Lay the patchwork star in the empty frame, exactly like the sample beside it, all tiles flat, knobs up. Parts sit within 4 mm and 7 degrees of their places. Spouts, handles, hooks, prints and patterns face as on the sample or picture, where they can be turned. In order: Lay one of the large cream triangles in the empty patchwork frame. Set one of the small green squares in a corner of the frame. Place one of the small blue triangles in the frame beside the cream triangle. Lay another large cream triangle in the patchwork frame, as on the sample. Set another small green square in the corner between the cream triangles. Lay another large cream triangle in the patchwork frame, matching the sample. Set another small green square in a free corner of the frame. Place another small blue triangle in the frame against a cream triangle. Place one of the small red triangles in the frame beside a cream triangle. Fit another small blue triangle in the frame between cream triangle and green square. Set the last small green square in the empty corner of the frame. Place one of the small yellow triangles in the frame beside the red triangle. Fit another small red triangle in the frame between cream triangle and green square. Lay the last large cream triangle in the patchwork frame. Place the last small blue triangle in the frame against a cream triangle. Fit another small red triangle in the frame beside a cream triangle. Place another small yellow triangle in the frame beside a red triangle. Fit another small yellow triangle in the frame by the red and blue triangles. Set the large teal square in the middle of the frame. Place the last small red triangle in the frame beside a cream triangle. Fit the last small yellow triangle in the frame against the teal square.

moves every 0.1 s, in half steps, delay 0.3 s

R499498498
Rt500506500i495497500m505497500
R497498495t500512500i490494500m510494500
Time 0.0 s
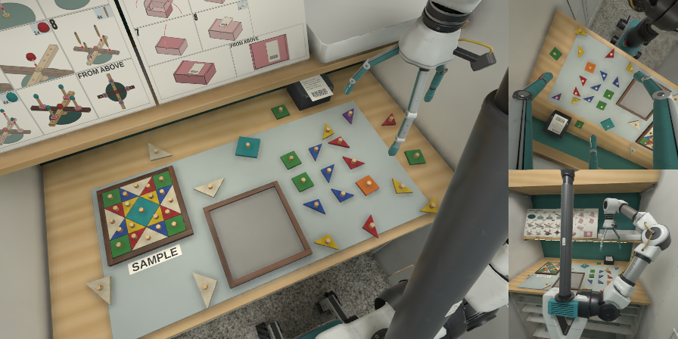C561 R567622350500600500407500463175t500404700i583548700m417548700e636587307

Rt500512500i490494500m510494500
Rt500511500i491495500m509495500
Rt500511500i490495500m510495500
Rt500511500i491495500m509495500
Rt500511500i491495500m509495500
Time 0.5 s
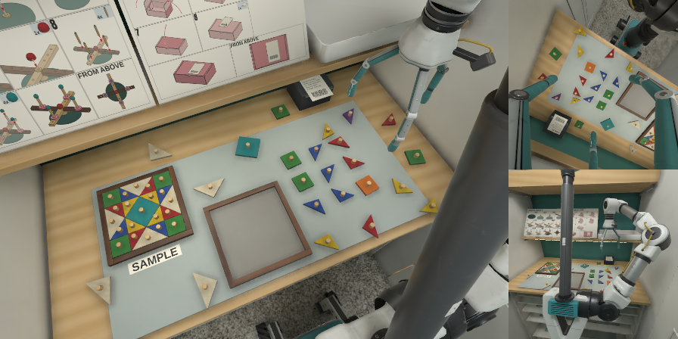C561 R567622350500600500407500463156t500416700i573542700m427542700e636587307

Rt500511500i491494500m509494500
Rt500511500i491494500m509494500
Rt500511500i490494500m510494500
R497496495t500511500i490495500m510495500
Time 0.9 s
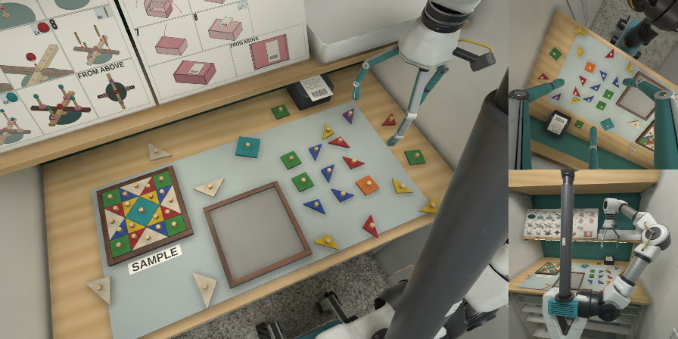C561 R567622350500600500407500463129t500430700i562536700m438536700e636587307

Rt500511500i490495500m510495500
R498494493t500512500i490494500m510494500
R497496495t500512500i490494500m510494500
Rt500512500i490494500m510494500
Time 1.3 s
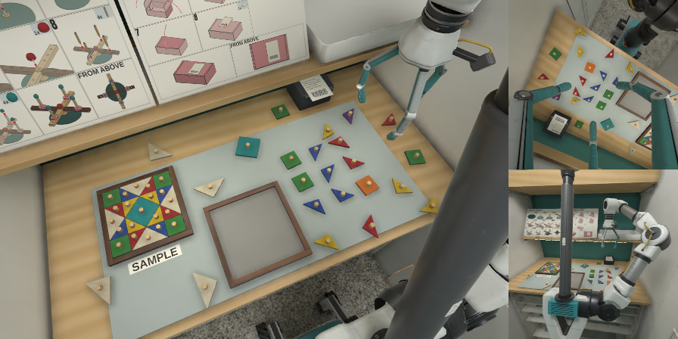C561 R567622350500600500407500463099t500445700i549528700m451528700e636587307

Rt500512500i489494500m511494500
Rt500513500i489494500m511494500
Rt500513500i489494500m511494500
Rt500513500i489493500m511494500
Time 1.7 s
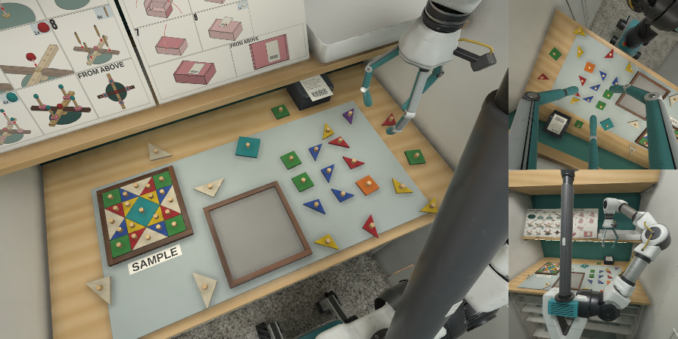C561 R567622350500600500407500463072t500459700i538522700m462522700e635587306

Rt500506500i490494500m510494500 B499501501
Rt500504500i495497500m505497500 B497504507
Rt500503499i497499499m503498499 B492509518
Rt500501500i498499500m502499500 B486515530
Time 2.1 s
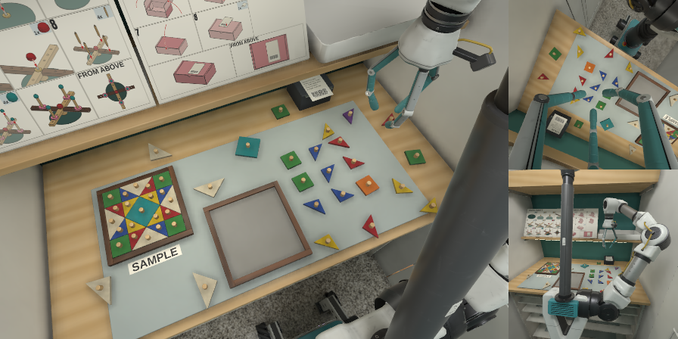C561 R567622350500600500407500463035t500479700i522513700m478513700e635587306

B479521542
B474526552
B470530561
B467533568
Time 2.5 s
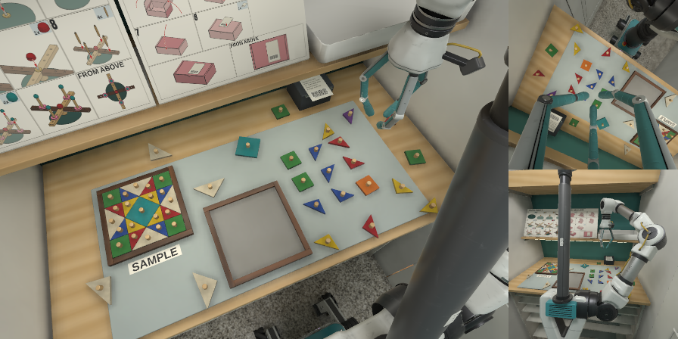C561 R560622346499600500409499459023t500483699i516509699m484509699e629587306

B463535574
B460537579
B459538582
B459538582
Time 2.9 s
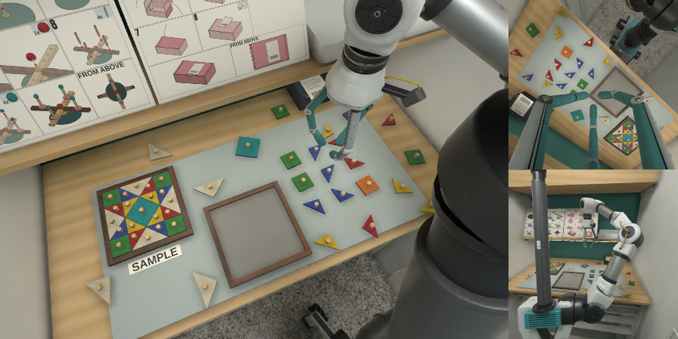C561 R531622327500600500417500444022t500482700i515509700m485509700e607587299

B460538581
B461537579
B463535574
B466532568
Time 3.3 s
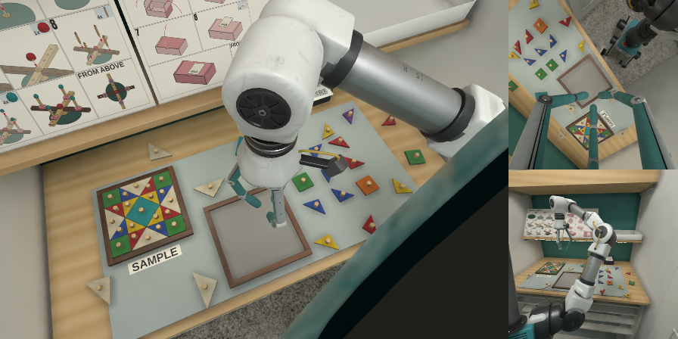C561 R500622295500600500432500426022t500482700i515509700m485509700e581587285

B470529560
B475525551
B481520541
B486514530
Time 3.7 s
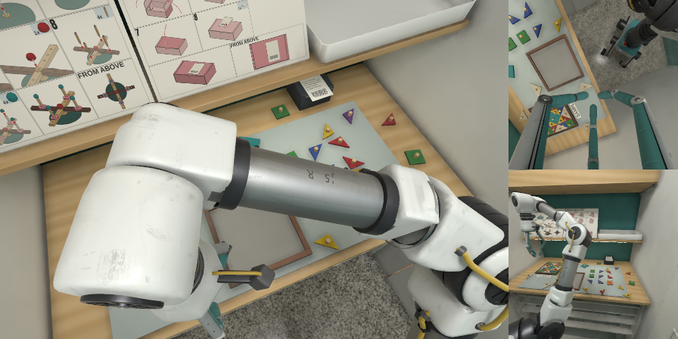C561 R478622259500600500450500413022t500482700i515509700m485509700e560587268

B492509518
hold
hold
hold
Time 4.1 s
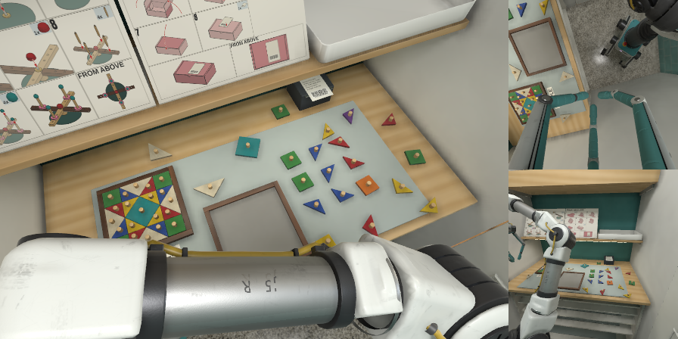C561 R469622236500600500461500408022t500482700i515509700m485509700e549588256

hold
hold
hold
hold
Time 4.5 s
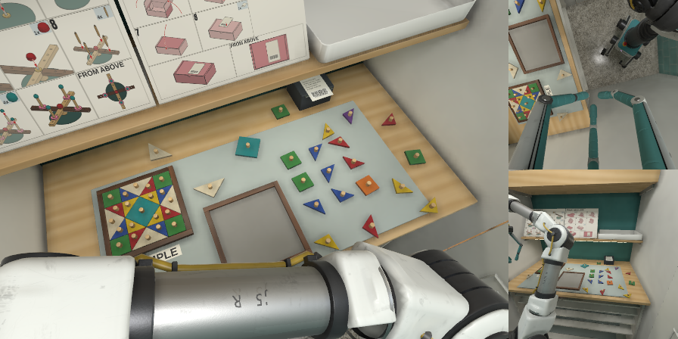C561 R469622235500600500462500407022t500482700i515509700m485509700e548588254

hold
hold
R500512506
R499532518
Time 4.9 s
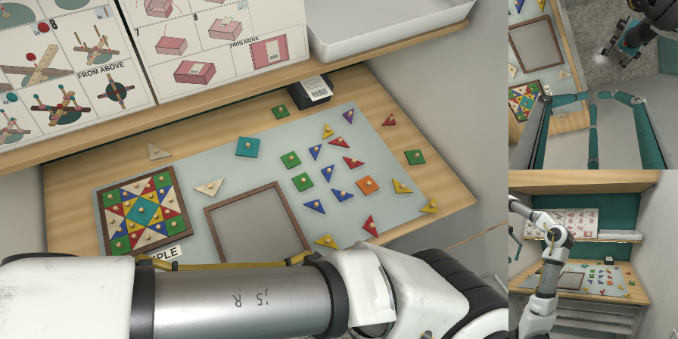C561 R469622235500600500462500407022t500482700i515509700m485509700e548587254

R498562541500498500500
R495584559
R496602572500496500500e514552567
R494610576500496500500e513558569
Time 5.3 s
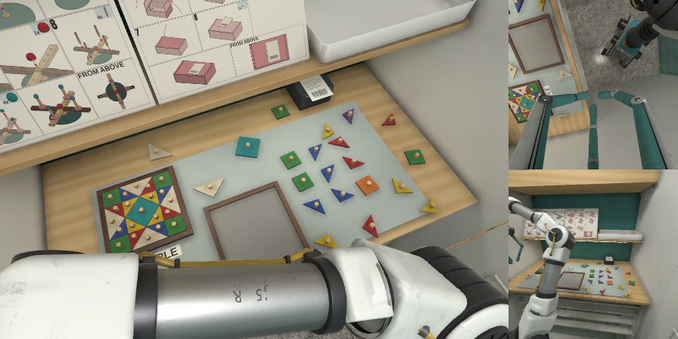C561 R469625237500600500462500407022t500482700i515509700m485509700e548588255

R494612576500496500500e511562568
R494612576500496500500e511562562
R494612576502496501500e510562557
R494614576502494501500
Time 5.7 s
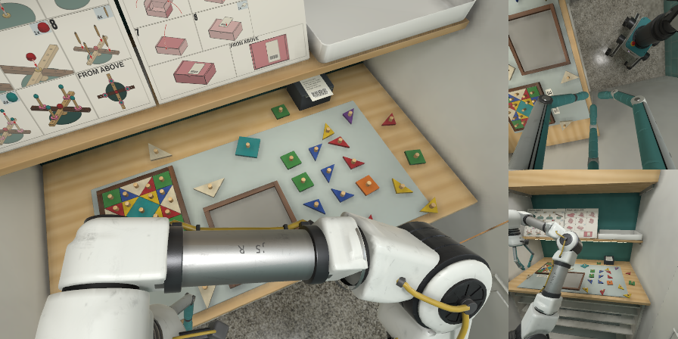C561 R468643249500600500464500407022t500482700i515509700m485509700e551595265

R494614576
R496614572500496500500
R496612563500496500500
R497608553
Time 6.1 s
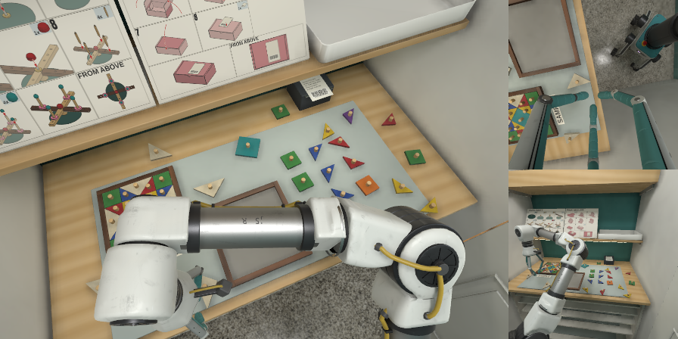C561 R466663263500600500467500406022t500482700i515509700m485509700e554606274

R496590534e499546531
R499568516e500536523
R501538504e498524514
hold
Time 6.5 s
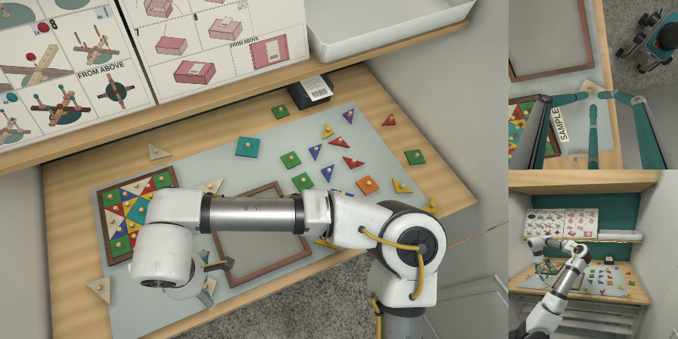C561 R466683274501600499469499405022t500482700i515509700m485509700e555614281

hold
hold
hold
hold
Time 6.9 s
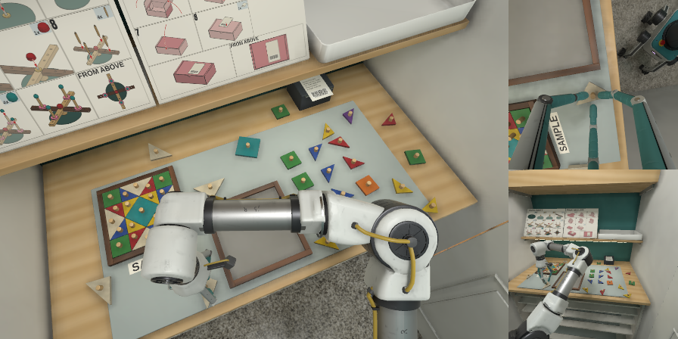C561 R466690276500600500469500405022t500482700i515509700m485509700e555619284

Re499492496
Re499470483
R499496496e499450468
Re498438458
Re495436453
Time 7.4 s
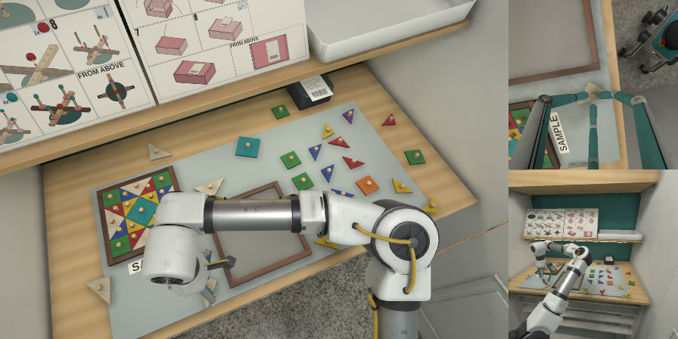C561 R466690276500600500469500405022t500482700i515509700m485509700e555618284

Re494436448
Re489436445
Re488446450
hold
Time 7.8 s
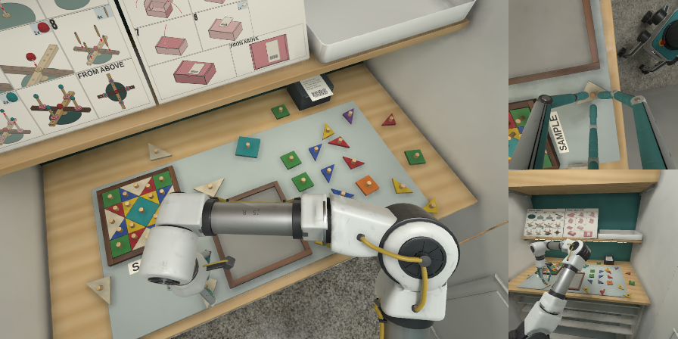C561 R465690276500600500469500405022t500482700i515509700m485509700e555608277

R502498499
hold
hold
hold
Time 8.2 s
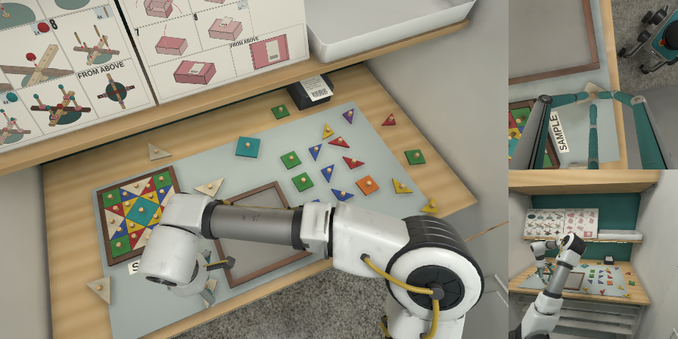C561 R465690276500600500469500405022t500482700i515509700m485509700e553598268

R501508496e497516516
R501522498e498530529
R501530498e496536534
R502530501e497534532
Re496522522
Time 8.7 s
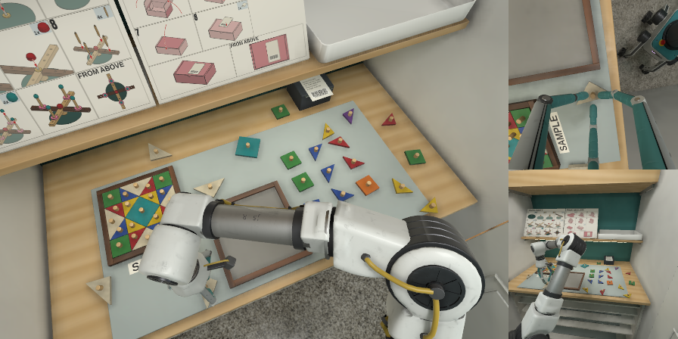C561 R466690276500600500469500405022t500482700i515509700m485509700e553598268

R501506496
hold
Rt500504500i497498500m503498500
Rt500506500i495497500m505497500
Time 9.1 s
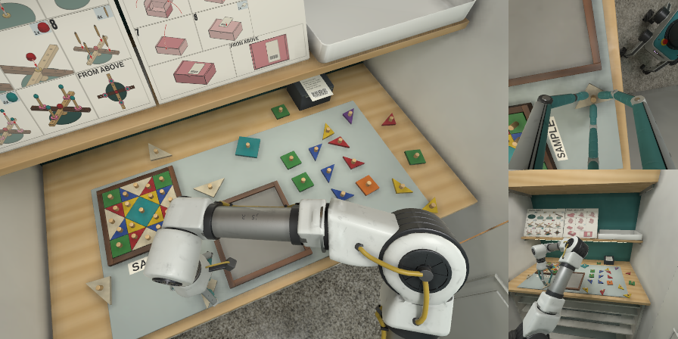C561 R466695276500600500469500405022t500482700i515509700m485509700e554603273

Rt500506500i495497500m505497500
Rt500506500i495497500m505497500
Rt500506500i495497500m505497500
Rt500503498i496497498m504497498
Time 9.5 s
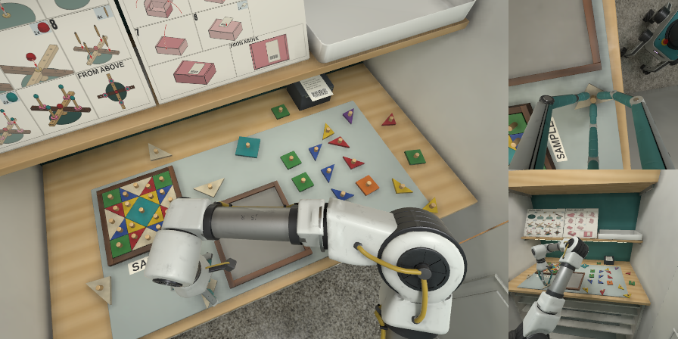C561 R465696276500600500469500405015t500486700i512507700m488507700e553603273

Rt500506497i492495496m508495496
hold
hold
Ri493496497m507496497
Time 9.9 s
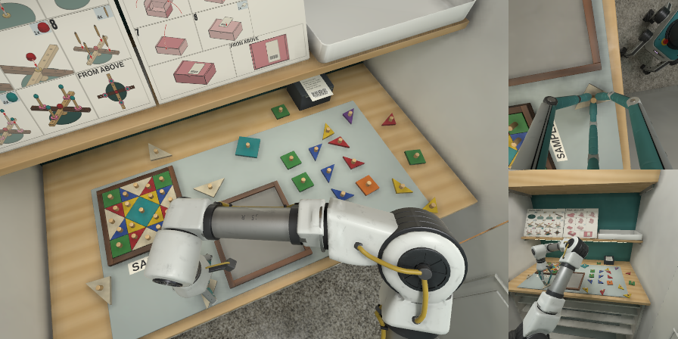C561 R465696276500600500469500405009t500489700i509505700m490506700e553603273

hold
hold
R502486499
R502472499
R506454508
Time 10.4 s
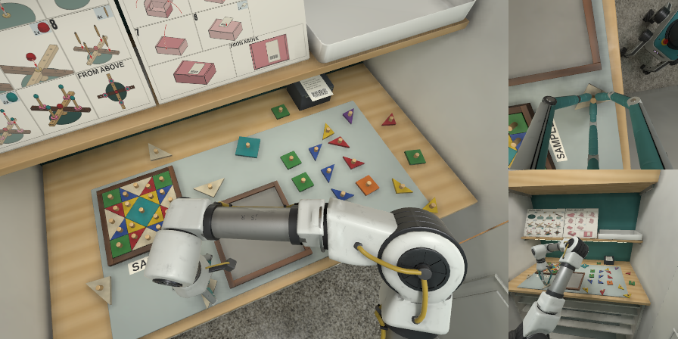C561 R465696276500600500469500405008t500490699i509505700m491505700e553603273

R511446518502502501500
R522450546502506501500
R533462572500508500500
R541478593500510500500
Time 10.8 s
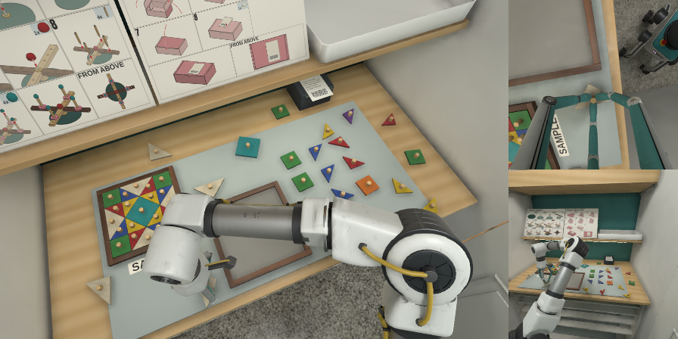C561 R466691277500600500469500405008t500490699i509505700m491505700e554602272

R543492600500512500500
R542500592501510498500
R536504577501508498500
R527510556
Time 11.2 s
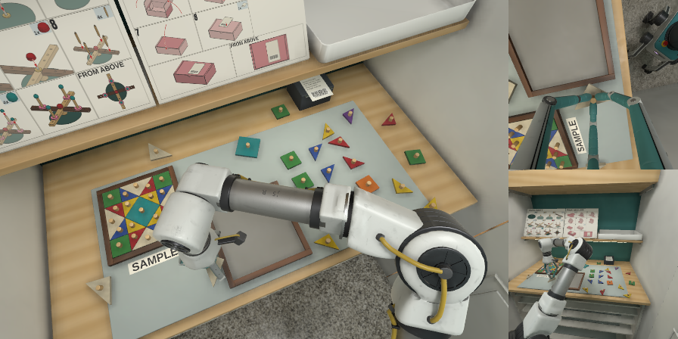C561 R471685290500600500464500407008t500490699i509505700m491505700e559604273

R518512539502502501500
R509508519
hold
hold
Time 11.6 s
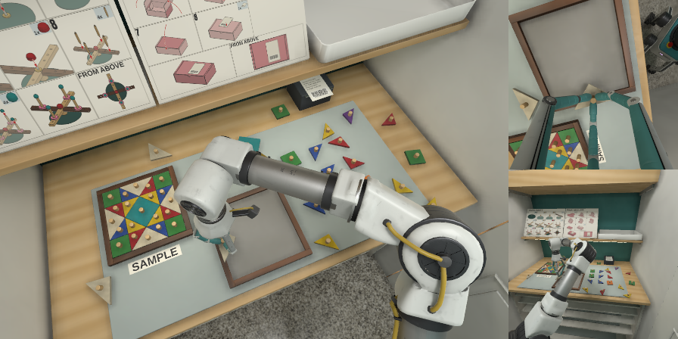C561 R477687303500600499460499408008t500490699i509505700m491505700e563608276

hold
R502504494509502498500
R500512494513502498500e494500498
R500520494513502498500
R499522496
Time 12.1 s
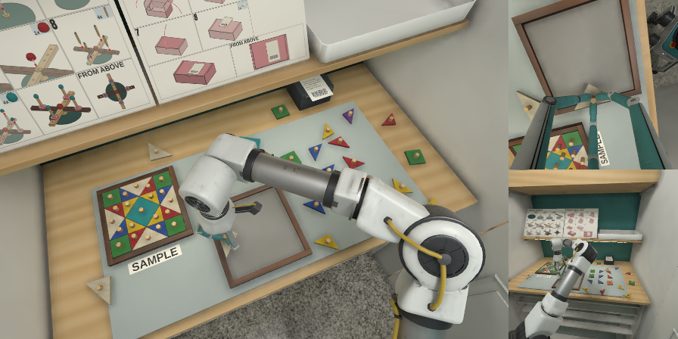C561 R478688305500600500460500408008t500490699i509505700m491505700e564609276

R501520498
R503516497
R501512496
R499510498
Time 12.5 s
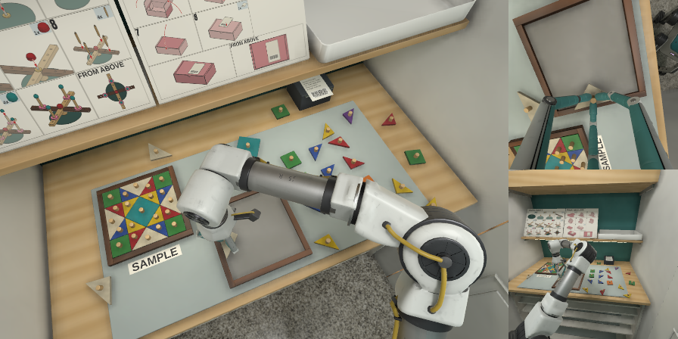C561 R478691305501600506459506409008t500490699i509505700m491505700e563608276

hold
R497502497
R499500496
R499502496
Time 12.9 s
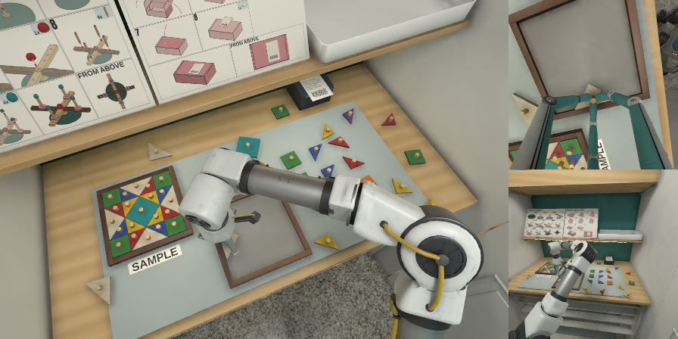C561 R478694305501600506459506409008t500490699i509505699m491505700e563609276

Ri492497497
hold
hold
R501500496
R502498494500502500500
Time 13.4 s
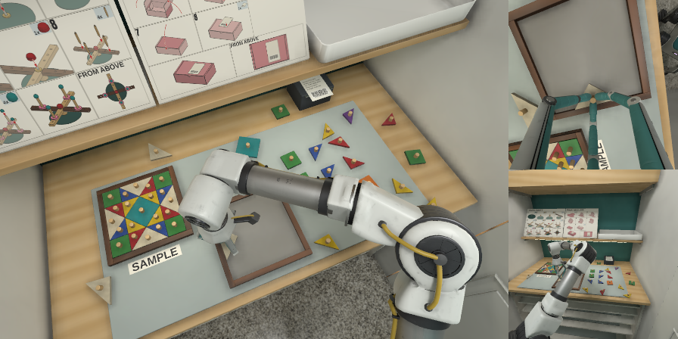C561 R477695305501600506459506409008t500489700i509505699m491505699e563609277

hold
R502500494t500505498i494498498m505498498
R502502494t500502500i498499500m502499500
Rt500499500i501500500m500501500
Rt500499500i501501500m499501500
Rt500499500i502502500m498502500
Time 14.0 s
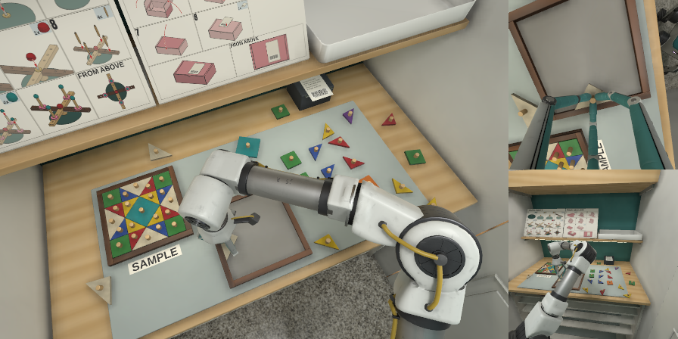C561 R477695304501600506458506409009t500489699i509505699m491505699e563609276

R503500497t500498499i503502500m498502500
R503496497t500495500i505504501m495504501
R503482497t500496500i506505501m495504501
R506464500500498500500i506505501m494504501
R526450518i502502501m498502501
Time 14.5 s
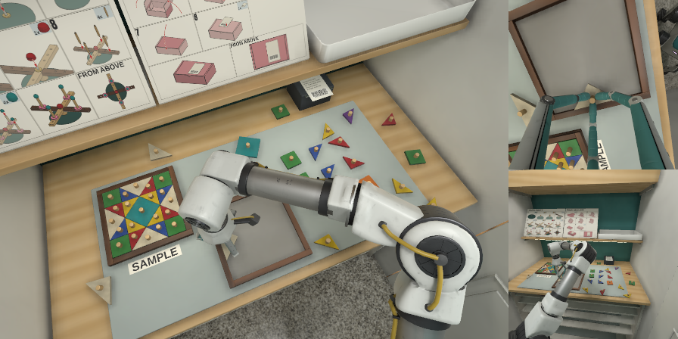C561 R477695304501600506458506409013t500486699i511505698m489506699e563609276

R551448540i499499500m500499500
R579464563498502499500m501499500
R596480578496504501500
R604492585496504501500
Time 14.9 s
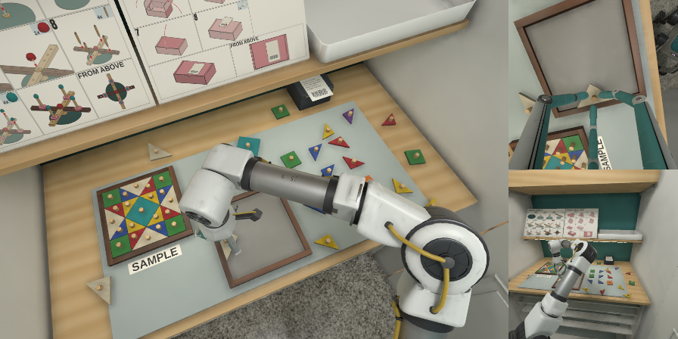C561 R478690305501600506459506409025t500482700i517510700m484510700e564608275

R607496588496504501500
R609496589498504499500
R607498588498506499500
R607498588498506499500
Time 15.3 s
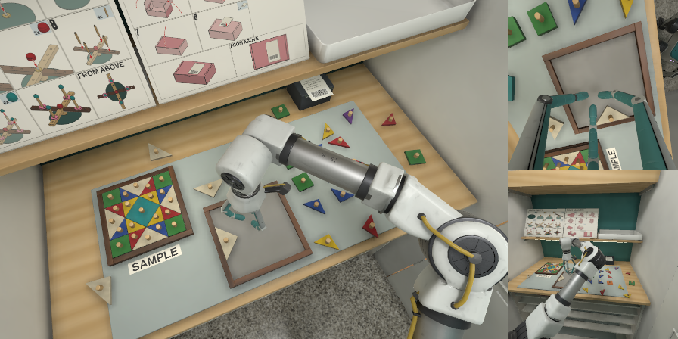C561 R496686319500600504457503410023t500482700i515509699m484509700e576613277

R606498586496504499500
R603500582
R594504576499502498500
R574512559
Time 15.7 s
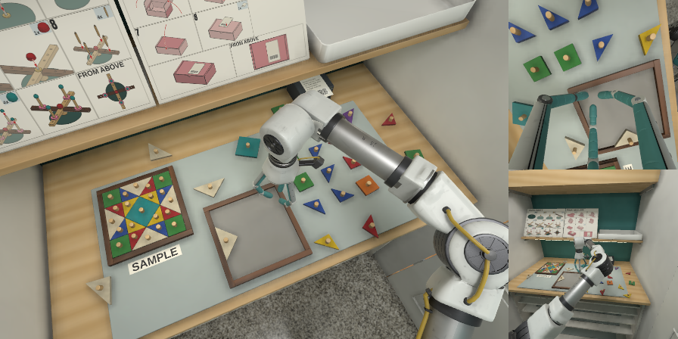C561 R514686335499600501454501411023t500482700i515509699m484509700e585620278

R551516540501502498500
R528514519
hold
hold
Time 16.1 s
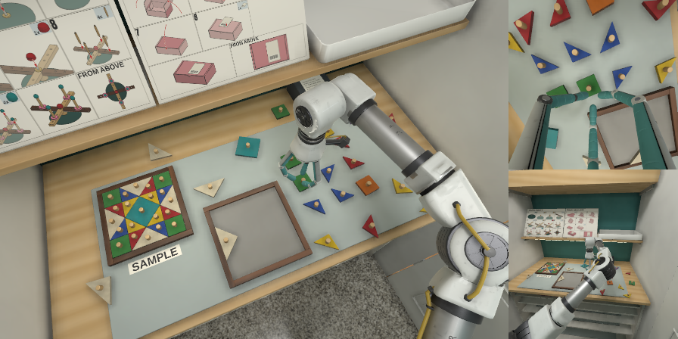C561 R530688347500600500453500411023t500482700i515509699m484509700e589624279

hold
hold
hold
hold
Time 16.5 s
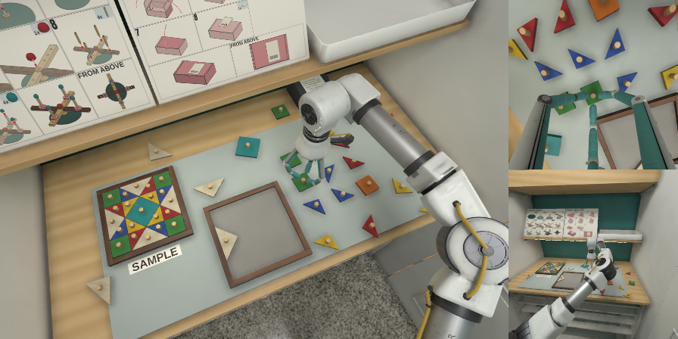C561 R532689349500600500453500412023t500482700i515509699m484509700e589626279

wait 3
R499504496
R499514496
R501524498
R501528498e502528513
R501526496
R501520496
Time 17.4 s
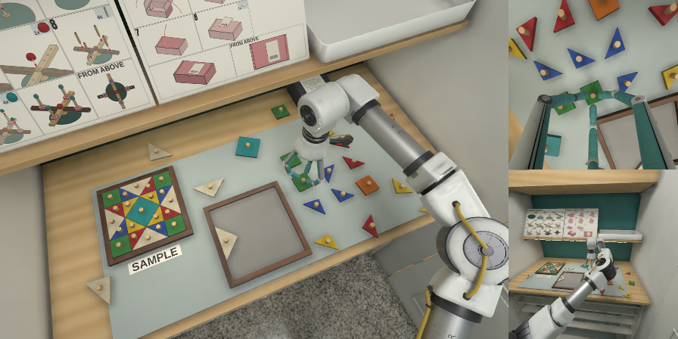C561 R532690349501600500453500412023t500482700i515509699m484509700e589626279

R501510496
hold
hold
Rt500503500i498499500m503498500
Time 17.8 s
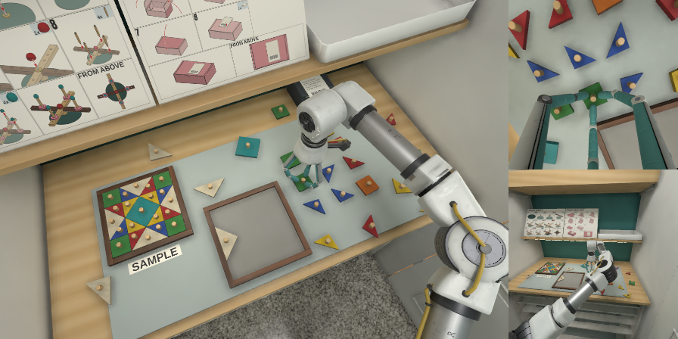C561 R532695349500600500453500412023t500482700i515509699m484509700e591629280

Rt500506500i496498500m505497500
Rt500506500i496498500m505497500
Rt500506500i496498500m505497500
Rt500506500i496497500m505497500
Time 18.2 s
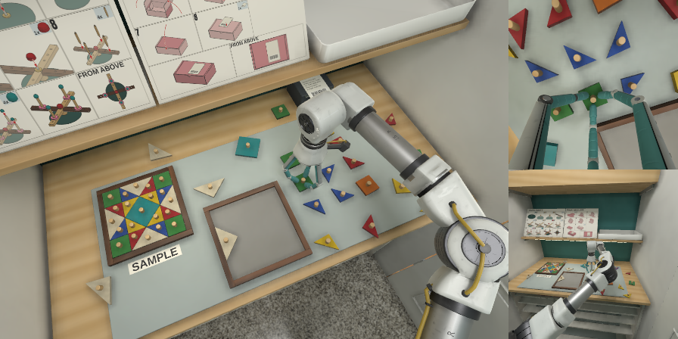C561 R532696349500600500453500412019t500484700i514508699m486508700e591629281

Rt500501500i500499500m505497500
Rt500504498i495497498m506497497
Rt500507497i492496497m508496496
Rm507496496
Rt500506498
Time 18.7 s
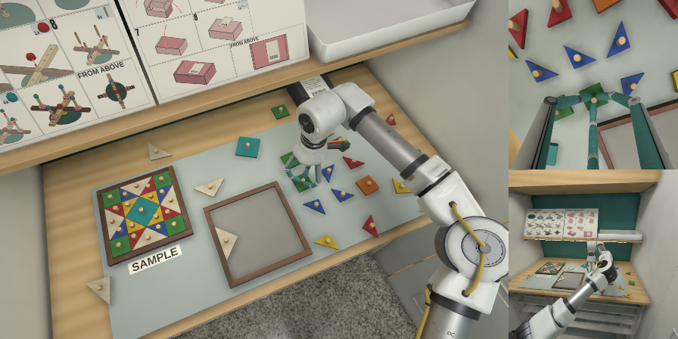C561 R532696349500600500453500412010t500490701i511506700m491505701e591629281

Rt500505498i492495497
hold
hold
R501482496
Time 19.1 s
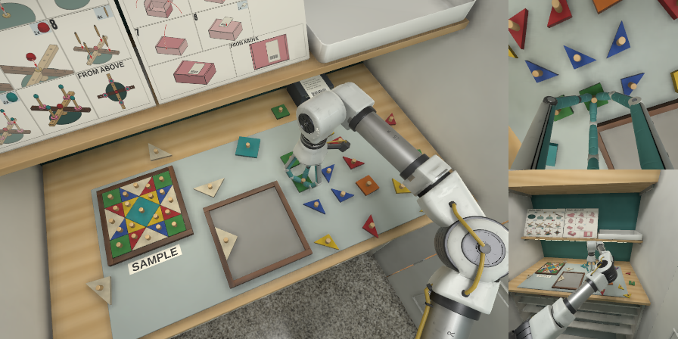C561 R532696349500600500453500412008t500491699i511507700m492505699e591629281

R500466494
R491448483
R479440465
R457450435500502500500
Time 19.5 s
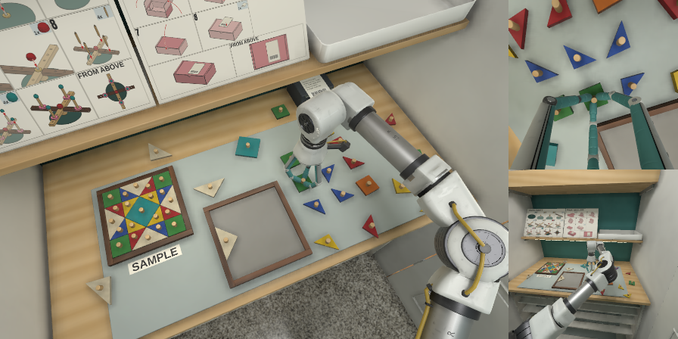C561 R532696349500600500453500412008t500491699i511506700m492505699e591629281

R439468409500504500500
R427484393
R423492388499504502500
R423496388499506502500
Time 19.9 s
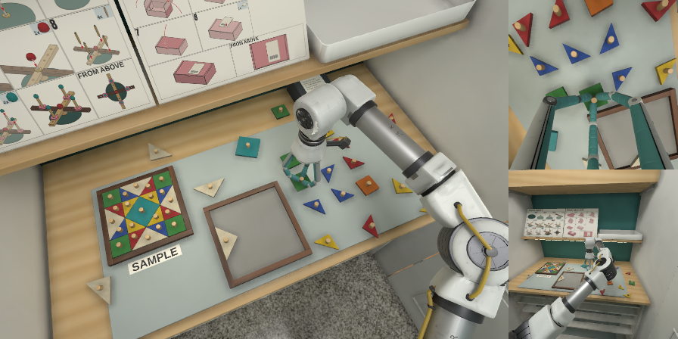C561 R528687345500600500453500412008t500491699i511506700m492505699e590624279

R421498385
R421496387499506502500
R421496385e466480501
R423496388499504502500e460476501
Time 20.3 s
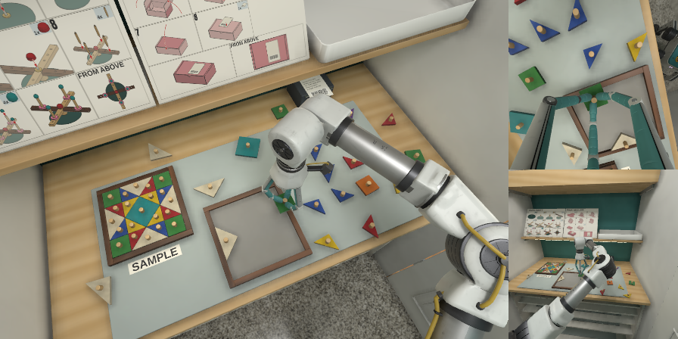C561 R517685329501600500451501413008t500491699i511506700m492505699e589619276

R425498388498504501500e454474499
R430502398e451472498
R437504409498504501500e452476498
R453510432e462486501
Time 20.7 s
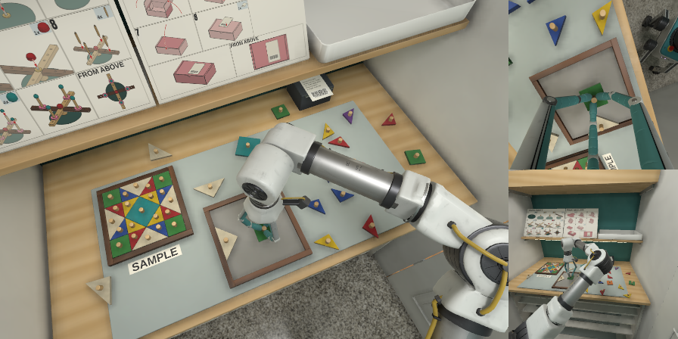C561 R501685307500600501448501414008t500491699i511506700m492505699e585614274

R469512451e474494505
R485510473e486502506
R493504488m507497498e492506506
Re496506505
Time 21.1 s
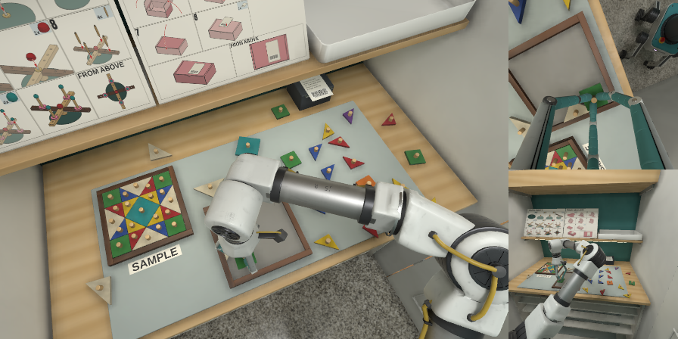C561 R489686292501600500446501416008t500491699i511506700m492505699e577608273

hold
hold
hold
hold
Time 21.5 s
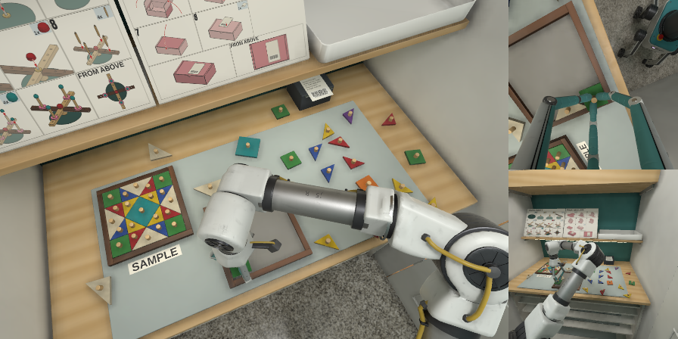C561 R487688288500600500446500416008t500491699i511506700m492505700e575608273

R502498499
R502498499
hold
hold
R499506498503498490500
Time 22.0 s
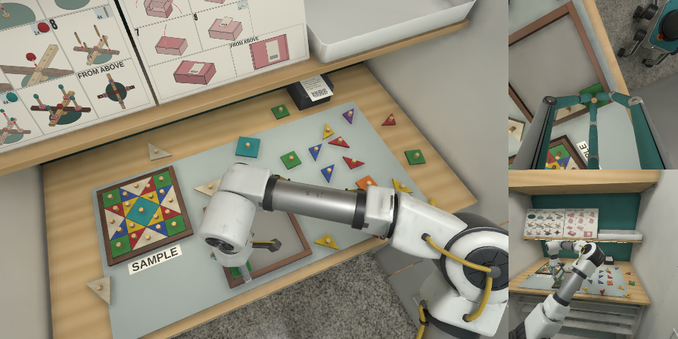C561 R487688289500600500446500416008t500491699i511506700m492505700e575608273

R496512499503496484500
R496518499503496484500
R498518499
R502516499
R503514497502500501500
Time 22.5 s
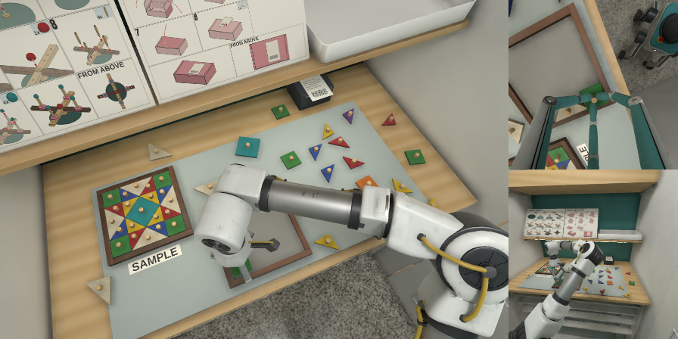C561 R487689289504600500447503415008t500491699i511506700m492505700e572606272

R499512496
R499508496
R498504493
R498502493
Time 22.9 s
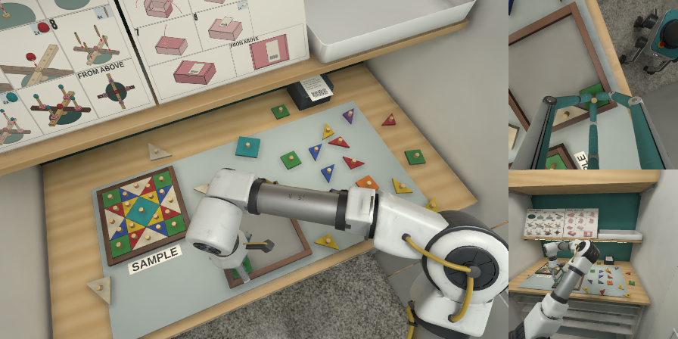C561 R487693289508600501448505415008t500491699i511506700m492505700e569606273

R498502493
hold
hold
R501500496
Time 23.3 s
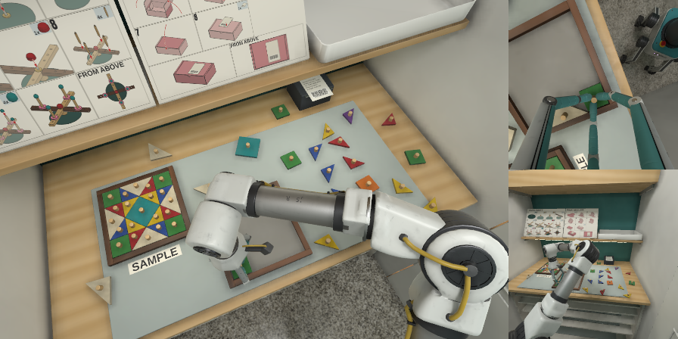C561 R486694289508600501448505415008t500491699i511506700m492505700e568606273

hold
hold
R499498496500498500500
R498496493500496500500i491496496m505497498
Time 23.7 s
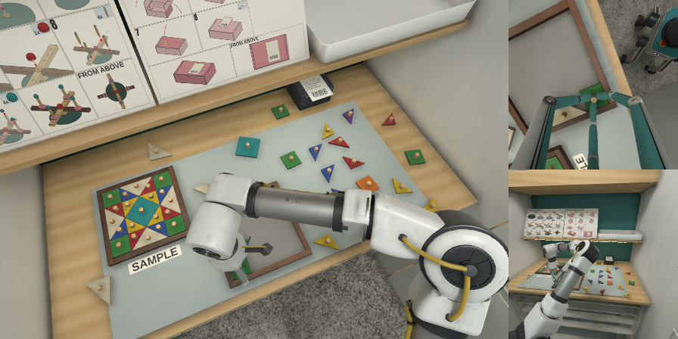C561 R486695288508600501448505415008t500490699i511506700m492504699e568606273

hold
R500498494t500504499i493496498m504498499
R501500496t500501500i498499500m502500500
R501502496t500499500i501500500m500501500
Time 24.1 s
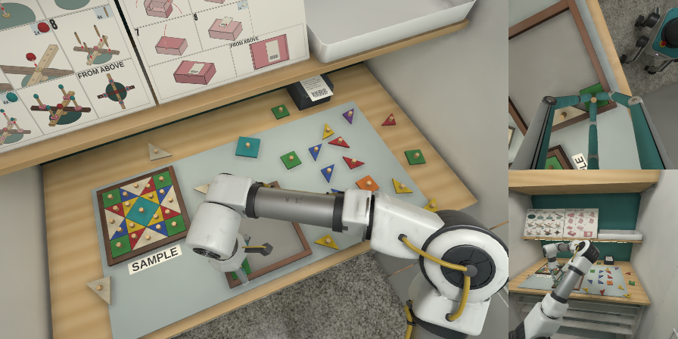C561 R486695288508600501449505414008t500490699i510506699m492504699e568606273

Ri502501500m499501500
R501500496t500499499m498502500
R501498496t500498499i502502500m497503500
R503494497t500495500i505503500m493505501
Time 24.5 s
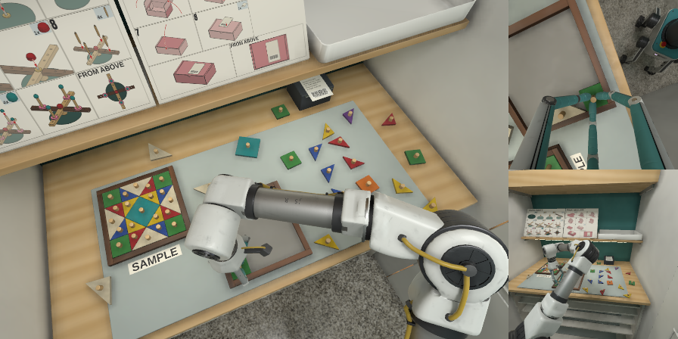C561 R486695288508600502449505414010t500488700i511506700m491504699e568606273

R501480498500502500500i505504500m493506501
R504466501500504500500i502502500m493505501
R523454515500506500500i499500500m498502500
R549454531500508500500m501499500
R578464552501514502500i499499500
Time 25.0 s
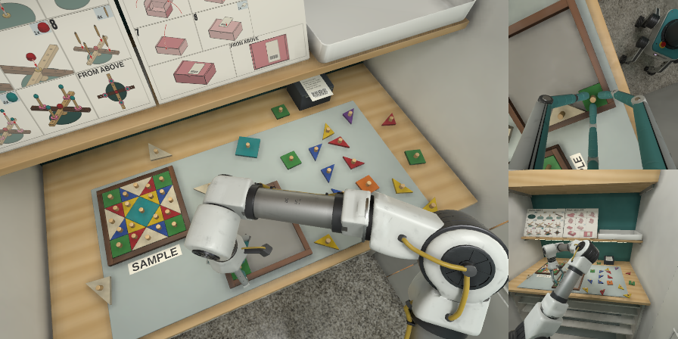C561 R486694288508600501449505414022t500483699i516509699m486508699e568605273

R598480564501522502500
R608492572501528502500
R610496574501530502500
R610496574503532503500
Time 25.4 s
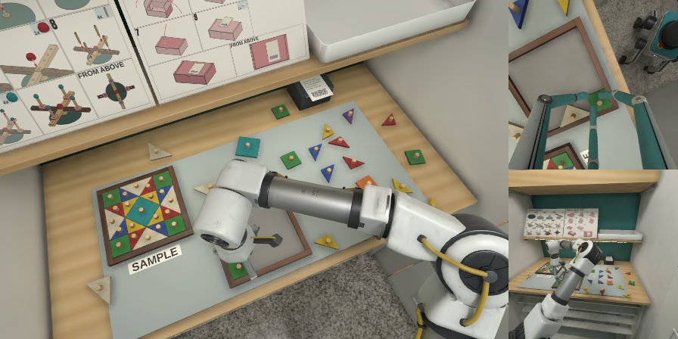C561 R493687292507600501445505417023t500483700i515509699m484509699e575606271

R610496572503532503500
R610498572501532502500e563528485
R610498572501532502500e553526484
R608498572501532502500e546522486
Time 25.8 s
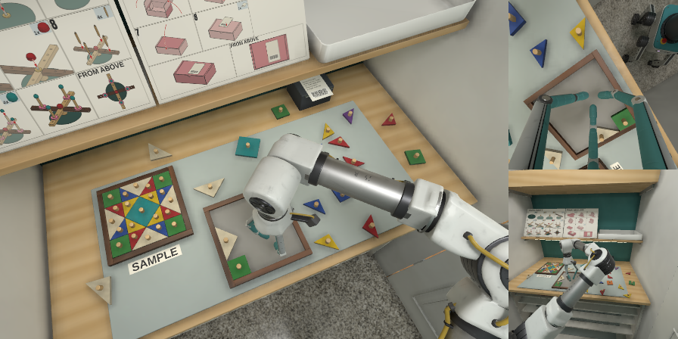C561 R511686305505600500431503427022t500483700i515509699m485509699e591612270

R610498572501532502500e538518484
R610496572501532502500e531516488
R610498572501532502500e523516492
R602500570502526501500e517518499
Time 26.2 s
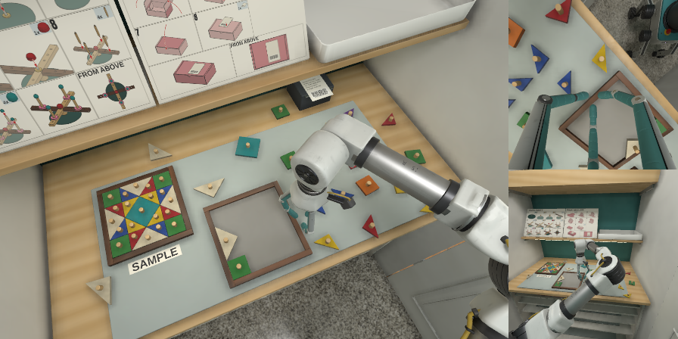C561 R530687318502600500419502442022t500483700i515509699m485509699e602616265

R594504563502520501500
R573512549
R551518532
R527514516
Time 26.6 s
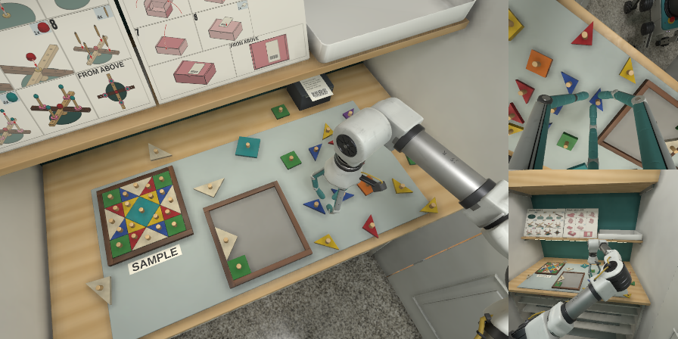C561 R549687331500600500409500458022t500483700i515509699m485509699e608618262

hold
R502498499
hold
hold
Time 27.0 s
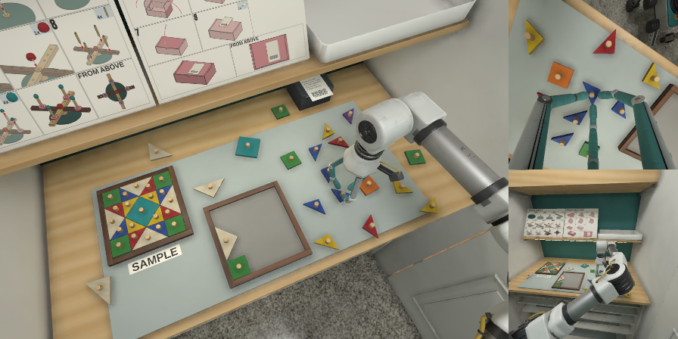C561 R559690338500600500407500462022t500483700i515509699m485509699e610621262

hold
hold
R499496496
hold
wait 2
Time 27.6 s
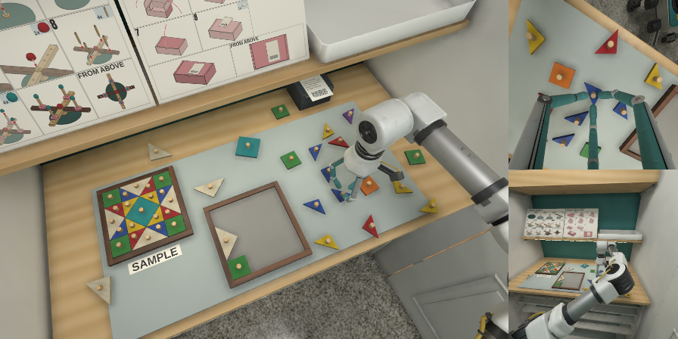C561 R559690338500600500407500462022t500483700i515509699m485509699e610621262

R503512497
R503526497
R503534497
R501530498
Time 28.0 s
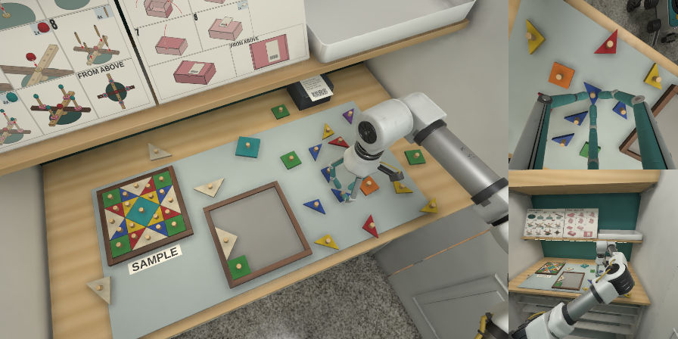C561 R559690338500600500407500462022t500483700i515509699m485509699e610620262

R501518498
hold
hold
Rt500503500i498499500m502499500
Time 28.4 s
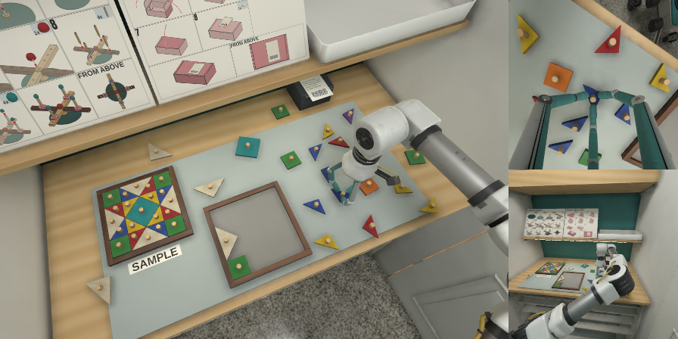C561 R559695338500600500407500462022t500483700i515509699m485509699e611622263

Rt500505500i496498500m504498500
Rt500505500i496498500m504498500
Rt500505500i496498500m504498500
Rt500505500i496498500m504498500
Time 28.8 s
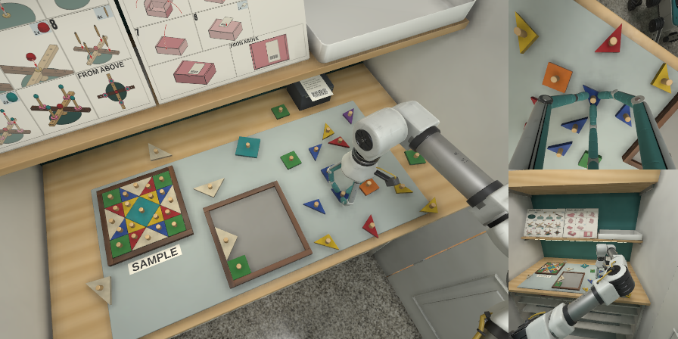C561 R559696338500600500407500462019t500485700i514508699m486508699e611622263

Rt500505500i496497500m504497500
Rt500502499i497498499m503498499
Rt500505497i493495496m508495496
hold
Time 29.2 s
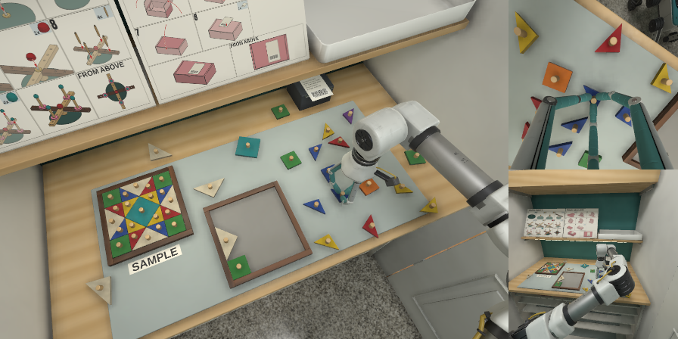C561 R559696338500600500407500462010t500490700i510506700m490506700e611622263

Ri494497497m507496497
hold
Rm506496498
Rt500505499i493497498
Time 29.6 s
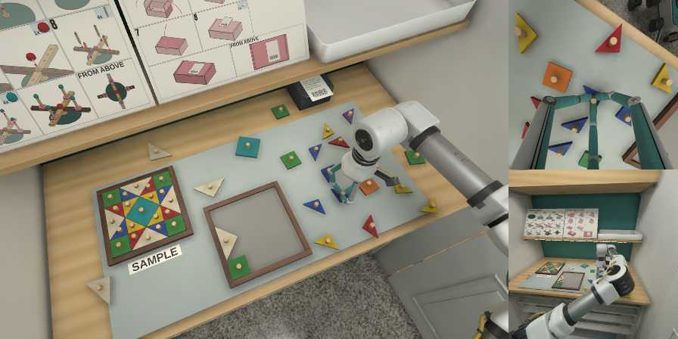C561 R559696338500600500407500462008t500490699i510505699m491506699e611622263

hold
R501494496
R501484496
R499468496
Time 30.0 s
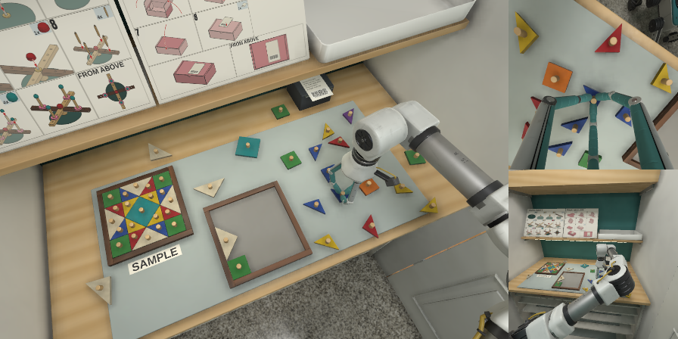C561 R559696338500600500407500462008t500491699i509506699m490506699e611622263

R486450490500496500500
R470442481500490500500
R449452468500478500500
R435466460500468500500
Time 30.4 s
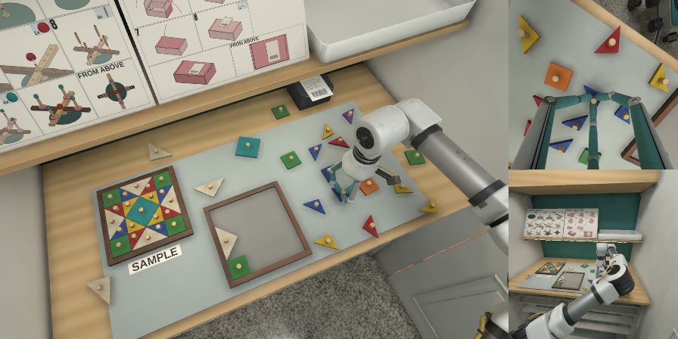C561 R559693338500600500407500462008t500491699i509506699m490506699e611622263

R427484458500458500500
R429492458500456500500e482514526
R431496459499454502500
R433496459499454502500
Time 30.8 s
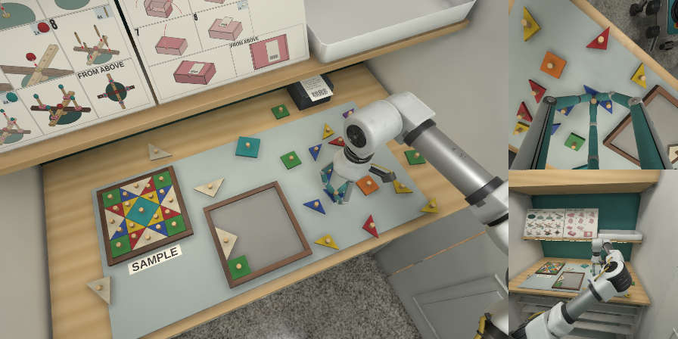C561 R552686334500600500412501453008t500491699i509506699m490506699e608618262

R432498461499454502500
R432498461500454500500
R432498461499454502500i494496498m508496497
R435496460499454502500
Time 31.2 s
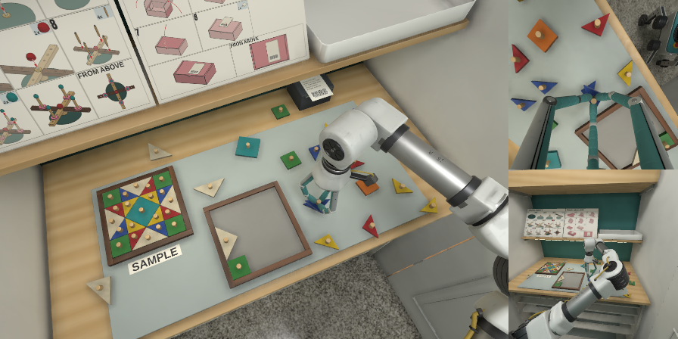C561 R538685327500600500430500428008t500491699i509506699m490506699e606620266

R435496460499454502500
R435498460500454500500
R433498459500456500500
R433498459500456500500
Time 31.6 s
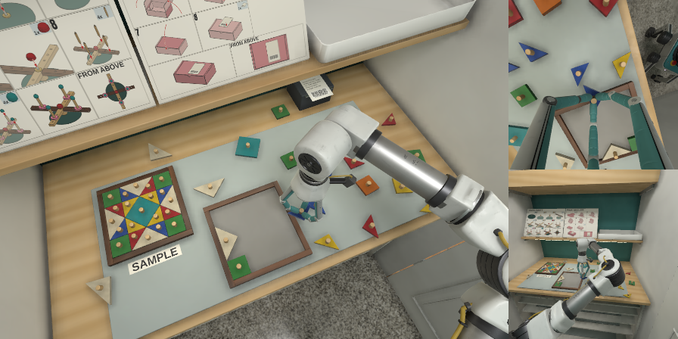C561 R526685320500600500453500412008t500491699i510506699m491506699e601621269

R432496461499454502500
R434496462499454502500
R434498462499454502500
R433498459499454502500
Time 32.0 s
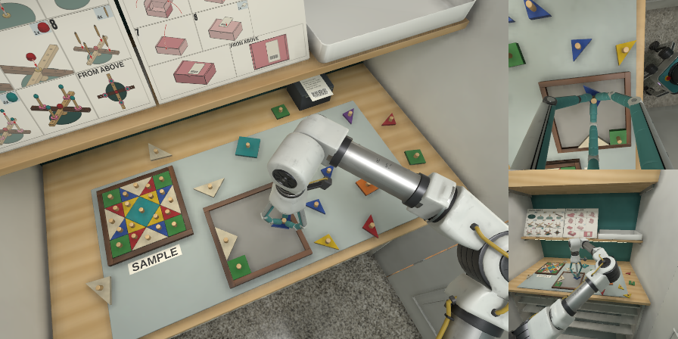C561 R514686314500600500478500402008t500491699i510506699m491506699e595621274

R431498459499454502500
R431498459499456502500
R427500458500462500500
R427504458500470500500
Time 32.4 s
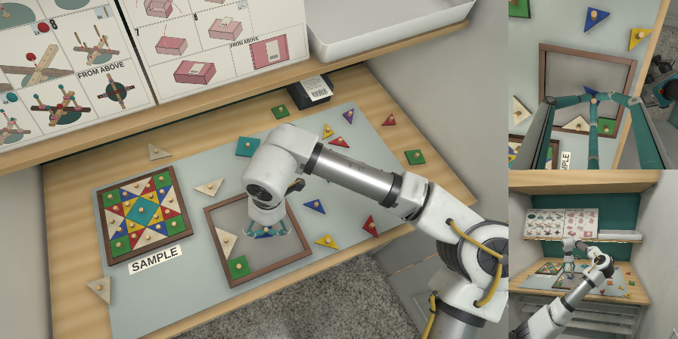C561 R502686308500600500506500400008t500491699i510506699m491506699e588621278

R438510463499482502500
R455514470
R478510483
hold
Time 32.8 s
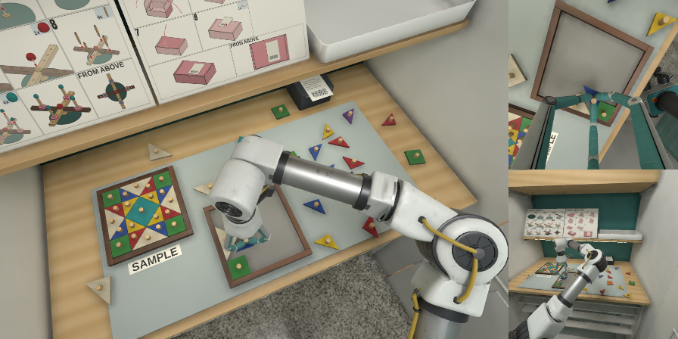C561 R489686301501600500528500404008t500491699i510506699m491506699e578618279

R499498496
hold
hold
R502508499501502502500
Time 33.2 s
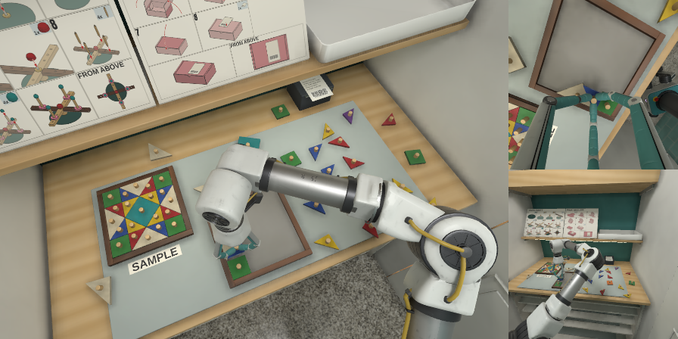C561 R485688299500600500529500404008t500491699i510506699m491506699e573616280

R502518501501504502500
R502524501501504502500
R501520498
R501514496
R499510496
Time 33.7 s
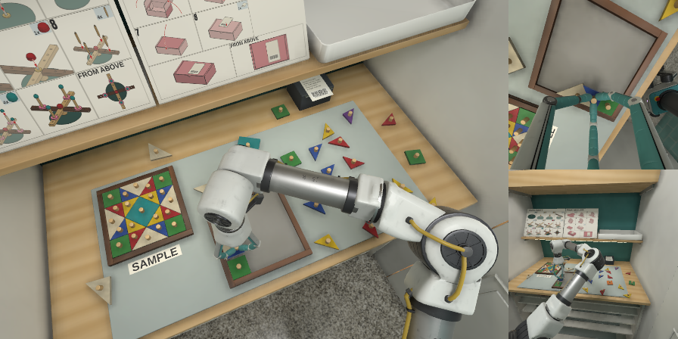C561 R485690299499600500528500404008t500491699i510506699m491506699e574617280

R497506495
R498504493
R498500493i493497497m506495497
R500500494
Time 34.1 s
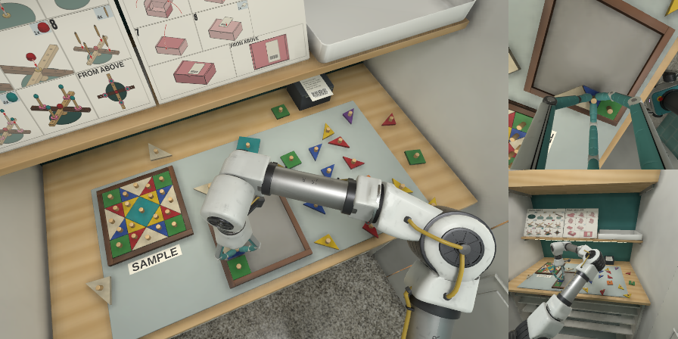C561 R485693299498600500527501404008t500491699i510506699m491506699e574618281

hold
hold
hold
R501498498t500504499i495498499m505497498
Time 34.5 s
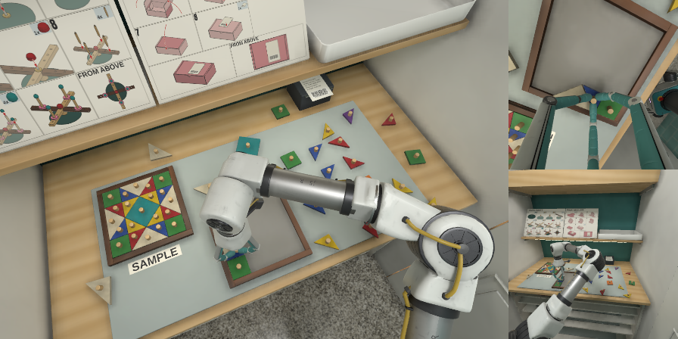C561 R484694298498600500527501404008t500491699i509506699m490505699e574618281

R501500498t500501500i498499500m502499500
R501498498t500499500i501500500m499500500
Rt500499500i501501500m499500500
Rt500498500i501501500m498501500
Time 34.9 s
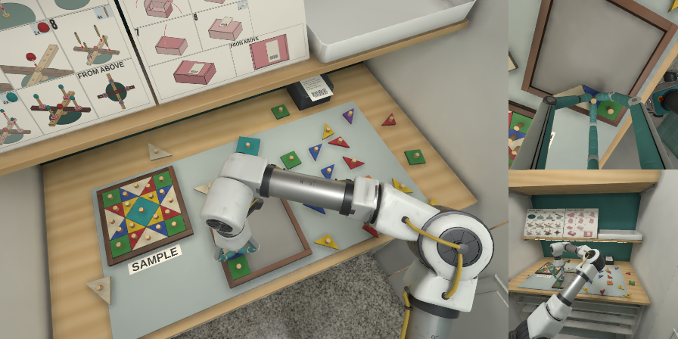C561 R484694298498600500527501404009t500490699i510506699m490506699e574619281

R501492496t500497500i502501500m498501500
R503478497t500494500i504502500m496502500
R499464502m497502500
R491456524505496504500i502501500
R479458550508492507500
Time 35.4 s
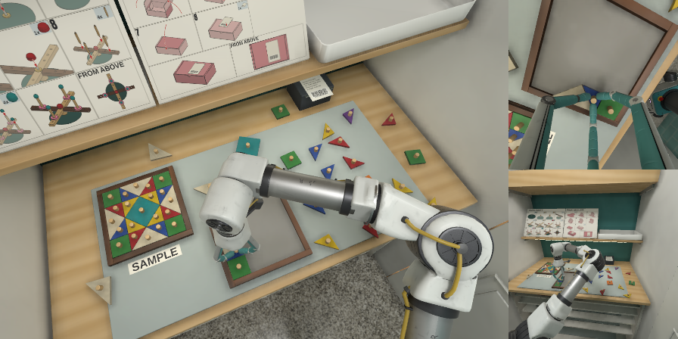C561 R484694298498600500527501404015t500487700i512507699m487507700e574619281

R468470574517484511500
R462484587525478514500
R460492593531474515500
R462496593533472516500
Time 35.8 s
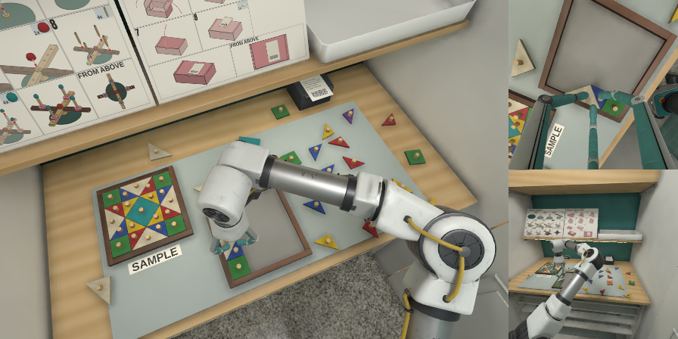C561 R482688304496600503530504405022t500483700i515509699m485509700e573616280

R462498595533472516500
R460500593533472516500
R460504593533474514500
R462508585530478511500
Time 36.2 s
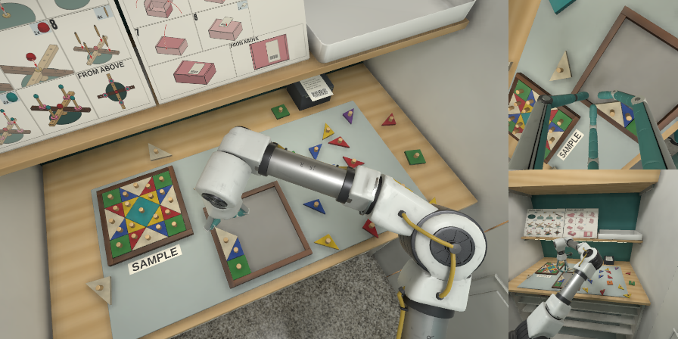C561 R474686321486597518543523413022t500483700i515509699m485509700e571617281

R469514570521486506500
R478516548
R486512525506498502500
hold
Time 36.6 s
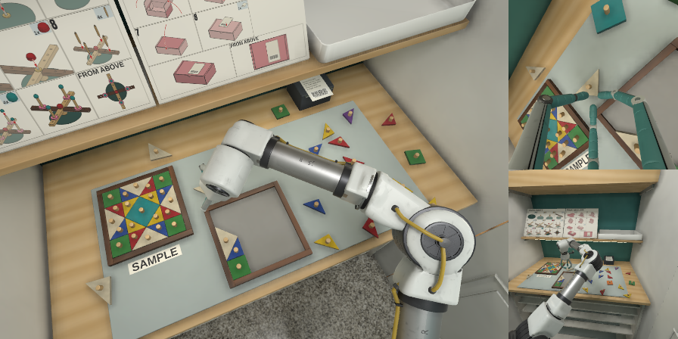C561 R467687339475591532553541426022t500483700i515509699m485509700e570621283

hold
hold
hold
R501512498
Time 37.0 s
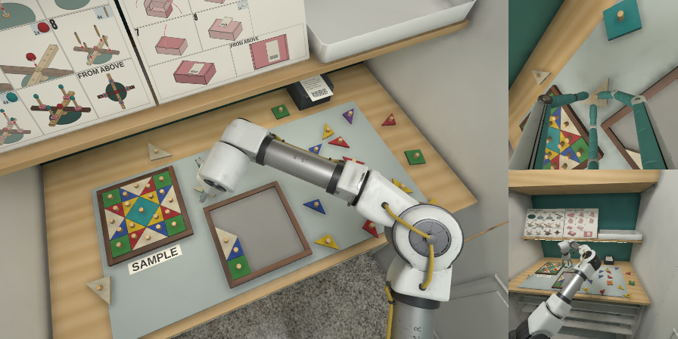C561 R464690344474590535554544428022t500483700i515509699m485509700e567622285

R499524502
R499534504
R497530503
R500518500
hold
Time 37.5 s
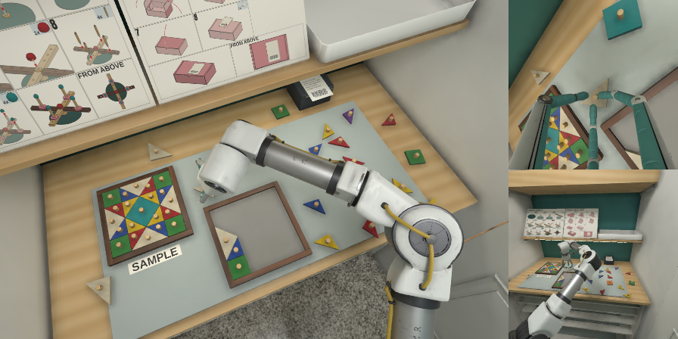C561 R464692344474590535554544428022t500483700i515509699m485509700e567623285

hold
hold
Rt500505500i496499501m504499501
hold
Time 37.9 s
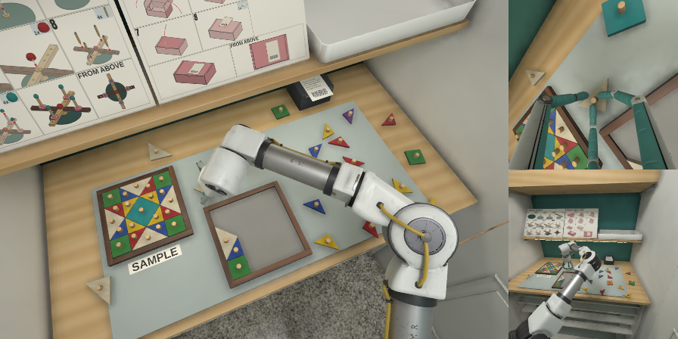C561 R464695345474590535554544428021t500483700i515508699m485508699e566624286

Rt500505500i496498500m504498500
Rt500505500i495498500m505498500
Rt500505500i495498500m501500500
Rt500502499i498500499m502500499
Rt500504498i494498498m507497498
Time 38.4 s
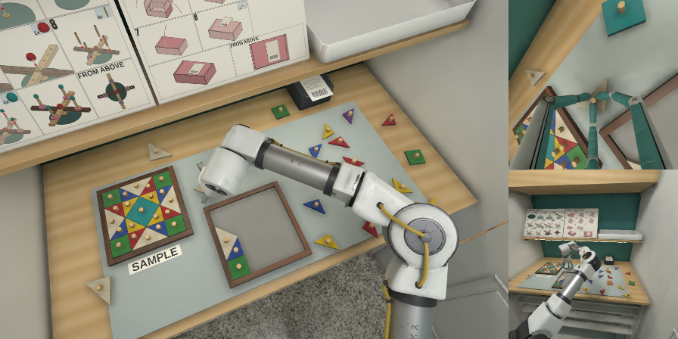C561 R464695345474590535554544428013t500488700i511506700m488506700e566624286

Rm507497498
R501500496m506498498
Ri495498498
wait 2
R501484496e496508505
R503466497
R517444491
R537432480498498499500
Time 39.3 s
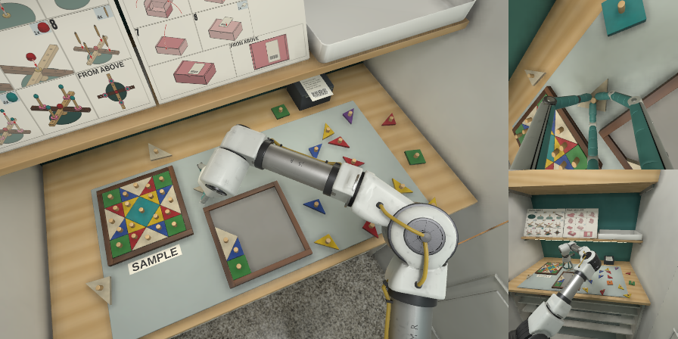C561 R464696345474590535554544428009t500490699i510505699m490505699e566624286

R570440462495498496500
R596460451493498494500
R606484446493498494500
R601500446493498494500
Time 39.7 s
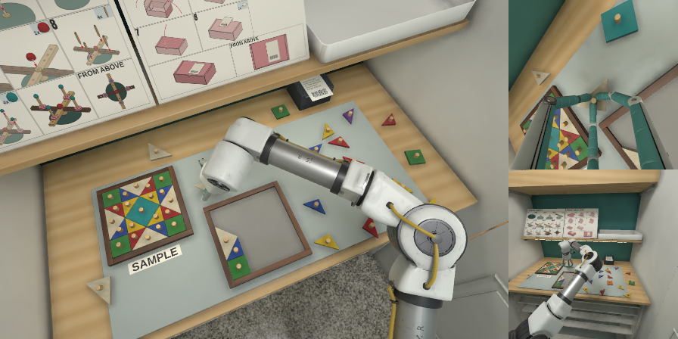C561 R467687343474590534554543428009t500490699i510505699m490505699e569623285

R577512458
R553518470497498497500
R528514481
hold
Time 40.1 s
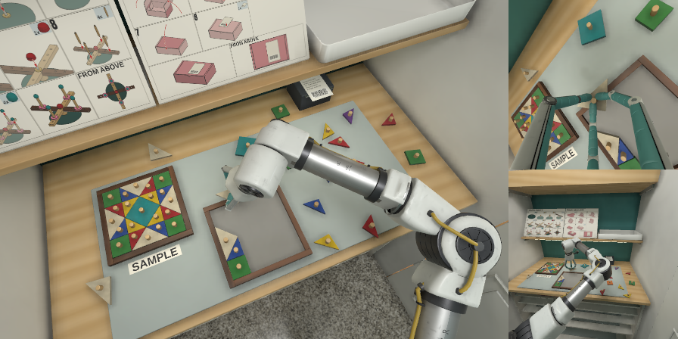C561 R482684335475592531556540428009t500490699i510505699m490505699e585629283

R504500495
hold
hold
hold
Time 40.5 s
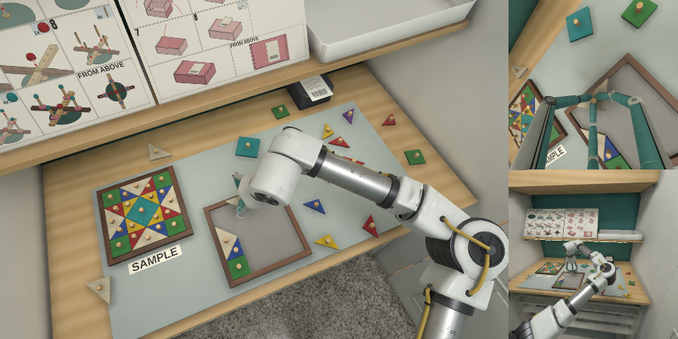C561 R489687331476592530557538428009t500490699i510505699m490505699e591634283

hold
R501506498
R502516499500502500500
R502526499
R501526498i494498498m505497498
R501520498
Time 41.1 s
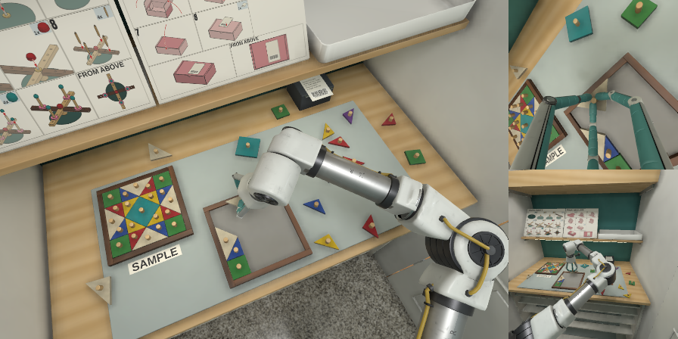C561 R489688331476593530557538427009t500490699i510505699m490505699e591634283

R501512498
R500506500
R500502500
R500502500
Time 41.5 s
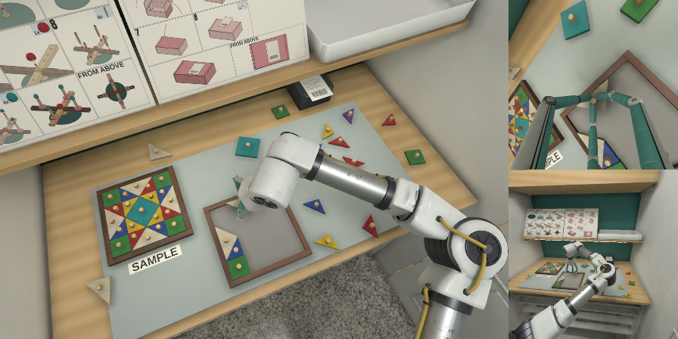C561 R489692332477593530557538427009t500490699i510506699m489505699e591635283

R501502498
hold
hold
hold
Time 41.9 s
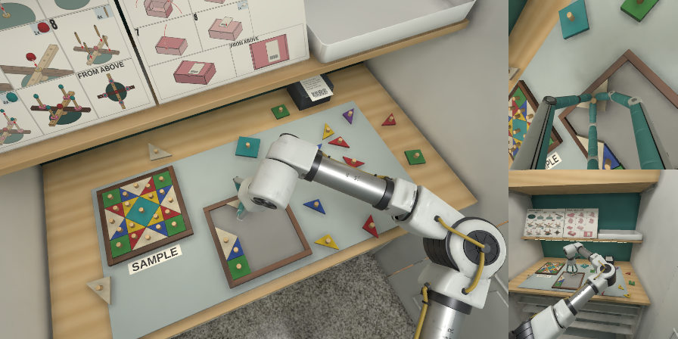C561 R489694332477593530557538427009t500490699i510506699m489505699e591636283

R501498498t500502500i496498499m504498499
Rt500501500i498499500m501499500
Rt500499500i501500500m499500500
Ri501501500m499501500
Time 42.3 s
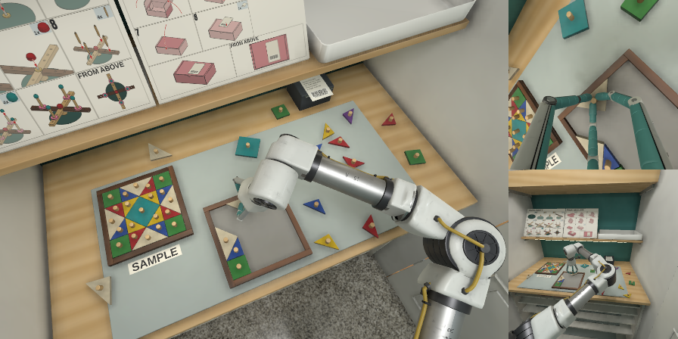C561 R489694332477593530557538427009t500490699i510506699m489505699e591636283

R502496499t500498500i502501500m498501500
R503492497t500497500i502502500m498501500
R504482495t500494500i504503500m496503500
R507468496i503502500
R522458511m499501500
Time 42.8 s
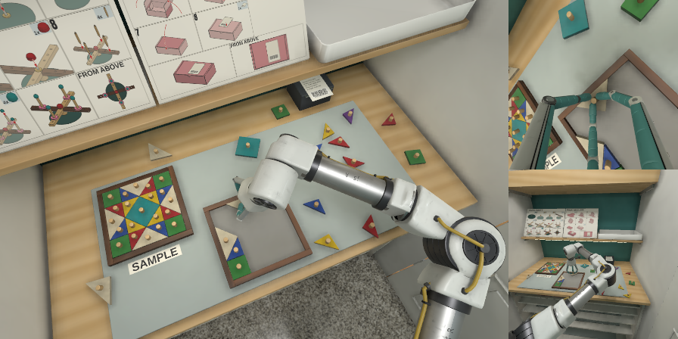C561 R489694332477593530557538427012t500489699i511506699m488506699e591636283

R543458529
R563468554499500498500
R577480573497502497500
R584490583495502494500
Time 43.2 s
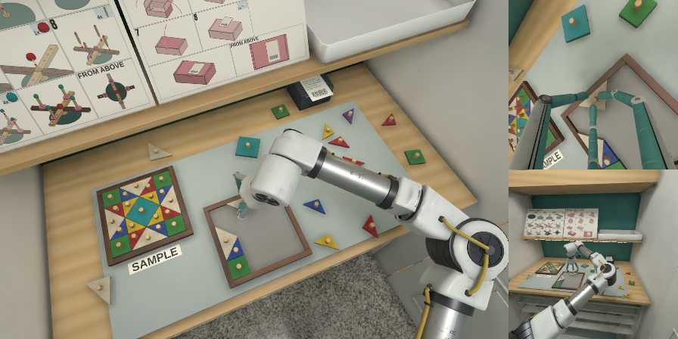C561 R491689333477593530557538427022t500483700i515509699m484509699e592635283

R587496588495502496500
R587496588495502494500
R585498588e497522510
R580502582497502495500
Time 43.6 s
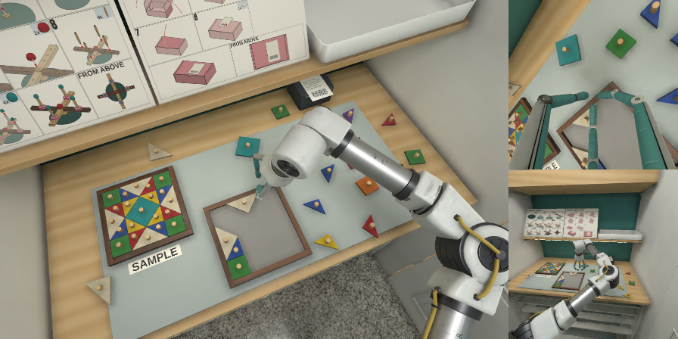C561 R504686345478594528557535426022t500483700i515509700m485508699e596635281

R572506573
R556512556499500498500
R537516536
R518512518
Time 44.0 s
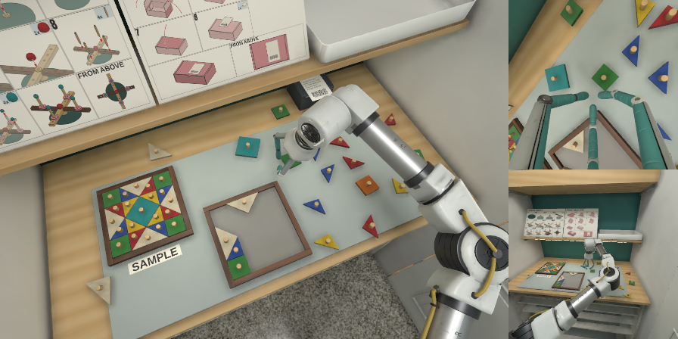C561 R517687359480595525557532425022t500483700i515509700m485508699e597638281

hold
hold
hold
R501510498
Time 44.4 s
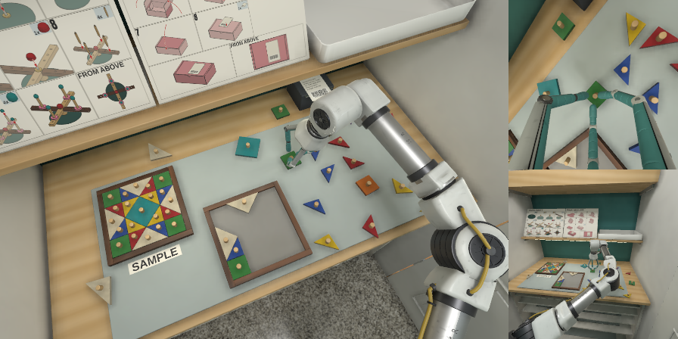C561 R525690367481595524557531424022t500483700i515509700m485508699e596640282

R500524500
R498532501
R498530501
hold
R501506498
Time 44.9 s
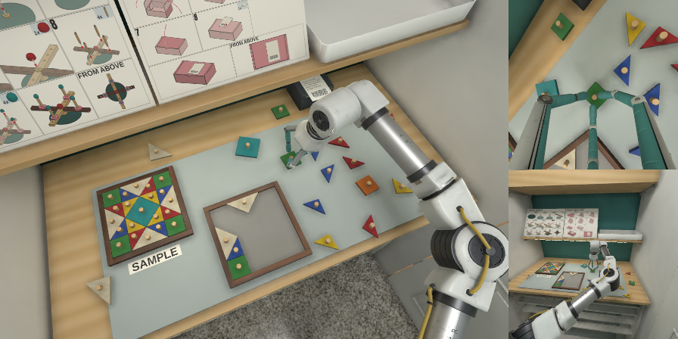C561 R525692368481595525557531424022t500483700i515509700m485508699e596640282

hold
Rt500503500i498499500m502499500
Rt500505500i496498500m504498500
Rt500505500m504498500
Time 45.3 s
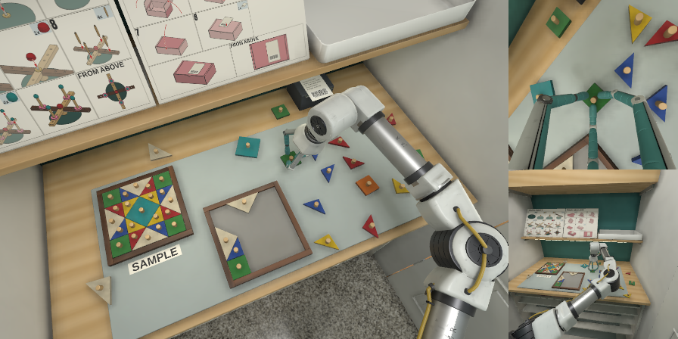C561 R524696368481595525557531424021t500483700i515508699m485508699e596642283

Rt500505500i496498500m504498500
Rt500505500i496498500m504498500
Rt500505500m500501500
Rt500503498i496498498m505498498
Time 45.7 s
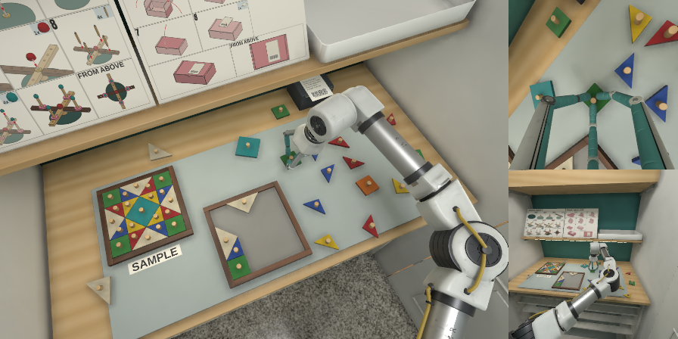C561 R524696368481595525557531424012t500488700i511506699m489506699e596642283

Rt500503498i495498498m506497498
hold
R501498496m505498499
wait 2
R501484496
R501470496
R493450489
R482438478500502500500
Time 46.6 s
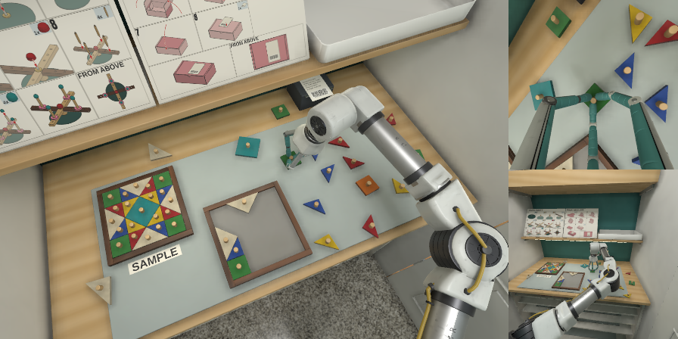C561 R524696368481595525557531424009t500490699i510505699m490505699e596642283

R455444455
R432458434499504498500e471484508
R414476418497504497500
R406488414497504497500
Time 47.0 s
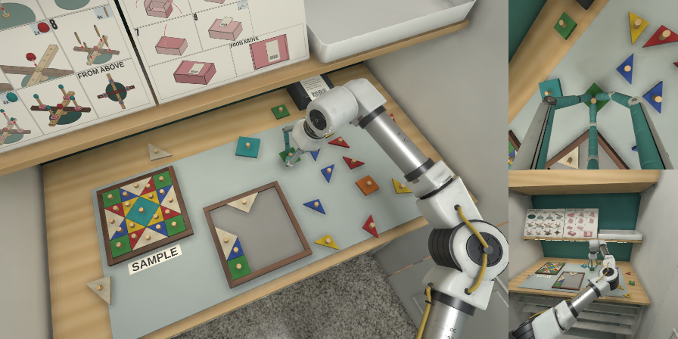C561 R522688367481595525557531424009t500491699i510506699m490506699e595640283

R405494412496504499500
R405496412496504499500
R403498411496506499500
R403498411496506499500
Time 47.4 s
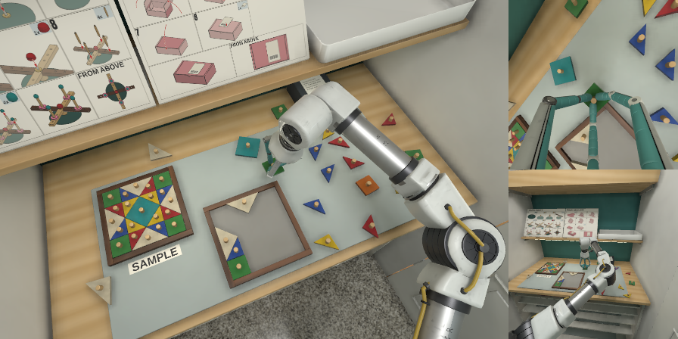C561 R508684354484596524556529422009t500491699i510506699m490506699e590635283

R403498411496504499500
R407498412496504501500
R415502421496502501500
R429506431496502501500
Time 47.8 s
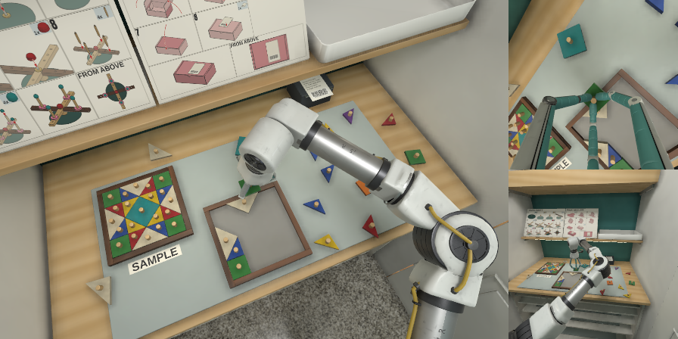C561 R491684339486596523553526420009t500491699i510506699m490506699e582627283

R446510449m505497497
R465514463
R483510480
hold
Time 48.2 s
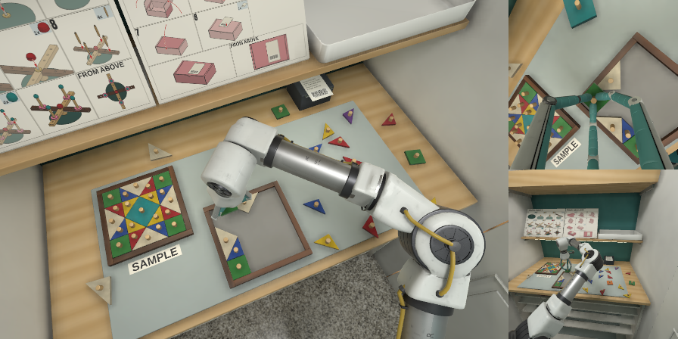C561 R476685326487597521552524418009t500491699i510506699m490506699e572619282

hold
hold
hold
hold
hold
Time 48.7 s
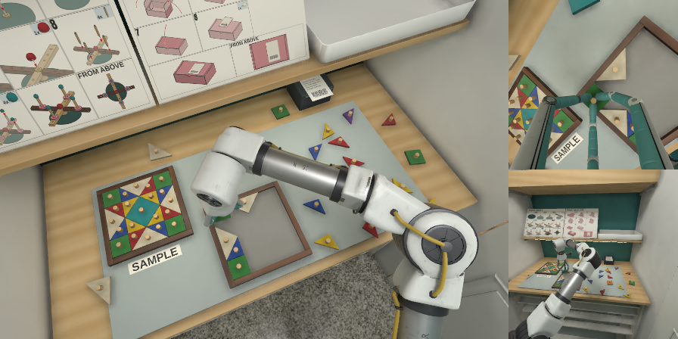C561 R473687323487597520552524418009t500491699i510506699m490505698e568618282

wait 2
R501506498503500497500m505498499
R501514498504498493500
R501520498
R501522498
R501518498
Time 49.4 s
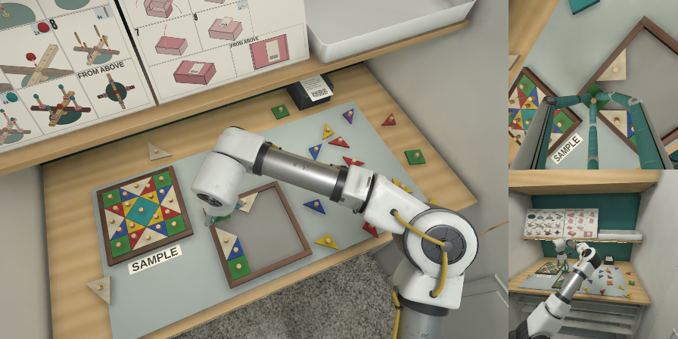C561 R473688323488597521552524418009t500491699i510506699m490506699e568618282

R501516498
R501512498
R501508498
R501504498
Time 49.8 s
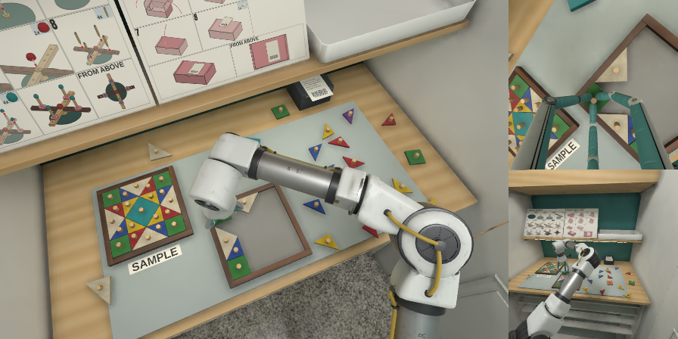C561 R473692323490597522554524419009t500491699i510506699m490506699e567617282

hold
R499500498
R501502498
hold
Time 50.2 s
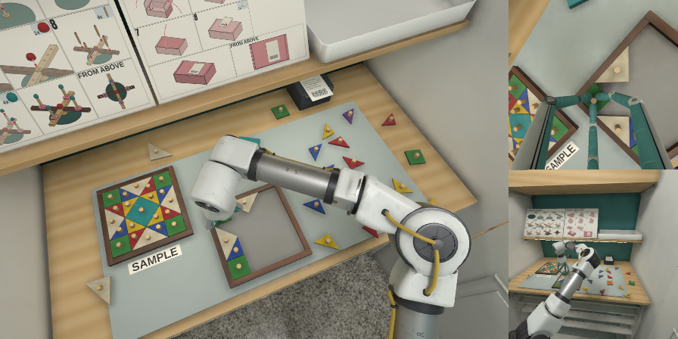C561 R472694323490597521554524419009t500491699i510506699m490506699e566618282

hold
hold
R499498498
R497498497
hold
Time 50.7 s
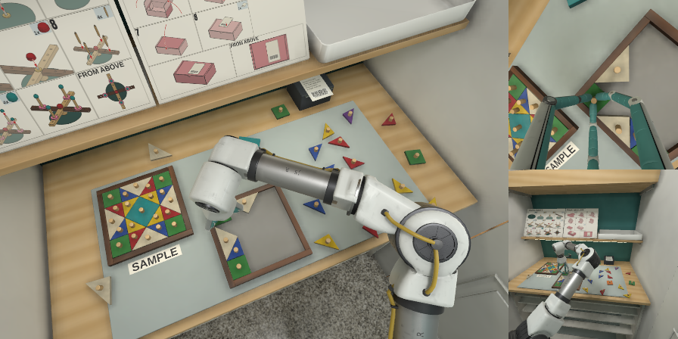C561 R472694323490597522554524419009t500491699i510506699m490506699e566618282

Rt500501500i496498498m503498499
R501500498i498499500m501499500
Rt500499500i499500500m499500500
R501500496t500498500i501500500m498501500
Rt500498500i502501500m498501500
R501498498t500497500i502502500m497502500
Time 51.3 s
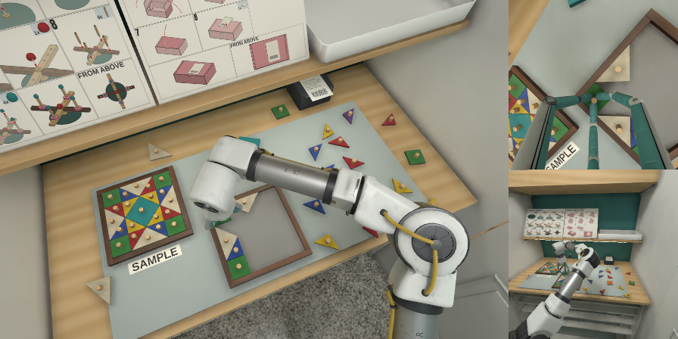C561 R472694323490597522554524419010t500491699i511506699m490506699e566618282

R501494498t500496500i504503501m495503501
R501482496m494503501
R501468496i504503501
R488456513503498503500t500498500i501501500m498501500
R471454533508494509500t500501500i497498499m502499500
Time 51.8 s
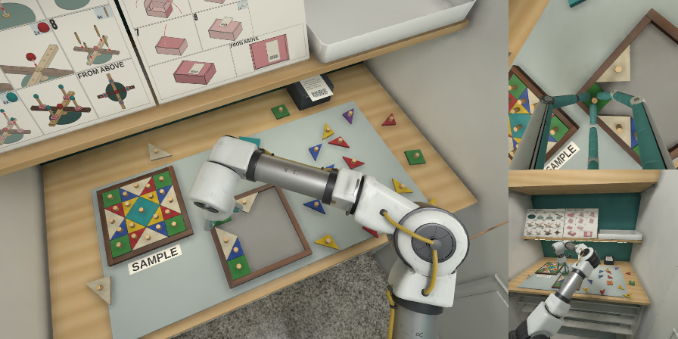C561 R472694323490597521554524419018t500486699i514508699m487508699e566618282

R455466553514488517500m504498500
R448482562518482524500i497498500
R445494567521478527500t500503499i496498499m503498499
R444498569524478530500t500504499i495497499m504498499
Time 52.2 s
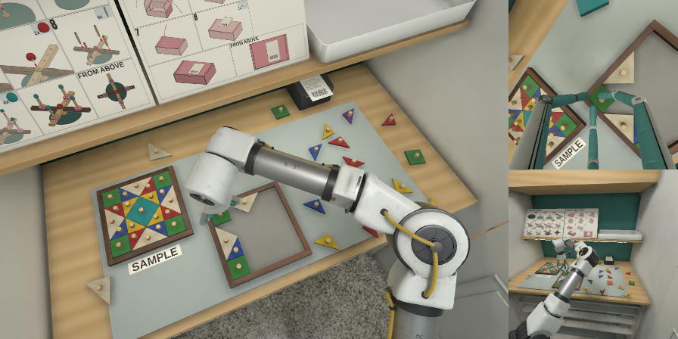C561 R469688327487596524554527421020t500485699i514509699m485509699e564616281

R444502569527478529500t500501500i498499500m502499500
R444502569529478529500t500498501i502501501m499501501
R445502567529478529500t500497501m498501501
R441506566529480527500
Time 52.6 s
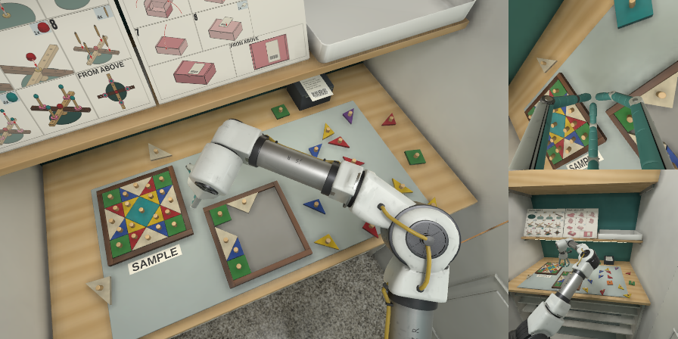C561 R458687340469589532558545432010t500489698i509506698m489506698e565621284

R436510569528482525500
R427512570525486522500
R418516574516490515500
R413518575
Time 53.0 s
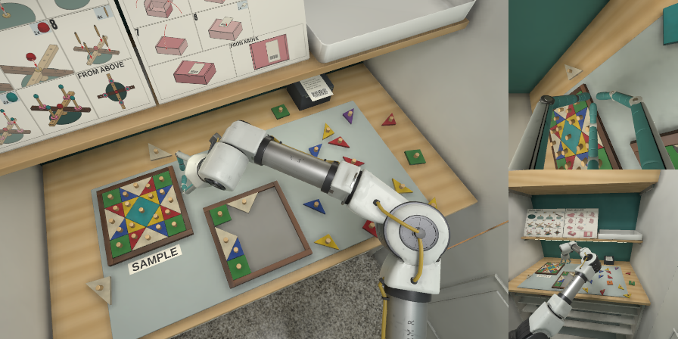C561 R446687353451577541557564449015t500486699i512507699m488507699e566628288

R412520572
R419522564
R433518549
R453514532
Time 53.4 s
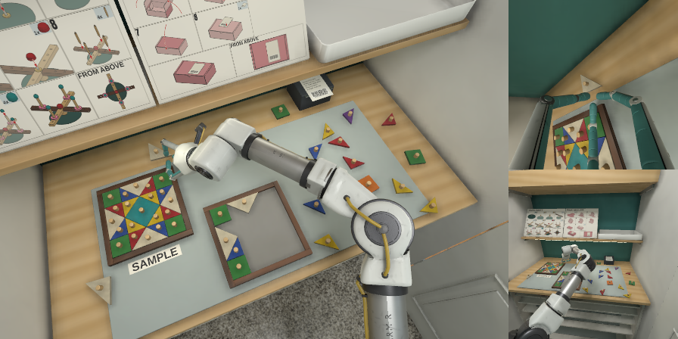C561 R432690367443569544555572458015t500486699i512507699m488507699e555632290

R475504515
hold
R499496498
hold
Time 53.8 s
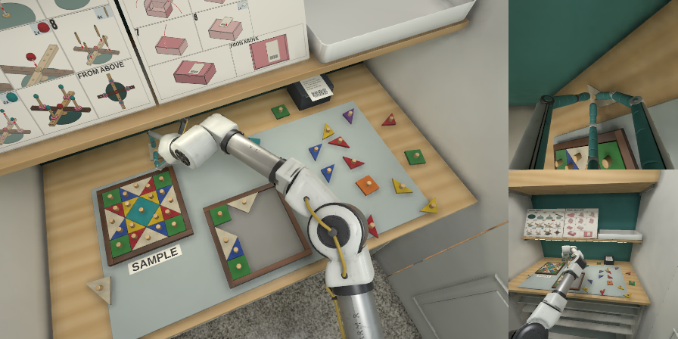C561 R421694376443569545555572458015t500486699i512507699m488507699e538637291

hold
R501498496499500498500
R502498494495500494500
R500498494492500491500
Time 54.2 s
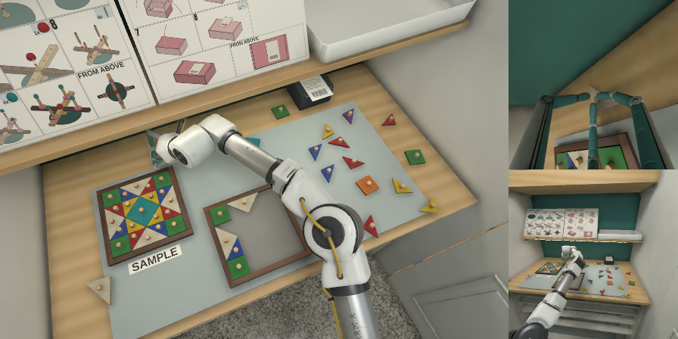C561 R420694376443568545554573458015t500486699i512507699m488507699e536638291

R497500495493500489500
R496504499493500489500
R494510500493500489500
R493510502494500492500
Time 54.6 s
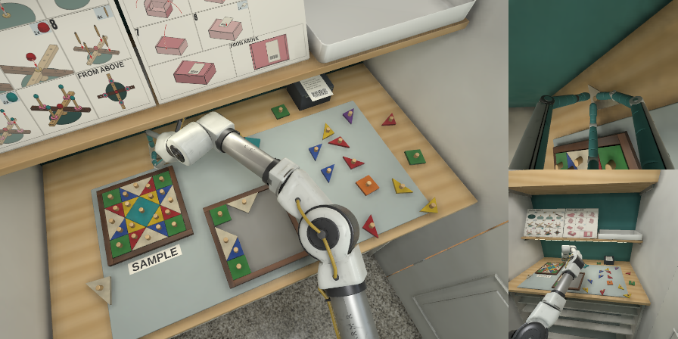C561 R420694376445572543556570456015t500486699i512507699m488507699e533638291

R493508502496500493500
R494504500
R496504499
R499502496
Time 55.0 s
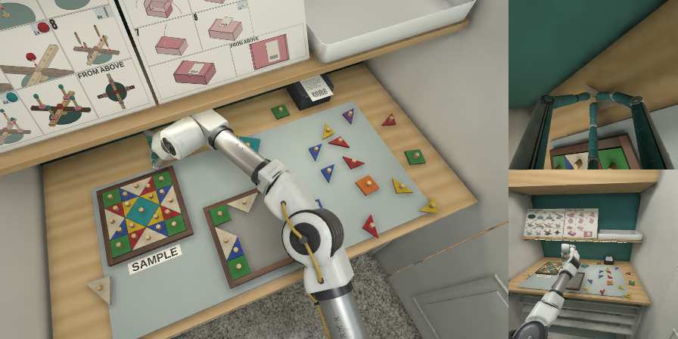C561 R419697377449577539560564453015t500486699i512507699m488507699e526640289

R501502496t500503500i498499500m502499500
R502504494t500505500i496498500m504498500
R501504496t500505500
R504504495t500505500i500502500m499502500
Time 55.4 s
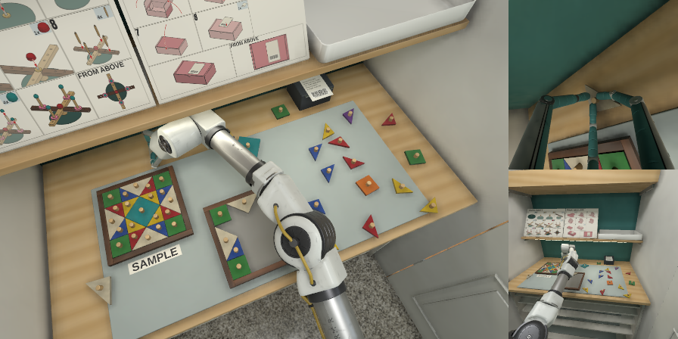C561 R418698377450578539561563453015t500486699i512506699m488506699e522642289

Rt500504498i494499498m505499498
Rm506499498
hold
hold
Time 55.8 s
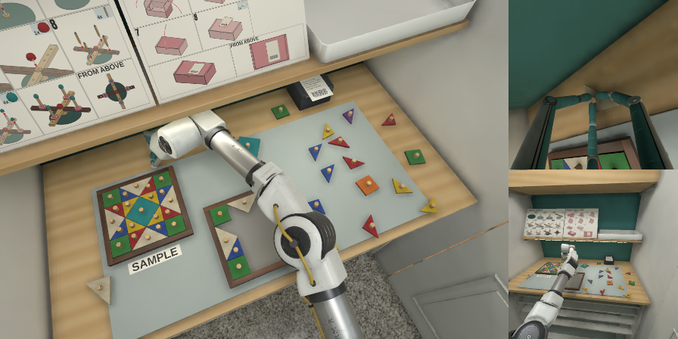C561 R418698377450577539561563453010t500490700i511504699m489504699e522642289

R503492497499500502500i494500499
R504482495503500505500
R508470494509502511500
R514460489515502519500
R532454478518500524500i494497498
R546456464518500524500e613484519
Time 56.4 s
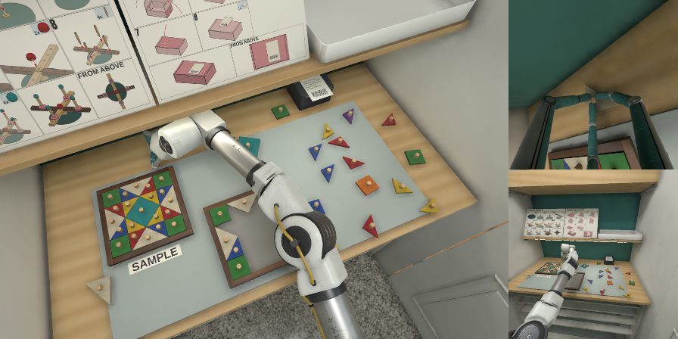C561 R418698377450577539561564453009t500490699i511504699m490504699e523642289

R567462449e622484511
R581470436506498508500e619490506
R591478431
R596484430
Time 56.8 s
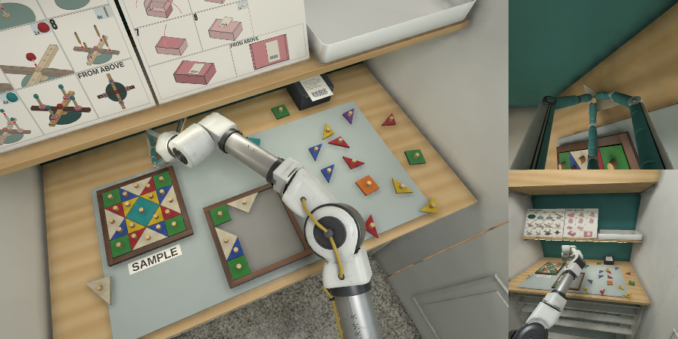C561 R421691376441566547552575459009t500491699i511505699m490505699e539636291

R598486431498500499500
R595486432499504498500
R595486432495510494500
R593486432492516491500
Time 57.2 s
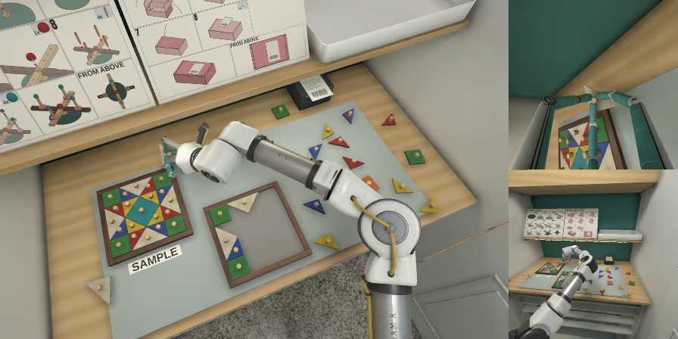C561 R435686365438562548549578462009t500491699i511505699m490505699e561634291

R595486434487524486500
R596486437484530483500
R599488440483532480500
R600488442482534482500
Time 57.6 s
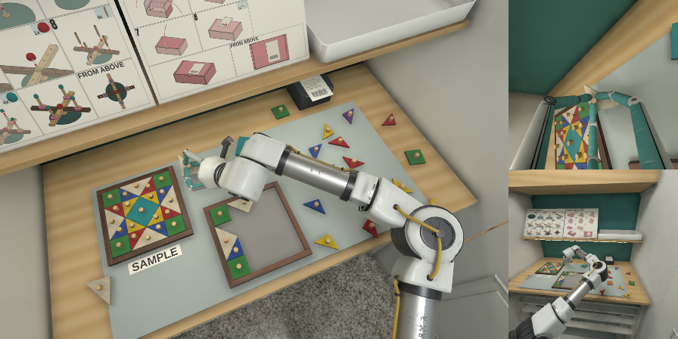C561 R449685355440563549549577460009t500491699i511505699m490505699e579639289

R602492445484534485500t500502500i493498498
R601492446485534487500
R601494446488534492500
R601496446491532495500
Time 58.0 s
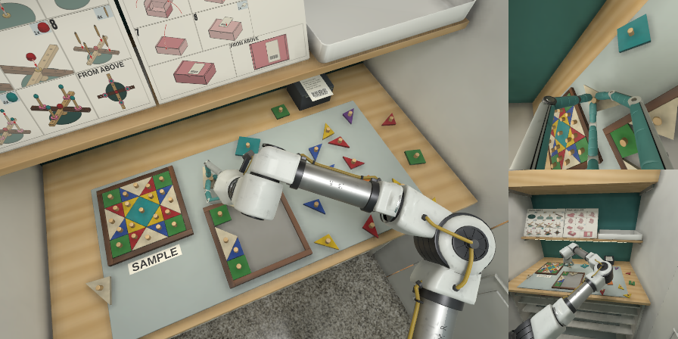C561 R469684343457573552546568443009t500491699i511505699m490505699e587634284

R601498446495532496500
R599498446497532497500
R599498446497532497500
R597500447499530498500
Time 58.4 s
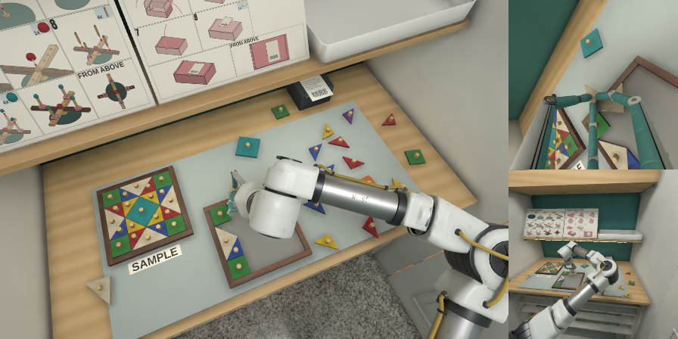C561 R487684335471579554537561430009t500491699i511505699m490505699e596626276

R587504453498522499500
R575510459498514499500
R552516472498508499500
R535518481
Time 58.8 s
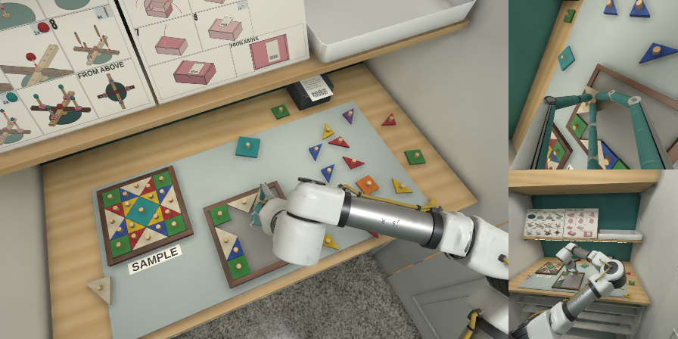C561 R505684326482580557524560424009t500491699i511505699m490505699e605620266

R515512490
hold
R503498497
hold
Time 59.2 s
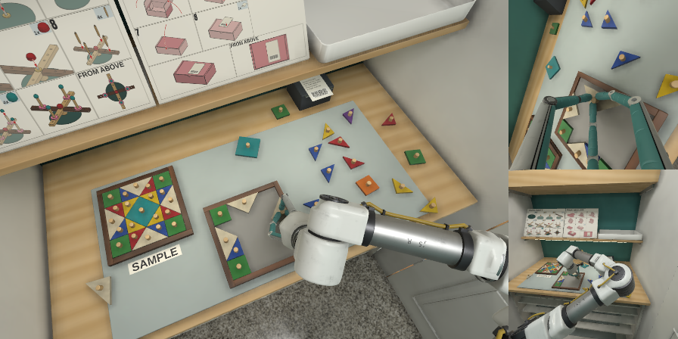C561 R515687320486580558518560422009t500491699i511505699m490505699e613619259

hold
R501508498502502501500
R499518498504502501500
R499524498504502501500
R499522496
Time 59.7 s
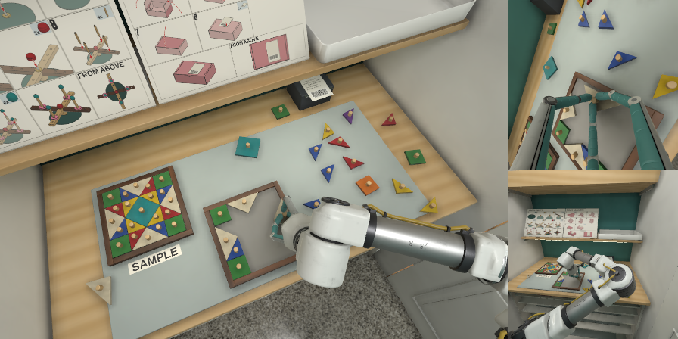C561 R516688320486580558518559422009t500491699i511505699m490505699e613619258

R503516497
R503512497
R504506499
R502502499
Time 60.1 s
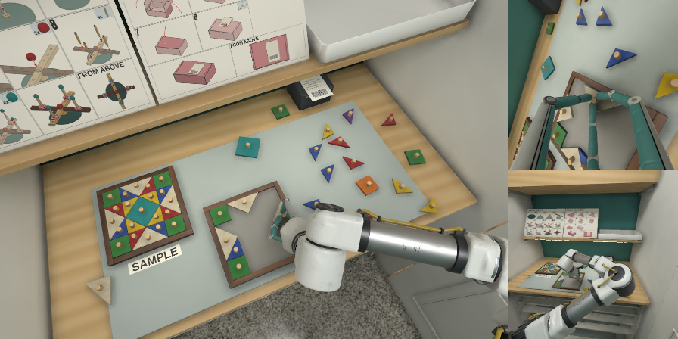C561 R516692320486579559517561423009t500491699i511505699m490505699e613619259

R502500499
R502502499
hold
hold
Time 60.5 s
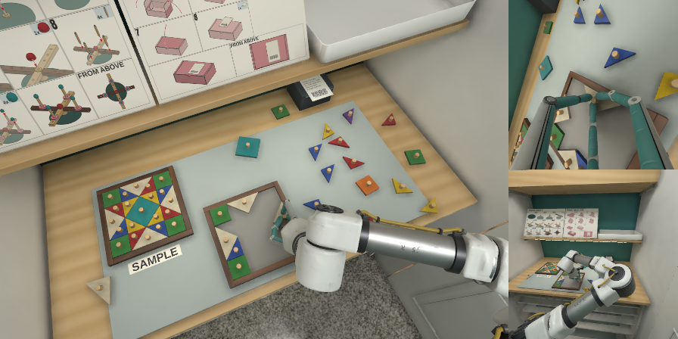C561 R516693320486579559517561423009t500491699i511505699m490505699e613620259

R501498496
hold
hold
R501496498t500501500i497499499m503499500
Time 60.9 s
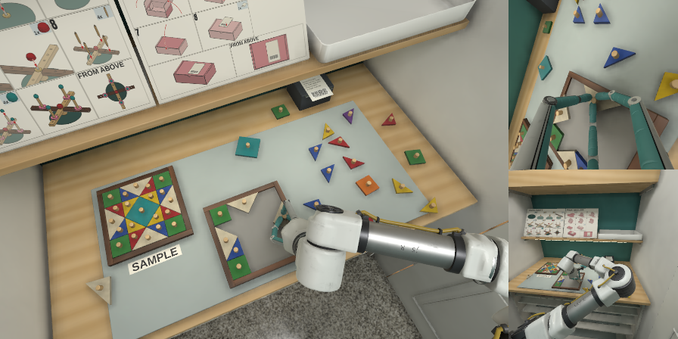C561 R517694320486579559517561423009t500491699i511505699m490505699e613620259

Rt500501500i500501500m501500500
Rt500499500i501501500m499500500
Rt500498500i501501500m499501500
Rt500497500i502501500m498501500
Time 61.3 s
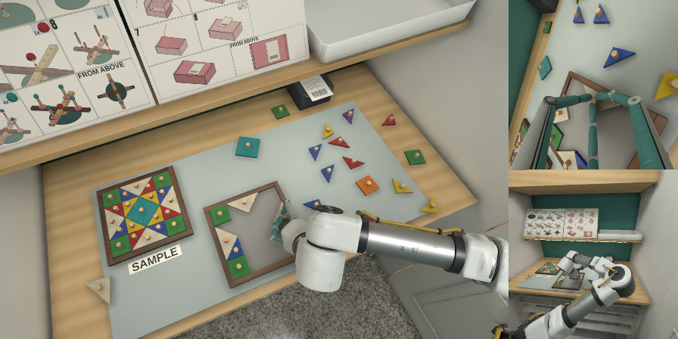C561 R517694320486579559517561423010t500491699i511505700m489505700e613620259

R501492496t500497500i503501500m498501500
R502480492t500494500i504502500m496503500
R504464493
R506460523502498501500i501501500m499501500
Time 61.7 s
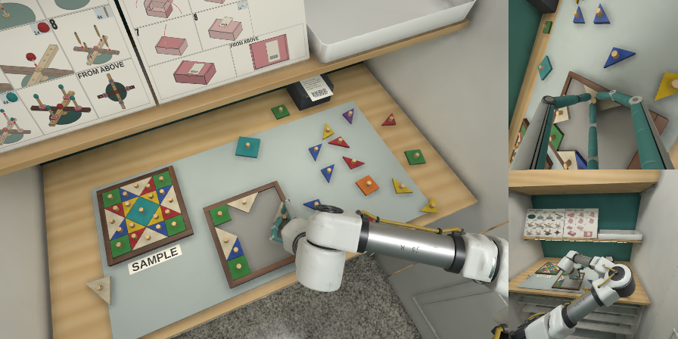C561 R517694320486579559517561423014t500488699i513507700m487506700e613620259

R505464562t500502500i497499500m503499500
R505480604504494501500t500504499i494498498m506497498
R504494626506492502500t500502500i498499500m502499500
R506502635508488502500t500502499i497498499m503498499
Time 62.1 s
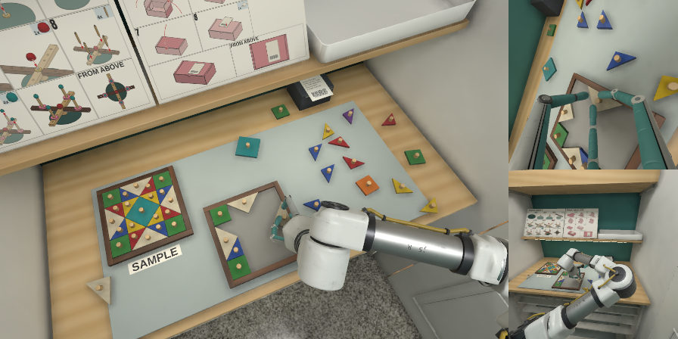C561 R517689322486579560518561423022t500483699i516508700m484509700e614619258

R508504636508488502500t500503499i496498499m504498499
R506506635508488502500t500500501i500500501m499500500
R506506635508490502500m498501501
R505506637508490502500t500498501
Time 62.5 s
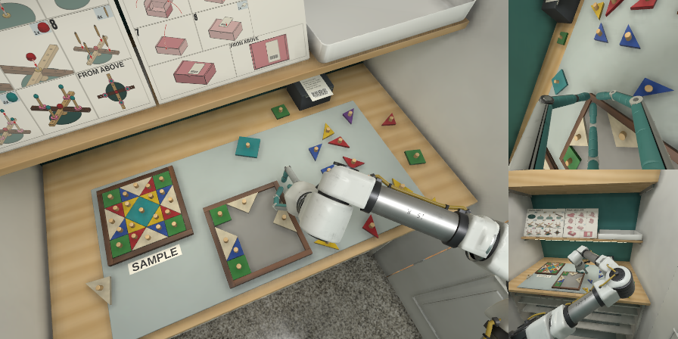C561 R518688343482578561521563425013t500487699i511506699m489506699e613624262

R505506637508490502500i501501500
R505506637508490502500
R504504635508494502500e450572562
R504502637
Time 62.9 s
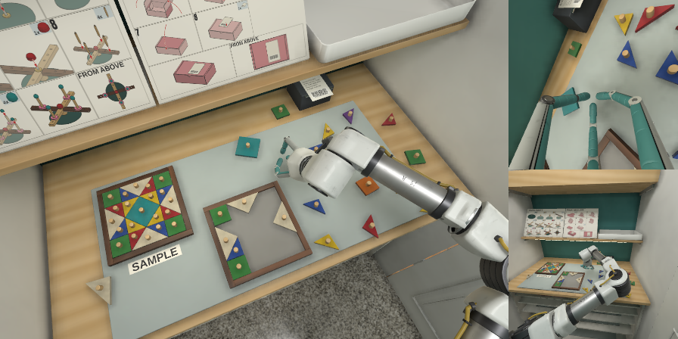C561 R518689368478576562525566429015t500486700i511507700m488507699e609631270

R502502634
R502504628504500499500
R503504618e397618566
R506510593
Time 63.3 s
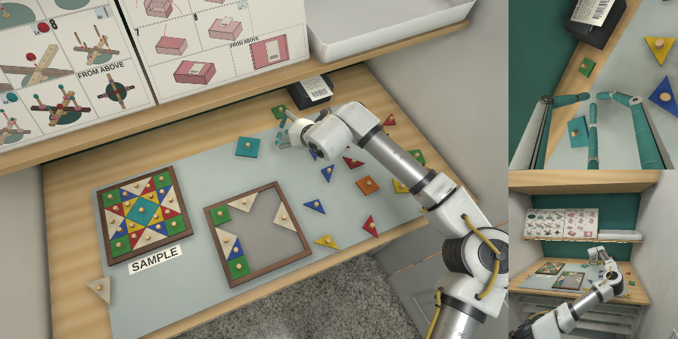C561 R519690392474574563527568432015t500486700i512507700m488507699e602642280

R505514568
R503512538500502500500
hold
R500496500
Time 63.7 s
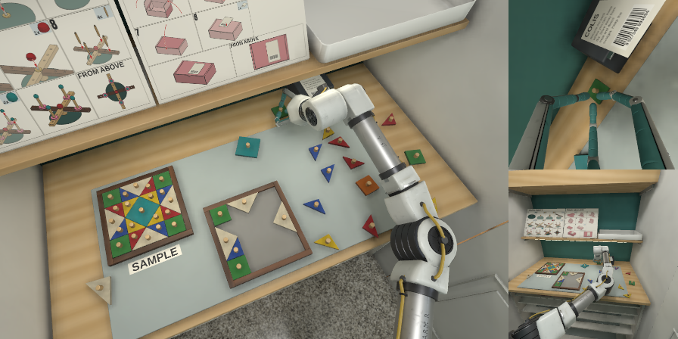C561 R519691411474573563528568432015t500486700i512507700m488507699e586659291

hold
hold
R502500494498500499500
R501504496496500499500
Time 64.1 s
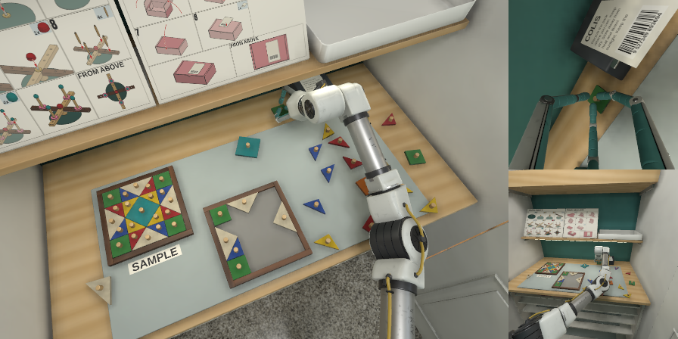C561 R520694416474574563528568432015t500486700i512507700m488507699e578668294

R498510499494500498500
R497514503493500496500
R496512505493500496500
R496510505
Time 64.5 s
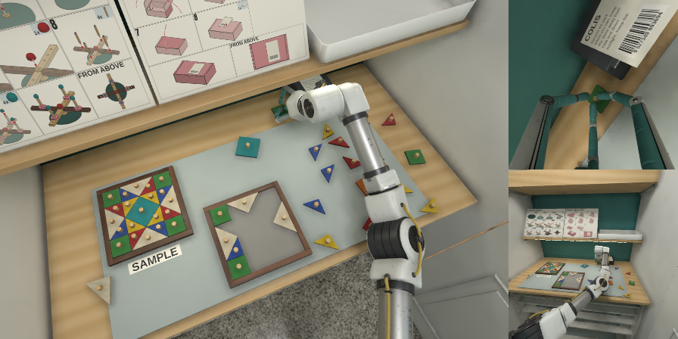C561 R519694416475575562528567431015t500486700i512507700m488507699e576669294

R497506503
R500504500500502500500
R501502498
R501502496t500503500i498498500m502499500
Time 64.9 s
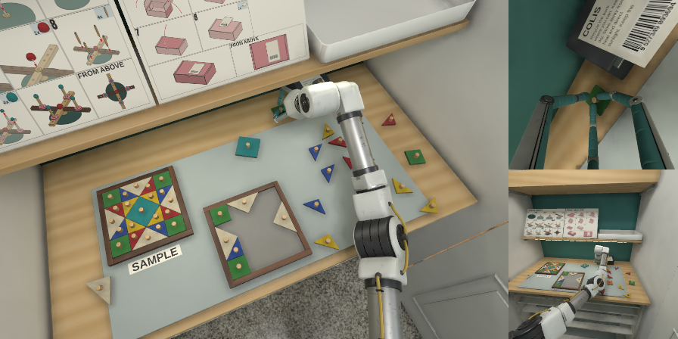C561 R519697418476577558530563428015t500486700i512507700m488507699e569671296

R501504496500500500500t500506500i496498500m504498500
Ri496498500m504498500
Rt500506500i500502500m500501500
R504502495t500504498i495499498m505499498
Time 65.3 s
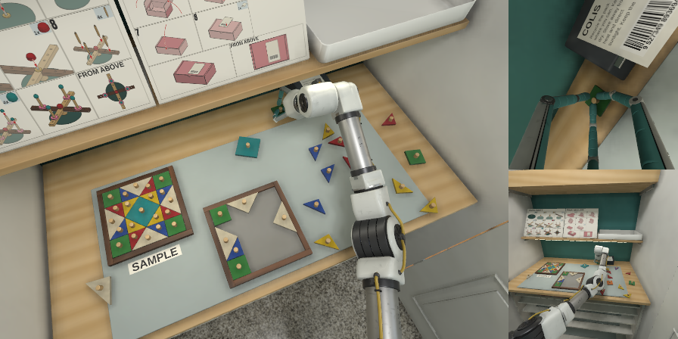C561 R518698418476577559529563428013t500488700i512506700m488506699e568671296

Rt500504498i493498498m507498498
R504502495
Rm506499498
R504500495
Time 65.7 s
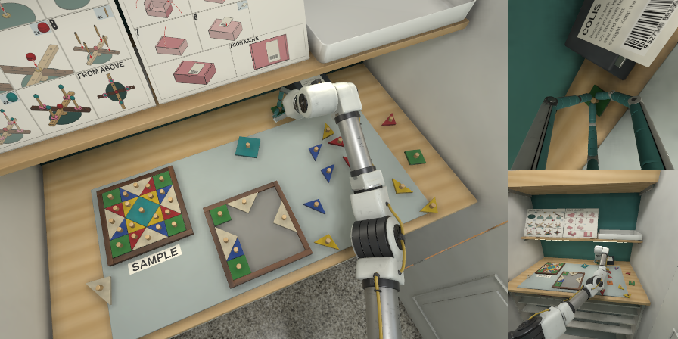C561 R518698418476577559529563428009t500490700i511504699m489504699e567671296

R504492495
R504482493
R505472485
R509464469
R516466446e566480488
R518472424
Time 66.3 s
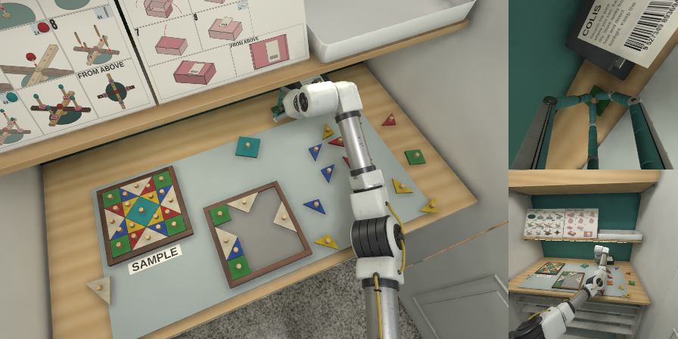C561 R518697418476578558529563428009t500491699i511505700m489505699e567671296

R518478405
R513482391e619394450
R509486384e599404448
R503488382e577428452
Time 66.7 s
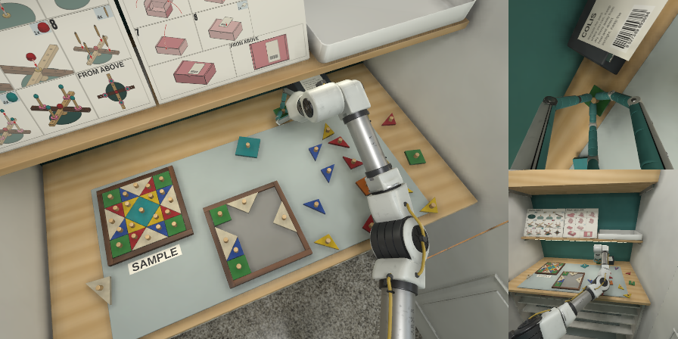C561 R520692410477577559529563428009t500491699i510505700m489505699e578667294

R496488386496500501500
R489486388
R483484389494500500500
R478484391
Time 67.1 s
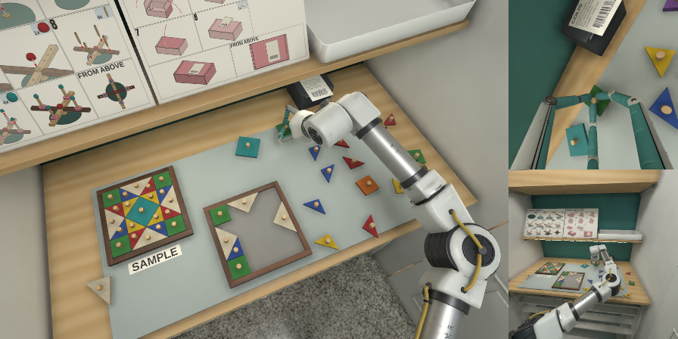C561 R521690391477577559529564429009t500491699i510505700m489505699e598649284

R473484392496500499500
R473484394496502499500e513482483
R471484393e510488488
R471484393496502499500
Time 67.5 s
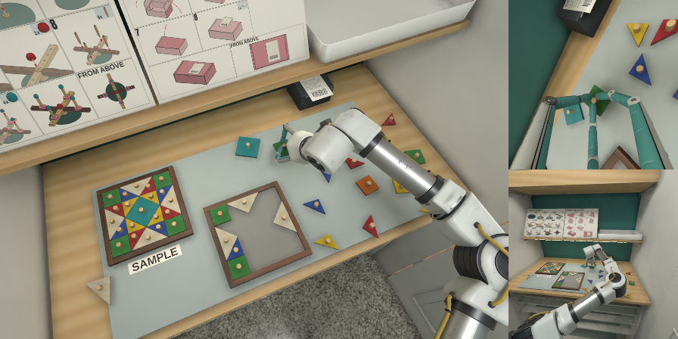C561 R518688372477578558529562427009t500491699i510505700m489505699e605641277

R473486394
R474488398496500499500
R477494410
R480500425
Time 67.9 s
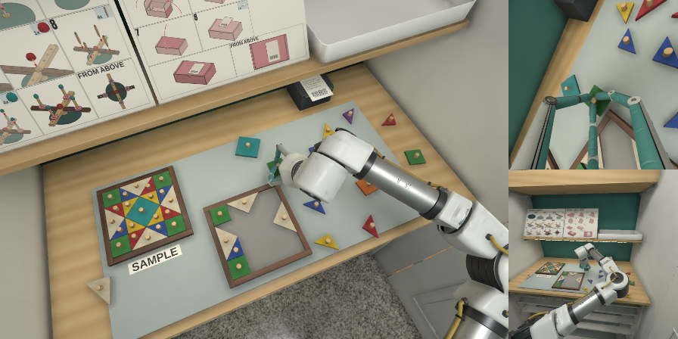C561 R513686354479579557528561426009t500491699i511505700m489505699e608637273

R485508445498500499500
R490514464
R496510480
hold
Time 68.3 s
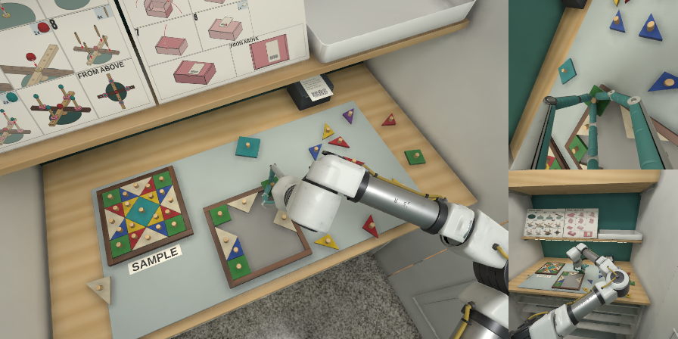C561 R508685339479580556528560425009t500491699i511505700m489505699e609633271

hold
hold
R501498498
hold
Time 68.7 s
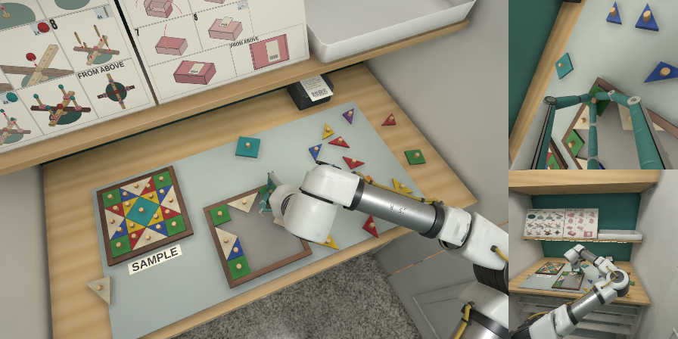C561 R507687336479580556528559425009t500491699i511505700m489505699e609633271

hold
hold
R499498498i493498497m505498499
hold
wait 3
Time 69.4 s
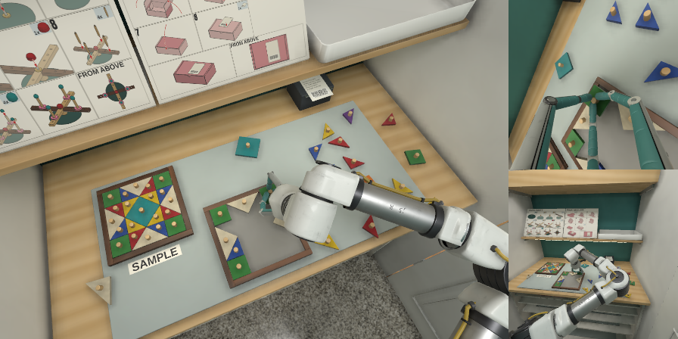C561 R507688336479581556529559425009t500491699i510505699m489505700e609633271

R502504499501498504500t500502499m507497498
R502512499502496507500
R504516499502496507500
R502516499
R501514498m507498498
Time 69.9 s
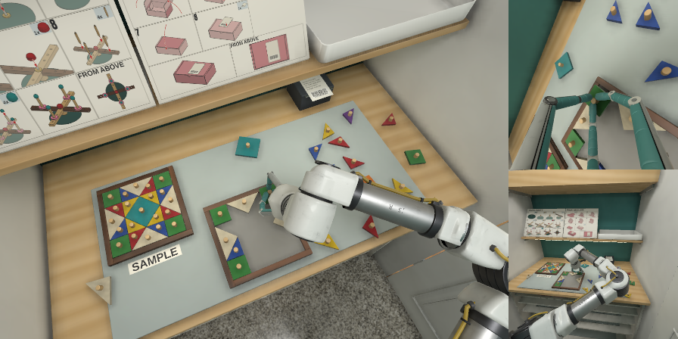C561 R507688336479580556529559425009t500491699i510505699m489505700e609633271

R501512498i494497498
R501510498
R502508499
R502504501
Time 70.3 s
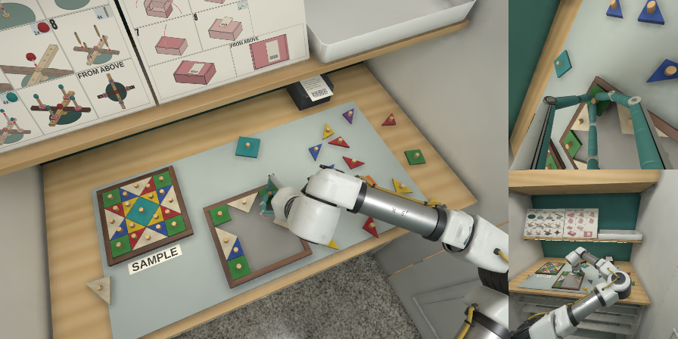C561 R507691337475579556528561426009t500491699i510505699m489505700e611634270

R502500501
R502500501
R501500498
R501500498
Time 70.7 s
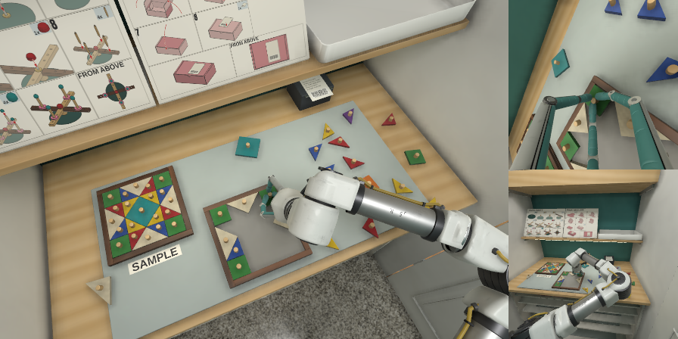C561 R507693337475579556528561426009t500491699i510505699m489505700e611634270

hold
hold
Rt500501500i497499499m504499499
R501496498t500499500i500499500m500500501
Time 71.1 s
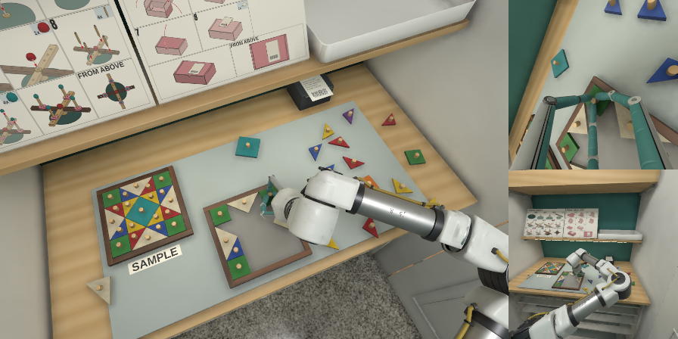C561 R507694337475579556528561426009t500491699i510505699m489505700e611634270

Ri501500500m499501500
Rt500498500i501501500m498501500
Rt500498500i502501500
R501494496t500497500i502502500m497502500
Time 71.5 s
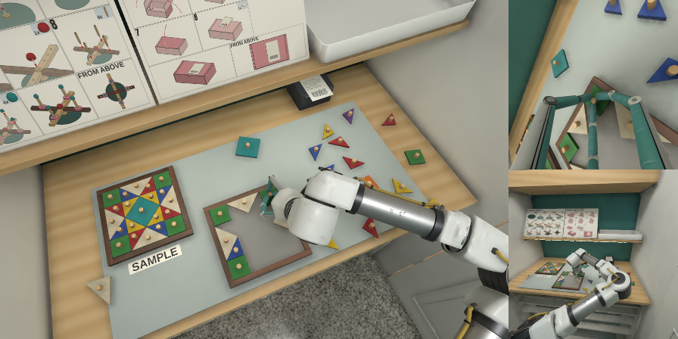C561 R507694337475579556528561426010t500490699i511505699m489505700e611634270

R502480492t500494500i504503500m496503500
R507466492
R523458507498508499500i501501500m500501499
R538460526494518500500t500502500i497499500m504499499
R546472543490530499500i496498499m505497499e486500511
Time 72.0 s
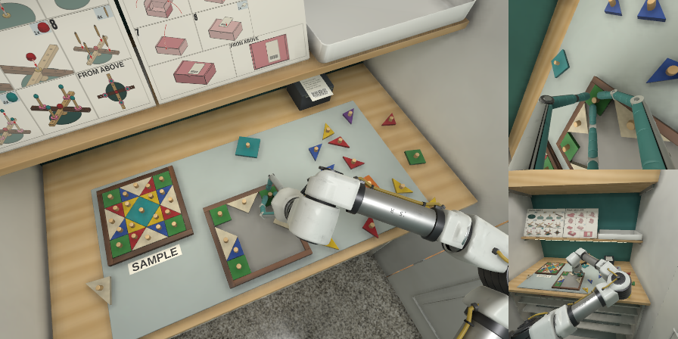C561 R507693337475579556528561426018t500486699i514507699m485508700e611634270

R544482548488538499500t500504499i495497498m506497498
R538492547486542498500t500501500i499500500m501500500
R538494549488544499500t500503499i496498499m503498499
R538496547490546497500t500499501i501501502m498501502
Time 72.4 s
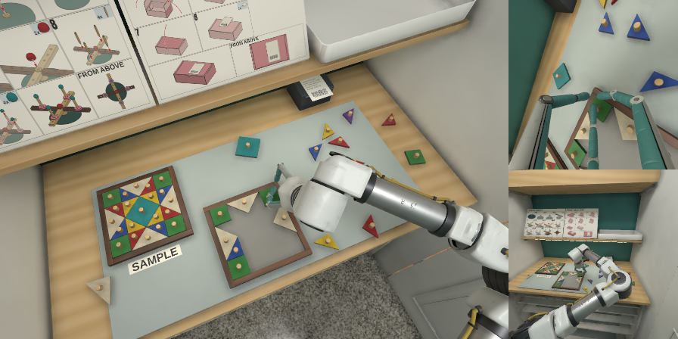C561 R513687340480581555521559422017t500485699i513507699m487507699e611633269

R538498549494546498500m498501501
R536498548497548497500i502501501
R538498549497548497500
R538498547499546496500
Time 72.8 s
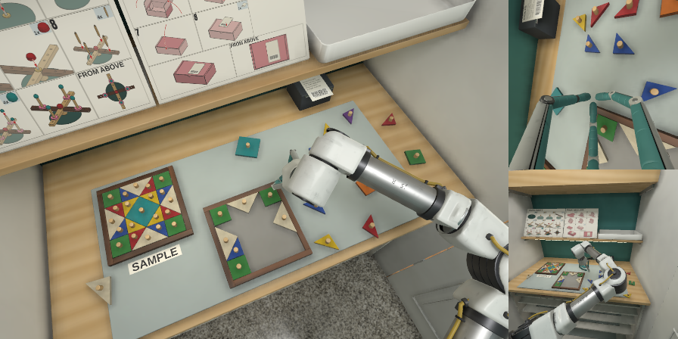C561 R522687350497586551498551414013t500487699i511506699m489506699e605632273

R538498547501546496500
R538498547504546495500
R538500549504546495500
R537504551506544495500
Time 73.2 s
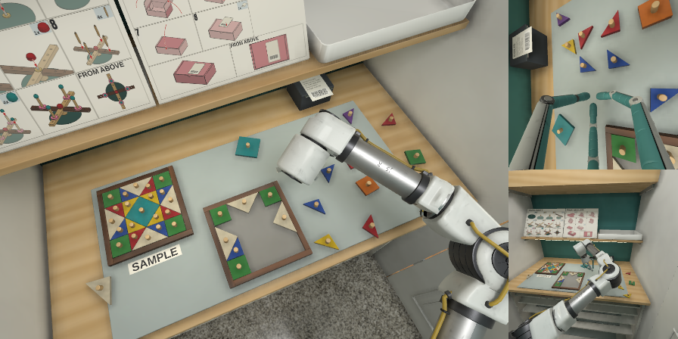C561 R529687359513587548475550417015t500486700i512507700m488507699e598631277

R541506552507540496500
R539512545507530496500e464516523
R533516537
R520512523502506499500
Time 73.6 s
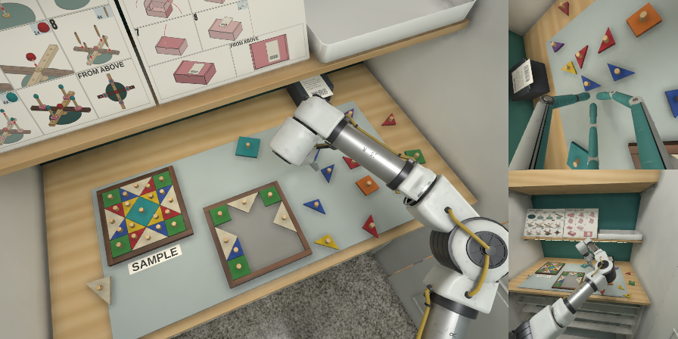C561 R537688367528585544455552428015t500486700i512507700m488507699e590630281

hold
hold
hold
hold
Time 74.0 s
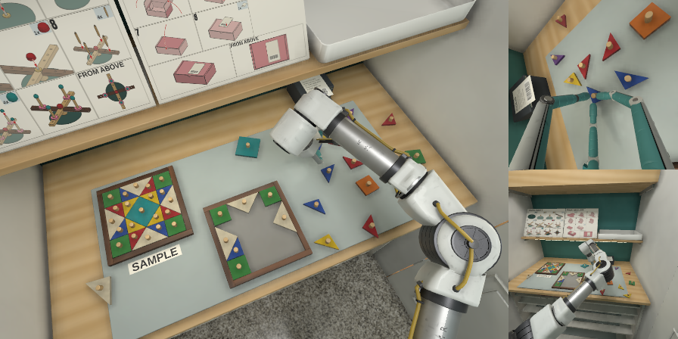C561 R542691373534584543449554434015t500486700i512507700m488507699e587632283

hold
hold
hold
R502496494
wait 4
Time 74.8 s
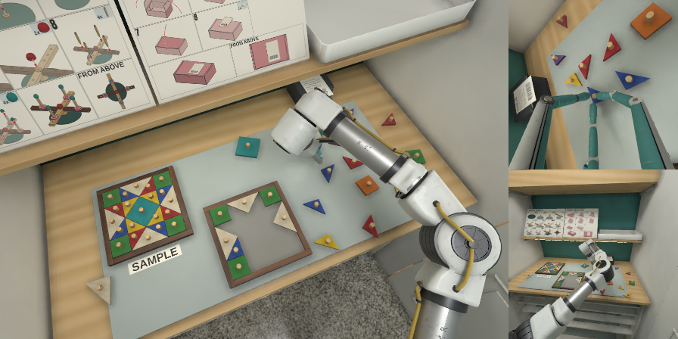C561 R542690374534584543449555434015t500486700i512507700m488507699e587631283

R504504499
R508512502
R509518505
R510518507
R508514507
R507510506
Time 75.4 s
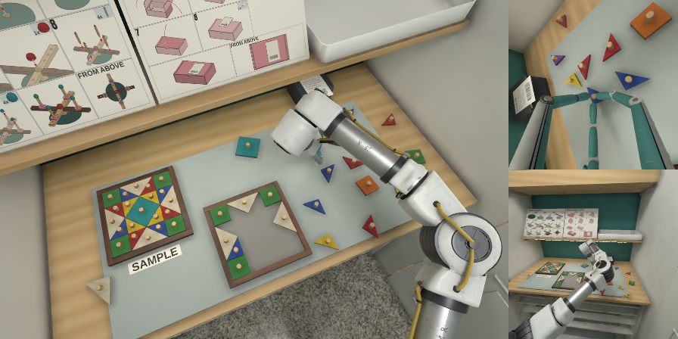C561 R542691374534584543449555434015t500486700i512507700m488507699e587632284

R505508504
R506504502
R504502499
R503502497t500503500i498499500m502499500
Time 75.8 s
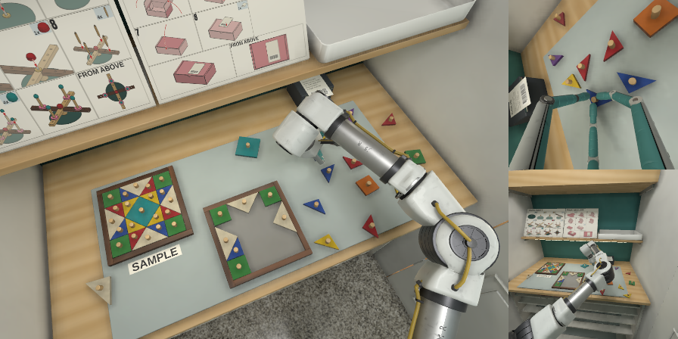C561 R544695376534584543449555434015t500486700i512507700m488507699e587633284

Rt500505500i496498500m504498500
R501504496t500505500i496498500
Rt500505500i500501500m499502500
R502502499t500503499i496499499m504499499
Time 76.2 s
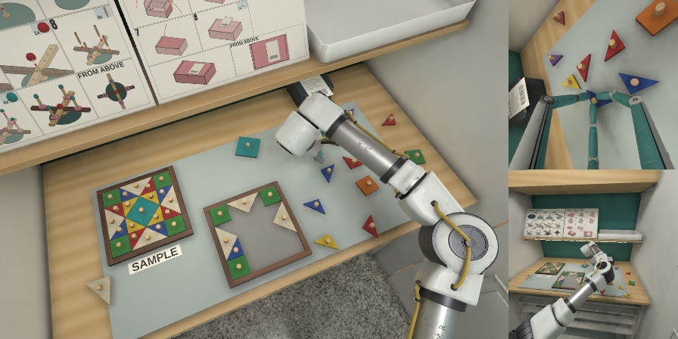C561 R544695376534584543449555434014t500487700i512506699m488506699e587634284

Rt500504498i493498498m506498498
hold
Ri494498498
hold
R503492497
R501480496
R499464496
R495448490500498500500
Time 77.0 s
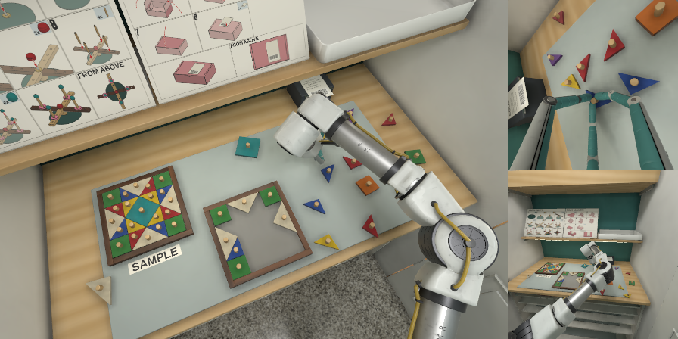C561 R544696376534584543449555434009t500490699i510504699m489505699e587634284

R482442476500488500500
R466442461500476500500
R455458449500464500500
R451474446499458502500
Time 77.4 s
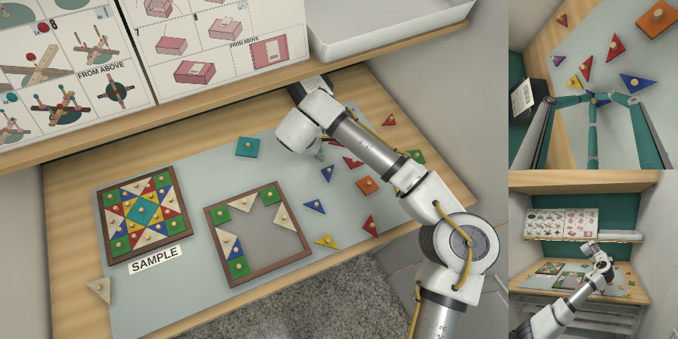C561 R544692376534584543449554434009t500491699i510505699m489505699e587632284

R451488446499454502500
R451494446498452501500
R451496446498452499500
R451498448498452501500
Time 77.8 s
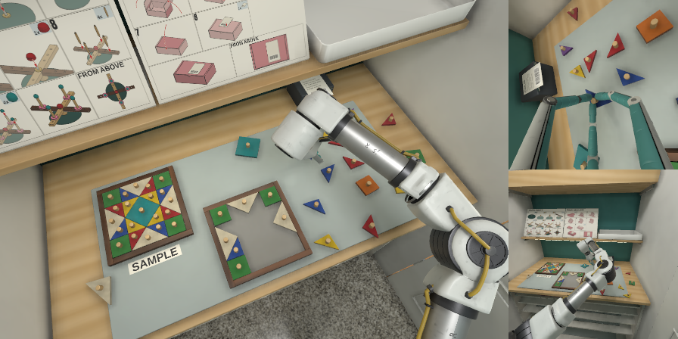C561 R536684369525584548461554426009t500491699i510505699m489505699e591629281

R451498448498454501500
R453496448498454501500
R451496448498452499500e521524500
R453496448498452499500
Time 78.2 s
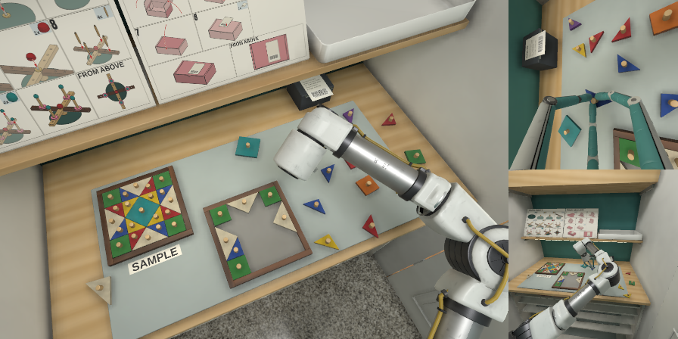C561 R527684361511584553484554417009t500491699i510505699m489505699e597630278

R450496450498452501500
R452498450498454501500
R450498450498452501500
R452498450498452499500
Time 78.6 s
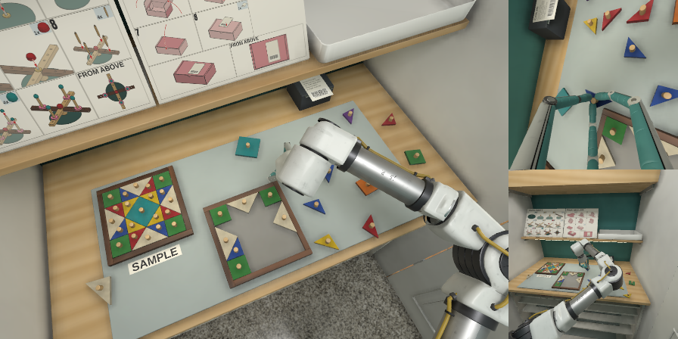C561 R517684353496585553508553416009t500491699i510505699m489505699e601632276

R450496450498452499500
R450496452500452500500
R450496452499452502500
R450496452498452499500
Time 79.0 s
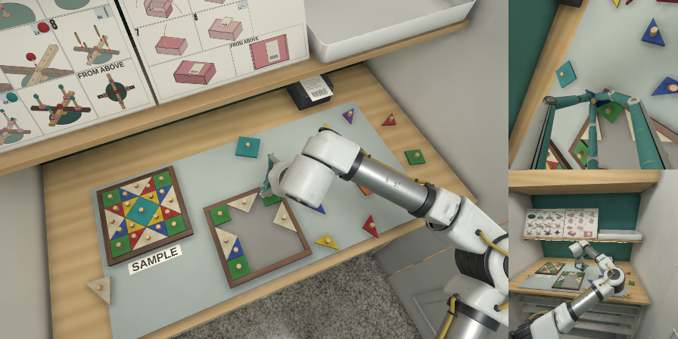C561 R507684344481586548532552421009t500491699i510505699m489505699e603635276

R448498451498454499500
R444500448498456499500
R444504448500464500500e474536526
R450506452499476502500i494499498m507499498
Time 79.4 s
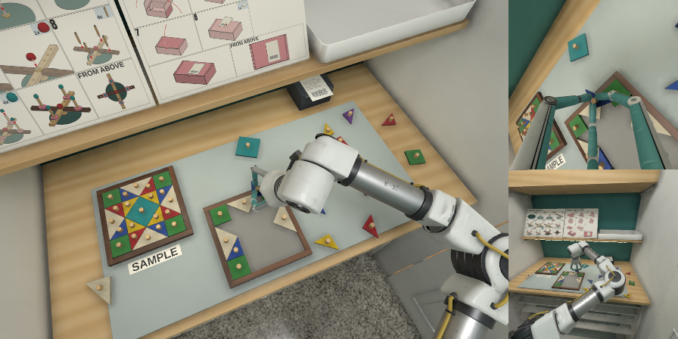C561 R497684336468586541553551433009t500491699i510505699m489505699e603639278

R459514461500486500500
R472516473
R488510484
hold
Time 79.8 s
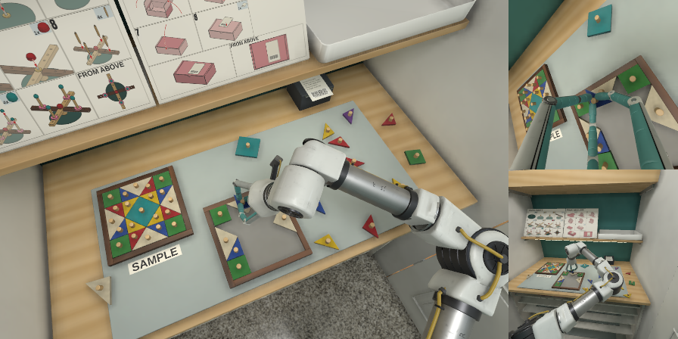C561 R487685327461586532567551446009t500491699i510505699m489505699e600644282

hold
hold
R498504499498502499500
R498512501497502497500
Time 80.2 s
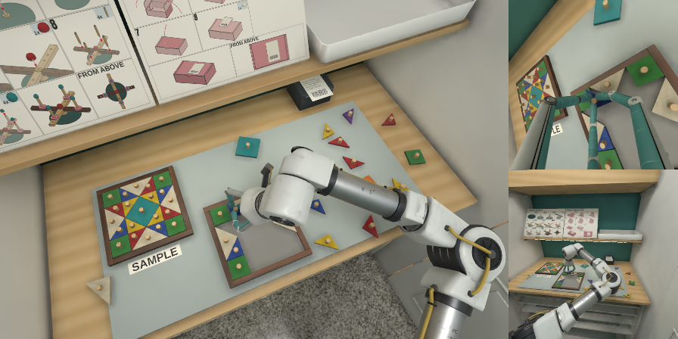C561 R484687324460586531569551448009t500491699i510505699m489506699e598646283

R496518501497502497500
R498520499
R501516498
R502514499
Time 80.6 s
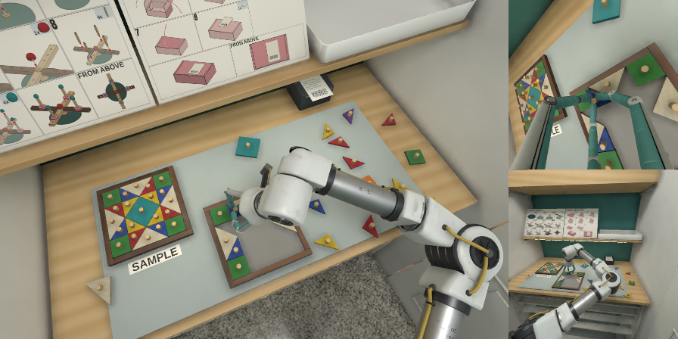C561 R483688324461587530568550447009t500491699i510505699m489506699e597646284

R500510500
R498508499
R498504501
R496502501
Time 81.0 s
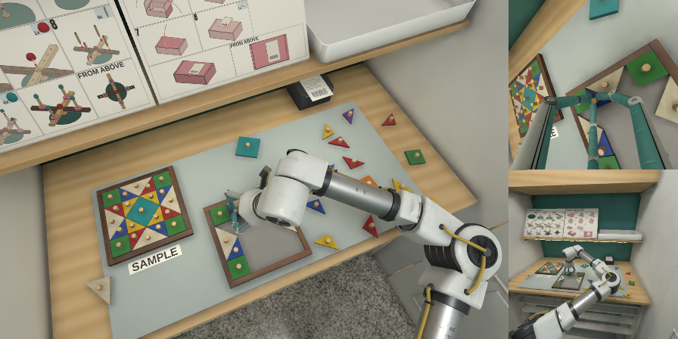C561 R483692324461587530569549446009t500491699i510505699m489506699e597647284

hold
R499500498
R501500498
hold
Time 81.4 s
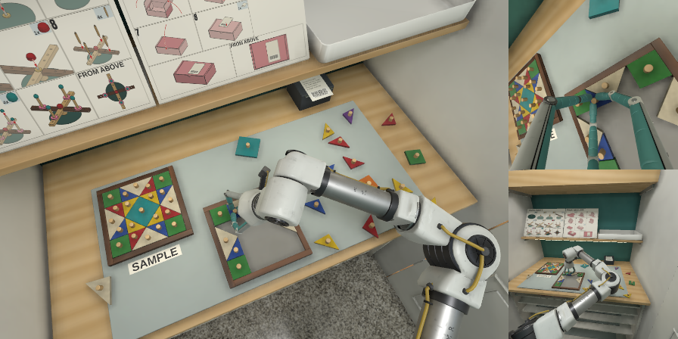C561 R482694325461587530569549446009t500491699i510505699m489506699e596647284

hold
R501496498t500502500i495499499m505498499
Rt500501500i498500500m502499500
Rt500499500i501500500m500501500
R501498498i501501500m499501500
Rt500498500i502501500m498501500
R501494496t500497500i502501500m498502500
R504482495t500494500i505503500m495503500
R510468495t500495500m495504500
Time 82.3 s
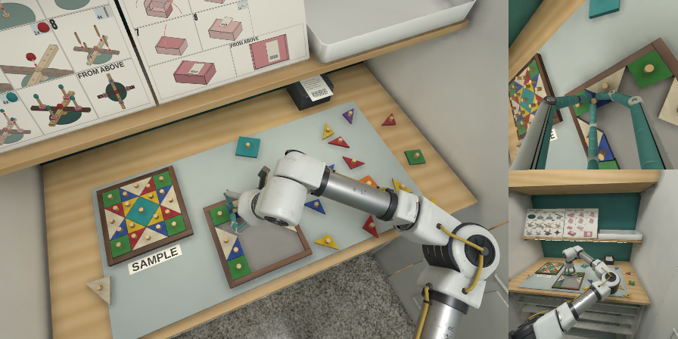C561 R482694325461587530569549446011t500490699i511506699m488506699e596647284

R533456508501500498500t500496500i502502500m498501500
R558456523503498497500t500502500i497499500m503499500
R583466543504496493500m504498500
R600480557508492488500t500501500i498499500m501499500
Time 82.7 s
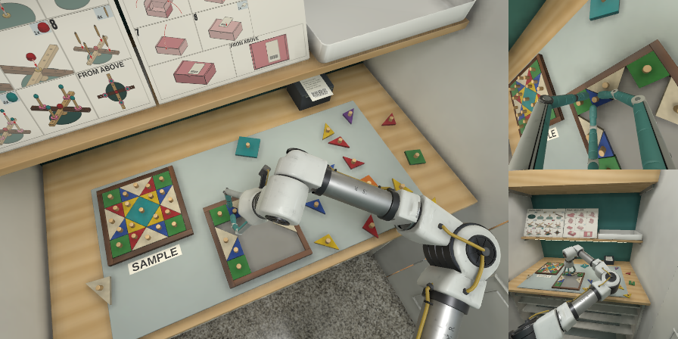C561 R483691325462587530569549446023t500484699i516508699m483510699e596647284

R608492565511488483500t500504498i495497498m505497498
R609496568513484477500t500500501i499500500m501499500e535490473
R607498567514484473500t500499501
R607498567512482472500t500498501i502501501
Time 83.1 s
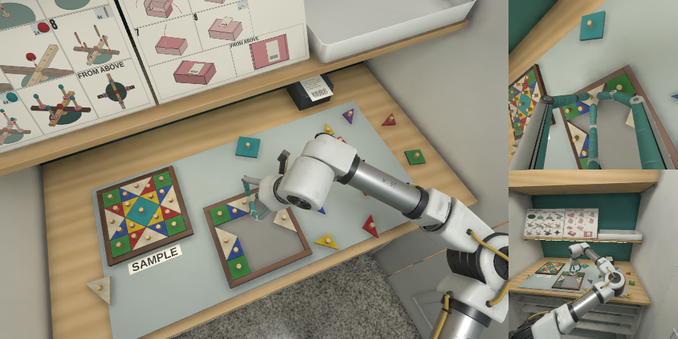C561 R498686333465588531573547450017t500486699i513507699m486508699e604641278

R607498567513482470500
R609496568512482472500
R607498567513482470500
R607498569512482472500
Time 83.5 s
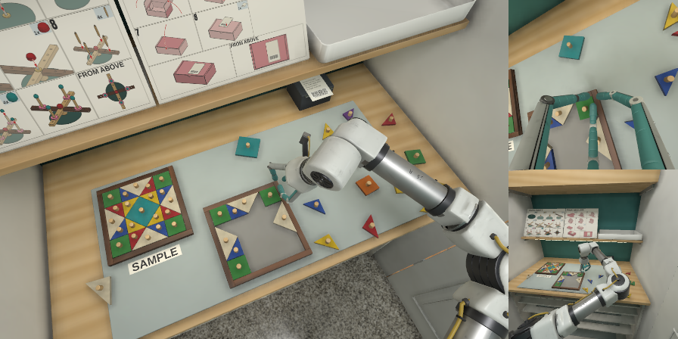C561 R517687345475590535584538461016t500486700i512507699m488507699e609639273

R605498568513482470500
R607498567511484470500
R607498567511484470500e499502502
R607498567508482471500
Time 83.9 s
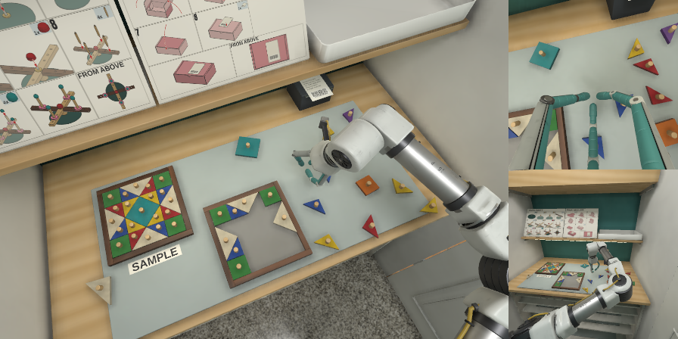C561 R537687357486591539593525473016t500486700i512507699m488507699e612636270

R607498569508482471500
R607498567507482471500
R605500567507484469500
R605498567507484469500
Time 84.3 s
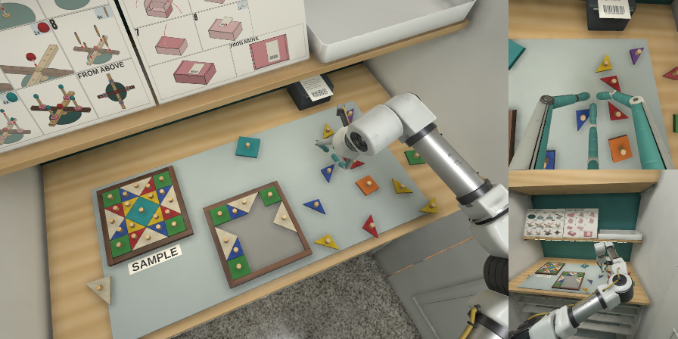C561 R556687369498590543598510484016t500486700i512507699m487507699e613635268

R607500567507484469500
R607500567507482471500
R607500567506484473500e479524527
R607500567503486476500
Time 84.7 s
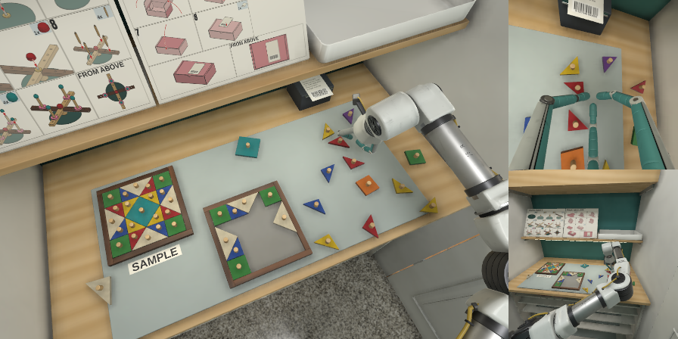C561 R575688382510588546600492494016t500486700i512507699m488507699e612634269

R602502565503492482500
R595508561501494488500
R573512549
R550516536
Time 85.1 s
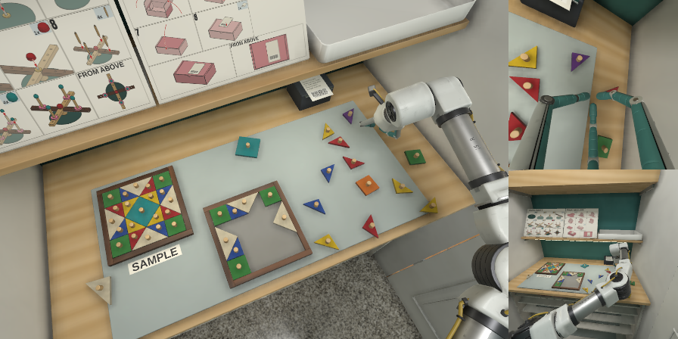C561 R592688393518585549598478503016t500486700i512507699m487507699e610637272

R524512518502500499500
hold
R503498497
hold
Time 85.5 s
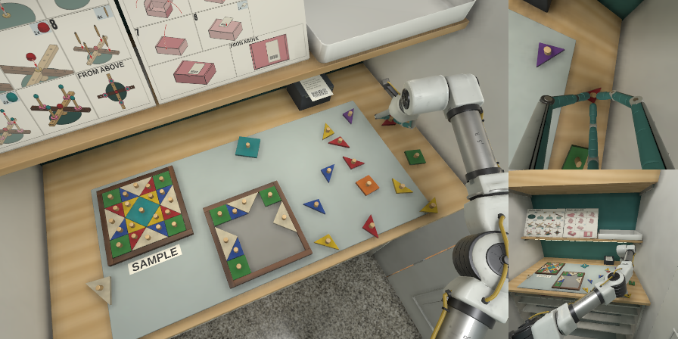C561 R607691403520585549596474506016t500486700i512507699m487507699e605641277

hold
R502504499
R504510501
R505516504
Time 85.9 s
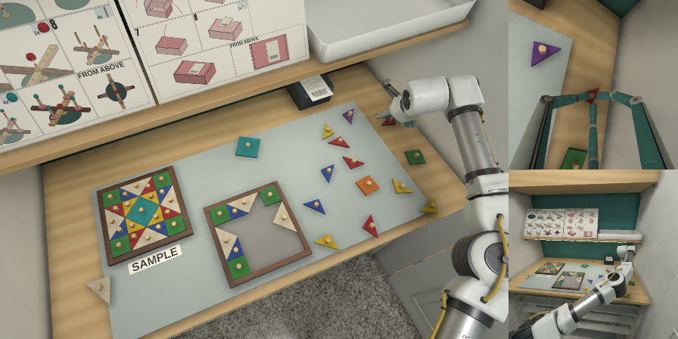C561 R608691403521584550596473505016t500486700i512507699m487507699e605642277

R507518504
R507516504
R507516504
R505514506
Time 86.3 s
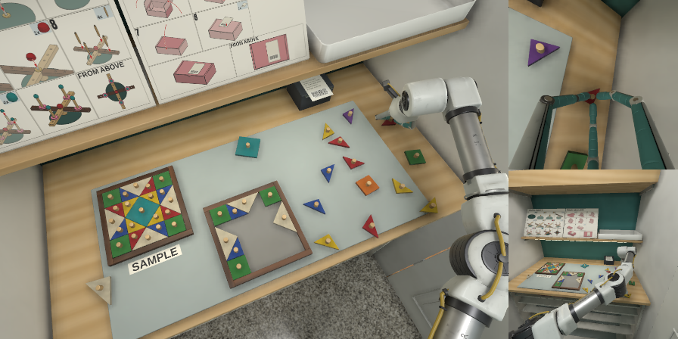C561 R608694404521584550596473505016t500486700i512507699m487507699e605643278

R505510506
R503506503
R504504501
R502502499
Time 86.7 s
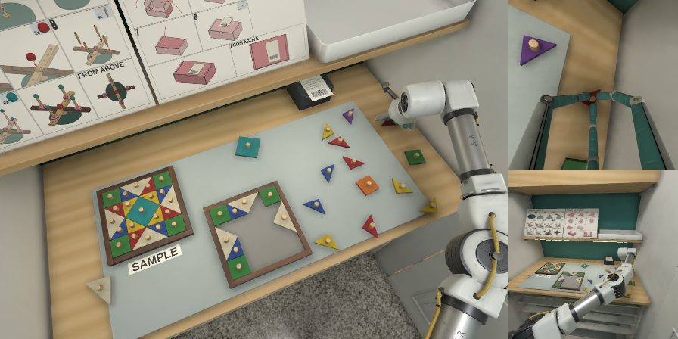C561 R609697406521584550596473505016t500486700i512507699m487507699e604645279

R502502499t500503500i498499500m502499500
R501504498t500505500i496498500m504498500
hold
R499504496t500498500i496498500m499500500
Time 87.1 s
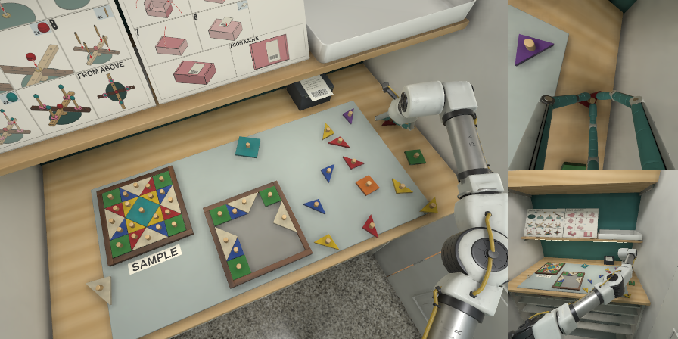C561 R610698407521584550596473505015t500487699i512507699m488507699e603646280

Ri496498500
Rt500504499i496498498m505496498
Rt500505499i495497497
Rm505495498
R501500496
R501492496
R499482496
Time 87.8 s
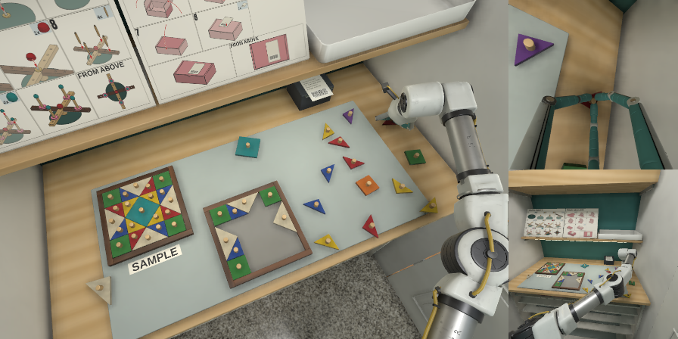C561 R610698407521584550596473505009t500490699i509505699m490508699e603646280

R497466495
R495450490i496498499m505496499
R484438483
R469432472500498500500
R446442457500496500500e511474484
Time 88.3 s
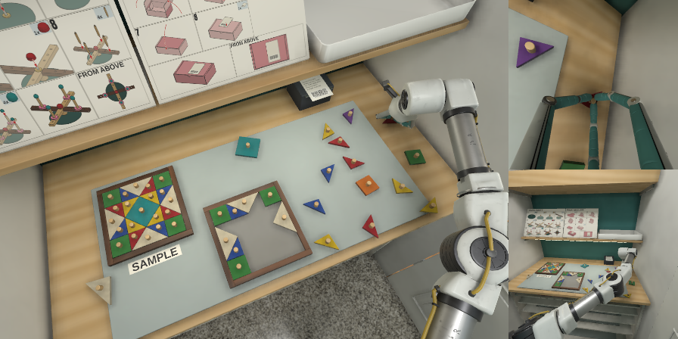C561 R610695407521584550596473505009t500490699i508505699m489507699e602645281

R427460443500494500500e525480478
R417480434500494500500
R415490433500492500500
R413496433498492501500
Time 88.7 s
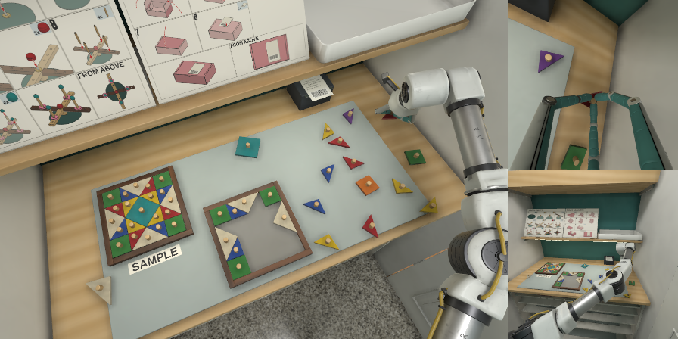C561 R603685403521584550596473506009t500490699i508505699m489507700e602639278

R413498433498490501500
R413498433498490501500
R412498432499490502500
R413496433498490501500
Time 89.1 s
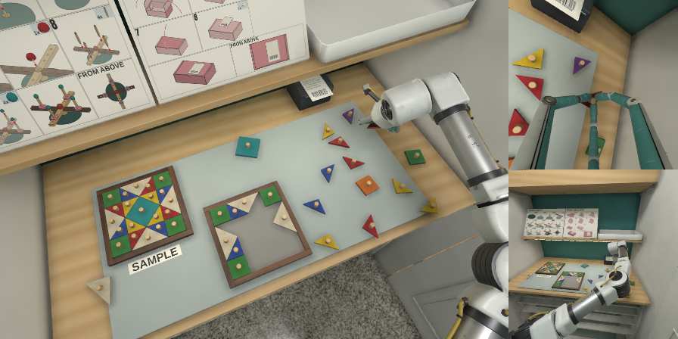C561 R588684392519584551596473511009t500490699i508505699m489507700e609635272

R413496435498492501500e498498499
R413496435498492501500
R413498435498492501500
R413498435498490501500
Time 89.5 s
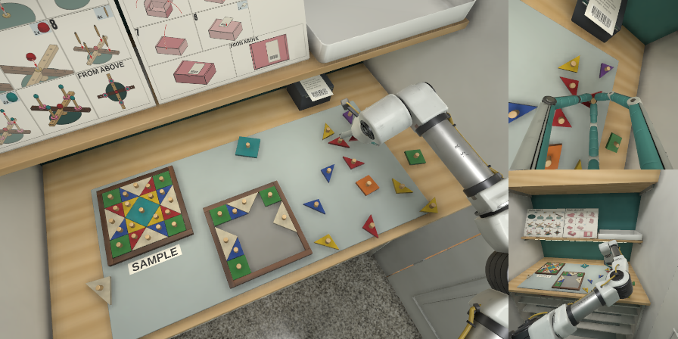C561 R574684382516584552595473516009t500490699i508505699m489507700e611631268

R413496433498490501500
R413498435498490501500
R413498435498492501500
R413498435499492502500m506495497e477504520
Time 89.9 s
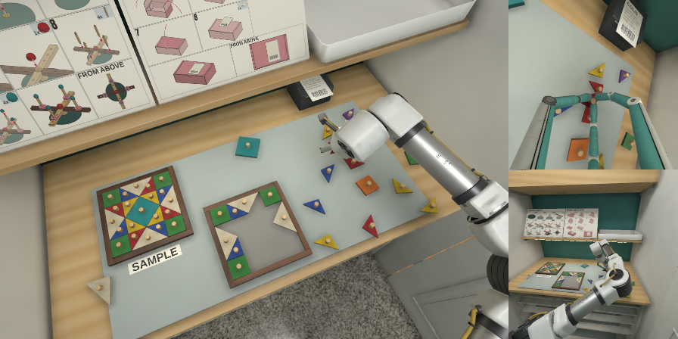C561 R557684370512585551594473521009t500490699i508505699m489507700e610629268

R413496435499490502500e475506522
R413496433499490502500e472508525
R413496435498490501500
R413496435498492499500
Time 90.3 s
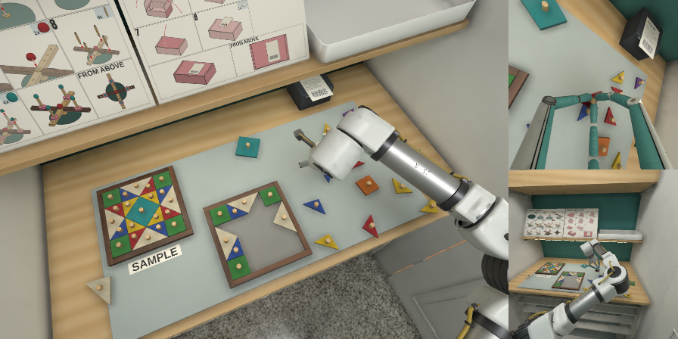C561 R541684360509585551593474526009t500490699i509505699m489507699e607627269

R413498435498490499500
R413498435498490499500
R413498435498492501500
R415498435499494502500
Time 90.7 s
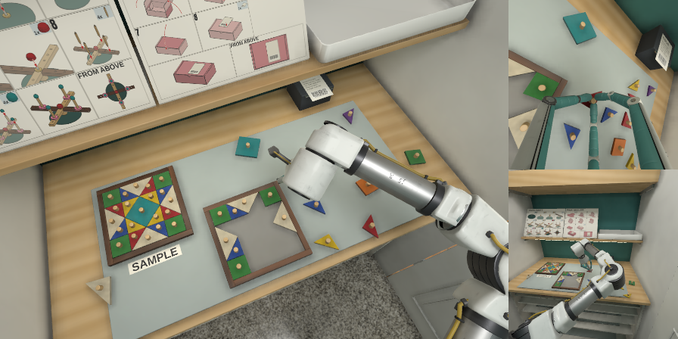C561 R525684349507586551591474532009t500490699i509505699m490507699e603627273

R419500436499494502500
R427504443
R439510453
R458514467
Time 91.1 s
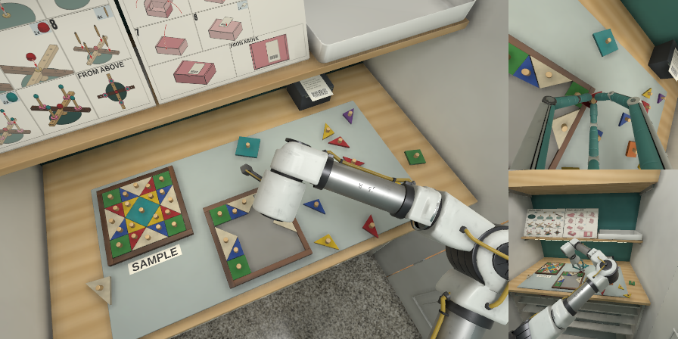C561 R510684338504586551590474536009t500490699i509505699m490507699e594626277

R473516478
R489510488
hold
hold
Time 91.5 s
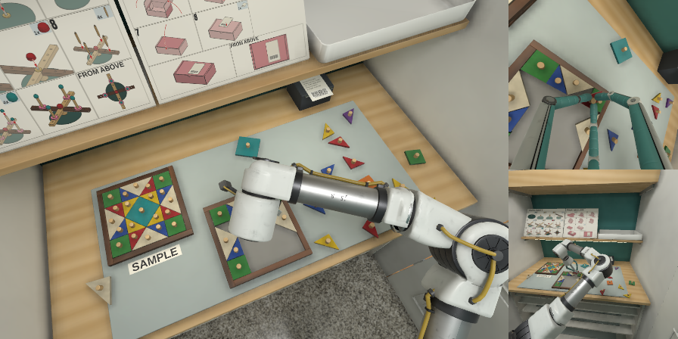C561 R500686331504586551589474537009t500490699i509505699m490507699e586623279

hold
R501506498498496501500
R500516500495492503500
R500526500
R500526500
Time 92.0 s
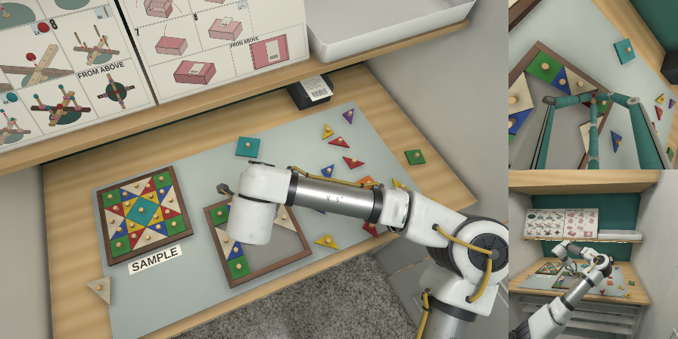C561 R498688330503586551589475538009t500490699i509505699m490507699e585623280

R501520498500498500500
R500512500
R501506502
R503502503
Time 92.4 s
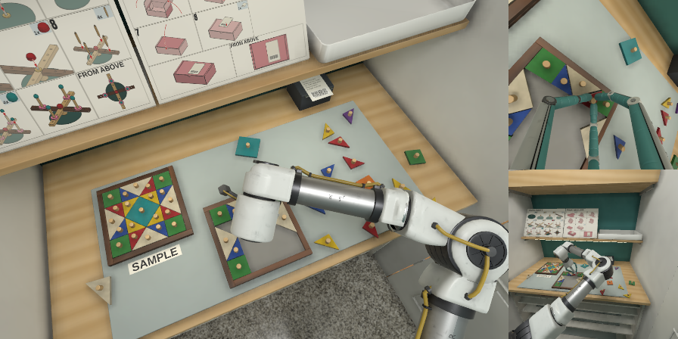C561 R498692330500587549588477541009t500490699i509505699m490507699e586626281

R501502502
R502502501
hold
hold
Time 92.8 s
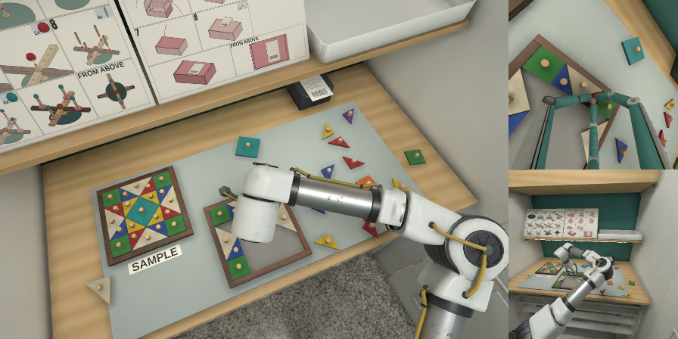C561 R498694331500587549588477542009t500490699i509505699m490507699e586627282

R501498498t500503500i497499499m504497499
Rt500501500i499500500m501499500
Rt500499500i501500500m499500500
Rt500498500i501501500m499500500
Rt500498500i502501500m498501500
R501496496t500497500i502501500m498501500
R502482492t500495500i504502500m496502500
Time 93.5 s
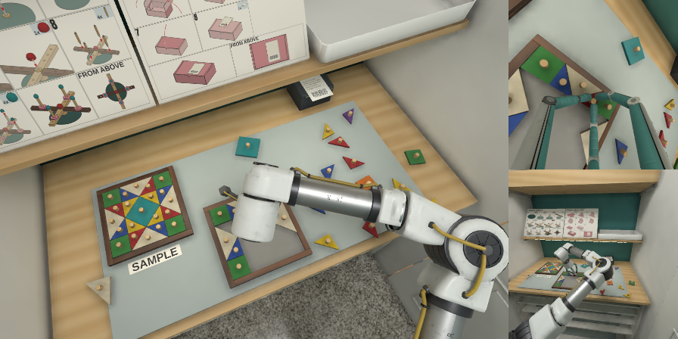C561 R498694331500587549588477542011t500489699i510505699m489508699e586628282

R507466492t500494500m495502500
R532454503499494498500i503502500m497501500
R563454519493486496500t500499500m500499500
R587468536486476492500
R597480547482468491500
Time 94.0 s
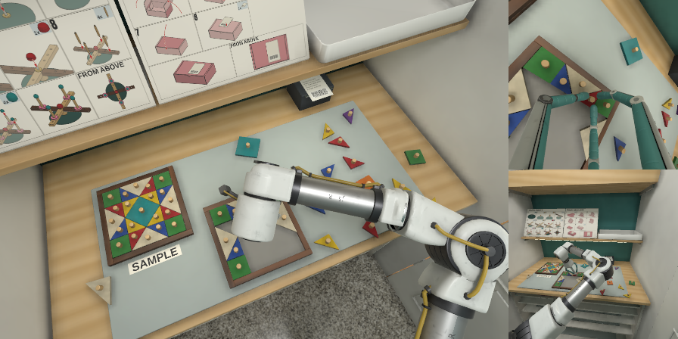C561 R499691331500587549588477542022t500483699i514507699m484510699e587627281

R599492552478462489500
R601494553478460489500
R603494553479458492500
R601496553481458492500
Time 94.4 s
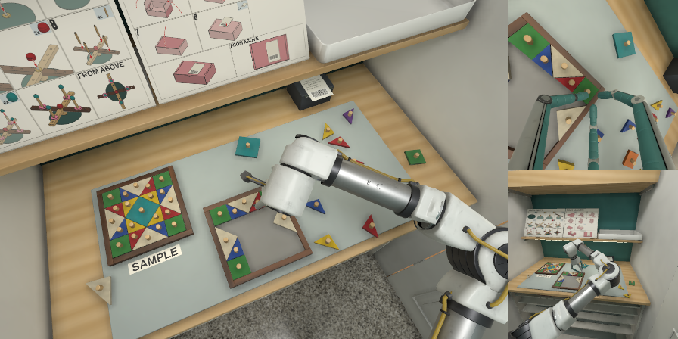C561 R513687337497591541580477556022t500483699i515508699m485509699e597630278

R601496553481458494500
R601498553481458494500
R601498553482460497500
R595504551484464497500
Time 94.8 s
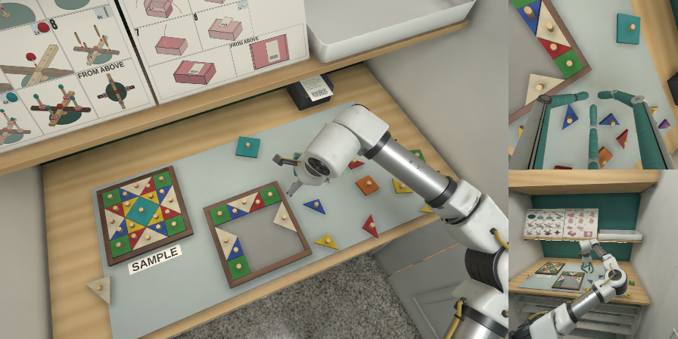C561 R530687345493596528562483576022t500483699i515508699m485509699e606634273

R577510542490476497500
R554516528
R530514513501496498500
hold
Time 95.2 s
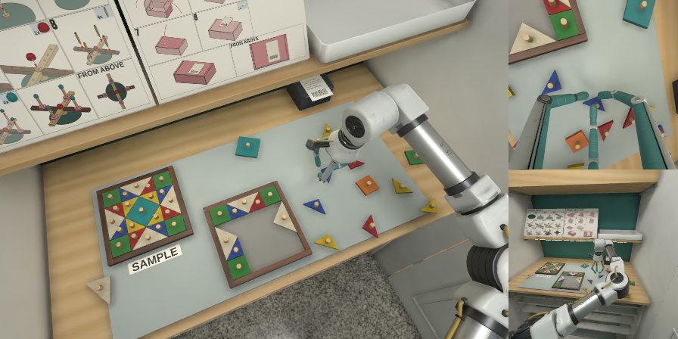C561 R547687354489598515543491590022t500483699i515508699m485509699e609637273

hold
hold
hold
hold
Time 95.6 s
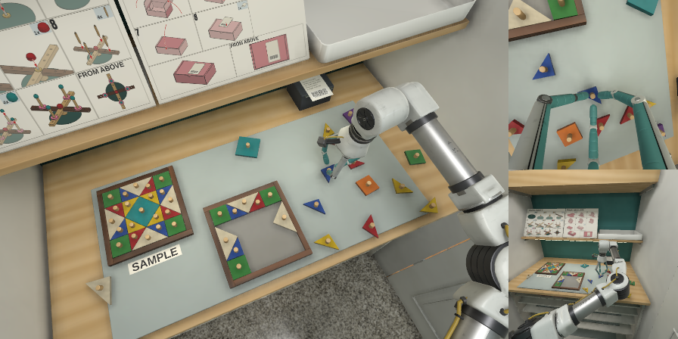C561 R552690356489599514539492592022t500483699i515508699m485509699e609638273

R500510500
R499524502
R499532502
R500530500
R501518498
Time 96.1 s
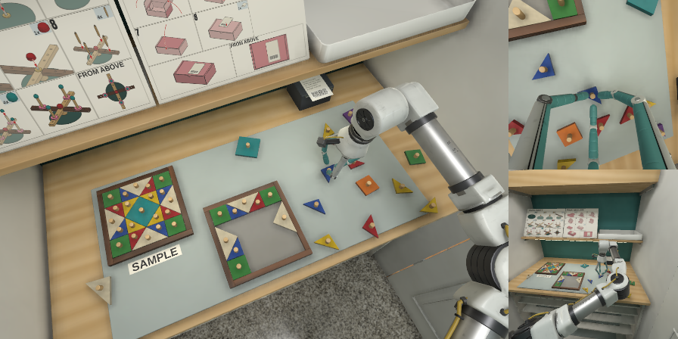C561 R552690357490598514540491591022t500483699i515508699m485509699e609638273

Re495516509
hold
Rt500502500i498499500m502499500
Rt500504500i496498500m503498500
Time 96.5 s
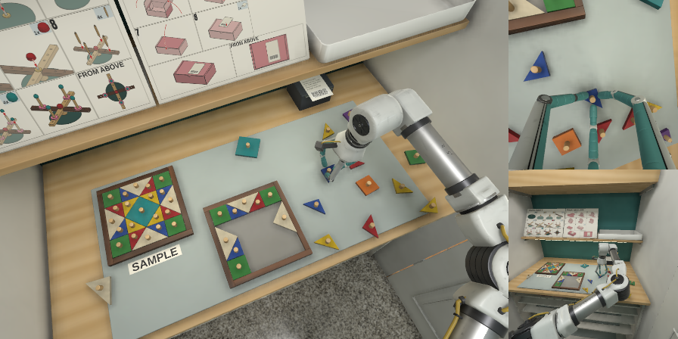C561 R552696357490598514540491591022t500483699i515508699m485509699e610640273

Ri496498500m503498500
Rt500504500i496498500m503498500
Rt500504500i496498500m503498500
Rt500500501i496498500m504498500
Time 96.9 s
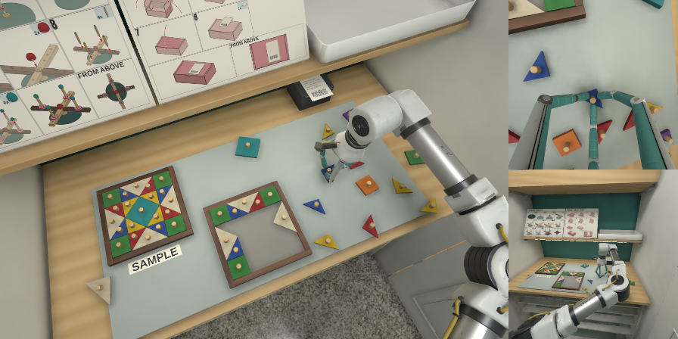C561 R552696357490599514540491591018t500485699i513507699m487508699e610641274

Rt500498500i500499500m504498500
Rt500503499i496497498m503498499
Rt500507498i493496497m505497498
Rt500506498i492496497m505497497
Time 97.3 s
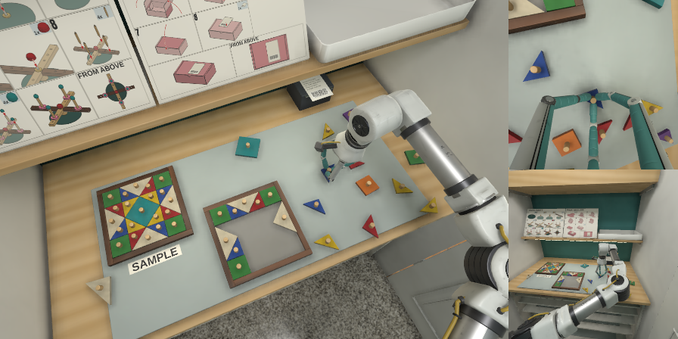C561 R552696357490598514540491591011t500488700i509505700m490506700e610641274

Rm506496497
Rt500504499
hold
hold
R501482498
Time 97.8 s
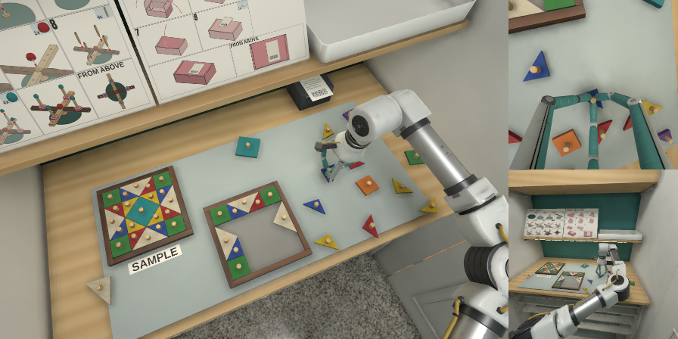C561 R552696357490599514540491591009t500489699i509505699m491506699e610641274

R497466495
R486446485
R469438472t500503499i495497498m504498499
R439446451498502499500
R413464433
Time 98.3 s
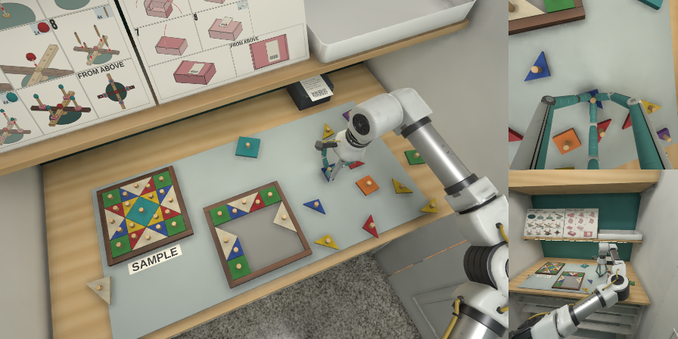C561 R552694357490599514540491591009t500489699i509505699m491505699e609640274

R395482419497502497500
R389492415497502497500e465504525
R390496413e459510532
R391500416496504499500
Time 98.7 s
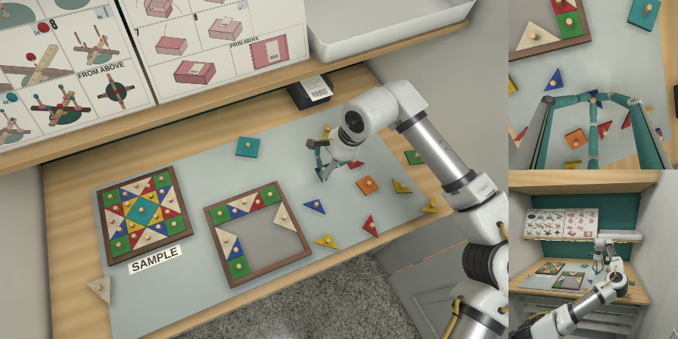C561 R543686351490599513540492591009t500489699i509505699m490506699e607637275

R400502422
R412506430t500504499m505499498
R432510447
R455512462
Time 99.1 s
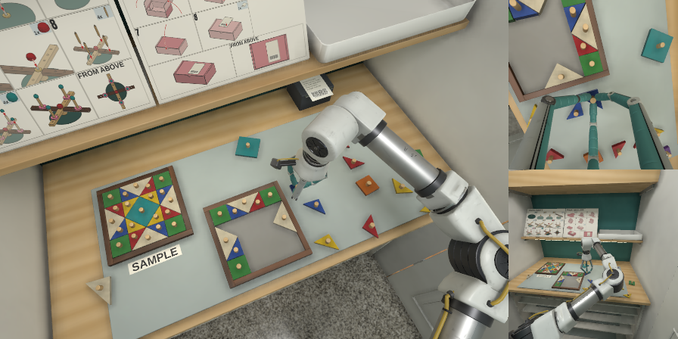C561 R526685338492599512541492591009t500489699i509505699m490506699e601637279

R477510479i495496498m505498499
R490506491i494496498
hold
Rm506497498
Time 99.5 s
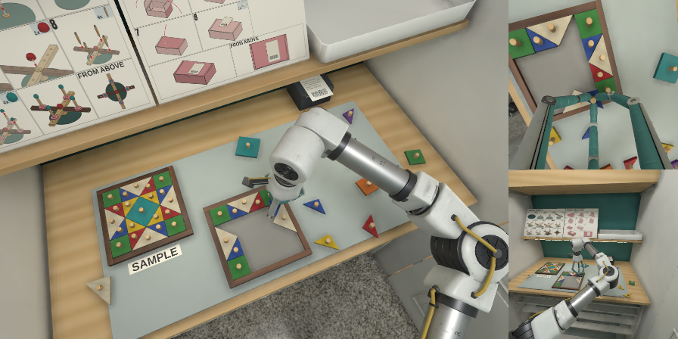C561 R510687327493599511542493590009t500489699i509505699m491506699e595637282

hold
R501498496t500505498
R501506496498500501500i493496497
R501516496
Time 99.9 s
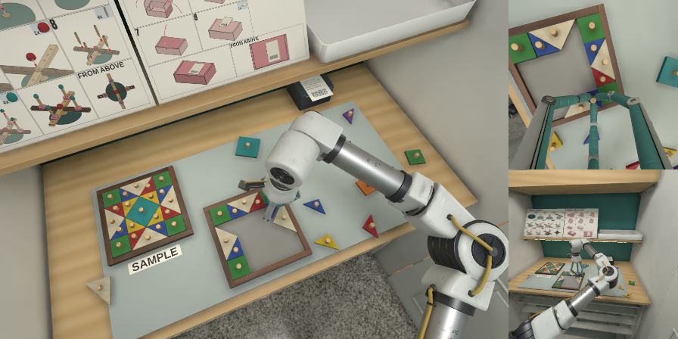C561 R509688326492599511542493590009t500489699i509505700m491506699e594638283

R502524499
R502524499
R502518499
R502512499
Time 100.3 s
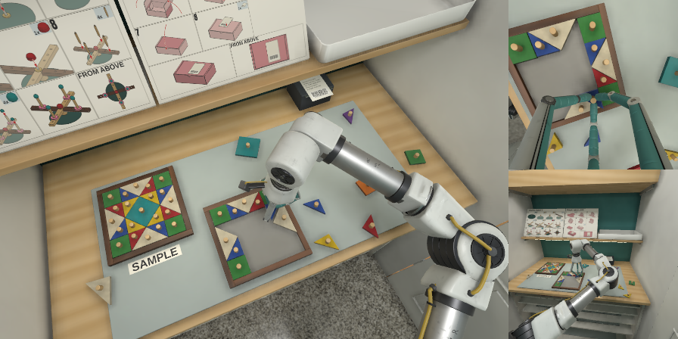C561 R509690326492599510542495591009t500489699i509505699m491506699e594639283

R504506499
R504502501
R504500499
R502502499
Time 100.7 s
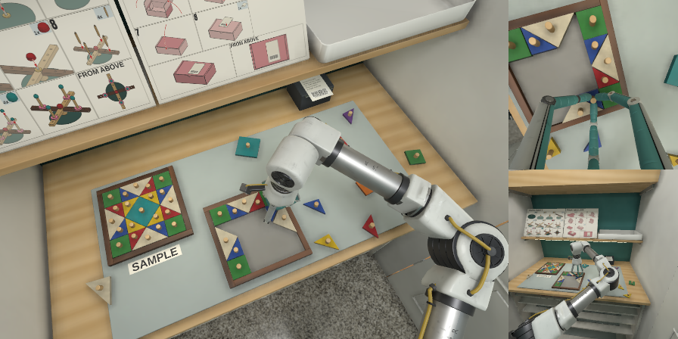C561 R509694326492599510542495590009t500489699i509505699m491506699e595640283

hold
hold
hold
Rt500503499i495497498m505497498
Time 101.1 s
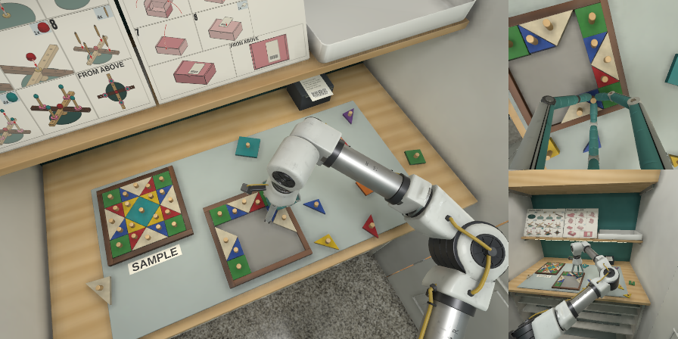C561 R509694327492599510542495590009t500489699i509505699m491506699e596640283

Rt500501500i498499500m502499500
Rt500499500i501500500m499500500
Rt500499500i501501500m499501500
R501496498t500498500i502501500m498501500
R501492498t500498500i502501500m498501500
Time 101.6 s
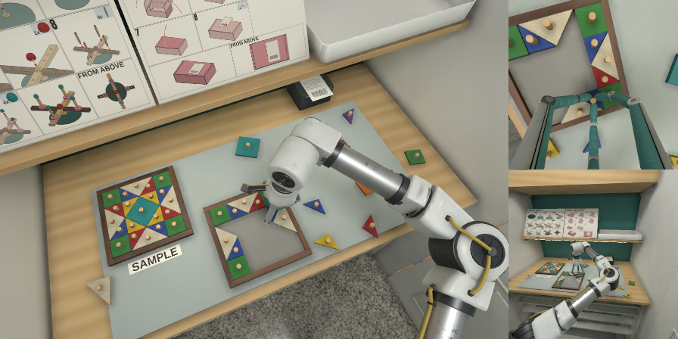C561 R509695327492599510542495591009t500489699i509506700m491506699e596640283

R503478497t500497500i503502500m496502500
R509462498500502500500t500497500i504502500
R537454509500506500500
R568458522500512500500m499500500
R596472535501524498500t500499500
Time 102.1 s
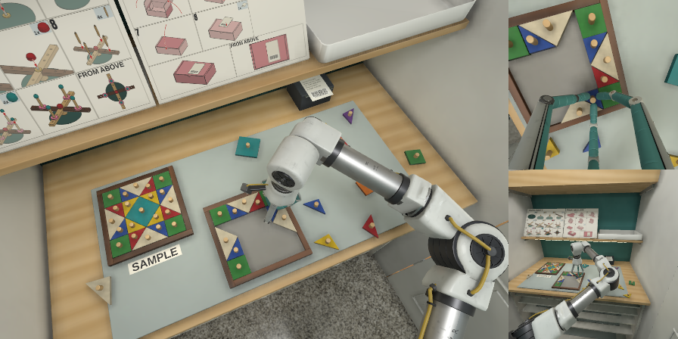C561 R509694327492599510542495591016t500486699i512507700m488508700e595640283

R608484538501534496500
R607494540502542494500
R603498539502546494500
R599500538502548494500
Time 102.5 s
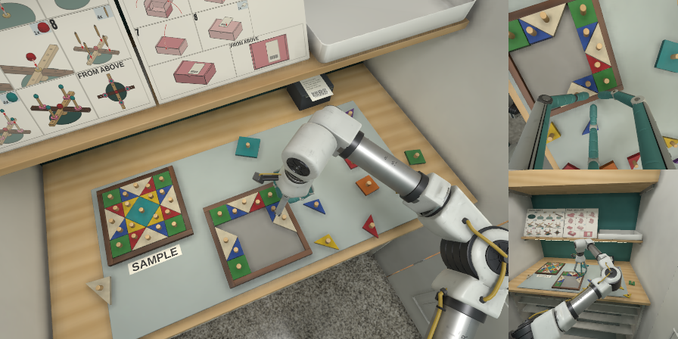C561 R519687330493599510548495588021t500483699i515509700m486509699e600636279

R597500537504548495500
R597500537504548495500
R599498538506548495500
R597498537506548495500e513496485
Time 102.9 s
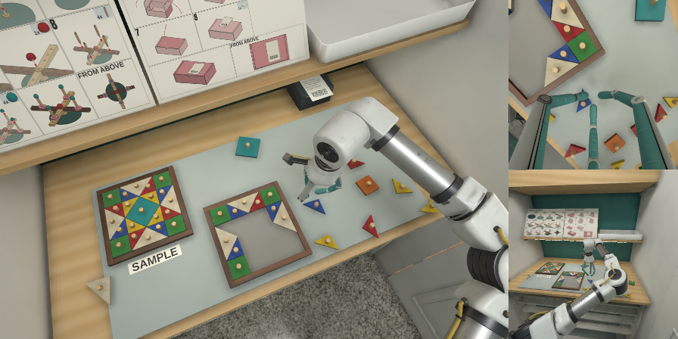C561 R537687337498599512569493572022t500483699i515509700m485509700e607632272

R597498537506548495500e512498489
R596498537507548496500e509500492
R597498537507548496500
R599498538509548497500
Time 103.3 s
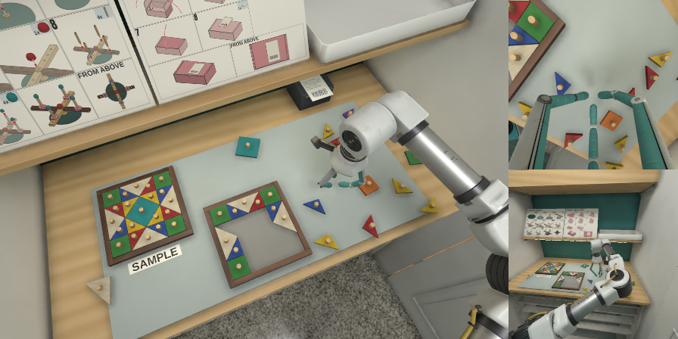C561 R555687344505599514586489549022t500483699i515509700m485509700e611630268

R597500537509548497500
R597500537509546497500
R598500535509546497500
R597500537511546497500
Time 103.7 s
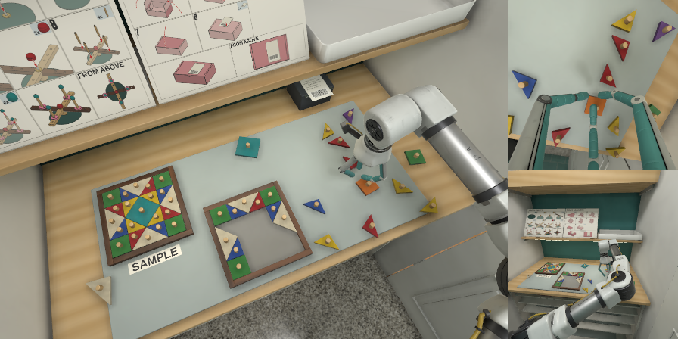C561 R572688351511598515597486522022t500483699i515509700m485509700e613629265

R597500539513548498500
R601498538514546496500
R603498539513544498500
R608502542511538497500
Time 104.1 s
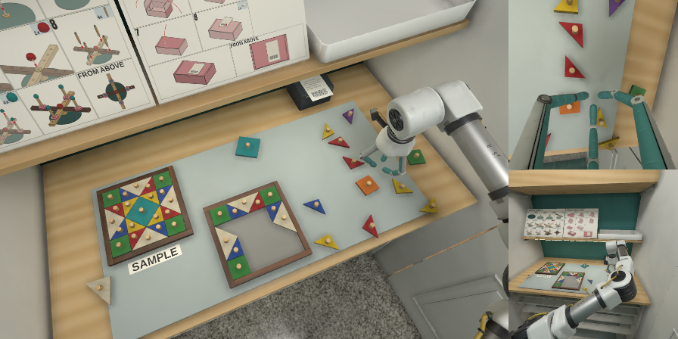C561 R587688357516597516599484497022t500483699i515509700m485509700e614628263

R607508542509528498500
R588516534507516498500
R562518523
R535514510
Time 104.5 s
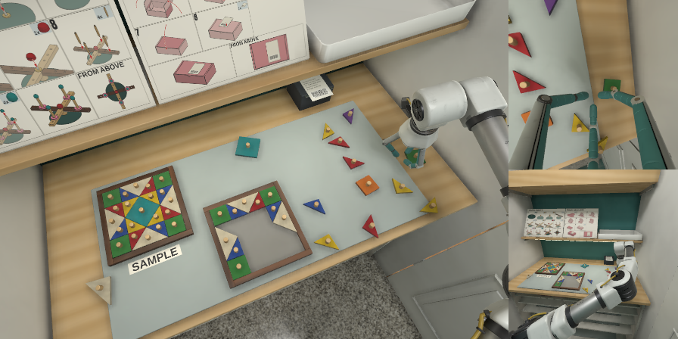C561 R607688365522596518593485466022t500483699i515509700m485509700e614628264

hold
hold
R499496496500500500500
hold
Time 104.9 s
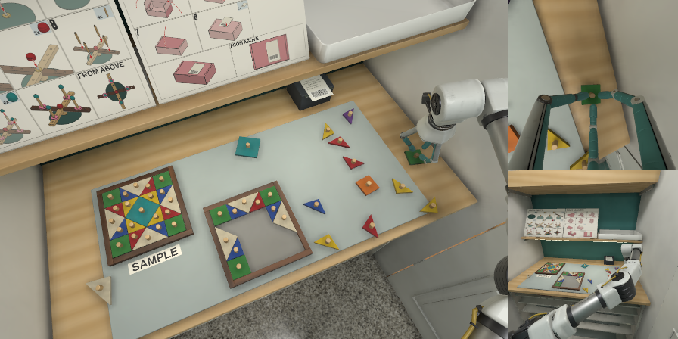C561 R620692370524595519590485460022t500483699i515509700m485509700e613632267

hold
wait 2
R502510499
R504524501
R504534501
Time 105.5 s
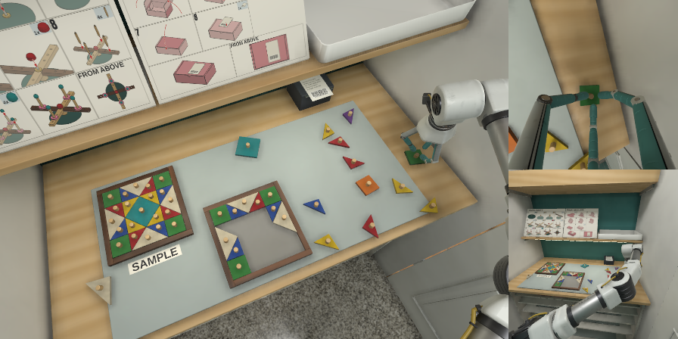C561 R621692370524595519590485460022t500483699i515509700m485509700e613632267

R504532499
R502518499e498524514
hold
hold
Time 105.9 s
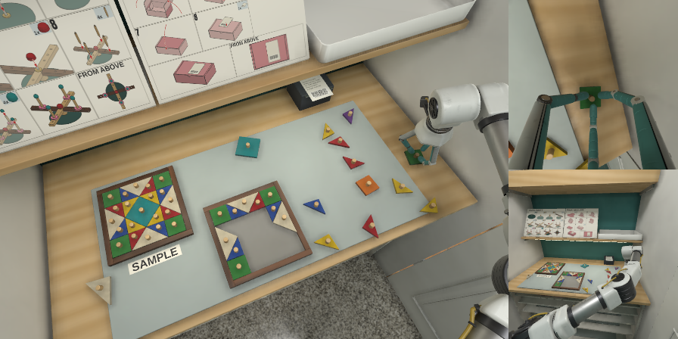C561 R621696371524595519590485460022t500483699i515509700m485509700e614633267

Rt500502500i497498499m502498500
Rt500504500i495497499m504497500
R501500496i496497500
Rt500504500i497498500m504497500
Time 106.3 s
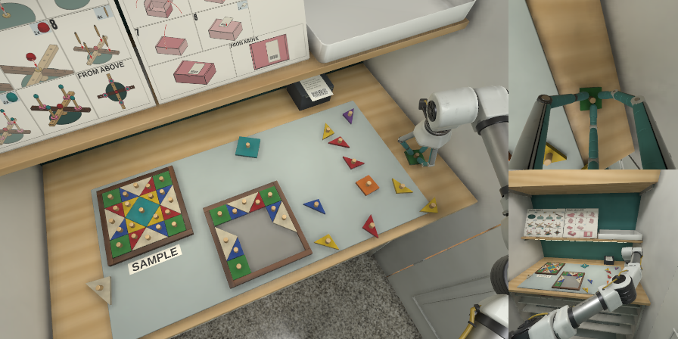C561 R621698371524595519590485460021t500483699i515509700m486509699e615635267

Rt500504500i497498500m504497500
Rt500500501i496498500m499500500
Ri499500500m501499500
Rt500504499i495497498m506496498
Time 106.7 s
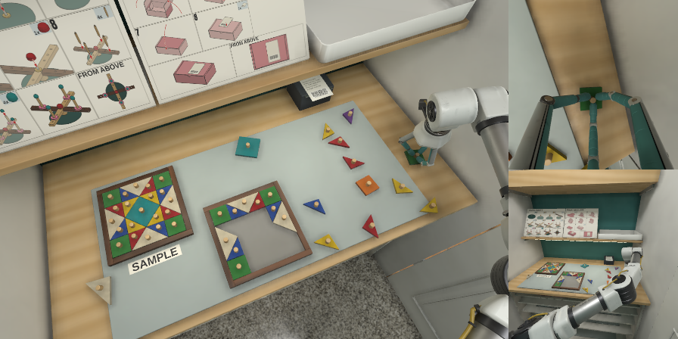C561 R621698371524595519590485460011t500488699i510506699m490506700e615635267

hold
Rt500505498
Rm506496498
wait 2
R501484498
R499468498
R494446492500498500500
R482432482500494500500
R459432463500482500500
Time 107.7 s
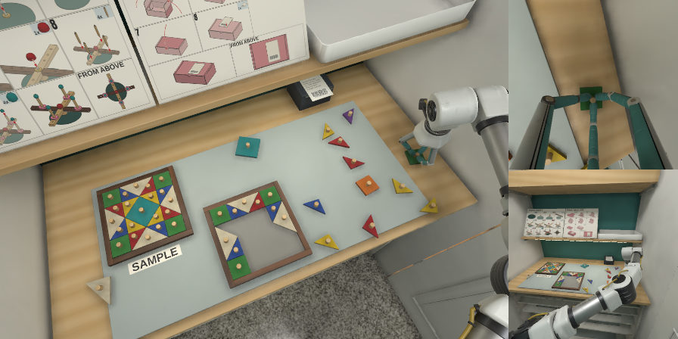C561 R621697371524595519590485460009t500489699i509505699m491506700e614635267

R434444447500472500500
R423466438499462502500
R421484437499458502500
R426496441497454503500e534510468
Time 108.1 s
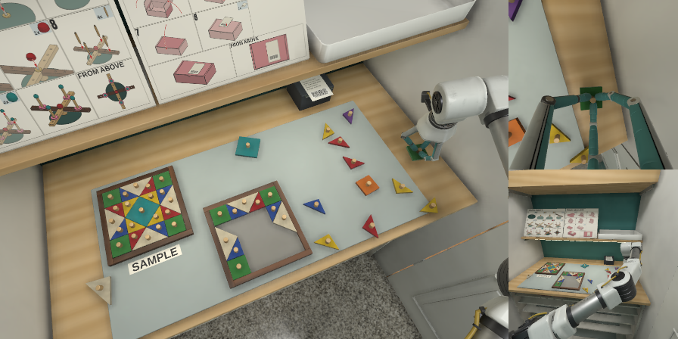C561 R617687368523595520592484465009t500489699i509505699m491506700e614630265

R428498441498454501500e530516476
R430498442498454501500
R427498443498454501500
R427496443497454503500
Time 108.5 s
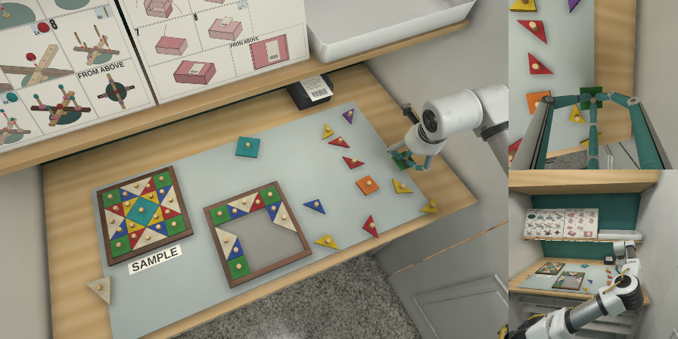C561 R603684358517595525598485489009t500489699i509505699m491506700e620627256

R429496444497454503500
R429496444498454501500
R429496444498454501500
R427498443498454501500
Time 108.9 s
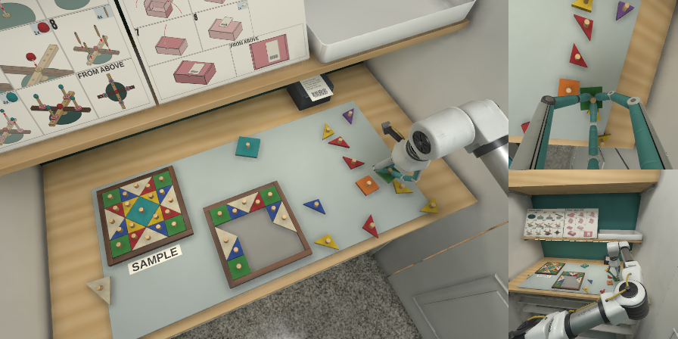C561 R589684349510596528597485517009t500489699i509505699m491506700e625629251

R428498446498456501500
R428498446498456501500
R428496446498454501500
R429498444498454501500e499524516
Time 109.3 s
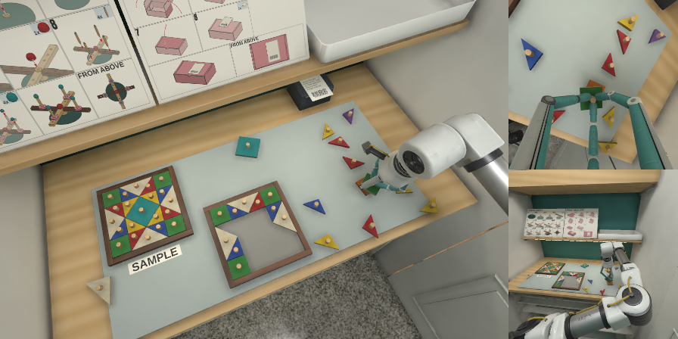C561 R576684340502596528589486543009t500489699i509505699m491506700e628630248

R429496444498454501500e498524520
R427498445498454499500e493522523
R428496446498454499500e490518526
R428498446498454499500
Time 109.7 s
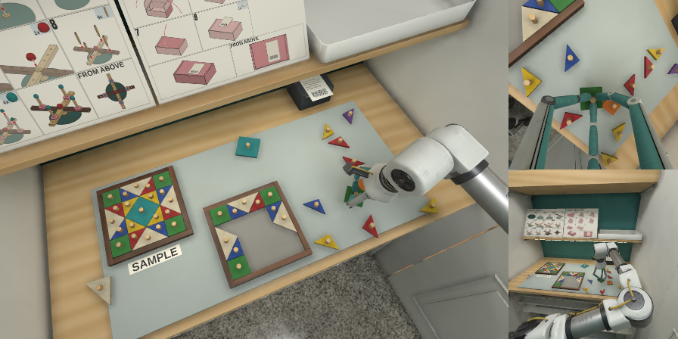C561 R563684331494596527574486566009t500489699i509505699m491506700e629632248

R428496446496454499500
R428496446498454499500
R427498445498454499500
R421498443498456499500
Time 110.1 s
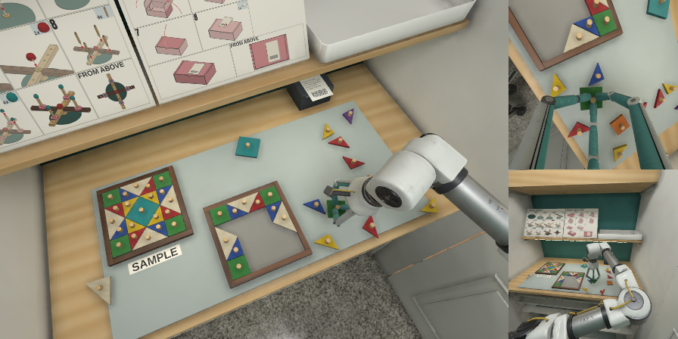C561 R551684323489597524556487582009t500489699i509505699m491506700e628635252

R416498438498458501500
R416502440498466499500
R421506441498474499500
R439510453
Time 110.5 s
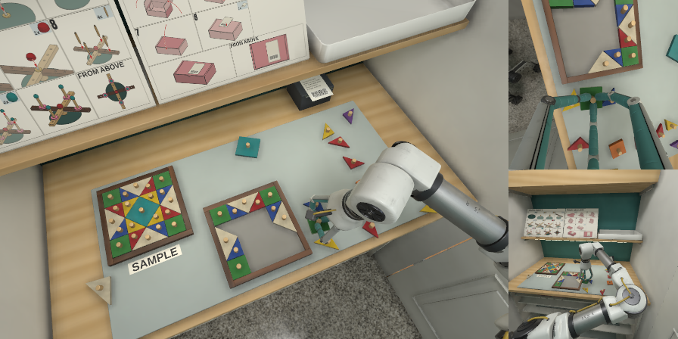C561 R536684312483597518529487595009t500489699i509505699m491506700e625637257

R458514467
R478510481
hold
R499500496499500502500
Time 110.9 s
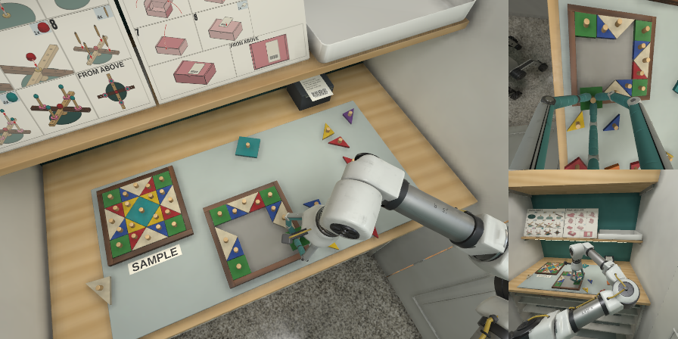C561 R523686303482597515515488598009t500489699i509505699m491506700e619638264

hold
hold
R501506496504502501500
R500516494506504502500
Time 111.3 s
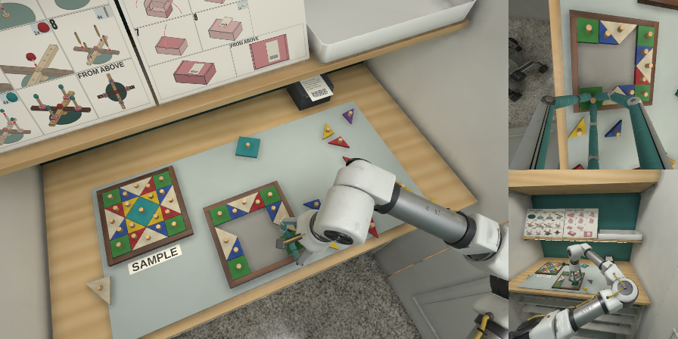C561 R521688302481597514515488598009t500489699i509505699m491506700e618638266

R502524494t500503499i495497498m505495498
R501524496
R502520499
R503512497
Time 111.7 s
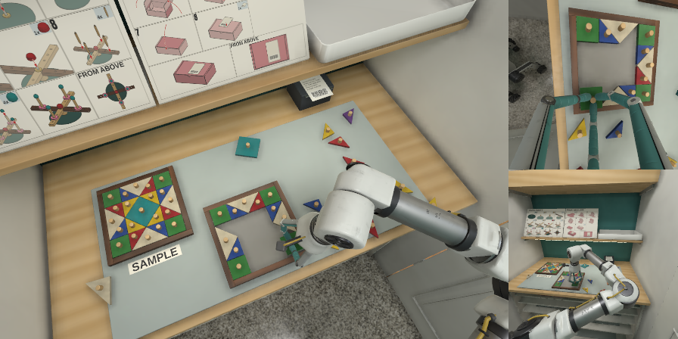C561 R521689302480597516516487598009t500489699i509505699m491506700e618638265

R505506497
R506502495
R505502497
R503502497
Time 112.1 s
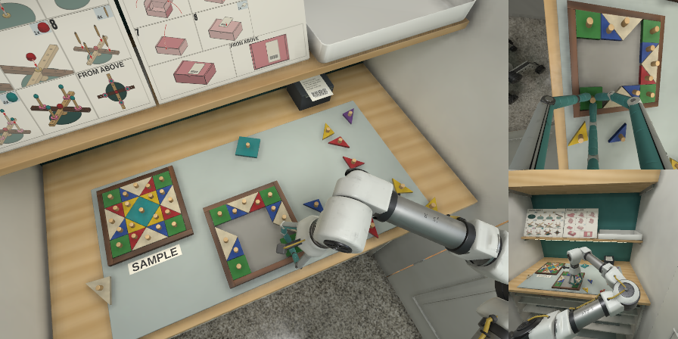C561 R521693302480597517516486598009t500488699i509505699m490505700e620639264

hold
hold
hold
R501498496i497498499m504497498
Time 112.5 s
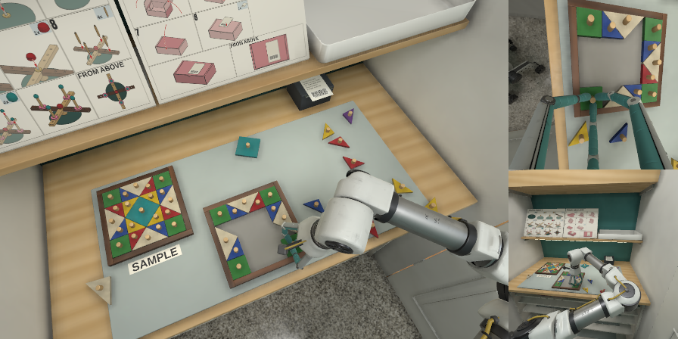C561 R521694302480597517516486598009t500488699i509505699m491505700e620639263

Rt500501500i499499500m501499500
Rt500499500i501500500m499500500
Rt500498500i501500500m499500500
R501496496t500498500i501501500m498501500
R501492496t500497500i502501500m497501500
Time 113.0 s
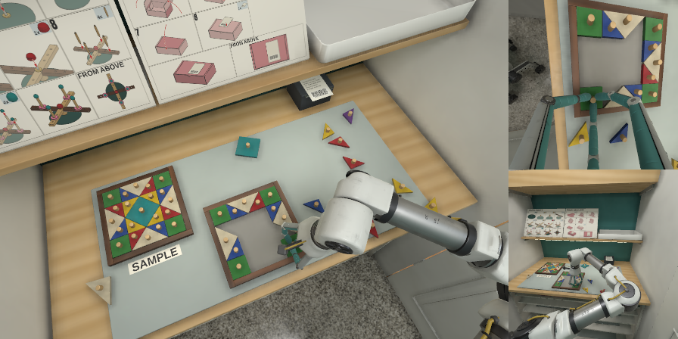C561 R521694302480597517516486598010t500488699i509505699m491506700e620639263

R503480497t500496500i503502500m496502500
R507466496500502500500t500498500i503502500m496502500
R518460497496510499500t500499500i503502500e498498499
R526462497494520498500
R531472501490530499500
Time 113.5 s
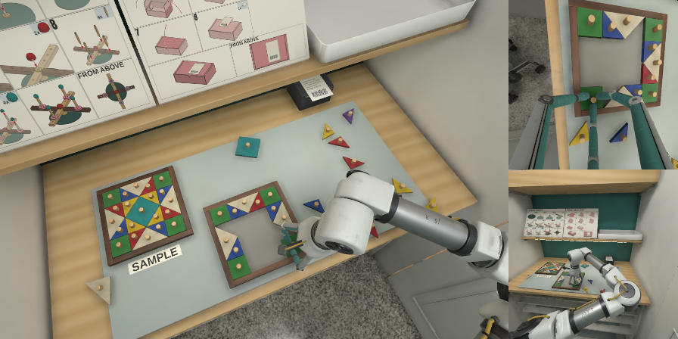C561 R522693301480597517516486598017t500484699i512507700m487508700e620639263

R530482503488538499500
R529488502486542498500
R528492504487544496500
R528494504487542496500
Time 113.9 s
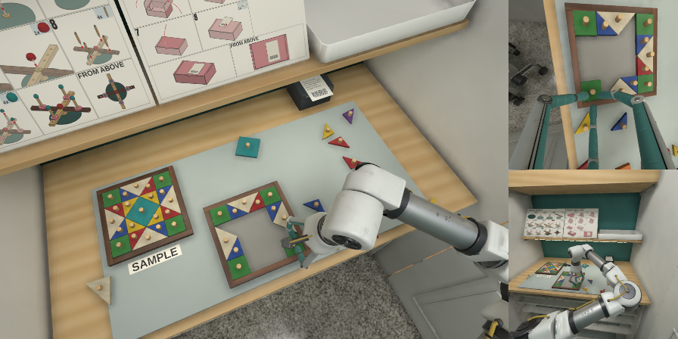C561 R525688302482597516526489596022t500483699i515508700m485509700e621638262

R529496502487542496500
R529498502488542497500
R529498502489544495500
R528498504491544495500
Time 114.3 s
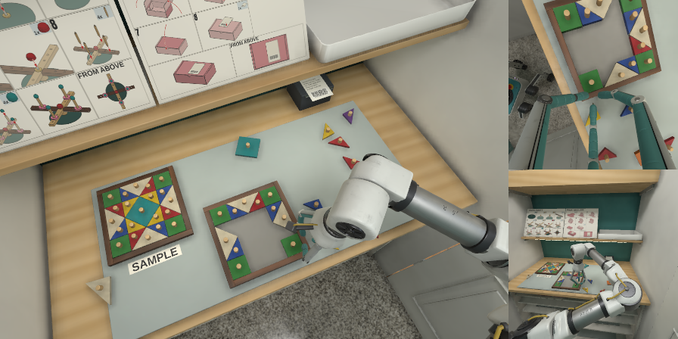C561 R530686302487599511549496587022t500483699i515509700m485509700e621634260

R528498504491544495500
R528500504491544495500
R529500502492542493500
R527502502492542493500
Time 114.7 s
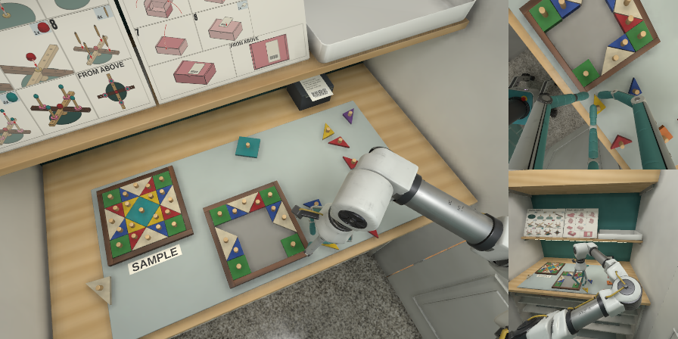C561 R536687303492599507570501572022t500483699i515509700m485509700e620630258

R526504504492538493500
R526510504493530494500
R522514502497520497500
R515512498499510498500
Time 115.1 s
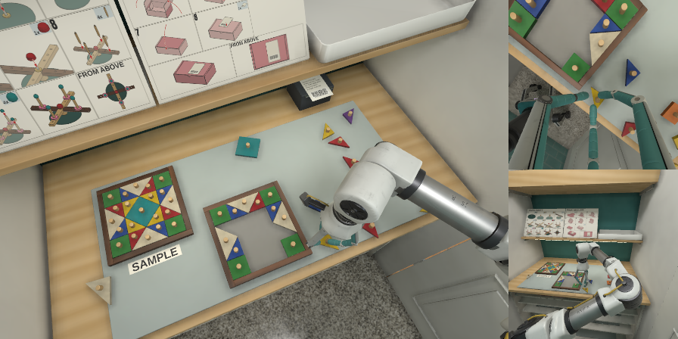C561 R541687303497600503586501551022t500483699i515509700m485509700e620626256

hold
R503500497
hold
hold
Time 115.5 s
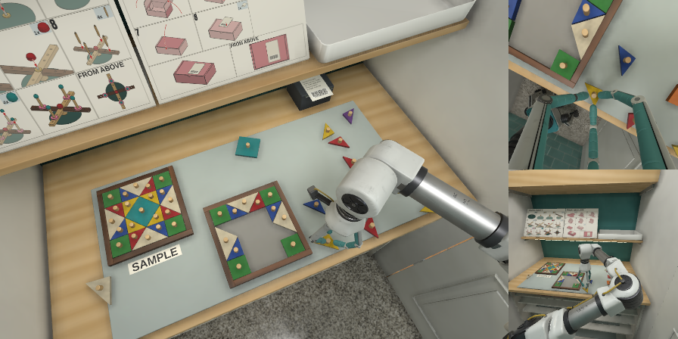C561 R545690304499600500592501538022t500483699i515509700m485509700e620625255

hold
hold
hold
R500498500
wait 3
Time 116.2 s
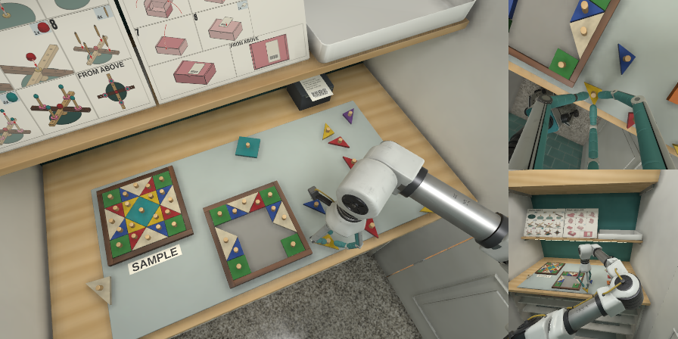C561 R545690304500600500593500538022t500483699i515509700m485509700e620625254

R501496496
hold
R501504496
R501518498
R501528498
R499532498
R499524496
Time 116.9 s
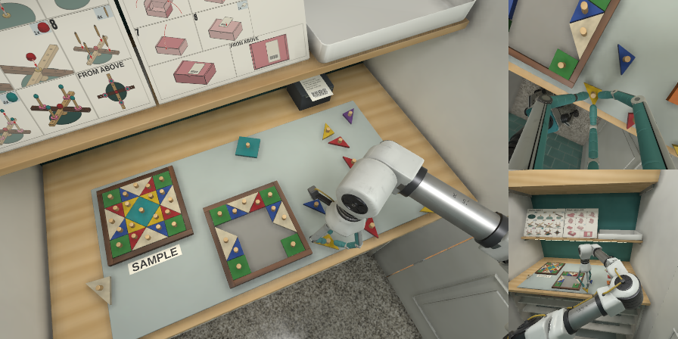C561 R545690304500600500593500538022t500483699i515509700m485509700e620625255

hold
hold
hold
Rt500504501i495497500m505497500
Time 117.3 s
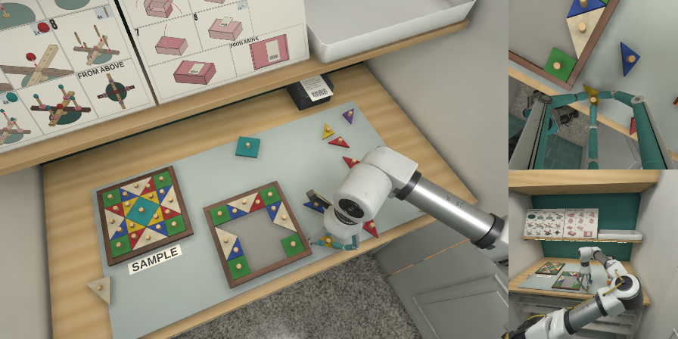C561 R545696304500600500593500538022t500483699i515509700m485509700e620626255

hold
Rt500505500i495497500m505497500
Rt500507500i495497500m505497500
Ri495497500m505497500
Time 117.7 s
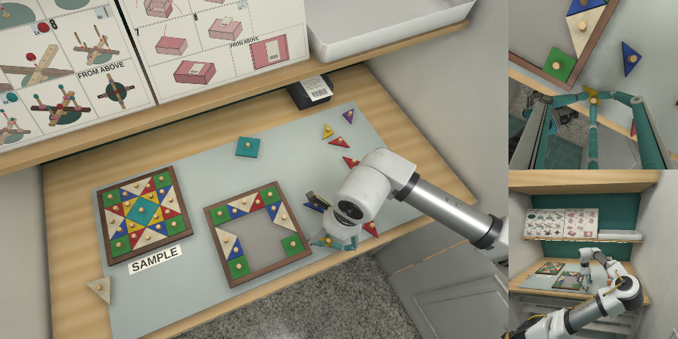C561 R545696304500600500593500538017t500485700i513507700m487508700e621626255

Rt500503498i496498498m504498498
Rt500506497i492495496m508495496
Rt500506497
Ri493496497
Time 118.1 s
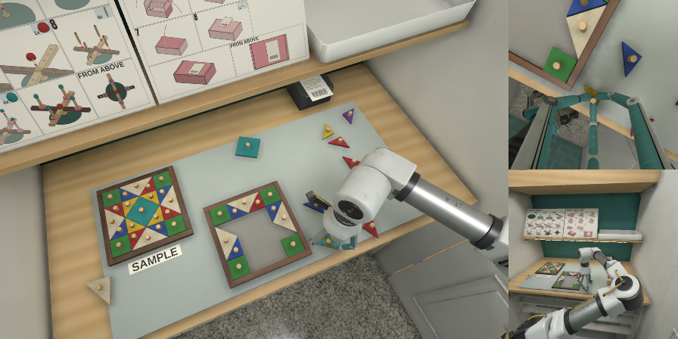C561 R545696304500600500593500538009t500489701i510505701m490506701e621626255

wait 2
R501484498
R500470500
R489452503500502500500
R472444510
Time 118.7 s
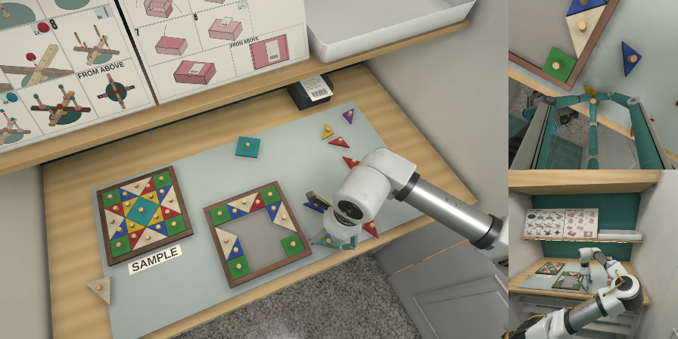C561 R545696304500600500593500538008t500490699i509505700m491505700e621626255

R439450522500504500500
R411466534500506500500
R391482543500508500500
R384492547502510501500
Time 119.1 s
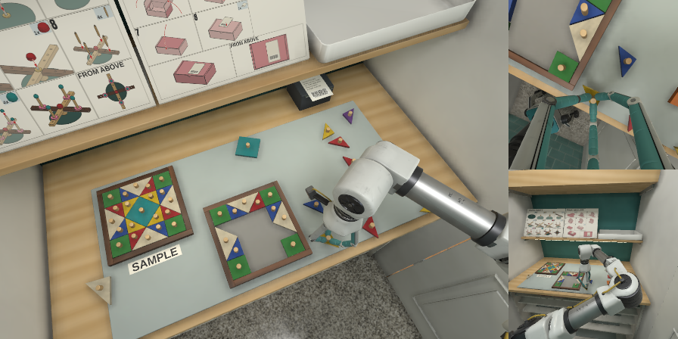C561 R543690305500600500593500537008t500490699i509505699m491505700e618624256

R384496547502510501500
R386498546502510501500
R396502540501508502500
R409506534501506502500
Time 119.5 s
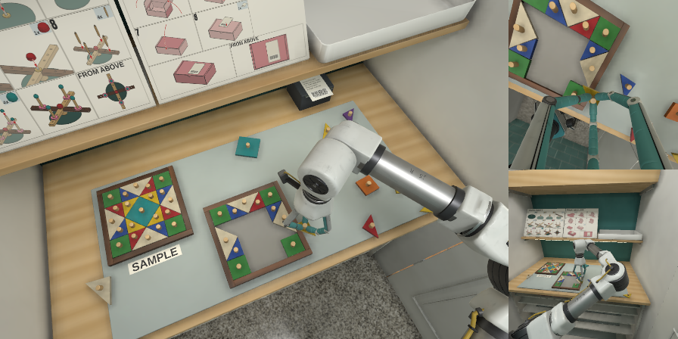C561 R526686312500600499594500533008t500490699i509505699m491505700e604622269

R432510524
R456512516
R477510508
hold
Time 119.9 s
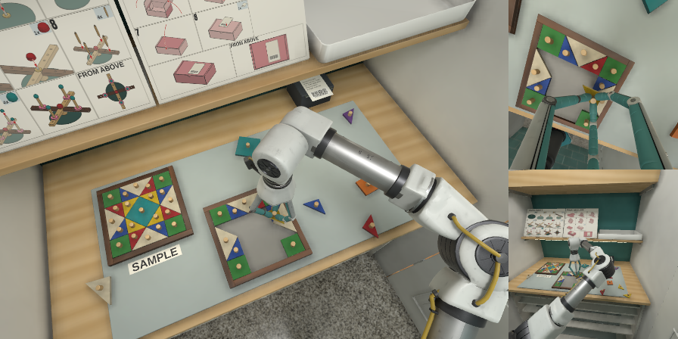C561 R508686320501600499596500528008t500490699i509505699m491505700e587621278

hold
hold
hold
hold
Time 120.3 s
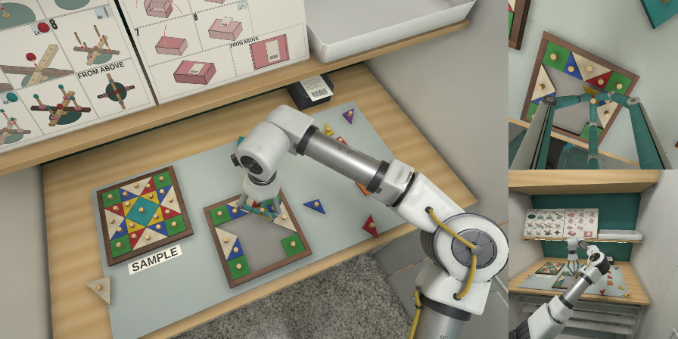C561 R501689323500600500596500528008t500490699i509505699m491505700e581621280

hold
R503496497t500505498i492497497
hold
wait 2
R501508496501496498500
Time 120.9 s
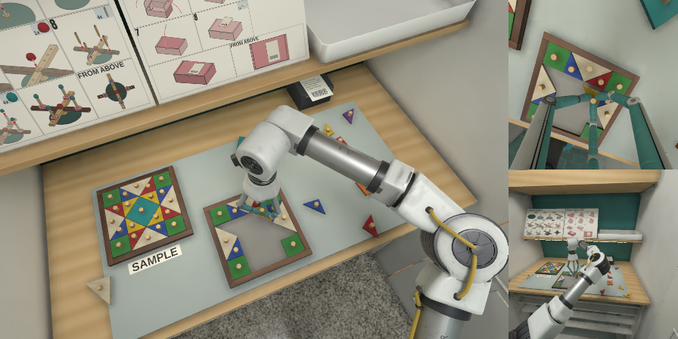C561 R501689323500600500596500528008t500490699i509505699m491505700e581621280

R501518498501492496500
R501524498
R501522498
R501516496
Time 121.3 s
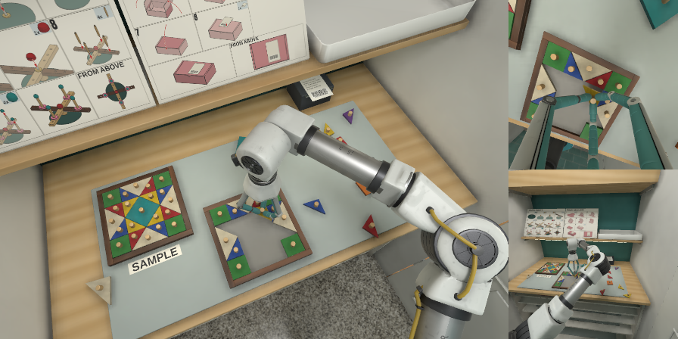C561 R502689323500600500596500528008t500490699i509505699m491505700e581621280

R502512499
R502506501
R504502501
R502500501
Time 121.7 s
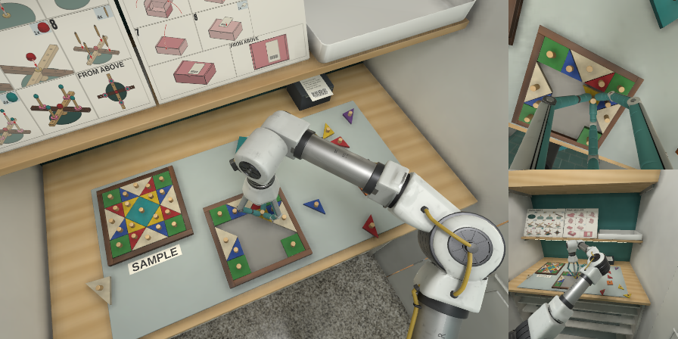C561 R502693323502600500595498531008t500490699i509505699m491505700e581622281

R502502499
hold
hold
R501498496
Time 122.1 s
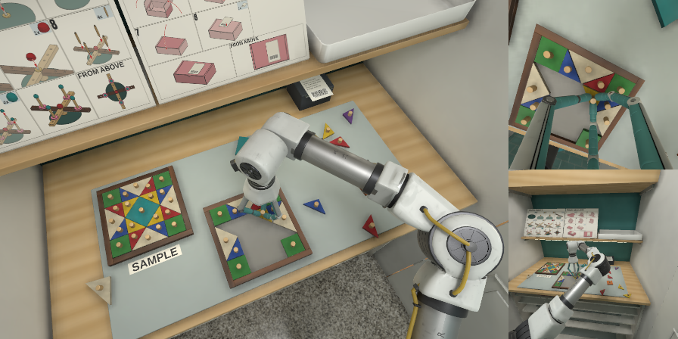C561 R502694324501600500595498531008t500490699i509505699m491505700e581623281

hold
Rm508497497
Rt500504499i495497498m506497498
Rt500501499i498499499m502499499
Rt500499500i501500500m499500500
Rt500499500i501501500
Rt500498500i502501500m498501500
Rt500497500i502501500m498501500
R501494496t500495500i505503500m495503500
R501480496t500495500i505503500m494503500
R506464500m496502500
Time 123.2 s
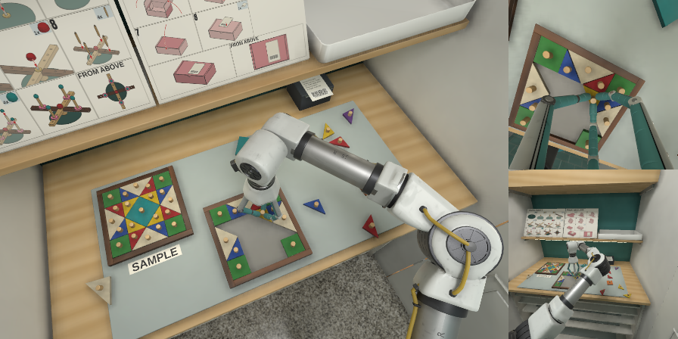C561 R502695324502600500595498531012t500488699i511506699m490506699e581623282

R529452515502502501500t500499500i501500500m499500500
R557454532502506501500m501500500
R589468551499512502500i499500500
R607482561499520502500m501500500
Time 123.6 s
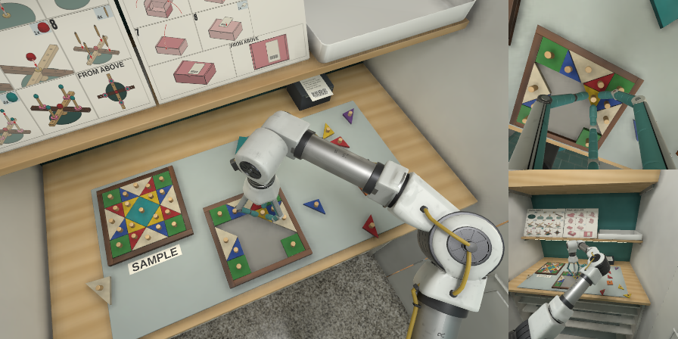C561 R502693324502600500595498531024t500482699i516509699m484509699e581622281

R616494566500524500500
R618496568501526498500
R618496566501526498500
R618496568500526500500
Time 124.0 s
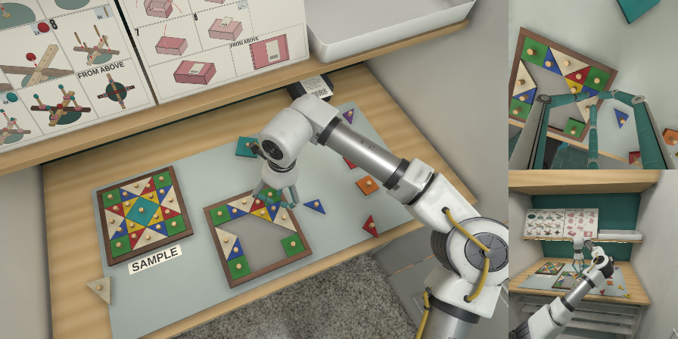C561 R512687330501600500596499527023t500482699i515509699m485509699e588624279

R618496566502526501500
R618496568502526501500
R616498567501526498500
R616498567501526498500
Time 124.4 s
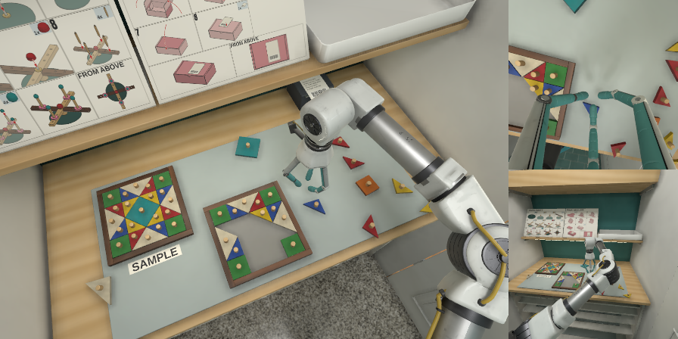C561 R535687343500600500599500510022t500482699i515509699m485509699e595627277

R610502564501522498500
R604504558502518499500
R581512543
R556518529
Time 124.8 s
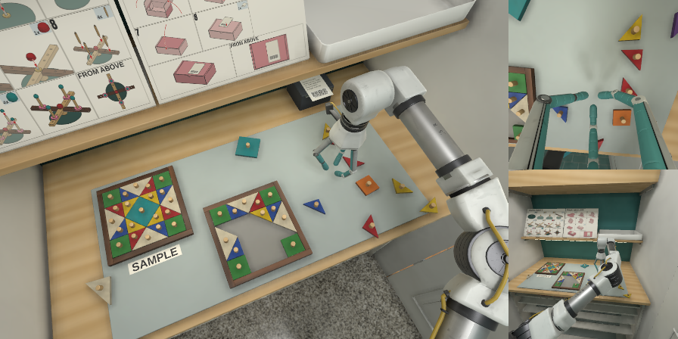C561 R555687355499600499600501494022t500482699i515509699m485509699e598629277

R530514513
hold
R503498497500500500500
hold
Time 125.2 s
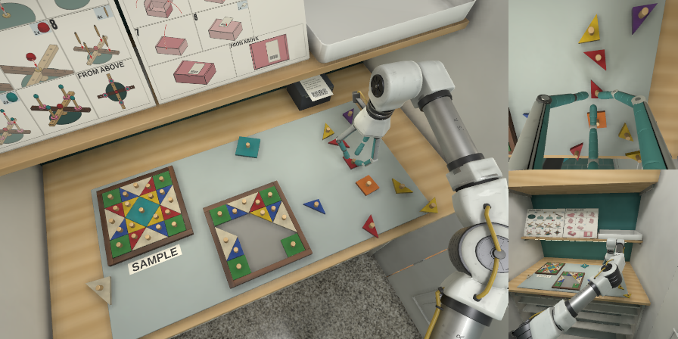C561 R570689364499600500599501486022t500482699i515509699m485509699e597632278

hold
hold
hold
hold
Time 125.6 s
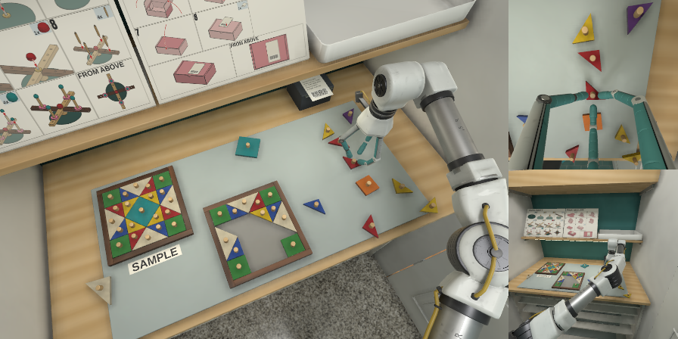C561 R572690365500600500599500486022t500482699i515509699m485509699e597632279

hold
R500498494
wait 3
R501510496
R501524498
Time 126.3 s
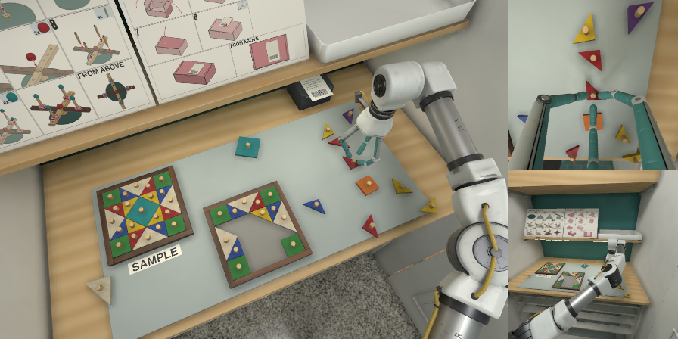C561 R571690365500600500599500486022t500482699i515509699m485509699e597632279

R501534498
R501532498
R500520494
hold
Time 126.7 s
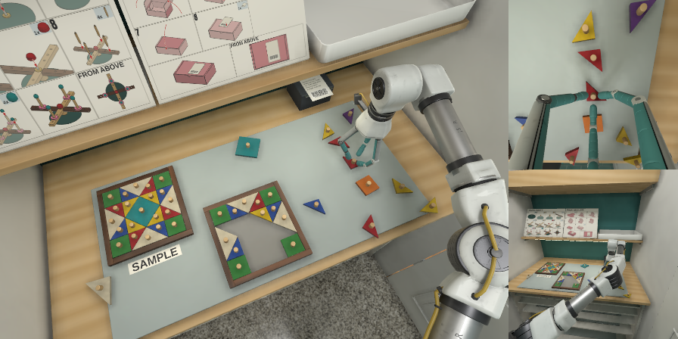C561 R571692365500600500599500486022t500482699i515509699m485509699e598633279

hold
R501496496t500502500i498499500m502499500
Rt500504500i496498500m504498500
Rt500504500i496498500m504498500
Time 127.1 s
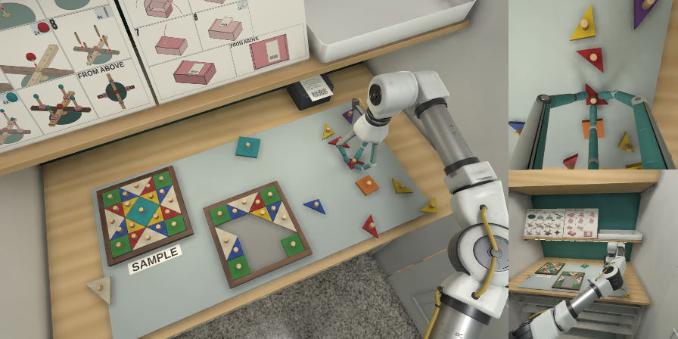C561 R571696365500600500599500486022t500482699i515509699m485509699e599635279

Rt500504500i496498500m504497500
Rt500504500i496497500m504497500
Rt500504500m504498500
Rt500501500i499499500m501499500
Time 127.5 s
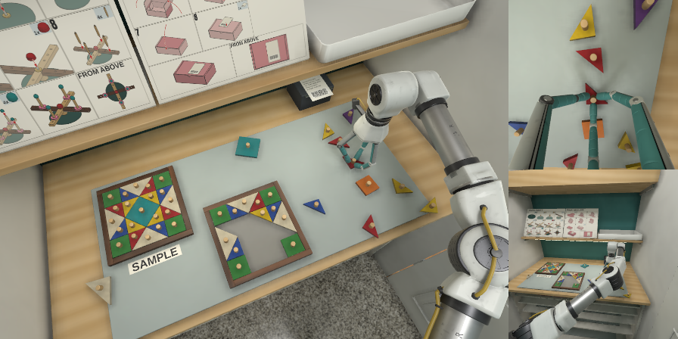C561 R571696365500600500599500486014t500486699i511507699m489507699e599635279

Rt500504498i494496497m506496497
Rt500505498i493496497m507496497
hold
Rm506497498
hold
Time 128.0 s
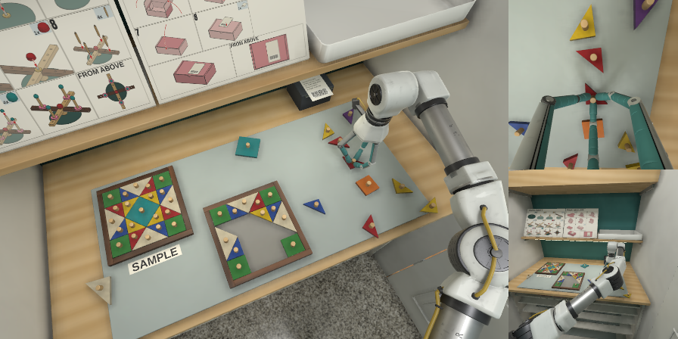C561 R571696365500600500599500486009t500488699i509506699m491505700e599635279

hold
R501482496
R498466493
R487446481
R471440464
R443450439
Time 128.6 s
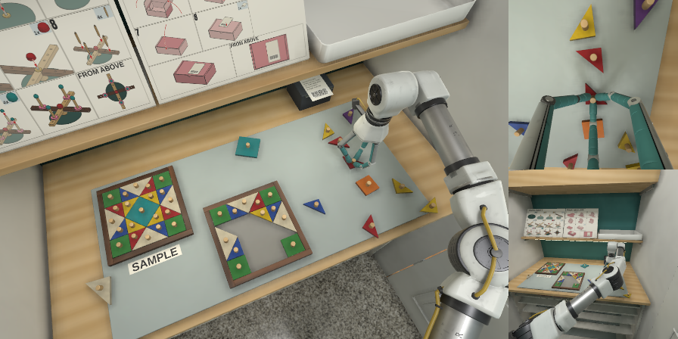C561 R571696365500600500599500486009t500489699i509506699m491505699e599635279

R420468418500502500500
R405486403
R403492398
R403496398
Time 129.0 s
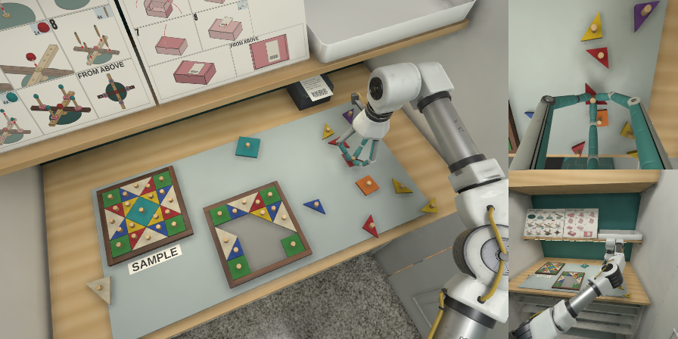C561 R567687361500600500599500486009t500489699i509506699m491505699e599630276

R401496398499502502500
R401498398e496496501
R401498398
R403498398
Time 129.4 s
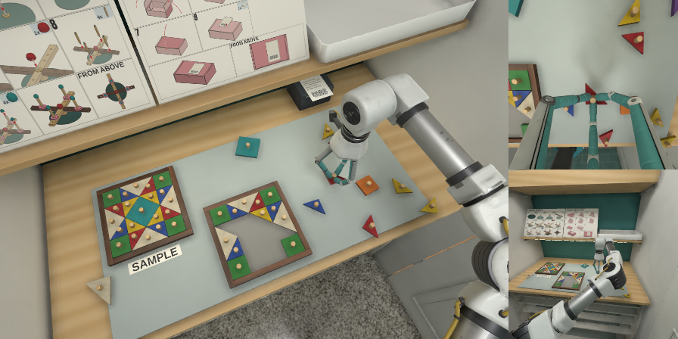C561 R550686344501600500599500486009t500489699i509506699m491505699e603625271

R404498401
R411500407498502501500
R420504418
R439510438
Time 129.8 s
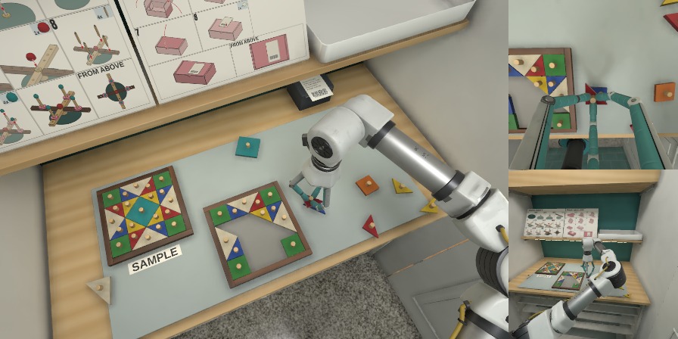C561 R532686327500600501599500485009t500489699i509506699m491505699e602622270

R459514457499500502500
R478510475
hold
hold
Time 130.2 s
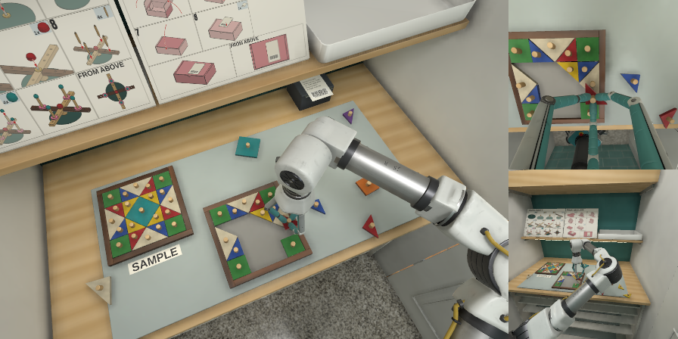C561 R518687313500600500599500484009t500489699i509506699m491505699e597620272

hold
hold
hold
hold
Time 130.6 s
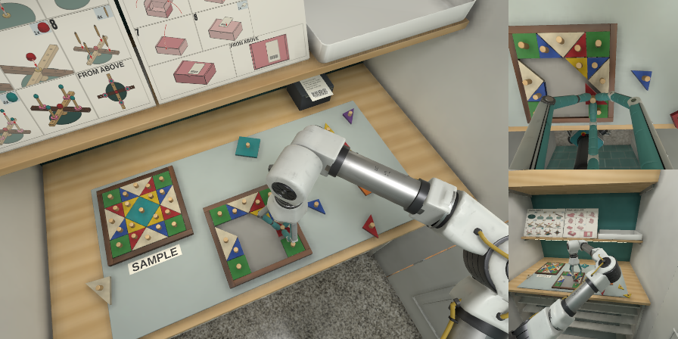C561 R515688310500600500599500484009t500489699i509506699m491505699e597620272

R502498499
Ri495495498m506496498
hold
R501496498
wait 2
R501506498501500498500
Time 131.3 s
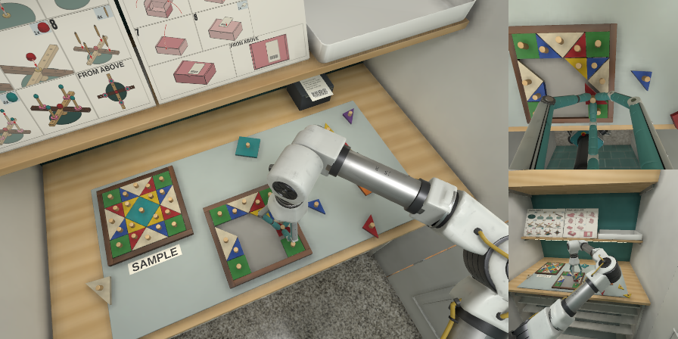C561 R515689311500600500599500484009t500488699i509505699m492505699e597620272

R503516497503500497500
R501524496
R501522496i494497498
R503516497
R505510497
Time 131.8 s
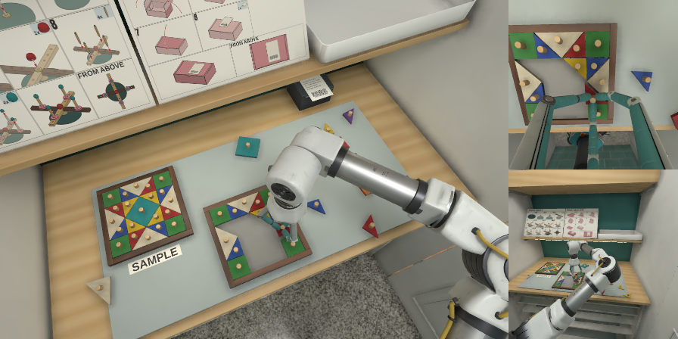C561 R515690311501600500599500484009t500488699i509505699m492505699e596620273

R507506498
R507502498
hold
R503500497
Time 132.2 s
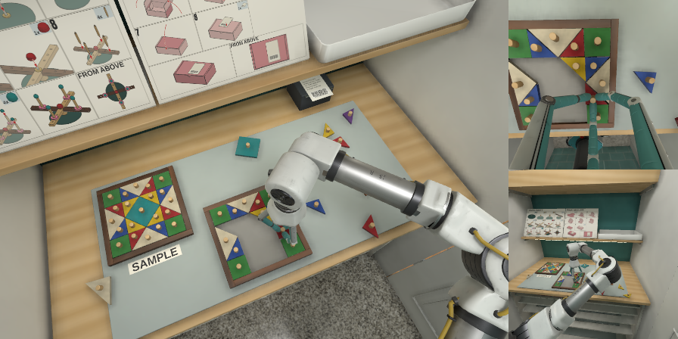C561 R515693311501600501599499484009t500489699i509505699m491505699e597621273

R503500497
hold
hold
hold
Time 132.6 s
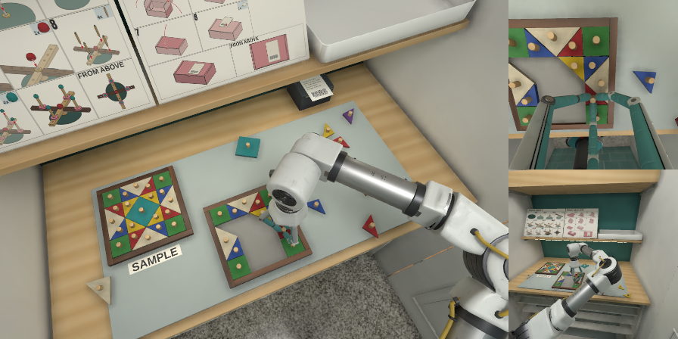C561 R516694311501600501599499484009t500489699i509505699m491505699e597622273

R501498498t500503499i496497498m504497498
Rt500501500i499499500m501499500
Rt500499500i501500500m499500500
Rt500499500i501501500m499501500
R501494496t500498500i502501500m498501500
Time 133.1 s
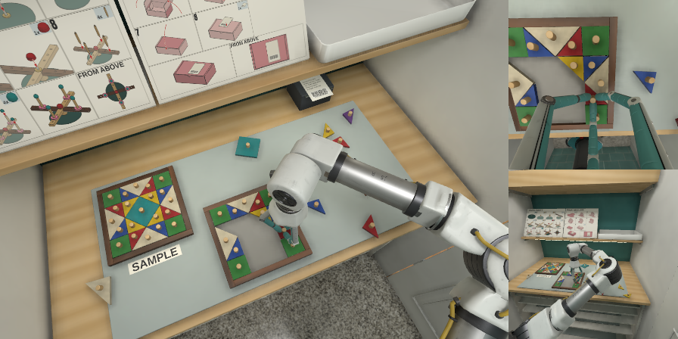C561 R516695311501600501599499484009t500488699i509505699m491505699e598622273

R501492496t500498500i502501500m498501500
R501478496t500496500i504502500m495503500
R495464494
R467456486499500502500
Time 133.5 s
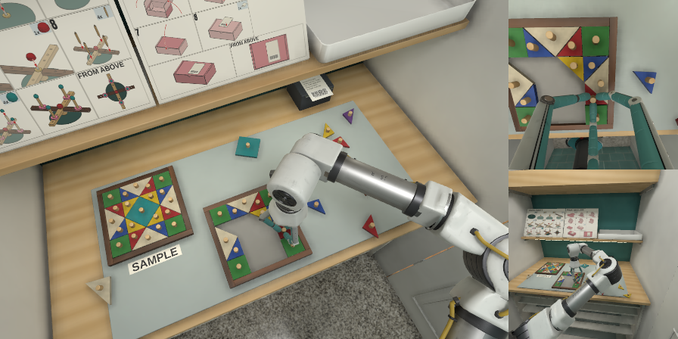C561 R516695311501600501599499484012t500487699i511506699m490506700e597622273

R435458474501500504500t500503500i498499500m502499500
R403472463502500509500t500503499i495497498m505497498
R385484458502500515500t500505498i493496497m508496497
R378494454503500520500t500501500i499500500m501500500
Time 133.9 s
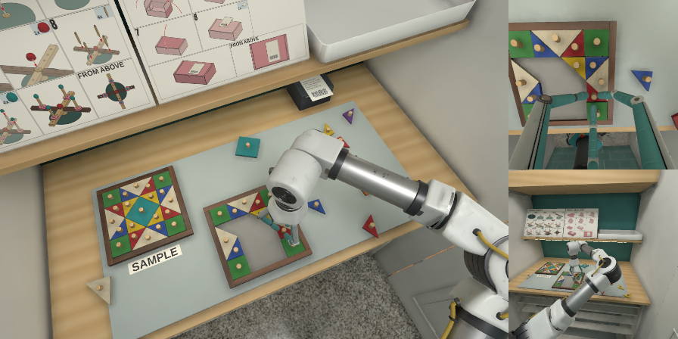C561 R516691311501600501599499484021t500483699i514508700m485508700e596620272

R376498453501500523500t500503500i497498500m503498500
R377500451503498526500i497498500m503498500
R377498451503498526500t500499501i503501501m497501501
R376498453503498526500t500497501
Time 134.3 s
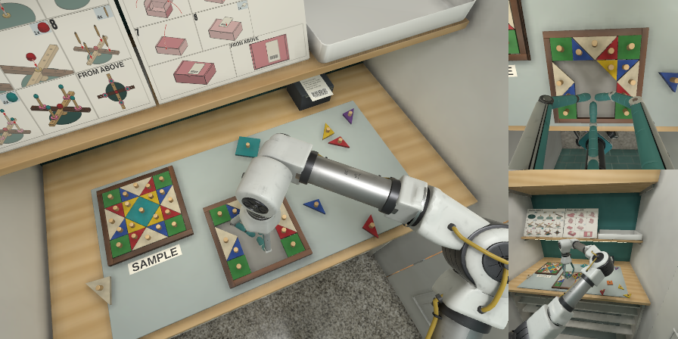C561 R496687304494600502599506484010t500487698i509505698m491505698e586617276

R376500453503498526500
R376500453503498526500
R377500451503500526500
R376500453503500526500
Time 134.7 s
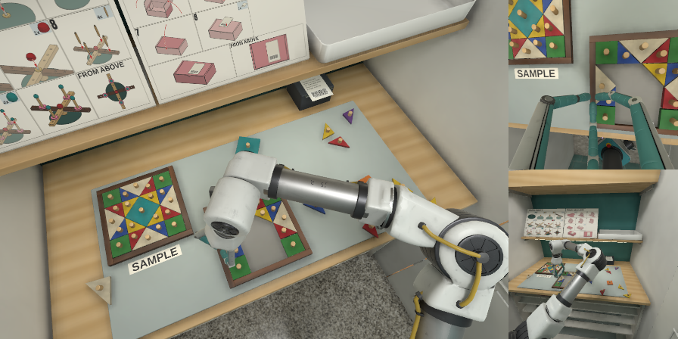C561 R473687297481598504597520485013t500487699i511506699m489506699e576614278

R374500453503500526500
R376500453503498526500
R376500453503498526500
R376500453503498526500
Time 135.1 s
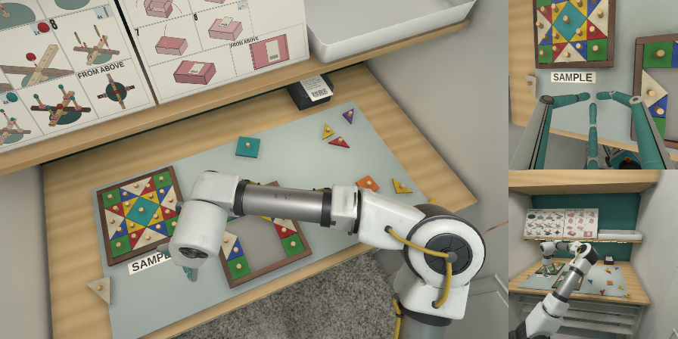C561 R450687289467594506593533486015t500486699i512507699m488507699e563611278

R376502453501498523500
R379504456503500520500e406506493
R387508458502500513500e405526503
R411514470502500509500e419538512
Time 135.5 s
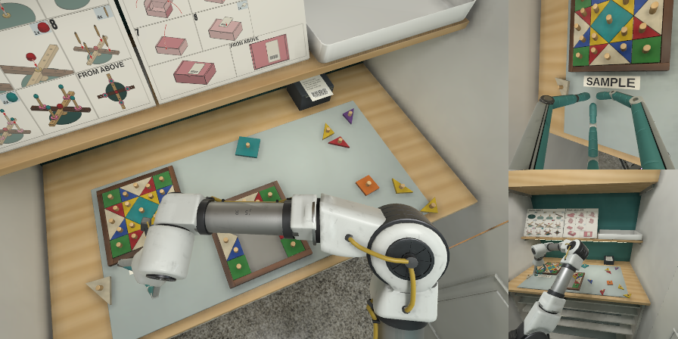C561 R427687282454589507588546488015t500486699i512507699m488507699e549607276

R437518479
R467514490
hold
hold
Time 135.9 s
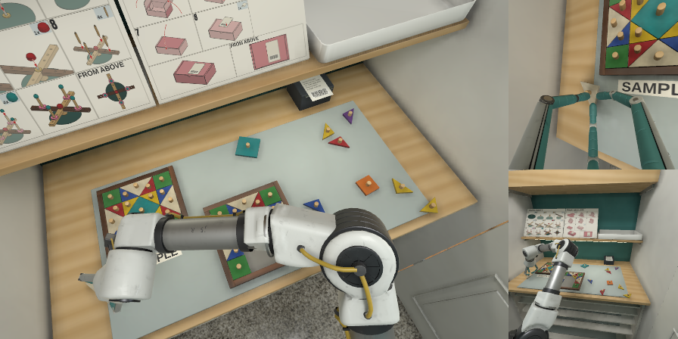C561 R407689276447584508584554488015t500486699i512507699m488507699e533609275

hold
hold
hold
R496502499
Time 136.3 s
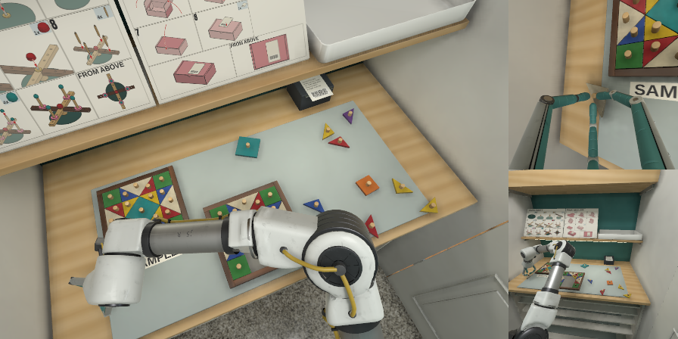C561 R402691275446584508583555488015t500486699i512507699m488507699e529611275

R492510500
R487516500
R490518499
R492514500
R494512498e488524513
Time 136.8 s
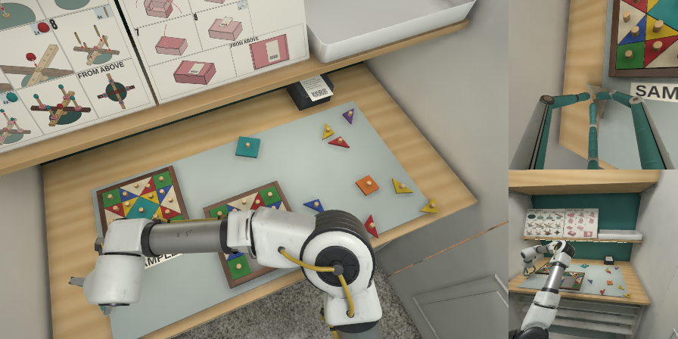C561 R401692275446584508583555488015t500486699i512507699m488507699e529611275

R494508498e489528516
R496506499e491528516
R499504498
R501504498t500502500i499501501m502499500
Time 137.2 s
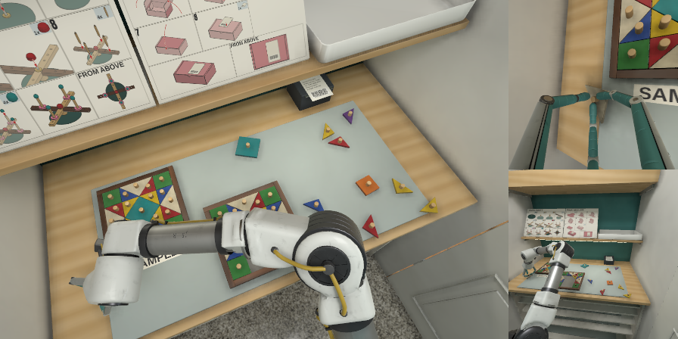C561 R400695275446584508583555489015t500486699i512506699m488507699e527613276

R501504496t500505500i501502501m504498500
R501506496
Rt500505500i501503501m500501500
Rt500502499i497502500m503499499
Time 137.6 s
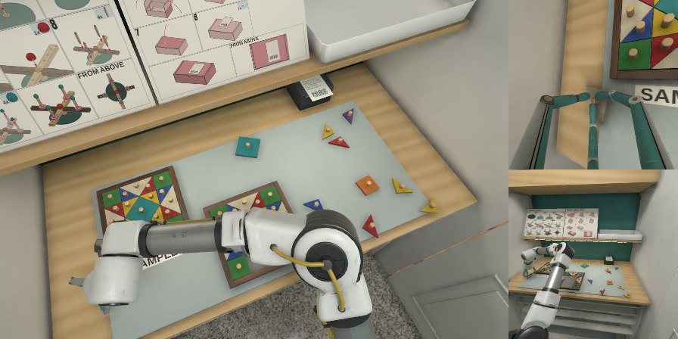C561 R399696275446584508583555489013t500487699i511504699m488506699e526615277

Rt500504498i494500499m506498498
Rt500503498
R502504499
R502502499
R502494499
R503482497
R505464497
R511448499500498500500
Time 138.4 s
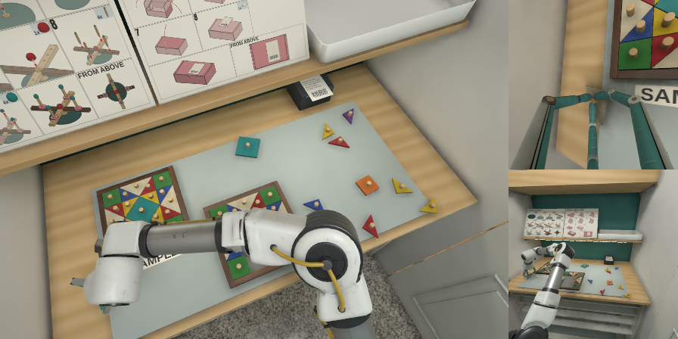C561 R399696275446584508583555489009t500490699i511503698m490505699e526615277

R534438504499490502500
R559442511499482502500
R587456517499476504500
R603474520499472504500
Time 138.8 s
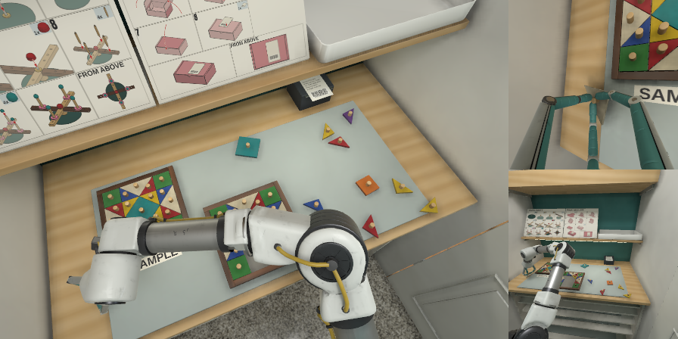C561 R400691276446584507583555489009t500491699i511505699m490505699e527614277

R613490521497470503500
R615496521497468503500
R615498521497468503500
R611498520497468503500e600602536
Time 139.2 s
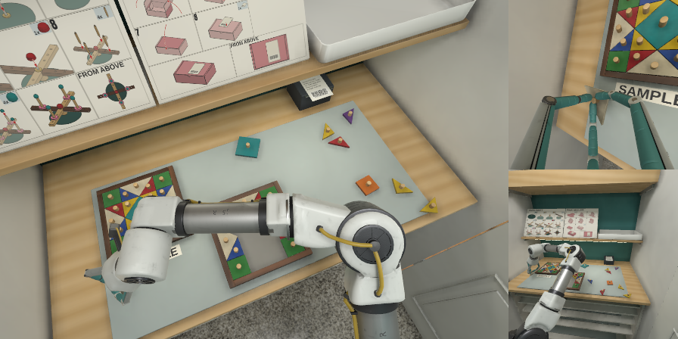C561 R412684278444583501583556499009t500491699i511505699m490505699e543618283

R603498520497472503500e584600527
R591500516498478501500e570590518
R569498512500486500500t500502500i495498498m506498498e549566510
R548498506501492498500
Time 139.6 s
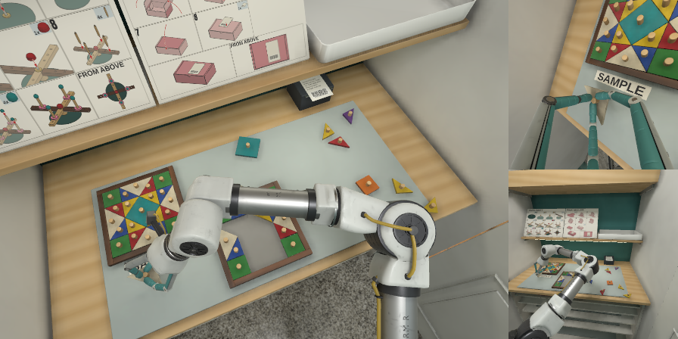C561 R432684281442581488580559513009t500491699i511505699m490505699e563633290

R527496502
hold
R505498497
hold
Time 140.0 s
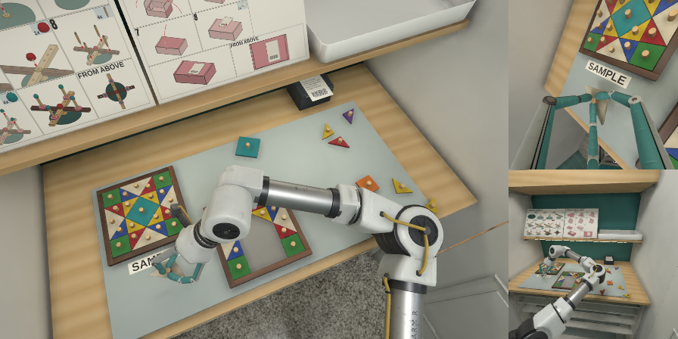C561 R446684283443580482577560521009t500491699i511504699m490506699e573646293

hold
hold
Re503490497
Re507472492
Re508454486
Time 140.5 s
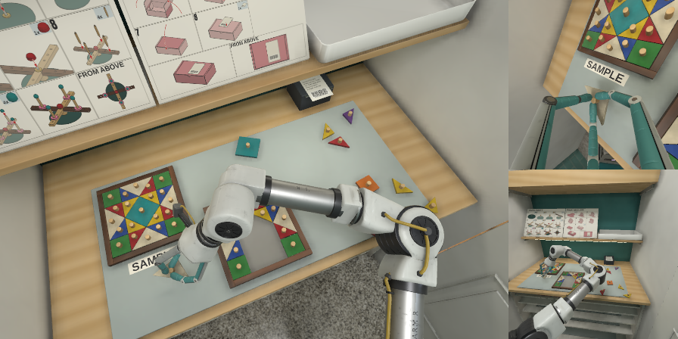C561 R447684283444581482578559521009t500491699i511504699m490506699e574647293

Re509444482
Re507434477
Re508430473
Re503424468
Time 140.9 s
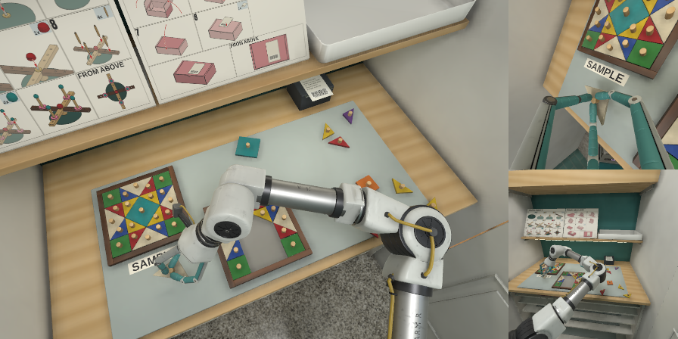C561 R447684283444581482578559521009t500491699i511504699m490506699e575643291

Re500422465
Re495420461
Re491422460
Re485424458
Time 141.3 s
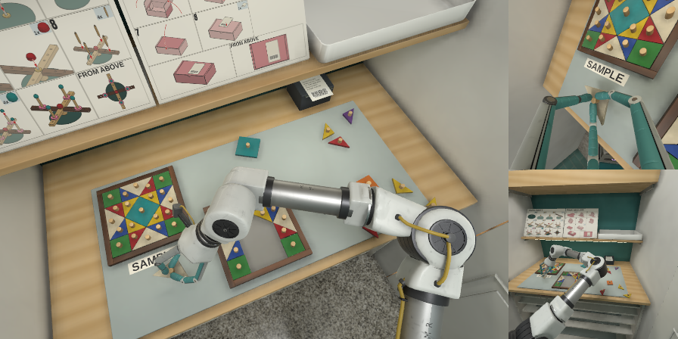C561 R447684283444581481578559521009t500491699i511504699m490506699e577630286

Re481430457
Re484450468
hold
R501496498499500502500
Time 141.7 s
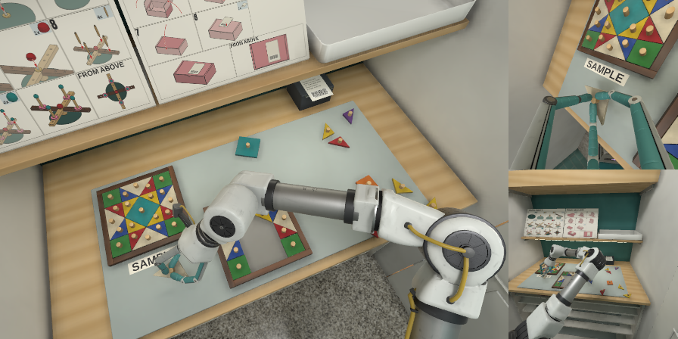C561 R447684283444581482578559521009t500491699i511504699m490506699e576616279

hold
hold
R511498499
R523498500
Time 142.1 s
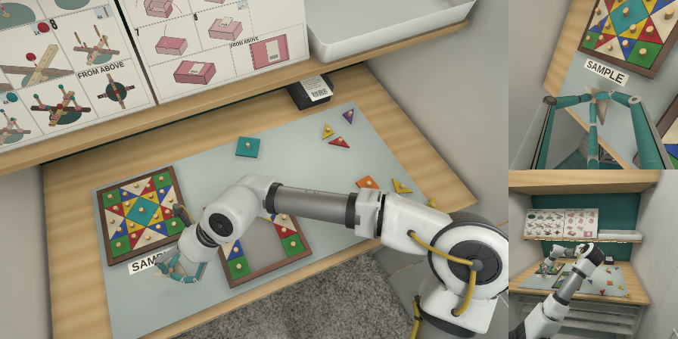C561 R447684283444581482578559521009t500491699i511504699m490506699e574608274

R542498506500496500500
R558496509499490502500
R575496514498482501500e557544511
R589498516498474501500
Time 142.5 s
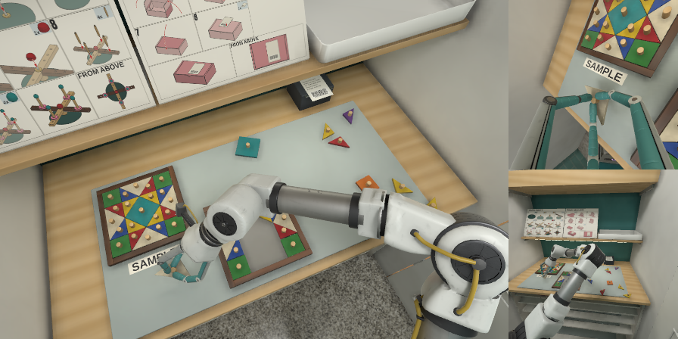C561 R449684284443580481578560521009t500491699i511504699m490506699e576609274

R597498518498470501500
R599498519497468503500
R600498521497468503500
R600498521496468501500e541542502
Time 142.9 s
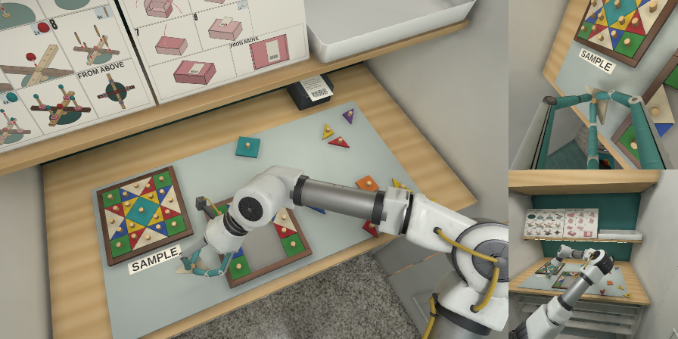C561 R462684286445579474574561529009t500491699i511504699m490506699e586615275

R599498519496468501500e534532499
R599498519496470501500
R597498518498470501500
R593502517498472499500
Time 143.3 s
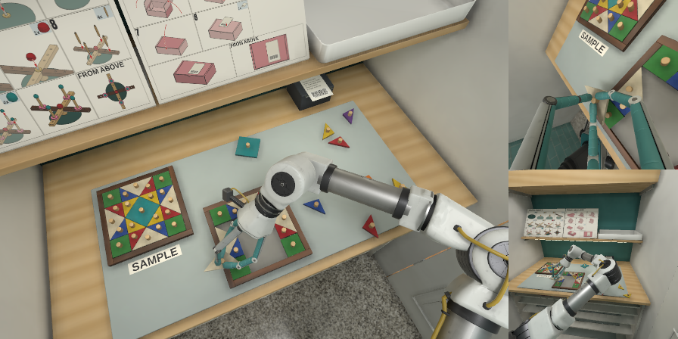C561 R479684289449577462566563541009t500491699i511504699m490506699e597625275

R581506514498478499500
R567510512498486499500
R548514506
R530516503
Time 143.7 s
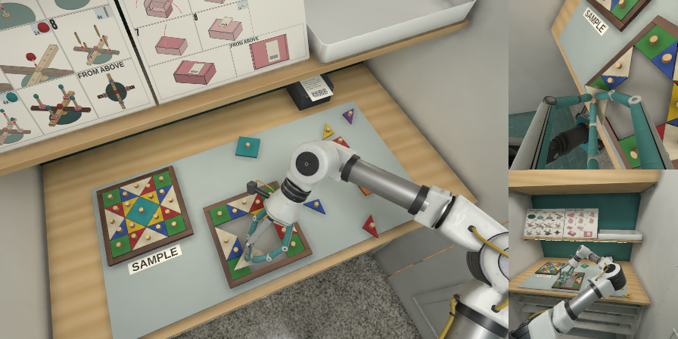C561 R496684292455576453557565550009t500491699i511504699m490506699e602629274

hold
hold
R502498499501500498500
R501498498
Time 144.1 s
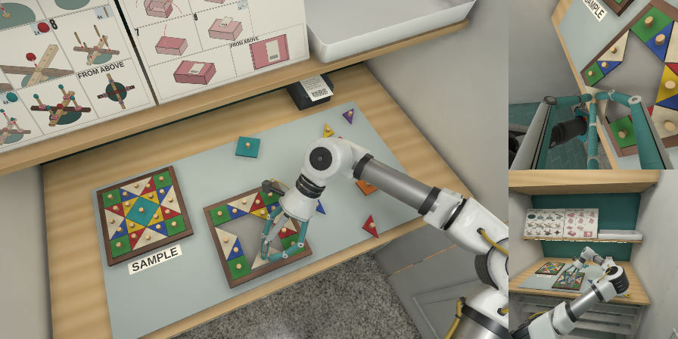C561 R504687293457576450555565552009t500491699i511504699m490506699e606630272

hold
R501500496
R501508496499502502500
R501518496499506504500
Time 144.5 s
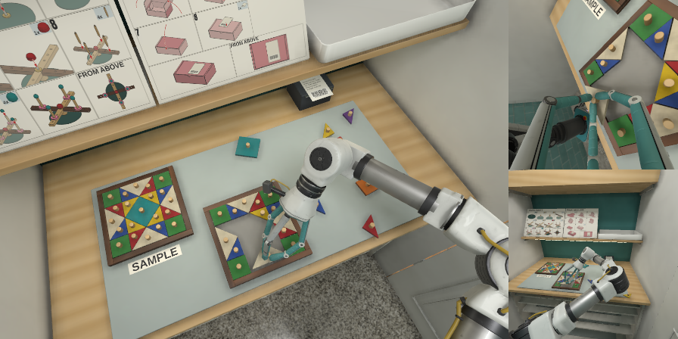C561 R505688293458576450556565552009t500491699i511504699m490506699e606630272

R501524496
R503526497
R501520496499500502500
R503514497
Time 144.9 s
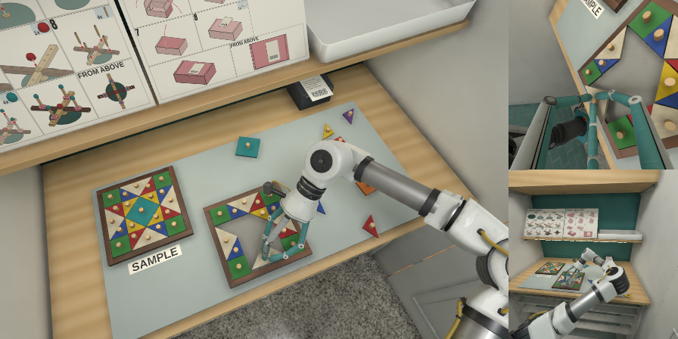C561 R505690293456575451556566551009t500491699i511504699m490506699e607630271

R501506496
R504502495
R502502494
hold
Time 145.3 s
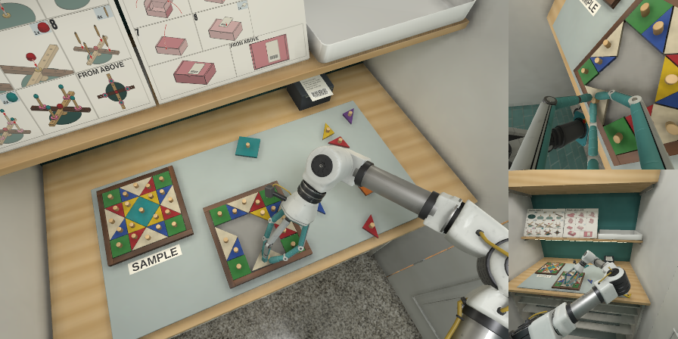C561 R505694293455574450555567550009t500491699i511504699m490506699e608632271

R501500496
hold
hold
hold
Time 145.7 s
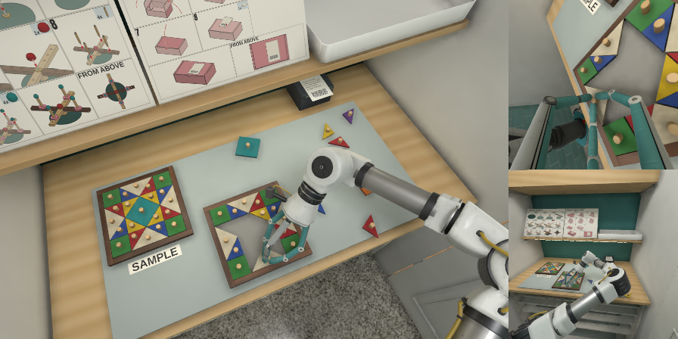C561 R505694293455575451555566550009t500491699i511504699m490506699e608632271

Rt500501500i496499499m504500499
Ri499500500m501500500
Rt500499500i501500500m499500500
Rt500499500i501501500m499501500
Rt500498500i501501500m498501500
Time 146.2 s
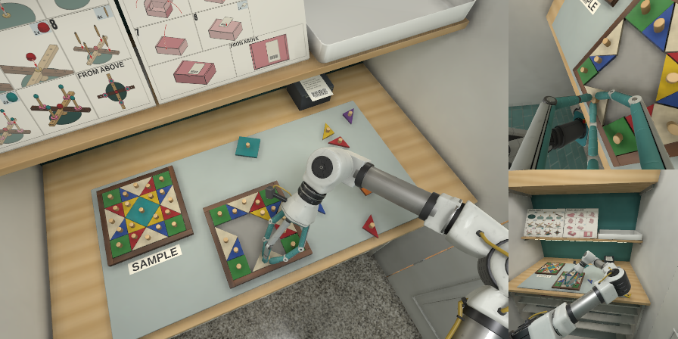C561 R505694293455575451555566550009t500491699i511504699m490505699e608632271

R501494498t500497500i502502500m497502500
R506482502t500496500i504503500m495503500
R510468507501502498500i504504500m496503500
R526456524502504492500t500497500i502502500m499501500
R539454539506508485500i499501501e486468492
R547464547511514476500t500498500
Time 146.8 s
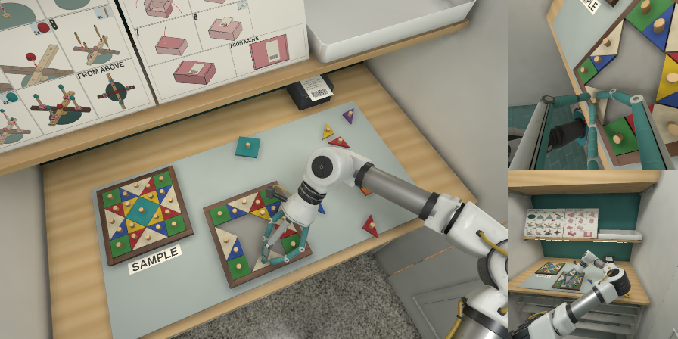C561 R505694293455575450555566550017t500487699i515506699m486507699e608632271

R547474547515520469500
R547484547518522466500m500501501
R547490547518524466500i500501500
R547494547520524466500
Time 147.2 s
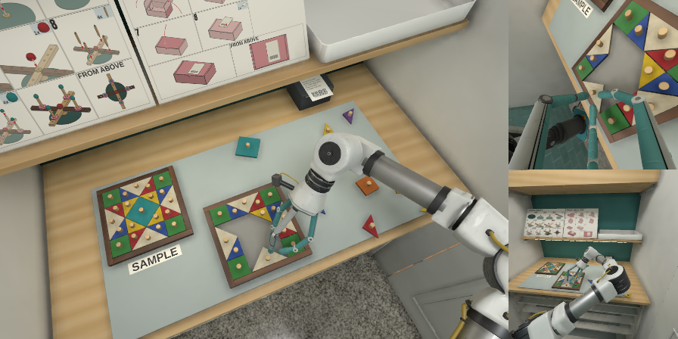C561 R510688298458578453560562549021t500484699i516508699m485508699e607626269

R545494547520526466500
R545494547522526467500
R545494545524526469500
R545496545524526469500
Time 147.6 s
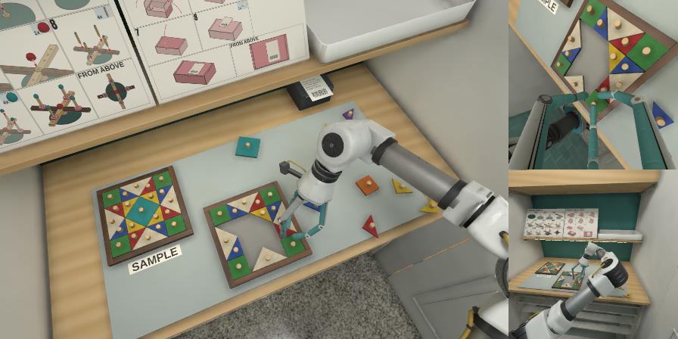C561 R520687309471590468579541544022t500483700i515509700m485509700e603617265

R547496545525526472500e479474492
R547500547524526474500e487488500
R548504550523524478500e499508510
R543512544517518484500e500516515
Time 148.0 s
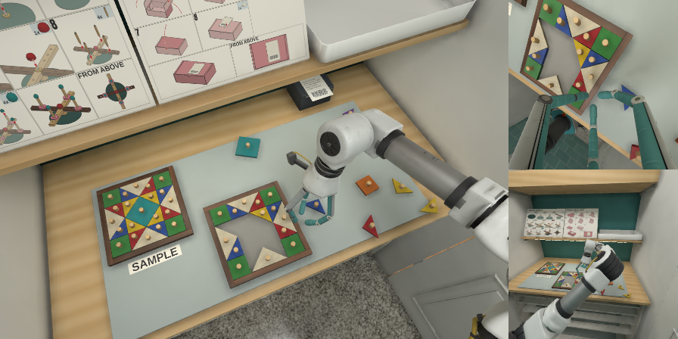C561 R528687318485598484592520535022t500483700i515509700m485509700e599608261

R532518532511510491500e501520517
R520514518
hold
R504498499
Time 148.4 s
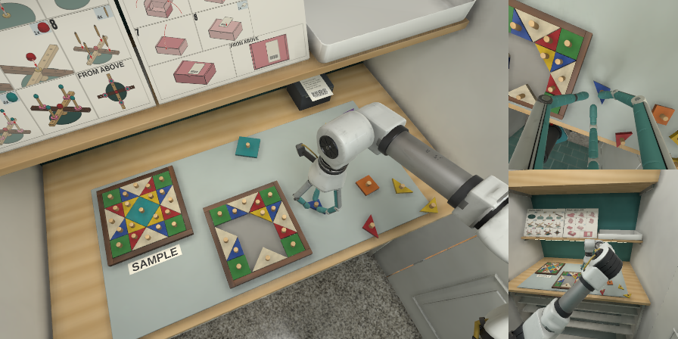C561 R537688327498600498597503523022t500483700i515509700m485509700e598606260

hold
hold
R499510496
R499524496
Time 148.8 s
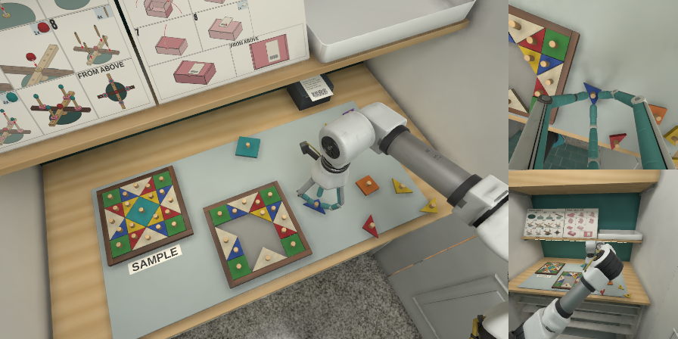C561 R540690330500600500598500521022t500483700i515509700m485509700e598608261

R499534496
R501530498
R503518497
hold
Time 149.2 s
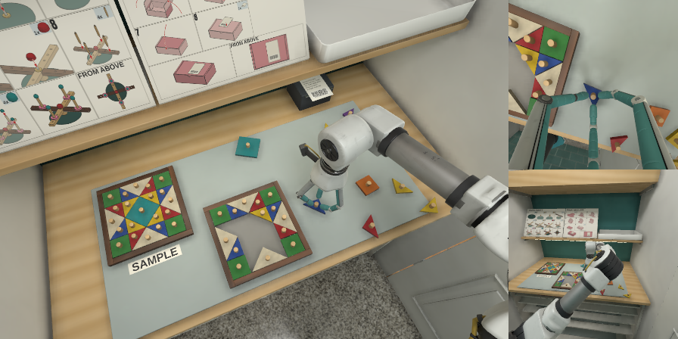C561 R540693330500600500598500521022t500483700i515509700m485509700e599608261

R501500496
Rt500503500i497498500m503498500
Rt500505500i495497500m505497500
Rt500505500m505497500
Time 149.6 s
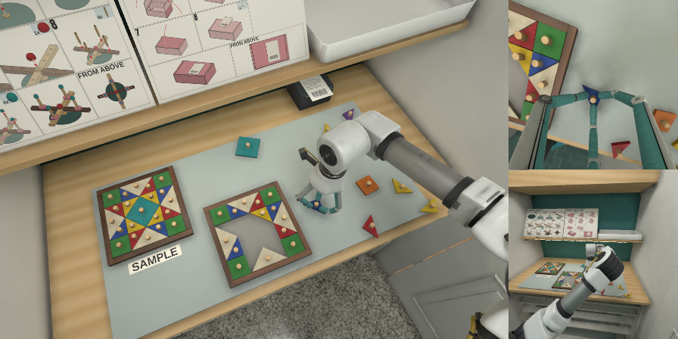C561 R540696330500600500598500521022t500483700i515509700m485509700e599609262

R501498498t500505500i495497500m505497500
Rt500505500i495497500m505497500
Rt500500499i499499500m501499500
Rt500504498i494497497m506496497
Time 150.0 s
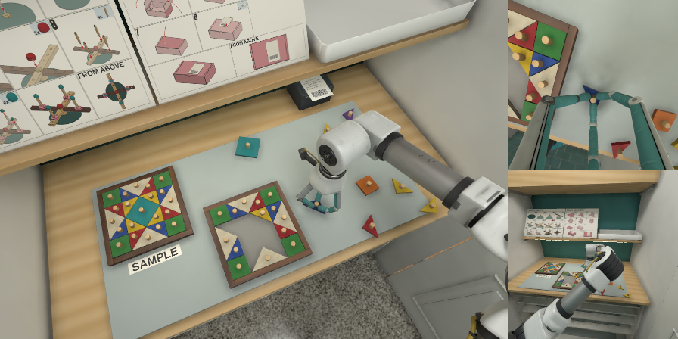C561 R540696330500600500598500521012t500488700i511506700m490506700e599609262

Rt500506497i492495496m508495496
Ri493496497
hold
hold
R501482498t500505499
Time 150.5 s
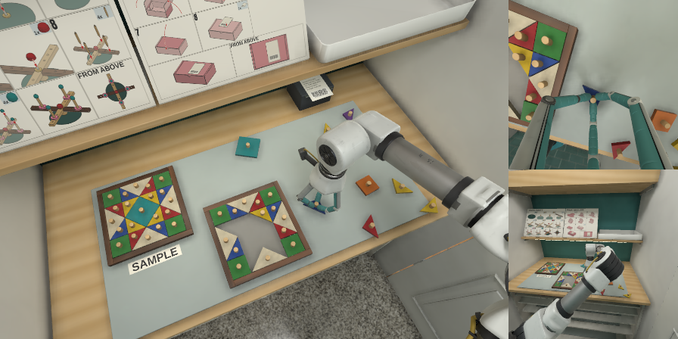C561 R540696330500600500598500521008t500489699i509505699m492505699e599609262

R499466496
R486446483
R471440464500498500500
R445450440500496500500e491494502
R424468417500494500500e489498507
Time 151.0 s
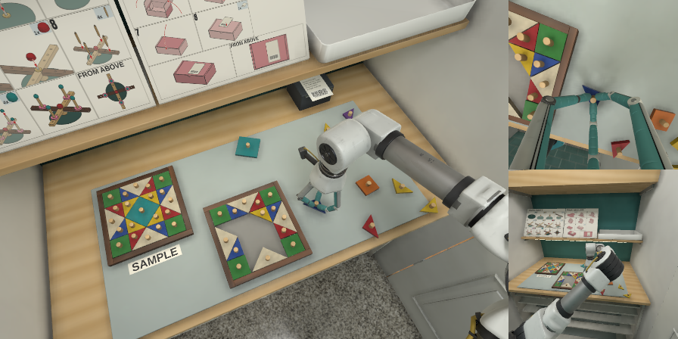C561 R540694330499600500598501521008t500489699i509505699m492505699e599609262

R409486404500492500500e490510520
R407494399500492500500e482512524
R411500405e476510524
R422504417499496502500e470500518
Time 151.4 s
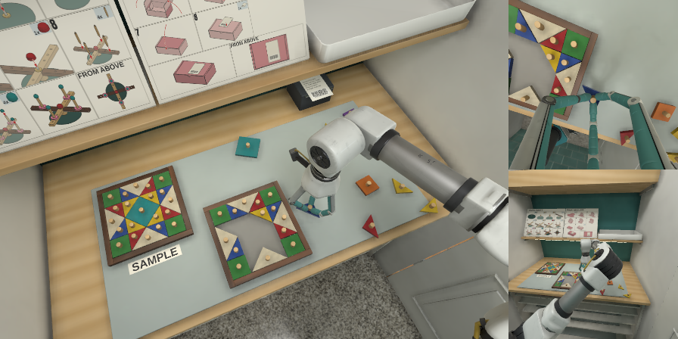C561 R531686322500600500597500523008t500489699i509505699m492505699e598606260

R441510437e470496516
R459512455e477500514
R480510475
R491506487
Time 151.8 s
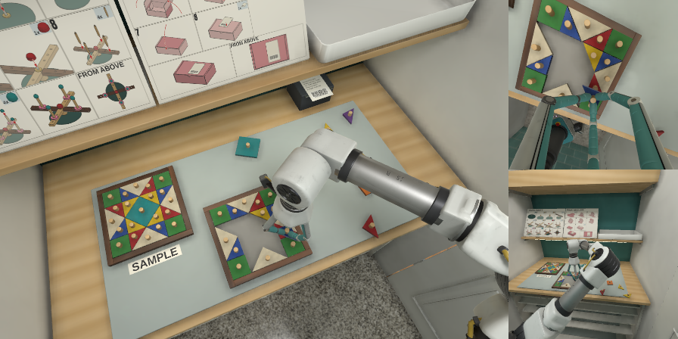C561 R517686308500600500596500526008t500489699i509505699m492505699e595606262

hold
hold
hold
R503508497t500506498i494495497m506496497
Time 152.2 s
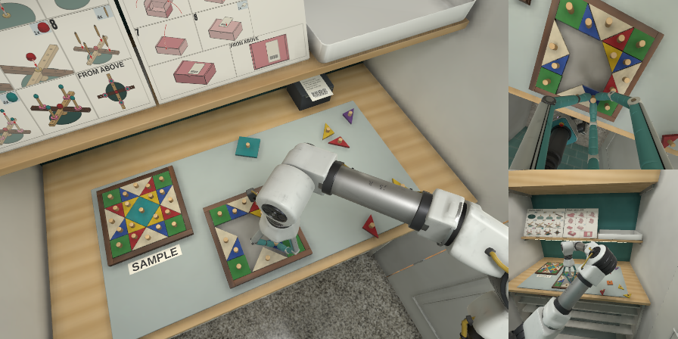C561 R510688301500600500596500527008t500489699i509505699m492505699e592605263

R503516497501500502500
R503524497
R503522497
R504516495
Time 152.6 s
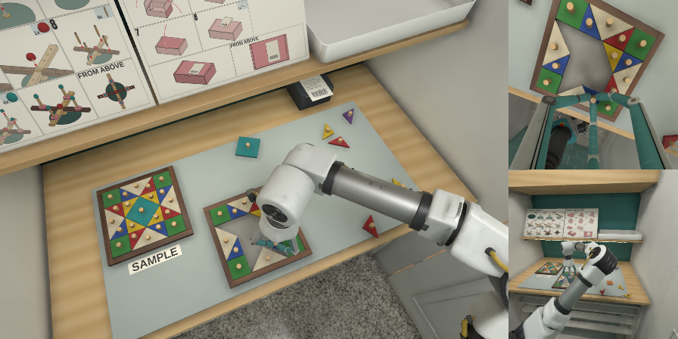C561 R510689301499600500596501527008t500489699i509505699m492505699e592606263

R504510495
R506504493
R507502492
R506502493
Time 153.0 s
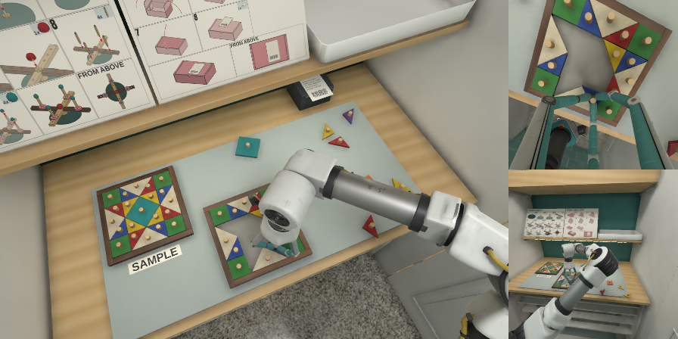C561 R510693301498600500596501527008t500489699i510505699m492505699e594607264

R504502495
hold
hold
hold
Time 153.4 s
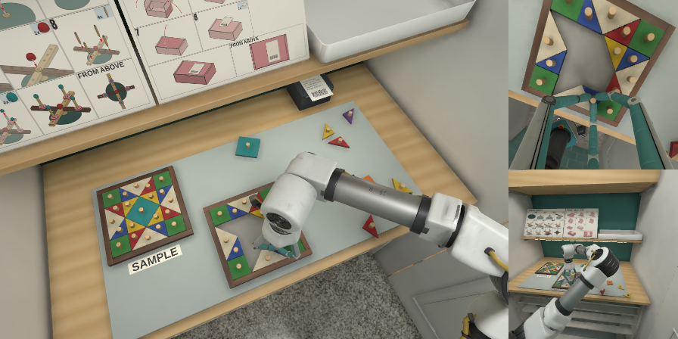C561 R511694300498600501596502527008t500489699i510505699m491505699e594608263

Rt500504499i495497499m505497499
R501498498t500501500i498499500m502499500
Rt500499500i501500500m499500500
Rt500499500i501500500m499501500
R501496498t500498499i502501499m498501499
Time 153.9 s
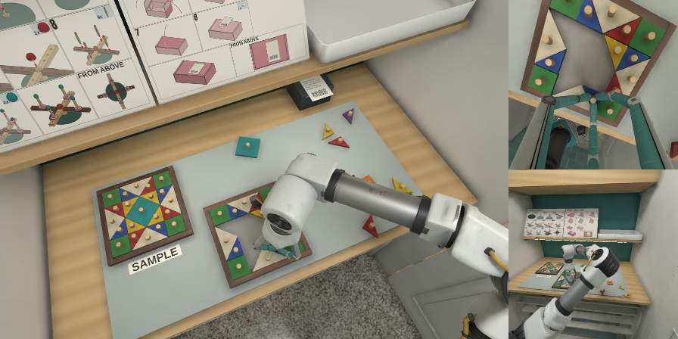C561 R511695300498600501596502527009t500489699i510505699m491505699e594608264

R501492496t500498500i502501500m498501500
R501480496t500496500i504502500m496502500
R504466501i503502500m496502500
R517458522
R532458547502496501500t500499500
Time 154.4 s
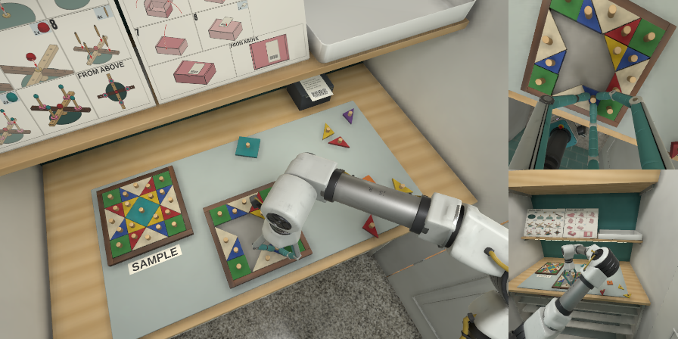C561 R511694300498600500596501527014t500486699i512507699m489507699e594608264

R551468575506490502500
R563480591510482503500e527528508
R570490602512476503500e530534511
R571496604514472502500
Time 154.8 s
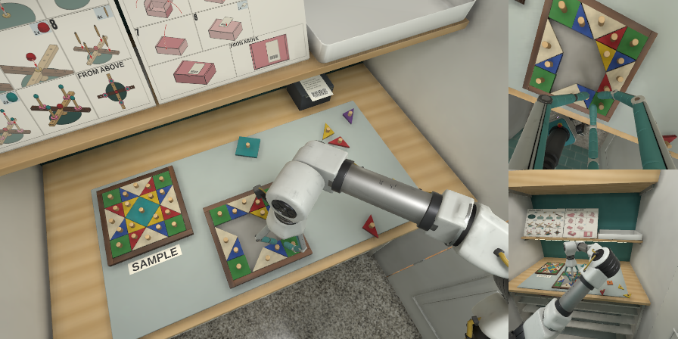C561 R514688305498600501596502528021t500483699i515508699m485508699e596607262

R571498604514472502500
R569500604516472501500
R571498604516472501500
R571498604516472501500
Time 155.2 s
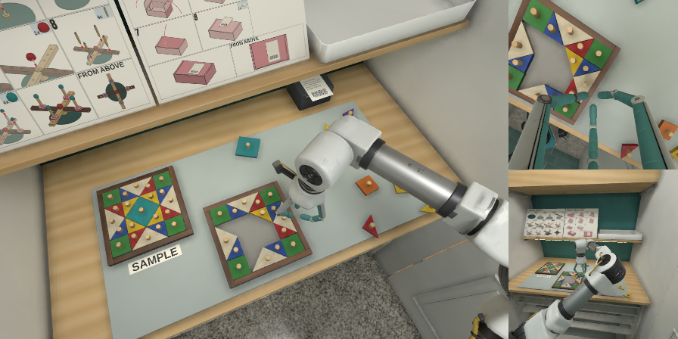C561 R525686320496600506592502540021t500483699i515508699m485508699e601612263

R571496604517472499500
R569498604517472499500
R569498604517472499500
R570498602517472499500
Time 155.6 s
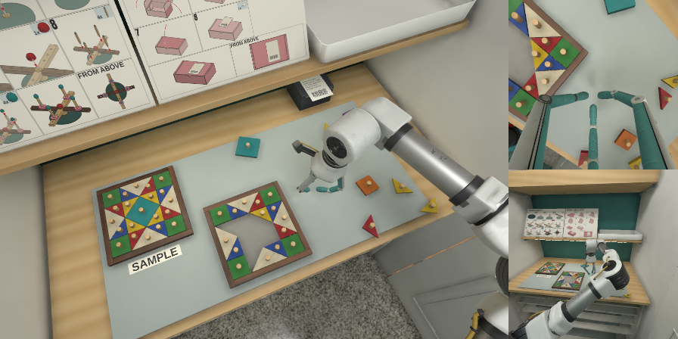C561 R538687342492599514583498556021t500483699i515508699m485508699e606619265

R571498604518472497500
R570498602518474497500
R567500599513480498500
R561506591511486499500
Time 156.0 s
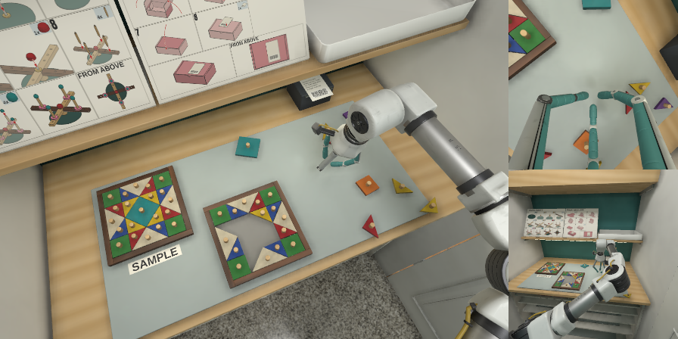C561 R550687361490597522572492569021t500483699i515508699m485508699e607625268

R546512570507492498500
R530516548
R514512523
hold
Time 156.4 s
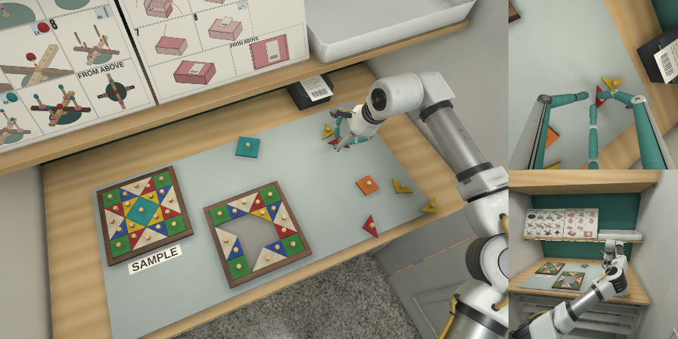C561 R562688378488595527563486576021t500483699i515508699m485508699e604632274

hold
R501496496
R501496496
R501498496
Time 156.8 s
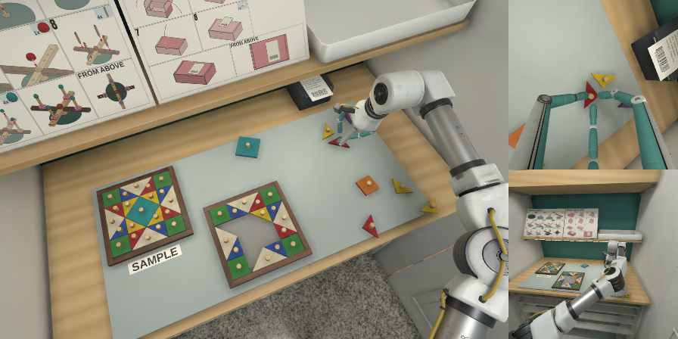C561 R564690383488595528562485577021t500483699i515508699m485508699e601635277

R499510498
R498522499
R498532501
R498530501
hold
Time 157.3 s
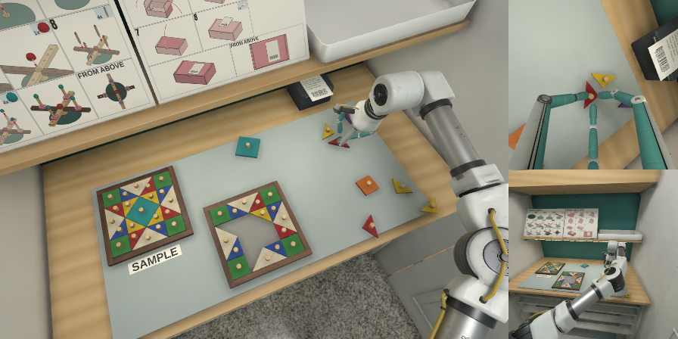C561 R564691383489595529562484577021t500483699i515508699m485508699e601635277

R501506498
hold
Rt500502500i498499500m500499501
Rt500504500i496498500m502498501
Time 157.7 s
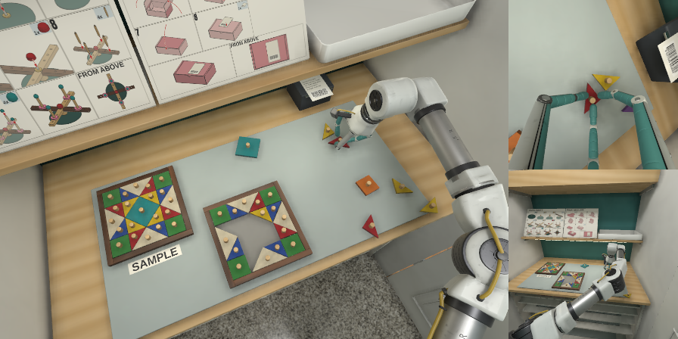C561 R564696384488595529562485577021t500483699i515508699m486508699e602637278

Rt500504500m502498501
Rt500504500i496498500m503498500
Rt500505500i496498500m503498500
Rt500505500i496498500m503498500
Rt500506500i501500500m499500500
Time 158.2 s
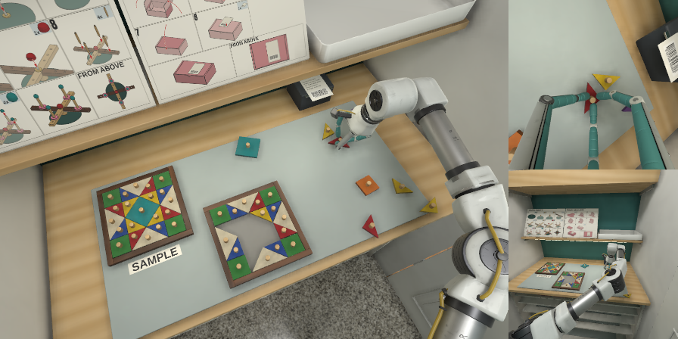C561 R564696384489595529562484577015t500486699i511507699m489507699e602637278

Rt500506500i501500500
Rt500507499
Rt500503498i498498499m501497499
Rt500505497i493496497m506495498
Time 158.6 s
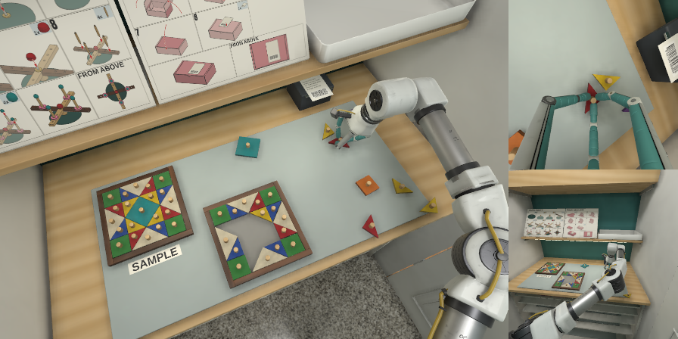C561 R564696384488595528562485577011t500488700i510506700m490507700e602637278

Rt500505498
Ri494497498
Rm504496499
hold
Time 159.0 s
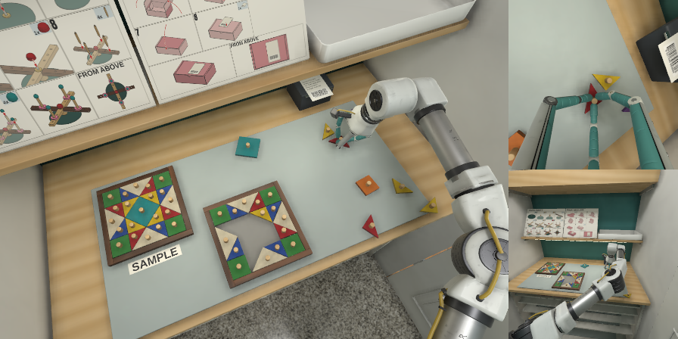C561 R564696384489595529562485577009t500492699i510505699m489508699e602637278

hold
R501484496
R499468496
R489446486
R474436474i495498499m506496498
R446444449500502500500
R421460429
R404478415498504499500
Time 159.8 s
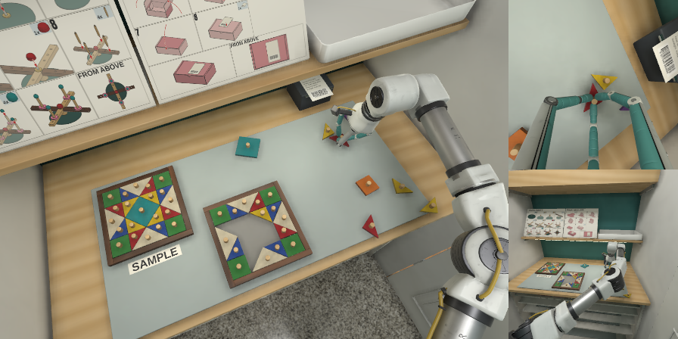C561 R564693384489595528562485577009t500492699i509505699m488507700e601635278

R399490410496504499500
R397496409496506501500
R396498409496504501500
R396496409498504501500
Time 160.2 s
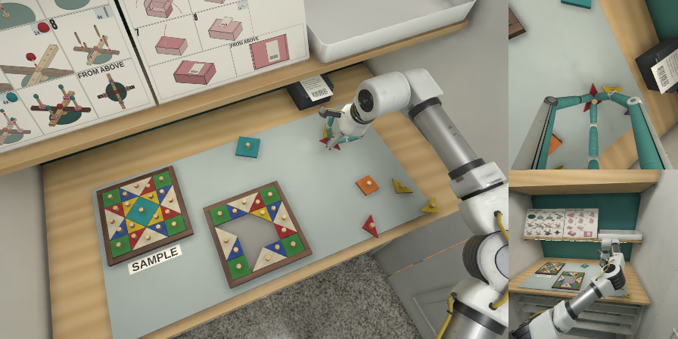C561 R552685374489595529563484576009t500492699i509505700m488507700e602628274

R397496409496504501500t500503499m507497498
R397498409496506501500
R397498409
R397498409498506499500
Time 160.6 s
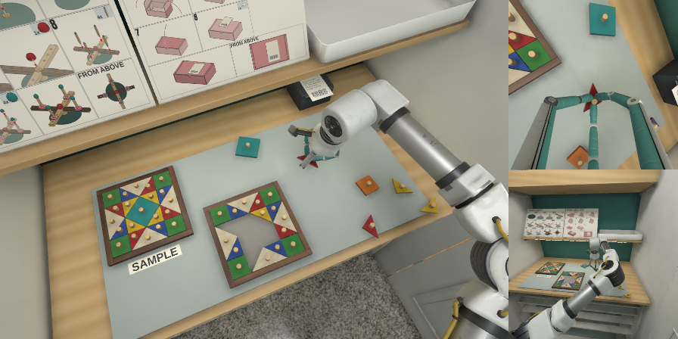C561 R533685359491596527566485574009t500492699i509505700m488507700e600622272

R397496409498504499500
R397496409496506501500
R397496409496504501500
R397498409496504501500
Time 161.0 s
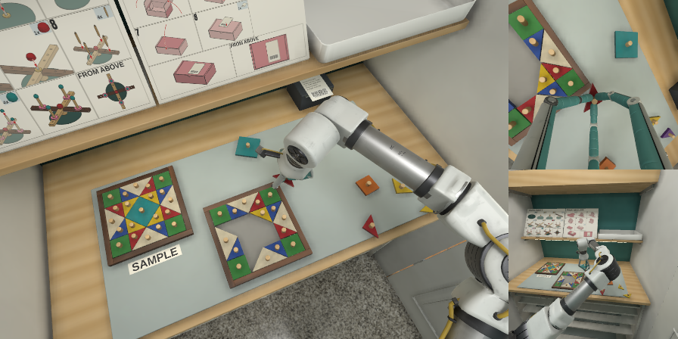C561 R517685346492596526568486572009t500492699i509505700m489508700e594617272

R399500412498504501500
R405502418498504501500
R419504428
R439510445
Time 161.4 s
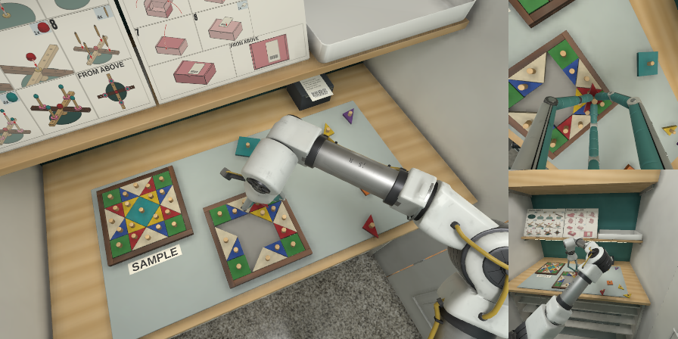C561 R499685331493597524570487570009t500492699i509505700m489508700e583610272

R459514461
R479512479
hold
hold
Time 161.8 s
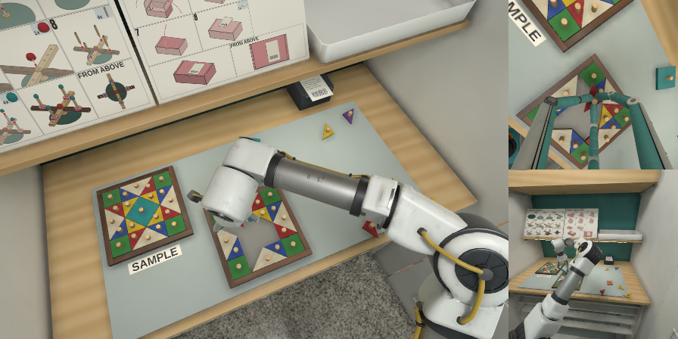C561 R482686316494597523571488569009t500492699i509505700m489508700e572605272

hold
R501496496501492498500
R499496496502486494500
R498500493502480492500
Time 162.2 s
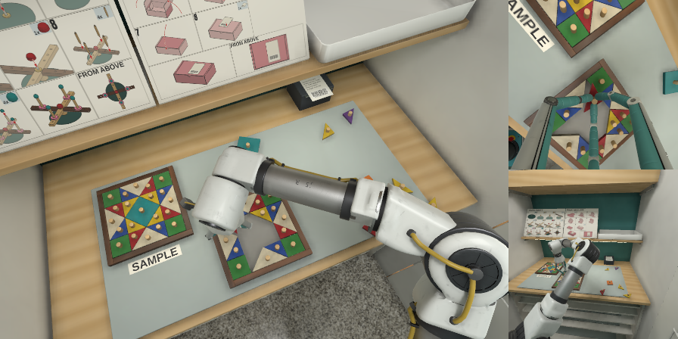C561 R479688314494597523571488569009t500492699i509505700m489508700e569605272

R498506493502478492500
R500514494502482494500
R500518494501486496500
R501518496
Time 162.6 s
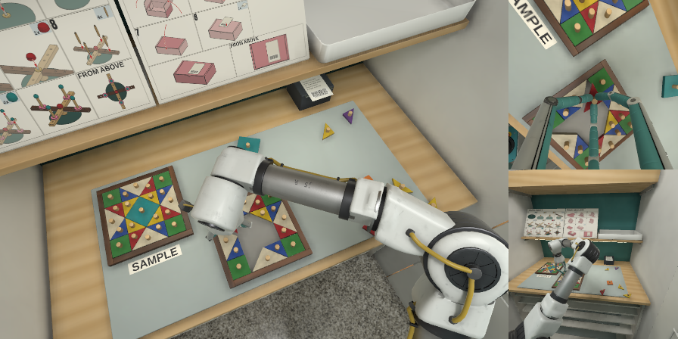C561 R479688314494597523566486574009t500492699i509505700m489508700e569605272

R501512496
R501510498
R501508498
R499508498
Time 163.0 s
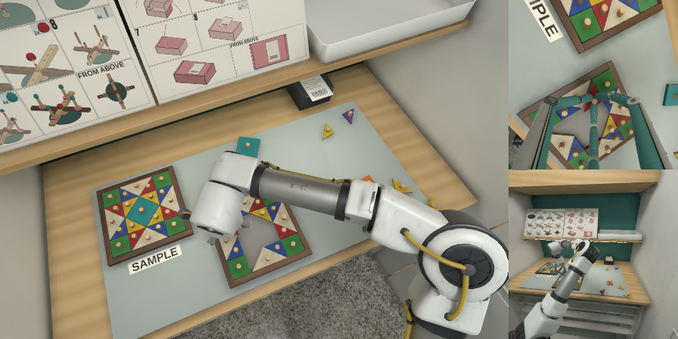C561 R478691313495597524559484579009t500492699i509505700m489508700e568606273

R497508497
R495504496
R495502496
R497500497
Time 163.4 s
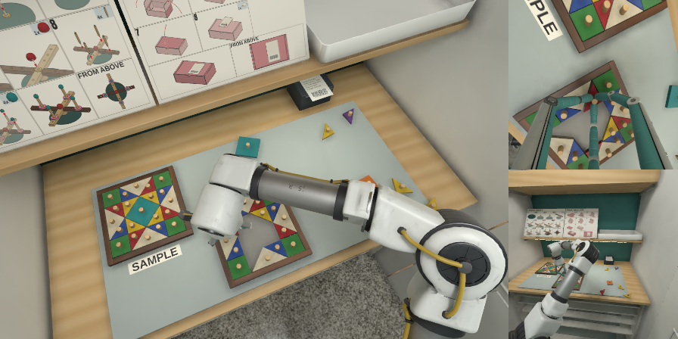C561 R478693313495597524559484579009t500492699i509505700m489508700e568606274

R499500498
R501500498
hold
Ri494499498m507495497
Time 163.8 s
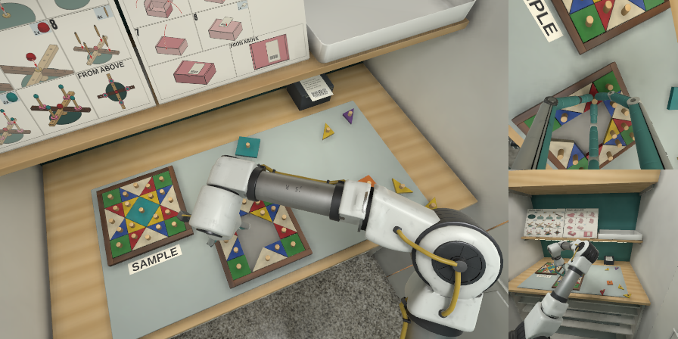C561 R477694313495597524559484579009t500492699i509505700m489508700e567607274

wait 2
Rt500501500i497499499m503498499
R501500498t500499500i501500500m500500501
Rm499501500
Rt500498500i501501500m499501500
R501498498t500498500i502501500m498501500
R501494496t500497500i503502500m497501500
R502480494t500491500i504503500m493503500
R507466498t500490501m493502501
R525456516m498500501
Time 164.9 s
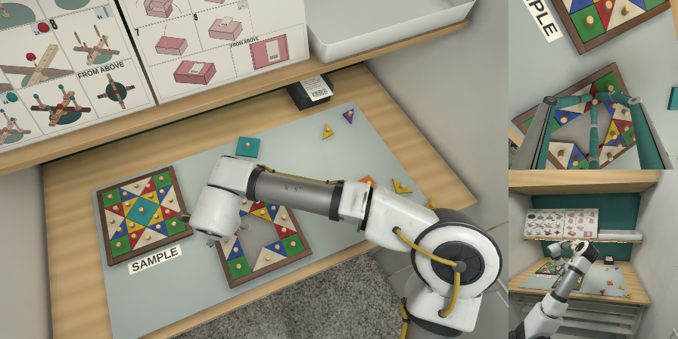C561 R477694313495597524559484579012t500491699i511506700m488509699e567607274

R547456539502500501500t500499500m502498500
R571468563504500501500t500502500m504498500e553522505
R583482579505500504500e564532509
R591492587505500504500t500501500m501499500
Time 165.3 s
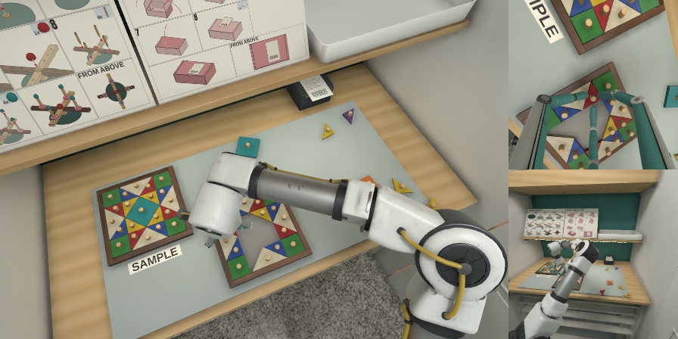C561 R478690314495597524559484579026t500481700i515509700m481511700e568606273

R594496590507502504500
R594498590507502504500
R594498590509502505500
R594498590509502505500
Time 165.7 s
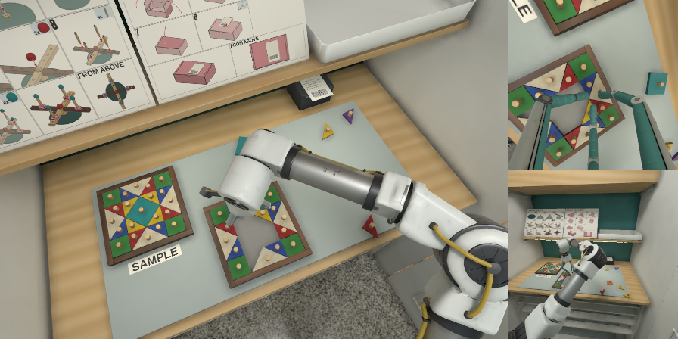C561 R491687326493596526559483579022t500483700i515509700m485509700e580610274

R594498590509502505500
R592498590507502504500
R592498590507502504500
R592498590509500505500
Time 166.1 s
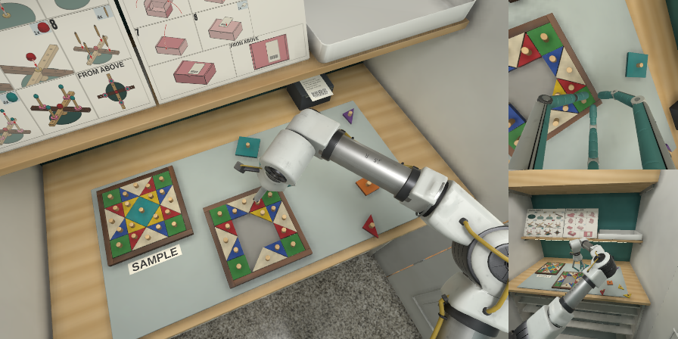C561 R505687341491595529560482578022t500483700i515509700m485509700e592618274

R594496590509502505500
R594496590509502505500
R594498590509502505500
R592498592509502505500
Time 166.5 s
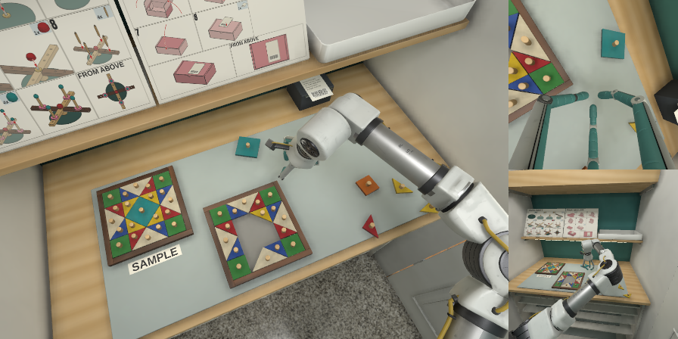C561 R523687359487593533561481577022t500483700i515509700m485509700e599624273

R592498590507502504500
R587502586506500502500
R581506580504500501500
R561512562504500501500
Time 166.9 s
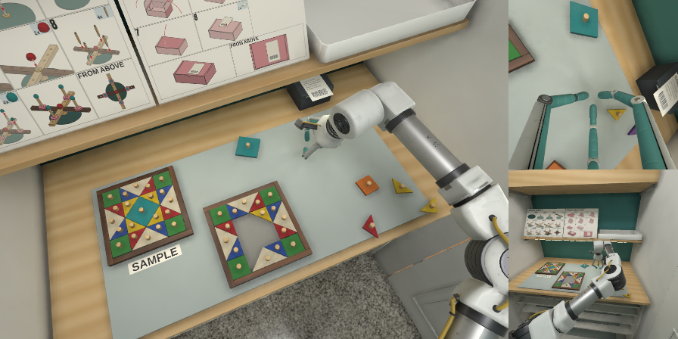C561 R540687376485591538563479575022t500483700i515509700m485509700e603630274

R541514543
R521512521
hold
hold
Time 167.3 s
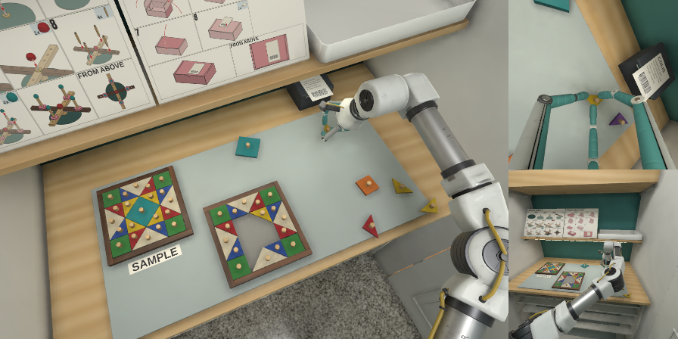C561 R554688390483590539563479575022t500483700i515509700m485509700e601636278

hold
hold
hold
R499496496
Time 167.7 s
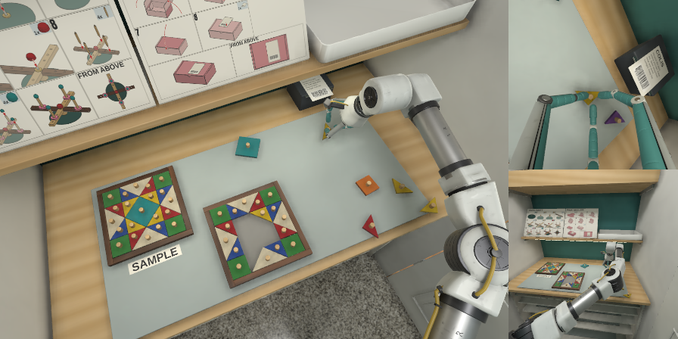C561 R556690393483590540563479575022t500483700i515509700m485509700e600638280

hold
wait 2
R499510498
R498524501
R497532503
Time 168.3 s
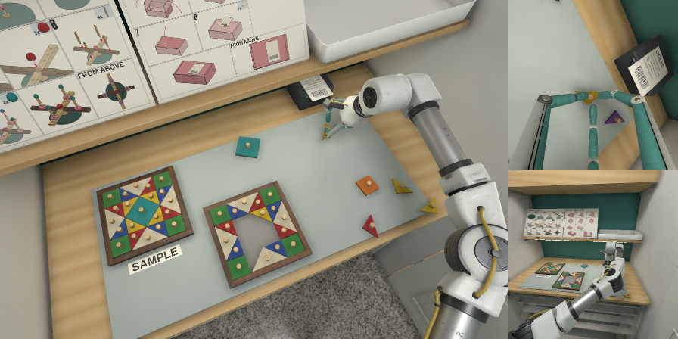C561 R556690393483590540563478574022t500483700i515509700m485509700e600638279

R499530504
R500518500
hold
hold
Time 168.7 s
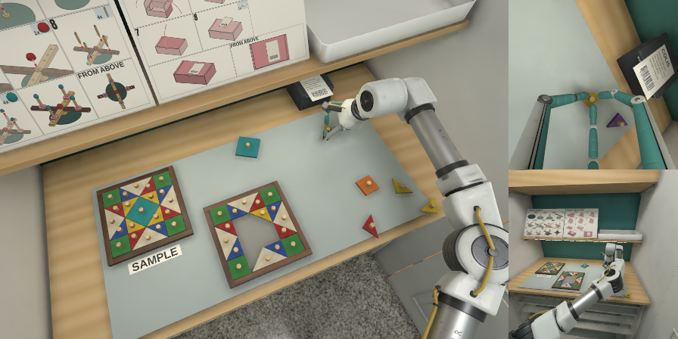C561 R556694394483590540563478574022t500483700i515509700m485509700e600639280

hold
Rt500504501i495497500m504497500
Rt500504500
Rt500504500i495497500m504497500
R501502498t500505500i495497500m504497500
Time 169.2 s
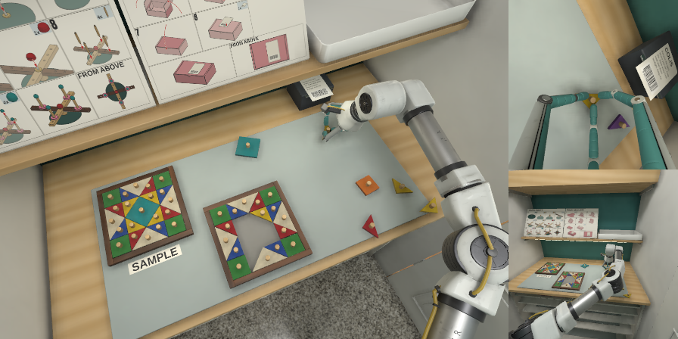C561 R556695394483590541563478574021t500484699i515509700m486509699e600640280

Rt500499500i495497499m499500500
Rt500501499i496498498m502498499
Rt500503498i494496497m506496497
Rm505496498
Ri495497498
Rt500503500
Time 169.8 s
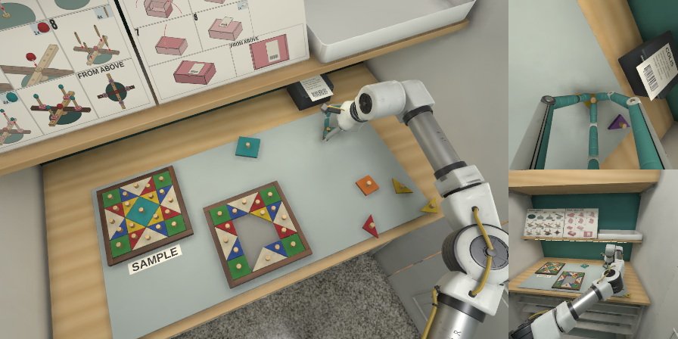C561 R556696394483590540563478574010t500488699i509505700m490506699e600640280

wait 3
R501486498
R499468496
R492446483
R484432464500502500500
R467440434
R451458404498504499500
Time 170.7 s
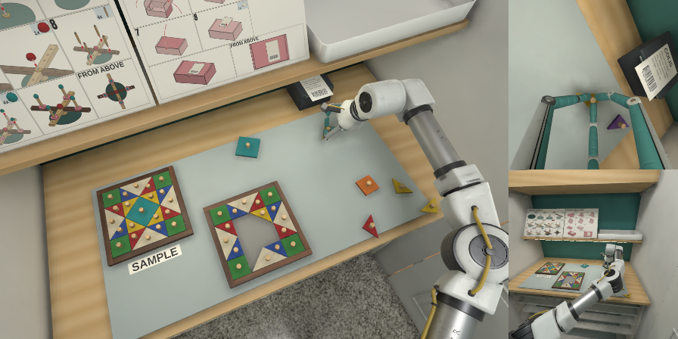C561 R555694395483590540563478574009t500488699i509505699m490506699e599640281

R440478384498506499500
R437488375496508499500
R435494374496508499500
R435498374496508499500
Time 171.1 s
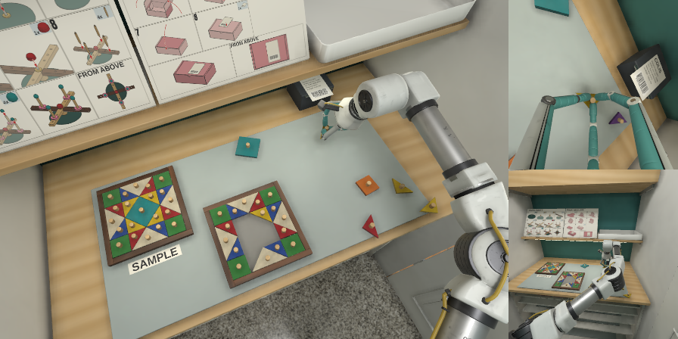C561 R550685386484590540564478574009t500488699i509505699m490506699e602633276

R434498376496508501500
R436498377496508501500
R436498377496508501500e497474480
R434496376496506501500
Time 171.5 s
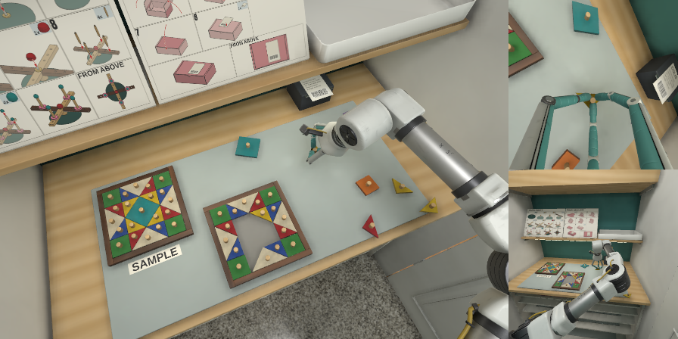C561 R539684365487591540567478571009t500488699i509505699m490506699e607623267

R434496376496506499500
R434496376496506499500
R436498377496508499500t500504499i496497499m505497499
R436500379496508501500
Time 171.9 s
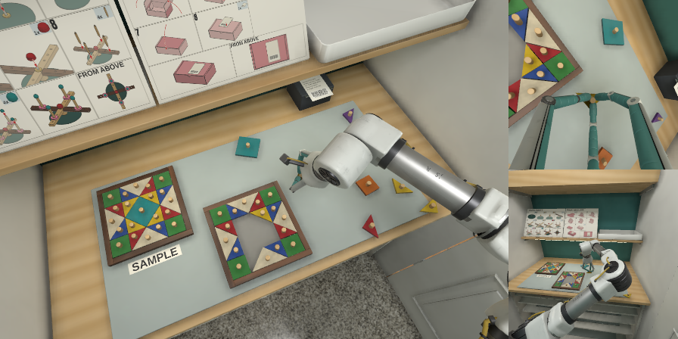C561 R527684344489591539571479568009t500488699i509505699m490506699e608617261

R442502387496506501500e476490512
R450506402e479504523
R463514427e482510524
R475518451e485504516
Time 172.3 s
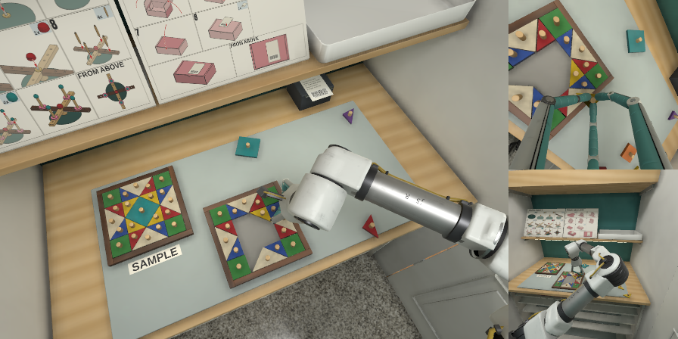C561 R517684326491592538573480565009t500488699i509505700m490506699e604610258

R488512471e488504511
hold
R499498496
hold
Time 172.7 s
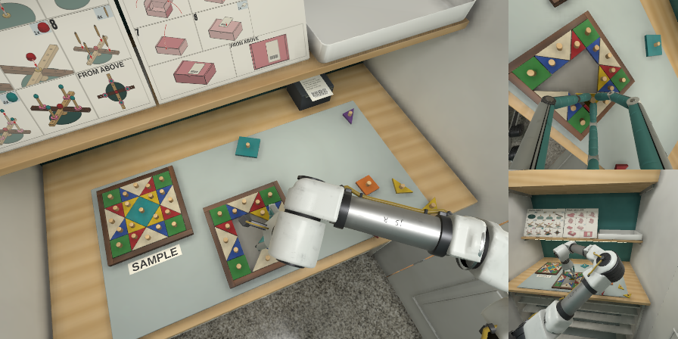C561 R508686309492592537575481564009t500488699i509505700m490506700e601609260

hold
hold
hold
hold
hold
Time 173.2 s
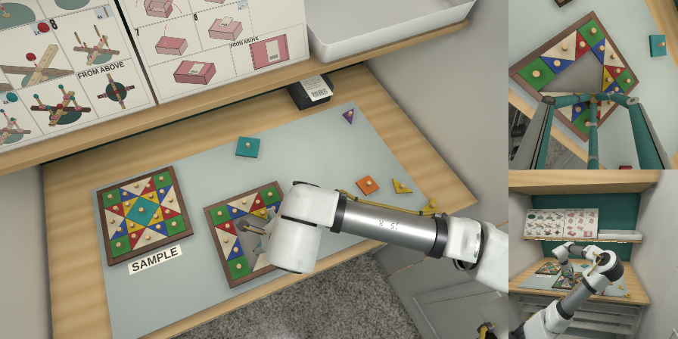C561 R507687308492593537574481564009t500488699i509505700m490506700e600609261

R504506499507498504500
R505514497512496508500
R506520495514494510500
R506520495510496507500
R503518497
R501514496
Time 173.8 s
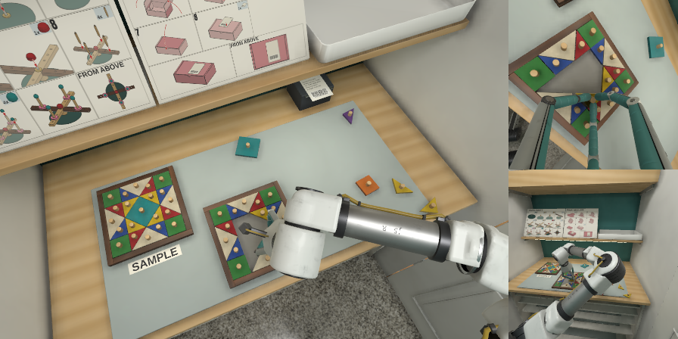C561 R508689308489591541574480564009t500488699i509505700m490506700e602610260

R501510496
R504508495
R504506495
R504502495
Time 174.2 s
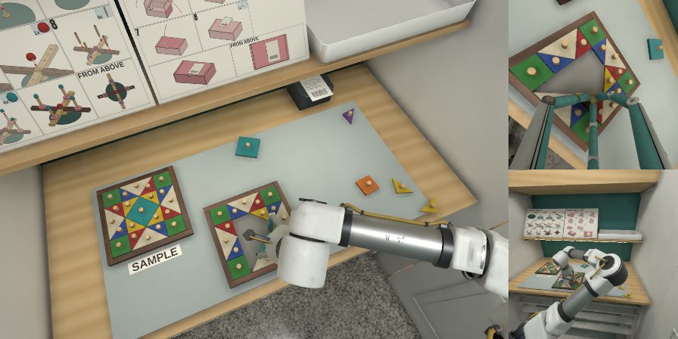C561 R508692308486589544574480564009t500488699i509505700m490506700e604611259

R503502497
hold
R502502499
hold
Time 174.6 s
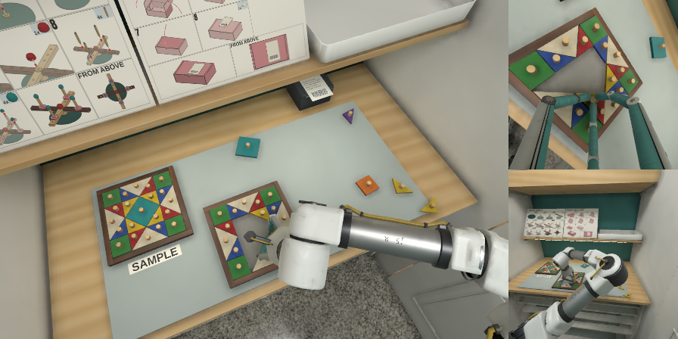C561 R508694308486589543574480564009t500488699i509505700m490506700e605611259

hold
hold
R501498496t500502499i497499499m502498499
Rt500499500i499500500m500500501
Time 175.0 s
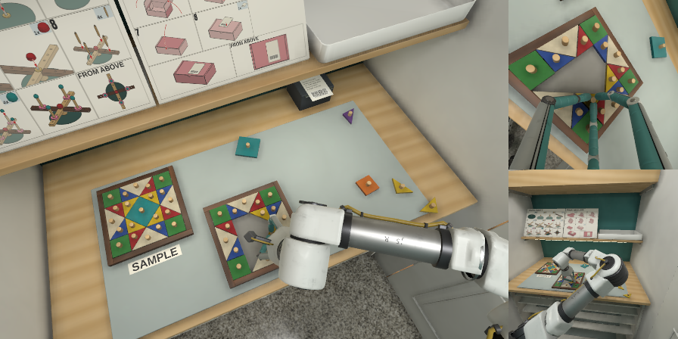C561 R508694308486589543574480564010t500488699i510505700m491506700e605612259

Ri501500500m499501500
Rt500498500i501501500m498501500
Rt500497500i502501500m497501500
R502496499t500496500i502501499m497501500
R504482495t500494500i505503499m494502500
R508468494t500494500i503502499m493502500
R531456501t500497501m497501500
R561456512498500501500t500501501e557536477
R592468529492500498500m501500500e577560479
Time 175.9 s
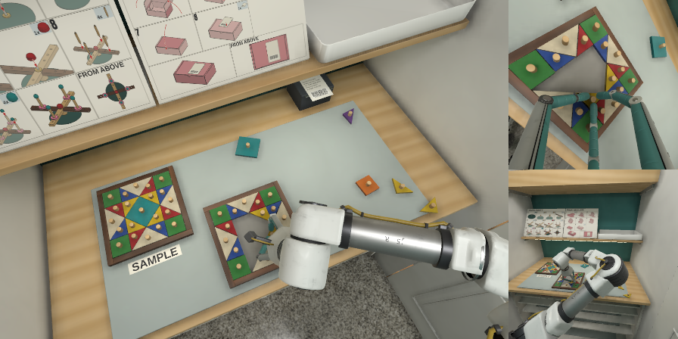C561 R508694308486589543574480565016t500485699i513507700m489508699e605612259

R609482540487500496500e573566478
R616492551483500495500e560552474
R620494552481502492500e548536472
R622494553481502492500
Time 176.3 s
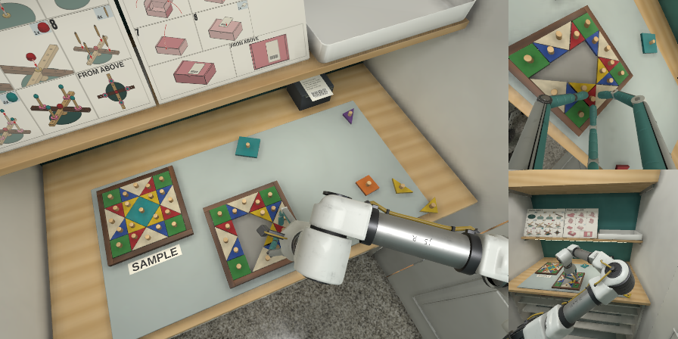C561 R517687309486590542574481565023t500482700i515508699m484509699e613616255

R623496551479502492500
R622498553479502492500
R622496553479502492500
R620494552479502492500
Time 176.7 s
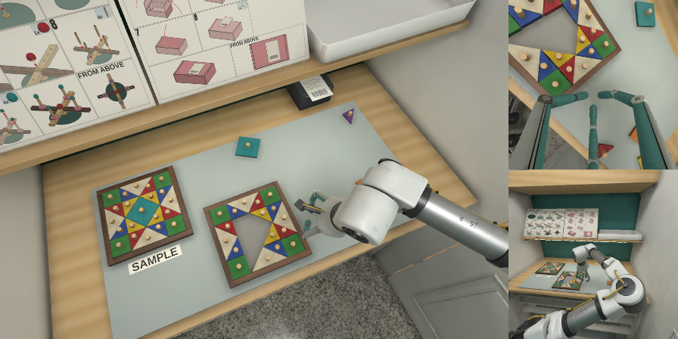C561 R538686318489594532573486566023t500482700i515508699m485509699e623623249

R620496552481502492500
R620496552481502492500
R622498553481502492500
R622496553479502492500
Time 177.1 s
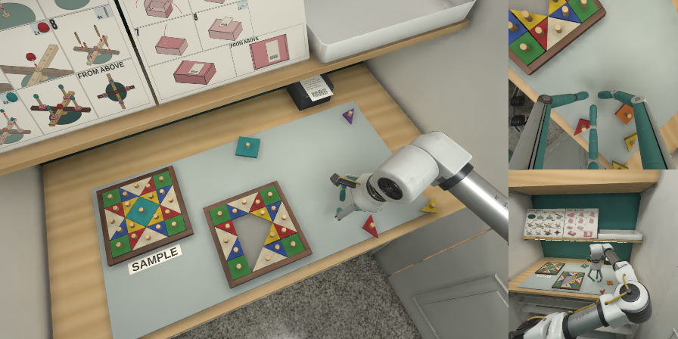C561 R556687325492597521573491567023t500482700i515508699m485509699e626626247

R620498552481502492500
R615500549485500494500e472500540
R607506542491500495500
R583512531
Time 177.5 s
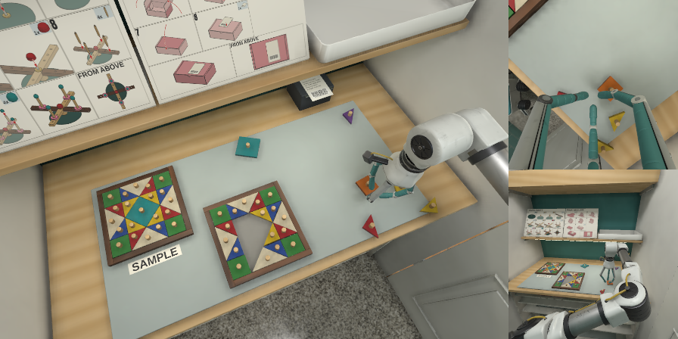C561 R580687335497600507574498567023t500482700i515508699m485509699e625627250

R556516521
R529512508
R512504501
R502500499501500498500
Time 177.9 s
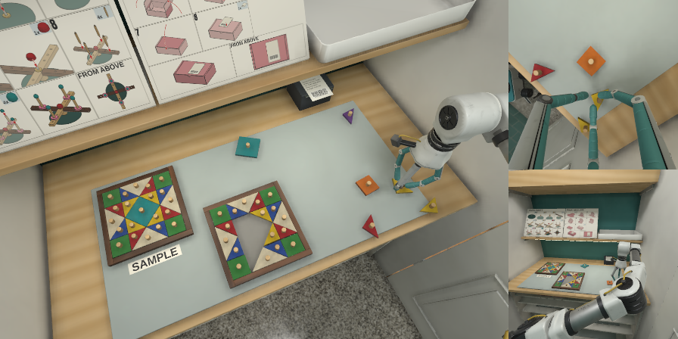C561 R599688342499600500574501567023t500482700i515508699m485509699e622628255

hold
hold
R499512498
R499524498
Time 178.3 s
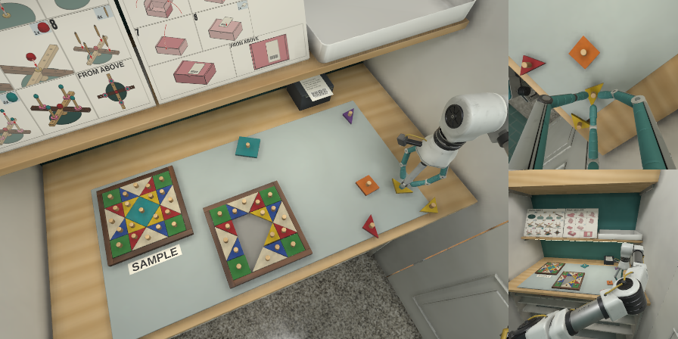C561 R603690344499600500574501567023t500482700i515508699m485509699e622629255

R499534498
R501530498
R501518496
hold
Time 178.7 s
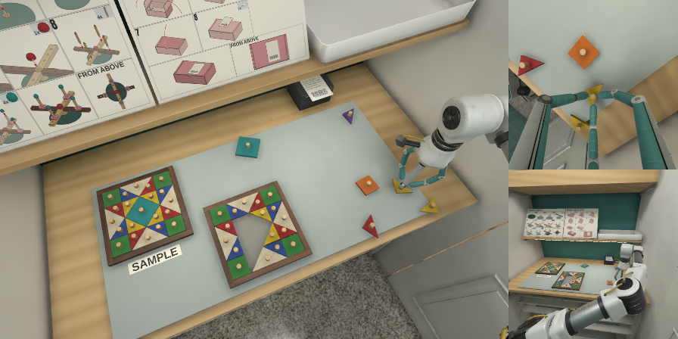C561 R603692344500600500574500567023t500482700i515508699m485509699e622629255

hold
Rt500504500i498499500m502499500
Rt500506500i496498500m504498500
Rt500506499i496498500m504498500
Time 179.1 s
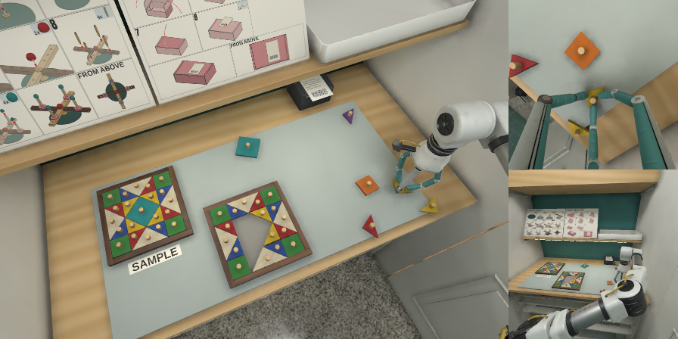C561 R603696344500600500574500567022t500483700i515508699m485509699e623631255

R501498498t500506500i496498500m504498500
Rt500505500i496498500m504498500
Rt500499500i496498500m504498500
Rt500502499i497498499m502498499
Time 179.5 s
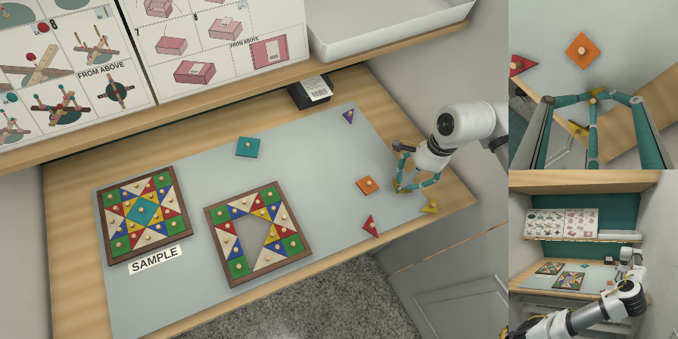C561 R603696344500600500574500567015t500487700i512507699m487508699e623631255

Rt500507497i493496497m507495497
Rt500507498m507496497
hold
hold
R501484496
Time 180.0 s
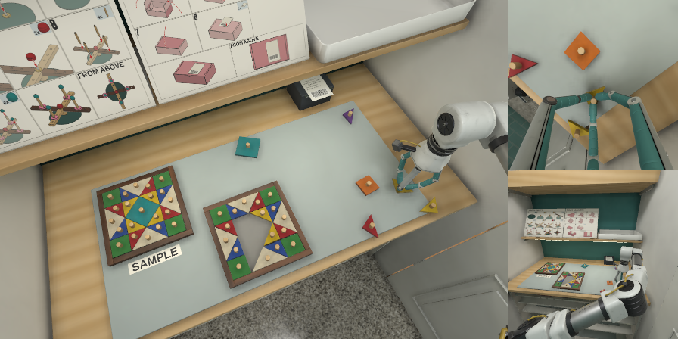C561 R603696344500600500574500567009t500491699i509505699m490506699e623631255

R499468496
R485448494500502500500
R464442487500504500500
R430450482500514500500
R402466473500522500500
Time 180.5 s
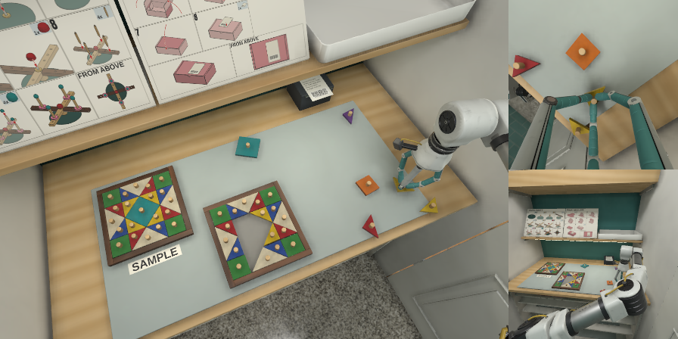C561 R602694344500600500574500567008t500491699i510505699m490506699e623630255

R380482467500534500500
R373492465500540500500
R373496465499546502500
R373498465501546502500
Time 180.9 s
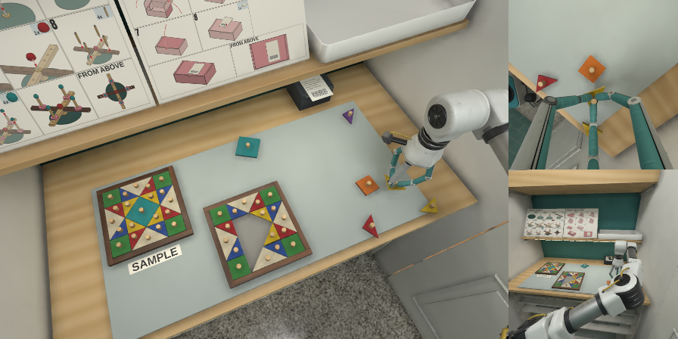C561 R590686341500600500580500560008t500491699i510505699m490506699e620625256

R372498466501546502500
R372498466500546500500
R372498466499546502500
R372498466499546502500
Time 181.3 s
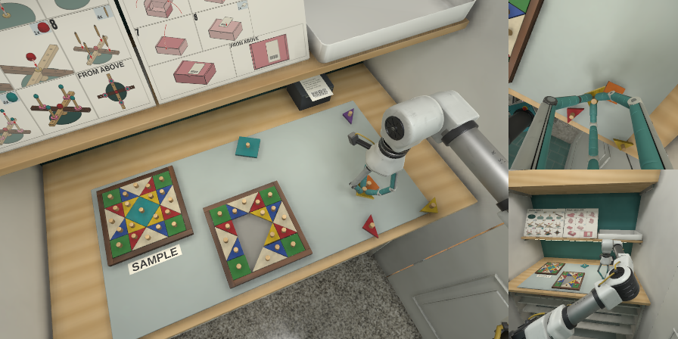C561 R568686336500600500593500537008t500491699i510505699m490506699e615620257

R373498465501546502500i493497497m507497497
R373496465499546502500
R371498464499548502500
R373498465499548502500
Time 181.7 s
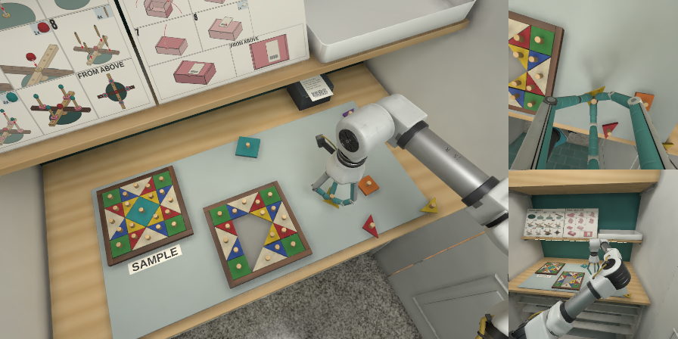C561 R545686331500600500599500511008t500491699i510506699m490506699e606615262

R372498466502546501500
R372496466502546501500
R372496466501544502500
R373498465499540502500
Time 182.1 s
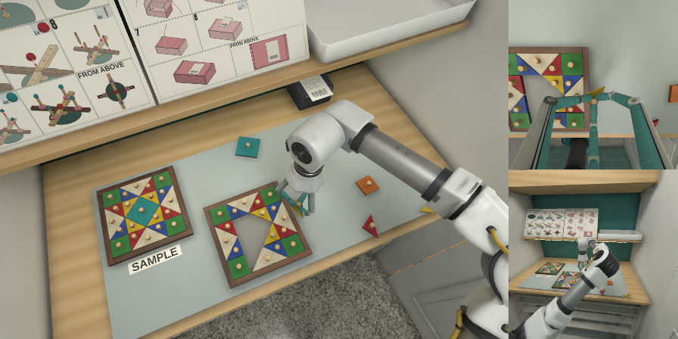C561 R523686325500600500598500483008t500492699i509506699m490507699e594610267

R384502468499530502500
R398506472499520502500
R425510478
R450512485
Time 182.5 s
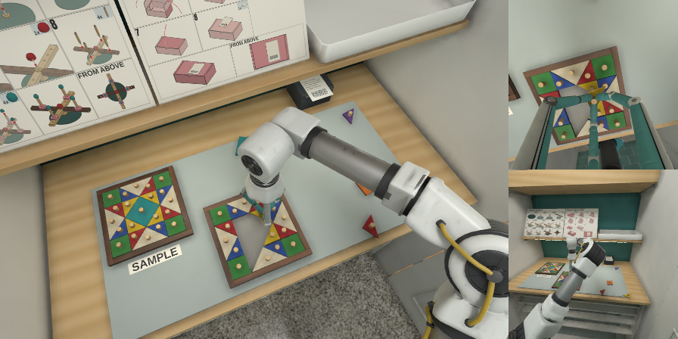C561 R500686320501600500591499458008t500492699i509506699m490507699e577604269

R474508490501502502500
hold
hold
hold
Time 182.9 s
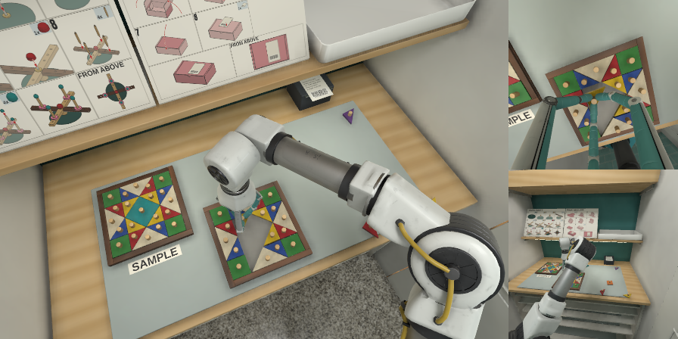C561 R487688317500600500588500453008t500492699i509506699m490507699e565602271

hold
R500508500499504504500
R500518500498506506500
R502524501
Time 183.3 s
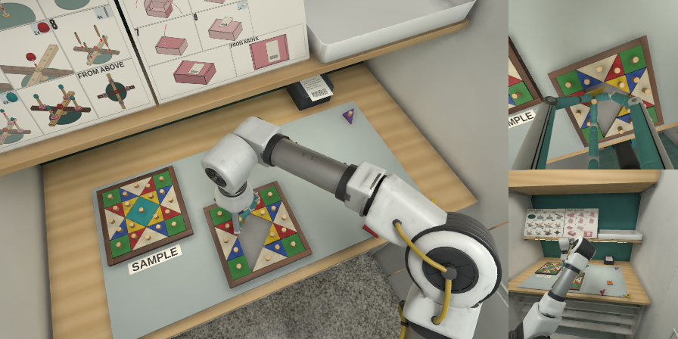C561 R486688317500600500588500452008t500492699i509506699m490507699e564602271

R502522501
R501516498i493498498m507497498
R499512498
R499506498
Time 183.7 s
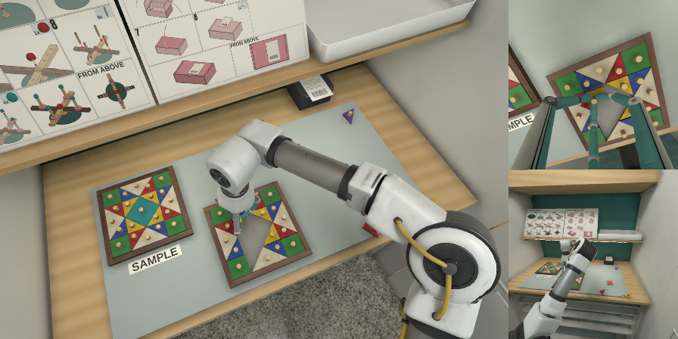C561 R486692317497600499587502450008t500492699i509506699m490507699e565604272

R498502499
R499500498
R499500498
hold
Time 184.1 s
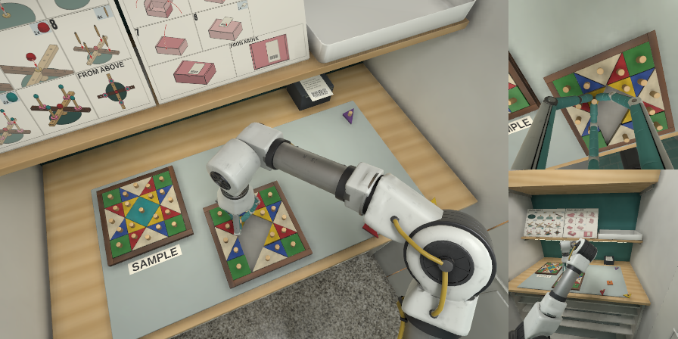C561 R486694318497600499587502450009t500492699i509507699m490507699e565605273

hold
hold
Rt500502499i497498499m504498499
R501500496t500499500i500499500m501500500
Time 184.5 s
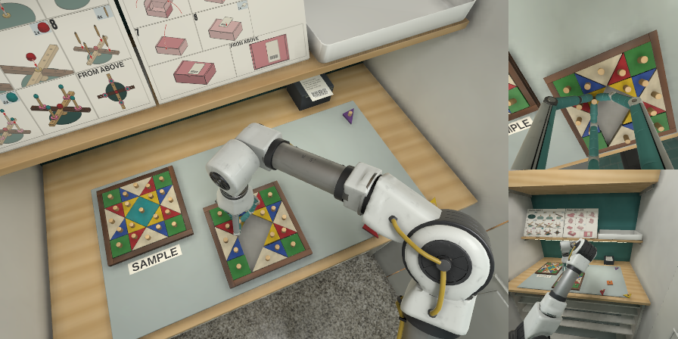C561 R485695318497600499587502450009t500492699i509507699m490507699e565605273

R501498496i501501500m499500500
Rt500499500i502501500m498501500
R502496499t500498500i502502500m498501500
R502494499t500497500i502502500m497502500
R502482499t500493500i505503500m495503500
R502468501i503501500m497501500
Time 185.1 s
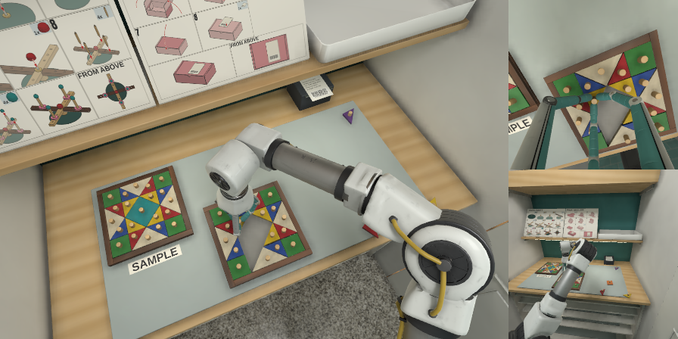C561 R485695318497600500587502450011t500491699i511507699m489508700e565605273

R504456522501502502500i502500500m499499500
R511456549505502506500t500502500i498498500m502497500
R516468580511504514500i498498499m503498499
R522484600517506522500t500505499i494496498m507496498
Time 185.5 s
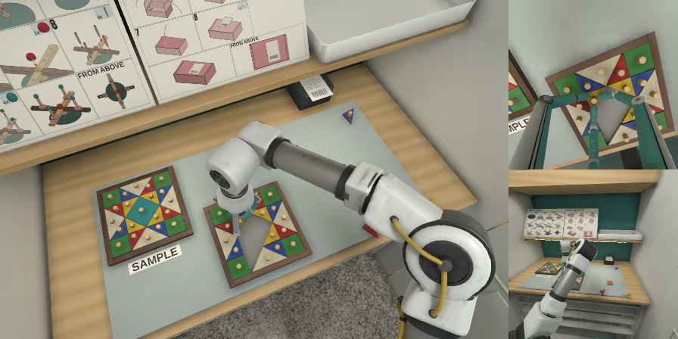C561 R485693318497600499586502450023t500484699i515510699m484510700e565605273

R525494612523510528500t500499500i501500500m501500500
R526498616524510530500t500503499i497498499m504498499
R526500616524510532500t500499501i501500502m499501501e550550523
R524500616524510532500t500502500i498499500m502499500e547556524
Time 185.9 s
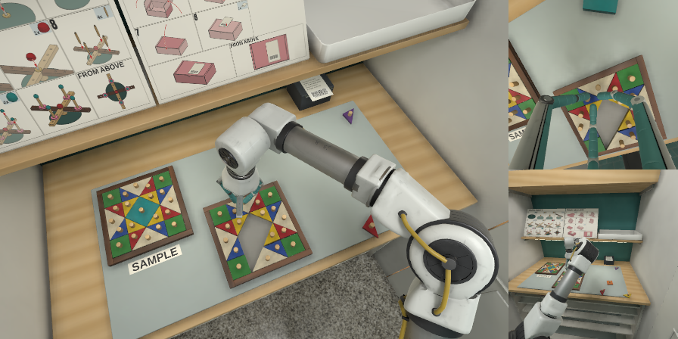C561 R487687327493600503585508449017t500486699i513508699m487508699e568607274

R524502616524510532500t500504499i495497499m505497499
R523502613524510532500t500499500i501500500m499500500
R522506609521508527500m497502501
R517510599517506522500
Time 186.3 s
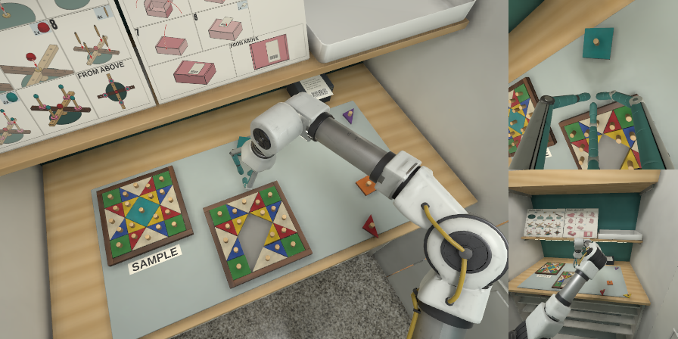C561 R490687352473595519578532446013t500487699i511507699m489506699e578615277

R507514575511504514500m498501501
R502518551
R499512525
hold
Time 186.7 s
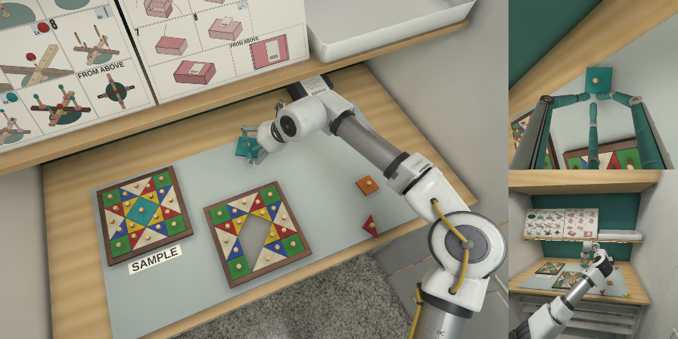C561 R493688372459586531568551448014t500486699i512506699m489507699e584626282

R501498498502500501500
hold
hold
hold
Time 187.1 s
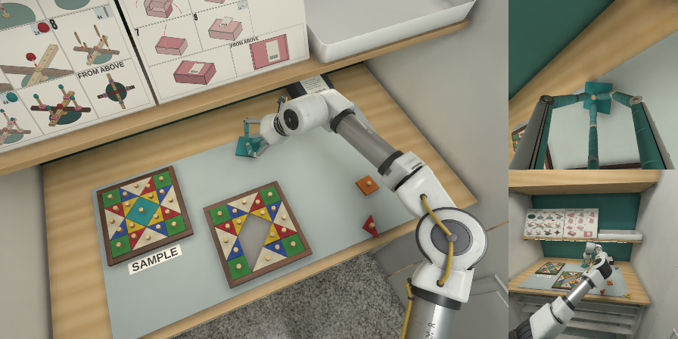C561 R493691379457584533566554448015t500486699i512506699m488507700e582630285

hold
R502494494
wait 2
R502496494
hold
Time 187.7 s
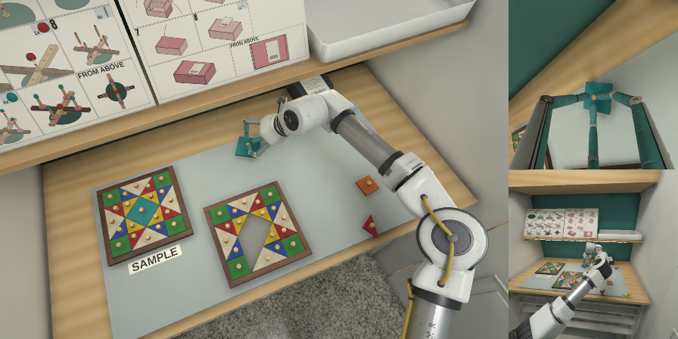C561 R493691379457584534566555448015t500486699i512506699m488507700e583630284

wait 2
R499504498
R497510497
R494516500
R493516502
R493514502
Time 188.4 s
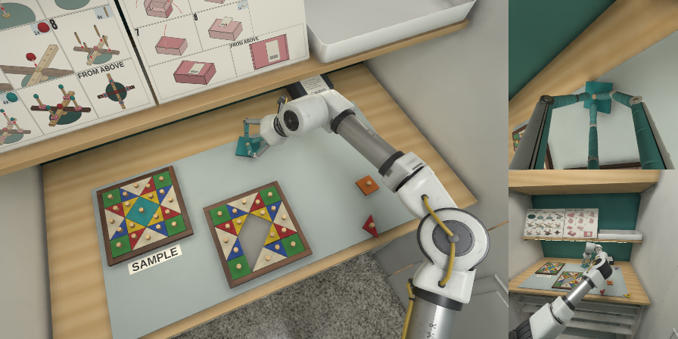C561 R493691379457584534566555448015t500486699i512506699m488507700e583630284

R493512502
R496508501
R496504501
R499502498
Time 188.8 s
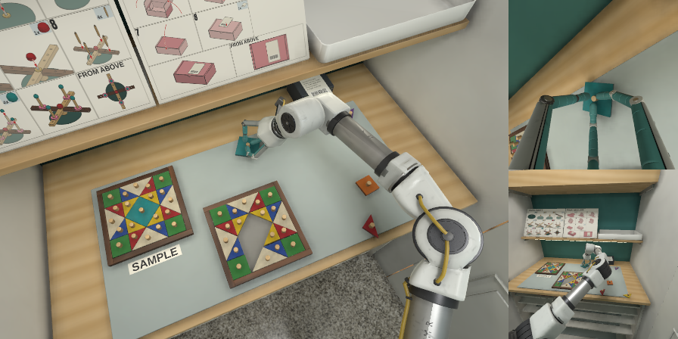C561 R492694380457584534566554448015t500486699i512506699m488507700e581631285

R499502496t500502500i498500500m503499500
R501502496t500504500i496498500m504498500
R501504496i500501500m504498500
Rt500504500m500501500
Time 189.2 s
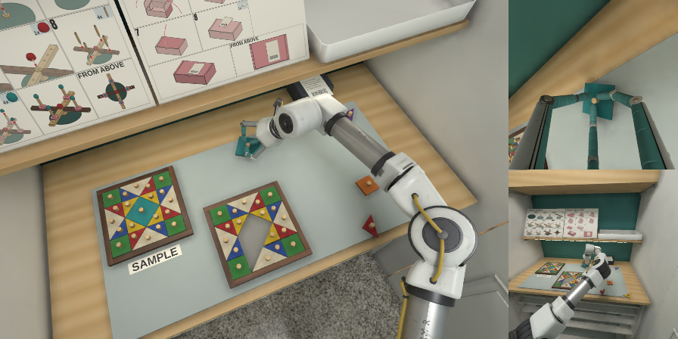C561 R491695381457584534566554448015t500486699i512507699m488506699e580632286

Rt500504500
Rt500501500i499501500m502500500
Rt500502498i495499499m506498498
hold
R501500498t500503499
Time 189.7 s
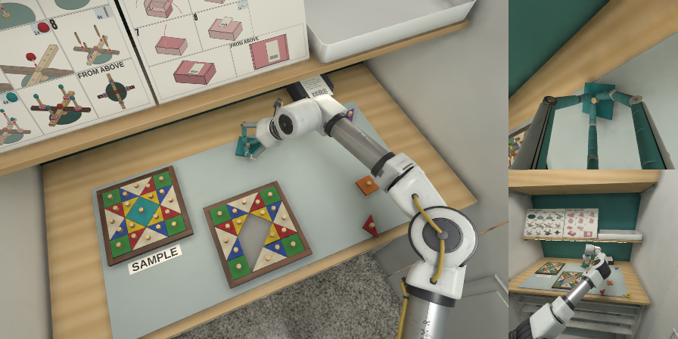C561 R491696381457584534566555449009t500491699i512505698m490504699e580632286

R501492496m506499499
R501482496
R505468491
R511456483
R525454464i494498499m506497498
R537460444
R547470424i494498498
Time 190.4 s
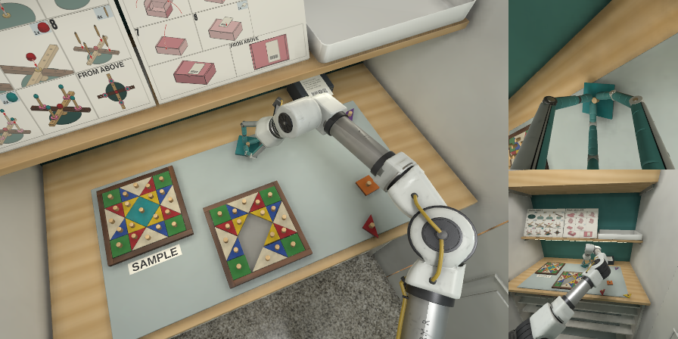C561 R491694381457584534566554448009t500492699i512506699m490505699e580632286

R547478410
R540484399498504499500
R529488394497510497500i495498498m506498498
R516490390497514497500
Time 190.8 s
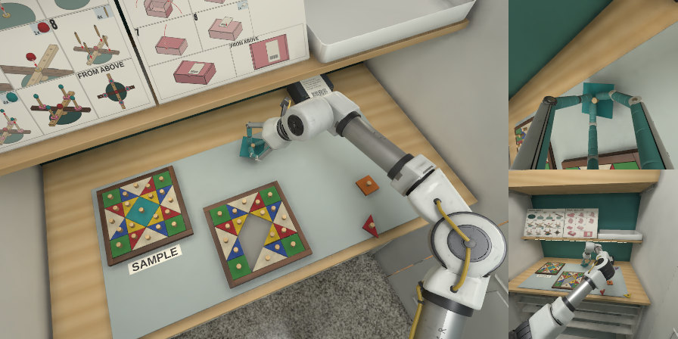C561 R496688373457584534566555449009t500492699i512506699m490505699e588627281

R506492389497514497500
R497492389497514497500
R490492391497514497500
R487492390497516497500e498454458
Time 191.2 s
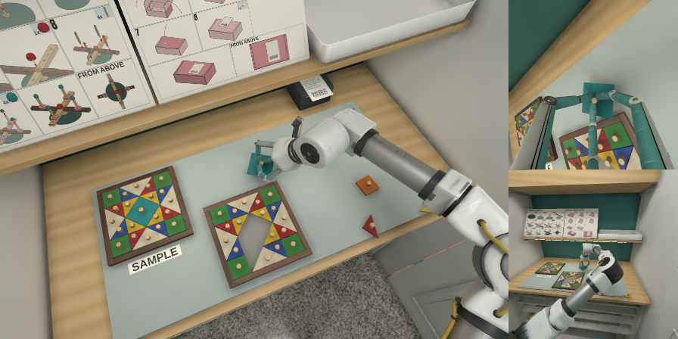C561 R501686356459584536564554445009t500492699i512506699m490505699e599618270

R485494389496516499500e505474470
R486494392496514499500e511494483
R489496397496512499500e514506494
R489500409499510498500e513514504
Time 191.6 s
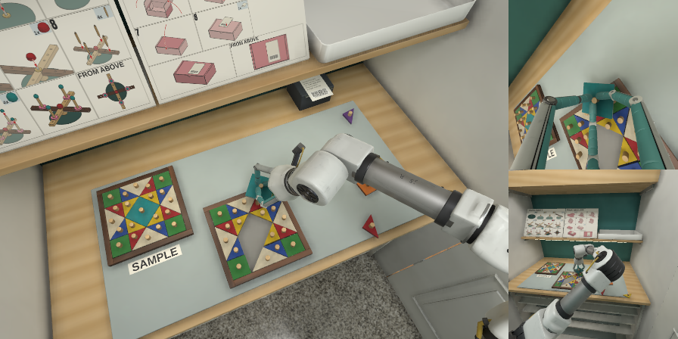C561 R500685337464585538559553439009t500492699i512506699m490505699e600607259

R491506424e511520512
R495512446498504499500e509524517
R498514464e507524519
R499510481e503518518
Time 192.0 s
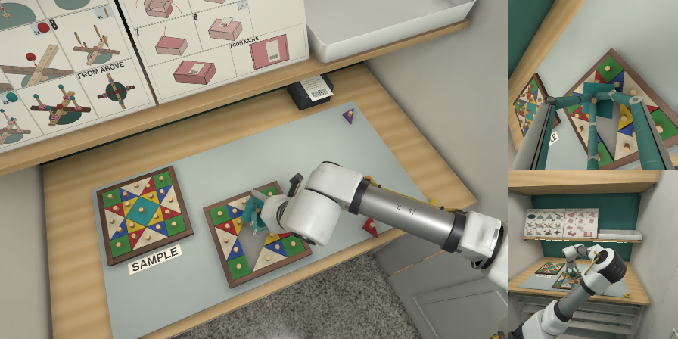C561 R498685320468586540555551434009t500492699i512506699m490505699e603605255

Re500512513
hold
hold
hold
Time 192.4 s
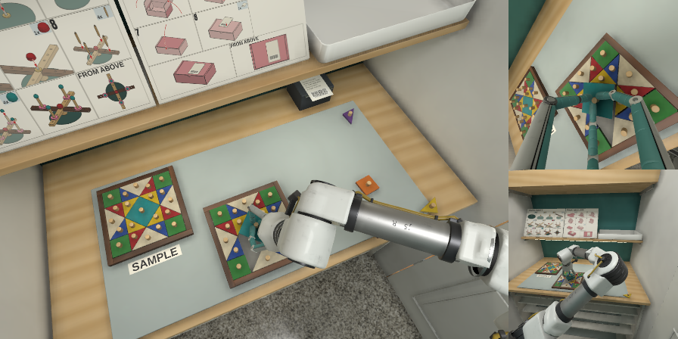C561 R497687312468586540553551432009t500492699i512506699m490505699e604608257

hold
hold
R501496498
R500496500
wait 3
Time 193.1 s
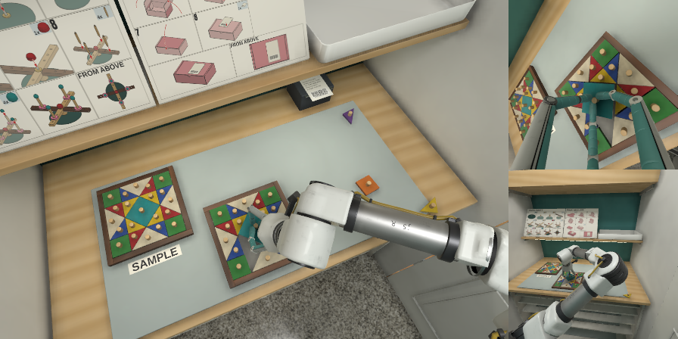C561 R497688312468586539554550432009t500492699i512506699m490505699e604609257

R501504498499502498500
R498512499496502493500
R496518499
R497518497t500501500i494499498m507498498
R501514496
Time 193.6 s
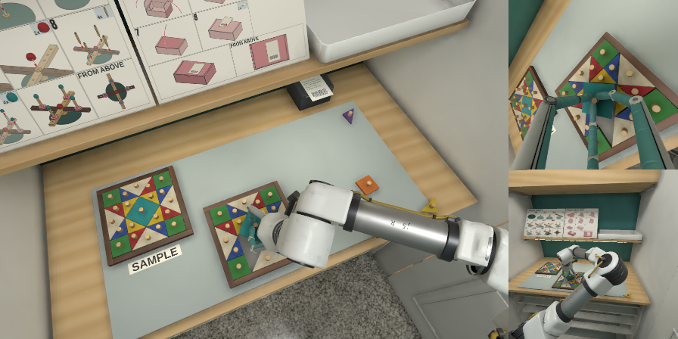C561 R497688312469586539554550432009t500492699i512506699m490505699e604608257

R503512497
R501512498
R501510498
R501508496
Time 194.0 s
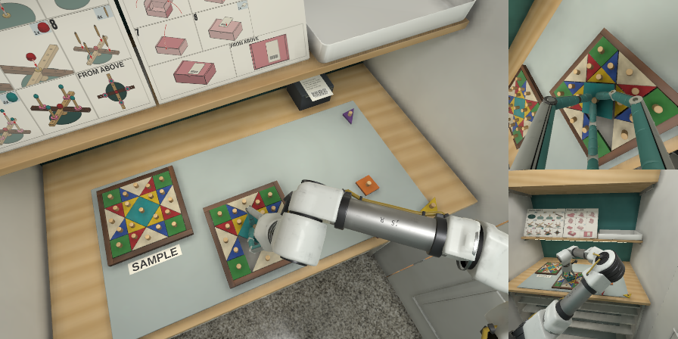C561 R496691313472588538555547431009t500491699i512506699m490505699e601608259

hold
hold
R501498498m506499498
hold
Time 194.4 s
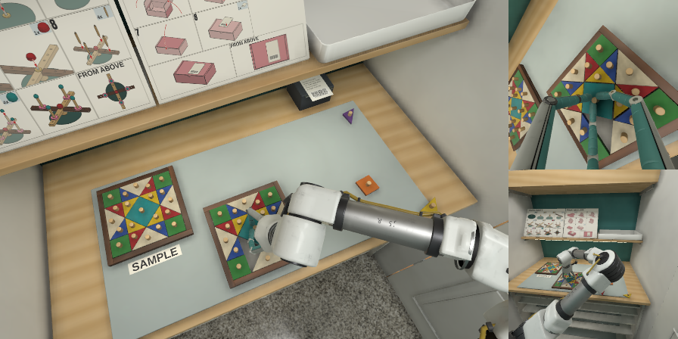C561 R496693313472588538555547431009t500491699i512506699m491505699e601608260

hold
Ri497499499m503499499
R501496498t500499500i500499500m500499500
Ri501500500m499500500
R501498498t500498500i501501500m499501500
Rt500498500i502502500m498502500
R501494496t500497500i502502500m497502500
R504480493t500494500i505504500m495504500
R511466491i505505500m495505500
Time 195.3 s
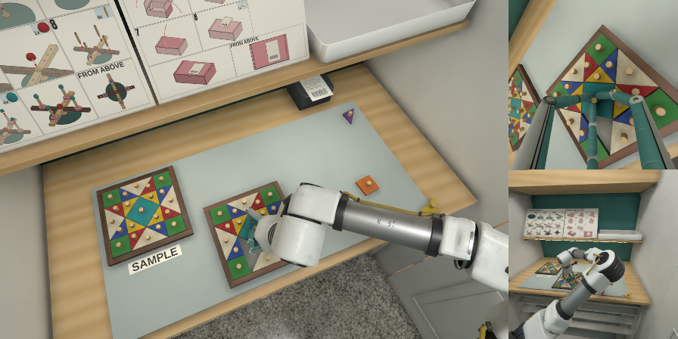C561 R496694313472588538555547431012t500489699i513506699m489505699e601608260

R536456492499498498500i502502500m498502500
R564458496496494493500i499499500
R587468503490484485500i497498500m501499500
R594480507483476478500
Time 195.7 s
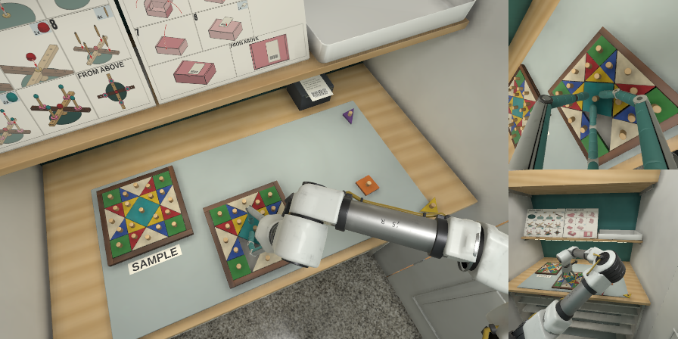C561 R497691312472588538555547431025t500483699i518511699m484509699e602608259

R595490511480470475500i499499501
R592496513478470475500
R591496510478468475500
R591496510478468477500
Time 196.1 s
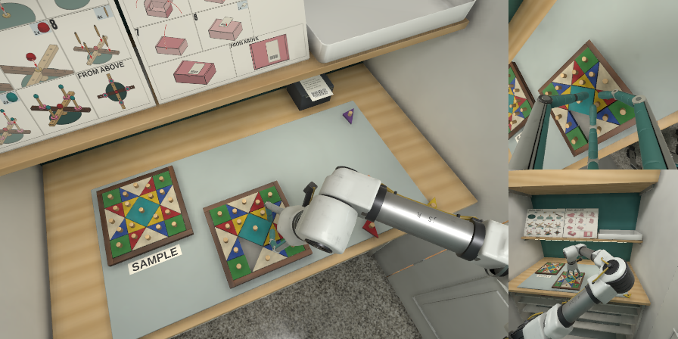C561 R512686312476593530565538434022t500483699i515509699m485508699e610612254

R589496510476468476500
R591496510475468478500
R591496510475468480500
R590496512474468482500
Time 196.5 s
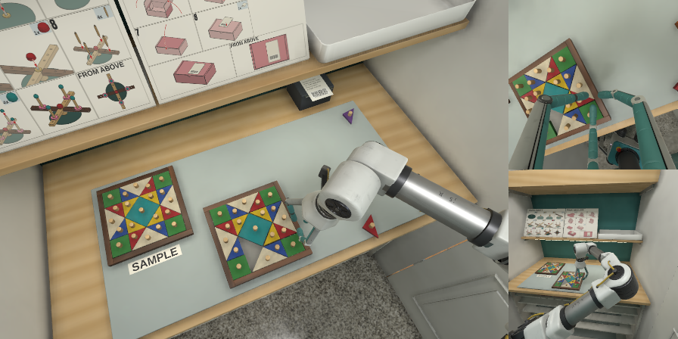C561 R528687313486598513581519444022t500483699i516508700m485508699e614617255

R590496512473468484500
R590498512473466484500
R591500510473466486500
R591500510470468487500e479500523
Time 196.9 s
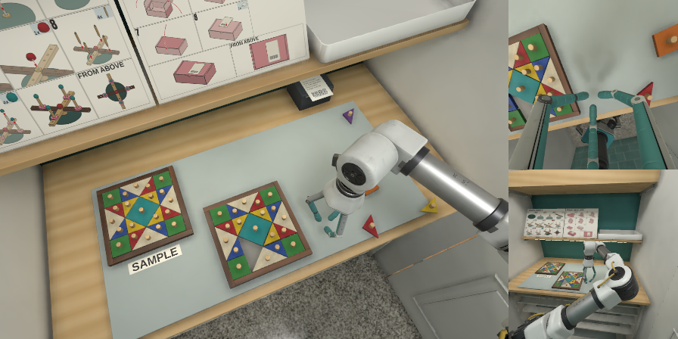C561 R545687314496600495591502459022t500483699i516508700m485508699e615619256

R595502509474472490500e478488512
R596506507478476491500
R582512503487484494500
R558516500
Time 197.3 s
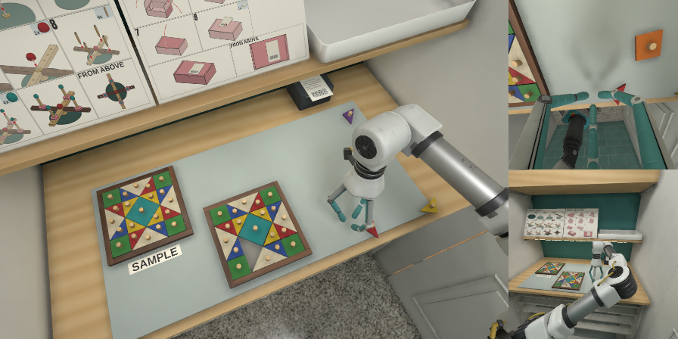C561 R561687315506597478597489479022t500483699i516508700m485508699e613621259

R532512499
hold
R503500497
hold
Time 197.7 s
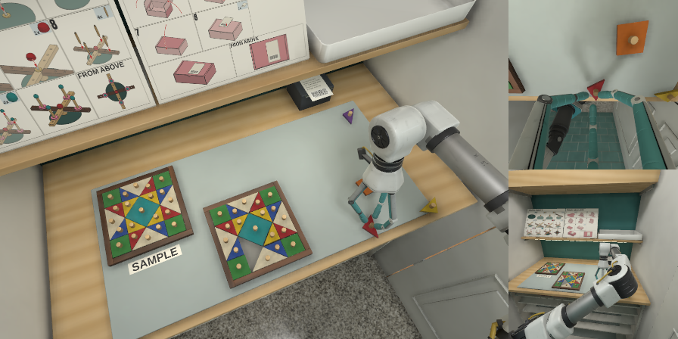C561 R574689316511595471598485489022t500483699i516508700m485508699e613619258

hold
R502510494
R504524493
R505532491
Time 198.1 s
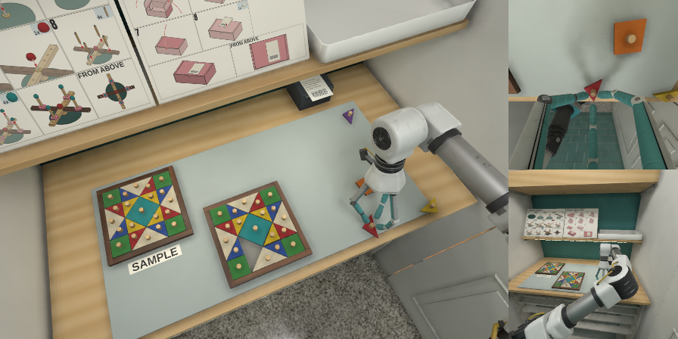C561 R575690316511595472598485489022t500483699i516508700m485508699e614620258

R502530492
R502518494
hold
hold
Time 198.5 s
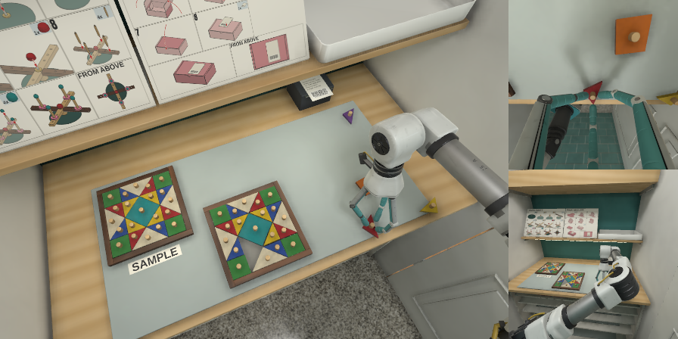C561 R576694315511595472598485489022t500483699i516508700m485508699e614621258

Rt500502500i498499500m502499500
Rt500504500i496498500m504498500
Rm504498500
Rt500504500i497498500m504498500
Rt500504500i497498500m504498500
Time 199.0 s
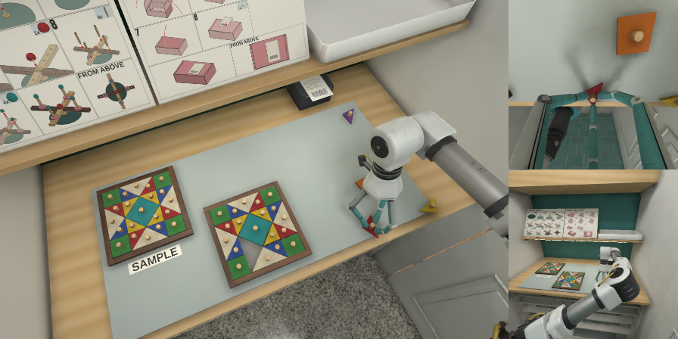C561 R576696315511595472598485488020t500484699i514508699m485508699e615621258

Rt500498500i497497500m504498500
Ri501500500m504498500
Rt500504499i496497498m504498498
Rt500506499m504498498
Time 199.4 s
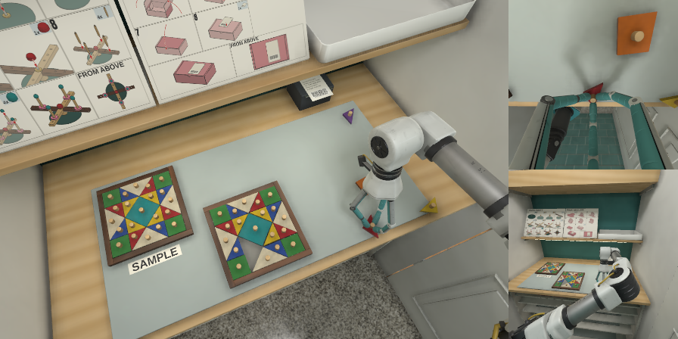C561 R576696315511595472598485488011t500488699i510507699m490506699e615621258

Rt500505499
Rm504497498
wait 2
R501484496
R499470496
R487448494500502500500
R470438489500504500500
R437444479500510500500
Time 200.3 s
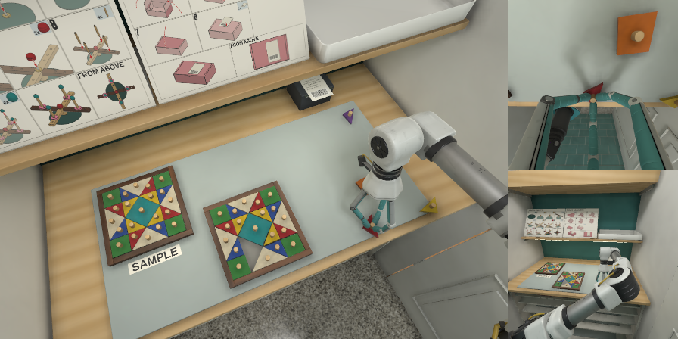C561 R576696315511595472598485489009t500488699i509506699m492505699e615621258

R408460471502516501500
R387478465502522501500i496496498m503496498
R377490464504526501500
R376496461504528501500
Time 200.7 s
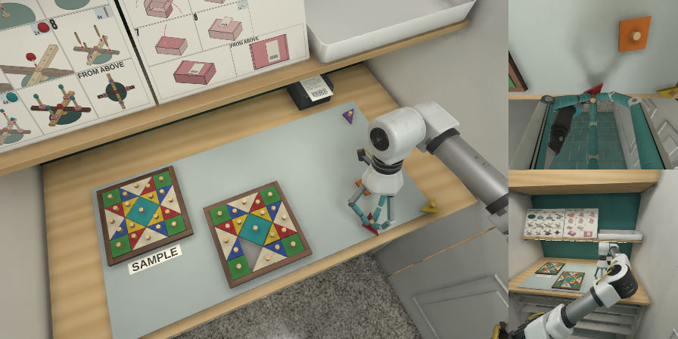C561 R571687313511595471598485486009t500488699i509506699m492505699e612618257

R376498461503528503500
R376498461503528503500
R376498461503528503500
R376498461504528501500
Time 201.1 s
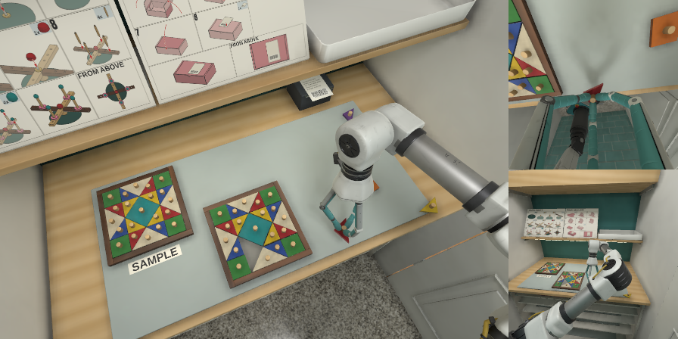C561 R550684308507596472595485472009t500488699i509506699m491504699e606615261

R376498461504528501500
R374498461504528501500
R376498461503526503500
R387502465503520503500
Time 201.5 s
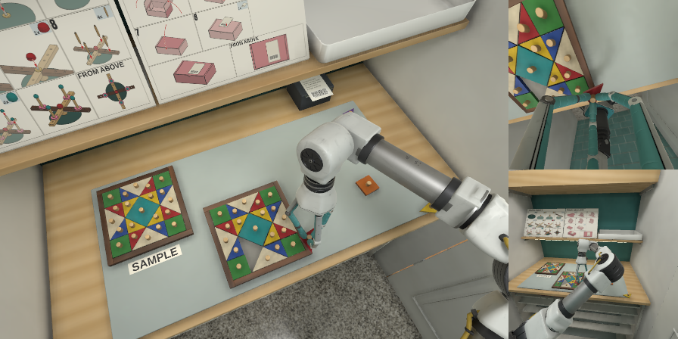C561 R528685302502596474589486457009t500488699i509506699m491504699e598612265

R403504469501514502500e432484518
R428510477501508502500
R451514483
R476512491
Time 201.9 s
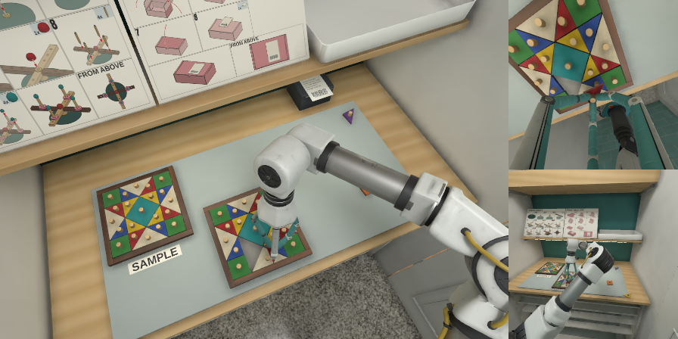C561 R506685297498597476581487443009t500488699i509506699m491504699e586608269

hold
Ri497496499m503498499
hold
hold
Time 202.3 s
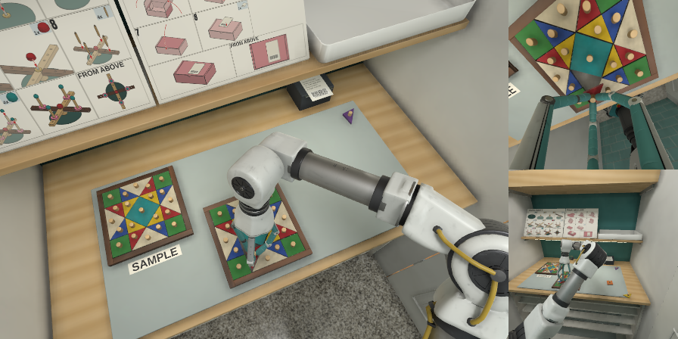C561 R496687294497597476579488441009t500488699i509506699m491504699e578606270

R503504497505498504500
R504512495511496505500
R504516495511496505500
R504518495
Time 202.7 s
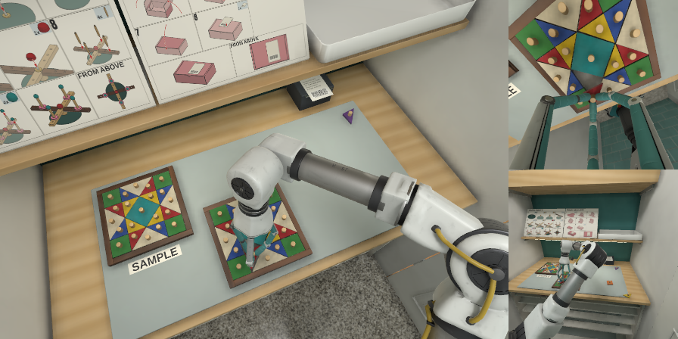C561 R495688294497597476580488441009t500488699i510505699m491505699e579606271

R502516499
R501516498
R501510496
R502508494
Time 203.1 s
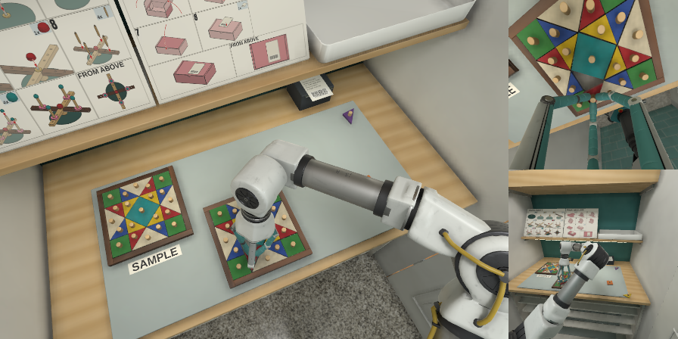C561 R495690294495598481581493442009t500488699i510505699m491505699e581607270

R502504494
R502502494
R501502496
R501502496m502497500
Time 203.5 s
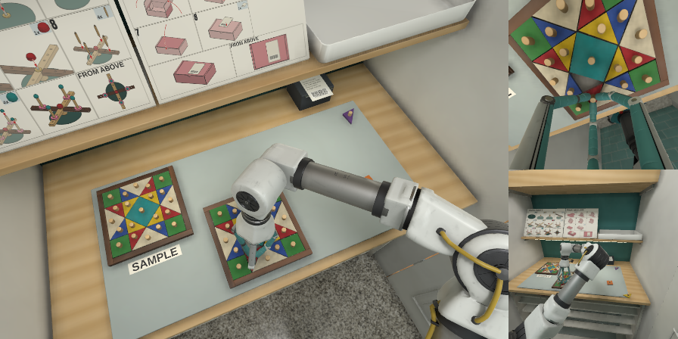C561 R495693294495598481581493442009t500488699i510505699m491505699e581608271

hold
hold
hold
Rt500503499i497497499m502498499
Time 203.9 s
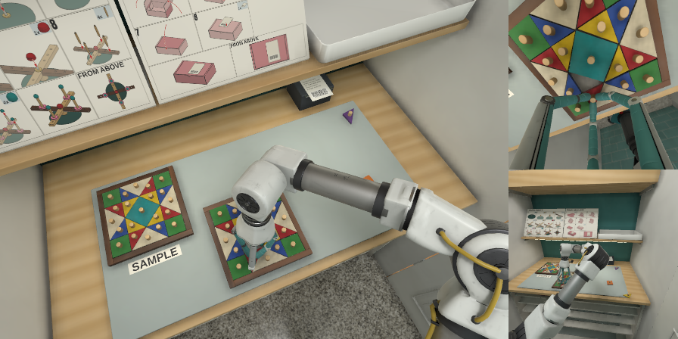C561 R496694293495598481581493442009t500488699i510505699m491505699e582608271

R501500498t500501500i499499500m501499500
R501498498t500499500i501500500m499500500
Rt500499500i501501500m499501500
R501496496t500498500i502501500m498501500
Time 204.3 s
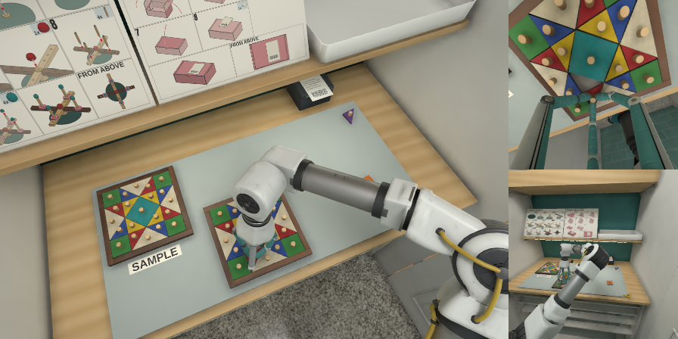C561 R496694293495598481581493442009t500488699i510506699m491504700e582608271

R501492496t500497500i503501500m498502500
R502478499t500497500i504502500m497502500
R508464502m496503500
R534456512500502500500i502501500
R565458519501506498500
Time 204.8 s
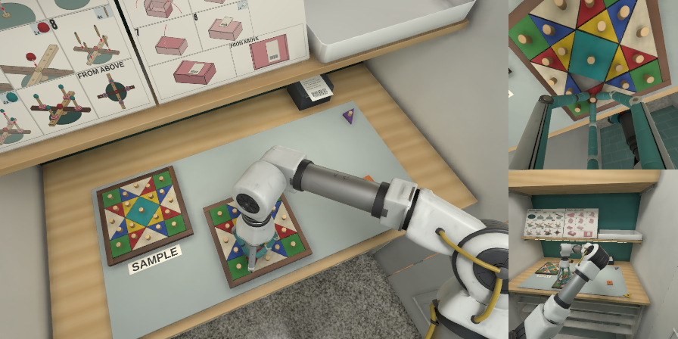C561 R495694293495598481581493442016t500484699i512507699m488506700e581608271

R596470528498516493500
R613482533495526488500t500499500
R616494536495534482500
R616498536496538480500
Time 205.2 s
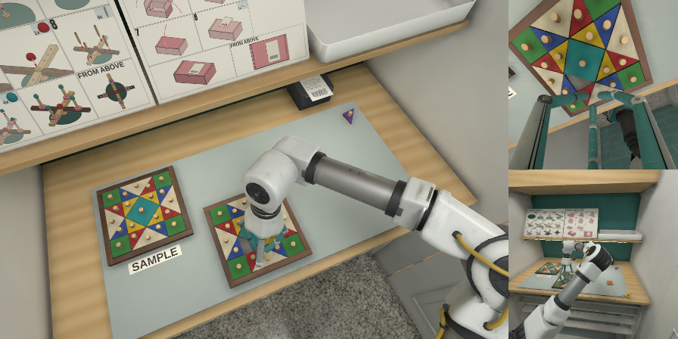C561 R502688296494598481580493440021t500483699i515508699m485508700e585607268

R615498534496540478500
R615496534496540478500e527506487
R615498534496540478500e525510493
R613498533496540478500
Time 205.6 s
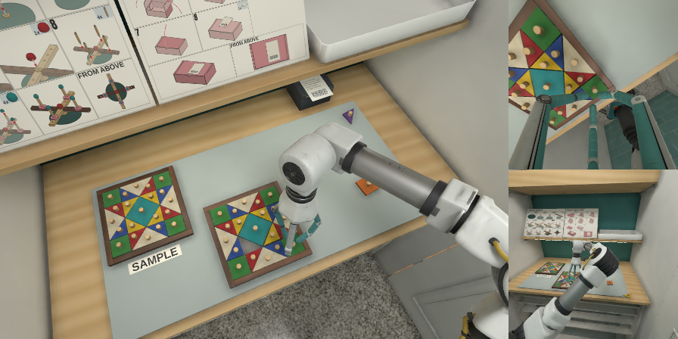C561 R520687301499598479567485428022t500482699i515508699m485508700e594607263

R613498533499540477500
R613496533499540477500
R613498533499540477500
R613498533500540477500
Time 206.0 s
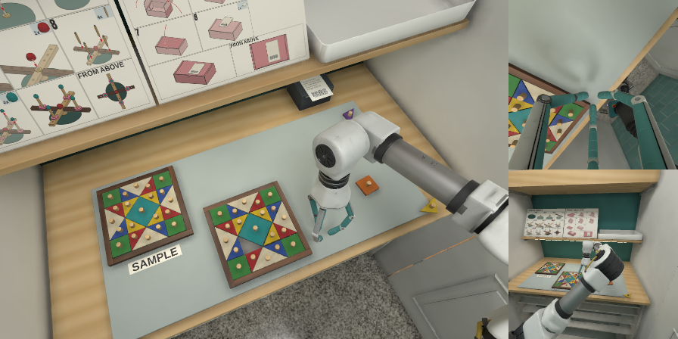C561 R543687308506597475542475413022t500482699i515508699m485508700e599607259

R613500533501540475500
R613498533501540475500
R615498534502540473500
R615498534504540474500
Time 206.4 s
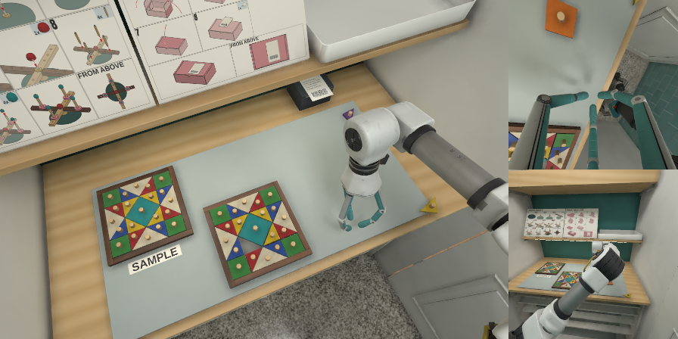C561 R563687314512595472517470406022t500482699i515508699m485508700e600605257

R613498533504538474500
R613498533505538474500
R617498535505536474500e478516533
R619500535505534476500e481522536
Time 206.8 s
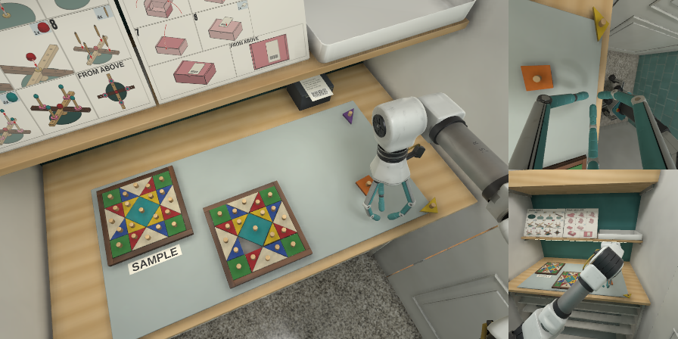C561 R583687320519593468489470405022t500482699i515508699m485508700e599604257

R620502533504526480500
R612506531504518487500
R590512520
R562516510
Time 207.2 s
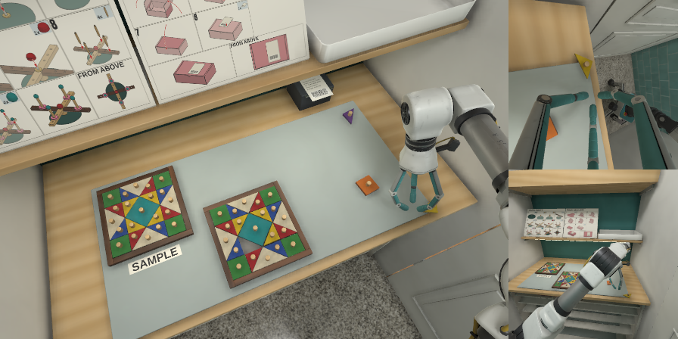C561 R604687326524591465464475410022t500482699i515508699m485508700e597606260

R532514503
hold
hold
hold
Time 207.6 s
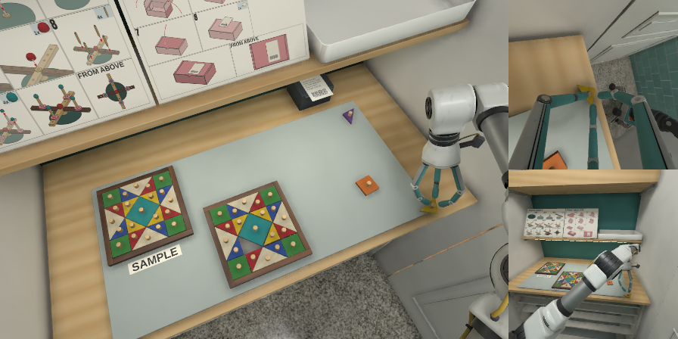C561 R618689329526590465458478412022t500482699i515508699m485508700e598610264

hold
hold
hold
R500498494
hold
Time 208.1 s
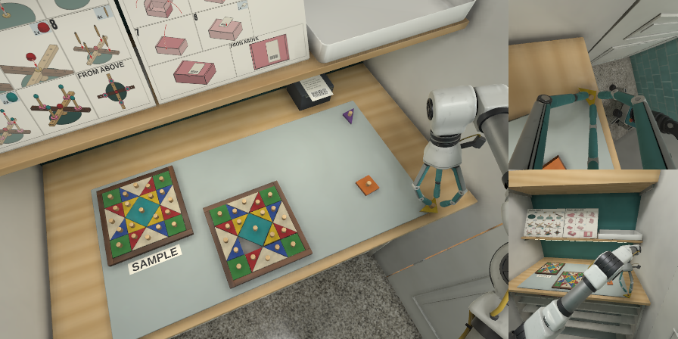C561 R619690330527590465458478412022t500482699i515508699m485508700e599611264

hold
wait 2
R504510495
R506522493
R507532492
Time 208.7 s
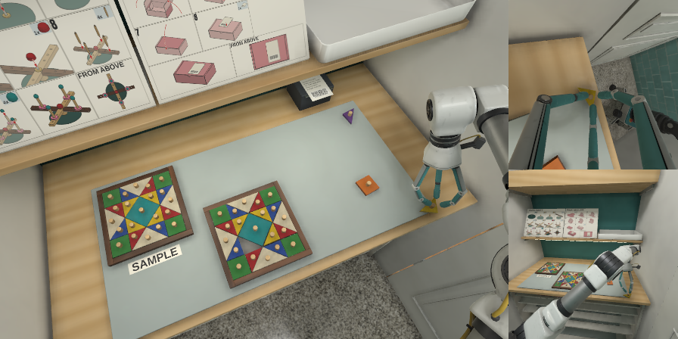C561 R619690329527590465458478412022t500482699i515508699m485508700e599611264

R505530491
hold
R502506494
hold
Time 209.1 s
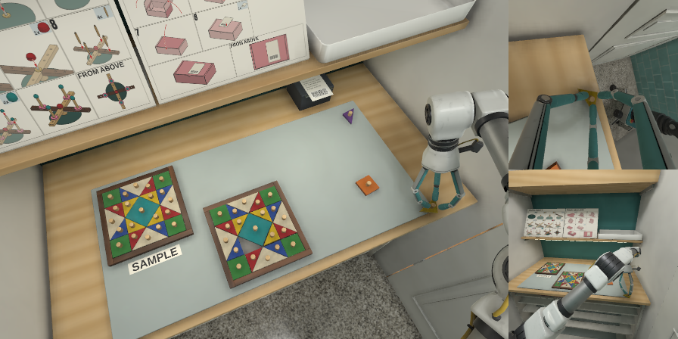C561 R620694329526590465458478412022t500482699i515508699m485508700e600612264

hold
Rt500503501i496498500m504497500
hold
Rt500504500i496498500m504497500
Rt500504500i496498500m500499500
Rt500499500i496498500
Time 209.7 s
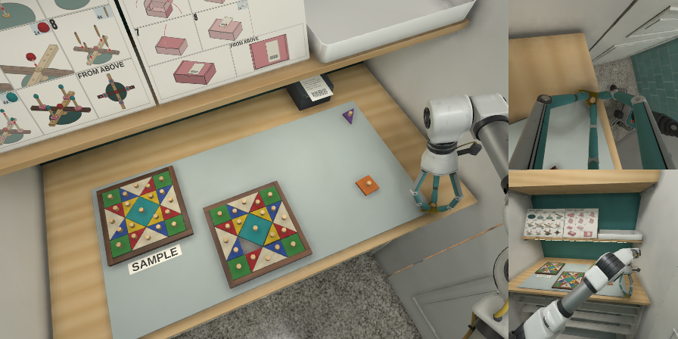C561 R620695328527590465458478412019t500484699i514508699m487508699e600612263

Rt500499500i496498500
Rt500502499i498499499m503498499
Rt500505499i496498498m505497498
hold
R501500496i496497498
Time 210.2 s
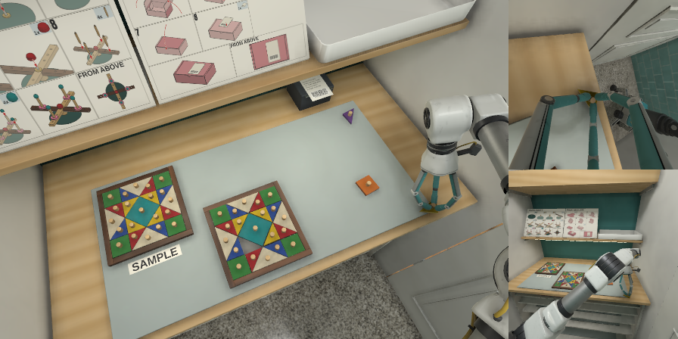C561 R620696328527590465458478412010t500488699i509505699m490506699e600612264

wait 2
R501486496
R499470496
R487448494500502500500
R470434489500504500500
R436442483500510500500
R407458477500516500500
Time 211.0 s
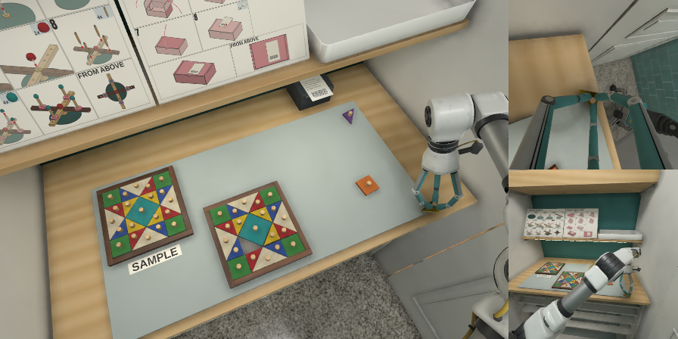C561 R620693328527590465458478412009t500489699i509505699m490506699e600611263

R384478470502526501500
R376490468501532502500
R374494467501536502500
R374498469501536502500
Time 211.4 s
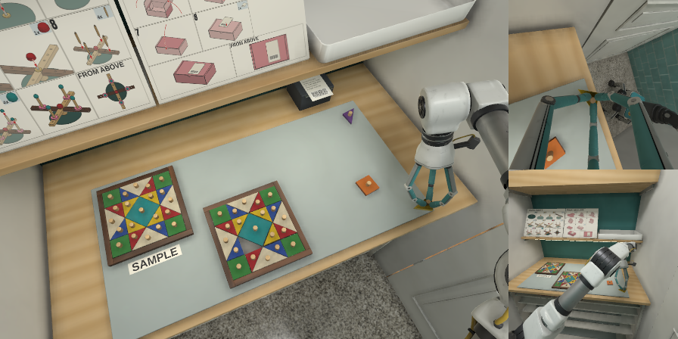C561 R608685326525590464453479415009t500489699i509505699m490506699e596606261

R372498468501536502500
R372498468501538502500
R374496467501538502500
R374496469501538502500
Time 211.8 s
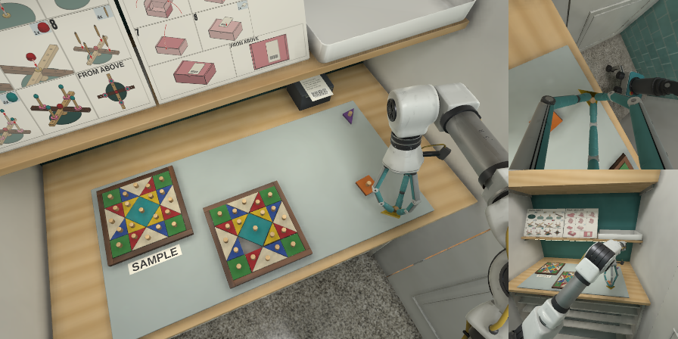C561 R586684321516591461436480426009t500489699i509505699m490506699e591602260

R374496467501536502500e478498510
R374498467502536501500m504496499e501516517
R374498467504538501500e512526522
R374498467504538501500e515532527
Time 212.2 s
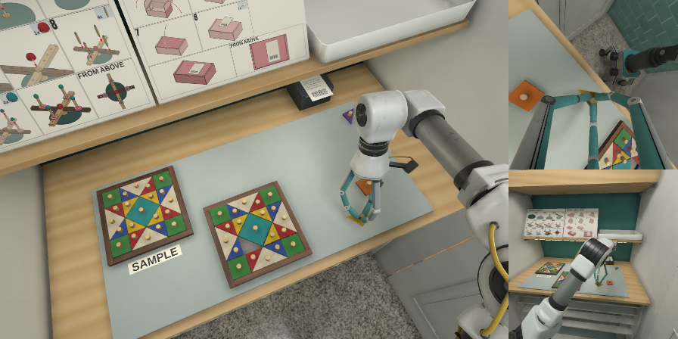C561 R563684316507591459422480441009t500489699i509505699m490506699e585598260

R374496467501538502500e508532529
R374496467501538502500e497528530
R374498467501538502500e488526532
R374498467502536501500e480522532
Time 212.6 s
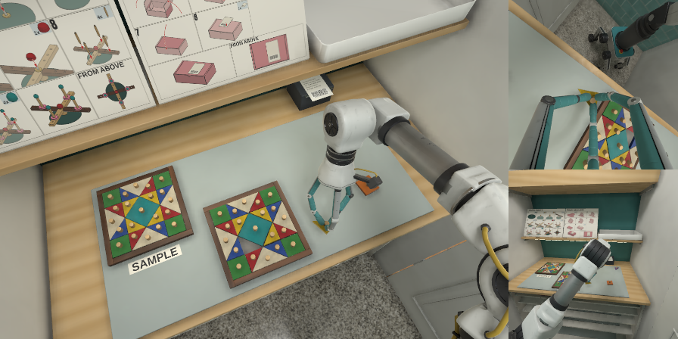C561 R540684311499592460411481459009t500488699i508505699m490506700e586600261

R372496466502534501500e465510525
R376498468502532501500e459510527
R384502468502524501500e457516531
R400506472501516502500e459518534
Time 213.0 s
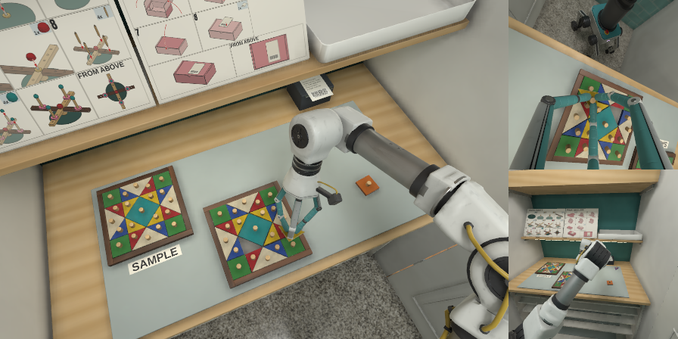C561 R517684307490592463404481479009t500488699i508505699m490506700e585603265

R427512480e462516529
R450516485
R474514490
hold
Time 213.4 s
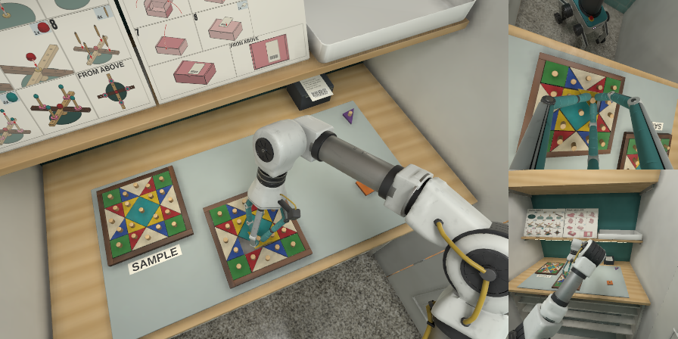C561 R497685302486593465402482492009t500488699i508505699m490506700e578604269

hold
hold
hold
hold
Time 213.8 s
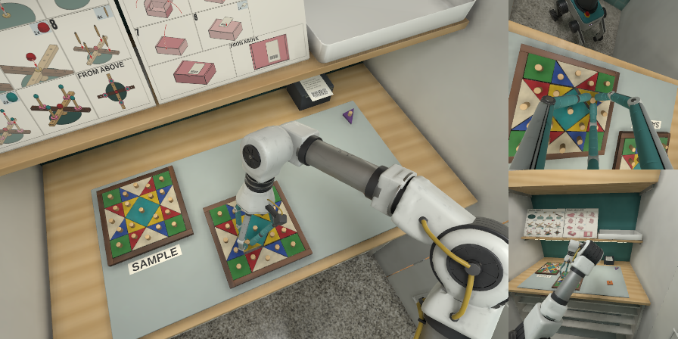C561 R492688301485592465402481493009t500488699i508505699m490506700e574605271

hold
R502496499
hold
hold
Ri497497499m505496498
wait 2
R503504497505500497500
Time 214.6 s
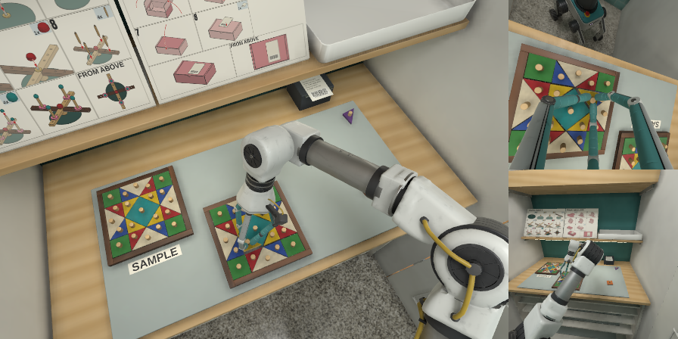C561 R492687301484592465402481493009t500488699i508505699m490506700e574605271

R502512494509500497500
R502518494
R502518494
R501516498
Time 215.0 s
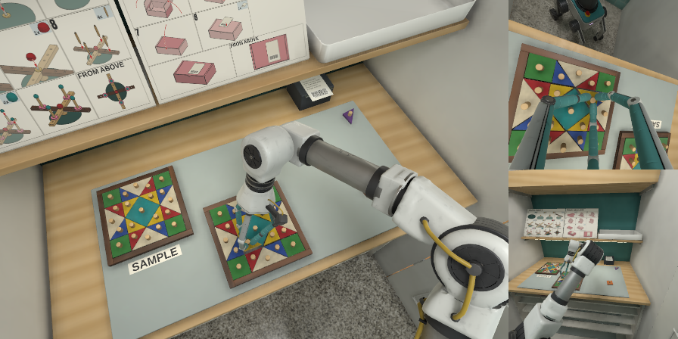C561 R492688301485593466402482493009t500488699i509505699m490506699e574605271

R501514498
R501512498
R501510496
R503508497
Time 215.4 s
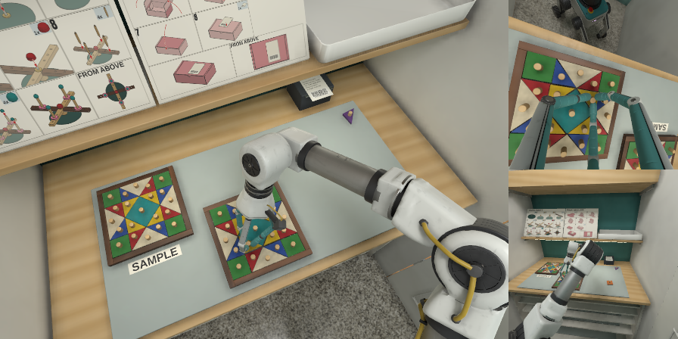C561 R492691301486594469402483492009t500488699i509505699m490506699e574604270

R502504494
hold
R501498496
hold
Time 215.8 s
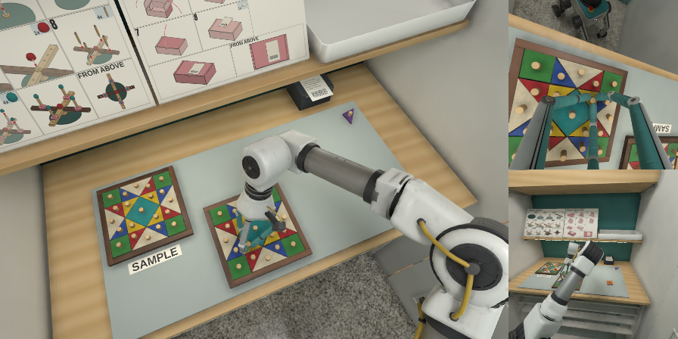C561 R492694301486594469402483492009t500488699i509505699m490506699e574605271

hold
Rt500502500i499499500m502498499
R501500496t500499500i499500500m500500501
Ri501500500m499501500
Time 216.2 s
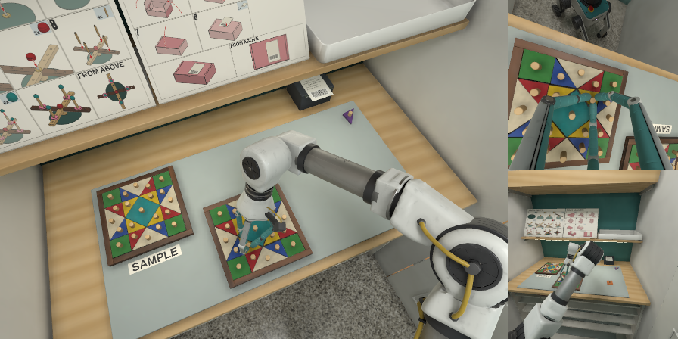C561 R492694301486594469402483492009t500488699i509505699m490506699e574605271

R501498496t500498500i501501500m498501500
Rt500498500i502501500
R501492498t500496500i503502500m497501500
R502480501t500495500i503502500m496502500
R503460503t500497500
R505434504t500494500i507504500m494503500
R504416501t500489500i511506500m490505500e497494495
R501418496t500485500i514508500m487507500e503504503
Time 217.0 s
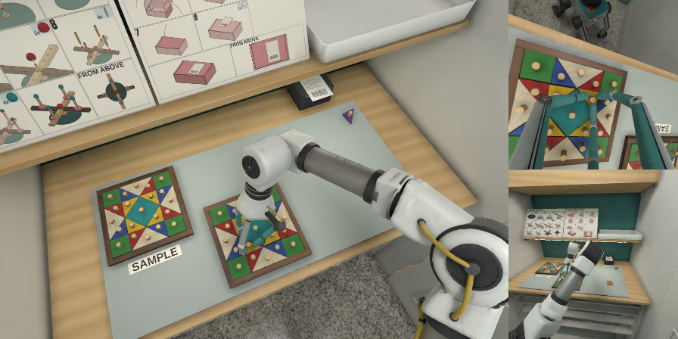C561 R492693301486594469402483492020t500483699i513507699m486508700e574605271

R498434491i511506500m490506500e502508507
R498460491
hold
hold
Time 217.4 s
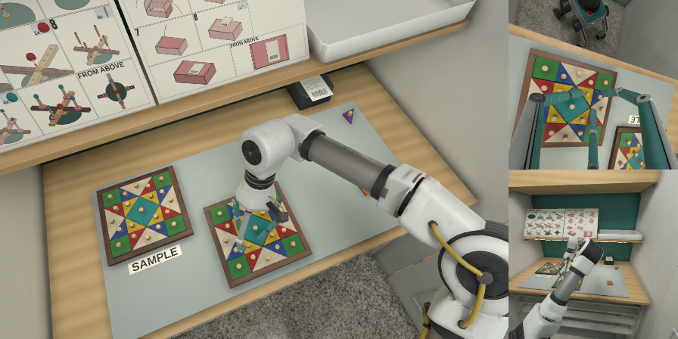C561 R492680302486594469402482492048t500468699i526515700m474515700e575603269

hold
hold
hold
hold
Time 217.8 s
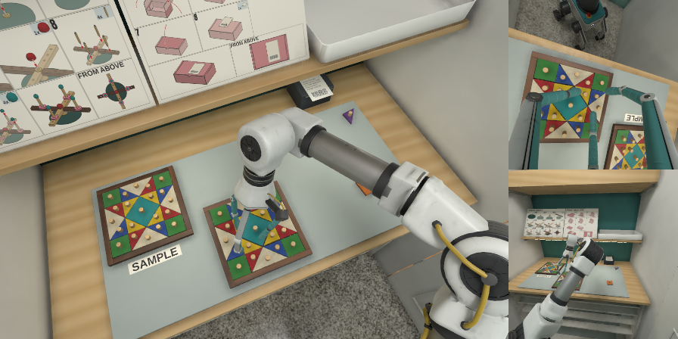C561 R492677301486594469402483492055t500466699i530517700m471517700e575603268

hold
hold
hold
hold
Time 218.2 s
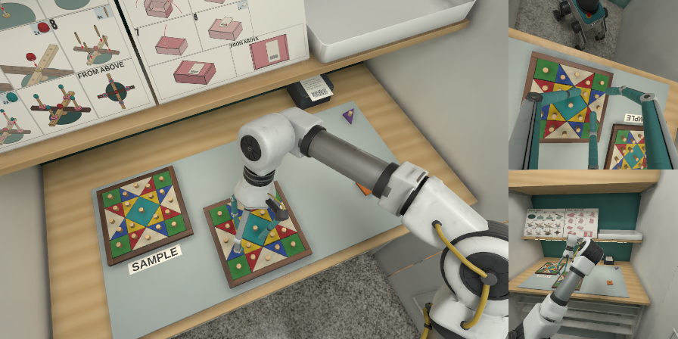C561 R492677301486594469402483492055t500466699i530517700m471517700e575603268

hold
hold
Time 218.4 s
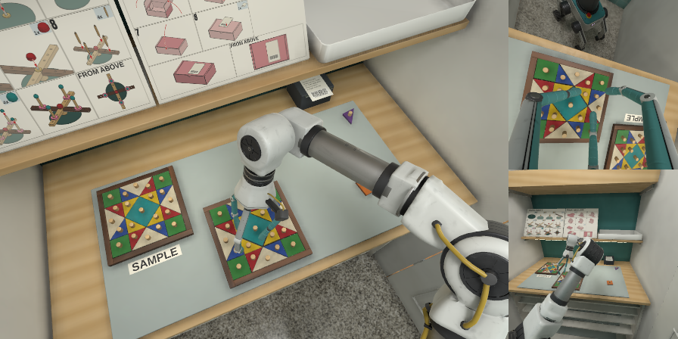C561 R492677301486594469402483492055t500466699i530517700m471517700e575603268

hold
hold
hold
R501496496
done
